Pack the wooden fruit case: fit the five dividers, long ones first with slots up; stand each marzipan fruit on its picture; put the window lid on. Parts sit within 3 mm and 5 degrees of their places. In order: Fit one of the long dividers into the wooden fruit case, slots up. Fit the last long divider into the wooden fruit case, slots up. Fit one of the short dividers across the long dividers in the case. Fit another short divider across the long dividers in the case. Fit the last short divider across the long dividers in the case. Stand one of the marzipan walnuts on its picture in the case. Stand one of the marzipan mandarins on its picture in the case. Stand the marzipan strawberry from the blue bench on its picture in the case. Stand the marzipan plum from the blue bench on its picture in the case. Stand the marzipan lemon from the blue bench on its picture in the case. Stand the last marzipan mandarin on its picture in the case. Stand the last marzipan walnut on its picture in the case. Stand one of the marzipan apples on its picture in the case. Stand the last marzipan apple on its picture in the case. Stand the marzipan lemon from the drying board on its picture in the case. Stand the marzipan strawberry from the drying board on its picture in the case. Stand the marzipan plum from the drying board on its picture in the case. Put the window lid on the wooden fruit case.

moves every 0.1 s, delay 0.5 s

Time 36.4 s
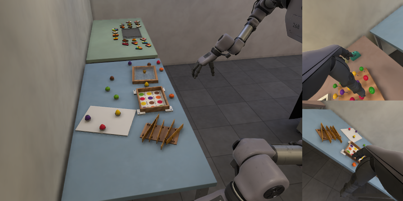C536 R578663536500600500401500484096t515488623i526605624m505606625r484606622l460602603e663575577 L532653317500600500599500516096t515512623i526395624m505394625r484394622l460398603e629616352

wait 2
Lr501511501l500502501
Lr504542494l505524507
Lr505563467l511553495
Lr503550447l512560467
Lr501521458l507537454
Lr500503480l501510466
Lr500501493l499498485
Lr500500495l500499494
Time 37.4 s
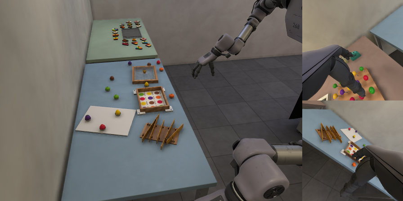C536 R578663536500600500401500484096t515488623i526605624m505606625r484606622l460602603e663575577 L532653317500600500599500516096t515512623i526395624m505394625r487424620l464414609e629616352

R494497501 L503498496500501500500t500497501i500503501m500504500
R486493502 L508496489500504500500t500493501i499507501m500507500
R474488503 L515492479500507500500t500490501i499510501m500510500
R463484503 L521488470500509500500t500489500i499510500m500511500
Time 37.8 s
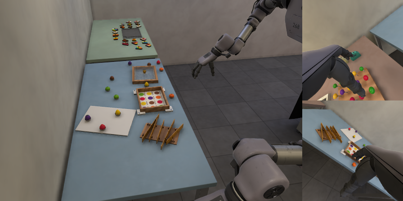C536 R578663536500600500401500484096t515488623i526605624m505606625r484606622l460602603e663575577 L532653317500600500599500516096t515512623i526395624m505394625r489460571l473463564e629616352

R456480504 L525486464500511500500t500490500i499510500m500511500
R454479505 L527485461501512500500t500490500i499510500m500511500
R454479507 L528485461501512500500t500489500i499510500m500510500
R455480504 L529485460500512500500t500489500i499510500m500511500
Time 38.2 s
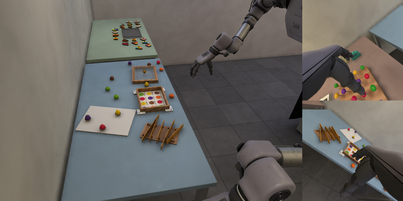C536 R574661536500600500401500484096t515488623i526605624m505606625r484606622l460602603e659573579 L534652314500600500599500512092t515507624i525400626m505399625r489460566l473462560e631616349

R464484503 L528485461500512500500t500489500i499510500m500511500
R473488502 L528485460501513500500t500490500i499511500m500511500
R485493502 L527485462501513500500t500490500i499511500m500511500
L528485462500512500500t500491500i499511500m500511500
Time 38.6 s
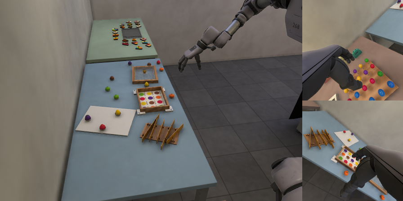C536 R555652539500600500401500484096t515488623i526605624m505606625r484606622l460602603e648574580 L545646299500600500600500495066t515494624i524414626m505413625r489460566l473462560e640608333

L527486463500511500500t500490500m500511500
L525487464500511500500t500490500i499507500m500505500
L520489471500510499500t500496500m500504500
L515492479500507499500t500496500
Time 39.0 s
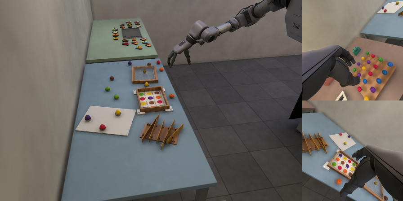C536 R541646540500600500401500484096t515488623i526605624m505606625r484606622l460602603e642589573 L557639281500600500597500476039t515481624i523427626m505427625r489460566l473462560e647594319

L509496489500504499500t500497499i500503499m500503499r500500499l500500499
Lt500492498i500505498m500504498r500500497l500500498
Lt500499500i500500499m500499500r500500499l500500499
Lm500498501r500500501l500500501
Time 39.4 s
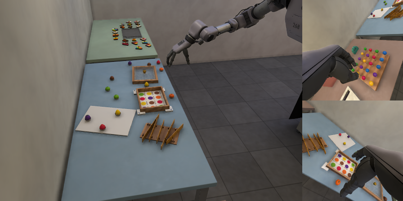C536 R540645540500600500401500484096t515488623i526605624m505606625r484606622l460602603e641590572 L569633265499600500592501460016t515469624i522437626m505438625r489460566l473462560e645583313

Lt500503501i500497501m500498501l500500501
B500498499
L500500500 B500493498
B501485496
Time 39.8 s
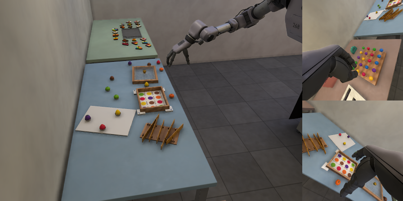C536 R540645540500600500401500484096t515488623i526605624m505606625r484606622l460602603e641590572 L572632261500600500589500455007t515464623i521442625m505442624r489460565l473462559e639579313

B501477493
B501469491
B502463489
B502456487
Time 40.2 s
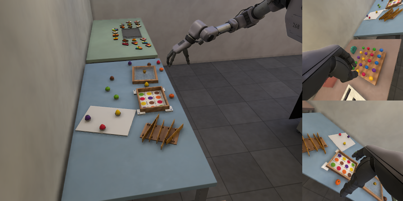C536 R540646541500600500401500485096t515488623i526605624m505606625r484606622l460602603e641590573 L571631262500600500589500455012t515466624i522439625m505440625r489460566l473462560e638579313

B502451486
B502445484
B502441483
B502436481
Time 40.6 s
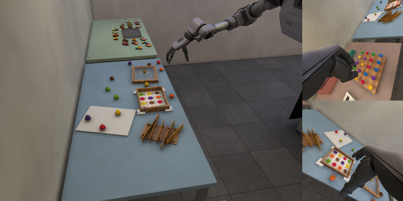C536 R540646554500600500401500487096t515488623i526605624m505606625r484606622l460602603e642590582 L565632275500600500588500453012t515466624i522439625m505440625r489460566l473462560e634579322

B502434481
B502432480
B502430479
B502428479
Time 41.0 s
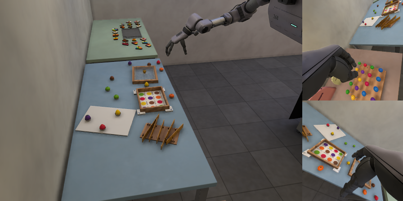C536 R541646582500600500400500491096t515488623i526605624m505606625r484606622l460602603e644590603 L553631301500600500586500449012t515466624i522439625m505440625r489460566l473462560e625579344

B502429480
B502431480
B502432479
B502434480
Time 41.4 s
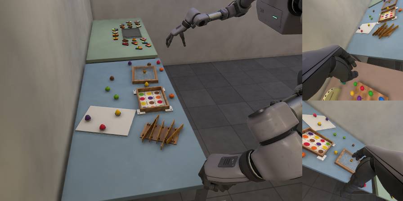C536 R545646617500600500400500497096t515488623i526605624m505606625r484606622l460602603e648590632 L540631337500600500583500444012t515466624i522439625m505440625r489460566l473462560e614579375

B502438482
B502442483
B502447484
B501451486
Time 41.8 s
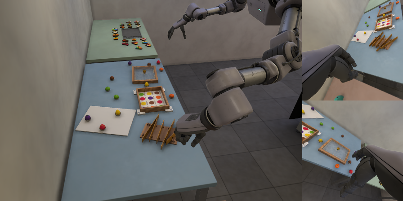C536 R550645656500600500400500504096t515488623i526605624m505606625r484606622l460602603e655590664 L528632376500600500579500439012t515466624i522439625m505440625r489460566l473462560e604579409

B501458488
B501465490
B502471491
B501478493
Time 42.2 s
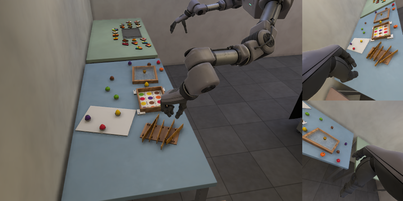C536 R557646688500600500400500509096t515488623i526605624m505606625r484606622l460602603e662590691 L519631410500600500576500435012t515466624i522439625m505440625r489460566l473462560e597579440

B501485496
B500493498
hold
hold
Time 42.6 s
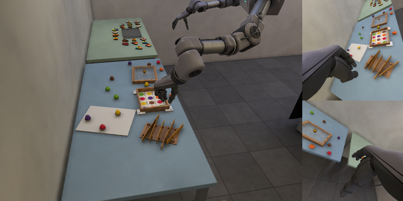C536 R564645711500600500401500513096t515488623i526605624m505606625r484606622l460602603e670590713 L515632434500600500573500432012t515466624i522439625m505440625r489460566l473462560e593579464

hold
hold
hold
hold
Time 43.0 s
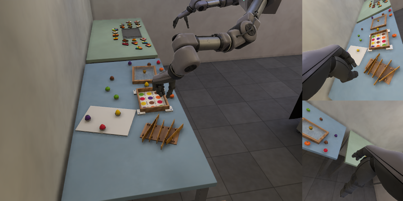C536 R565645716500600500401500514096t515488623i526605624m505606625r484606622l460602603e671590717 L514632439500600500572500431012t515466624i522439625m505440625r489460566l473462560e593579469

R500502500 L500502500
R500508500e500508500 L500508500e500508500
R500516500e500515501 L500516500e500517500
R500522500e500522500 L500522500e500522500
R500526500e500528496 L500526500e499523501
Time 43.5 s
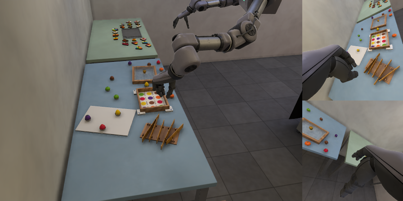C536 R565645715500600500401500514096t515488623i526605624m505606625r484606622l460602603e671590716 L514632439500600500572500431012t515466624i522439625m505440625r489460566l473462560e593579469

R500527500e500530494 L500527500e498523502
R500522500e500523498 L500522500e499521501
R500520500e500520500 L499520500e500520500
R500520500e500520501 L500520500e500520500
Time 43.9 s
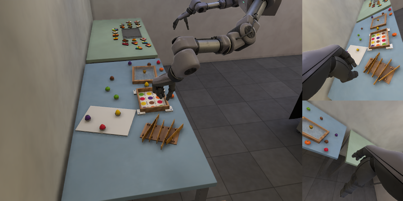C536 R565649715500600500401500514096t515488623i526605624m505606625r484606622l460602603e671594716 L514636439500600500572500431012t515466624i522439625m505440625r489460566l473462560e592583469

R500521500e500521500 L500521500e500521500
R500520500e500520501 L500520500e501521499
R500520500e500521500 L500520500e501521500
R500519500e500520500 L500519500e500520500
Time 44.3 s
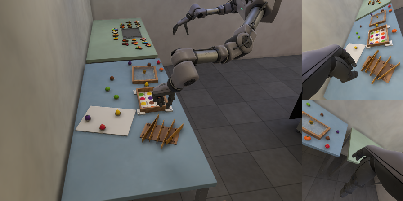C536 R565660715500600500401500514096t515488623i526605624m505606625r484606622l460602603e671606714 L514646439500600500573500431012t515466624i522439625m505440625r489460566l473462560e592592469

R500516500e500515504 L500516500e501520499
R500509500e499505507 L500509500e502515498
hold
L500500500
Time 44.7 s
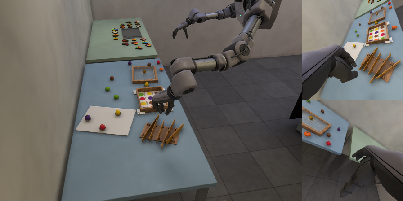C536 R565669715500600500401500514096t515488623i526605624m505606625r484606622l460602603e671615715 L514655439500600500572500431012t515466624i522439625m505440625r489460566l473462560e592602469

hold
hold
hold
L499505508500499500500
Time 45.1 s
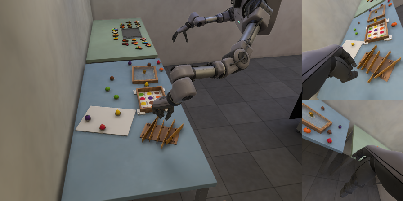C536 R565676715500600500401500514096t515488623i526605624m505606625r484606622l460602603e671621716 L514662439500600500572500431012t515466624i522439625m505440625r489460566l473462560e592609469

L498511517500498501500
L497518528501496501500
L496522537502495502500
L495525544502494502500
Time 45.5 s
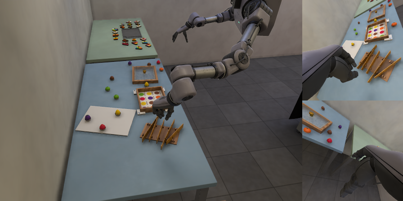C536 R565676715500600500401500514096t515488623i526605624m505606625r484606622l460602603e671621716 L514662439500600500572500431012t515466624i522439625m505440625r489460566l473462560e593610469

L495526544501494502500
L494526545502494502500
L494526544502494502500
L495526543501494502500
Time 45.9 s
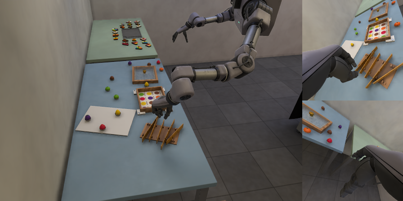C536 R565676715500600500401500514096t515488623i526605624m505606625r484606622l460602603e671621716 L512667448499600501575501434012t515466624i522439625m505440625r489460566l473462560e599614468

L495527543501494502500
L495528540501495502500
L495529534501496502500
L497525523501497501500
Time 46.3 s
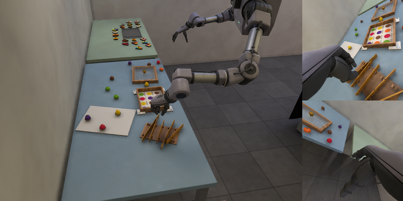C536 R565676715500600500401500514096t515488623i526605624m505606625r484606622l460602603e671621716 L510679468497600503581504441012t515466624i522439625m505440625r489460566l473462560e607624470

L499519512
L499510504
L500503501
hold
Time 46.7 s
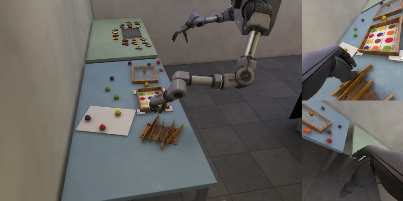C536 R565676715500600500401500514096t515488623i526605624m505606625r484606622l460602603e671621716 L508691486494600504585507448012t515466624i522439625m505440625r489460566l473462560e610637480

hold
hold
hold
L500505500500500501500
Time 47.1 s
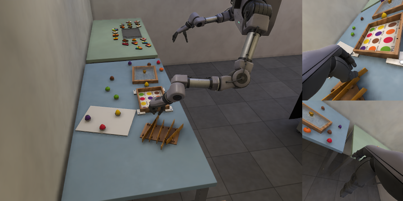C536 R565676715500600500401500514096t515488623i526605624m505606625r484606622l460602603e671621716 L507698491493600505586508450012t515466624i522439625m505440625r489460566l473462560e610642488

L501510501
L501513502
L500512501
L500511500
L500510500
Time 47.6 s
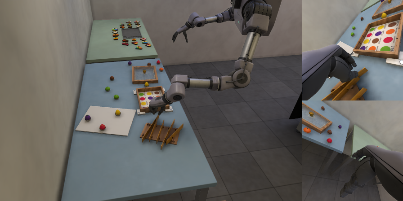C536 R565676715500600500401500514096t515488623i526605624m505606625r484606622l460602603e671621716 L507698491493600504586508450012t515466624i522439625m505440625r489460566l473462560e610642488

R500500500 L500506500
hold
hold
hold
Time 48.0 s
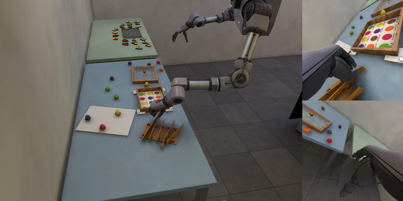C536 R565676715500600500401500514096t515488623i526605624m505606625r484606622l460602603e671621716 L507703491492600505586509450012t515466624i522439625m505440625r489460566l473462560e609644490

hold
Lt500498500i500502500m500502500
Lt500495500i500505500m500505500
Lt500495500m500505500
Lt500495500i499506500m500505500
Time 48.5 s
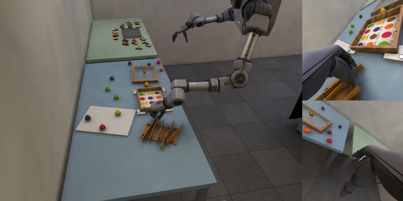C536 R565676715500600500401500514096t515488623i526605624m505606625r484606622l460602603e671621716 L508705491492600505586509450012t515466624i522439625m505440625r489460566l473462560e609644491

Lt500496500i499506500m500505500
Lm500505500
Lt501487495i500506497m500505497r500500499l500500499
Lt503473487i499512494m500510493r500500497l500500497
L500499500t505464480i499516491m500514490
L500492500t505467481i499517491m500515490r500500497l500500497
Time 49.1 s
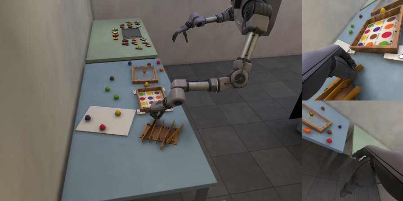C536 R565676715500600500401500514096t515488623i526605624m505606625r484606622l460602603e671621716 L508705491492600505586509450001t515461625i521445626m505446626r489460566l473462560e609644491

L500485500t505468483i498519491m500517491r500500497l500500498
L500482500m500517490l500500498
L500480500r500500497l500500498
L500480500
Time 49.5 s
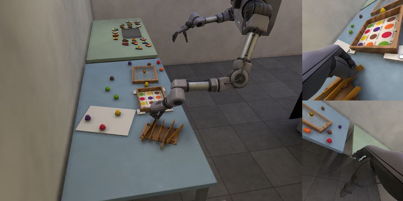C536 R565676715500600500401500514096t515488623i526605624m505606625r484606622l460602603e671621716 L508705491492600505586509450000t515459624i521446625m505447625r489460564l473462558e609644491

L500479500r500499497l500499498
L500481500
L500484500
L500491500r500499498l500499499
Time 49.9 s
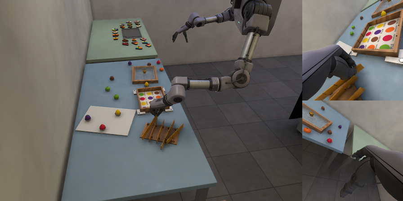C536 R565676715500600500401500514096t515488623i526605624m505606625r484606622l460602603e671621716 L507700491492600504586509450000t515458623i521446625m505447625r489460561l473462555e610643489

hold
hold
Lr500499499l500499499 B500502500
B501510498
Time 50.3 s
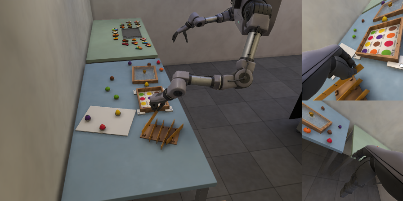C536 R565676715500600500401500514096t515488623i526605624m505606625r484606622l460602603e671621716 L508691491492600504586509450000t515458623i521446625m505447625r488459558l473462553e611641485

B502524496
B503536493
B503538493
B502529495
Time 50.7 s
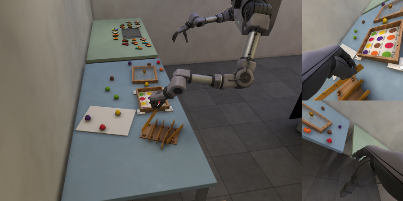C536 R565676715500600500401500514096t515488623i526605624m505606625r484606622l460602603e671621716 L508689491492600504586509450000t515458623i521446625m505447625r488458556l472461552e612640483

B501513498
hold
hold
hold
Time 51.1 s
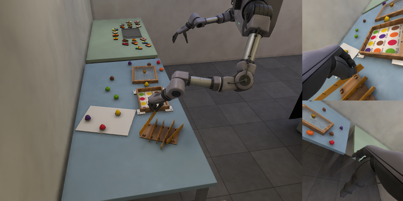C536 R564676708500600500401500515096t515488623i526605624m505606625r484606622l460602603e671621708 L504689484492600505586509449000t515458623i521446625m505447625r488457555l472460551e608640475

hold
hold
hold
B499496500
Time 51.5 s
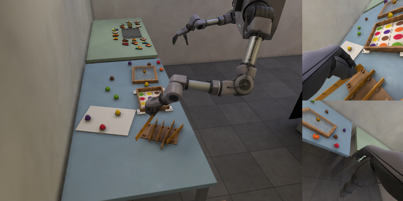C536 R564676700500600500401500516096t515488623i526605624m505606625r484606622l460602603e670621699 L502689478492600505585509448000t515458623i521446625m505447625r488457555l472460551e606640468

B495486500
B490471500
B486459500
B483450500
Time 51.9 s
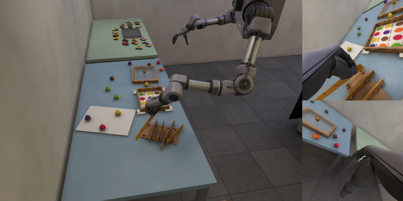C536 R564676701500600500401500516096t515488623i526605624m505606625r484606622l460602603e670621700 L502689478492600505585509448000t515458623i521446625m505447625r488457555l472460551e606640468

B482447499
B483450499
B486460500
B490473500
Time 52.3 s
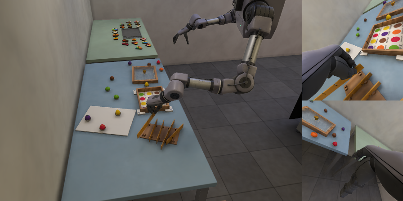C536 R568676708500600500401500516096t515488623i526605624m505606625r484606622l460602603e675621710 L506688485492600505585509448000t515458623i521446625m505447625r488457555l472460551e611640478

B496488500
hold
hold
hold
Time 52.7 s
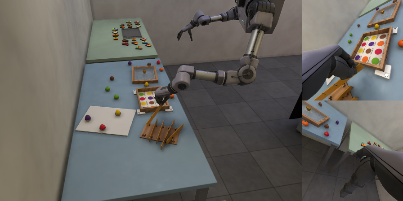C536 R578676728500600500401500516096t515488623i526605624m505606625r484606622l460602603e684621726 L516689505493600505585509448000t515458623i521446625m505447625r488457555l472460551e619640495

hold
Lt506469483i498520490
hold
hold
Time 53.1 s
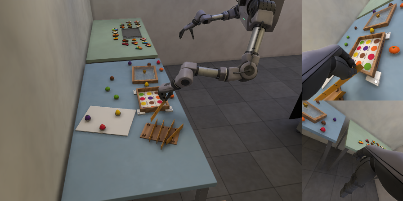C536 R582676734500600500401500516096t515488623i526605624m505606625r484606622l460602603e688621733 L519689512492600505585509448000t515458623i521446625m505447625r488457555l472460551e623640502

L496500508500497500500
L490500517500494501500
L484499528501491501500
L480499535501488501500
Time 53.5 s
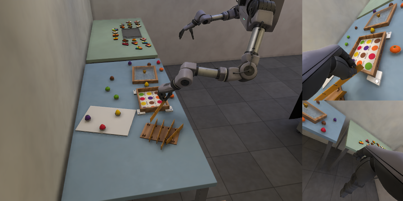C536 R582676734500600500401500516096t515488623i526605624m505606625r484606622l460602603e688621733 L519689511492600505585509448000t515458623i521446625m505447625r488457555l472460551e623640501

L477499540500486501500
L476500544500485501500
L475499544500485502500
L475499544500484502500
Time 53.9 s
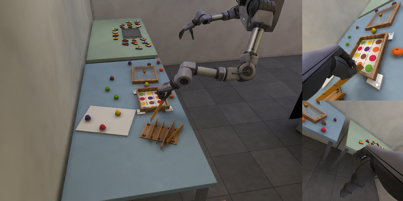C536 R582676734500600500401500516096t515488623i526605624m505606625r484606622l460602603e688621733 L517689515492600505587509452000t515458623i521446625m505447625r488457555l472460551e622642505

L476500543501484502500
L476502542501485501500
L478505538500487501500
L481508534500488502500
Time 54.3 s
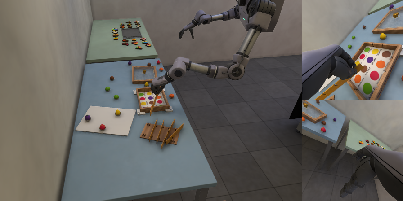C536 R582676734500600500401500516096t515488623i526605624m505606625r484606622l460602603e688621733 L508688531490599504595511471000t515458623i521446625m505447625r488457555l472460551e616650525

L488511523500492501500
L494512512500496501500
L497508504
hold
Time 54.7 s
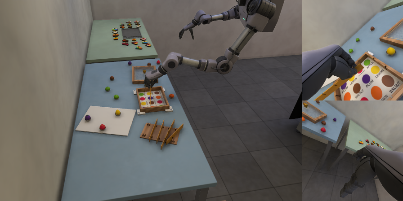C536 R582676734500600500401500516096t515488623i526605624m505606625r484606622l460602603e688621733 L497689550487599503599513494000t515458623i521446625m505447625r488457555l472460551e608651549

hold
hold
hold
hold
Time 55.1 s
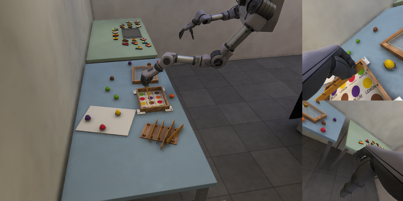C536 R582676734500600500401500516096t515488623i526605624m505606625r484606622l460602603e688621733 L491693561485599502599515507000t515458623i521446625m505447625r488457555l472460551e603648561

L500500499
hold
L500500499
hold
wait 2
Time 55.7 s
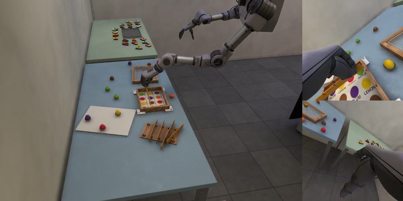C536 R582676734500600500401500516096t515488623i526605624m505606625r484606622l460602603e688621733 L491693561485599502599515507000t515458623i521446625m505447625r488457555l472460551e603648561

L500502501499500499500
L500504502499501498500
L499505502
L500505500
L500503499
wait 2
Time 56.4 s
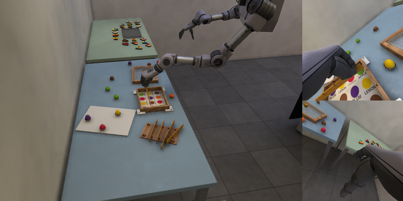C536 R582676734500600500401500516096t515488623i526605624m505606625r484606622l460602603e688621733 L491694561485599501599515507000t515458623i521446625m505447625r488457555l472460551e603648561

hold
hold
L500501501
L500503501500500501500
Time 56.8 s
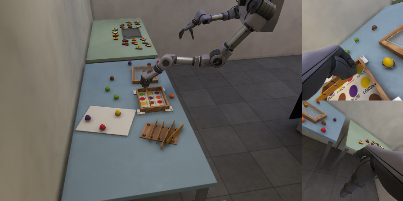C536 R582676734500600500401500516096t515488623i526605624m505606625r484606622l460602603e688621733 L491696561487599501599513506000t515458623i521446625m505447625r488457555l472460551e602648561

L500503500
L501504500
hold
hold
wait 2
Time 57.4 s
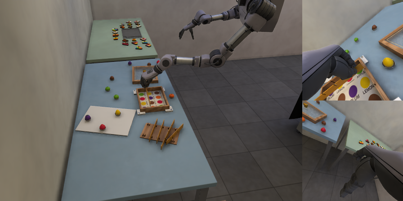C536 R582676734500600500401500516096t515488623i526605624m505606625r484606622l460602603e688621733 L491696562486599501599514506000t515458623i521446625m505447625r488457555l472460551e602648561

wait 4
L499501499
hold
L500502499
L500504500499499500500
L500506501
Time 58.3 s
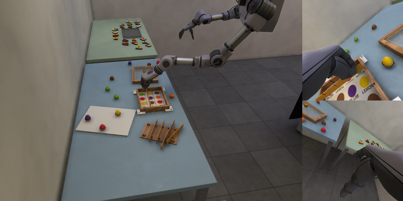C536 R582676734500600500401500516096t515488623i526605624m505606625r484606622l460602603e688621733 L491697562486599501599514506000t515458623i521446625m505447625r488457555l472460551e602648561

L500505502
L500504501t505469484i498521490
L500505500
L500505500
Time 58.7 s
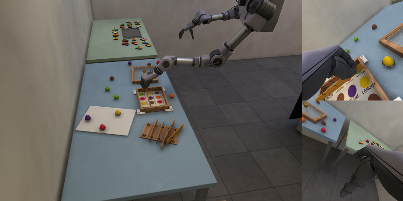C536 R582676734500600500401500516096t515488623i526605624m505606625r484606622l460602603e688621733 L491698561486599501599514506000t515458623i521446625m505447625r488457555l472460551e602648561

L500504500
L500504500
L500505500
L500505500
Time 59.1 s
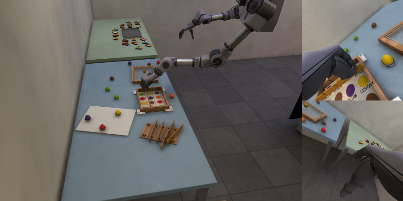C536 R582676734500600500401500516096t515488623i526605624m505606625r484606622l460602603e688621733 L491700562486599500599514507000t515458624i521446625m505447625r488457555l472460551e602648562

L500504499
L500504499
L500504500
L500504500
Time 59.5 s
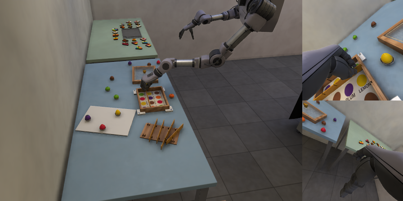C536 R582676734500600500401500516096t515488623i526605624m505606625r484606622l460602603e688621733 L491702562486599500599514507000t515459624i521446625m505448625r488457555l472460551e602647562

L500504500
hold
L500501500
hold
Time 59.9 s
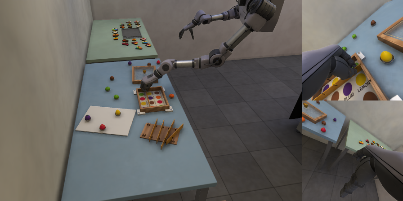C536 R582676734500600500401500516096t515488623i526605624m505606625r484606622l460602603e688621733 L491705561486599500599514506000t515459624i521446625m505448625r488457555l472460551e601647561

hold
Lt503480492i499513495m500510495
Lt500497499i500502499m500502499
Lt500501500i500499500m500499500
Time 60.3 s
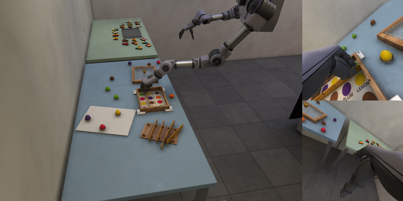C536 R582676734500600500401500516096t515488623i526605624m505606625r484606622l460602603e688621733 L490705561486599500599514506000t515459624i521446625m505448625r488457555l472460551e601647561

hold
Li500499500m500499500
Lt500500499
Lt500503500i500496500m500496500
Lt500506500i501494499m500494499r500502504l500501503
Li500496500m500495500r500503506l500501504
Lr500502508l500501504
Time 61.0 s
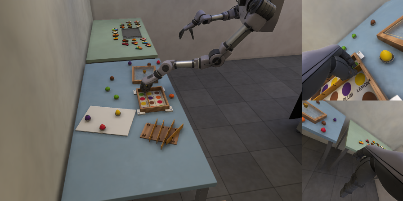C536 R582676734500600500401500516096t515488623i526605624m505606625r484606622l460602603e688621733 L491705561486599500599514506001t515461624i521444626m505446625r488457555l472460551e601647561

L500497500l500501504
L500490500r500500504l500501504
L500481500
L499472500r500500502l500501502
L500471500
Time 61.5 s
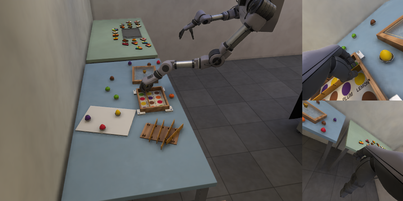C536 R582676734500600500401500516096t515488623i526605624m505606625r484606622l460602603e688621733 L491706561486599500599514506011t515466624i522439625m505440625r488459559l472461554e601647561

L500476500
L500484500
L500492500
hold
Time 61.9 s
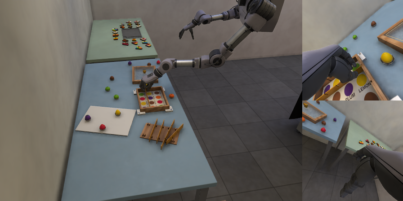C536 R582676734500600500401500516096t515488623i526605624m505606625r484606622l460602603e688621733 L491701561486599500599514507012t515467624i522439626m505440625r489460565l473462558e602648561

hold
hold
Rt511507502i501505498m500502500
Rt543533499i502515493m500510498r499506498l500501499
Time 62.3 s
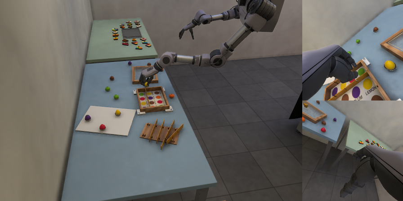C536 R582676734500600500401500516096t515488623i526605624m505606625r484606622l460602603e688621733 L491691561486599500599514506012t515467624i522439626m505440625r489460566l473463559e602648561

Rt559563483i503530481m500524494r499515495l499506496
Rt544584463i503529479m500538483r497528485l497514490
Rt499585453i503523479m500534480r497529480l496517486
Rt482554468i501510489m500516488r498520484l497514487
Rt483523487i500503496m500507493r499507494
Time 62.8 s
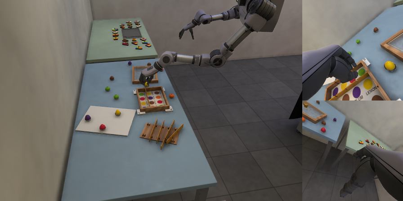C536 R582676734500600500401500516096t518489624i526607624m505607625r484606622l460602603e688621733 L491690561486599500599514506012t515467624i522439626m505440625r489460566l473463559e602648561

Rt492504499i499493507m500499501
Rt495491508i496469523m500471517r502482513l500501498
Rt489477512i493436527m500418513r506437518l507470514
Rt479463510i493426515m500401473r508407487l514432502
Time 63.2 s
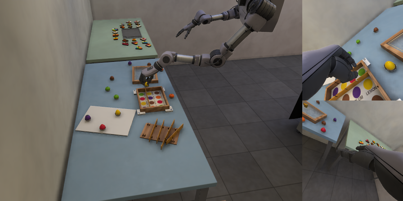C536 R582676734500600500401500516050t579577589i530639602m505645610r481634608l458613596e688621733 L491690561486599500599514506012t515467624i522439626m505440625r489460566l473463559e602648561

Rt468455499i494441501m500431451r506424453l515425472
Rt472465494r502464450l509454455
Rt484480496i499485496l502487469
Rt495494496i500496499m500499496r500499492l500499489
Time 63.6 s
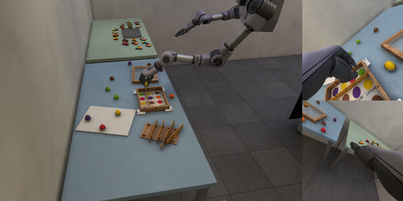C536 R582676734500600500401500516022t559599579i529629611m505643612r481637605l457618590e688621733 L491690561486599500599514506012t515467624i522439626m505440625r489460566l473463559e602648561

Rt497498497i500498500r500500497l500500497 L500500501
R496501493500498501500t499499498l500500498 L501500505500503500500
R491503485499496502500t499499499 L502501510500507500500
R484505473498493504500t499500499 L505501516499511500500
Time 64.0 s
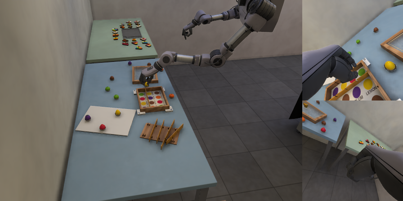C536 R582676734500600500401500516000t529551586i521552626m505544578r489541574l473538572e688621733 L491690561486599500599514506012t515467624i522439626m505440625r489460566l473463559e602648561

R478506463497489506500 L507501524499514499500
R474507457497487507500 L508502528500516499500
R473508456497487507500 L507501529500518499500
R474508457497488507500 L507502528500518499500
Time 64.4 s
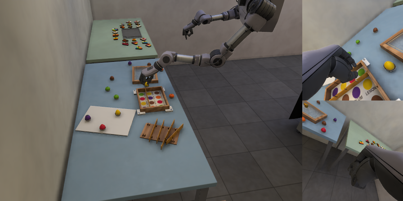C536 R581676733499600500401499515000t522544581i520547624m505543575r489540566l473537560e687623731 L491690563486599500599514505012t515467624i522439626m505440625r489460566l473463559e603648562

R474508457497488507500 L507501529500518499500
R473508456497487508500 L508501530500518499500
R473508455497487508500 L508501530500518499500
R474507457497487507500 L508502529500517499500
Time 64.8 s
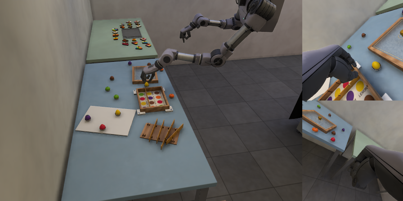C536 R572679718492600496400492500000t521544580i520546624m505543575r489540566l473537559e681643715 L494691572487599502598514485012t515467624i522439626m505440625r489460566l473463559e604649565

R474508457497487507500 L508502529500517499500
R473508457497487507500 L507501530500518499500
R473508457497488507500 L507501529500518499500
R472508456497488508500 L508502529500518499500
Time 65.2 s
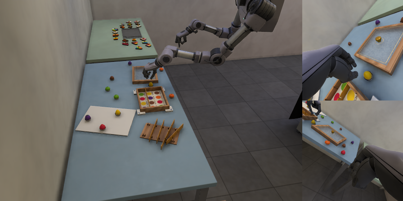C536 R558683696481597488404479480000t521544580i520546624m505543575r489540566l473537559e666657689 L497692586489599505589512456012t515467624i522439626m505440625r489460566l473463559e604647569

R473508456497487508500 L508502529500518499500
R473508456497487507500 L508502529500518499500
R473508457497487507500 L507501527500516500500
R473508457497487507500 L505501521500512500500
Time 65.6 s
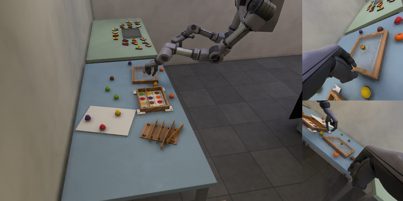C536 R548686679475595481411470465000t521544580i520546624m505543575r489540566l473537559e657660678 L501693598491599506576511436012t515467624i522439626m505440625r489460566l473463559e602645572

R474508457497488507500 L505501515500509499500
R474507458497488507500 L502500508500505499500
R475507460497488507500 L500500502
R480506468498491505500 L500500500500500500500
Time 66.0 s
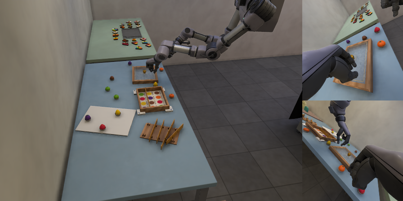C536 R535689659470591471424459450000t521544580i520546624m505543575r489540566l473537559e644659666 L504693611495600508556510418012t515467624i522439626m505440625r489460566l473463559e598641576

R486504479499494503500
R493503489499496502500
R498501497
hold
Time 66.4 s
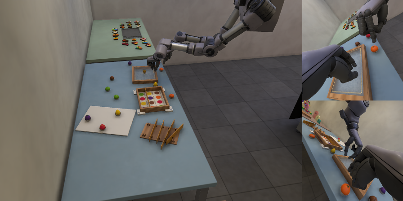C536 R523692640467586461439449439000t521544580i520546624m505543575r489540566l473537559e630654659 L506694618496600508544509411012t515467624i522439626m505440625r489460566l473463559e595638579

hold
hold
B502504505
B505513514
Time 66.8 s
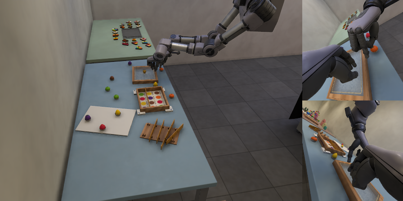C536 R517694629466583455449444434000t521544580i520546624m505543575r489540566l473537559e620648658 L506694618496600508544509411012t515467624i522439626m505440625r489460566l473463559e595638579

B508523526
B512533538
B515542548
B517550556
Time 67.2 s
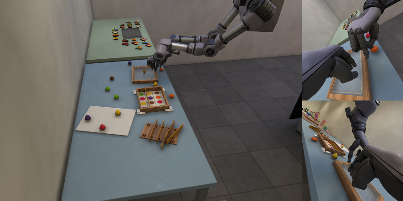C536 R517694629466583455449444434000t521544580i520546624m505543575r489540566l473537559e620648658 L506694618496600508544509411012t515467624i522439626m505440625r489460566l473463559e595638579

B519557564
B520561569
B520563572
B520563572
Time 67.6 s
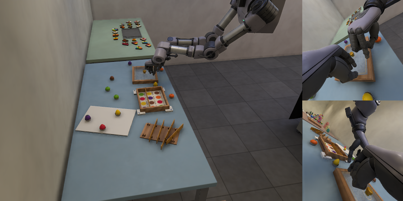C536 R511694610470583453454444431000t521544580i520546624m505543575r489540566l473537559e612648646 L501694598496600508551509414012t515467624i522439626m505440625r489460566l473463559e592638565

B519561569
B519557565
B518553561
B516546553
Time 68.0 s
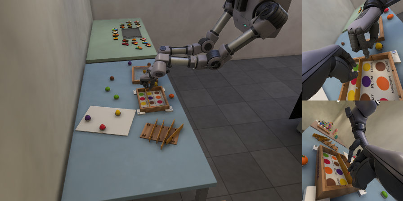C536 R502694558479583448468444424000t521544580i520546624m505543575r489540566l473537559e594648612 L494694544494600507566509425012t515467624i522439626m505440625r489460566l473463559e590638529

B513539545
B510529533
B507519522
B503508510
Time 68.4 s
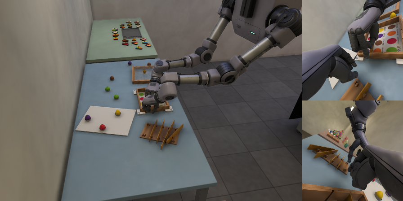C536 R504694498490583445485444418000t521544580i520546624m505543575r489540566l473537559e583648571 L500694483493600506580509441012t515467624i522439626m505440625r489460566l473463559e596638489

hold
hold
hold
hold
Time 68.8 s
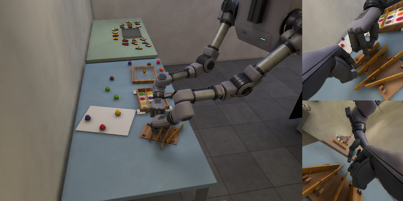C536 R512694460498583444496444417000t521544580i520546624m505543575r489540566l473537559e580648543 L510694444492600505587509452012t515467624i522439626m505440625r489460566l473463559e605638464

hold
hold
R501507500 L502508500
R503514500 L503516500
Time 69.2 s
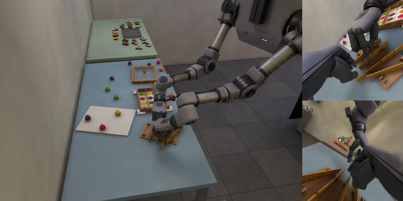C536 R514695456499583444498444417000t521544580i520546624m505543575r489540566l473537559e580648540 L512694441492600505588509454012t515467624i522439626m505440625r489460566l473463559e606638462

R503517501 L504519500
R502518501 L503519500
R501517500500499500500 L501517500
R501516500 L500513500500499500500
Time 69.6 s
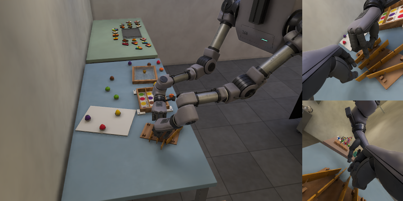C536 R514694456499583444498444417000t521544580i520546624m505543575r489540566l473537559e580648540 L512694441492600504588509454012t515467624i522439626m505440625r489460566l473463559e606638462

R500514500 L500507500
R500513500
R500508500
hold
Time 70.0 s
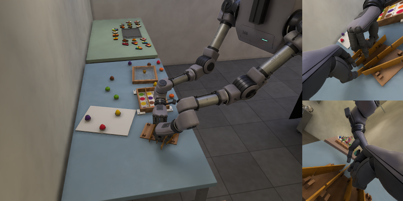C536 R515701456499583444498444417000t521544580i520546624m505543575r489540566l473537559e579647540 L513701440492600504588509454012t515467624i522439626m505440625r489460566l473463559e607638460

hold
hold
hold
hold
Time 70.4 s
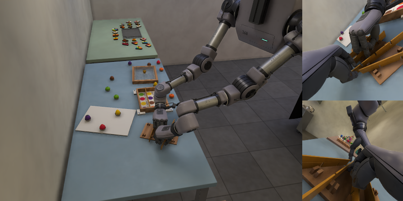C536 R515708456500583444498444417000t521544580i520546624m505543575r489540566l473537559e574645539 L513705440492600504589509454012t515467624i522439626m505440625r489460566l473463559e606637460

L499500501
L499500502
Rt500500501
hold
hold
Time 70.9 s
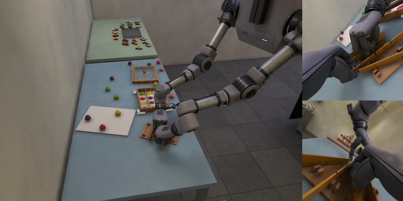C536 R515708456499583444498444417000t521544580i520546624m505543575r489540566l473537559e574645539 L513705440492600504589509454012t515467624i522439626m505440625r489460566l473463559e606637460

R500502501
R500503501
R500504501
R499504502
R499503502
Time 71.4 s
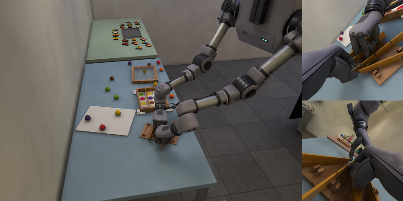C536 R515708456499583445498445417000t521544581i520546624m505543575r489540566l473537559e574645539 L513705441492600504589509454012t515467624i522439626m505440625r489460566l473463559e606637460

R499503501
Rt500500499
Ri500502501
hold
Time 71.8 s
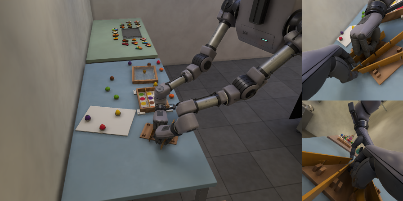C536 R515710456499583444498444417000t521544581i520546624m505543575r489540566l473537559e573644539 L513705441492600504589509454012t515467624i522439626m505440625r489460566l473463559e606637460

hold
Lt500498500i500504499m500503500
Rt499499500 Lt500496500i499506499m500505500
Li500505500
Lt500497500i500504500m500505500
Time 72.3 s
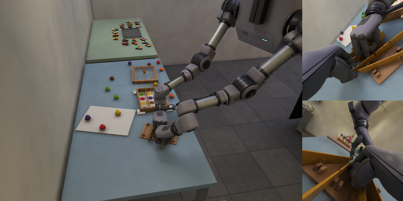C536 R515710456499583444498444417000t522544580i520546624m505543575r489540566l473537559e572643539 L513705441492600504589509454012t515467624i522439626m505440625r489460566l473463559e606637460

Lt500497500i500499500m500505500
Lt500497500m500505500
Lt500497501m500500499
Rt499500500 Lt500501500m500502499
Lt501488495i499507498m500508496r500500499l500500499
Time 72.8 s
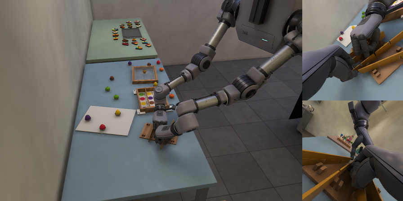C536 R515710456499583444498444417000t521544580i520547624m505543575r489540566l473537559e572643539 L513705441492600504589509454004t515463624i521444625m505444625r489460566l473463559e606637460

Ri500502501 Lt503475488i499514495m500515493r500500497l500500497
Lt505467482i499517492m500518489
Lt505469483m500518489r500500497l500500497
Rt499499500 Lt505469483m500518489r500500497l500500498
Ll500500498
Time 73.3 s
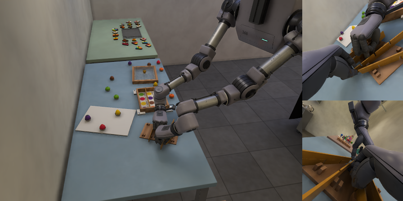C536 R515710456499583444498444417000t521544580i520547624m505543575r489540566l473537559e572643539 L513705441492600504589509454002t515461625i521443625m505446626r489460566l473463559e606637460

L499498500r500500497l500500498
L499495500
Ri500502501 L499492500r500499497l500499498
Rt499500500 L500490500
R501504502 L499489500
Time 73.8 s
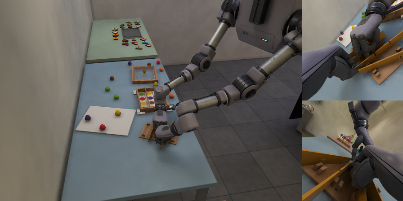C536 R515710456499583444498444417000t521544580i520547625m505543575r489540566l473537559e572643539 L513705441492600504589509454000t515458623i521446624m505448625r489460562l473463555e606637460

L499488500r500499498l500499499
R501506501 L498489500
L499493499
hold
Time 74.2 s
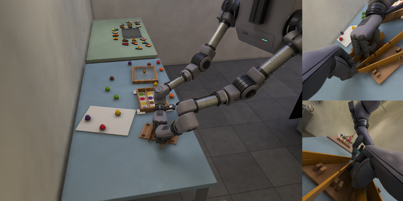C536 R515710456499583444498444417000t521544580i520548625m505543575r489540566l473537559e572643539 L513704441492600504589509454000t515459623i521446624m505448625r489460559l473462553e606638460

Lm500518489r500499500l500499499
Rt500500501i500499500
Ri500498499
Ri500497499
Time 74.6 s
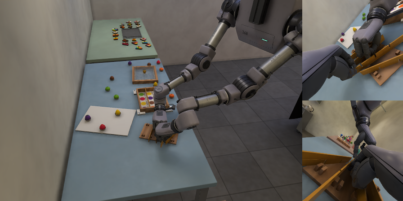C536 R514710456499583444498444417000t521544580i521550625m505543575r489540566l473537559e572643539 L513701441492600504589509454000t515459623i521446624m505448625r488458556l473461552e607638461

L501501500
hold
Rt500500499i500498499
Ri500497499 L501501500
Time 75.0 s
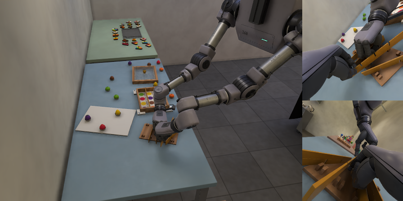C536 R514710456499583444498444417000t520544580i521550625m505543575r489540566l473537559e572643539 L513700441492600504589509454000t515459623i521446624m505448625r488457556l472460551e607638461

Rt501500499
R501501501 L501500501
R501495502 L501496501
R501487502i500497499 L500491501
R501480500i500499500 L500489500
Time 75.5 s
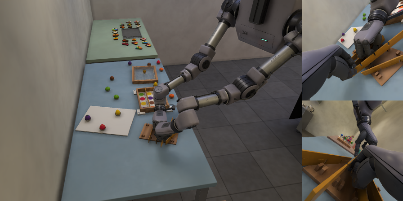C536 R514710456499583444498444417000t520544581i520548625m505543575r489540566l473537559e571643539 L513700441492600504589509454000t515459623i521446624m505448625r488457556l472460551e607638461

R500475499i500501500 L500488500
R501473500 L500488500
R501475500 L500488500
R501479500 L500488500t505470484i499516493
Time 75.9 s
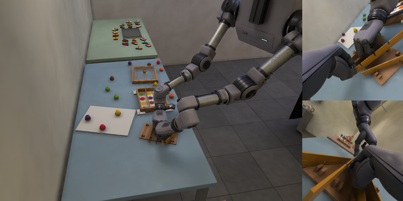C536 R515709456500583444498444417000t521544580i520546624m505543575r489540566l473537559e573644539 L514699441492600504589509454000t515459623i521446624m505448625r488457556l472460551e607639461

R500483499 L499489500
R500492500
L500498500
R500500500
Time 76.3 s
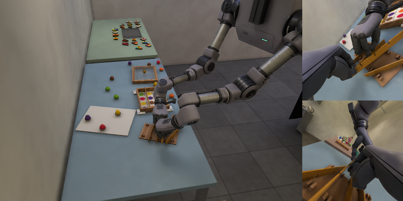C536 R515698456500583444498444417000t521544580i520545624m505543575r489540566l473537559e580648540 L514694441492600504589509454000t515459623i521446624m505448625r488457556l472460551e608639462

hold
hold
hold
hold
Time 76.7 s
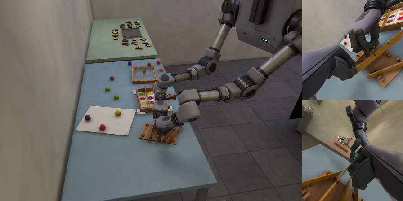C536 R515692456500583444498444417000t521544580i520545624m505543575r489540566l473537559e582649540 L513690441492600504589509454000t515459623i521446625m505448625r488457556l472460551e608639463

B500496496
B498487486
B497475471
B495462457
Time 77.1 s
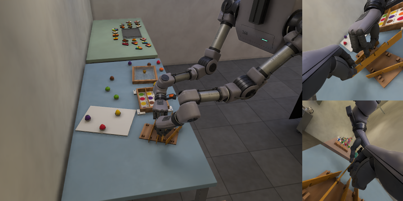C536 R515692456500583444498444417000t521544580i520545624m505543575r489540566l473537559e582649540 L514690441492600504589509454000t515459623i521446625m505448625r488457556l472460551e608639463

B493452445
B491444436
B491440431
B490438430
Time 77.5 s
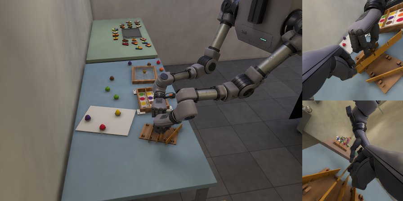C536 R512692462498583444496444417000t521544580i520545624m505543575r489540566l473537559e582649543 L510690447492600504587509452000t515459623i521446625m505448625r488457556l472460551e606639466

B490439431
B492447439
B493454446
Lt504471485i499517492m500518489 B495465459
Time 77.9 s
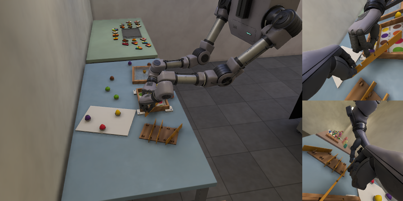C536 R497692509488583445482444419000t521544580i520545624m505543575r489540566l473537559e580649573 L492690494493600506578509438000t515459623i521446625m505448625r488457556l472460551e591639492

B497477473
B499490488
hold
hold
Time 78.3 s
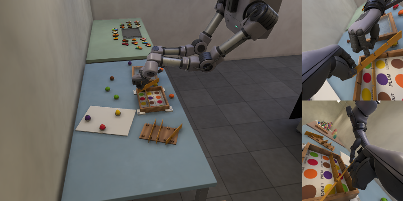C536 R490692565478583449466444424000t521544580i520545624m505543575r489540566l473537559e584649612 L482690552495600507564509423000t515459623i521446625m505448625r488457556l472460551e578639531

hold
hold
hold
hold
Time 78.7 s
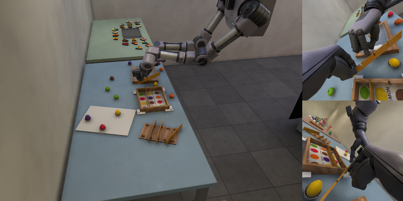C536 R490692584474583450461444427000t521544580i520545624m505543575r489540566l473537559e588649628 L482690571495600507558509419000t515459623i521446624m505449625r488457556l472460551e576639548

R504498509501502499500 L505499492500498500500
R508497520502505497500 L511499482500496500500
R514496531502509495500 L520500471500493500500
R517494540503511495500 L524499463501490500500
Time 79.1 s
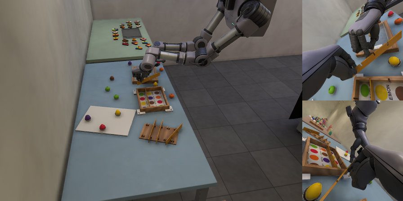C536 R490692583474583450461444427000t521544580i520545624m505543575r489540566l473537559e588649627 L481690570495600507558509419000t515459623i521446624m505449625r488457556l472460551e576639547

R519493545504512494500 L527500459501487500500
R520493548504513493500 L526500457500484500500
R519493547504513494500 L523501463500483500500
R519493548504513494500 L519502470501483500500
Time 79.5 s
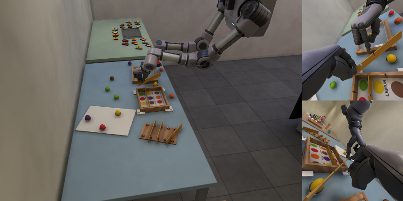C536 R492691589474584453456447428000t521544580i520545624m505543575r489540566l473537559e591651628 L485690565494600507562509422000t515459623i521446624m505449625r488457556l472460551e579642546

R519493548504513493500 L515503475501483500500
R519493548504513493500 L513503479500482500500
R519493547504512494500 L512504482500482501500
R519493549504513493500 L512504482500482501500
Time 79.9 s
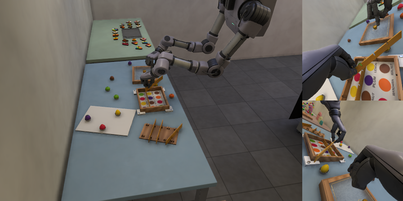C536 R502688612474590464436456437000t521544580i520545624m505543575r489540566l473537559e608658638 L497690545492599506579510439000t515459623i521446624m505449625r488457556l472460551e597654537

R519494548504513493500 L512504481500482500500
R518493546504513494500 L511503481500483500500
R519493547505513493500 L511503482500483500500
R519493548504513493500 L511504485500484500500
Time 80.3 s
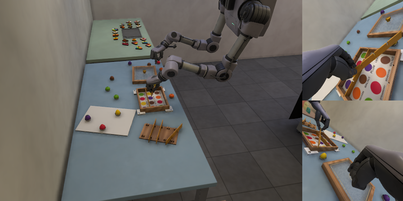C536 R509685631477593473423465447000t521544580i520545624m505543575r489540566l473537559e616660647 L502690536490599505591511459000t515459623i521446624m505449625r488457556l472460551e605658534

R518493549504513493500 L508503488500487501500
R519493549504513493500 L505502492500492501500
R518493547504513494500 L502501496500496500500
R518493548505513494500 L501500498
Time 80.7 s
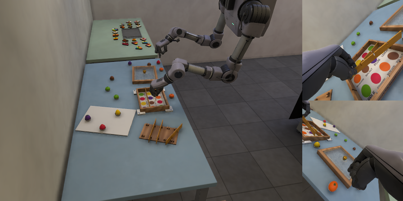C536 R518682652482597483411476462000t521544580i520545624m505543575r489540566l473537559e626658664 L507692528489599503598512484000t515459623i521446624m505449625r488457556l472460551e614660534

R518493547504512494500
R517494543504511494500
R513495533503509495500
R508497522502506497500
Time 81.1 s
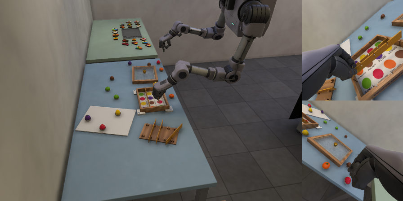C536 R527679673490599491403488479000t521544580i520545624m505543575r489540566l473537559e634649685 L510693523487599502599513501000t515459623i521446624m505449625r488457556l472460551e619661535

R504499511501503498500 Lt503471486
R502500503
hold
hold
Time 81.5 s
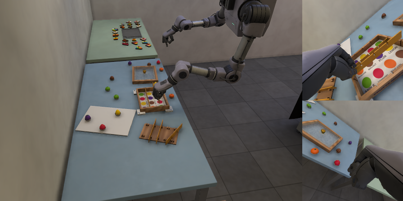C536 R534676693498600498400498496000t521544580i520545624m505543575r489540566l473537559e641629707 L511693523488599502599512502000t515459623i521446624m505449625r488457556l472460551e619661535

hold
hold
L499500499
hold
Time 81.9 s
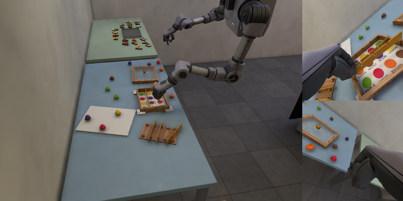C536 R536676697500600499400500500000t521544580i520545624m505543575r489540566l473537559e641620714 L510693523488599502599512502000t515459624i521446624m505449625r488457556l472460551e619661535

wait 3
L500502500500500499500
L500504499
L499505499501501499500
L500505500
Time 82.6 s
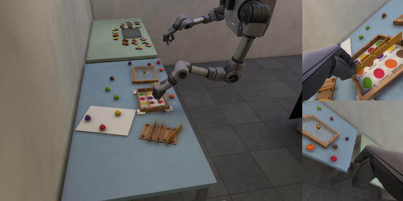C536 R536676697500600500400500500000t521544580i520545624m505543575r489540566l473537559e641620714 L510693523488599502599512502000t515459624i521446624m505449625r488457556l472460551e619661535

L500503500500500500500
hold
hold
hold
L500501500
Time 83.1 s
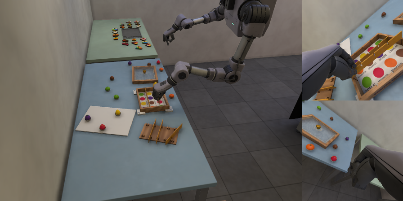C536 R536676697500600500400500500000t521544580i520545624m505543575r489540566l473537559e641620714 L510695523489599503599511501000t515459624i521446624m505449625r488457556l472460551e618661534

L500503500
L499504500
L499503500
L500502500
hold
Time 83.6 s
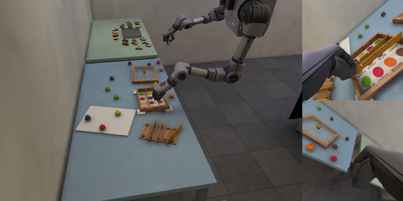C536 R536676697500600500400500500000t521544580i520545624m505543575r489540566l473537559e641620714 L510696523489599503599511501000t515459624i521446624m505449625r488457556l472460551e618661534

hold
hold
L500500501
L500501501
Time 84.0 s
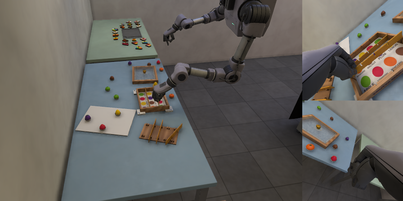C536 R536676697500600500400500500000t521544580i520545624m505543575r489540566l473537559e641620714 L510697523489599503599511501000t515459624i521446624m505449625r488457556l472460551e618661534

L500502501500500501500
L500503501
L500504500501500500500
L500505499
L500505498501500500500
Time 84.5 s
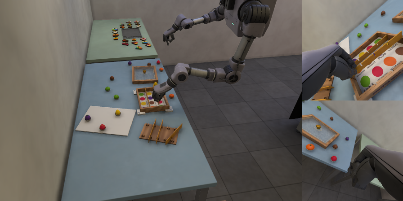C536 R536676697500600500400500500000t521544580i520545624m505543575r489540566l473537559e641620714 L510697523489599503599511501000t515459624i521446624m505449625r488457556l472460551e619661534

L500505500
L500505500
L500504500
L500504500
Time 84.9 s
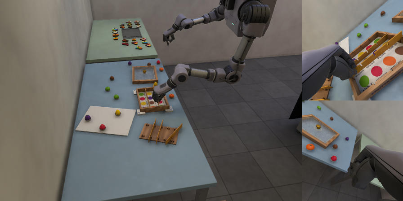C536 R536676697500600500400500500000t521544580i520545624m505543575r489540566l473537559e641620714 L510699523488599503599512501000t515459624i521446624m505449625r488457556l472460551e619661534

L500505500
L500505500
L500504500
L500504500t504471485i499517491
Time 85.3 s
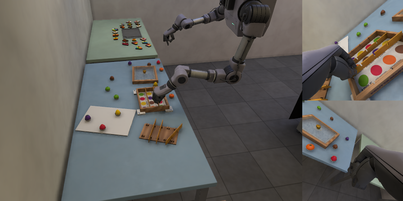C536 R536676697500600500400500500000t521544580i520545624m505543575r489540566l473537559e641620714 L510701523488599504599512501000t515459624i521446624m505449625r488457556l472460551e619661533

L500505500
L500505500
L500505500
L500504500
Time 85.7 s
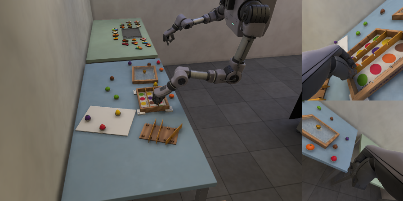C536 R536676697500600500400500500000t521544580i520545624m505543575r489540566l473537559e641620714 L510703523488599504599512501000t515459624i521446624m505449625r488457556l472460551e619661533

hold
hold
L500500500
hold
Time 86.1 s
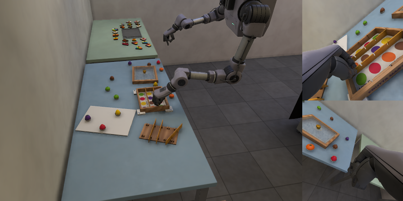C536 R536676697500600500400500500000t521544580i520545624m505543575r489540566l473537559e641620714 L510705523488599504599512501000t515459624i521447624m505449625r488457556l472460551e619661533

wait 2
Lt502479491i499512495m500512493
Lt501494498i500504499m500504498
Lt500501500i500499500m500499500
hold
Lm500499500
Lt500500499i500499500
Lt500503500i500497500m500497500
Lt500504500i500495500m500495500
Lt500504500i500497500m500496500
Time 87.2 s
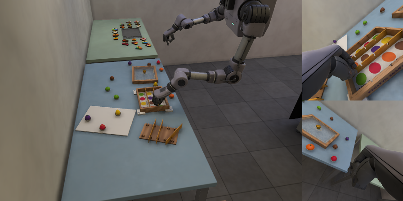C536 R536676697500600500400500500000t521544580i520545624m505543575r489540566l473537559e641620714 L510705523488599504599512501000t515461624i521446625m505448625r488457556l472460551e619661533

Lt500502500i500498500m500496500r500502504l500501503
L500498500i500499501m500497500r500501505l500501504
L500491500r500501505l500501505
L501483498r500501506l500501505
L502478494500502500500t500500501l500501504
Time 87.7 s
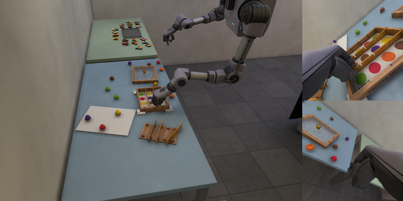C536 R536676697500600500400500500000t521544580i520545624m505543575r489540566l473537559e641620714 L510705523488599504599512501006t515464624i521442624m505444625r488457556l472460551e619661533

R500500500 L504477487500505500500r500501504l500501503
L507480475499509500500
L511485464499512500500
L514492456499514500500
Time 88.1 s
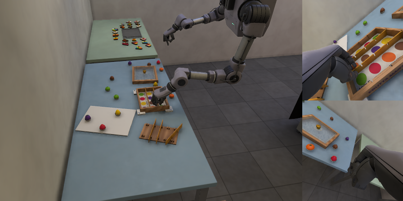C536 R536676697500600500400500500000t521544580i520545624m505543575r489540566l473537559e641620714 L510704523488599504599512501011t515466624i522440625m505440625r488459561l473461555e619661533

L515497452499516499500
L516499451500516499500
L515499452500516500500
L515501452500516500500
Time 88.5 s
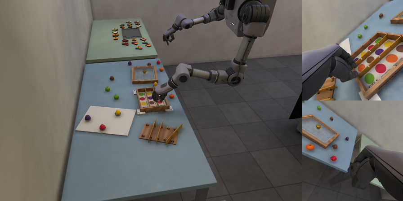C536 R536676697500600500400500500000t521544580i520545624m505543575r489540566l473537559e641620714 L512694517488599504599512494012t515466625i522440625m505440625r489460566l473462559e620661524

L515501451499517500500
L515500451499517499500
L515501453500516499500
L514505458500514500500
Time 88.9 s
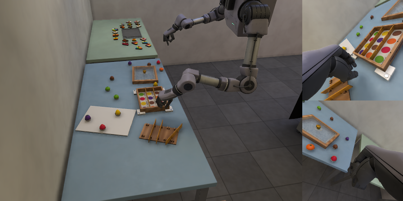C536 R536676697500600499400500500000t521544580i520545624m505543575r489540566l473537559e641619714 L518692497490599505595511471011t515466625i522440625m505440625r489460566l473462559e626654493

L512508463500512500500
L507511477500508500500
L503512489500505500500
L502509497
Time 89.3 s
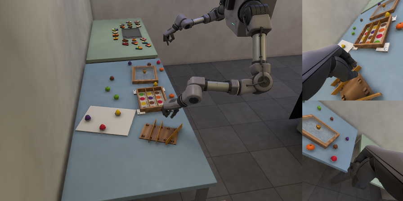C536 R536676697500600499400500500000t521544580i520545624m505543575r489540566l473537559e641619714 L525692475492600505585510448011t515466625i522440625m505440625r489460566l473462559e628636468

hold
hold
hold
hold
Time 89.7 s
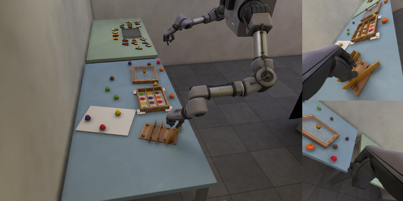C536 R536676697500600499400500500000t521544580i520545624m505543575r489540566l473537559e641620714 L530695460493600506574510434011t515466625i522440625m505440625r489460566l473462559e624629461

hold
L498505500499499499500
L497510500499498499500
L497512501
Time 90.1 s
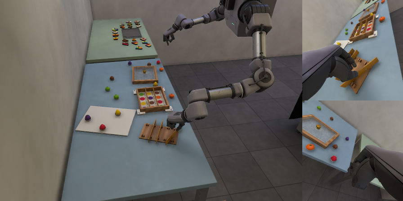C536 R536676697500600500400500500000t521544580i520545624m505543575r489540566l473537559e641620714 L530698459493600507573510432011t515466625i522440625m505440625r489460566l473462559e623630462

L499512500
L500511500
L500510500
L500506500
hold
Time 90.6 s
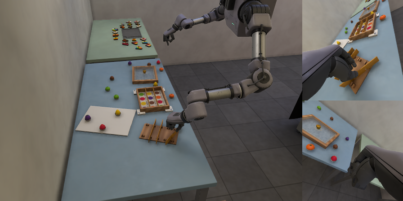C536 R536676697500600500400500500000t521544580i520545624m505543575r489540566l473537559e641620714 L530700459494600506574508433011t515466625i522440625m505440625r489460566l473462559e622632464

hold
hold
Lt500497500i500502500m500502500
Lt500494500i500505500m500505500
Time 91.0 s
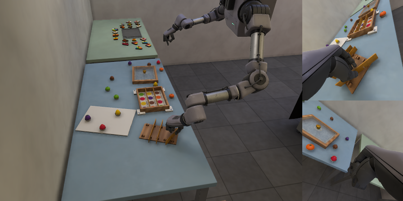C536 R536676697500600500400500500000t521544580i520545624m505543575r489540566l473537559e641620714 L529705459494600506574508434011t515466625i522440625m505440625r489460566l473462559e620634467

Lt500494500i500505500
Lt500494500i499506500m500505500
L500499500t500495500i499506500m500505500
L500493500t501492498i500504499m500502499
L500486500t503478491i499510495m500508495r500500498l500500498
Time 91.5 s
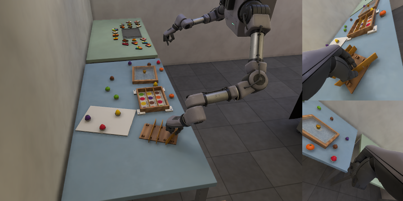C536 R536676697500600500400500500000t521544580i520545624m505543575r489540566l473537559e641620714 L529705459494600506574508434009t515465625i522441625m505441625r489460566l473462559e620635467

L500482499t505466482i499515492m500513491r500500497
L500481500t505464479i499519490m500516490r500500497l500500497
L499480503t505465481i498520491m500517491r500500497
L498479508500501500500t505466482r500500497l500500498
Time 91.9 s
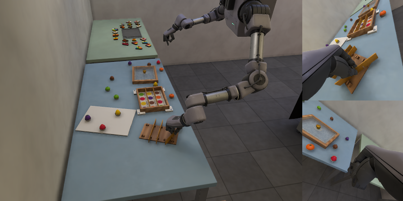C536 R536676697500600500400500500000t521544580i520545624m505543575r489540566l473537559e641620714 L529705459494600506574508434000t515461626i521446626m505446626r489460566l473462559e620635467

L494480519500504500500r500500497l500500498
L490484530501507500500t506466481m500517490r500500497l500500498
L486491541501510499500
L484495547500511499500r500499497l500499498
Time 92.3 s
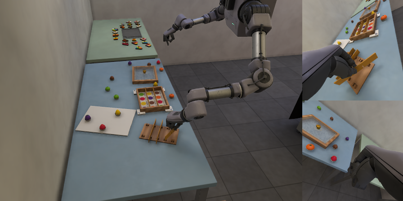C536 R536676697500600500400500500000t521544580i520545624m505543575r489540566l473537559e641620714 L529697459494600505574508434000t514457624i521445625m505446625r489460563l473462557e622631463

L483498551501512500500
L483500549501512500500
L483500550500512500500i498520490r500499499l500499499
L484500549500511499500
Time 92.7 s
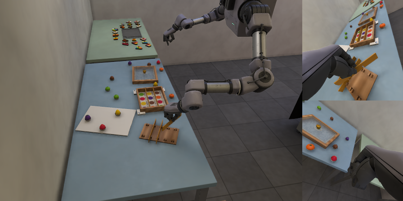C536 R536676697500600500400500500000t521544580i520545624m505543575r489540566l473537559e641620714 L526689469494600506569508428000t514458624i521446626m505446625r489460559l473462554e623630462

L484500549500511499500
L483499549501511500500r500499499l500499499
L483500549501511500500
L483500550500512499500
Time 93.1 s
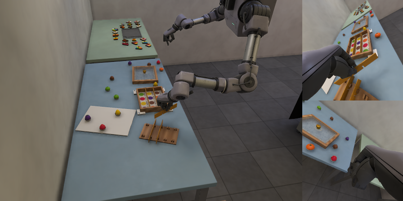C536 R536676697500600500400500500000t521544580i520545624m505543575r489540566l473537559e641620714 L519688490496600508555508417000t514457624i521445626m505446625r488459557l473461552e613641476

L483500550500512499500
L484499549500512500500
L485500548500511500500
L484501549500511500500
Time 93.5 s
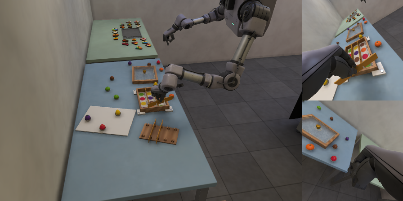C536 R536676697500600500400500500000t521544580i520545624m505543575r489540566l473537559e641620714 L512688512498600509541509409000t514458624i521446625m505446625r488458556l472460551e601649495

L484504545500510500500
L487508539500509500500
L491511528500507500500
L495512515
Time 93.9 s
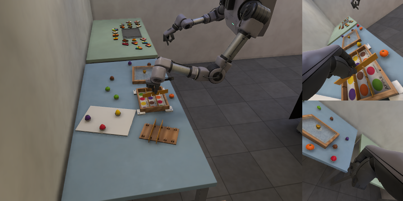C536 R536676697500600500400500500000t521544580i520545624m505543575r489540566l473537559e641620714 L505688534500600509523509403000t514458624i521446625m505446625r488457555l472460551e588649515

L498508505500501500500
hold
hold
L500500500
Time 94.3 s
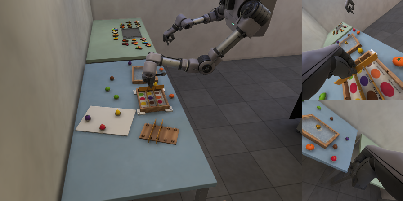C536 R536676697500600500400500500000t521544580i520545624m505543575r489540566l473537559e641620714 L499691552502600509509509401000t514458624i521446625m505446625r488457555l472460551e577643531

hold
L500502500500499500500
L499504500501497499500
L499505499501497499500
L500505499
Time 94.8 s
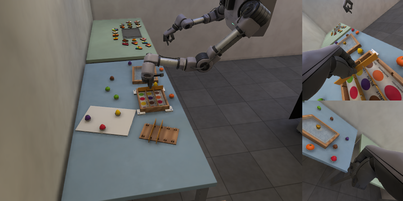C536 R536676697500600500400500500000t521544580i520545624m505543575r489540566l473537559e641620714 L498694555503600509507509401000t514458624i521446625m505446625r488457555l472460551e574641534

L500505500
L500505500
L499504500
L499504500500500501500
L499503500
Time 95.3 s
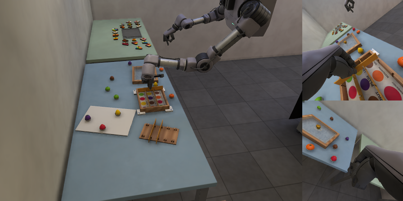C536 R536676697500600500400500500000t521544580i520545624m505543575r489540566l473537559e641620714 L498695555503599510510509401000t514458624i521446625m505446625r488457555l472460551e575641533

L501502500500500502500
L501502500500500503500
L501503500
L501503500
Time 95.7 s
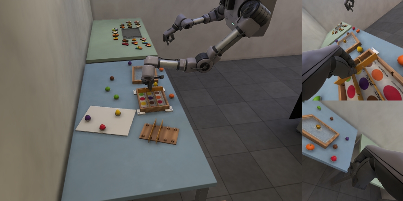C536 R536676697500600500400500500000t521544580i520545624m505543575r489540566l473537559e641620714 L498697555503599510510509401000t514458624i521446625m505446625r488457555l472460551e574641533

L500503500t507466481
L500505500
L500506500
L500505500
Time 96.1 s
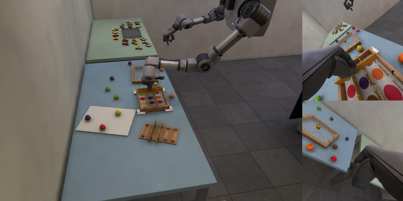C536 R536676697500600500400500500000t521544580i520545624m505543575r489540566l473537559e641620714 L498698555500600510510510401000t514458624i521446625m505446625r488457555l472460551e576642533

L501506500
L501507500
L501507500
L501506500
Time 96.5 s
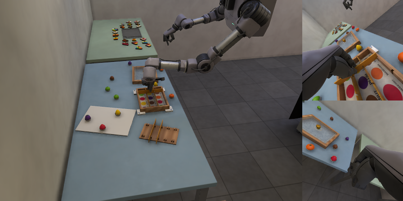C536 R536676697500600500400500500000t521544580i520545624m505543575r489540566l473537559e641620714 L498700555500600510510510401000t515458624i521446625m505446625r488457555l472460551e576642533

L501506500
L500506500
L500506500
L500504500
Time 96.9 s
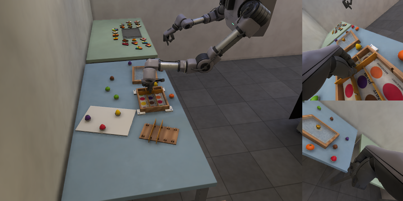C536 R536676697500600500400500500000t521544580i520545624m505543575r489540566l473537559e641620714 L498702555500600510510510401000t515458624i521446625m505446625r488457555l472460551e575642533

hold
hold
L500500500
hold
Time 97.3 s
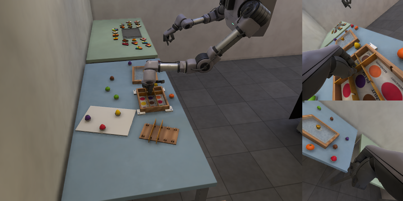C536 R536676697500600500400500500000t521544580i520545624m505543575r489540566l473537559e641620714 L498705555500600510510510401000t515458624i521446625m505446625r488457555l472460551e575641533

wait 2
Lt504477490i499514494m500511494
Lt501494498i500503499m500503499
Lt500501500i500499500m500499500
hold
Li500499500m500499500
Lt500500499
Lt500503500i500497500m500496500
Lt500508499i501494499m500493499r500501504l500501503
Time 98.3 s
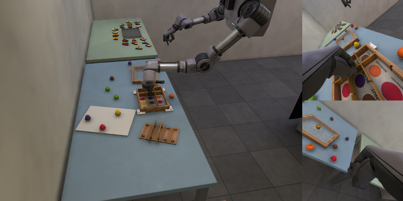C536 R536676697500600500400500500000t521544580i520545624m505543575r489540566l473537559e641620714 L498705555500600510510510401000t515459625i521445626m505446625r488457555l472460551e574641533

Lt500507500m500494500r500503506l500501504
Lt500504500i500498500m500498500r500503507l500501504
L500497500m500501500r500501506l500501504
L500490500i500502500r500500504l500501504
L500482498500499500500i500501500m500501500
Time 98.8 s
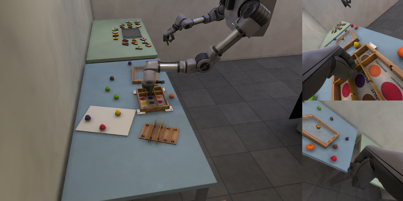C536 R536676697500600500400500500000t521544580i520545624m505543575r489540566l473537559e641620714 L498705555500600510510510401005t515462624i521442626m505442625r488457556l472460551e574641533

L501477493500497500500r500500501l500501502
L503477485500495500500r500500501
L505481471500490500500
L507488460500486499500
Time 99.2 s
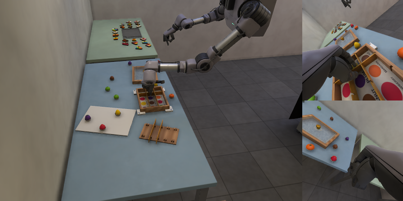C536 R536676697500600500400500500000t521544580i520545624m505543575r489540566l473537559e641620714 L498704555500600510510510401013t515467624i522439625m505439625r489460564l473462557e575641533

L508494454500484499500
L507498451500483500500
L508500449500482500500
L508501448500482500500
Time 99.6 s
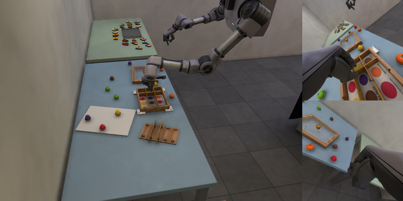C536 R536676697500600500400500500000t521544580i520545624m505543575r489540566l473537559e641620714 L499695550499600510516510402013t515467624i522439625m505440625r489460566l473463559e578644531

L508501448500482500500
L508500449500482500500
L508500449499482500500
L507501451499483500500
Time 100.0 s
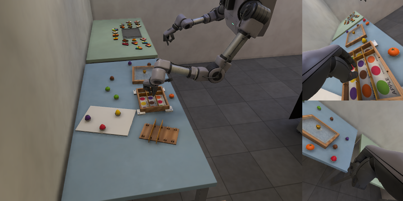C536 R536676697500600499400500500000t521544580i520545624m505543575r489540566l473537559e641619714 L502692530497600509540509409013t515467624i522439625m505440625r489460566l473463559e588649517

L508501450500483500500
L508500449500482501500
L508500449500482501500
L508502450500482500500
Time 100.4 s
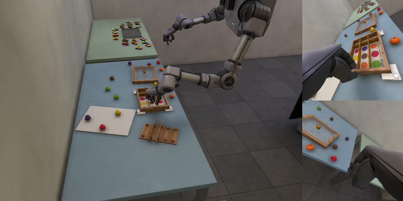C536 R536676697500600499400500500000t521544580i520545624m505543575r489540566l473537559e641619714 L505692507495600508563509423013t515467624i522439625m505440625r489460566l473463559e598650500

L507506454499484500500
L506509462499487500500
L504512475500491500500
L502513487500495500500
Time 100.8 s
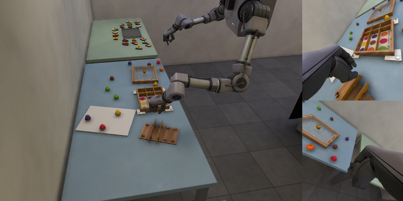C536 R536676697500600499400500500000t521544580i520545624m505543575r489540566l473537559e641619714 L508692485493600506581509442013t515467624i522439625m505440625r489460566l473463559e608646485

L500508496
hold
hold
hold
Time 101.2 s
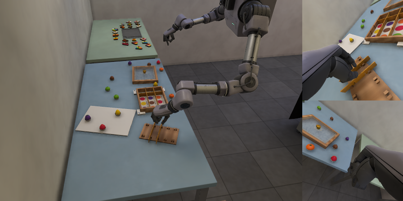C536 R536676697500600499400500500000t521544580i520545624m505543575r489540566l473537559e641620714 L511695466492600504592509462013t515467624i522439625m505440625r489460566l473463559e614641476

hold
hold
hold
L500500501
hold
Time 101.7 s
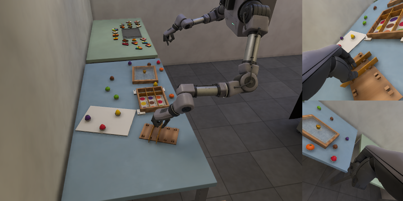C536 R536676697500600500400500500000t521544580i520545624m505543575r489540566l473537559e641620714 L511698464492600504593509464013t515467624i522439625m505440625r489460566l473463559e613641476

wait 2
L499505499500498500500
L497510499499497500500
L497512499
L499511499500499500500
L499511499
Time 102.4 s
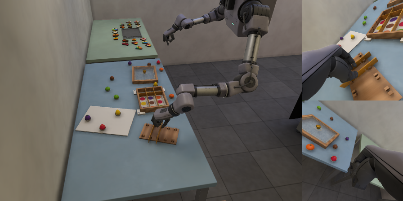C536 R536676697500600500400500500000t521544580i520545624m505543575r489540566l473537559e641620714 L511698465492600504593509464013t515467624i522439625m505440625r489460566l473463559e614641476

L500511500
hold
hold
hold
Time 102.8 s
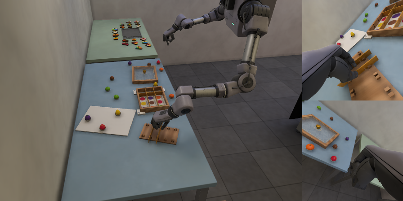C536 R536676697500600500400500500000t521544580i520545624m505543575r489540566l473537559e641620714 L510702464492600503594509467013t515467624i522439625m505440625r489460566l473463559e612643478

hold
Lt500499500i500502500m500501500
Lt500495500i500505500m500504500
Li500505500m500504500
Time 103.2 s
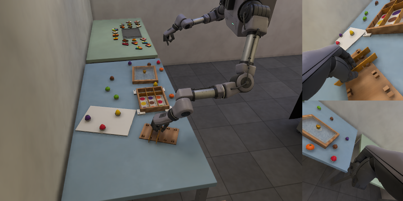C536 R536676697500600500400500500000t521544580i520545624m505543575r489540566l473537559e641620714 L510705464492600503594509467013t515467624i522439625m505440625r489460566l473463559e611644480

Lt500495500i499506500m500504500
Lt500496500i499506500m500505500
Lt500496500
L500501500t500501500i500501499m500505500
L500501500t502487495i499509496m500504497r500500499l500500499
Lt504473488i499515494m500510494r500500497l500500498
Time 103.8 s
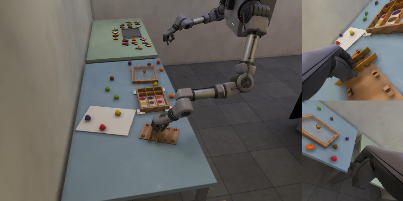C536 R536676697500600500400500500000t521544580i520545624m505543575r489540566l473537559e641620714 L510705464492600503594509467006t515464624i521443626m505443625r489460566l473463559e611644480

Lt505464481i498520491m500514491l500500497
L500499500t505466482r500500497
L500492500t505466482i498521490r500500497l500500498
L500485500m500515491l500500498
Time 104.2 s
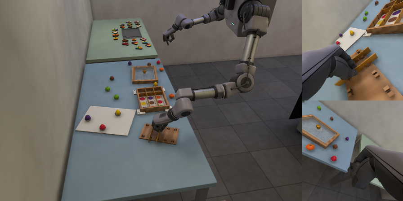C536 R536676697500600500400500500000t521544580i520545624m505543575r489540566l473537559e641620714 L510705464492600503594509467000t515462625i521446626m505447626r489460566l473463559e611644480

L500481499r500500497l500500498
L500480500
L499477504500502500500r500499497l500499498
L499477509500504500500
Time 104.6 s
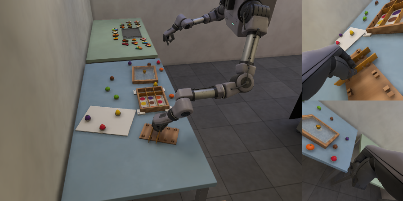C536 R536676697500600500400500500000t521544580i520545624m505543575r489540566l473537559e641620714 L510705464492600503594509467000t515459624i521447626m505448624r489460563l473463556e611644480

L497481520500509500500
L496486531501514500500r500499499l500499498
L494492540501517500500
L494497542501518499500
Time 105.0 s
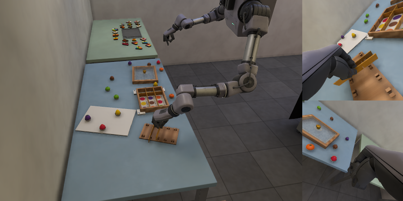C536 R536676697500600500400500500000t521544580i520545624m505543575r489540566l473537559e641620714 L510697464492600503594509467000t514459624i521447626m505448624r489460559l473463554e613642477

L494499544501519499500r500499499l500499499
L493500544501519500500
L493500543500519500500
L494500544500519499500
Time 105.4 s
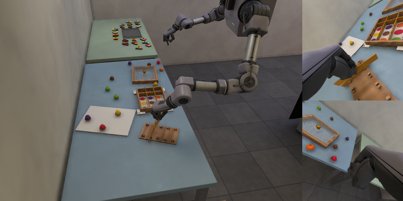C536 R536676697500600500400500500000t521544580i520545624m505543575r489540566l473537559e641620714 L509689473492600504589509455000t514459624i521447626m505448624r488459557l473461552e612641476

L494500545501519499500
L494500544501519499500
L494500543500519499500
L494499544500518499500
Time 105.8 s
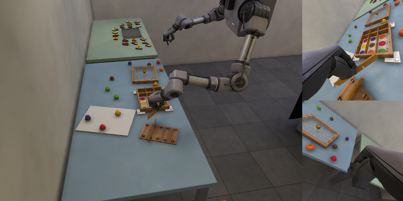C536 R536676697500600500400500500000t521544580i520545624m505543575r489540566l473537559e641620714 L507688491494600506573509432000t514459624i521447626m505448624r488458556l472460551e605646486

L494500543501518500500
L494501543501519500500
L494504541500518499500
L495507536500515499500
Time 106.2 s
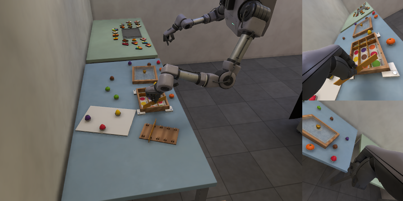C536 R536676697500600500400500500000t521544580i520545624m505543575r489540566l473537559e641620714 L504689511497600508551509414000t514459624i521447626m505448624r488458556l472460550e594648500

L497511525500510500500
L498513514500506500500
L499509505500503500500
hold
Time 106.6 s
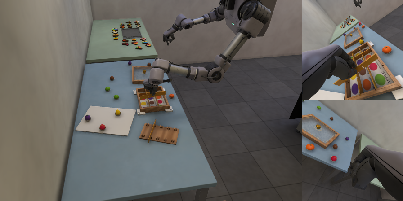C536 R536676697500600500400500500000t521544580i520545624m505543575r489540566l473537559e641620714 L502689530500600509525509403000t514459624i521447626m505448624r488458556l472460550e583646515

L500500500
hold
hold
L500502500500498498500
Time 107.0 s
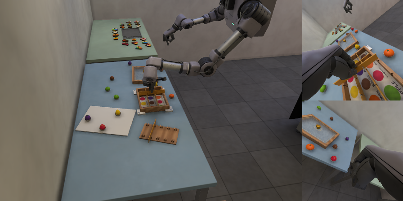C536 R536676697500600500400500500000t521544580i520545624m505543575r489540566l473537559e641620714 L500693541502600509508509401000t514459624i521447626m505448624r488458556l472460550e577643524

L500504500500497496500
L499504500500498497500
L499505500
L500506500
L501505500
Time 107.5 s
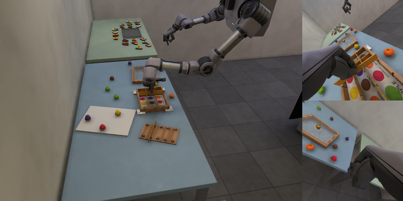C536 R536676697500600500400500500000t521544580i520545624m505543575r489540566l473537559e641620714 L500694542502600509507509401000t514459624i521447626m505448624r488458556l472460550e576643525

L500504500
L499503500500500501500t506466482m500514492
L499502500500500502500
L501502500499500503500
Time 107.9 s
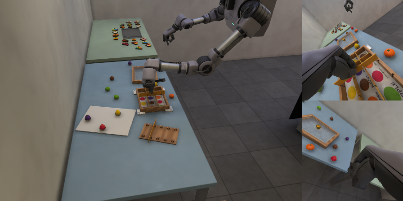C536 R536676697500600500400500500000t521544580i520545624m505543575r489540566l473537559e641620714 L500696542506599509510509401000t514459624i521447626m505448624r488458556l472460550e575642525

L501503500
L501503500
L500503500
L500504500
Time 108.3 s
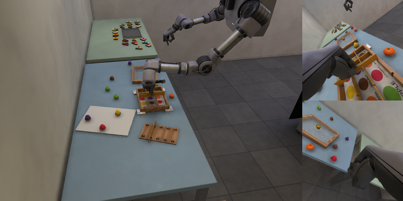C536 R536676697500600500400500500000t521544580i520545624m505543575r489540566l473537559e641620714 L500698542505599509510509401000t514459624i521447626m505448624r488458556l472460550e575641525

L500505500
L500506500
L500506500
L501506500
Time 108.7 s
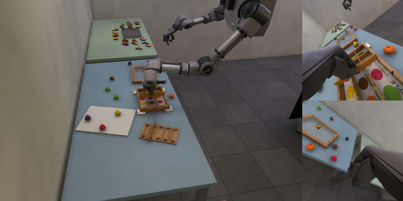C536 R536676697500600500400500500000t521544580i520545624m505543575r489540566l473537559e641620714 L500699542502600508510508401000t514459624i521447626m505448624r488458556l472460550e576643525

L501506500
L501506500
L500506500
L500506500
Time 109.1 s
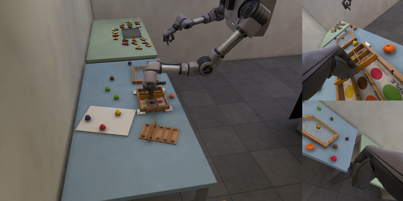C536 R536676697500600500400500500000t521544580i520545624m505543575r489540566l473537559e641620714 L500701542503600508510508401000t514459624i521447626m505448624r488458556l472460550e576642525

L501506500
L500505500
hold
hold
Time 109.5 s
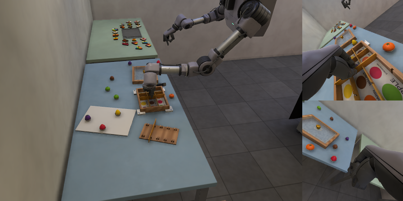C536 R536676697500600500400500500000t521544580i520545624m505543575r489540566l473537559e641620714 L500703542503600508510508401000t514459624i521447626m505448625r488458556l472460550e576642525

Lt505474488i499517493m500511494
Lt502491497i500506498m500504498
Lt500501500i500499500m500499500
hold
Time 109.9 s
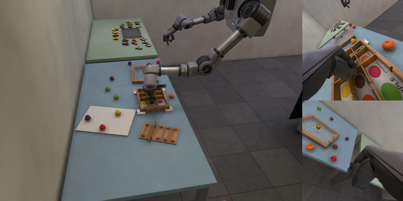C536 R536676697500600500400500500000t521544580i520545624m505543575r489540566l473537559e641620714 L500705542503600508510508401000t514459624i521447626m505448625r488458556l472460550e575642525

Li500499500m500499500
Lt500500499m500499500
Lt500502500i500497500m500497500
Lt500506500i501492499m500494500r500501503l500501503
Lt500506500i501493499m500495500r500501505l500501504
L500500500t500504500i500497499r500501505l500501504
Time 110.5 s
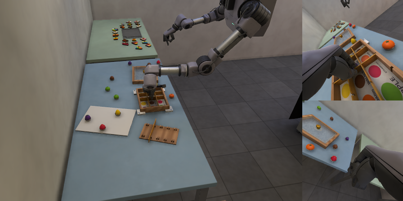C536 R536676697500600500400500500000t521544580i520545624m505543575r489540566l473537559e641620714 L500705542502600508510508401001t515461624i521445626m505446625r488458556l472460550e575641525

L500499500t500501500r500501506l500501505
L500491500i500501500r500501505l500501504
L500482499r500501504l500501504
L500476494500497500500
L501474488500494500500
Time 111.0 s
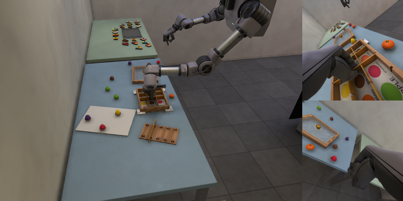C536 R536676697500600500400500500000t521544580i520545624m505543575r489540566l473537559e641620714 L500705542503600508510508401011t515466624i522439625m505441625r488458559l473461553e575641525

L501479477500491500500
L501487469500487500500
L501493463500484500500
L502497460500483501500
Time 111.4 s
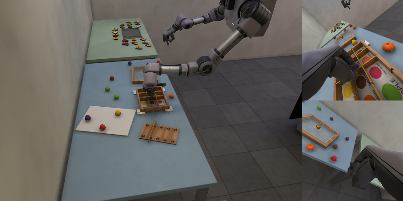C536 R536676697500600500400500500000t521544580i520545624m505543575r489540566l473537559e641620714 L500702542502600508510508401013t515467624i522439625m505440625r489460565l473462558e576642525

L501500458500483501500
L501501458500482501500
L501500459500482501500
L502500458500482500500
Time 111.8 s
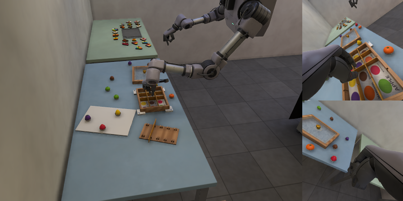C536 R536676697500600500400500500000t521544580i520545624m505543575r489540566l473537559e641619714 L501693533501600508524508403013t515467624i522439625m505440625r489460566l473462559e581646518

L502500458500482500500
L501500459500482501500
L501501459499482501500
L501501459499482501500
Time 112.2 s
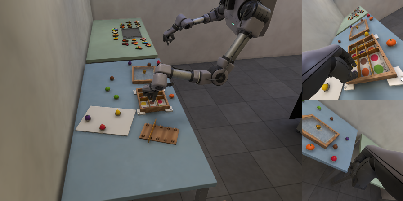C536 R536676697500600499400500500000t521544580i520545624m505543575r489540566l473537559e641619714 L501692515498600508548508413013t515467624i522439625m505440625r489460566l473462559e589647505

L501501458500482501500
L502502458500483500500
L501504462499484500500
L501508469499486501500
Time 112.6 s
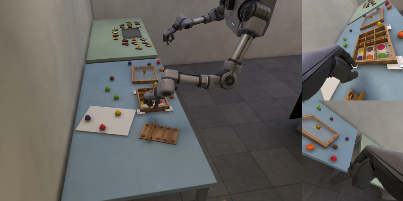C536 R536676697500600499400500500000t521544580i520545624m505543575r489540566l473537559e641619714 L501692496495600507570509429013t515467624i522439625m505440625r489460566l473462559e597646493

L501512479500490501500
L501513487500494500500
L500508494
hold
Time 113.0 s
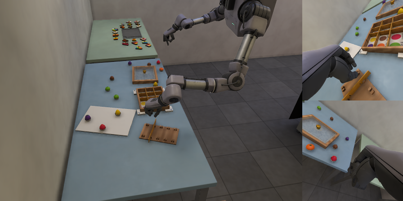C536 R536676697500600499400500500000t521544580i520545624m505543575r489540566l473537559e641619714 L502692478493600505586509450013t515467624i522439625m505440625r489460566l473462559e602643484

hold
L498505500499499500500
L496510499
L496512500499499500500
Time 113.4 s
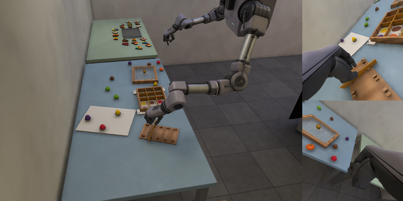C536 R536676697500600500400500500000t521544580i520545624m505543575r489540566l473537559e641620714 L502697468492600504593509464013t515467624i522439625m505440625r489460566l473462559e603643482

L498512500
L499512499
L500511500
L500506500
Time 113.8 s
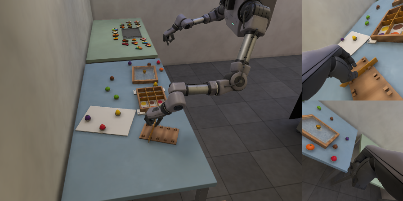C536 R536676697500600500400500500000t521544580i520545624m505543575r489540566l473537559e641620714 L502698467492600503593509465013t515467624i522439625m505440625r489460566l473462559e603643482

hold
hold
hold
Lt500499500i500501500m500501500
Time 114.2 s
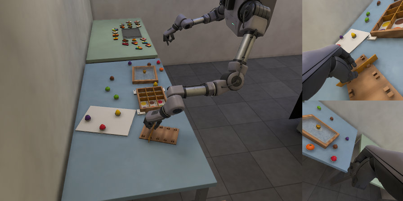C536 R536676697500600500400500500000t521544580i520545624m505543575r489540566l473537559e641620714 L501704467492600503594508466013t515467624i522439625m505440625r489460566l473462559e600643485

Lt500496500i500504500m500504500
Li500505500
Lt500496500i500505500m500504500
Lt500496500i500505500m500504500
Li500505500m500504500
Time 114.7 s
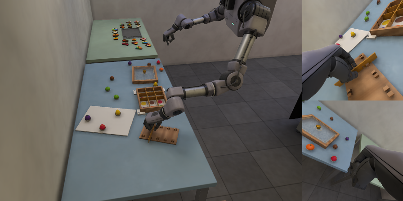C536 R536676697500600500400500500000t521544580i520545624m505543575r489540566l473537559e641620714 L501705467492600502594508466013t515467624i522439625m505440625r489460566l473462559e600643486

Li500503500m500505500
Lt502488495i499506497m500504497r500500499l500500499
Lt504475489i499512494m500509494r500500497l500500497
Lt505466482i499517491m500514491
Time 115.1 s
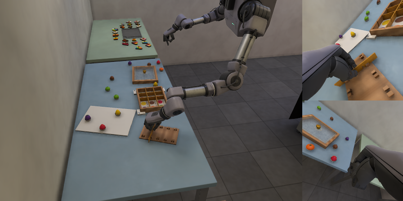C536 R536676697500600500400500500000t521544580i520545624m505543575r489540566l473537559e641620714 L501705467492600502594508466003t515463624i521444625m505444625r489460566l473462559e600643486

L500499500t505469483r500500497l500500497
L500492500t505469483i499518491r500500497l500500498
L500485500l500500498
L499481500t505470484r500500497l500500498
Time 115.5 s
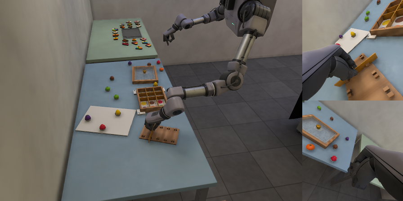C536 R536676697500600500400500500000t521544580i520545624m505543575r489540566l473537559e641620714 L501705467492600502594508466000t515461624i521447625m505448625r489460565l473462559e600643485

L499479501
L500478503500501500500m500515491r500499497l500499498
L501478508500504500500
L501481516500509500500
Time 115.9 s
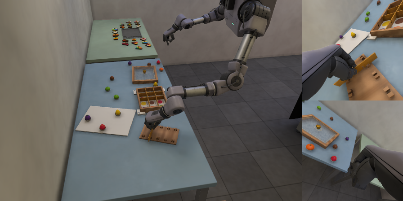C536 R536676697500600500400500500000t521544580i520545624m505543575r489540566l473537559e641620714 L501703467492600502594508466000t515459623i521446625m505448624r489460561l473462555e600643485

L500487524501513500500i498519491r500499499l500499499
L500492530501516500500
L500497534501518499500
L500499535501519499500r500499499l500499499
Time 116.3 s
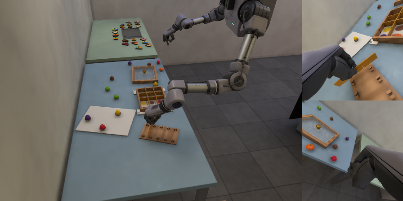C536 R536676697500600500400500500000t521544580i520545624m505543575r489540566l473537559e641620714 L501694468492600502593508465000t515459623i521447625m505448624r488459558l473462553e602643482

L500500535501520500500
L501500534500519500500
L501500535500519499500
L500500534501518499500
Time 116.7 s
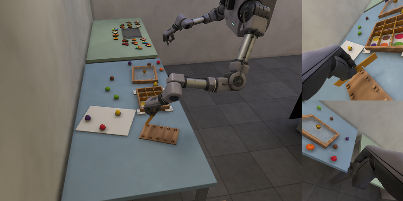C536 R536676697500600500400500500000t521544580i520545624m505543575r489540566l473537559e641620714 L501688479492600504584509447000t515459623i521447625m505448624r488458557l472461552e602643483

L500499534501518499500
L501500535501519499500
L501500535501519499500
L500500534500519499500
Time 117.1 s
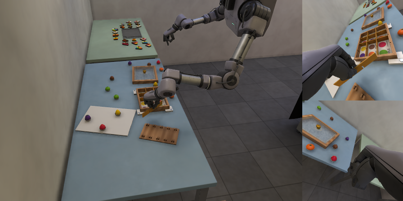C536 R536676697500600500400500500000t521544580i520545624m505543575r489540566l473537559e641620714 L501688495494600506565508424000t515459623i521447625m505448624r488457556l472460551e596644490

L500501533500518500500
L500504532501517500500
L501507528500515499500
L500511520500511499500
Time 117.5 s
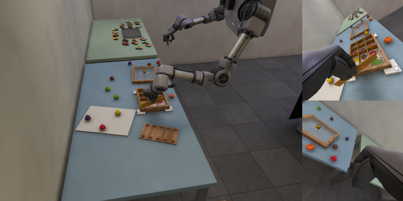C536 R536676697500600500400500500000t521544580i520545624m505543575r489540566l473537559e641620714 L502688510498600509541509409000t515459623i521447625m505448624r488457556l472460551e589645499

L500513511500506500500
L501509504
hold
hold
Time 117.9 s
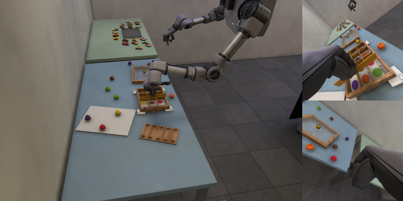C536 R536676697500600500400500500000t521544580i520545624m505543575r489540566l473537559e641620714 L502690524500600509515509402000t515459623i521447625m505448624r488457556l472460551e582644510

hold
L500502499501500499500
L500504499503500498500
L500505499503500498500
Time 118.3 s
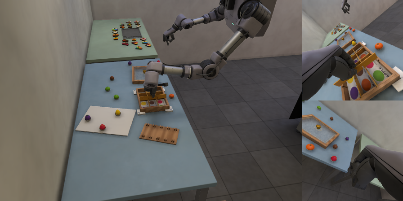C536 R536676697500600500400500500000t521544580i520545624m505543575r489540566l473537559e641620714 L503694529501600509507509401000t515459623i521447625m505448624r488457556l472460551e578643515

L500505499
L500505500
L500505500
L499504500
L499503500500500501500
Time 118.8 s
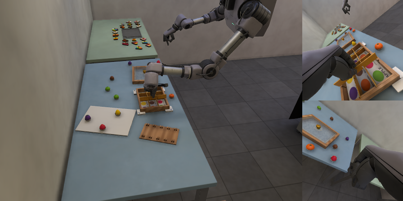C536 R536676697500600500400500500000t521544580i520545624m505543575r489540566l473537559e641620714 L503695529503599511507511401000t515459623i521447625m505448624r488457556l472460551e577642515

L499503500500500502500
L500503500500500502500
L501502500500500502500
L501502500
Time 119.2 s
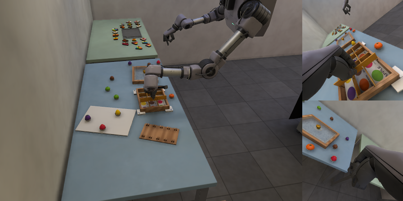C536 R536676697500600500400500500000t521544580i520545624m505543575r489540566l473537559e641620714 L503697528504599512508512401000t515459623i521447625m505448624r488457556l472460551e576641515

L501503500500500501500
L500504500
L500505500
L500506500
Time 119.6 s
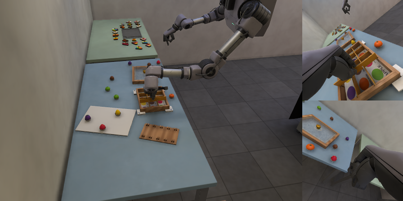C536 R536676697500600500400500500000t521544580i520545624m505543575r489540566l473537559e641620714 L502698528502599512507512401000t515459623i521447625m505448624r488457556l472460551e577642515

L500506500
L500506500
L501506500
L500506500t504470484i498520490m500514492
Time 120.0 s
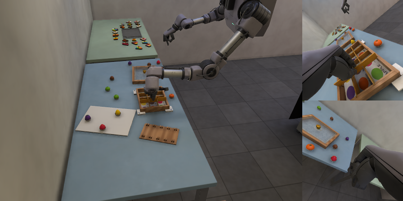C536 R536676697500600500400500500000t521544580i520545624m505543575r489540566l473537559e641620714 L502700528500599512507512401000t515459623i521447625m505448624r488457556l472460551e578642515

L500506500
L500505500
L500506500
L500506500
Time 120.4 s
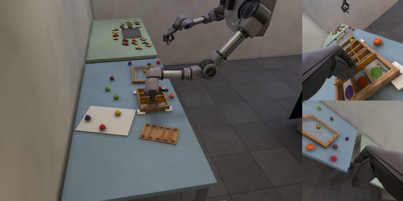C536 R536676697500600500400500500000t521544580i520545624m505543575r489540566l473537559e641620714 L502702528500599512507512401000t515459623i521447625m505448624r488457556l472460551e577642515

L500504500
hold
hold
L500500500
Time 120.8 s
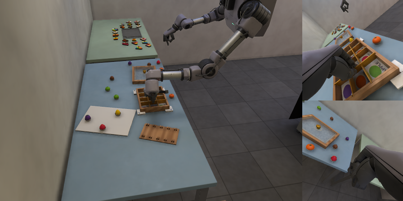C536 R536676697500600500400500500000t521544580i520545624m505543575r489540566l473537559e641620714 L502704528500599512507512401000t514459623i521447625m505448624r488457556l472460551e577641515

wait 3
Lt503480491i499513494m500509495
Lt501495498i500503499m500502499
Lt500501500i500499500m500499500
hold
Li500499500m500499500
Lt500501500
Lt500503500i500497500m500497500
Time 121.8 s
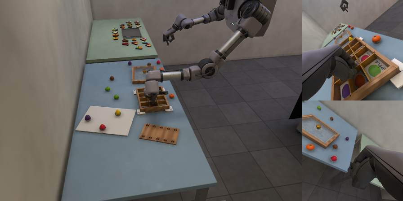C536 R536676697500600500400500500000t521544580i520545624m505543575r489540566l473537559e641620714 L502705528500599512507512401000t514459623i521446625m505447624r488457556l472460551e576641515

Lt500504499i500496499m500496499
Lt500503500m500496500
Li500498500r500502505l500501504
L500497500t500502501i500499501m500498501r500501505
L500490500r500501505l500501504
L501481500t501501501r500501505l500501504
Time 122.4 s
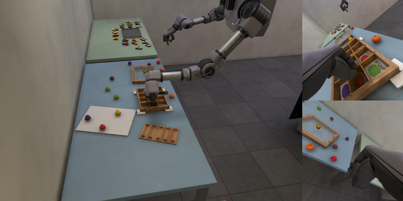C536 R536676697500600500400500500000t521544580i520545624m505543575r489540566l473537559e641620714 L502705528500599512507512401003t514462623i521444625m505445625r488457556l472460551e576641515

L501469499r500501505l500501504
L501461497500499500500l500501503
L503455494500497499500
L506453490499496499500
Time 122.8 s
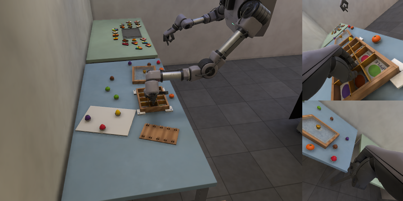C536 R536676697500600500400500500000t521544580i520545624m505543575r489540566l473537559e641620714 L502705528500599512507512401010t514465623i522440625m505441625r488459560l473461554e576641515

L510458484499494499500
L513467477499492499500
L517479470499490499500
L520489466499488499500
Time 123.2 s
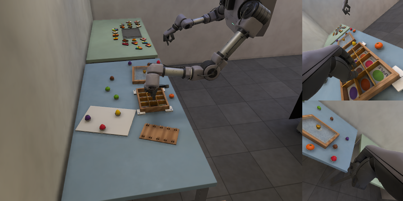C536 R536676697500600500400500500000t521544580i520545624m505543575r489540566l473537559e641620714 L503692528500599512508512401012t515466624i522440626m505440625r489460565l473462559e580643513

L523498462499486499500
L525503458498485499500
L526505456498484499500
L526505456498484499500
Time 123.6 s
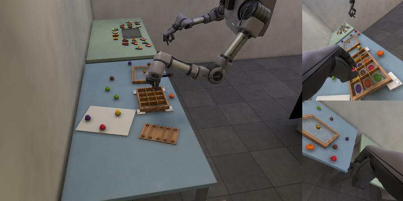C536 R536676697500600499400500500000t521544580i520545624m505543575r489540566l473537559e641619714 L508673519499600509518509402011t515466624i522440626m505440625r489460566l473462559e588645501

L525505457498484499500
L525505457498484499500
L524504459498485499500
L521503463498487499500
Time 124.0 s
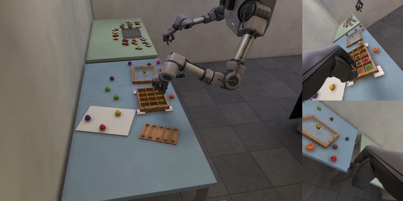C536 R536676697500600499400500500000t521544580i520545624m505543575r489540566l473537559e641619714 L516672505499600507536507407011t515466624i522440626m505440625r489460566l473462559e601644486

L516503472498490499500
L510502483499494500500
L505501493500497500500
L501500498
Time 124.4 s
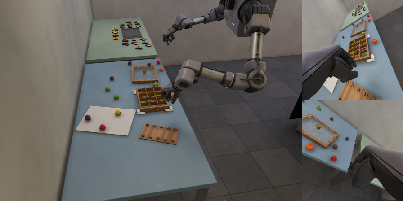C536 R536676697500600499400500500000t521544580i520545624m505543575r489540566l473537559e641619714 L527674485499600503558503419011t515466624i522440626m505440625r489460566l473462559e620631464

hold
hold
Rt500501500i500503501
Rt499501509i501514504
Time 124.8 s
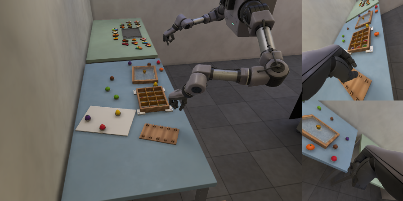C536 R536676697500600499400500500000t521544580i520545624m505543575r489540566l473537559e641619714 L535676473500600501570500428011t515466624i522440626m505440625r489460566l473462559e630614451

Rt497489533i503534506
Rt495463543i504546503
Rt495445530i504542498
Rt498460512i503529495
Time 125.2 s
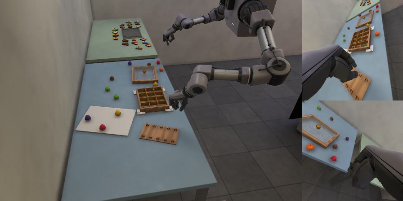C536 R536676697500600500400500500000t521544580i520545624m505543575r489540566l473537559e641620714 L535676473500600501570500429011t515466624i522440626m505440625r489460566l473462559e630613451

Rt499478499
Rt500492498i501510497
hold
hold
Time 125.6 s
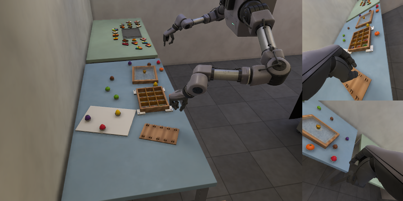C536 R536676697500600500400500500040t516511624i524588629m505543575r489540566l473537559e641620714 L535676473500600501570500429011t515466624i522440626m505440625r489460566l473462559e630613451

B500500501
B496503508
B488507521
B479511537
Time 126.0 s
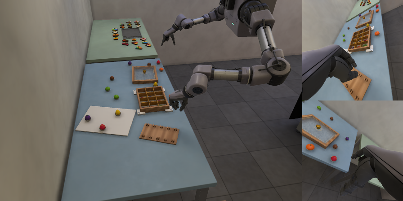C536 R536676697500600500400500500068t515489623i525601626m505543575r489540566l473537559e641620714 L535676473500600501570500429011t515466624i522440626m505440625r489460566l473462559e630613451

B472515550
B466518560
B462519566
B460520571
B461520571
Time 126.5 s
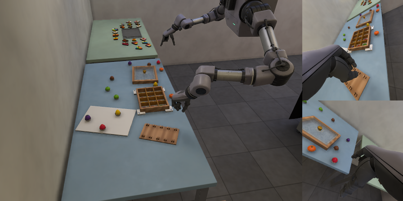C536 R535675693500600500400500497070t515488623i526602626m505543575r489540566l473537559e639620712 L540675469500600501572500431011t515466624i522440626m505440625r489460566l473462559e636613449

B463519566
B466517559
B473514549
B481510535
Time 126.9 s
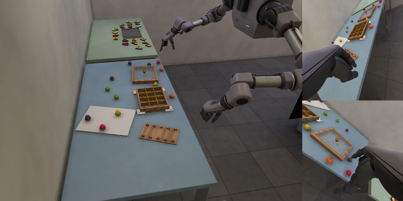C536 R532676666500600500402500480070t515488623i526602626m505543575r489540566l473537559e632620703 L576675445500600501583500444011t515466624i522440626m505440625r489460566l473462559e674613444

B489506521
hold
hold
hold
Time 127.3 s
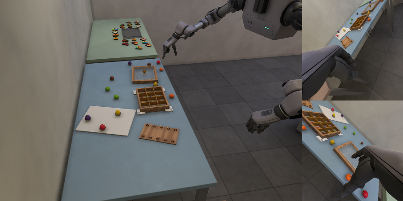C536 R535676634500600500408500460070t515488623i526602626m505543575r489540566l473537559e625620691 L623675428500600501593500462011t515466624i522440626m505440625r489460566l473462559e718613445

hold
hold
hold
hold
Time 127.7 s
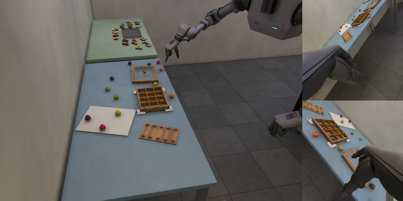C536 R537676624500600500411500454070t515488623i526602626m505543575r489540566l473537559e622620687 L640676424500600501595501469011t515466624i522440626m505440625r489460566l473462559e733613448

hold
hold
R494502507500502500500t500508501i500498500
R487505516500505500500t500511501i500495500
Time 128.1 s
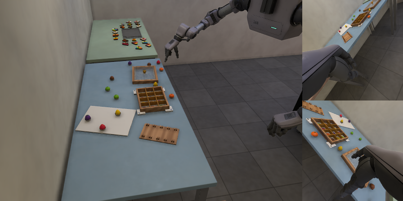C536 R537676624500600500411500454070t515488623i526602626m505543575r489540566l473537559e622620687 L639676424500600501595500469011t515466624i522440626m505440625r489460566l473462559e733613448

R478508525500508501500t499513501i499492500
R472511532500510501500t500511500i500495498
R469513537500511501500t500511500i500497498
R468513538500511502500t500511500i500496499
R467513538500511502500t499511500i499493500
R466514539500512502500t500504500i499490500
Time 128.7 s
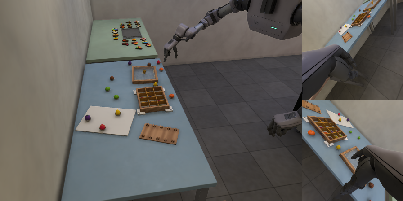C536 R534677627500600500410500457060t516495624i525596627m505543575r489540566l473537559e622619687 L639675424500600501595500469011t515466624i522440626m505440625r489460566l473462559e733613448

R466514539500512502500t500502500i499490500
R467514539501511502500t500501500i499495500
R469516536501511501500i500495500
R473519531500510501500t500502500i500496500
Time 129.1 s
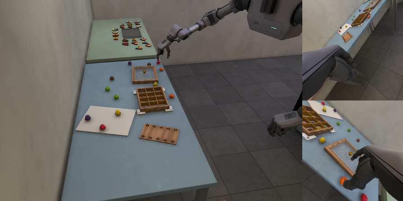C536 R521682643499600499404498472043t515509624i524590626m505543575r489540566l473537559e619621684 L639676424500600501595500469011t515466624i522440626m505440625r489460566l473462559e733613448

R482519521500507501500t500503500
R490518512501504501500t500506499i499493499m500500499
R496511505t500501500i500499500
Rt500500501i500501500
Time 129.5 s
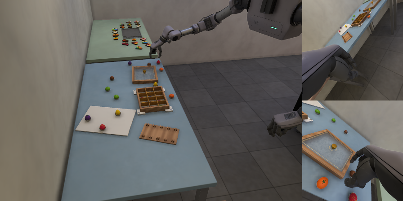C536 R507688660497600499401496489032t515514624i523579626m505543575r489540566l473537559e612628676 L639676424500600501595500469011t515466624i522440626m505440625r489460566l473462559e733613448

R500500500t500499500
Rm500500501
R499501500
R497506499
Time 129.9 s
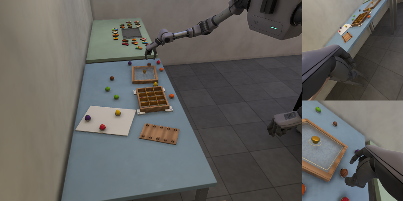C536 R498696670496600499400496499026t515518624i523574626m505543574r489540566l473537559e604633665 L639676424500600501595500469011t515466624i522440626m505440625r489460566l473462559e733613448

R495512499501500500500
R496516499
R497517499
R499517500
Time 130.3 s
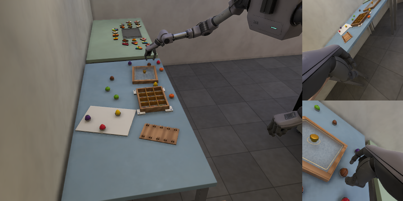C536 R498697670495600499400495500026t515518624i523575626m505543574r489540566l473537559e604633664 L639676424500600501595500469011t515466624i522440626m505440625r489460566l473462559e733613448

R500515499
R500509500
hold
hold
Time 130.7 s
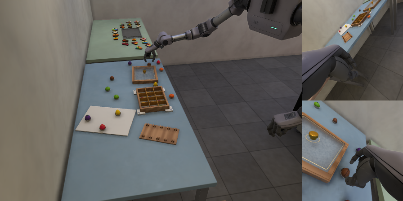C536 R496701670496600500400496500026t515518624i523575626m505543575r489540566l473537559e601635660 L639675424500600501595500469011t515466624i522440626m505440625r489460566l473462559e733613448

hold
hold
hold
hold
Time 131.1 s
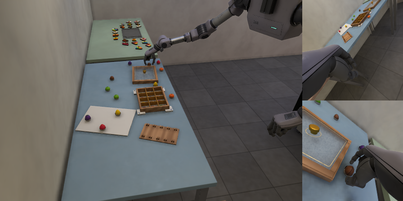C536 R496707669496600500400496500026t515518624i523575626m505543575r489540566l473537559e599636655 L639675424500600501595500469011t515466624i522440626m505440625r489460566l473462559e733613448

R500500501
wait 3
Rt500503500i500497500
Rt500504500i499495500
Rt500504500
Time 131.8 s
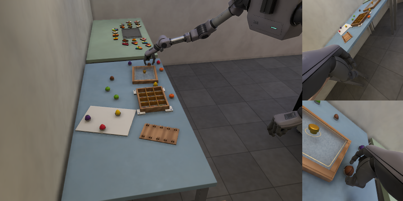C536 R496707670495600500400495500026t515518624i523575626m505543575r489540566l473537559e598636655 L639676424500600501595500469011t515466624i522440626m505440625r489460566l473462559e733613448

Rt500504500i500495500
Ri500495500
Rt500503500i500495500
Rt500503500i500495500
Rt500503500i500495500
Rt500499500i500499500
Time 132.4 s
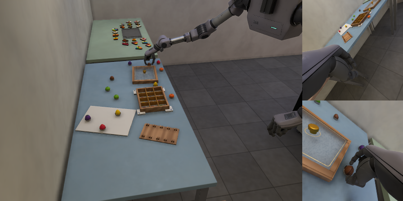C536 R496707670495600500400495500021t515521624i523571626m505543575r489540566l473537559e598636655 L639676424500600501595500469011t515466624i522440626m505440625r489460566l473462559e733613448

Rt501503499i500496498m500500499
R500500500t501508498i500492497m500500497r500500497l500500498
Rt501512498i499490497
R500495500m500500497r500500497l500500497
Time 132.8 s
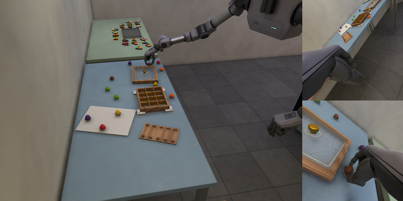C536 R496707670495600500400495500015t515525624i522565626m505543575r489540566l473537559e598636655 L639676424500600501595500469011t515466624i522440626m505440625r489460566l473462559e733613448

R500487500m500500497r500500497
R500479500t502510498i499489497m500500497l500500498
R500475500m500500497r500500497l500500498
R500474496500499500500m500500497r500501497l500500498
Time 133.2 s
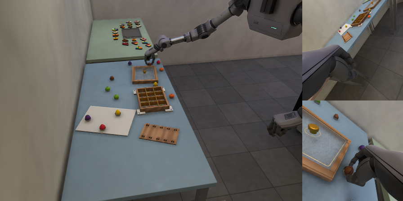C536 R496707670495600500400495500013t515525624i522563625m505543573r489540565l473537559e598636655 L639676424500600501595500469011t515466624i522440626m505440625r489460566l473462559e733613448

R501475488500498500500
R503479476499495500500t502511498m500500497r500501498l500501498
R505484463499492500500
R506490454500490500500m500500497r500501498l500501498
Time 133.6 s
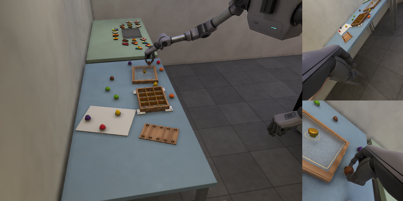C536 R496702670495600501400495500011t514527624i522562625m505543569r489540561l473537556e601635659 L639676424500600501595500469011t515466624i522440626m505440625r489460566l473462559e733613448

R507496449500489500500
R507500448500488500500
R507500448499488500500m500502499r500501499l500501499
R506499449499489500500
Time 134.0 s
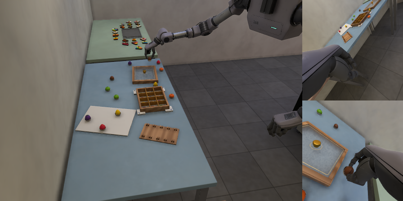C536 R496691664495600500400495496011t514527624i522562625m505544566r488541558l473538554e604633665 L639676424500600501595500469011t515466624i522440626m505440625r489460566l473462559e733613448

R506500448500489499500
R507501449500488499500
R507500448499488500500
R507500449500489500500
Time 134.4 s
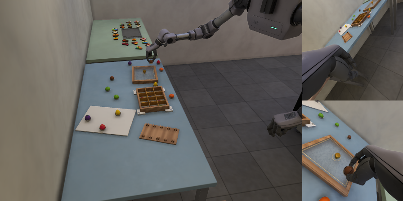C536 R499689643495600500402495480011t514527624i522562625m505544563r488542556l473539552e606638660 L639676424500600501595500469011t515466624i522440626m505440625r489460566l473462559e733613448

R507500447500489500500
R506499449499489500500
R506500450499489500500
R506500449500488500500
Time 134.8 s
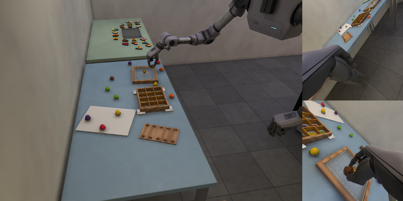C536 R502689620495600499407495463012t514527624i522562625m505545562r488543555l472540551e606645648 L639675424500600501595500469011t515466624i522440626m505440625r489460566l473462559e733613448

R507500449500488500500
R507503451500489500500
R506507454500490500500
R504510464500493500500
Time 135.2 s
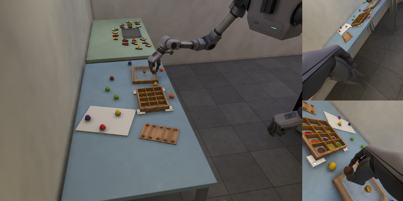C536 R505689598495600498415495448012t514527624i522562625m505545562r488543555l472540551e605649632 L639675424500600501595500469011t515466624i522440626m505440625r489460566l473462559e733613448

R503512478500496500500
R502511491500498500500
hold
hold
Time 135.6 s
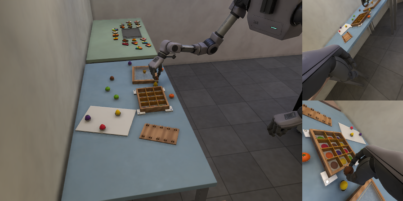C536 R508689576496600497425495434012t514527624i522562625m505545562r488543555l472540551e604650615 L639676424500600501595500469011t515466624i522440626m505440625r489460566l473462559e733613448

R500500500
hold
hold
R499505499501500498500
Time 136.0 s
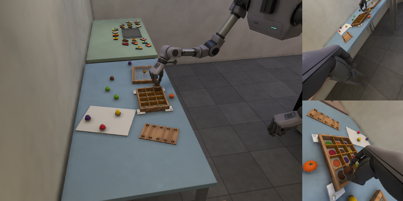C536 R509694565496600497430495428012t514527624i522562625m505545562r488543555l472540551e604649606 L639676424500600501595500469011t515466624i522440626m505440625r489460566l473462559e733613448

R499511498502500497500
R499514498
R500515500
R500516501
R500515500
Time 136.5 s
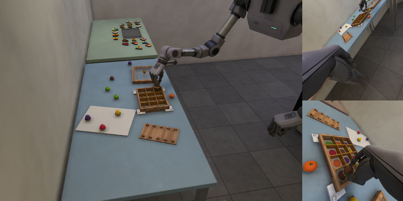C536 R509695564496600497430495428012t514527624i522562625m505545562r488543555l472540551e604649606 L639676424500600501595500469011t515466624i522440626m505440625r489460566l473462559e733613448

R500511499
R500507500
R500504501
hold
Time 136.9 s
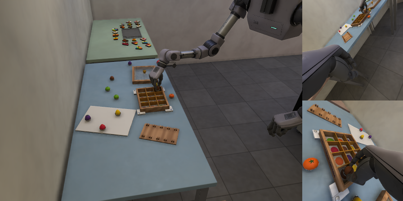C536 R509701564499600499430498428012t514527624i522562625m505545562r488543555l472540551e603648605 L639676424500600501595500469011t515466624i522440626m505440625r489460566l473462559e733613448

hold
Rt502508498i499493498l500501500
Rt501503499i500497499l500501500
R500501500t500499500i500501500l500499500
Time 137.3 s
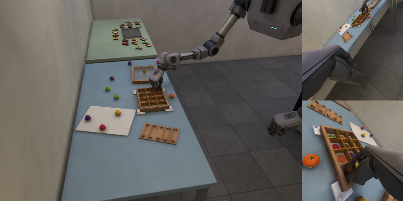C536 R509706564499600499430498428012t514527624i522562625m505545562r488543555l472540551e602648604 L639676424500600501595500469011t515466624i522440626m505440625r489460566l473462559e733613448

Rl500499500
Rt500499500i500501500
hold
Rt500497500i500503500
Rt500496500i500504500
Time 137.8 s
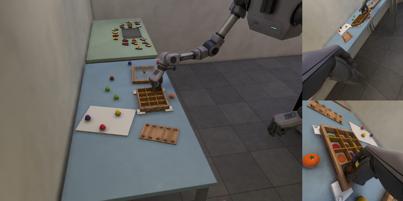C536 R509706564499600499430498428013t515526624i522563626m505545562r488543555l472540551e602648604 L639676424500600501595500469011t515466624i522440626m505440625r489460566l473462559e733613448

Ri500505500
Rt500499500
Ri500504500
Ri501505500
R500499499
R500497499
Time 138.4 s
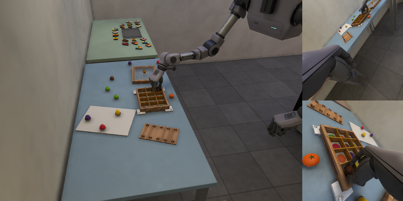C536 R509706564499600499430498428018t514523624i522565625m505545562r488543555l472539551e602648604 L639676424500600501595500469011t515466624i522440626m505440625r489460566l473462559e733613448

R500495499i500504501
R500492500
R500488500i500501501
R500483502
R500480506t500501500i500499500m500499504r500499503l500499503
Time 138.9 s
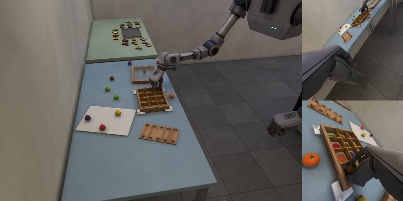C536 R509706564499600499430498428018t515523624i522567625m505545562r488543555l472539551e603648604 L639676424500600501595500469011t515466624i522440626m505440625r489460566l473462559e733613448

R501481516i500498500m500498507r500497506l500499504
R503484528m500498507r500497507l500499505
R506490540m500499507r500499506l500499505
R506495547499500500500r500500504
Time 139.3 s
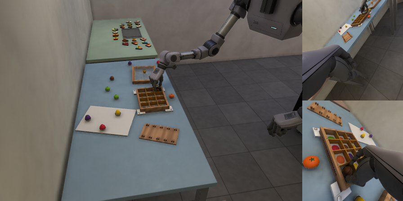C536 R509702564499600498430498428021t514522624i523571626m505545562r488543555l472539551e603648604 L639676424500600501595500469011t515466624i522440626m505440625r489460566l473462559e733613448

R506499550m500500503r500500503l500500503
R506500549
R506500550l500500501
R506500549
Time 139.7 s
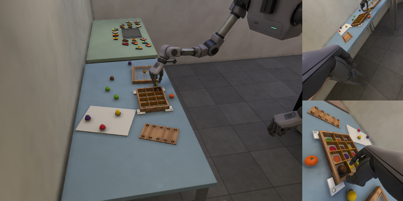C536 R510694571498600499430498428019t515523624i522569626m505543569r489540561l473538555e604650611 L639675424500600501595500469011t515466624i522440626m505440625r489460566l473462559e733613448

R506500550
R507500550499500500500
R506500550
R506500550
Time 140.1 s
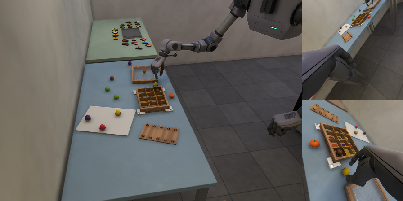C536 R513693592498600498430497428018t515523624i522569626m505543573r489540565l473538559e607650632 L639675424500600501595500469011t515466624i522440626m505440625r489460566l473462559e733613448

R506501550500501501500
R506502549
R506505545
R505508540499500500500
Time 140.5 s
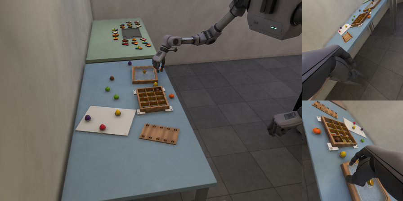C536 R516693613498600497430497428018t515523624i522569626m505543574r489540566l473538560e610644654 L639675424500600501595500469011t515466624i522440626m505440625r489460566l473462559e733613448

R503511526
R502513514
R501509505
hold
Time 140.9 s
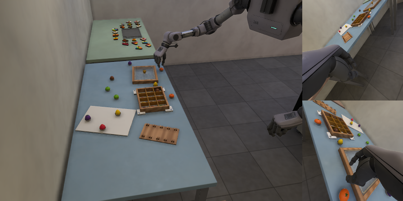C536 R518693635497600497430496429018t515523624i522569626m505543574r489540566l473538560e613631673 L639676424500600501595500469011t515466624i522440626m505440625r489460566l473462559e733613448

hold
hold
hold
hold
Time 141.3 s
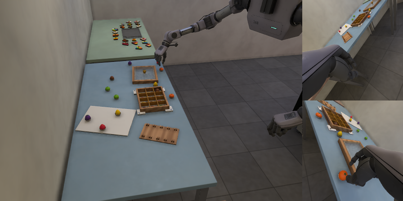C536 R520697648497600496430495429018t515523624i522569626m505543574r489540566l473538560e614626678 L639676424500600501595500469011t515466624i522440626m505440625r489460566l473462559e733613448

R500506500t500498500i500503500
R500512499t501495500i501506500
R500515499
R500515500501501501500t500497500
R500514501
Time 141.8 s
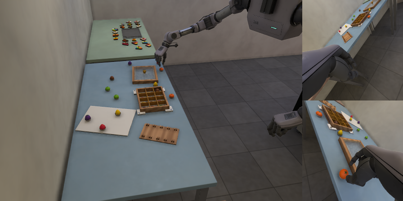C536 R520698648497600496430495429018t515523624i522569626m505543574r489540566l473538560e614626678 L639676424500600501595500469011t515466624i522440626m505440625r489460566l473462559e733613448

R500513500500500500500
R500508500
R500503500
hold
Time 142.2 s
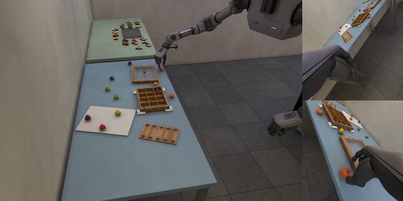C536 R520702648497600496430495429025t515519624i523574626m505543574r489540566l473538560e613629675 L639675424500600501595500469011t515466624i522440626m505440625r489460566l473462559e733613448

hold
Rt500503500i500497500
Rt500506500i499494500
Rt500506500
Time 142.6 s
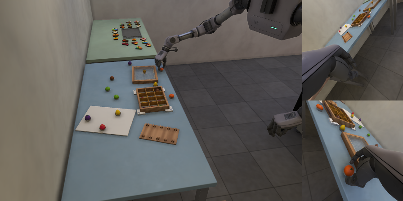C536 R520708648497600497429495429026t515518624i523575626m505543574r489540566l473538560e613633672 L639675424500600501595500469011t515466624i522440626m505440625r489460566l473462559e733613448

Rt500505500i499494500
Rt500504500i499494500
Rt500500499i500498500
Rt501504499i500495498l500500499
Rt501509498i499491497m500500498r500501498l500500498
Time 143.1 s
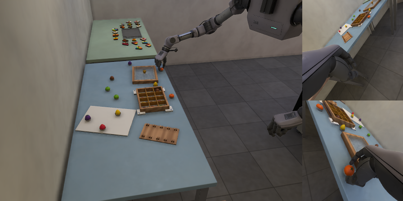C536 R520708648497600497429495429020t515522624i523571626m505543574r489540566l473538560e613633672 L639676424500600501595500469011t515466624i522440626m505440625r489460566l473462559e733613448

R500498500t501513498i499489497m500500497r500500497l500500497
R500491500m500500497r500500497
R500483500i499489497m500500497r500500497l500500498
R500477500m500500497r500500497l500500498
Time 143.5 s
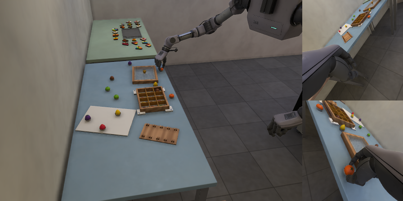C536 R520708648497600497429495429017t515524624i522567626m505543574r489540566l473538560e613633672 L639676424500600501595500469011t515466624i522440626m505440625r489460566l473462559e733613448

R500474498m500500497r500500497l500500498
R499473491
R498476482t503511497m500500497r500501497l500501498
R497482468
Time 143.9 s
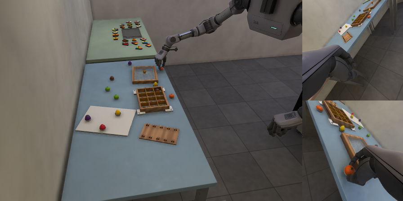C536 R520705648497600497429495429013t514526624i522566626m505543571r489540563l473538557e613632673 L639675424500600501595500469011t515466624i522440626m505440625r489460566l473462559e733613448

R497488456m500500497r500501498l500501498
R496494449
R495498447t502510498m500501498r500501499l500501498
R495500447500499500500
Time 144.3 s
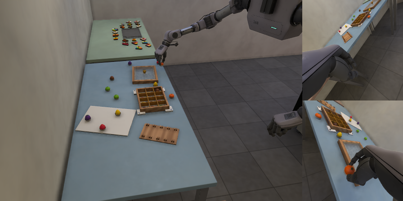C536 R520694645497600497429495429013t514526624i522566625m505543567r489540559l473538554e614625679 L639676424500600501595500469011t515466624i522440626m505440625r489460566l473462559e733613448

R496500448
R496500447
R496500446
R496500446
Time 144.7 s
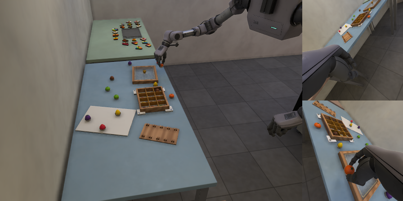C536 R518689626497600497429495429013t514526624i522566625m505543564r488541557l473539552e613633671 L639676424500600501595500469011t515466624i522440626m505440625r489460566l473462559e733613448

R496500448
R495500449
R495500448
R496500446
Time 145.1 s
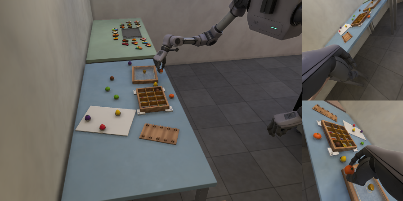C536 R516689603497600497430495429014t514526624i522566625m505544563r488542556l472540551e611647649 L639676424500600501595500469011t515466624i522440626m505440625r489460566l473462559e733613448

R496501448
R496504451
R496508456500499501500
R498512470
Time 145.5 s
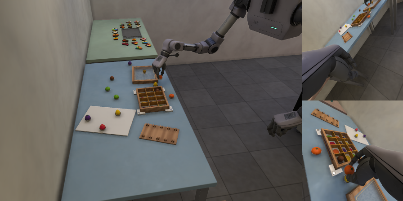C536 R514690580497600497430496429014t514526624i522566625m505544563r488542556l472540551e608652625 L639676424500600501595500469011t515466624i522440626m505440625r489460566l473462559e733613448

R499513484
R500509494
hold
hold
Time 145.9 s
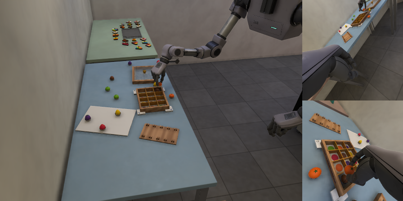C536 R512691558497600497430496428014t514526624i522566625m505544563r488542556l472540551e606650603 L639675424500600501595500469011t515466624i522440626m505440625r489460566l473462559e733613448

hold
R500503500501500498500
R499508499502500497500
R499512499
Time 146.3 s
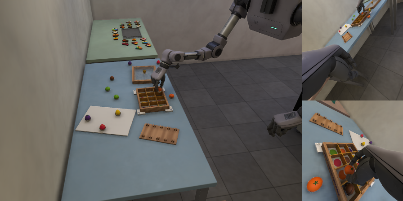C536 R512695551496600497431495428014t514526624i522566625m505544563r488542556l472540551e605648596 L639676424500600501595500469011t515466624i522440626m505440625r489460566l473462559e733613448

R500514500
R501516501
R500515500
R499511500
R500508500
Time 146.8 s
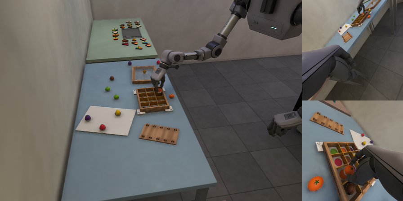C536 R512697551499600498431498428014t514526624i522566625m505544563r488542556l472540551e604647595 L639676424500600501595500469011t515466624i522440626m505440625r489460566l473462559e733613448

hold
hold
hold
Rt501505499i499495499
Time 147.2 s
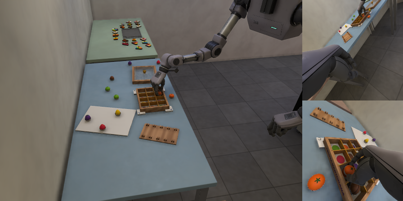C536 R512703551499600498431498428014t514526624i522566625m505544563r488542556l472540551e604647595 L639676424500600501595500469011t515466624i522440626m505440625r489460566l473462559e733613448

Rt500499500i500499500
Ri500501500
hold
Rt500499500i500501500
hold
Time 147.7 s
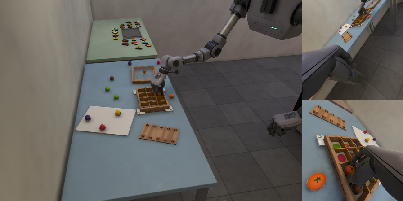C536 R512705551499600498431498428014t514526624i522566625m505544563r488542556l472540551e603646595 L639676424500600501595500469011t515466624i522440626m505440625r489460566l473462559e733613448

Rt500496500i500503500
hold
Rt500496500
Rt499496500i500503500
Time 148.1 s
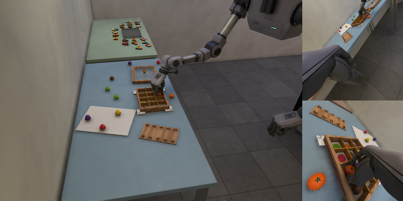C536 R512705551499600498431498428017t514524624i522568626m505544563r488542556l472540551e603646595 L639676424500600501595500469011t515466624i522440626m505440625r489460566l473462559e733613448

Rt499495500
Ri500504500
R500498500t499495500
R500497500t499494500
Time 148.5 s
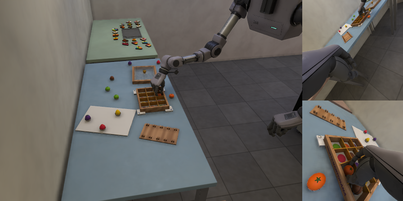C536 R512705551499600498431498428018t515523624i522569626m505544563r488542556l472540551e603646595 L639676424500600501595500469011t515466624i522440626m505440625r489460566l473462559e733613448

R501494500
R501490500t498495501
R500484501
R500479504t500501500i500499500m500499503r500499502l500499502
R500479514500501500500t501504500m500500506r500499505l500499504
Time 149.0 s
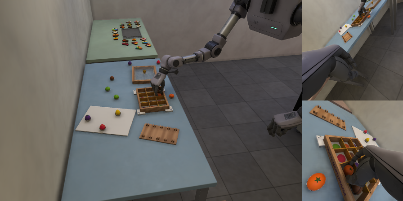C536 R512705551499600498431498428020t515522624i523570625m505544563r488542556l472540551e603646595 L639676424500600501595500469011t515466624i522440626m505440625r489460566l473462559e733613448

R500482528500502500500m500500506r500498506l500499505
R501487541500503500500m500500506r500499506l500499505
R501494549500503500500m500500505r500499505l500499504
R501498553500503500500m500500504r500500503
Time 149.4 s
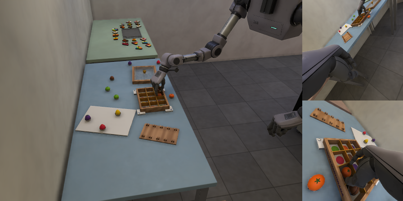C536 R512700551499600498431498428026t514517624i523573625m505544563r488542556l472540551e604647595 L639676424500600501595500469011t515466624i522440626m505440625r489460566l473462559e733613448

R501499555500503500500l500500502
R502500554499503500500
R502501555499503500500
R501501555500504500500
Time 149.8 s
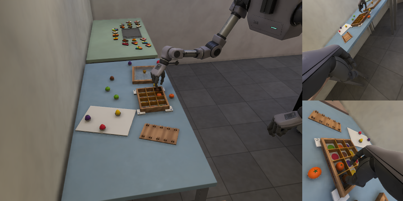C536 R512692562498600498429498430022t514521624i523571625m505544570r489540563l473538556e606650604 L639675424500600501595500469011t515466624i522440626m505440625r489460566l473462559e733613448

R501500553500504500500
R501500554500503500500
R501500554500503500500
R501500555500504500500
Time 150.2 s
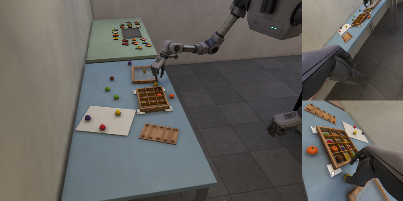C536 R513692585498600498426497433022t515521624i523571625m505544574r489540566l473538559e608652625 L639675424500600501595500469011t515466624i522440626m505440625r489460566l473462559e733613448

R502500554500504500500
R502500553499503500500
R501500554499503500500
R501500555500503500500
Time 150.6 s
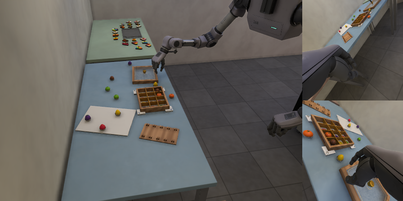C536 R513692609497600498422497437022t515521624i523571625m505544574r489540566l473538560e611647648 L639675424500600501595500469011t515466624i522440626m505440625r489460566l473462559e733613448

R501500553500503500500
R502500554500504500500
R501500554500504501500
R501503551500503501500
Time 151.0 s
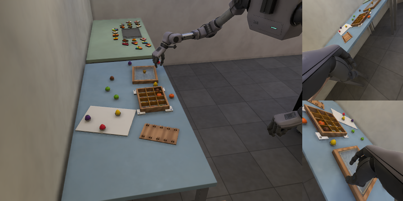C536 R514692633497600498419496442022t515521624i523571625m505544574r489540566l473538560e613636668 L639675424500600501595500469011t515466624i522440626m505440625r489460566l473462559e733613448

R501506549500503500500
R501510538
R501513523500501500500
R501512511500501500500
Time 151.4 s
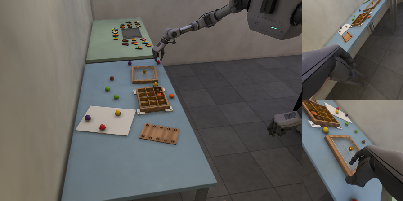C536 R515692657497600497416496446022t515521624i523571625m505544574r489540566l473538560e613621682 L639675424500600501595500469011t515466624i522440626m505440625r489460566l473462559e733613448

R500506503
hold
hold
hold
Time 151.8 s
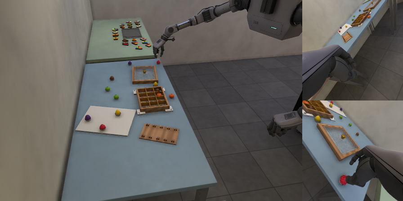C536 R515695679496600497414495449022t515521624i523571625m505544574r489540566l473538560e610616684 L639676424500600501595500469011t515466624i522440626m505440625r489460566l473462559e733613448

hold
hold
R501501499
hold
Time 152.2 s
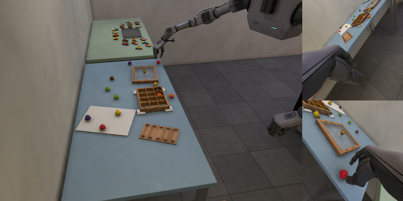C536 R515697680496600497414495450022t515521624i523571625m505544574r489540566l473538560e610617683 L639676424500600501595500469011t515466624i522440626m505440625r489460566l473462559e733613448

hold
hold
R499506502t500497500i500504500
R499512502
R500515500
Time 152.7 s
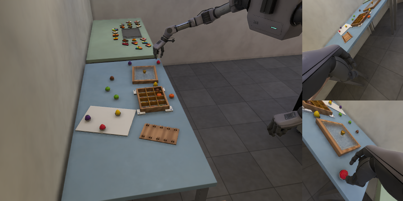C536 R516698680496600497414495450022t515521624i523571625m505544574r489540566l473538560e610617683 L639676424500600501595500469011t515466624i522440626m505440625r489460566l473462559e733613448

R500515500
R500514501501500500500
R500513500
R500508500
hold
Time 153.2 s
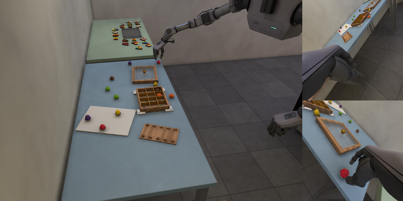C536 R515700680496600497413495450025t514519624i523574625m505544574r489540566l473538560e609620681 L639676424500600501595500469011t515466624i522440626m505440625r489460566l473462559e733613448

hold
hold
hold
Rt501504500i500497500
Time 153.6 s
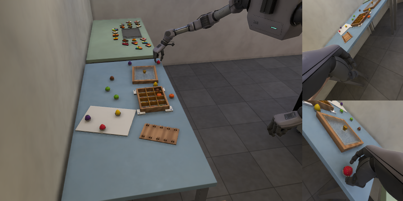C536 R515706680496600498414496450026t514518624i523575625m505544574r489540566l473538560e608624676 L639676424500600501595500469011t515466624i522440626m505440625r489460566l473462559e733613448

Rt501506500i500496500
Ri499496500
Rt500504500i500496500
Rt500504500i500496500
Rt500504500i500496500
Rt500504500i500496500
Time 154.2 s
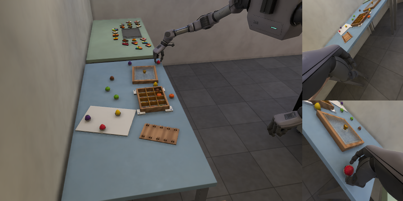C536 R516707680496600498414496450024t515520624i523574625m505544574r489540566l473538560e607625676 L639676424500600501595500469011t515466624i522440626m505440625r489460566l473462559e733613448

Rt500504500i500496500
Rt500503499i500497499
Rt501507498i500493498m500500498r500500498l500500498
Rt501511497i499490497m500500497r500500497
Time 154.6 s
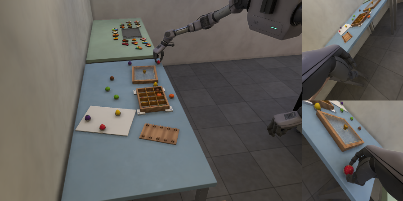C536 R516707680496600498414496450015t515526624i522568625m505544574r489540566l473538560e607625676 L639676424500600501595500469011t515466624i522440626m505440625r489460566l473462559e733613448

Rm500500497r500500497l500500497
R500499500t501511497i499489497m500500497r500500497
R500497500m500500497r500500497l500500498
R500495500t502510498m500500497l500500498
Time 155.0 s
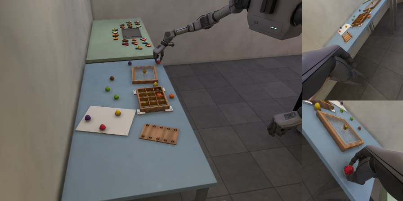C536 R515707680496600498414496450013t515527624i522567625m505544574r489540566l473538560e607625676 L639676424500600501595500469011t515466624i522440626m505440625r489460566l473462559e733613448

R500494500t503510498m500500497r500501497l500500498
R500491500
R500484500m500500497r500501497l500501498
R500476499
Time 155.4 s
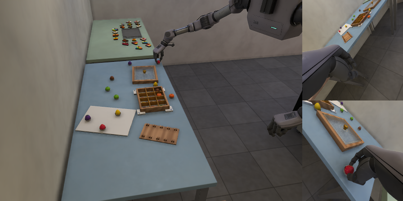C536 R516707680496600498413496450010t514529624i522565625m505544570r489540562l473538556e607625676 L639676424500600501595500469011t515466624i522440626m505440625r489460566l473462559e733613448

R500473496
R500475486500499500500m500501498r500501499l500501498
R500478473
R500484460499498500500
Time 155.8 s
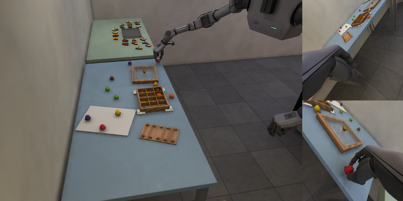C536 R515703680496600498413496450010t514529624i522565625m505544566r488541558l473538554e608623678 L639675424500600501595500469011t515466624i522440626m505440625r489460566l473462559e733613448

R500492451499497500500
R499497445500497500500
R499499444500497500500
R499500445499497500500
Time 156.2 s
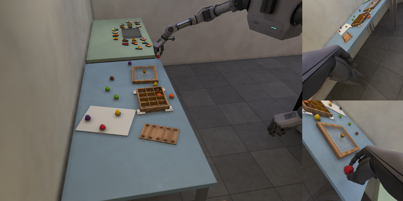C536 R515692676496600498414496449010t514529624i522565625m505544563r488542556l472539552e611613686 L639676424500600501595500469011t515466624i522440626m505440625r489460566l473462559e733613448

R500500446499497500500
R500500444500496500500
R499500446500496501500
R499500445500497501500
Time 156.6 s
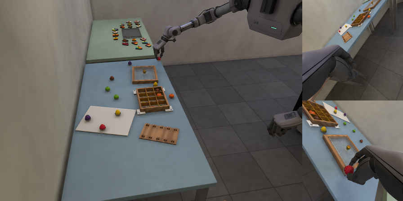C536 R515689655496600498416496446011t514529624i522565625m505545563r488542556l472539551e613617685 L639676424500600501595500469011t515466624i522440626m505440625r489460566l473462559e733613448

R500500446500497500500
R500500444500497500500
R499500445500497500500
R499500446500497500500
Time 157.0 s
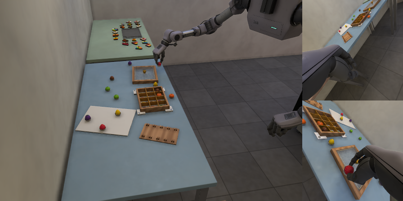C536 R515689631496600497419496442011t514529624i522565625m505545563r488542556l472539551e614633672 L639676424500600501595500469011t515466624i522440626m505440625r489460566l473462559e733613448

R499500445500497500500
R500500445500497500500
R500500445500496500500
R500500445500497500500
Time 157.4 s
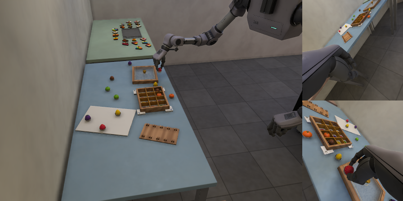C536 R515689607496600497421495438011t514529624i522565625m505545563r488542556l472539551e612647651 L639675424500600501595500469011t515466624i522440626m505440625r489460566l473462559e733613448

R499500445500497500500
R500500444500497500500
R499500446500497500500
R499502448500497500500
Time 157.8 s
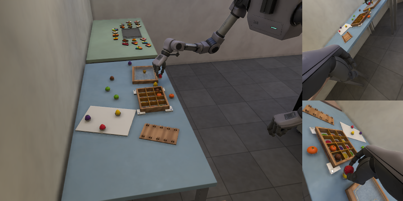C536 R514689583496600497424495435011t514529624i522565625m505545563r488542556l472539551e610653627 L639676424500600501595500469011t515466624i522440626m505440625r489460566l473462559e733613448

R499506451500497500500
R500510461t504510497r500501500l500501500
R501513476500499501500
R501511489
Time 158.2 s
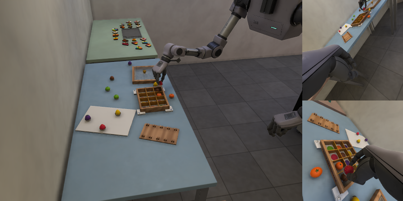C536 R514689559497600497428496431011t514529624i522565625m505545563r488542556l472539551e608651604 L639676424500600501595500469011t515466624i522440626m505440625r489460566l473462559e733613448

R500506497
hold
hold
Rt501510497
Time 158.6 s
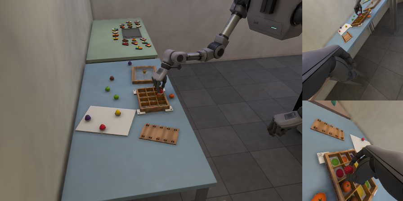C536 R514692539497600497430496429011t515529624i522565625m505545563r488543556l472540551e606646588 L639675424500600501595500469011t515466624i522440626m505440625r489460566l473462559e733613448

hold
R500501500
R501506500501500498500
R501511501
R500514500501500499500
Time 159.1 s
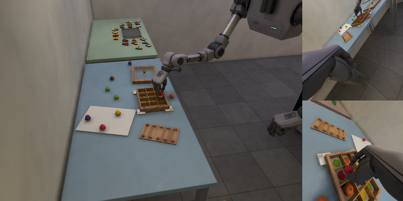C536 R514694538496600497430495428011t516529624i522565625m505545563r488543556l472540551e606645586 L639676424500600501595500469011t515466624i522440626m505440625r489460566l473462559e733613448

R500516500
R500515500
R500514500
R500511500
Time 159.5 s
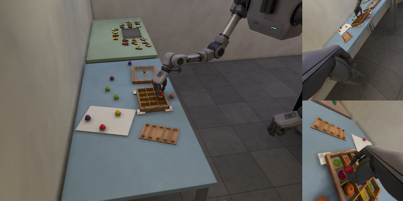C536 R514695538498600498430497428011t515529624i522565625m505545563r488543556l472540551e606644586 L639676424500600501595500469011t515466624i522440626m505440625r489460566l473462559e733613448

R500508500
R500504500
hold
hold
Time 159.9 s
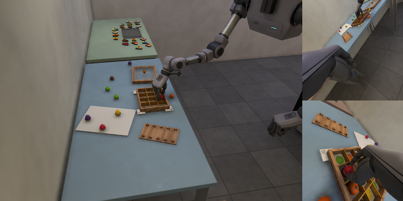C536 R514702538499600498430498428011t515529624i522565625m505545563r488543556l472540551e604644586 L639675424500600501595500469011t515466624i522440626m505440625r489460566l473462559e733613448

Rt501505499i500495499
R500501500t500499500i500499500
Ri500501500
hold
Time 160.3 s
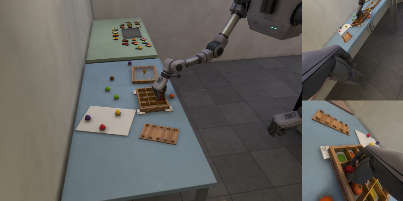C536 R514705538499600498430498428011t515529624i522565625m505545563r488543556l472540551e604643586 L639676424500600501595500469011t515466624i522440626m505440625r489460566l473462559e733613448

Rt501500500i500501500
Rt500499500i500501500
Rt500498500i500502500
Ri500502500
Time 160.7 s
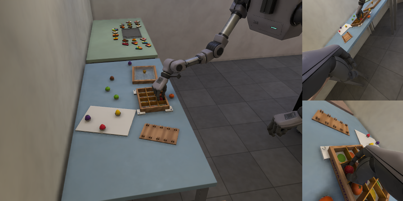C536 R514706538498600498430498428013t515528624i522566625m505545563r488543556l472540551e604643586 L639676424500600501595500469011t515466624i522440626m505440625r489460566l473462559e733613448

hold
Rt500499500
hold
Ri500502500
R500498500
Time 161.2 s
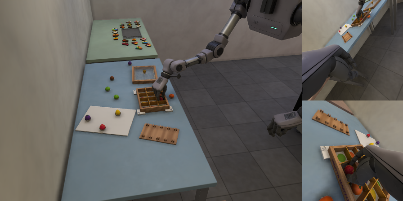C536 R514706538499600498430498428015t515526624i522568625m505545563r488543556l472540551e604643586 L639676424500600501595500469011t515466624i522440626m505440625r489460566l473462559e733613448

R500497500
R500494500
R500490500i500499500
R500482500t500499500m500499505r500498504l500498503
R500473500m500500506r500497506l501498505
R500469499t500498500m500500506r500497507l501498506
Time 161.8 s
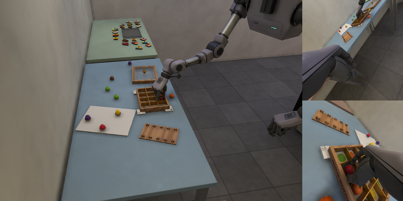C536 R514705538498600498430498428017t515525624i522569625m505545563r488543556l472540551e604643586 L639676424500600501595500469011t515466624i522440626m505440625r489460566l473462559e733613448

R500473499i500501500m500500506r500499505l500499505
R500483500500500499500m500499505r500500504
R500492501l500500502
Rm500500502
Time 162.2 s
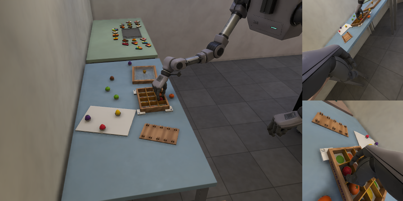C536 R514701538498600498430498428017t515525624i522569625m505544564r488543557l472540552e605644586 L639676424500600501595500469011t515466624i522440626m505440625r489460566l473462559e733613448

hold
hold
B503497503
B511488511
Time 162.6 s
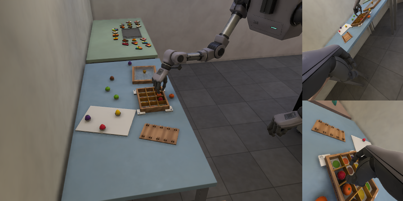C536 R514690538499600498430498428019t515523624i523570625m505544572r489540565l473538558e605644586 L639675424500600501595500469011t515466624i522440626m505440625r489460566l473462559e733613448

R498499500 B521477522
B530468532
B536463537
B538461539
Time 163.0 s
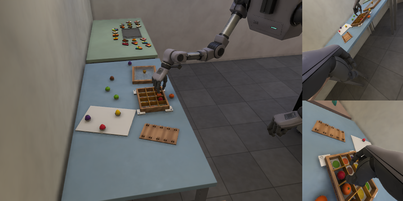C536 R514689538499600498430498428019t515523624i523570625m505544574r489540566l473538559e605644586 L639676424500600501595500469011t515466624i522440626m505440625r489460566l473462559e733613448

B533466535
B526473528
B515484516
hold
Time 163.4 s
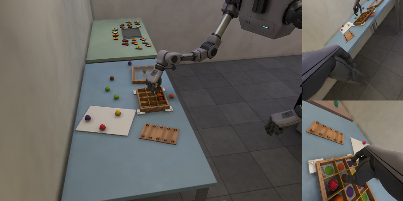C536 R503689531499600498436498423019t515523624i523570625m505544574r489540566l473538559e593644585 L636676426500600501597500476011t515466624i522440626m505440625r489460566l473462559e729613455

hold
hold
hold
hold
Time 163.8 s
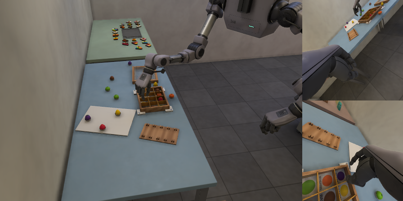C536 R489689519499600498444498417019t515523624i523570625m505544574r489540566l473538559e572644582 L632676428499600501599501486011t515466624i522440626m505440625r489460566l473462559e721613468

hold
R498500510500502500500t500497500i500502500
R495500522500504500500t500495500i501505500
R492501536500506500500
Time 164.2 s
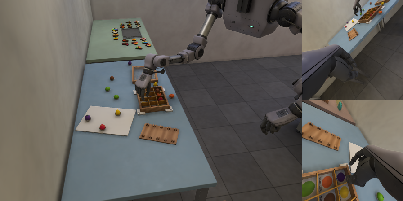C536 R490689519499600498444498417019t515523624i523570625m505544574r489540566l473538559e571644582 L632675428500600501599500486011t515466624i522440626m505440625r489460566l473462559e721613469

R490501546500508500500
R489501550500509500500
R489501553500509500500
R489501554500509500500
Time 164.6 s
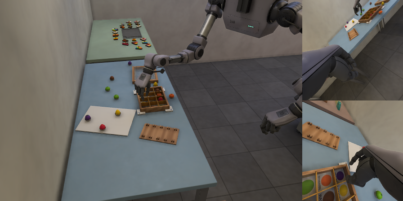C536 R489689522499600498442498418021t515522624i523571625m505544574r489540566l473538559e571645583 L632675428500600501599500486011t515466624i522440626m505440625r489460566l473462559e721613469

R488501553500509500500
R488501553500510500500
R488501554500510500500
R488501553500510500500
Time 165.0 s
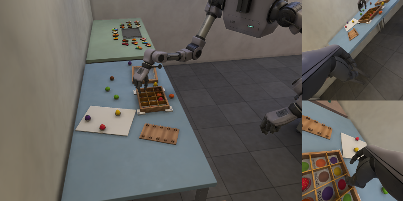C536 R484690545499600498431498427026t515518624i523575625m505544574r489540566l473538559e571652600 L632675428500600501599500486011t515466624i522440626m505440625r489460566l473462559e721613469

R488501553500509501500
R488501553500509501500
R488501554500510500500
R488500553500510500500
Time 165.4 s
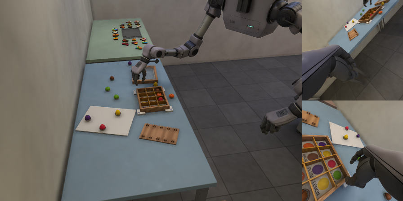C536 R479690565498600498423497437026t515518624i523575625m505544574r489540566l473538559e570653615 L632675428500600501599500486011t515466624i522440626m505440625r489460566l473462559e721613469

R488500553500509500500
R489501553500509500500
R489501553500510501500
R488501553500510501500
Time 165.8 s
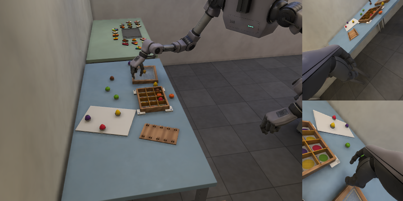C536 R474690589497600498414497448026t515518624i523575625m505544574r489540566l473538559e569651636 L632676428500600501599500486011t515466624i522440626m505440625r489460566l473462559e721613469

R488501553500509500500
R488501553500509500500
R488500553500510500500
R489500552500510501500
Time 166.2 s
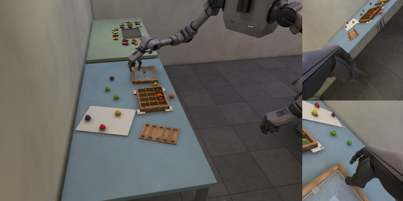C536 R469690615497600498407496463026t515518624i523575625m505544574r489540566l473538559e567641660 L632675428500600501599500486011t515466624i522440626m505440625r489460566l473462559e721613469

R488501553501509501500
R489502553501509500500
R488502553500510500500
R489505550500509500500
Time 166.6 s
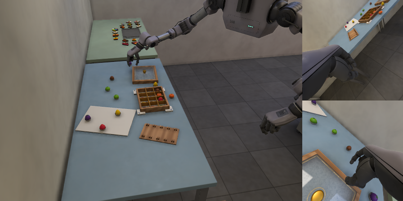C536 R464691635497600498403496475026t515518624i523575625m505544574r489540566l473538559e565632670 L632676428500600501599500486011t515466624i522440626m505440625r489460566l473462559e721613469

R490508544500508501500
R493512530501506501500
R497514516501503500500
R499510505
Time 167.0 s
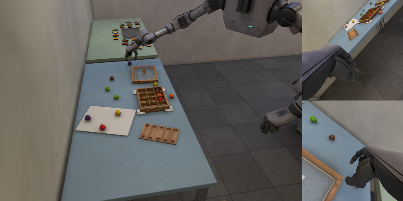C536 R459691659496600499401496489026t515518624i523575625m505544574r489540566l473538559e563624677 L632675428500600501599500486011t515466624i522440626m505440625r489460566l473462559e721613469

hold
hold
hold
R500500500
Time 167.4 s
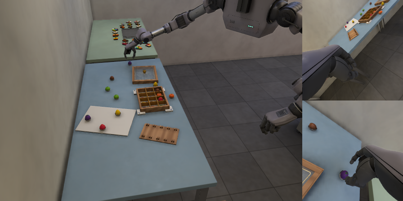C536 R455695675496600499400496499026t515518624i523575625m505544574r489540566l473538559e560623675 L632676428500600501599500486011t515466624i522440626m505440625r489460566l473462559e721613469

hold
R499503500
R498509500
R498514500
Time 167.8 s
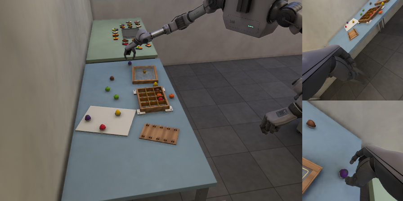C536 R455697676496600500400496500026t515518624i523575625m505544574r489540566l473538559e559624673 L632676428500600501599500486011t515466624i522440626m505440625r489460566l473462559e721613469

R498516500
R499515500
R500514500500501501500
R500511501
hold
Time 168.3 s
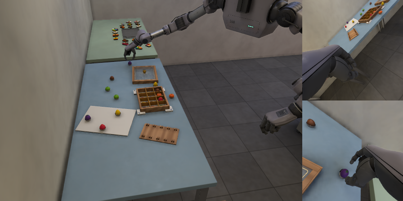C536 R455699676496600500400496500026t515518624i523575625m505544574r489540566l473538559e559626671 L632676428500600501599500486011t515466624i522440626m505440625r489460566l473462559e721613469

R500501500
hold
hold
hold
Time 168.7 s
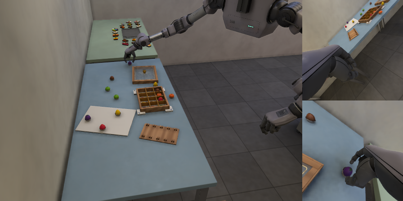C536 R454705676495600499400495500026t515518624i523575625m505544574r489540566l473538559e556629665 L632676428500600501599500486011t515466624i522440626m505440625r489460566l473462559e721613469

Rt500501500i500499500
Rt500505500i500496500
hold
Ri500496500
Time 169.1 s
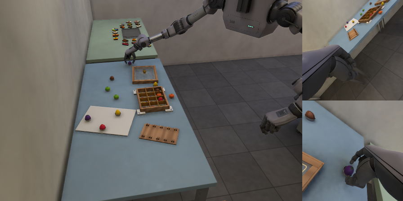C536 R455707676495600500400495500026t515518624i523575625m505544574r489540566l473538559e556630663 L632676428500600501599500486011t515466624i522440626m505440625r489460566l473462559e721613469

Rt500503500i500496500
Ri500496500
Rt500503500i500496500
Ri500496500
Rt500503500i500496500
Rt500499500i500501500
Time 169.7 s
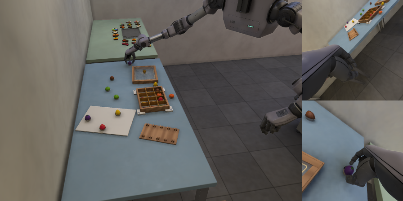C536 R455707676495600500400495500019t515523624i523571625m505544574r489540566l473538559e556630663 L632676428500600501599500486011t515466624i522440626m505440625r489460566l473462559e721613469

Rt501504499i500497499m500500499l500500499
Rt501508498i500492497m500500497r500500497l500500497
R500499500t501510498i499489497
R499491500m500500497r500500497l500500498
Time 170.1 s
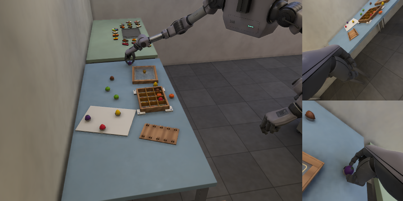C536 R455707676495600500400495500015t515525624i522566625m505544574r489540566l473538559e556630663 L632676428500600501599500486011t515466624i522440626m505440625r489460566l473462559e721613469

R499482500t501509498m500500497r500500497l500500498
R500476500t501510498m500500497l500500498
R501473498500499500500m500500497r500500497l500500498
R504474491500498500500t502510498m500500497r500501497l500501498
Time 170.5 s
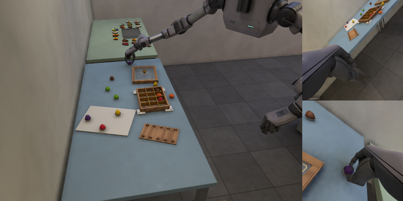C536 R455707676495600500400495500013t515526624i522565625m505544573r489540565l473538558e556630663 L632676428500600501599500486011t515466624i522440626m505440625r489460566l473462559e721613469

R506475481500496500500
R512482468500494499500t503510498i499491498m500500497r500501498l500501498
R516488457500492499500
R517495451499491500500i499490497m500500497r500501498l500501498
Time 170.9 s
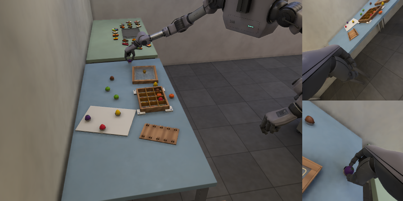C536 R454699676495600500400495500011t514527624i522563625m505544569r489540561l473538555e559625672 L632676428500600501599500486011t515466624i522440626m505440625r489460566l473462559e721613469

R517499449499491500500
R518500449499491500500
R518500449499491500500
R518501450500490499500
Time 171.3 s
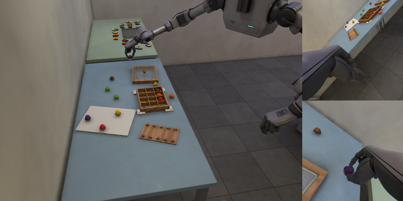C536 R457690668495600500400495495011t514528624i522564625m505544566r488541558l473539553e562619679 L632676428500600501599500486011t515466624i522440626m505440625r489460566l473462559e721613469

R517500449500490499500
R517500449500491500500
R518500449499491500500
R518500449499490500500
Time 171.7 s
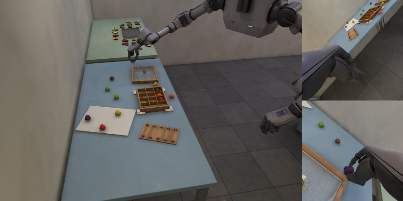C536 R465688646495600499402495481011t514528624i522563625m505544563r488542556l472540551e566622680 L632675428500600501599500486011t515466624i522440626m505440625r489460566l473462559e721613469

R517500449500490500500
R517500448500491500500
R518500448500491499500
R518500451500491499500
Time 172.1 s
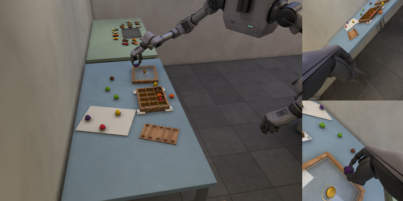C536 R472688624495600499405495468011t514528624i522563625m505544563r488542556l472540551e570634672 L632676428500600501599500486011t515466624i522440626m505440625r489460566l473462559e721613469

R518500449499490500500
R518500449499490500500
R517500450500491500500
R517500450500491500500
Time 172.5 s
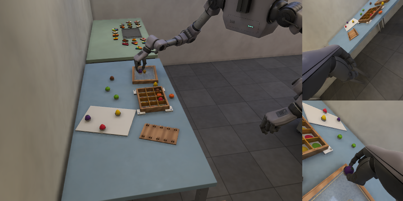C536 R480688601495600498411495455011t514528624i522563625m505544563r488542556l472540551e574646656 L632676428500600501599500486011t515466624i522440626m505440625r489460566l473462559e721613469

R517501449500491499500
R517504452500491499500
R514508459500492500500
R510512472500495500500
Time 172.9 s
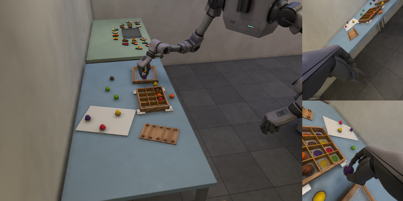C536 R489688577496600497419495441011t514528624i522563625m505544563r488542556l472540551e580657630 L632676428500600501599500486011t515466624i522440626m505440625r489460566l473462559e721613469

R506513485
R502508495500499500500
hold
R499500500
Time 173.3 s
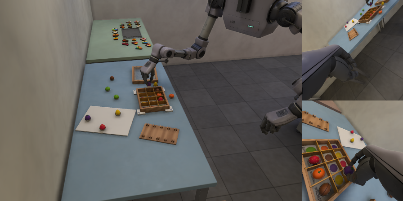C536 R495689557497600497427496432011t514528624i522563625m505544563r488542556l472540551e583658614 L632675428500600501599500486011t515466624i522440626m505440625r489460566l473462559e721613469

hold
R500501500
R500505499
R500511499501500499500
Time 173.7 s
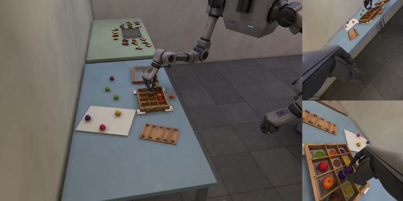C536 R499694549497600497431496428011t514528624i522563625m505544563r488542556l472540551e586658606 L632676428500600501599500486011t515466624i522440626m505440625r489460566l473462559e721613469

R500515499
R500516499
R500515500
R500514501
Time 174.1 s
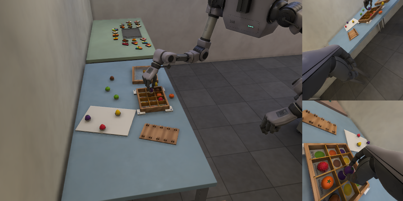C536 R498694549497600497431496428011t514528624i522563625m505544563r488542556l472540551e586658606 L632676428500600501599500486011t515466624i522440626m505440625r489460566l473462559e721613469

R500511500
R500508500
R500504500
hold
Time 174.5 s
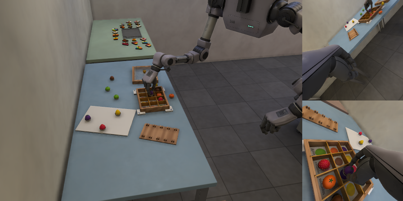C536 R498700548498600498431497428011t514528624i522563625m505544563r488542556l472540551e586658605 L632676428500600501599500486011t515466624i522440626m505440625r489460566l473462559e721613469

R500500500501500500500
hold
hold
Rt502508498i499493498m500501500r500501500
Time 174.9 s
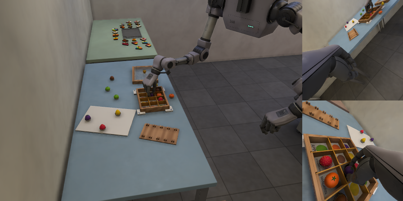C536 R498705549498600498431497428011t514528624i522563625m505544563r488542556l472540551e586658606 L632676428500600501599500486011t515466624i522440626m505440625r489460566l473462559e721613469

R500501500t501503499i500498499r500501500
Rt500499500i500501500m500499500r500499500
Rm500499500r500499500
Rt500499500i500501500
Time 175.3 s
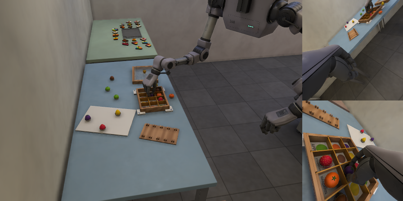C536 R498705549498600498431497428011t514528624i522563625m505544563r488542556l472540551e586658605 L632675428500600501599500486011t515466624i522440626m505440625r489460566l473462559e721613469

Ri500501500
Rt500498500i500502500
Ri500502500
Ri500502500
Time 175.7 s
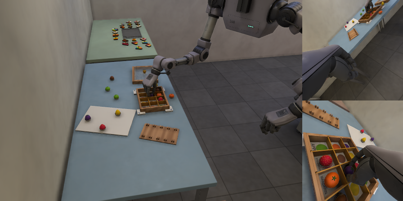C536 R498705549498600498431497428013t514526624i522565625m505544563r488542556l472540551e586658605 L632676428500600501599500486011t515466624i522440626m505440625r489460566l473462559e721613469

hold
R500499500i500502500
R500497500
R500495500
R500492500m500500501r500500501l500500501
R500488500t501500500m500500506r500499505l500499504
R500481502m500500508r500499505l501498505
R501477505i500501500m500500508r500499506l500498505
R503478514m500500505r500499505l500499504
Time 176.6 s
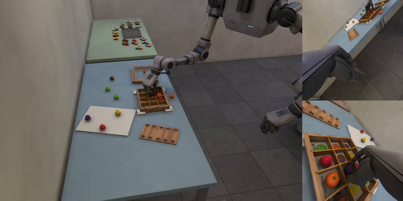C536 R498705549498600498431497428017t514524624i522568625m505544563r488542556l472540551e586658605 L632676428500600501599500486011t515466624i522440626m505440625r489460566l473462559e721613469

R506482525499500500500m500500503r500499504l500500503
R508488537499501500500m500500502r500500503
R510494545
R510498547499500500500
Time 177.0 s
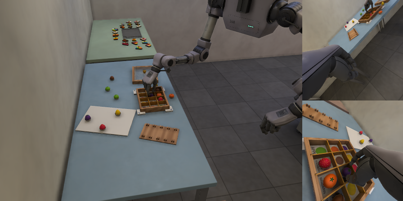C536 R498699549498600498431497428017t515524624i522568625m505543568r488541560l473538555e586658605 L632675428500600501599500486011t515466624i522440626m505440625r489460566l473462559e721613469

R510501548499500501500
R509505544
R509509537
R505511524500501500500
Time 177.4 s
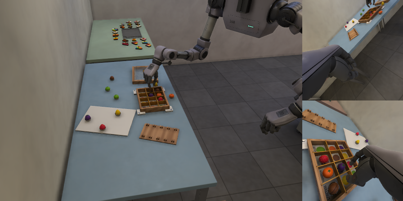C536 R501691559497600498430496429017t515524624i522569625m505543573r489540565l473538559e587659616 L632675428500600501599500486011t515466624i522440626m505440625r489460566l473462559e721613469

R503512513
R501509505
hold
hold
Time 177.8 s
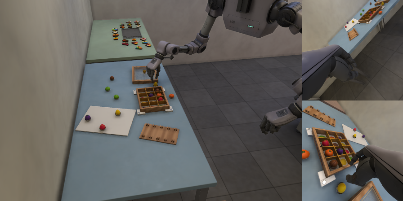C536 R505692580496600497430495429017t515524624i522569625m505543574r489540566l473538559e590657643 L632676428500600501599500486011t515466624i522440626m505440625r489460566l473462559e721613469

hold
R500506500t500496500i500503500
R500513501t500494500i501506500
R500517501
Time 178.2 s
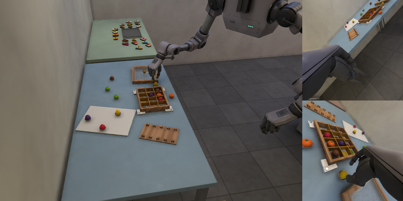C536 R507696587496600497429495429017t515524624i522569625m505543574r489540566l473538559e592654652 L632675428500600501599500486011t515466624i522440626m505440625r489460566l473462559e721613469

R500517500499499499500
R499516500
R499513500500500500500
R500508500
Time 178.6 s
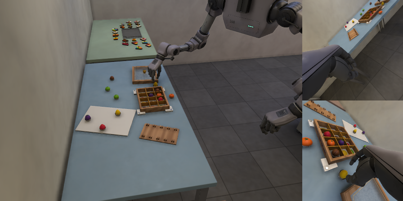C536 R507698587496600497429495429020t515522624i523571625m505543574r489540566l473538559e592654652 L632676428500600501599500486011t515466624i522440626m505440625r489460566l473462559e721613469

hold
R500501500
hold
Rt500502500
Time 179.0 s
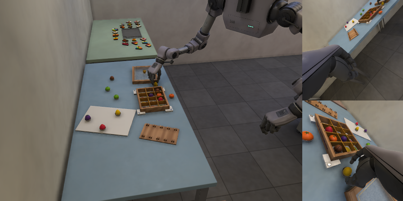C536 R506705587497600496430495429026t515518624i523575625m505543574r489540566l473538559e593655650 L632676428500600501599500486011t515466624i522440626m505440625r489460566l473462559e721613469

Rt500505500i500496500
hold
Rt500504500
Rt500503500i500497500
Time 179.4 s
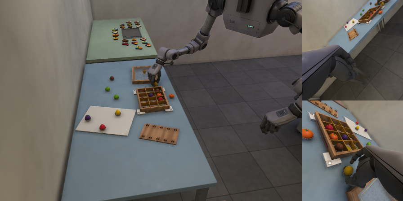C536 R507707587497600496430495429026t515518624i523575625m505543574r489540566l473538559e593655649 L632676428500600501599500486011t515466624i522440626m505440625r489460566l473462559e721613469

Rt500503500i500497500
Rt500503500
Rt500503500i500497500
Rt500503500
Rt500503500i500497500
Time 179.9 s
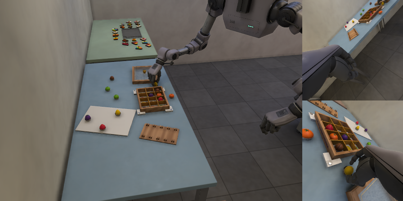C536 R507707587497600496430495429018t515524624i523571625m505543574r489540566l473538559e593655649 L632676428500600501599500486011t515466624i522440626m505440625r489460566l473462559e721613469

Rt500503500i500497500
Rt500503500
hold
Rt501506498i500494498m500500498r500500498l500500498
R500498500t501510497i499491497m500500497r500500497
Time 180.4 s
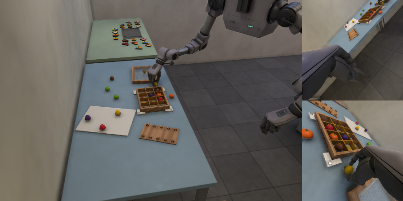C536 R507707587497600496430495429013t515527624i522567625m505543574r489540566l473538559e593655649 L632676428500600501599500486011t515466624i522440626m505440625r489460566l473462559e721613469

R500491500m500500497l500500497
R500483500t501510498i499491498m500500497r500500497
R500477500t502509498m500500497r500500497l500500498
R499475499m500500497l500500498
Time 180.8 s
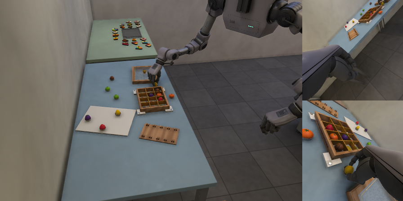C536 R507706587497600496430495429011t515529624i522566625m505543574r489540566l473538559e593655649 L632676428500600501599500486011t515466624i522440626m505440625r489460566l473462559e721613469

R497475492t502510497i499490497m500500497r500500497l500500498
R493476483
R488484471m500500497r500501497l500501498
R484491461500499500500
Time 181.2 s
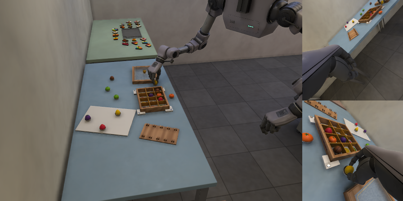C536 R507701587497600496430495429008t514531624i522565625m505543570r489540562l473538556e593655650 L632676428500600501599500486011t515466624i522440626m505440625r489460566l473462559e721613469

R483498457
R484504461t503510498m500501498r500501498l500501499
R489509471500499500500
R494511485
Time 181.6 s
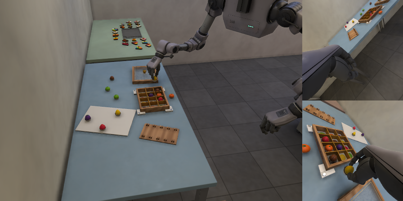C536 R504691582497600496430495429008t514531624i522564625m505543567r489541559l473538554e589655649 L632676428500600501599500486011t515466624i522440626m505440625r489460566l473462559e721613469

R498508495
R499502499
hold
R500500500
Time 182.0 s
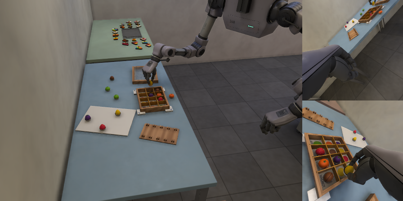C536 R497691565497600496431495428008t514531624i522564625m505544564r488542556l472539552e584658625 L632675428500600501599500486011t515466624i522440626m505440625r489460566l473462559e721613469

R500501500
R500506500502500499500
R500511500503500499500
R501515500
R501516500
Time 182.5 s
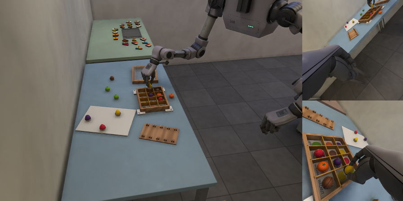C536 R496694562497600496431495428008t514531624i522564625m505544563r488542556l472539552e584658620 L632676428500600501599500486011t515466624i522440626m505440625r489460566l473462559e721613469

R500515501
R500514500
R500511500t504510497r500501500l500501499
R500508500
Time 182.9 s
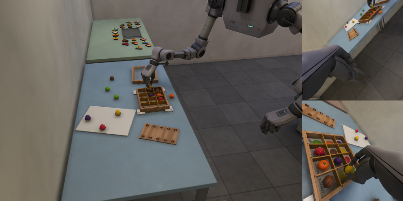C536 R496696562498600498431497428008t514531624i522564625m505544563r488542556l472539552e584658619 L632676428500600501599500486011t515466624i522440626m505440625r489460566l473462559e721613469

R500504500
R500501500
hold
hold
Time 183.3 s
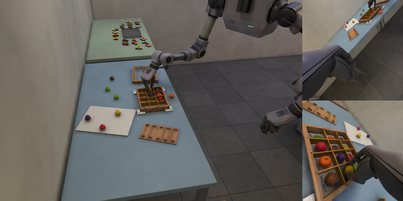C536 R496703562498600499431498428008t514531624i522564625m505544563r488542556l472539552e584659619 L632676428500600501599500486011t515466624i522440626m505440625r489460566l473462559e721613469

Rt501505499i499495499
R500501500t499500500i500499500
Rt500499500i500501500
hold
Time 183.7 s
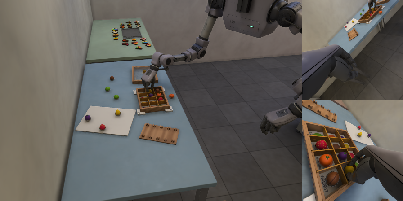C536 R496705562498600499431497428008t515531624i522564625m505544563r488543556l472540551e585659618 L632676428500600501599500486011t515466624i522440626m505440625r489460566l473462559e721613469

Rt501500500i500501500
Rt500499500i500501500
Rt500498500i500502500
Ri500502500
hold
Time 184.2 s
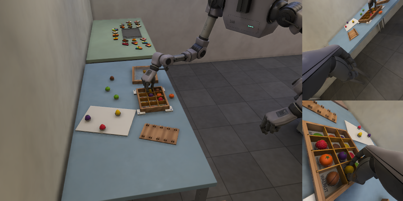C536 R496705562498600499431498428011t515529624i522566625m505544563r488543556l472540551e585659618 L632676428500600501599500486011t515466624i522440626m505440625r489460566l473462559e721613469

Rt500498500m500499504r500498504l500499503
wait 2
R500498500
R500496500
R500494500m500500501r500500501l500499501
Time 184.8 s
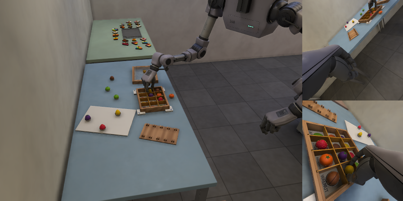C536 R496705562498600499431498428014t515527624i522568625m505544563r488543556l472540551e585659618 L632676428500600501599500486011t515466624i522440626m505440625r489460566l473462559e721613469

R500490500t500499500m500500504r500499503l500499503
R500483500m500500505r500499505l500499504
R500474500m500500505l500499504
R500471500r500500503
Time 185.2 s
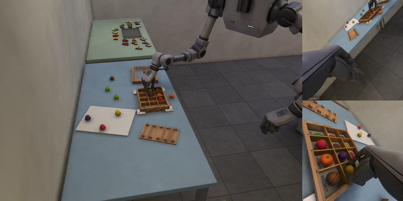C536 R496705562498600499431497428016t515525624i522568625m505543567r488541560l472539554e585659618 L632676428500600501599500486011t515466624i522440626m505440625r489460566l473462559e721613469

R500475500m500500502
R500483500r500500501l500500501
hold
hold
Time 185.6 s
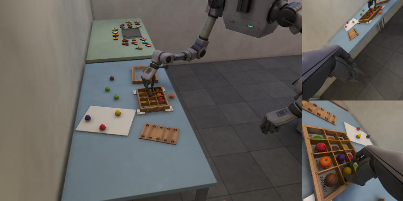C536 R496700562498600499431498428016t515525624i522569625m505543571r489540563l473538556e584659619 L632676428500600501599500486011t515466624i522440626m505440625r489460566l473462559e721613469

hold
B503502502
B514506509
B528511518
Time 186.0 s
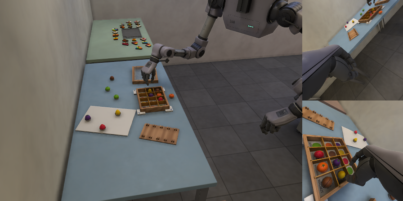C536 R497690562498600499431497428016t515525624i522569625m505543574r489540565l473538559e583658619 L632676428500600501599500486011t515466624i522440626m505440625r489460566l473462559e721613469

B541517526
B549520530
B552522532
B548520531
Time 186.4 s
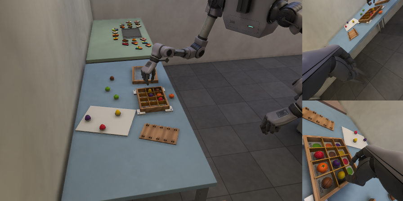C536 R496690561498600499431498427016t515525624i522569625m505543574r489540566l473538559e582658619 L633676428500600501599500486011t515466624i522440626m505440625r489460566l473462559e721613468

B540517526
B529512518
B514506509
hold
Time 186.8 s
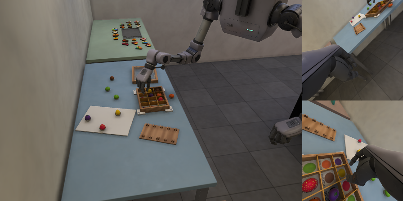C536 R488689532498600498437498422016t515525624i522569625m505543574r489540566l473538559e571658599 L635676409500600501600500494011t515466624i522440626m505440625r489460566l473462559e720613459

R501501504
hold
hold
hold
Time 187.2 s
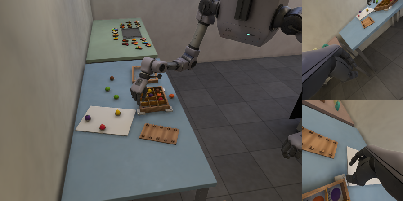C536 R484689505498600498443497418016t515525624i522569625m505543574r489540566l473538559e560658576 L638675393499600501600501501011t515466624i522440626m505440625r489460566l473462559e720613448

hold
hold
R504500503500497500500t500499500i500501500
R509501508500493500500t500495500i500505500
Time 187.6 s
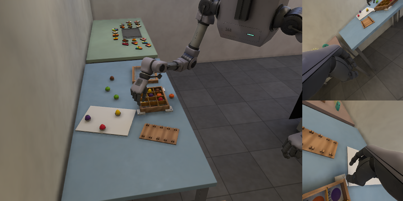C536 R484689506498600498443498418016t515525624i522569625m505543574r489540566l473538559e560658575 L639676394500600501600500501011t515466624i522440626m505440625r489460566l473462559e720613448

R514502514500488500500t500493500i500506500
R518502517500485500500
R520501519500484500500
R521501520499482499500
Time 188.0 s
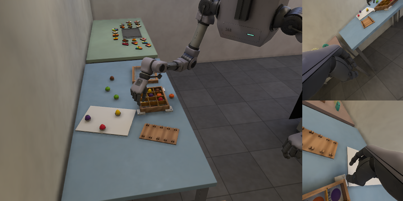C536 R484689506498600498443497418016t515525624i522569625m505543574r489540566l473538559e560658575 L639675394500600501600500501011t515466624i522440626m505440625r489460566l473462559e720613447

R522502520499482499500
R521502520500482499500
R521502520500482499500
R521501520499482499500
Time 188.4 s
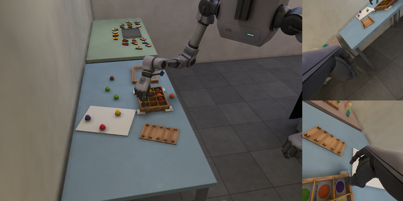C536 R491690512498600498460497409026t515518624i523574625m505543574r489540566l473538559e561658584 L639676394500600501600500501011t515466624i522440626m505440625r489460566l473462559e720613447

R521501520499483499500
R521502520499482500500
R521502519500482500500
R521502520500482499500
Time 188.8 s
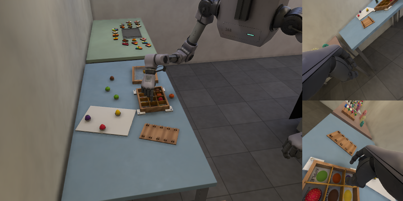C536 R500691520499600497486497401026t515518624i523575625m505543574r489540566l473538559e560656599 L639675394500600501600500501011t515466624i522440626m505440625r489460566l473462559e720613447

R521501520500482499500
R521501520500482499500
R522502520500482499500
R521502520499483499500
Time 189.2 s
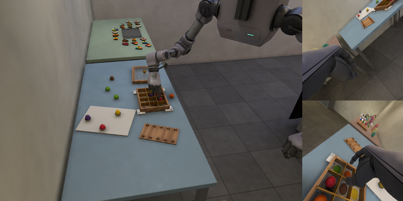C536 R510691529499600496513496401026t515518624i523575625m505543574r489540566l473538559e557650614 L639675394500600501600500501011t515466624i522440626m505440625r489460566l473462559e720613447

R521502520499482499500
R521503520500482500500
R519506517500485500500
R516509514500487499500
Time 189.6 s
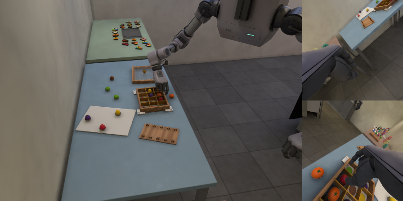C536 R519692537501600496539496408026t515518624i523575625m505543574r489540566l473538559e554642625 L639676394500600501600500501011t515466624i522440626m505440625r489460566l473462559e720613447

R511512510500490499500
R506513506500494500500
R503509502
hold
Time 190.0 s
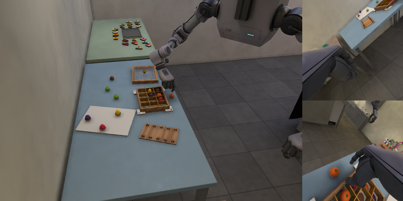C536 R528693546502600496561495421026t515518624i523575625m505543574r489540566l473538559e553636632 L639676394500600501600500501011t515466624i522440626m505440625r489460566l473462559e720613447

hold
hold
R500506500501500499500
R500512501
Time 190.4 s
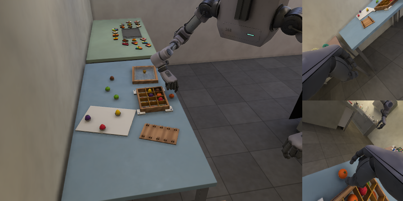C536 R533698550503600496571495430026t515518624i523575625m505543574r489540566l473538559e556637632 L639675394500600501600500501011t515466624i522440626m505440625r489460566l473462559e720613447

R501515500
R500515500
R500514500
R500512500
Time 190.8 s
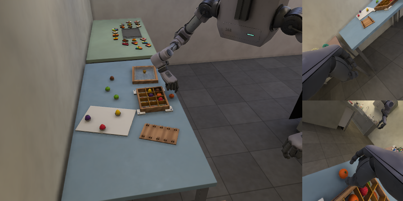C536 R533698550503600496571495430026t515518624i523575625m505543574r489540566l473538559e557638632 L639676394500600501600500501011t515466624i522440626m505440625r489460566l473462559e720613447

R500508500
hold
hold
hold
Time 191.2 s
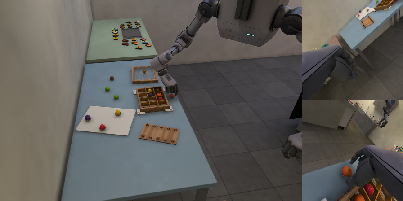C536 R533705550504600497571495430026t515518624i523575625m505543574r489540566l473538559e561642628 L639676394500600501600500501011t515466624i522440626m505440625r489460566l473462559e720613447

Rt500502500i500499500
Rt500506500i499496500
hold
Rt500505500i499496500
Rt500504500i499496500
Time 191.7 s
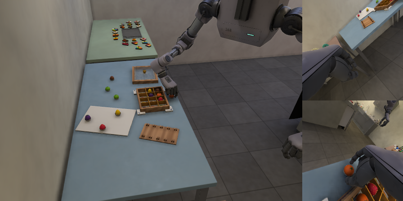C536 R533708550504600497571495430026t515518624i523575625m505543574r489540566l473538559e563645626 L639676394500600501600500501011t515466624i522440626m505440625r489460566l473462559e720613447

Rt500504500i499496500
Rt500504500i499496500
Rt501502499i500497499
Rt501506498i499493498m500500498r500500498l500500498
Rt501511497i499489497m500500497r500500497
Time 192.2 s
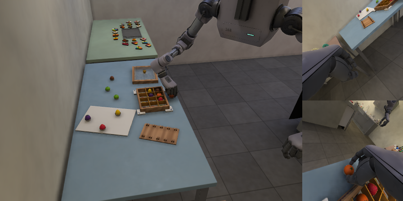C536 R533708550504600497571495430017t515524624i522569625m505543574r489540566l473538559e563645626 L639676394500600501600500501011t515466624i522440626m505440625r489460566l473462559e720613447

R500499500i499491498m500500497l500500497
R500491500i499490498m500500497r500500497
R500482500t502511498m500500497r500500497l500500498
R499476500i499490497m500500497l500500498
R498473498i499490497m500500497r500501497l500500498
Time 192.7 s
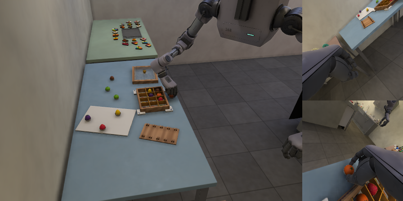C536 R533708550504600497571495430015t515526624i522567625m505543573r489540565l473538558e563645626 L639676394500600501600500501011t515466624i522440626m505440625r489460566l473462559e720613447

R492474493
R485476486m500500497r500501497l500501498
R474482475
R465489466
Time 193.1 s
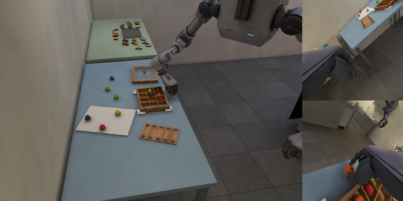C536 R533702550504600497571495430013t514527624i522567626m505543569r489540561l473538556e560642628 L639676394500600501600500501011t515466624i522440626m505440625r489460566l473462559e720613447

R462495461m500501498r500501499l500501498
R461499462
R463504464501499501500
R468508467
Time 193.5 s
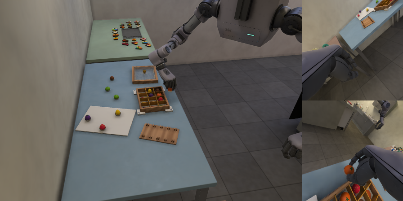C536 R528691546504600497571495430013t514527624i522566625m505543566r488541557l473538553e552637630 L639676394500600501600500501011t515466624i522440626m505440625r489460566l473462559e720613447

R478512477
R488513488500500500500
R495510497
hold
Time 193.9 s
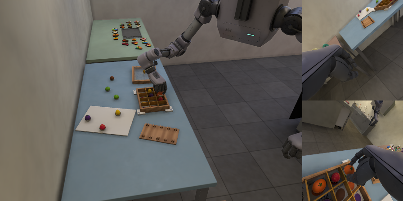C536 R511690530504600497571495430013t514527624i522566625m505544563r488542556l472539551e547648606 L639676394500600501600500501011t515466624i522440626m505440625r489460566l473462559e720613447

R500501500500500501500
hold
hold
R501504500501500501500
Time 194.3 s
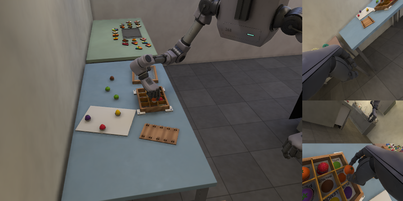C536 R503694521505600497572495430013t514527624i522566625m505544563r488542556l472539551e544651587 L639676394500600501600500501011t515466624i522440626m505440625r489460566l473462559e720613447

R501508500501500502500
R501512500501500502500
R500515501
R500516500
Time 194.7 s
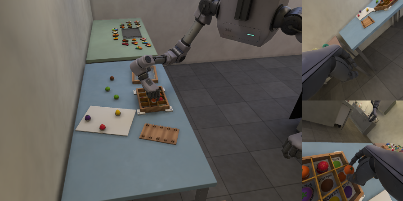C536 R503695521504600497572495431013t514527624i522566625m505544563r488542556l472539551e544651586 L639676394500600501600500501011t515466624i522440626m505440625r489460566l473462559e720613447

R500515500
R500511500
R500507500
R500504500
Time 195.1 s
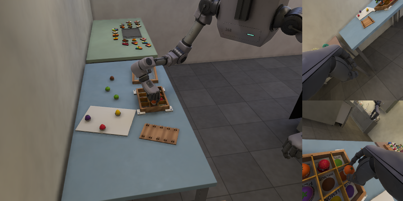C536 R503699521502600498572498430013t514527624i522566625m505544563r488542556l472539551e546652585 L639676394500600501600500501011t515466624i522440626m505440625r489460566l473462559e720613447

hold
hold
Rt502508498i499492498l500501500
Rt501503499i500497499
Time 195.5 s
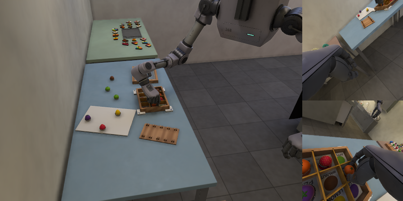C536 R503705521502600499572498430013t514527624i522566625m505544563r488542556l472539551e547653583 L639676394500600501600500501011t515466624i522440626m505440625r489460566l473462559e720613447

Rt500499500i500501500l500499500
Rl500499500
Rt500499500i500501500
Ri500501500
Rt500497500i500503500
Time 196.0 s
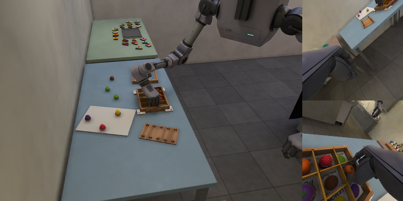C536 R503705521501600499572498430014t514527624i522566625m505544563r488542556l472540551e547653583 L639676394500600501600500501011t515466624i522440626m505440625r489460566l473462559e720613447

Ri500503500
Rt500497500i501504500
Rt499497500
hold
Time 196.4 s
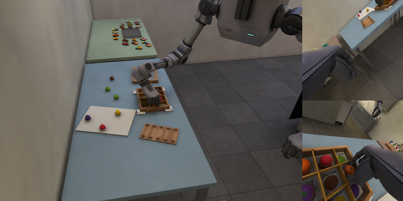C536 R503705521501600498572498430016t514525624i522568625m505544563r488542556l472539551e547653583 L639676394500600501600500501011t515466624i522440626m505440625r489460566l473462559e720613447

Rt499496500
R500499500i501504500
R500497500i500505501
R500495500t498496501
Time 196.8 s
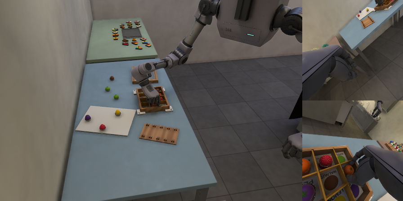C536 R503705521501600498572498430018t515524624i522569625m505544563r488542556l472539551e547653583 L639676394500600501600500501011t515466624i522440626m505440625r489460566l473462559e720613447

R500492500
R500488500
R499480502500501500500i500501500
R496476505500503500500t501500500i500498500m500499504r500499503l500499503
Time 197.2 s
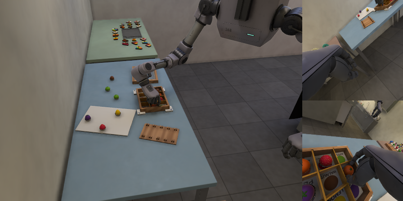C536 R503705521501600499572498430019t515523624i523570625m505544563r488542556l472539551e547653583 L639676394500600501600500501011t515466624i522440626m505440625r489460566l473462559e720613447

R491479510500507500500t502501500m500499507r500498506l500499504
R486486515500511500500m500499507r500498506l500498505
R483491521500515500500t501501500m500500506r500499506l500499505
R480496524499518500500m500500504l500500504
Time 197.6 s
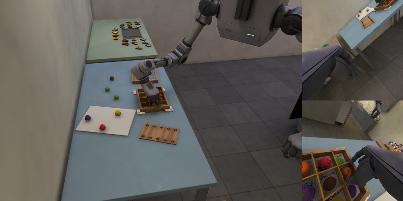C536 R503701521501600498572498430024t513520624i523574626m505544563r488542556l472539551e547653584 L639675394500600501600500501011t515466624i522440626m505440625r489460566l473462559e720613447

R479499525499519500500r500500503
R479500525499518500500m500500502
R479500525499518500500l500500501
R479500526500519500500
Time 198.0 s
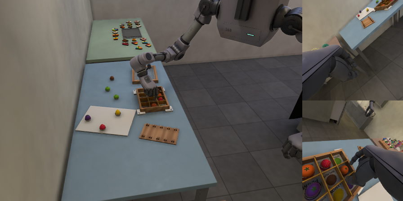C536 R499693526501600499562498422022t515521625i523572626m505543570r489540562l473537556e543650593 L639675394500600501600500501011t515466624i522440626m505440625r489460566l473462559e720613447

R479500525500519500500
R478501525500519500500
R479501525499518501500
R480500525499518501500
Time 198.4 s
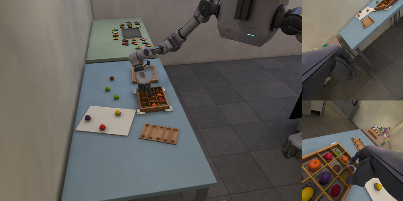C536 R490692537500600497538498408021t515521625i523572626m505543574r489540566l473538559e539642610 L639675394500600501600500501011t515466624i522440626m505440625r489460566l473462559e720613447

R479500525500518500500
R479500524500518500500
R479500524500518501500
R479500525500518501500
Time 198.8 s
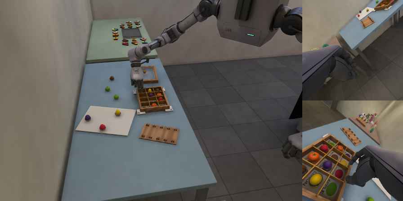C536 R479692549499600497507497400021t515521625i523572626m505543574r489540566l473538560e535629626 L639675394500600501600500501011t515466624i522440626m505440625r489460566l473462559e720613447

R479500525500519500500
R479500525500519500500
R479501524500518501500
R479501525500518501500
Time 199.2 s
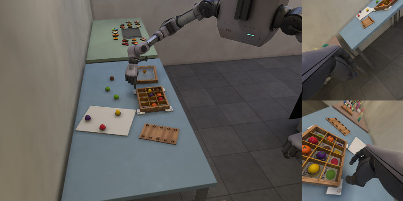C536 R470692560499600497480497402021t515521625i523572626m505543574r489540566l473538560e533619634 L639675394500600501600500501011t515466624i522440626m505440625r489460566l473462559e720613447

R480500525500518500500
R478500525500519500500
R478500525500519501500
R479500524500518501500
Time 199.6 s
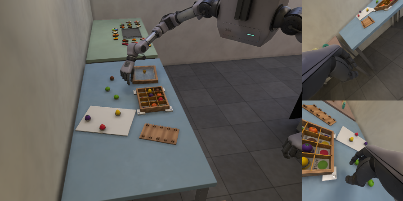C536 R462692570498600497456497410021t515521625i523572626m505543574r489540566l473538560e533613637 L639676394500600501600500501011t515466624i522440626m505440625r489460566l473462559e720613447

R479500525500518501500
R478501525500519501500
R479501525500519500500
R479501524500518500500
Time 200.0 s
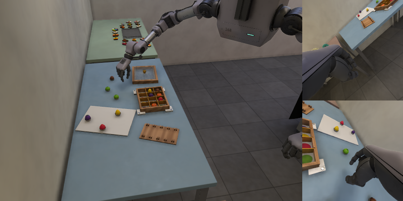C536 R452692581497600498433497426021t515521625i523572626m505543574r489540566l473538560e532610639 L639676394500600501600500501011t515466624i522440626m505440625r489460566l473462559e720613447

R478500525500519501500
R479500524500519501500
R480501524500518500500
R479501524500518500500
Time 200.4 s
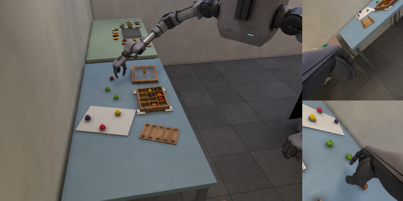C536 R443692592496600498415496447021t515521625i523572626m505543574r489540566l473538560e533612639 L639676394500600501600500501011t515466624i522440626m505440625r489460566l473462559e720613447

R480504522500516501500
R483508519501514501500
R489512513501510500500
R494513507500506500500
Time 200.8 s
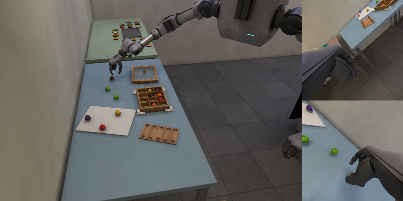C536 R434692603496600499404496473021t515521625i523572626m505543574r489540566l473538560e533616635 L639676394500600501600500501011t515466624i522440626m505440625r489460566l473462559e720613447

R497510503
hold
hold
hold
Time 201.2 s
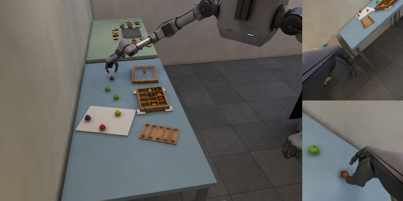C536 R426694612495600500400495496021t515521625i523572626m505543574r489540566l473538560e531623628 L639676394500600501600500501011t515466624i522440626m505440625r489460566l473462559e720613447

hold
R500506501501501500500t500499500i500501500
R499512502t500497500i500503500
R499515501
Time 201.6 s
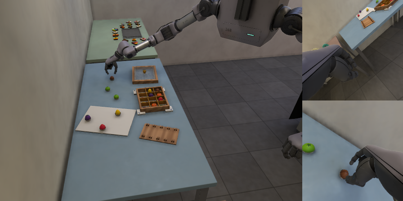C536 R425697613495600500400495499021t515521625i523572626m505543574r489540566l473538560e530627622 L639676394500600501600500501011t515466624i522440626m505440625r489460566l473462559e720613447

R500516500i500502500
R500515501
R500513500
R499508500
R500503500
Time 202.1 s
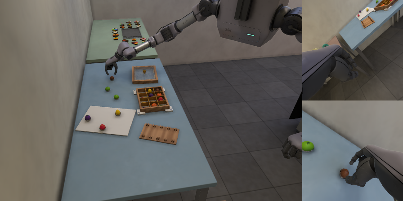C536 R425700614496600501400496500023t515520625i523573626m505543574r489540566l473538560e529628620 L639676394500600501600500501011t515466624i522440626m505440625r489460566l473462559e720613447

hold
hold
hold
hold
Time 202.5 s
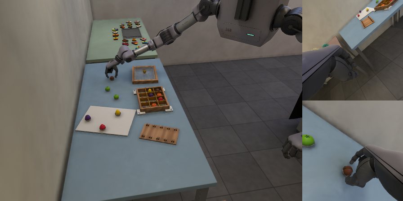C536 R425706614495600500400495500026t515518624i523575626m505543574r489540566l473538560e528631614 L639676394500600501600500501011t515466624i522440626m505440625r489460566l473462559e720613447

Rt500505500i499496500
Rt500506500i499494500
Rt500506500i499494500
Rt500505500i499494500
Rt500504500i499494500
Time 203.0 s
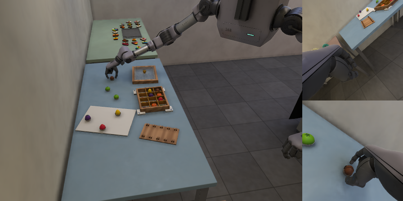C536 R425707614495600501400495500026t515518624i523575626m505543574r489540566l473538560e528632613 L639676394500600501600500501011t515466624i522440626m505440625r489460566l473462559e720613447

Rt500504500i499494500
Rt501501499i500497499
Rt501506499i500494498m500500499r500500499l500500499
Rt501510497i499490496m500500497r500500497l500500497
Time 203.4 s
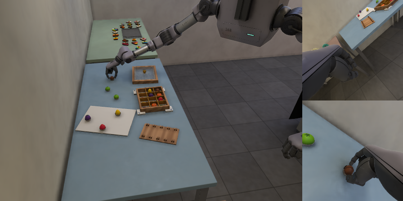C536 R425707614495600501400495500015t515525625i522568626m505543574r489540566l473538560e528632613 L639676394500600501600500501011t515466624i522440626m505440625r489460566l473462559e720613447

Rt501513497i499489497
R500495500m500500497r500500497l500500497
R500486500m500500497r500500497l500500498
R500479501m500500497l500500498
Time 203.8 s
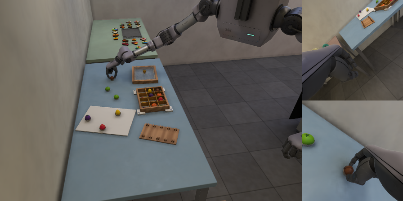C536 R425707614495600501400495500013t515526624i522565626m505543574r489540566l473538560e528632613 L639676394500600501600500501011t515466624i522440626m505440625r489460566l473462559e720613447

R500475500i499489496m500500497r500500497l500500498
R503473496500499500500
R509474491500497500500m500500497r500501497l500501498
R518478482499494500500
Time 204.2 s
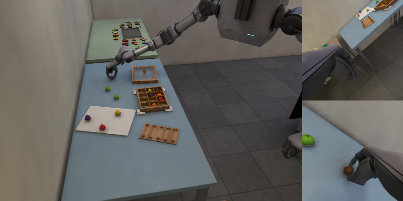C536 R425706614495600501400495500010t514528624i522563626m505543571r489540562l473538556e528631614 L639675394500600501600500501011t515466624i522440626m505440625r489460566l473462559e720613447

R527485473499492500500t503511497i499490497m500500497r500501498l500501498
R534491465500490499500
R538497462500489499500
R538500461499488499500m500501499r500501499l500501499
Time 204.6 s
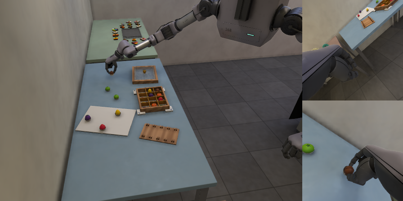C536 R426695613495600501400495499010t514528624i522563625m505543567r489540559l473538554e530626624 L639675394500600501600500501011t515466624i522440626m505440625r489460566l473462559e720613447

R538501462499488499500
R537500462499488500500
R538500462499488500500
R538500462499488499500
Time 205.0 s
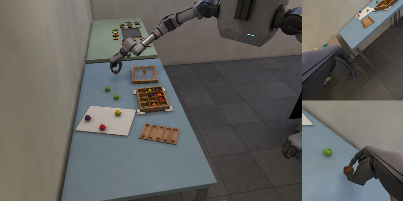C536 R438689600495600501401495487010t514528624i522563625m505543564r488541557l473539552e534615637 L639676394500600501600500501011t515466624i522440626m505440625r489460566l473462559e720613447

R536500462500489499500
R536500462500489500500
R538500461499488500500
R537500462499488499500
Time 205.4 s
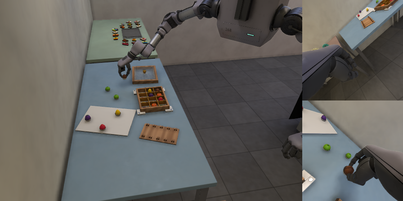C536 R454689583495600499405495469011t514528624i522563625m505544563r488542556l472540551e537611642 L639676394500600501600500501011t515466624i522440626m505440625r489460566l473462559e720613447

R536500462500489499500
R537500461500489500500
R538501462500488500500
R536503464500489500500
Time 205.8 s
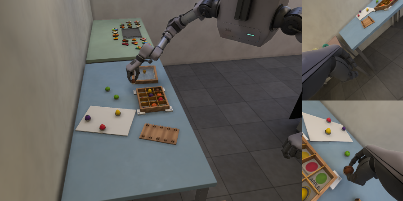C536 R471689567495600499412495454011t514528624i522563625m505544563r488542556l472540551e544620641 L639675394500600501600500501011t515466624i522440626m505440625r489460566l473462559e720613447

R532506467500490499500
R526510473500492499500
R516513483500495500500
R507511493500497500500
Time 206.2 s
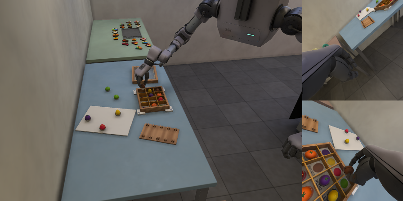C536 R487689550495600498421495439011t514528624i522563625m505544563r488542556l472540551e557638632 L639676394500600501600500501011t515466624i522440626m505440625r489460566l473462559e720613447

R502505498
hold
hold
hold
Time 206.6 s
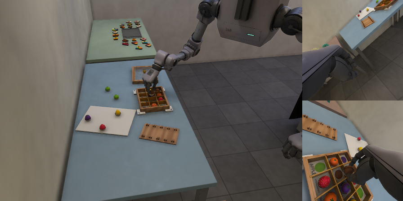C536 R500692537496600497430495429011t514528624i522563625m505544563r488542556l472540551e573653615 L639675394500600501600500501011t515466624i522440626m505440625r489460566l473462559e720613447

hold
hold
R500500501
hold
hold
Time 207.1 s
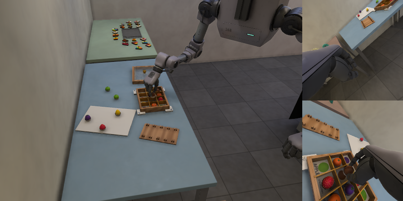C536 R501694536496600497431495428011t514528624i522563625m505544563r488542556l472540551e576655612 L639676394500600501600500501011t515466624i522440626m505440625r489460566l473462559e720613447

hold
R499506499500500499500
R499512498501500498500
R499515498
R500516499
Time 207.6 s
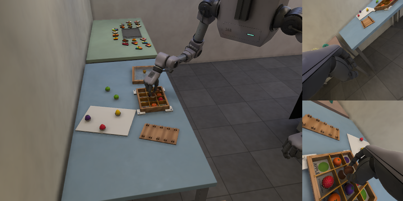C536 R501694536496600497431495428011t514528624i522563625m505544563r488542556l472540551e576655612 L639676394500600501600500501011t515466624i522440626m505440625r489460566l473462559e720613447

R500516500
R500514500
R500511500
R500508500
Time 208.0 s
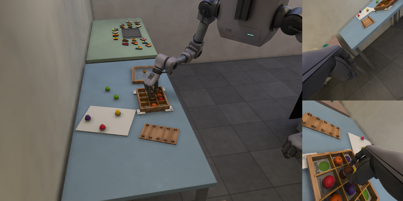C536 R500698535498600498431497428011t514528624i522563625m505544563r488542556l472540551e576655611 L639676394500600501600500501011t515466624i522440626m505440625r489460566l473462559e720613447

hold
hold
hold
Rt501505499i499495499
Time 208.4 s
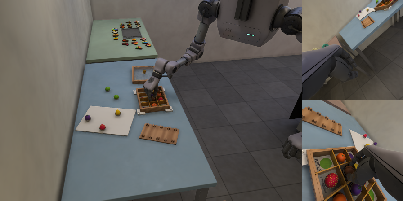C536 R500704535498600498431497428011t514528624i522563625m505544563r488542556l472540551e578656608 L639676394500600501600500501011t515466624i522440626m505440625r489460566l473462559e720613447

R500501500t501500500i500499500
Rt500499500i500501500
hold
Rt500500499i500501500
Rt500499500i500501500
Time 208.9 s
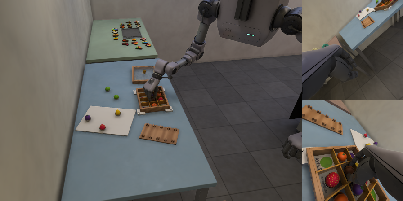C536 R500706535498600498431497428011t514528624i522563625m505544563r488542556l472540551e578657608 L639676394500600501600500501011t515466624i522440626m505440625r489460566l473462559e720613447

Rt500497500i500503500
Rt500497500i500503499
Rt500497500
Ri500503500
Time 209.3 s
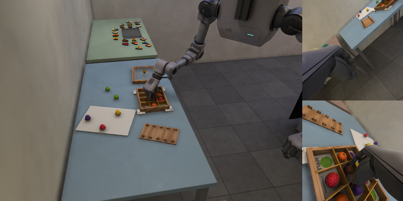C536 R500706535498600498431497428014t514526624i522565626m505544563r488542556l472540551e578657608 L639676394500600501600500501011t515466624i522440626m505440625r489460566l473462559e720613447

hold
Ri500504501
R500498500t499497500
R500496500
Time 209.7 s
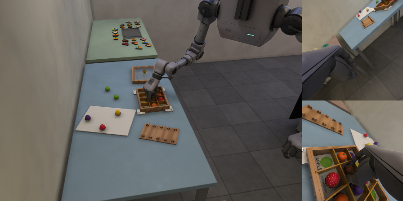C536 R500706535498600498431497428016t515524624i522566625m505544563r488542556l472540551e578657608 L639676394500600501600500501011t515466624i522440626m505440625r489460566l473462559e720613447

R500494500i500503501
R500490500
R499485501i500499500
R497479502500501500500t500500501m500500501r500500501l500500501
R489479505500502500500t501502501m500499505r500499505l500499504
R479482510500504500500m500499507r500499505l500499504
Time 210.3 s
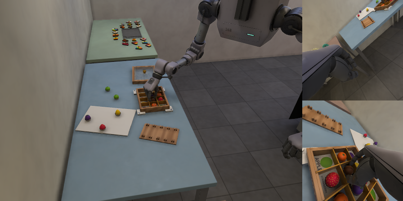C536 R500705535498600498431497428019t515523624i522569625m505544563r488542556l472540551e578656608 L639676394500600501600500501011t515466624i522440626m505440625r489460566l473462559e720613447

R468486516500506500500m500499507r500499505l500499505
R460492520500508500500m500500506r500499505l500499504
R455497522500509500500r500499505l500499504
R454499523500509500500
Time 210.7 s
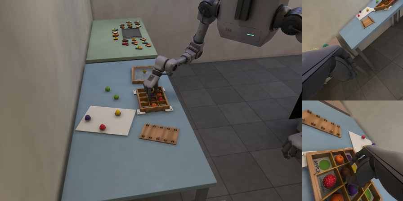C536 R500699536498600498430497428021t514521624i522569626m505544564r488542556l472540551e576655610 L639676394500600501600500501011t515466624i522440626m505440625r489460566l473462559e720613447

R453500523500509501500
R453500524500510501500
R455500523500510501500
R455500523500509501500
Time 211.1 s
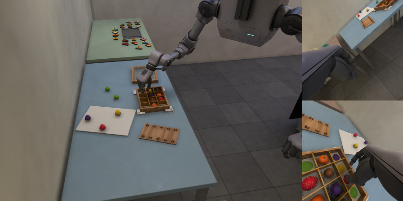C536 R487693542498600498424497435018t515523625i522569626m505543572r489541563l473538557e562649619 L639676394500600501600500501011t515466624i522440626m505440625r489460566l473462559e720613447

R454500523500509501500
R453500523500509501500
R454500523500509501500
R455501523500509501500
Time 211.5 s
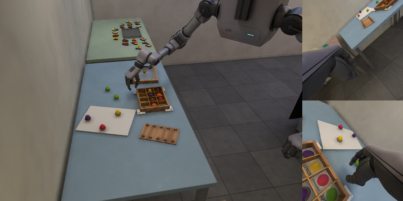C536 R467692553498600498416497446018t515523625i522569626m505543574r489540566l473538559e548641622 L639676394500600501600500501011t515466624i522440626m505440625r489460566l473462559e720613447

R457503521500509502500
R460507520500509501500
R470511515501506501500
R482513508501503501500
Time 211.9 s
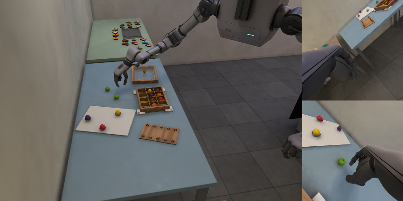C536 R447692563497600498409497458018t515523625i522569626m505543574r489540566l473538559e539637618 L639676394500600501600500501011t515466624i522440626m505440625r489460566l473462559e720613447

R492513503501502501500
hold
hold
hold
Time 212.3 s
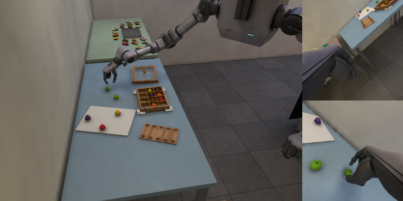C536 R427694573496600497404496471018t515523625i522569626m505543574r489540566l473538559e529636608 L639676394500600501600500501011t515466624i522440626m505440625r489460566l473462559e720613447

hold
hold
hold
hold
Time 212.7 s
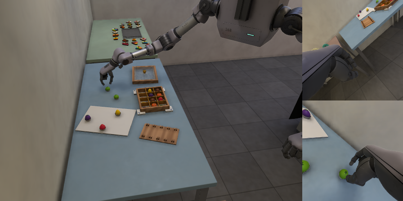C536 R422698575495600498403495474018t515523625i522569626m505543574r489540566l473538559e526636601 L639675394500600501600500501011t515466624i522440626m505440625r489460566l473462559e720613447

hold
R499506500t500497500i500503500
R499512500500500499500t500494500i500506500
R500515499t500495500
R500515500
R500515500
R500513500
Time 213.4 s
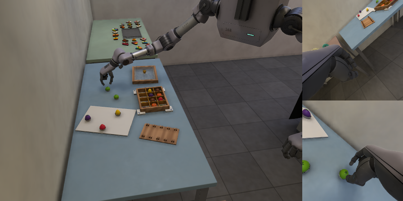C536 R422698575495600499404495474018t515523625i522569626m505543574r489540566l473538559e526636601 L639676394500600501600500501011t515466624i522440626m505440625r489460566l473462559e720613447

R500507500
hold
R500500500
hold
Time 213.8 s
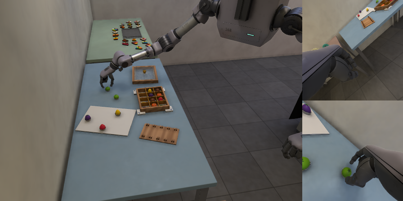C536 R422704575496600499404496474026t515518625i523575626m505543574r489540566l473538559e525636596 L639676394500600501600500501011t515466624i522440626m505440625r489460566l473462559e720613447

Rt500504500i500498500
Rt500507500i499495500
Rt500507500
Rt500506500i499495500
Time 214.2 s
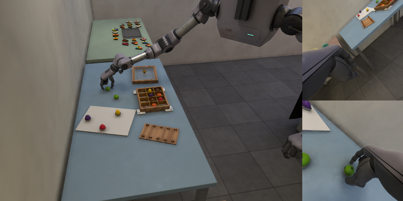C536 R422707575496600499403496474026t515518625i523575626m505543574r489540566l473538559e525636593 L639676394500600501600500501011t515466624i522440626m505440625r489460566l473462559e720613447

Rt500505500i499495500
Rt500505500i499494500
Rt501504499i500496499
Rt501508497i499492497m500500498r500500498l500500498
R500499500t501512496i499489496m500500497r500500497
R500491500m500500497l500500497
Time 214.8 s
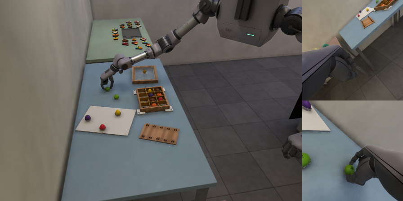C536 R422707575496600499403496474016t515525625i523570626m505543574r489540566l473538559e525636593 L639676394500600501600500501011t515466624i522440626m505440625r489460566l473462559e720613447

R500482500m500500497r500500497
R500477501t502511498m500500497r500500497l500500498
R501474500500499500500m500500497l500500498
R508473498500497500500t503510498m500500497r500500497l500500498
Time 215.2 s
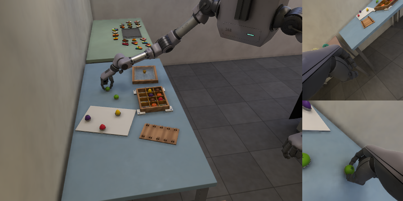C536 R422707575496600499403496474014t515527624i522567625m505543573r489540565l473538558e525636593 L639676394500600501600500501011t515466624i522440626m505440625r489460566l473462559e720613447

R518475496500495500500
R532482493499492500500m500500497r500501497l500501498
R543489490499489500500
R549496489500488499500
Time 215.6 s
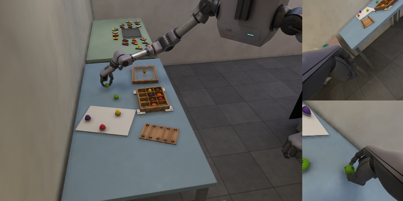C536 R422699575496600499404496474012t514528624i522567625m505543569r489540561l473538555e526636598 L639676394500600501600500501011t515466624i522440626m505440625r489460566l473462559e720613447

R553498487500486499500m500501498r500501499l500501498
R552500487499486499500
R551501488499487499500
R552501487499486499500
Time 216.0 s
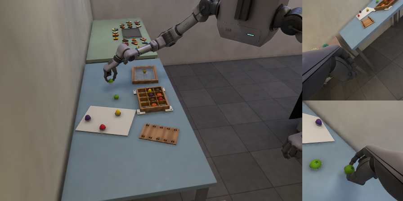C536 R432690573495600498406495465012t515528624i522567625m505543565r488541558l473538553e531634613 L639675394500600501600500501011t515466624i522440626m505440625r489460566l473462559e720613447

R552502488499486499500
R547505489499488499500
R542508490500489499500
R530512493500492499500
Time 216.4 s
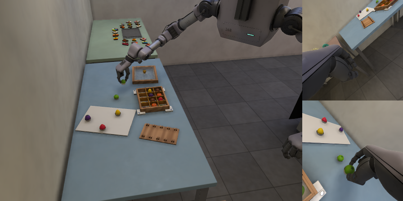C536 R455689567495600498415495447013t515528624i522567625m505544563r488542557l472540551e539628631 L639676394500600501600500501011t515466624i522440626m505440625r489460566l473462559e720613447

R516513496500495499500
R506509498
hold
hold
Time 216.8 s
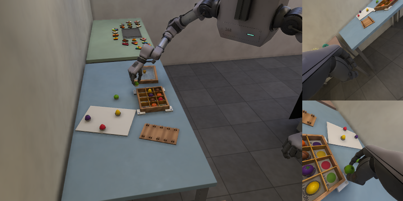C536 R476690562496600497427495432013t515528624i522567625m505544563r488542556l472540551e545621641 L639676394500600501600500501011t515466624i522440626m505440625r489460566l473462559e720613447

hold
R501505501
R501511501501500499500
R501514500
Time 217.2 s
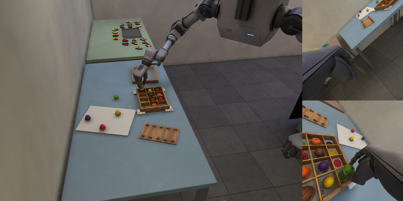C536 R483695560497600497431496428013t515528624i522567625m505544563r488542556l472540551e551626641 L639675394500600501600500501011t515466624i522440626m505440625r489460566l473462559e720613447

R500515500
R500515501
R500514500
R500510499
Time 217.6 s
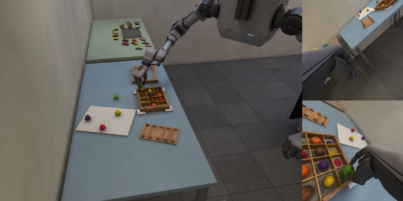C536 R483696560498600497431496428013t515528624i522567625m505544563r488542556l472540551e551627640 L639676394500600501600500501011t515466624i522440626m505440625r489460566l473462559e720613447

R500507500
R500504500
hold
hold
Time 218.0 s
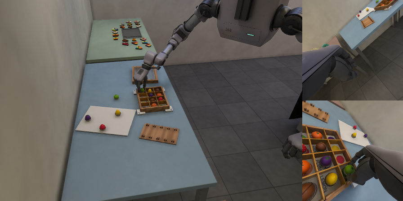C536 R483703560498600498431497428013t515528624i522567625m505544563r488542556l472540551e555633636 L639676394500600501600500501011t515466624i522440626m505440625r489460566l473462559e720613447

Rt501511497m500501500r500501499l500501500
Rt500508498i499492498
Rt500503500i500497500m500499500r500500501l500499500
R500500501t501499500i500501500m500499500r500499501l500499500
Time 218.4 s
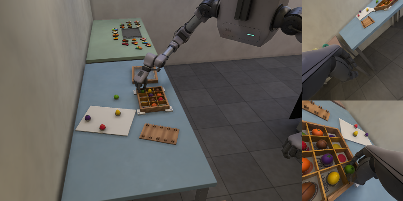C536 R483705560498600498431497428013t515528624i522567625m505544563r488542556l472540551e557636634 L639676394500600501600500501011t515466624i522440626m505440625r489460566l473462559e720613447

hold
Rt501499500i500501500
Rt500499500
Rt500498500i500501500
hold
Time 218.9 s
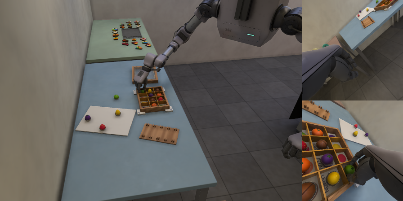C536 R483705560498600498431497428013t514528624i522567625m505545563r488543556l472540551e557636634 L639676394500600501600500501011t515466624i522440626m505440625r489460566l473462559e720613447

hold
Rt500498500
hold
hold
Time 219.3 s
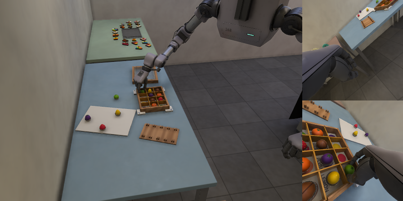C536 R483705560498600498431497428016t515526624i522569626m505544563r488542557l472539551e557636634 L639676394500600501600500501011t515466624i522440626m505440625r489460566l473462559e720613447

hold
R500498500t500498500
R500495500
R500491500
R500487500t500499500m500500502r500499502l500500502
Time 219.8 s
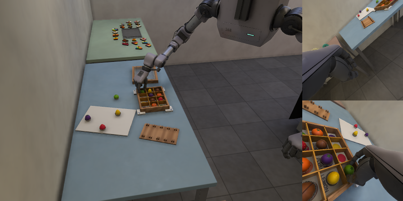C536 R483705560498600498431497428017t515525624i523570625m505544563r488542557l472539551e557636634 L639675394500600501600500501011t515466624i522440626m505440625r489460566l473462559e720613447

R498482499m500500506r500499505l500499504
R494479499m500498507r500499505l501498505
R482480496m500499507r500499506l500499505
R469484492500501500500m500500505l500499504
R457490488r500500503l500500503
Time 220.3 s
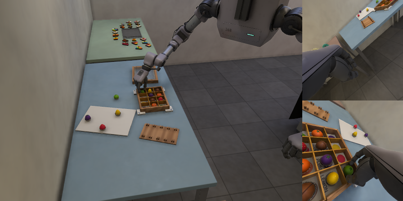C536 R483703560498600498431497428019t515523624i523570625m505544563r488542557l472539551e556635635 L639676394500600501600500501011t515466624i522440626m505440625r489460566l473462559e720613447

R451495487499501501500m500501502
R450498487r500500501
R449501487
R451504487500501501500
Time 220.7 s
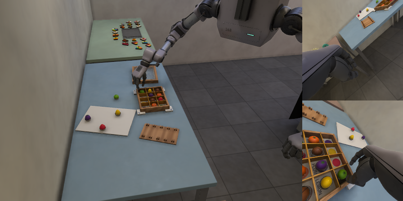C536 R480695560498600498431497428018t515523624i523570625m505543570r489540563l473538556e549628638 L639676394500600501600500501011t515466624i522440626m505440625r489460566l473462559e720613447

R458508489
R472512493
R484514496500500501500
R494510499
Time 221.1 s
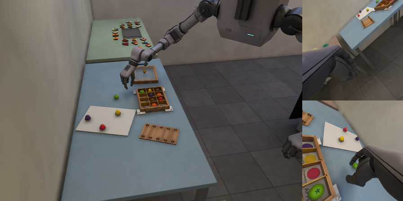C536 R460692555498600497430496429019t515523624i523570625m505544574r489540565l473538559e541635624 L639676394500600501600500501011t515466624i522440626m505440625r489460566l473462559e720613447

hold
hold
R500500500
R500501500t500498500i500502500
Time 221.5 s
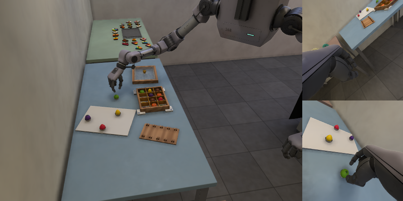C536 R442695550498600496430496429019t515523624i523570625m505544574r489540566l473538559e532639605 L639675394500600501600500501011t515466624i522440626m505440625r489460566l473462559e720613447

R500506500t500495500i500505500
R500512500
R500515499500501501500
R500515499
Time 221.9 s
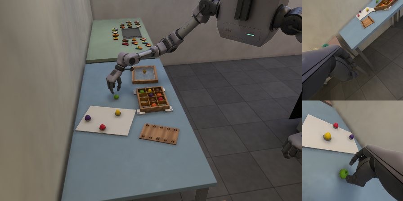C536 R440698550497600496430495429019t515523624i523570625m505544574r489540566l473538559e531640602 L639676394500600501600500501011t515466624i522440626m505440625r489460566l473462559e720613447

R500515500
R500513500
R500508500
hold
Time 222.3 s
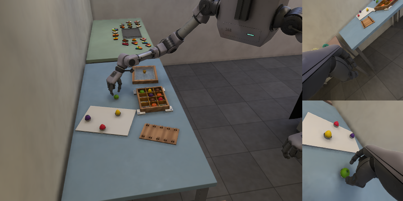C536 R440702550496600496429495429026t515518624i523575625m505544574r489540566l473538559e532641599 L639676394500600501600500501011t515466624i522440626m505440625r489460566l473462559e720613447

hold
hold
hold
Rt500502500i500499500
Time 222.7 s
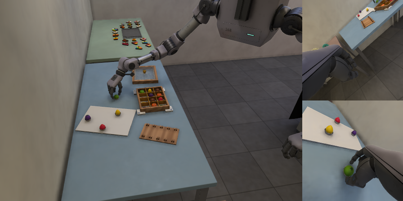C536 R440707549496600496429495430026t515518624i523575625m505544574r489540566l473538559e532642597 L639676394500600501600500501011t515466624i522440626m505440625r489460566l473462559e720613447

Rt500505500i499496500
hold
Rt500504500i499496500
Rt500504500i499496500
Ri499496500
Rt500503500i499495500
Rt501500500i500499500
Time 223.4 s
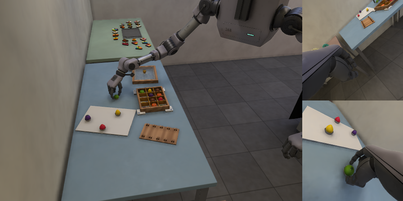C536 R440707550496600496429495430022t515521624i523572625m505544574r489540566l473538559e532642596 L639676394500600501600500501011t515466624i522440626m505440625r489460566l473462559e720613447

Rt501505499i500495499m500500499r500500499
Rt501510498i499491497m500500497r500500497l500500497
R500499500t501511497i499490497
R500491500t501512497i499489497m500500497r500500497
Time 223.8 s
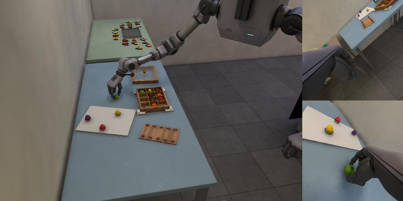C536 R440707550496600496429495430016t515525624i522568626m505544574r489540566l473538559e532642597 L639676394500600501600500501011t515466624i522440626m505440625r489460566l473462559e720613447

R500483500m500500497r500500497l500500498
R500478500t502510498m500500497l500500498
R501475499m500500497r500500497l500500498
R506474498m500500497l500501498
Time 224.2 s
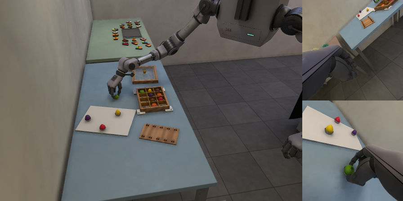C536 R440707550496600496429495430014t515526624i522566625m505544572r489540564l473538557e532642597 L639676394500600501600500501011t515466624i522440626m505440625r489460566l473462559e720613447

R514476496m500500497r500501497l500501498
R527481491
R538486487500499499500m500500497r500501498l500501498
R545493486
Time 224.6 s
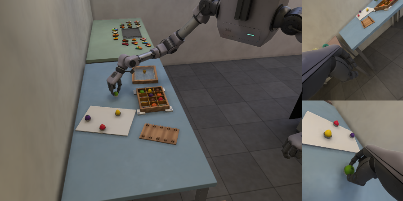C536 R440700549496600496429494430013t514527624i522566625m505544568r489540561l473538555e532641600 L639676394500600501600500501011t515466624i522440626m505440625r489460566l473462559e720613447

R546498485
R549501484m500501499r500502499l500501499
R548500484
R548500484
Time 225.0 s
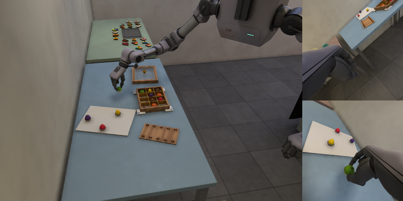C536 R449690547496600497429495430013t514527624i522566625m505544565r488541557l473539553e535640608 L639676394500600501600500501011t515466624i522440626m505440625r489460566l473462559e720613447

R549500484500499500500
R547501484
R547501484
R548501484500499499500
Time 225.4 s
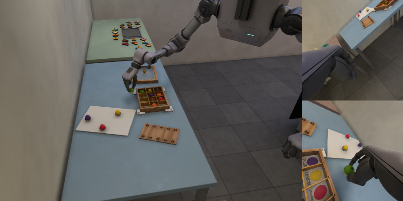C536 R469689540496600497429495429013t514527624i522566625m505545563r488543556l472540551e546645614 L639675394500600501600500501011t515466624i522440626m505440625r489460566l473462559e720613447

R548502485
R543505486
R539508487
R526511491
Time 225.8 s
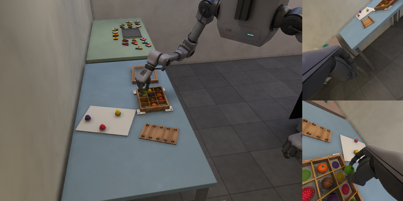C536 R490689533495600497430494429013t514527624i522566625m505545562r488543556l472540551e563653610 L639676394500600501600500501011t515466624i522440626m505440625r489460566l473462559e720613447

R514513495
R504508498
hold
R500500500
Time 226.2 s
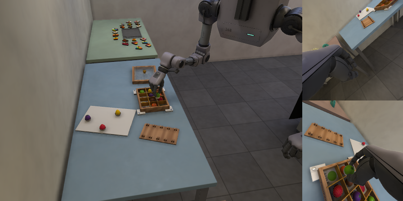C536 R510691526496600497430495428013t514527624i522566625m505545562r488543556l472540551e587660598 L639676394500600501600500501011t515466624i522440626m505440625r489460566l473462559e720613447

hold
R500501500
R500505500501500499500
R500510500502500498500
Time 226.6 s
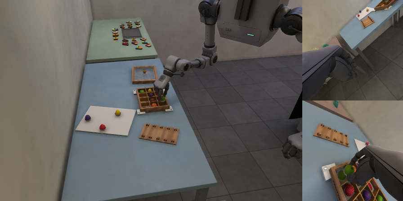C536 R516694524496600497431495428013t514527624i522566625m505545562r488543556l472540551e598660591 L639676394500600501600500501011t515466624i522440626m505440625r489460566l473462559e720613447

R500514500501500498500
R500515500
R500516501
R500514500
R500511500
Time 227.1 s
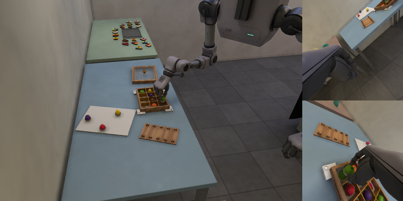C536 R516696525497600498431496428013t514527624i522566625m505545562r488543556l472540551e598660591 L639676394500600501600500501011t515466624i522440626m505440625r489460566l473462559e720613447

R501508500
R500504500
hold
R500500500t503510498
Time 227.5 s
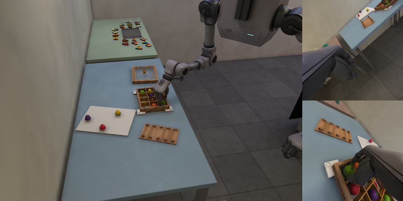C536 R516703525499600498431498428013t514527624i522566625m505545562r488543556l472540551e597660591 L639676394500600501600500501011t515466624i522440626m505440625r489460566l473462559e720613447

hold
Rt502508498i499493498
Rt500503499i500497499
R500501500t499500500i500501500
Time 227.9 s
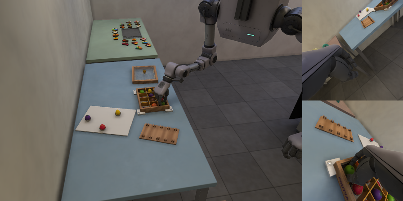C536 R516706525499600498431498428013t514527624i522566625m505545562r488543556l472540551e598660591 L639676394500600501600500501011t515466624i522440626m505440625r489460566l473462559e720613447

Rt500499500
R500500500t500499500
Rt500499500i500501500
Rt499498500i500502500
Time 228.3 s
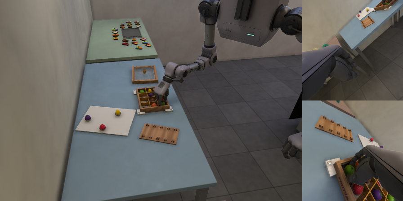C536 R516706525499600498431498428014t515527624i522566625m505545562r488543556l472540551e598660591 L639676394500600501600500501011t515466624i522440626m505440625r489460566l473462559e720613447

hold
Rt499497500i500502500
hold
R500500500i500502500
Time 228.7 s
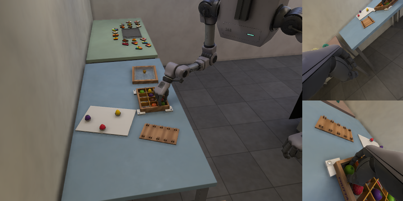C536 R516706525499600498430498428016t514525624i522567625m505545562r488543556l472540551e598660591 L639676394500600501600500501011t515466624i522440626m505440625r489460566l473462559e720613447

R500498500
R500496500t499497500i500502500
R500491500i500502500
R500486500i500500501
R498481500i500499500m500500501
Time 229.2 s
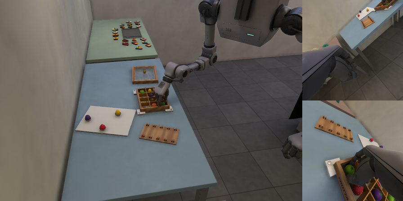C536 R516706524499600498430498428017t514525624i522568625m505545562r488543556l472540551e598660591 L639676394500600501600500501011t515466624i522440626m505440625r489460566l473462559e720613447

R495476499t501500500i500499500m500499505r500498504l500499504
R487476496m500498507r500499505l501497505
R477478493i500501500m500498508r500499505l501498506
R466485490m500500506r500499505l500499505
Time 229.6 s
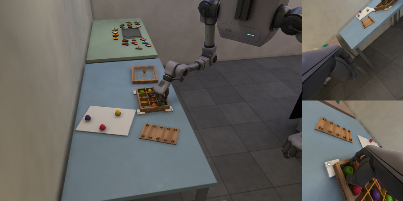C536 R516703524499600498430498428020t514522624i523570625m505545562r488543556l472540551e598660591 L639676394500600501600500501011t515466624i522440626m505440625r489460566l473462559e720613447

R457491487m500501504r500499505
R454496486r500499504l500500502
R452498486499501501500m500500502
R452499486m500500501
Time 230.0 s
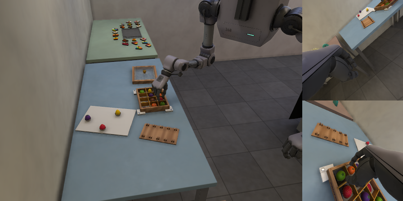C536 R512693523499600498430498428019t514522624i522569625m505543568r488542560l473538555e594660590 L639676394500600501600500501011t515466624i522440626m505440625r489460566l473462559e720613447

R452500486
R453500486
R452500485
R453500486
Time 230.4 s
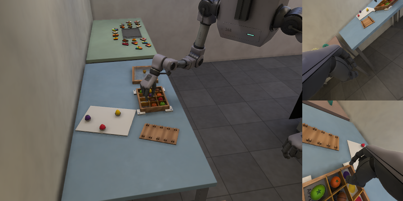C536 R494690518499600498430498428020t515522624i523570625m505544573r489541565l473538559e574661587 L639675394500600501600500501011t515466624i522440626m505440625r489460566l473462559e720613447

R453501486499500502500
R457505487
R464509489
R476512492500501501500
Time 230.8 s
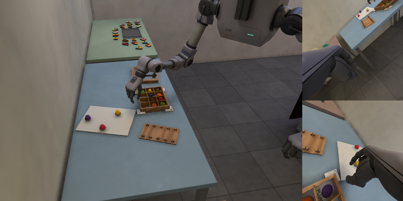C536 R473690512499600497430497429020t515522624i523570625m505544574r489540566l473538559e555657580 L639676394500600501600500501011t515466624i522440626m505440625r489460566l473462559e720613447

R487513495
R496509498
hold
hold
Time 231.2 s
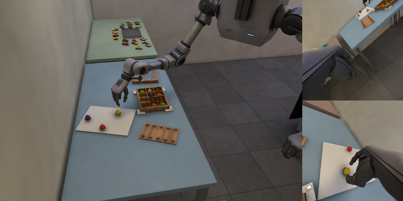C536 R453691506498600497430496429020t515522624i523570625m505544574r489540566l473538559e541649569 L639676394500600501600500501011t515466624i522440626m505440625r489460566l473462559e720613447

R501501500
hold
hold
R501506500t500496500i500505500
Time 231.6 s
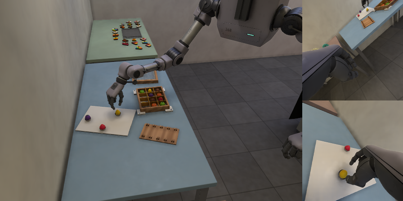C536 R448695504497600497429496429020t515522624i523570625m505544574r489540566l473538559e536645563 L639676394500600501600500501011t515466624i522440626m505440625r489460566l473462559e720613447

R501512500
R501516500
R500515500
R500514500
R500513500
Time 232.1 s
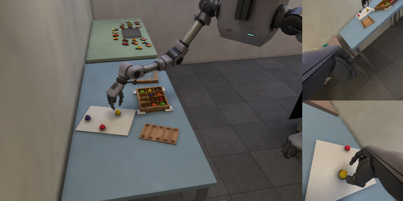C536 R448695504497600497430495429020t515522624i523570625m505544574r489540566l473538559e536645563 L639676394500600501600500501011t515466624i522440626m505440625r489460566l473462559e720613447

R500508500
hold
hold
Rt501501500i500499500
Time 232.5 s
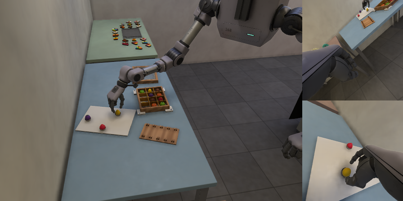C536 R448701504497600497430495429026t515518624i523575625m505544574r489540566l473538559e537645562 L639676394500600501600500501011t515466624i522440626m505440625r489460566l473462559e720613447

Rt501504500i500496500
hold
Rt500504500i500496500
Rt500503500i500496500
Ri500496500
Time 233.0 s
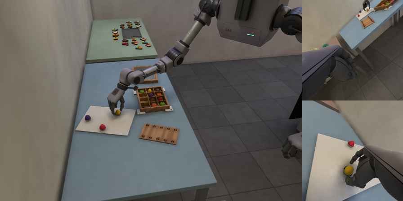C536 R448705504497600497430495429026t515518624i523575625m505544574r489540566l473538559e536645561 L639676394500600501600500501011t515466624i522440626m505440625r489460566l473462559e720613447

Rt500503500i500496500
Ri500496500
Rt500503500i500496500
Rt500503500i500496500
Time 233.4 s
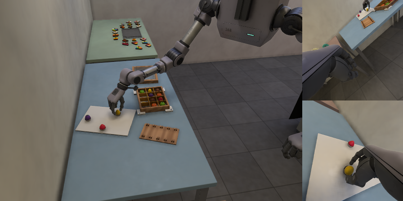C536 R448705504497600497430495429020t515522624i523570625m505544574r489540566l473538559e537645561 L639676394500600501600500501011t515466624i522440626m505440625r489460566l473462559e720613447

Ri500495500
Rt500501500i500497499
Rt500506499i499494498m500500498r500500498l500500499
Rt501511497i499490496m500500497r500500497l500500497
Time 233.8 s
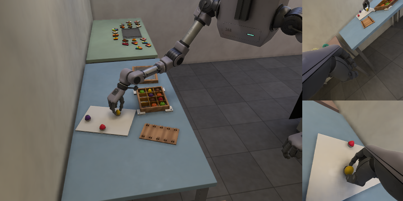C536 R448705504497600497430495429014t515525624i522565625m505544574r489540566l473538559e537645561 L639676394500600501600500501011t515466624i522440626m505440625r489460566l473462559e720613447

R500499500i499491497m500500497
R500492500t502511498i499490497m500500497r500500497l500500498
R500483500m500500497r500500497l500500498
R500478500m500500497l500500498
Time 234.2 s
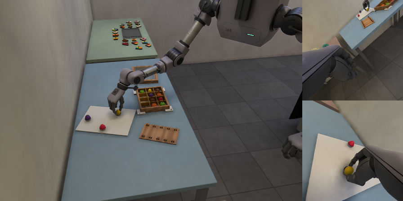C536 R448704504497600497430495429013t515526624i522563626m505544574r489540566l473538559e537645561 L639676394500600501600500501011t515466624i522440626m505440625r489460566l473462559e720613447

R501476501m500500497r500501497l500500498
R507477506
R514479511m500500497r500501497l500501498
R526486519
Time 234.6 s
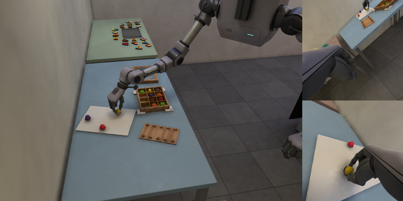C536 R448702504497600497430495429010t514528624i522562625m505544570r489541562l473538556e537645562 L639676394500600501600500501011t515466624i522440626m505440625r489460566l473462559e720613447

R535491525500499499500m500500497r500501498l500501498
R540496530
R540499531
R541500531500499500500m500501499l500501499
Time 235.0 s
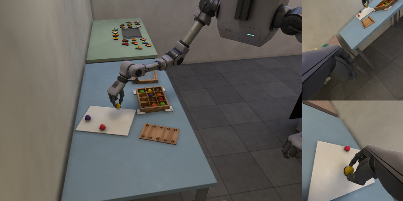C536 R450692506496600497429495429010t514528624i522562625m505544567r488541558l473538554e537647566 L639675394500600501600500501011t515466624i522440626m505440625r489460566l473462559e720613447

R541502531
R538506529
R532509525
R522512516499499499500
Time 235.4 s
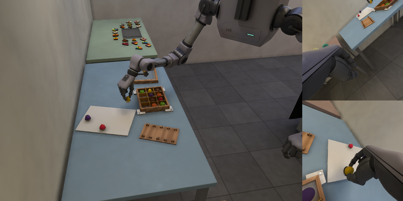C536 R465688517497600497430495429010t514528624i522562625m505544563r488542556l473539552e546653581 L639675394500600501600500501011t515466624i522440626m505440625r489460566l473462559e720613447

R512513509
R504508503
R501503501
hold
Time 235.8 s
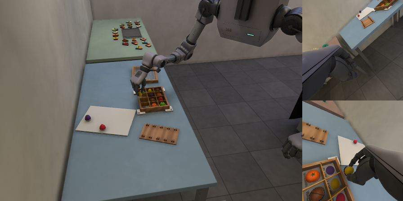C536 R483690530496600497430495428010t514528624i522562625m505545563r488543556l472540551e558654602 L639676394500600501600500501011t515466624i522440626m505440625r489460566l473462559e720613447

hold
R499505499502500499500
R499511498503500498500t503510497l500501500
R500515498
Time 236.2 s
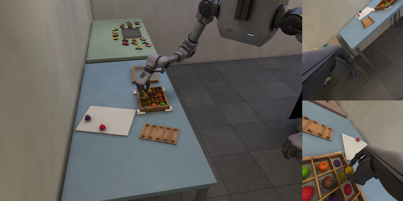C536 R487694534497600496431495428010t514528624i522562625m505545563r488543556l472540551e564654609 L639676394500600501600500501011t515466624i522440626m505440625r489460566l473462559e720613447

R501516499
R500516500
R499514500
R500511500
R500508500
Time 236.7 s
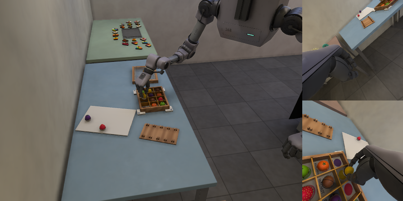C536 R487696533498600498431498428010t514528624i522562625m505545563r488543556l472540551e564654607 L639676394500600501600500501011t515466624i522440626m505440625r489460566l473462559e720613447

R500504500
R500501500
hold
hold
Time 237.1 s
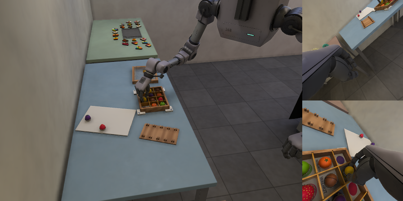C536 R487703533499600499431498428010t515528624i522562625m505545563r488543556l472541551e566656605 L639676394500600501600500501011t515466624i522440626m505440625r489460566l473462559e720613447

Rt502505499i500495499
Rt500501500i500499500
Rt500499500i500501500
R500501500
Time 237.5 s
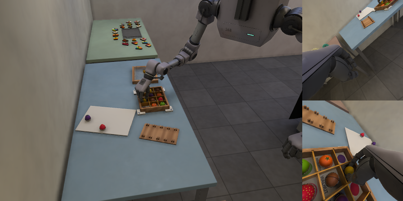C536 R487705533499600499431498428010t515528624i522562625m505545563r488543556l472541551e566656604 L639676394500600501600500501011t515466624i522440626m505440625r489460566l473462559e720613447

Rt500499500i500501500
Rt500499500i500501500
Rt500498500i500502500
hold
Rm500500501
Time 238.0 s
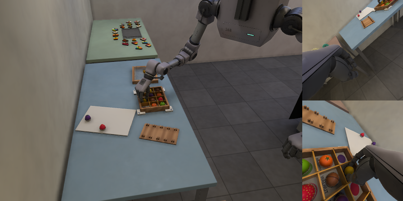C536 R487705533499600499431498428013t515526624i522564626m505545563r488543556l472541551e566656604 L639676394500600501600500501011t515466624i522440626m505440625r489460566l473462559e720613447

Ri500502500m500499505r500498504l500498504
Rt500501500
R500499500i500502500
R500498500i500502500r500500501
R500497500i500502500
R500494500
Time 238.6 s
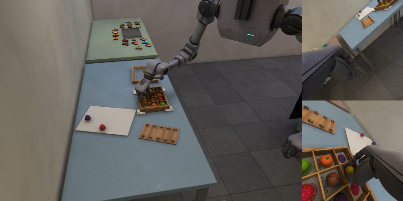C536 R487705533499600499431498428016t515524624i522566625m505545563r488542556l472540551e566656604 L639676394500600501600500501011t515466624i522440626m505440625r489460566l473462559e720613447

R500489500m500500501r500500501
R500482500t500499500m500500504r500500503l500499502
R500475500m500500505r500499504l500499504
R500472500m500500504r500499504
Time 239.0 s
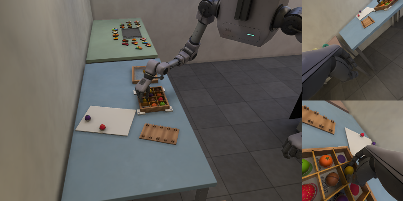C536 R487705533499600499431498428016t515525624i522567625m505544568r489541560l473539555e566656604 L639676394500600501600500501011t515466624i522440626m505440625r489460566l473462559e720613447

R499475500m500500503r500500503
R500484500l500500501
R500492500l500500501
hold
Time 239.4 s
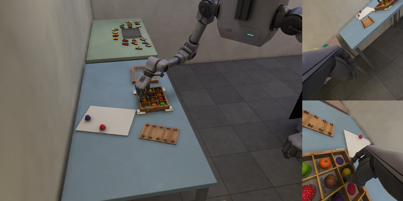C536 R487699533498600499431498428016t515525624i522568625m505544570r489541562l473538556e565655605 L639676394500600501600500501011t515466624i522440626m505440625r489460566l473462559e720613447

hold
hold
B507496500
B521490500
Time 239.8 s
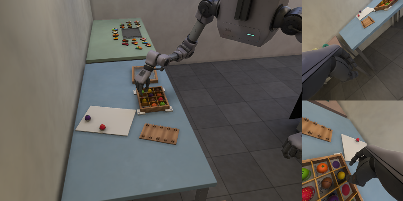C536 R487689533498600499431498428017t515524624i522568625m505544574r489540566l473538559e562653608 L639676394500600501600500501011t515466624i522440626m505440625r489460566l473462559e720613447

B535483500
B545479500
B549476500
B548476501
B543479501
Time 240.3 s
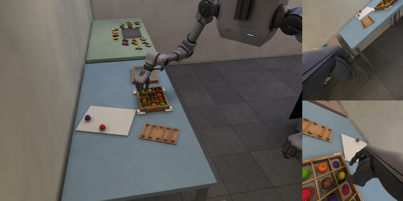C536 R486690533499600499431498428017t515524624i522568625m505544574r489540566l473538559e560653608 L638676394500600501600500501011t515466624i522440626m505440625r489460566l473462559e719613447

B534484500
B520491500
hold
hold
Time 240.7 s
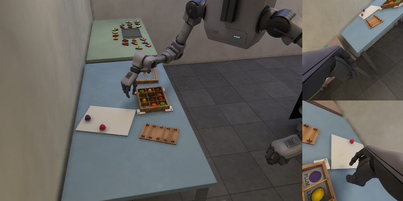C536 R465689525498600499431498428017t515524624i522568625m505544574r489540566l473538559e542653601 L616675386500600501600500501011t515466624i522440626m505440625r489460566l473462559e700613440

hold
hold
hold
hold
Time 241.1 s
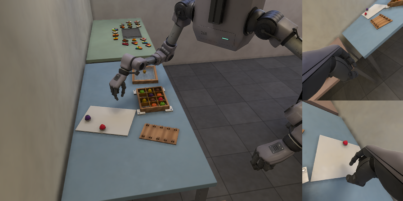C536 R451689519498600499431498427017t515524624i522568625m505544574r489540566l473538559e526653595 L603675380500600501600500502011t515466624i522440626m505440625r489460566l473462559e685613435

R496500491t500498500i500502500
R491500480t500495500i500505500
R486500467t501494500i501506500
R481501459499501501500
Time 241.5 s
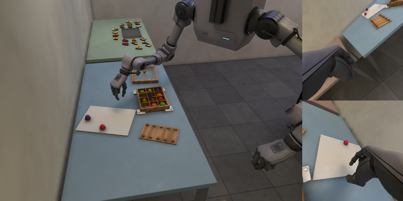C536 R452689520499600499431498427017t515524624i522568625m505544574r489540566l473538559e526653596 L604675381500600501600500502011t515466624i522440626m505440625r489460566l473462559e685613435

R479500454
R479501453
R478501452500501501500
R478501452
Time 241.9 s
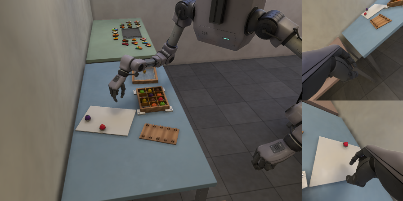C536 R450690514499600499431498427021t515521624i523572625m505544574r489540566l473538559e526655590 L604676381500600501600500502011t515466624i522440626m505440625r489460566l473462559e685613435

R479504454499501501500
R482508460
R488512474
R493514485
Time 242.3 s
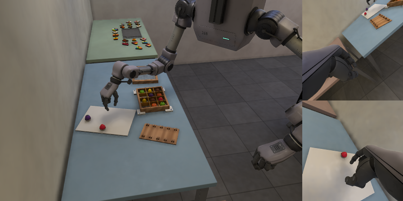C536 R440690494498600498431497428026t515518624i523575625m505544574r489540566l473538559e522657564 L604676381500600501600500502011t515466624i522440626m505440625r489460566l473462559e685613435

R497510496
R499504500
hold
hold
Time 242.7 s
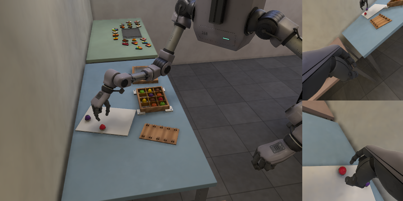C536 R432692475498600497430496429026t515518624i523575625m505544574r489540566l473538559e516651543 L604676381500600501600500502011t515466624i522440626m505440625r489460566l473462559e685613435

R500506501
R501512501500501501500
R501516501
R501516500
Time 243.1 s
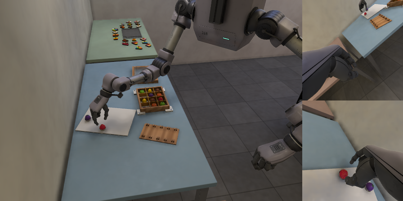C536 R431696473497600497430496429026t515518624i523575625m505544574r489540566l473538559e514649539 L604676381500600501600500502011t515466624i522440626m505440625r489460566l473462559e685613435

R500514500
R500513500
R500508500
hold
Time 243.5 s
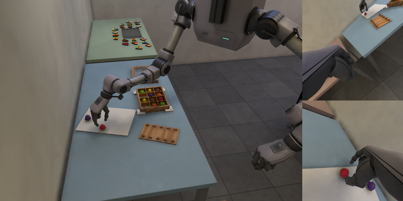C536 R431699473496600497429495429026t515518624i523575625m505544574r489540566l473538559e515650539 L604676381500600501600500502011t515466624i522440626m505440625r489460566l473462559e685613435

R500500500
hold
Rt500501500i500499500
Rt500505500i500496500
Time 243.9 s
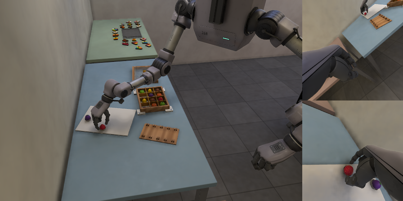C536 R431705473496600497429495430026t515518624i523575625m505544574r489540566l473538559e515650539 L604676381500600501600500502011t515466624i522440626m505440625r489460566l473462559e685613435

hold
Ri500496500
Rt500503500i500496500
Ri500496500
Rt500503500i500496500
Rt500503500i500496500
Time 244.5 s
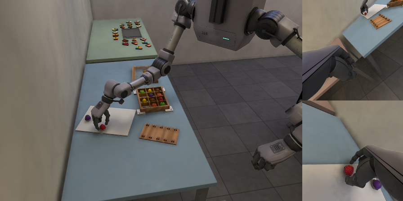C536 R431705473496600497429495430024t515520624i523573625m505544574r489540566l473538559e515650539 L604676381500600501600500502011t515466624i522440626m505440625r489460566l473462559e685613435

Ri500496500
Rt500501500i500498500
Rt500505499i499494498m500500499r500500499l500500499
Rt500510498i499491497m500500497r500500497l500500497
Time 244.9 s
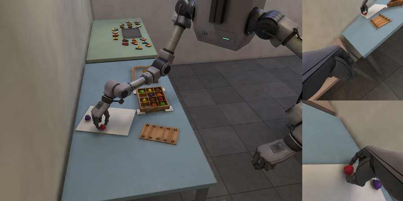C536 R431705473496600497429495430017t516524624i522568625m505544574r489540566l473538559e515650539 L604676381500600501600500502011t515466624i522440626m505440625r489460566l473462559e685613435

R500500500t501511498i499491497
R500498500t501512497i499490497m500500497r500500497l500500498
R500496500t502511497m500500497r500500497l500500498
R500495500m500500497l500500498
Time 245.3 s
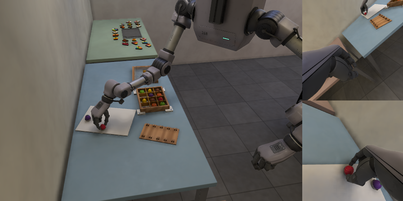C536 R431705473496600497429495430015t515525624i522566626m505544574r489540566l473538559e515650539 L604676381500600501600500502011t515466624i522440626m505440625r489460566l473462559e685613435

R499494500t503510498m500500497r500500497l500500498
R499488500
R500481500i499489497m500500497r500501497l500501498
R502477502
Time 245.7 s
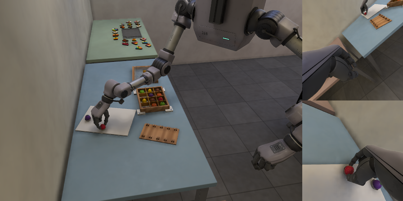C536 R431705473496600497429495430012t514527624i522564625m505544571r489540563l473538557e515650539 L604676381500600501600500502011t515466624i522440626m505440625r489460566l473462559e685613435

R504476506i499490497m500500497r500501498l500501498
R511479515
R519483526
R526491536m500501499r500501499l500501499
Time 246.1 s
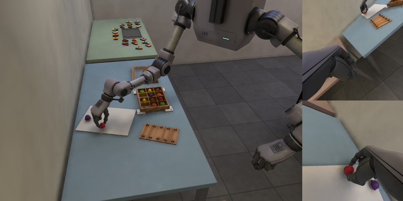C536 R431702473496600497429495430011t514528624i522564625m505544567r489540559l473538554e515650539 L604676381500600501600500502011t515466624i522440626m505440625r489460566l473462559e685613435

R529496541500499500500
R531499543
R531500543
R531501543
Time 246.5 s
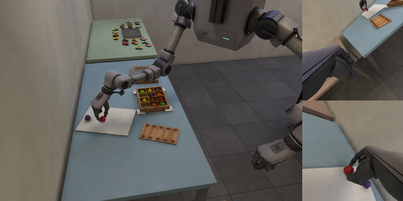C536 R433691476496600497429495430011t515528624i522564625m505544564r488542557l473539552e517652543 L604675381500600501600500502011t515466624i522440626m505440625r489460566l473462559e685613435

R532501543
R532501544500499499500
R532501544
R531500543
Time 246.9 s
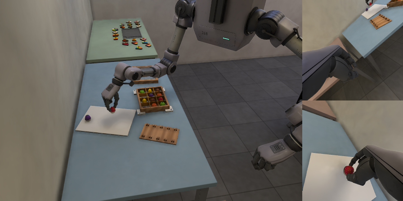C536 R446689493495600497430494429012t515528624i522564625m505545563r488543556l472540551e527659561 L604675381500600501600500502011t515466624i522440626m505440625r489460566l473462559e685613435

R531500542
R530501543
R531502543
R529505540
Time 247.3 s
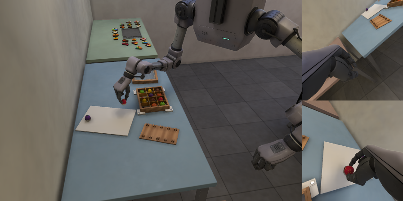C536 R460689512496600497430494429012t515528624i522564625m505545563r488543556l472540551e537659585 L604675381500600501600500502011t515466624i522440626m505440625r489460566l473462559e685613435

R527508535
R518512525
R509513513500499500500
R504509504
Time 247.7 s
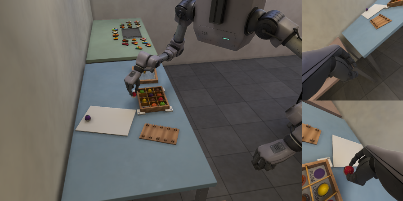C536 R473689531496600497430495429012t515528624i522564625m505545563r488543556l472540551e544648613 L604675381500600501600500502011t515466624i522440626m505440625r489460566l473462559e685613435

hold
hold
R499500500
R499501500500500499500
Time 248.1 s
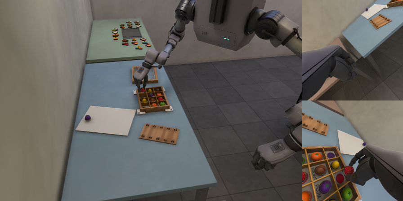C536 R484692546496600497430495429012t515528624i522564625m505545563r488543556l472540551e547631632 L604676381500600501600500502011t515466624i522440626m505440625r489460566l473462559e685613435

R499505500501500498500
R499509499502500498500t503511497
R500514498502500498500
R501516499
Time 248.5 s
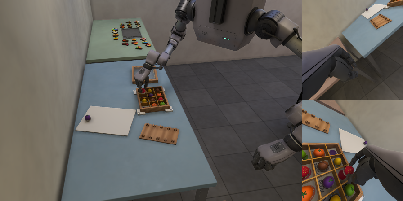C536 R485694547496600496431495428012t515528624i522564625m505545563r488543556l472540551e549631632 L604676381500600501600500502011t515466624i522440626m505440625r489460566l473462559e685613435

R500516500
R500515501
R500511500
R500508500
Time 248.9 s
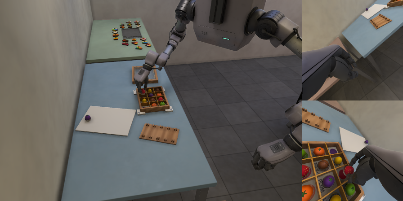C536 R485696547498600498431497428012t515528624i522564625m505545563r488543556l472540551e549633630 L604676381500600501600500502011t515466624i522440626m505440625r489460566l473462559e685613435

hold
R500501500
R500500500
hold
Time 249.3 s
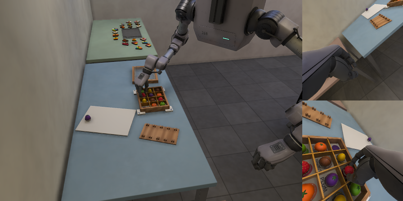C536 R485704547499600499431499428012t515528624i522564625m505545563r488543556l472540551e553638626 L604676381500600501600500502011t515466624i522440626m505440625r489460566l473462559e685613435

Rt502508498i499492498
Rt501503499i500497499
R500501500t500499500i500501500
hold
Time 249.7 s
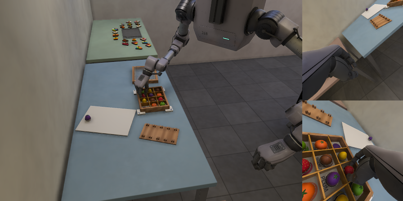C536 R485706547499600499431498428011t515528624i522564625m505545563r488543556l472540551e554639625 L604676381500600501600500502011t515466624i522440626m505440625r489460566l473462559e685613435

Ri500501500
Rt500499500i500501500
Rt500498500i500503500
Rt500497500
R500500500
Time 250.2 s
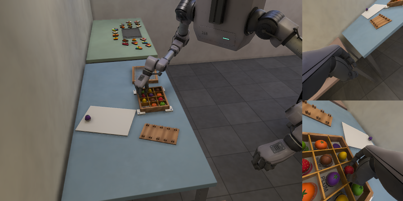C536 R485706547499600499431498428013t515526624i522565625m505545563r488543556l472540551e554639624 L604676381500600501600500502011t515466624i522440626m505440625r489460566l473462559e685613435

Ri500502500
Ri500503500
hold
R500499500
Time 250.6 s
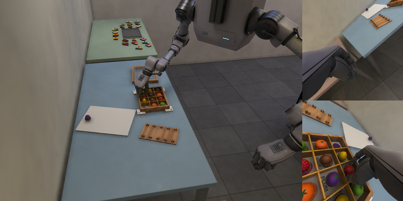C536 R485706547499600499431499428016t515525624i522567625m505545563r488543556l472540551e554639624 L604676381500600501600500502011t515466624i522440626m505440625r489460566l473462559e685613435

R500498500t500497500
R500496500
R500491500
R500487500t500499500i500500501
R498480499t500501500i500499500
R495475497i500499500m500499505r500498504l500499504
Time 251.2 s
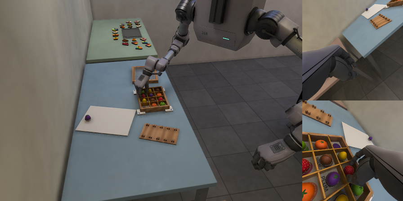C536 R485706547499600499431498428017t515524624i522568625m505545563r488543556l472540551e554639625 L604676381500600501600500502011t515466624i522440626m505440625r489460566l473462559e685613435

R487475492m500498507r500497506
R479479486i500501500m500498507r500498508l500499505
R469485478499501500500m500500506l500499504
R462491473m500501504r500500504l500499504
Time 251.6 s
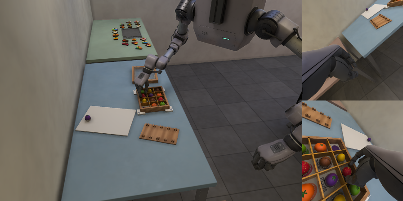C536 R485700547499600499431498428020t515522624i522569626m505545563r488543556l472540551e551636628 L604676381500600501600500502011t515466624i522440626m505440625r489460566l473462559e685613435

R459496472500500501500m500501503
R458499471500500501500
R458500471
R459500472
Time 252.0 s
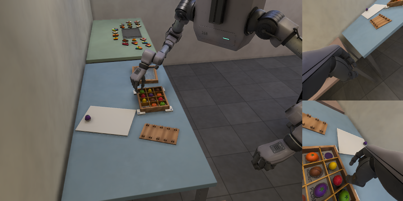C536 R478691542499600499431498428018t515523624i522569625m505542570r489540563l473539556e542634629 L604676381500600501600500502011t515466624i522440626m505440625r489460566l473462559e685613435

R458500472
R459500472
R458499471499501501500
R458499471
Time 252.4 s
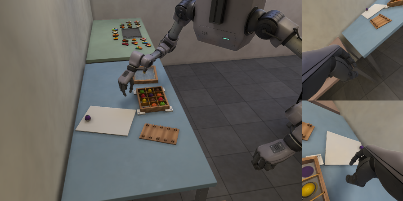C536 R460690530499600498430498428019t515523624i522569625m505544574r489540566l473538559e531645614 L604676381500600501600500502011t515466624i522440626m505440625r489460566l473462559e685613435

R458500472
R457500471
R458500472500500502500
R458501472
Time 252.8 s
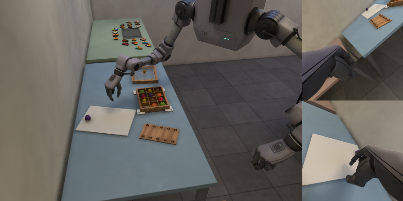C536 R442690518499600498430498428019t515523624i522569625m505544574r489540566l473538559e520652593 L604676381500600501600500502011t515466624i522440626m505440625r489460566l473462559e685613435

R461505474500501501500
R466508478
R477512485
R488513493
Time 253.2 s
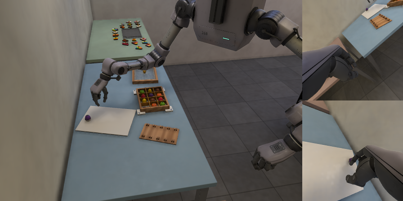C536 R423690505499600497430497429019t515523624i522569625m505544574r489540566l473538559e509651572 L604676381500600501600500502011t515466624i522440626m505440625r489460566l473462559e685613435

R496510499
R499504500
hold
hold
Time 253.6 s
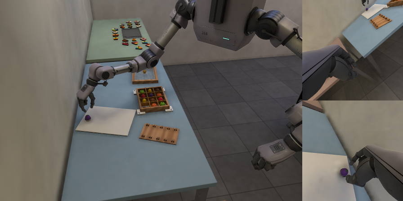C536 R407692494498600497430496429019t515523624i522570625m505544574r489540566l473538559e497643552 L604675381500600501600500502011t515466624i522440626m505440625r489460566l473462559e685613435

R501506501500500501500t500497500i500503500
R501512501t500495500i501505500
R501516501500500501500
R500514500
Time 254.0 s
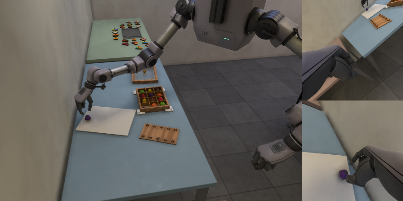C536 R405695493498600497429496429019t515523624i522570625m505544574r489540566l473538559e495640548 L604676381500600501600500502011t515466624i522440626m505440625r489460566l473462559e685613435

R500515500
R500513500
R500507500
hold
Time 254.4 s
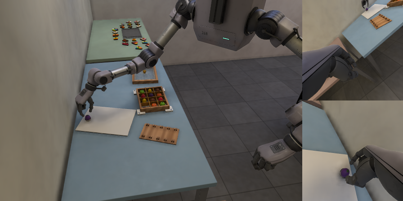C536 R406699493497600497430496429024t515520624i523573625m505544574r489540566l473538559e495640548 L604676381500600501600500502011t515466624i522440626m505440625r489460566l473462559e685613435

R500500500
hold
Rt500501500i500499500
Rt500505500i500496500
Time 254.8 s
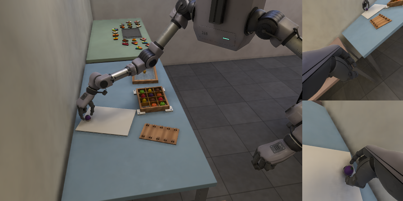C536 R406705493496600497430495429026t515518624i523574625m505544574r489540566l473538559e495640546 L604676381500600501600500502011t515466624i522440626m505440625r489460566l473462559e685613435

hold
Ri500496500
Rt500503500i500496500
Ri500496500
Rt500503500i500496500
Ri500496500
Rt500503500i500496500
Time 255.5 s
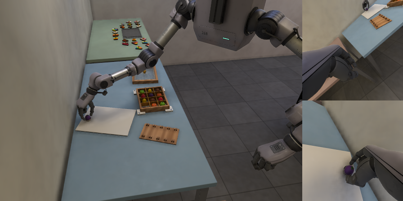C536 R406705493496600497430495429020t515522624i523571625m505544574r489540566l473538559e495640546 L604676381500600501600500502011t515466624i522440626m505440625r489460566l473462559e685613435

Rt500499500i500499500
Rt501504500i500496499m500500499
Rt501509498i500492497m500500497r500500497l500500497
R500499500t501511498i499490497
R500491500m500500497r500500497
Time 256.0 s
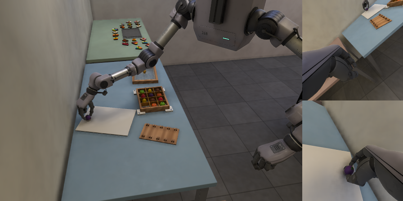C536 R406705493496600497430495429014t515525624i522566626m505544574r489540566l473538559e495640546 L604676381500600501600500502011t515466624i522440626m505440625r489460566l473462559e685613435

R500482500t501511498i499490498m500500497r500500497l500500498
R500477500i499490497m500500497l500500498
R502475501m500500497r500500497l500500498
R510476504
R521479507t502511497i499490497m500500497r500501497l500501498
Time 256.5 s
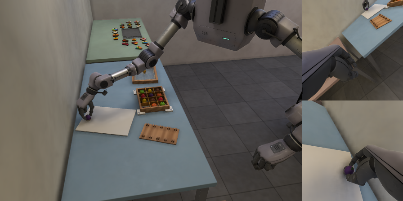C536 R406704493496600497430495429012t515527624i522564625m505544571r489540563l473538557e495640546 L604676381500600501600500502011t515466624i522440626m505440625r489460566l473462559e685613435

R534487511
R545492514m500500497r500501498l500501498
R550498516
R550500517499499499500
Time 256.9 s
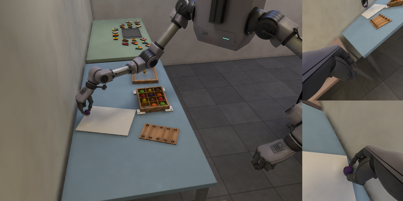C536 R407694494496600497430495429011t514527624i522563625m505544568r489540560l473538554e496641549 L604675381500600501600500502011t515466624i522440626m505440625r489460566l473462559e685613435

R551501517m500501499r500502499l500501499
R551501517
R552501516
R552501516
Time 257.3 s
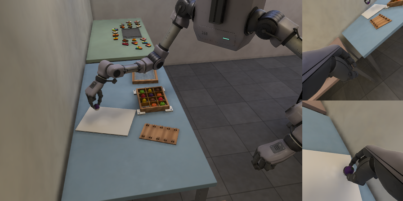C536 R423688499495600497429494429011t514528624i522563625m505544564r488541557l473539552e506650561 L604676381500600501600500502011t515466624i522440626m505440625r489460566l473462559e685613435

R551501516
R551501516
R552502517500499499500
R550503516
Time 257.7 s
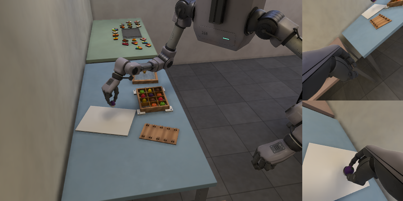C536 R445688506495600496430494429011t514528624i522563625m505545563r488543556l472540551e522657575 L604676381500600501600500502011t515466624i522440626m505440625r489460566l473462559e685613435

R547505515
R542508514
R530512510
R515514505
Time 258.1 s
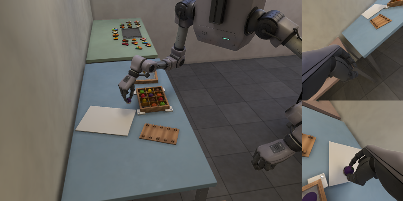C536 R467688513496600496430494429011t514528624i522563625m505545563r488543556l472540551e542659584 L604676381500600501600500502011t515466624i522440626m505440625r489460566l473462559e685613435

R505509501
hold
hold
R500500500
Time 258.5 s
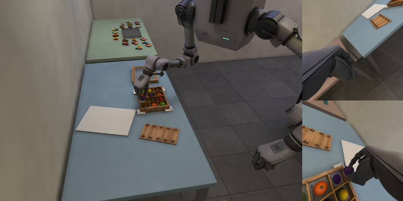C536 R487691520496600496430494428011t514528624i522563625m505545563r488543556l472540551e566657587 L604675381500600501600500502011t515466624i522440626m505440625r489460566l473462559e685613435

R500501500501500500500
R500505500502500499500
R500509499502500498500
R500513498
R500516499501500499500
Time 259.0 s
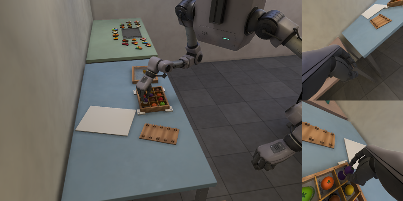C536 R489694520496600496430495428011t514528624i522563625m505545563r488543556l472540551e572656587 L604676381500600501600500502011t515466624i522440626m505440625r489460566l473462559e685613435

R500517500t503510498
R500515500
R500511500
R500508500
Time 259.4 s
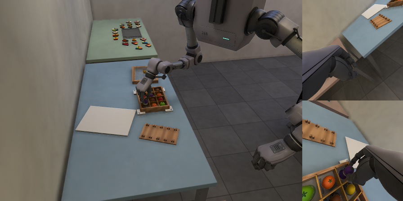C536 R489697520498600498430497428011t514528624i522563625m505545563r488543556l472540551e571656586 L604676381500600501600500502011t515466624i522440626m505440625r489460566l473462559e685613435

R500504500
hold
hold
Rt501506499i500495499
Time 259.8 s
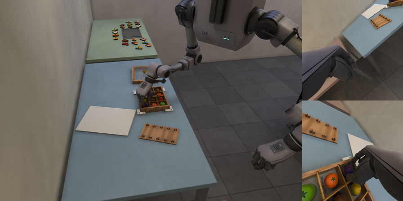C536 R489704520499600499430498428011t515528624i522563625m505545563r488543556l472540551e571656586 L604676381500600501600500502011t515466624i522440626m505440625r489460566l473462559e685613435

R500501500t499500500i500499500
Rt500499500i500501500
hold
Rt501500500i500501500
Rt500499500i500501500
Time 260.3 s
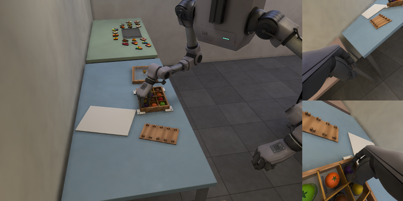C536 R490705520499600499430498428011t515528624i522563625m505545563r488543556l472540551e571656586 L604676381500600501600500502011t515466624i522440626m505440625r489460566l473462559e685613435

Rt500497500i500503500
hold
hold
hold
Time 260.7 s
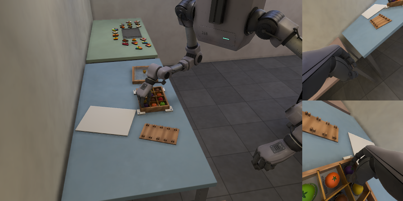C536 R490705520499600499430498428014t515525624i522565626m505545563r488543556l472540551e571656586 L604676381500600501600500502011t515466624i522440626m505440625r489460566l473462559e685613435

R500500500t501500500
hold
R500498500
R500497500
R500494500i500501500m500500502r500499502l500499501
R500489500m500499506r500499505l500499504
R499483500t499500500m500500506r500497506l501498505
R498477499500499500500m500500506r500498506l500498505
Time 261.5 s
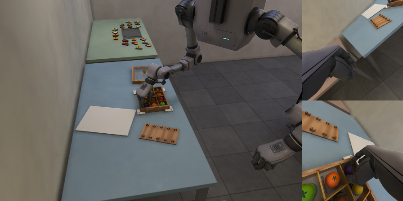C536 R489705520499600499430498428018t515523624i522567625m505545563r488543556l472540551e571656586 L604676381500600501600500502011t515466624i522440626m505440625r489460566l473462559e685613435

R492474496m500500505r500499505l500499504
R484476491500498500500m500499504l500500503
R474481486500496500500r500500502
R465485481500494500500m500500501
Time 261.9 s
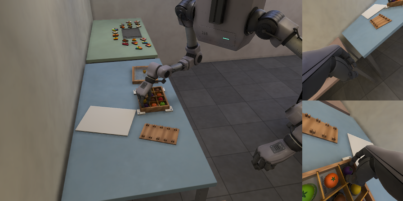C536 R489702520499600499430498428018t516523624i522569626m505544565r488542558l473539553e571656586 L604676381500600501600500502011t515466624i522440626m505440625r489460566l473462559e685613435

R459487478501493499500m500500501r500500501
R457488477501493500500
R456488476500493500500
R457488477500493500500
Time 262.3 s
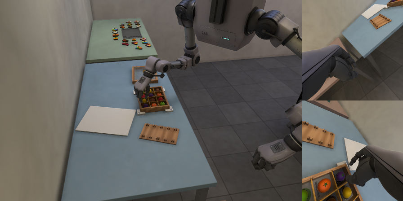C536 R486692518498600499432498427018t515523624i522569626m505544573r489540565l473537558e566658585 L604676381500600501600500502011t515466624i522440626m505440625r489460566l473462559e685613435

R455487477500493500500
R455488476500493500500
R457488477500494500500
R460489478500494500500
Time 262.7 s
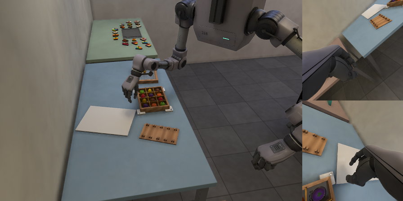C536 R469686509499600500439499421018t515523624i522569626m505543574r489540566l473538559e542660580 L604676381500600501600500502011t515466624i522440626m505440625r489460566l473462559e685613435

R466491481500494500500
R474493486500496501500
R486496493500498501500
hold
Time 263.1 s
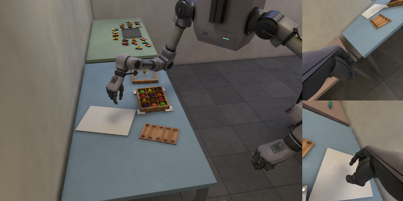C536 R449681499500600500448500414018t515523624i522569626m505543574r489540566l473538559e520656570 L604676381500600501600500502011t515466624i522440626m505440625r489460566l473462559e685613435

R499500500
hold
hold
B497501498
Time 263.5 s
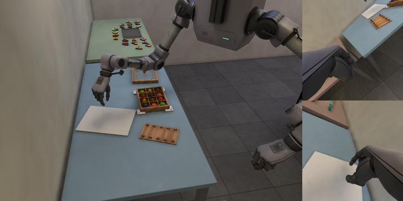C536 R434677491500600500455500410018t515523624i522569626m505543574r489540566l473538559e506650559 L604675381500600501600500502011t515466624i522440626m505440625r489460566l473462559e685613435

B488505490
B476510480
B464514469
B455518462
B447522455
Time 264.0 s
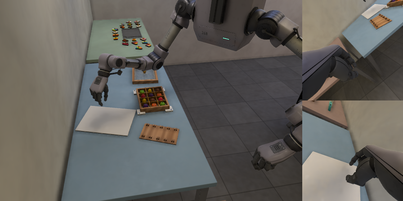C536 R433677490500600500456500410018t515523624i522569626m505543574r489540566l473538559e506649558 L604675381500600501600500502011t515466624i522440626m505440625r489460566l473462559e685613435

B443524452
B443524452
B444524453
B449521457
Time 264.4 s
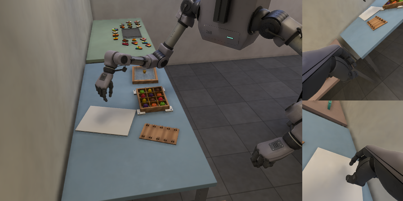C536 R440677503500600500451500413018t515523624i522569626m505543574r489540566l473538559e516649567 L605675385500600501600500496011t515466624i522440626m505440625r489460566l473462559e689613434

B458517464
B467514471
B479509481
B491504492
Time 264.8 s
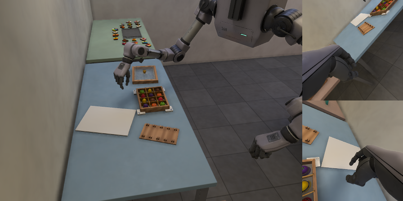C536 R461677535500600500439500421018t515523624i522569626m505543574r489540566l473538559e545649587 L608676395500600501598500482011t515466624i522440626m505440625r489460566l473462559e698613432

hold
hold
hold
hold
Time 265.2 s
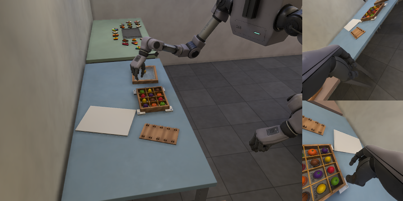C536 R482677559500600500431500428018t515523624i522569626m505543574r489540566l473538559e571649601 L611676403500600501596500471011t515466624i522440626m505440625r489460566l473462559e705613429

hold
hold
Ri500502500
Rt500493502i501510502m500501510
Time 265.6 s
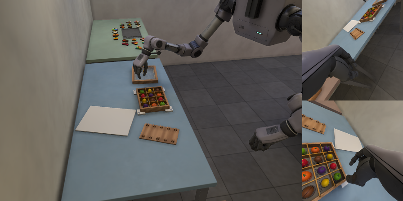C536 R484676561500600500430500429018t515523624i522569626m505543574r489540566l473538559e574649602 L611675403500600501595500470011t515466624i522440626m505440625r489460566l473462559e705613428

Rt500481502i502519502m500510530
Rt500471499i503529499m500538546
Rt500473497i503526497m500553539
Rt500482497m500546519
Rm500526502
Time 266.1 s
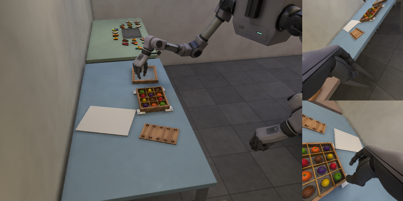C536 R484677561500600500430500429019t515523624i523570626m505543575r489540566l473538559e574649602 L611676403500600501595500470011t515466624i522440626m505440625r489460566l473462559e705613428

Rm500514499
hold
hold
hold
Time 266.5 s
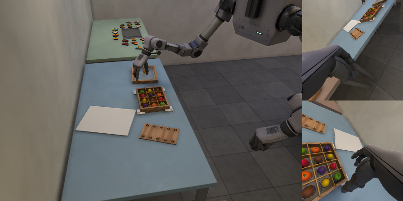C536 R484677561500600500430500429087t515492624i526603625m505586625r489540566l473538559e574649602 L611676403500600501595500470011t515466624i522440626m505440625r489460566l473462559e705613428

R500502509t500507501i500498500m500497500
R501503519500501500500t500510501i499495501m500493500
R501505531t500512501i499492501m500490500
R501507540500501500500t500511500i499491500m500490500
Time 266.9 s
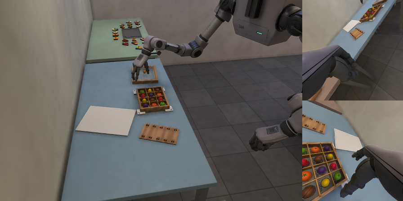C536 R484677561500600500430500429096t515488623i526605624m505606625r489540566l473538559e574649602 L611676403500600501595500470011t515466624i522440626m505440625r489460566l473462559e705613428

R501508546500502500500t500511500i499490500m500490500
R502509549500502500500t500511500i499490500m500489500
R502509550500502500500t500511500i499490500m500489500
R501508549500502500500i499489500m500489500
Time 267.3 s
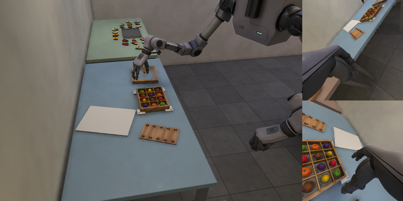C536 R484678567500600501429500430090t515496624i526601625m505601625r489540566l473538559e575649606 L611675403500600501595500470011t515466624i522440626m505440625r489460566l473462559e705613428

R501508548500502500500t500505500i499489500m500489500
R501509548500502500500t500503500i500495500m500495500
R502509548500502500500t500503500i500495500m500495500
R502510547500502500500t500503500
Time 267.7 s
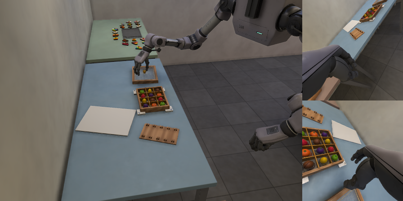C536 R485681587500600501427500431063t515510624i524588625m505588625r489540566l473538559e577645626 L611675403500600501595500470011t515466624i522440626m505440625r489460566l473462559e705613428

R501513545500502500500t500502500m500498500
R501515538t501507499i500496499m500496499r500500498l500500499
R501516526500501500500t500499500i500499500m500499500r500499500l500500501
R501515514t500499500m500501500r500500501l500500501
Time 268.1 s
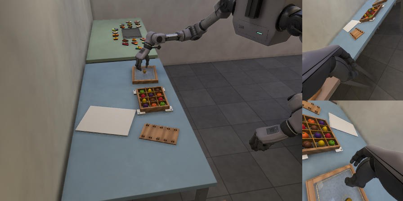C536 R485685608500600501425500433046t515516624i523577625m505577625r489540566l473538559e580635645 L611676403500600501595500470011t515466624i522440626m505440625r489460566l473462559e705613428

R500509505r500500501
R500503501i500501500
hold
hold
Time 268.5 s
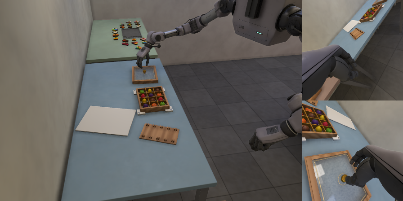C536 R486691626500600501424500435037t515521624i523573625m505573625r489540565l473538559e582626656 L611676403500600501595500470011t515466624i522440626m505440625r489460566l473462559e705613428

hold
hold
hold
R499500499
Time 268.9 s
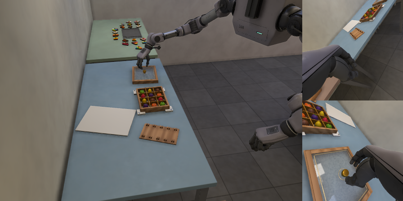C536 R486694628500600501424500435040t515519624i523574625m505575625r489540566l473538560e582627655 L611676403500600501595500470011t515466624i522440626m505440625r489460566l473462559e705613428

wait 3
R501505500499500500500t500501500i500499500m500499500
R503510499t500504500i500498500l500500499
R503513499t500501500i500499500l500500499
R501514500t500503500i500498500m500499500
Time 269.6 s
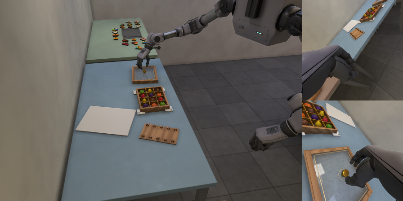C536 R486694628500600501424500435041t515519624i523575625m505575625r489540566l473538560e582627655 L611675403500600501595500470011t515466624i522440626m505440625r489460566l473462559e705613428

R500513500t500499500i500501500l500500501
R500511500i500501500l500500501
R500507500i500501500
hold
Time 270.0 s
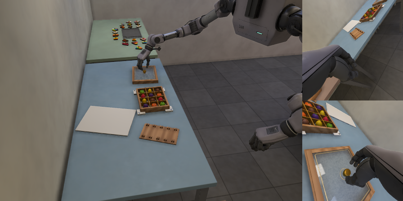C536 R487697628500600500424500435037t515521624i523573625m505574625r489540566l473538559e582628654 L611676403500600501595500470011t515466624i522440626m505440625r489460566l473462559e705613428

hold
R500500500
Rt500501500i500498500m500499500
Rt500504500i500495500m500496500
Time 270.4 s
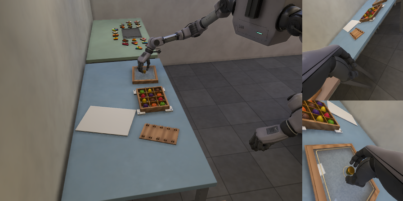C536 R487702628500600500424500435038t515521624i523574625m505573625r489540566l473538560e582631651 L611676403500600501595500470011t515466624i522440626m505440625r489460566l473462559e705613428

Rm500496500
Rt500504500i500495500m500496500
Rt500503500i500495500m500496500
Rt500503500i500495500m500496500
Rt500503500i500495500m500496500
Rt500504500i500495500m500496500
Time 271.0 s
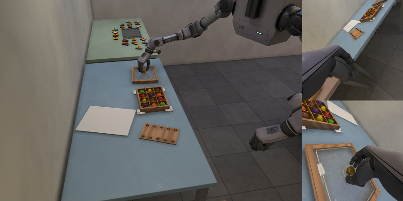C536 R487702628500600500424500435033t515523624i523570625m505571625r489540566l473538560e582632651 L611676403500600501595500470011t515466624i522440626m505440625r489460566l473462559e705613428

Rt500504500i500495500m500496500
Rt500499500i500500499m500496500
Ri500500499m500498500
Rt501514497i499491498m500495498r500500499l500500499
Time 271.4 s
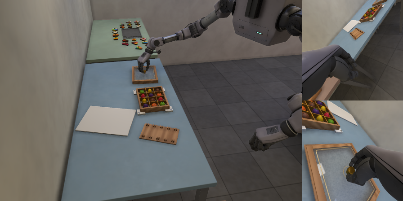C536 R487702628500600500424500435024t515526624i522565625m505566625r489540566l473538560e582632651 L611676403500600501595500470011t515466624i522440626m505440625r489460566l473462559e705613428

Rt502526491i499486496m500491495r500500497l500500497
Rt502524492
R500499500t503526491i499486495m500490495r500500497l500500497
R500491500t503525491r500500497l500500498
R500481500r500500497l500500498
R499473500500500500500t503528489i499484494m500488495r500500497l500500498
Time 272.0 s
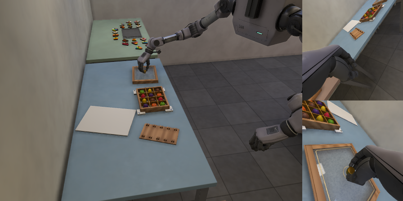C536 R487702628500600500424500435019t515527624i522562625m505561625r489540566l473538560e582632651 L611676403500600501595500470011t515466624i522440626m505440625r489460566l473462559e705613428

R499470500t504531487i499482493m500486494r500501497l500500498
R500471497t505534485i498480492m500485493l500501498
R501475492r500501498l500501498
R503480478r500501498l500501498
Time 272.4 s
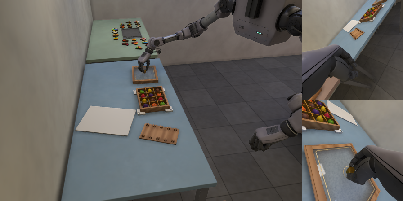C536 R487701628500600500424500436017t515530624i522561625m505561625r489540562l473538556e582631651 L611675403500600501595500470011t515466624i522440626m505440625r489460566l473462559e705613428

R506485464500499500500
R508491453500498500500
R508496449r500501499l500501499
R508498447499498500500
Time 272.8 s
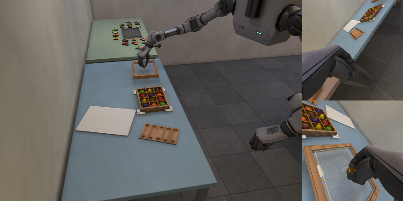C536 R487689627500600500423500436016t514530624i522561625m505561625r488541558l473538553e582623659 L611676403500600501595500470011t515466624i522440626m505440625r489460566l473462559e705613428

R508499446
R508500446500498500500
R509499445500498500500
R509499446500498500500
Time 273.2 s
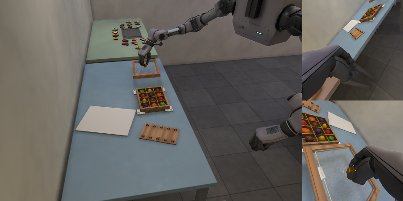C536 R489683613500600500424500435016t514530624i522561626m505561625r488542556l473539552e583626657 L611676403500600501595500470011t515466624i522440626m505440625r489460566l473462559e705613428

R508499447500498500500
R508499447500498500500
R509500446500498499500
R509502448
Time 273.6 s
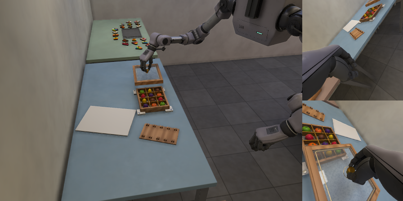C536 R493682590500600500426500433016t515530624i522561626m505561625r488543556l472540551e585643638 L611676403500600501595500470011t515466624i522440626m505440625r489460566l473462559e705613428

R508504449500498500500
R506508459
R504512473
R502513487
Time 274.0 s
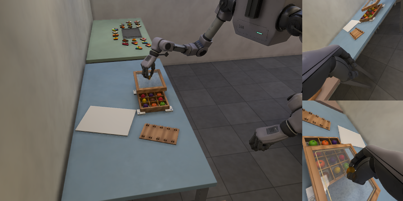C536 R497682566500600500428500431016t515530624i522561626m505561625r488543556l472540551e586654612 L611676403500600501595500470011t515466624i522440626m505440625r489460566l473462559e705613428

R501512496
R500510500
R500508501
hold
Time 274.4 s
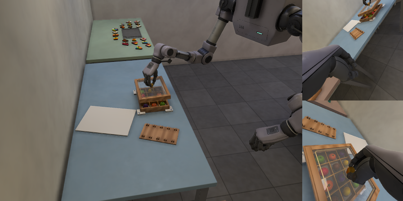C536 R500684545501600500430500429016t515530624i522561626m505561625r488543556l472540551e589656588 L611675403500600501595500470011t515466624i522440626m505440625r489460566l473462559e705613428

R500501500
hold
hold
R499499500
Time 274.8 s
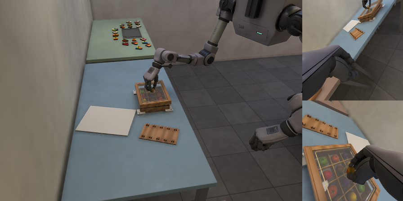C536 R501690542500600500430500429016t515530624i522561626m505561625r488543556l472540551e591656585 L611676403500600501595500470011t515466624i522440626m505440625r489460566l473462559e705613428

R498498501498501500500
R496498502496501499500
R497501502497501498500
R498503501498501498500
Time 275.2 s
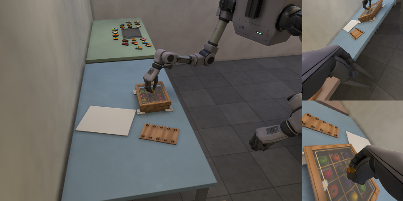C536 R501691542500600500430500429016t515530624i522561626m505561625r488543556l472540551e592657585 L611676403500600501595500470011t515466624i522440626m505440625r489460566l473462559e705613428

R500503500
R502502499500500500500
R502502499501500502500t506533485i498479491l500501500
R502503498502500503500
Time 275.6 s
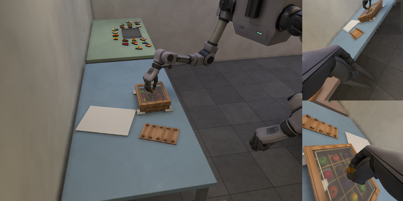C536 R500691542501600497429498430016t515530624i522561626m505561625r488543556l472540551e591657586 L611676403500600501595500470011t515466624i522440626m505440625r489460566l473462559e705613428

R501504499502500503500
R501504499501500502500
R500503500
R500502500
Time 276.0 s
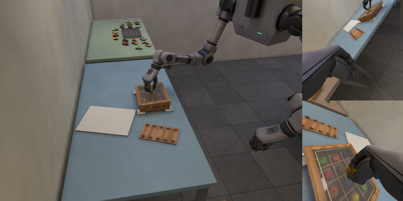C536 R500693542503600495428499430016t515530624i522561626m505561625r488543556l472540551e590657587 L611676403500600501595500470011t515466624i522440626m505440625r489460566l473462559e705613428

hold
R500501500
hold
hold
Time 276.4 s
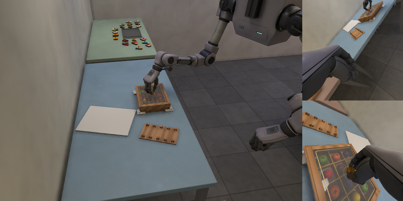C536 R501695542499600497428497430016t515530624i522561626m505561625r488543556l472541551e593657586 L611676403500600501595500470011t515466624i522440626m505440625r489460566l473462559e705613428

R500499500
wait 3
R500500500t503521493i499487495m500491496
Rt500504499i500498499m500498499
Rt500499500i500501500m500501500
hold
Ri500501500m500501500
Rt500500499
Rt500497500i500504500m500504500
Rt500493500i501509500m500508500r500498504l500498503
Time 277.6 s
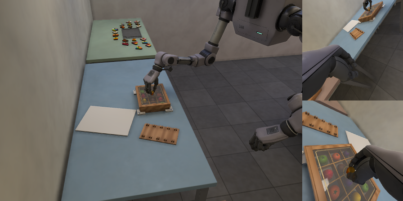C536 R501695541499600497428497430017t515529624i522562626m505562625r488543556l472541551e593657586 L611675403500600501595500470011t515466624i522440626m505440625r489460566l473462559e705613428

Rt500491501i501511500m500511500r500499505l500499504
Rt500494500m500507500r500500506l500499504
Ri500503500r500499506l500499505
hold
R500497500r500499503l500499503
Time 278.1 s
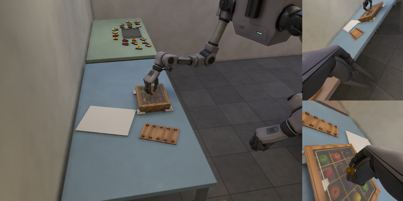C536 R501695542499600497428497430027t515525624i522567626m505567625r488542557l472540551e593657586 L611676403500600501595500470011t515466624i522440626m505440625r489460566l473462559e705613428

R500491500l500499502
R499482500r500500501
R500473502
R501468506
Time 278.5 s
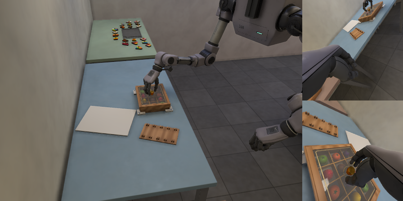C536 R501695542499600497428497430040t515519624i523575626m505574625r489541564l473538557e593657586 L611676403500600501595500470011t515466624i522440626m505440625r489460566l473462559e705613428

R504469513
R507473521
R509476529
R508481530
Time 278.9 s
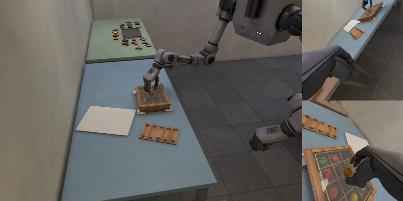C536 R501689542499600497428497430040t515519624i523575626m505574625r489540566l473537559e592657586 L611676403500600501595500470011t515466624i522440626m505440625r489460566l473462559e705613428

R507486523
R505491514
R502497506
hold
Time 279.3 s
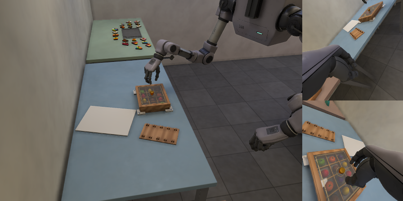C536 R503676549498600497428497430040t515519624i523575626m505574625r489540566l473537559e591657591 L611675403500600501595500470011t515466624i522440626m505440625r489460566l473462559e705613428

hold
hold
hold
hold
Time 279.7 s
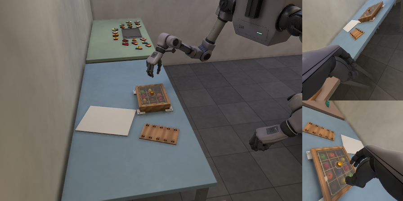C536 R506671557499600497428497430040t515519624i523575626m505574625r489540566l473537559e590657604 L611676403500600501595500470011t515466624i522440626m505440625r489460566l473462559e705613428

hold
hold
hold
hold
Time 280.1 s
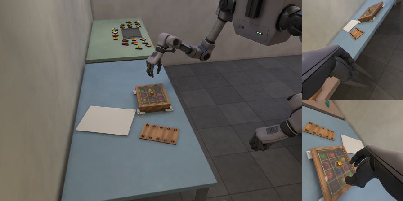C536 R505671557499600497428497430040t515519624i523575626m505574625r489540566l473537559e590657604 L611676403500600501595500470011t515466624i522440626m505440625r489460566l473462559e705613428

hold
hold
hold
hold
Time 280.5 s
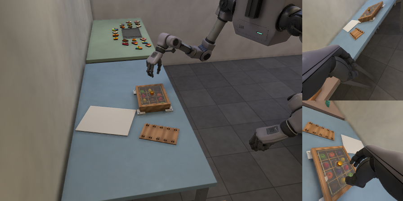C536 R505671557499600497428497430040t515519624i523575626m505574625r489540566l473537559e590657604 L611676403500600501595500470011t515466624i522440626m505440625r489460566l473462559e705613428

done
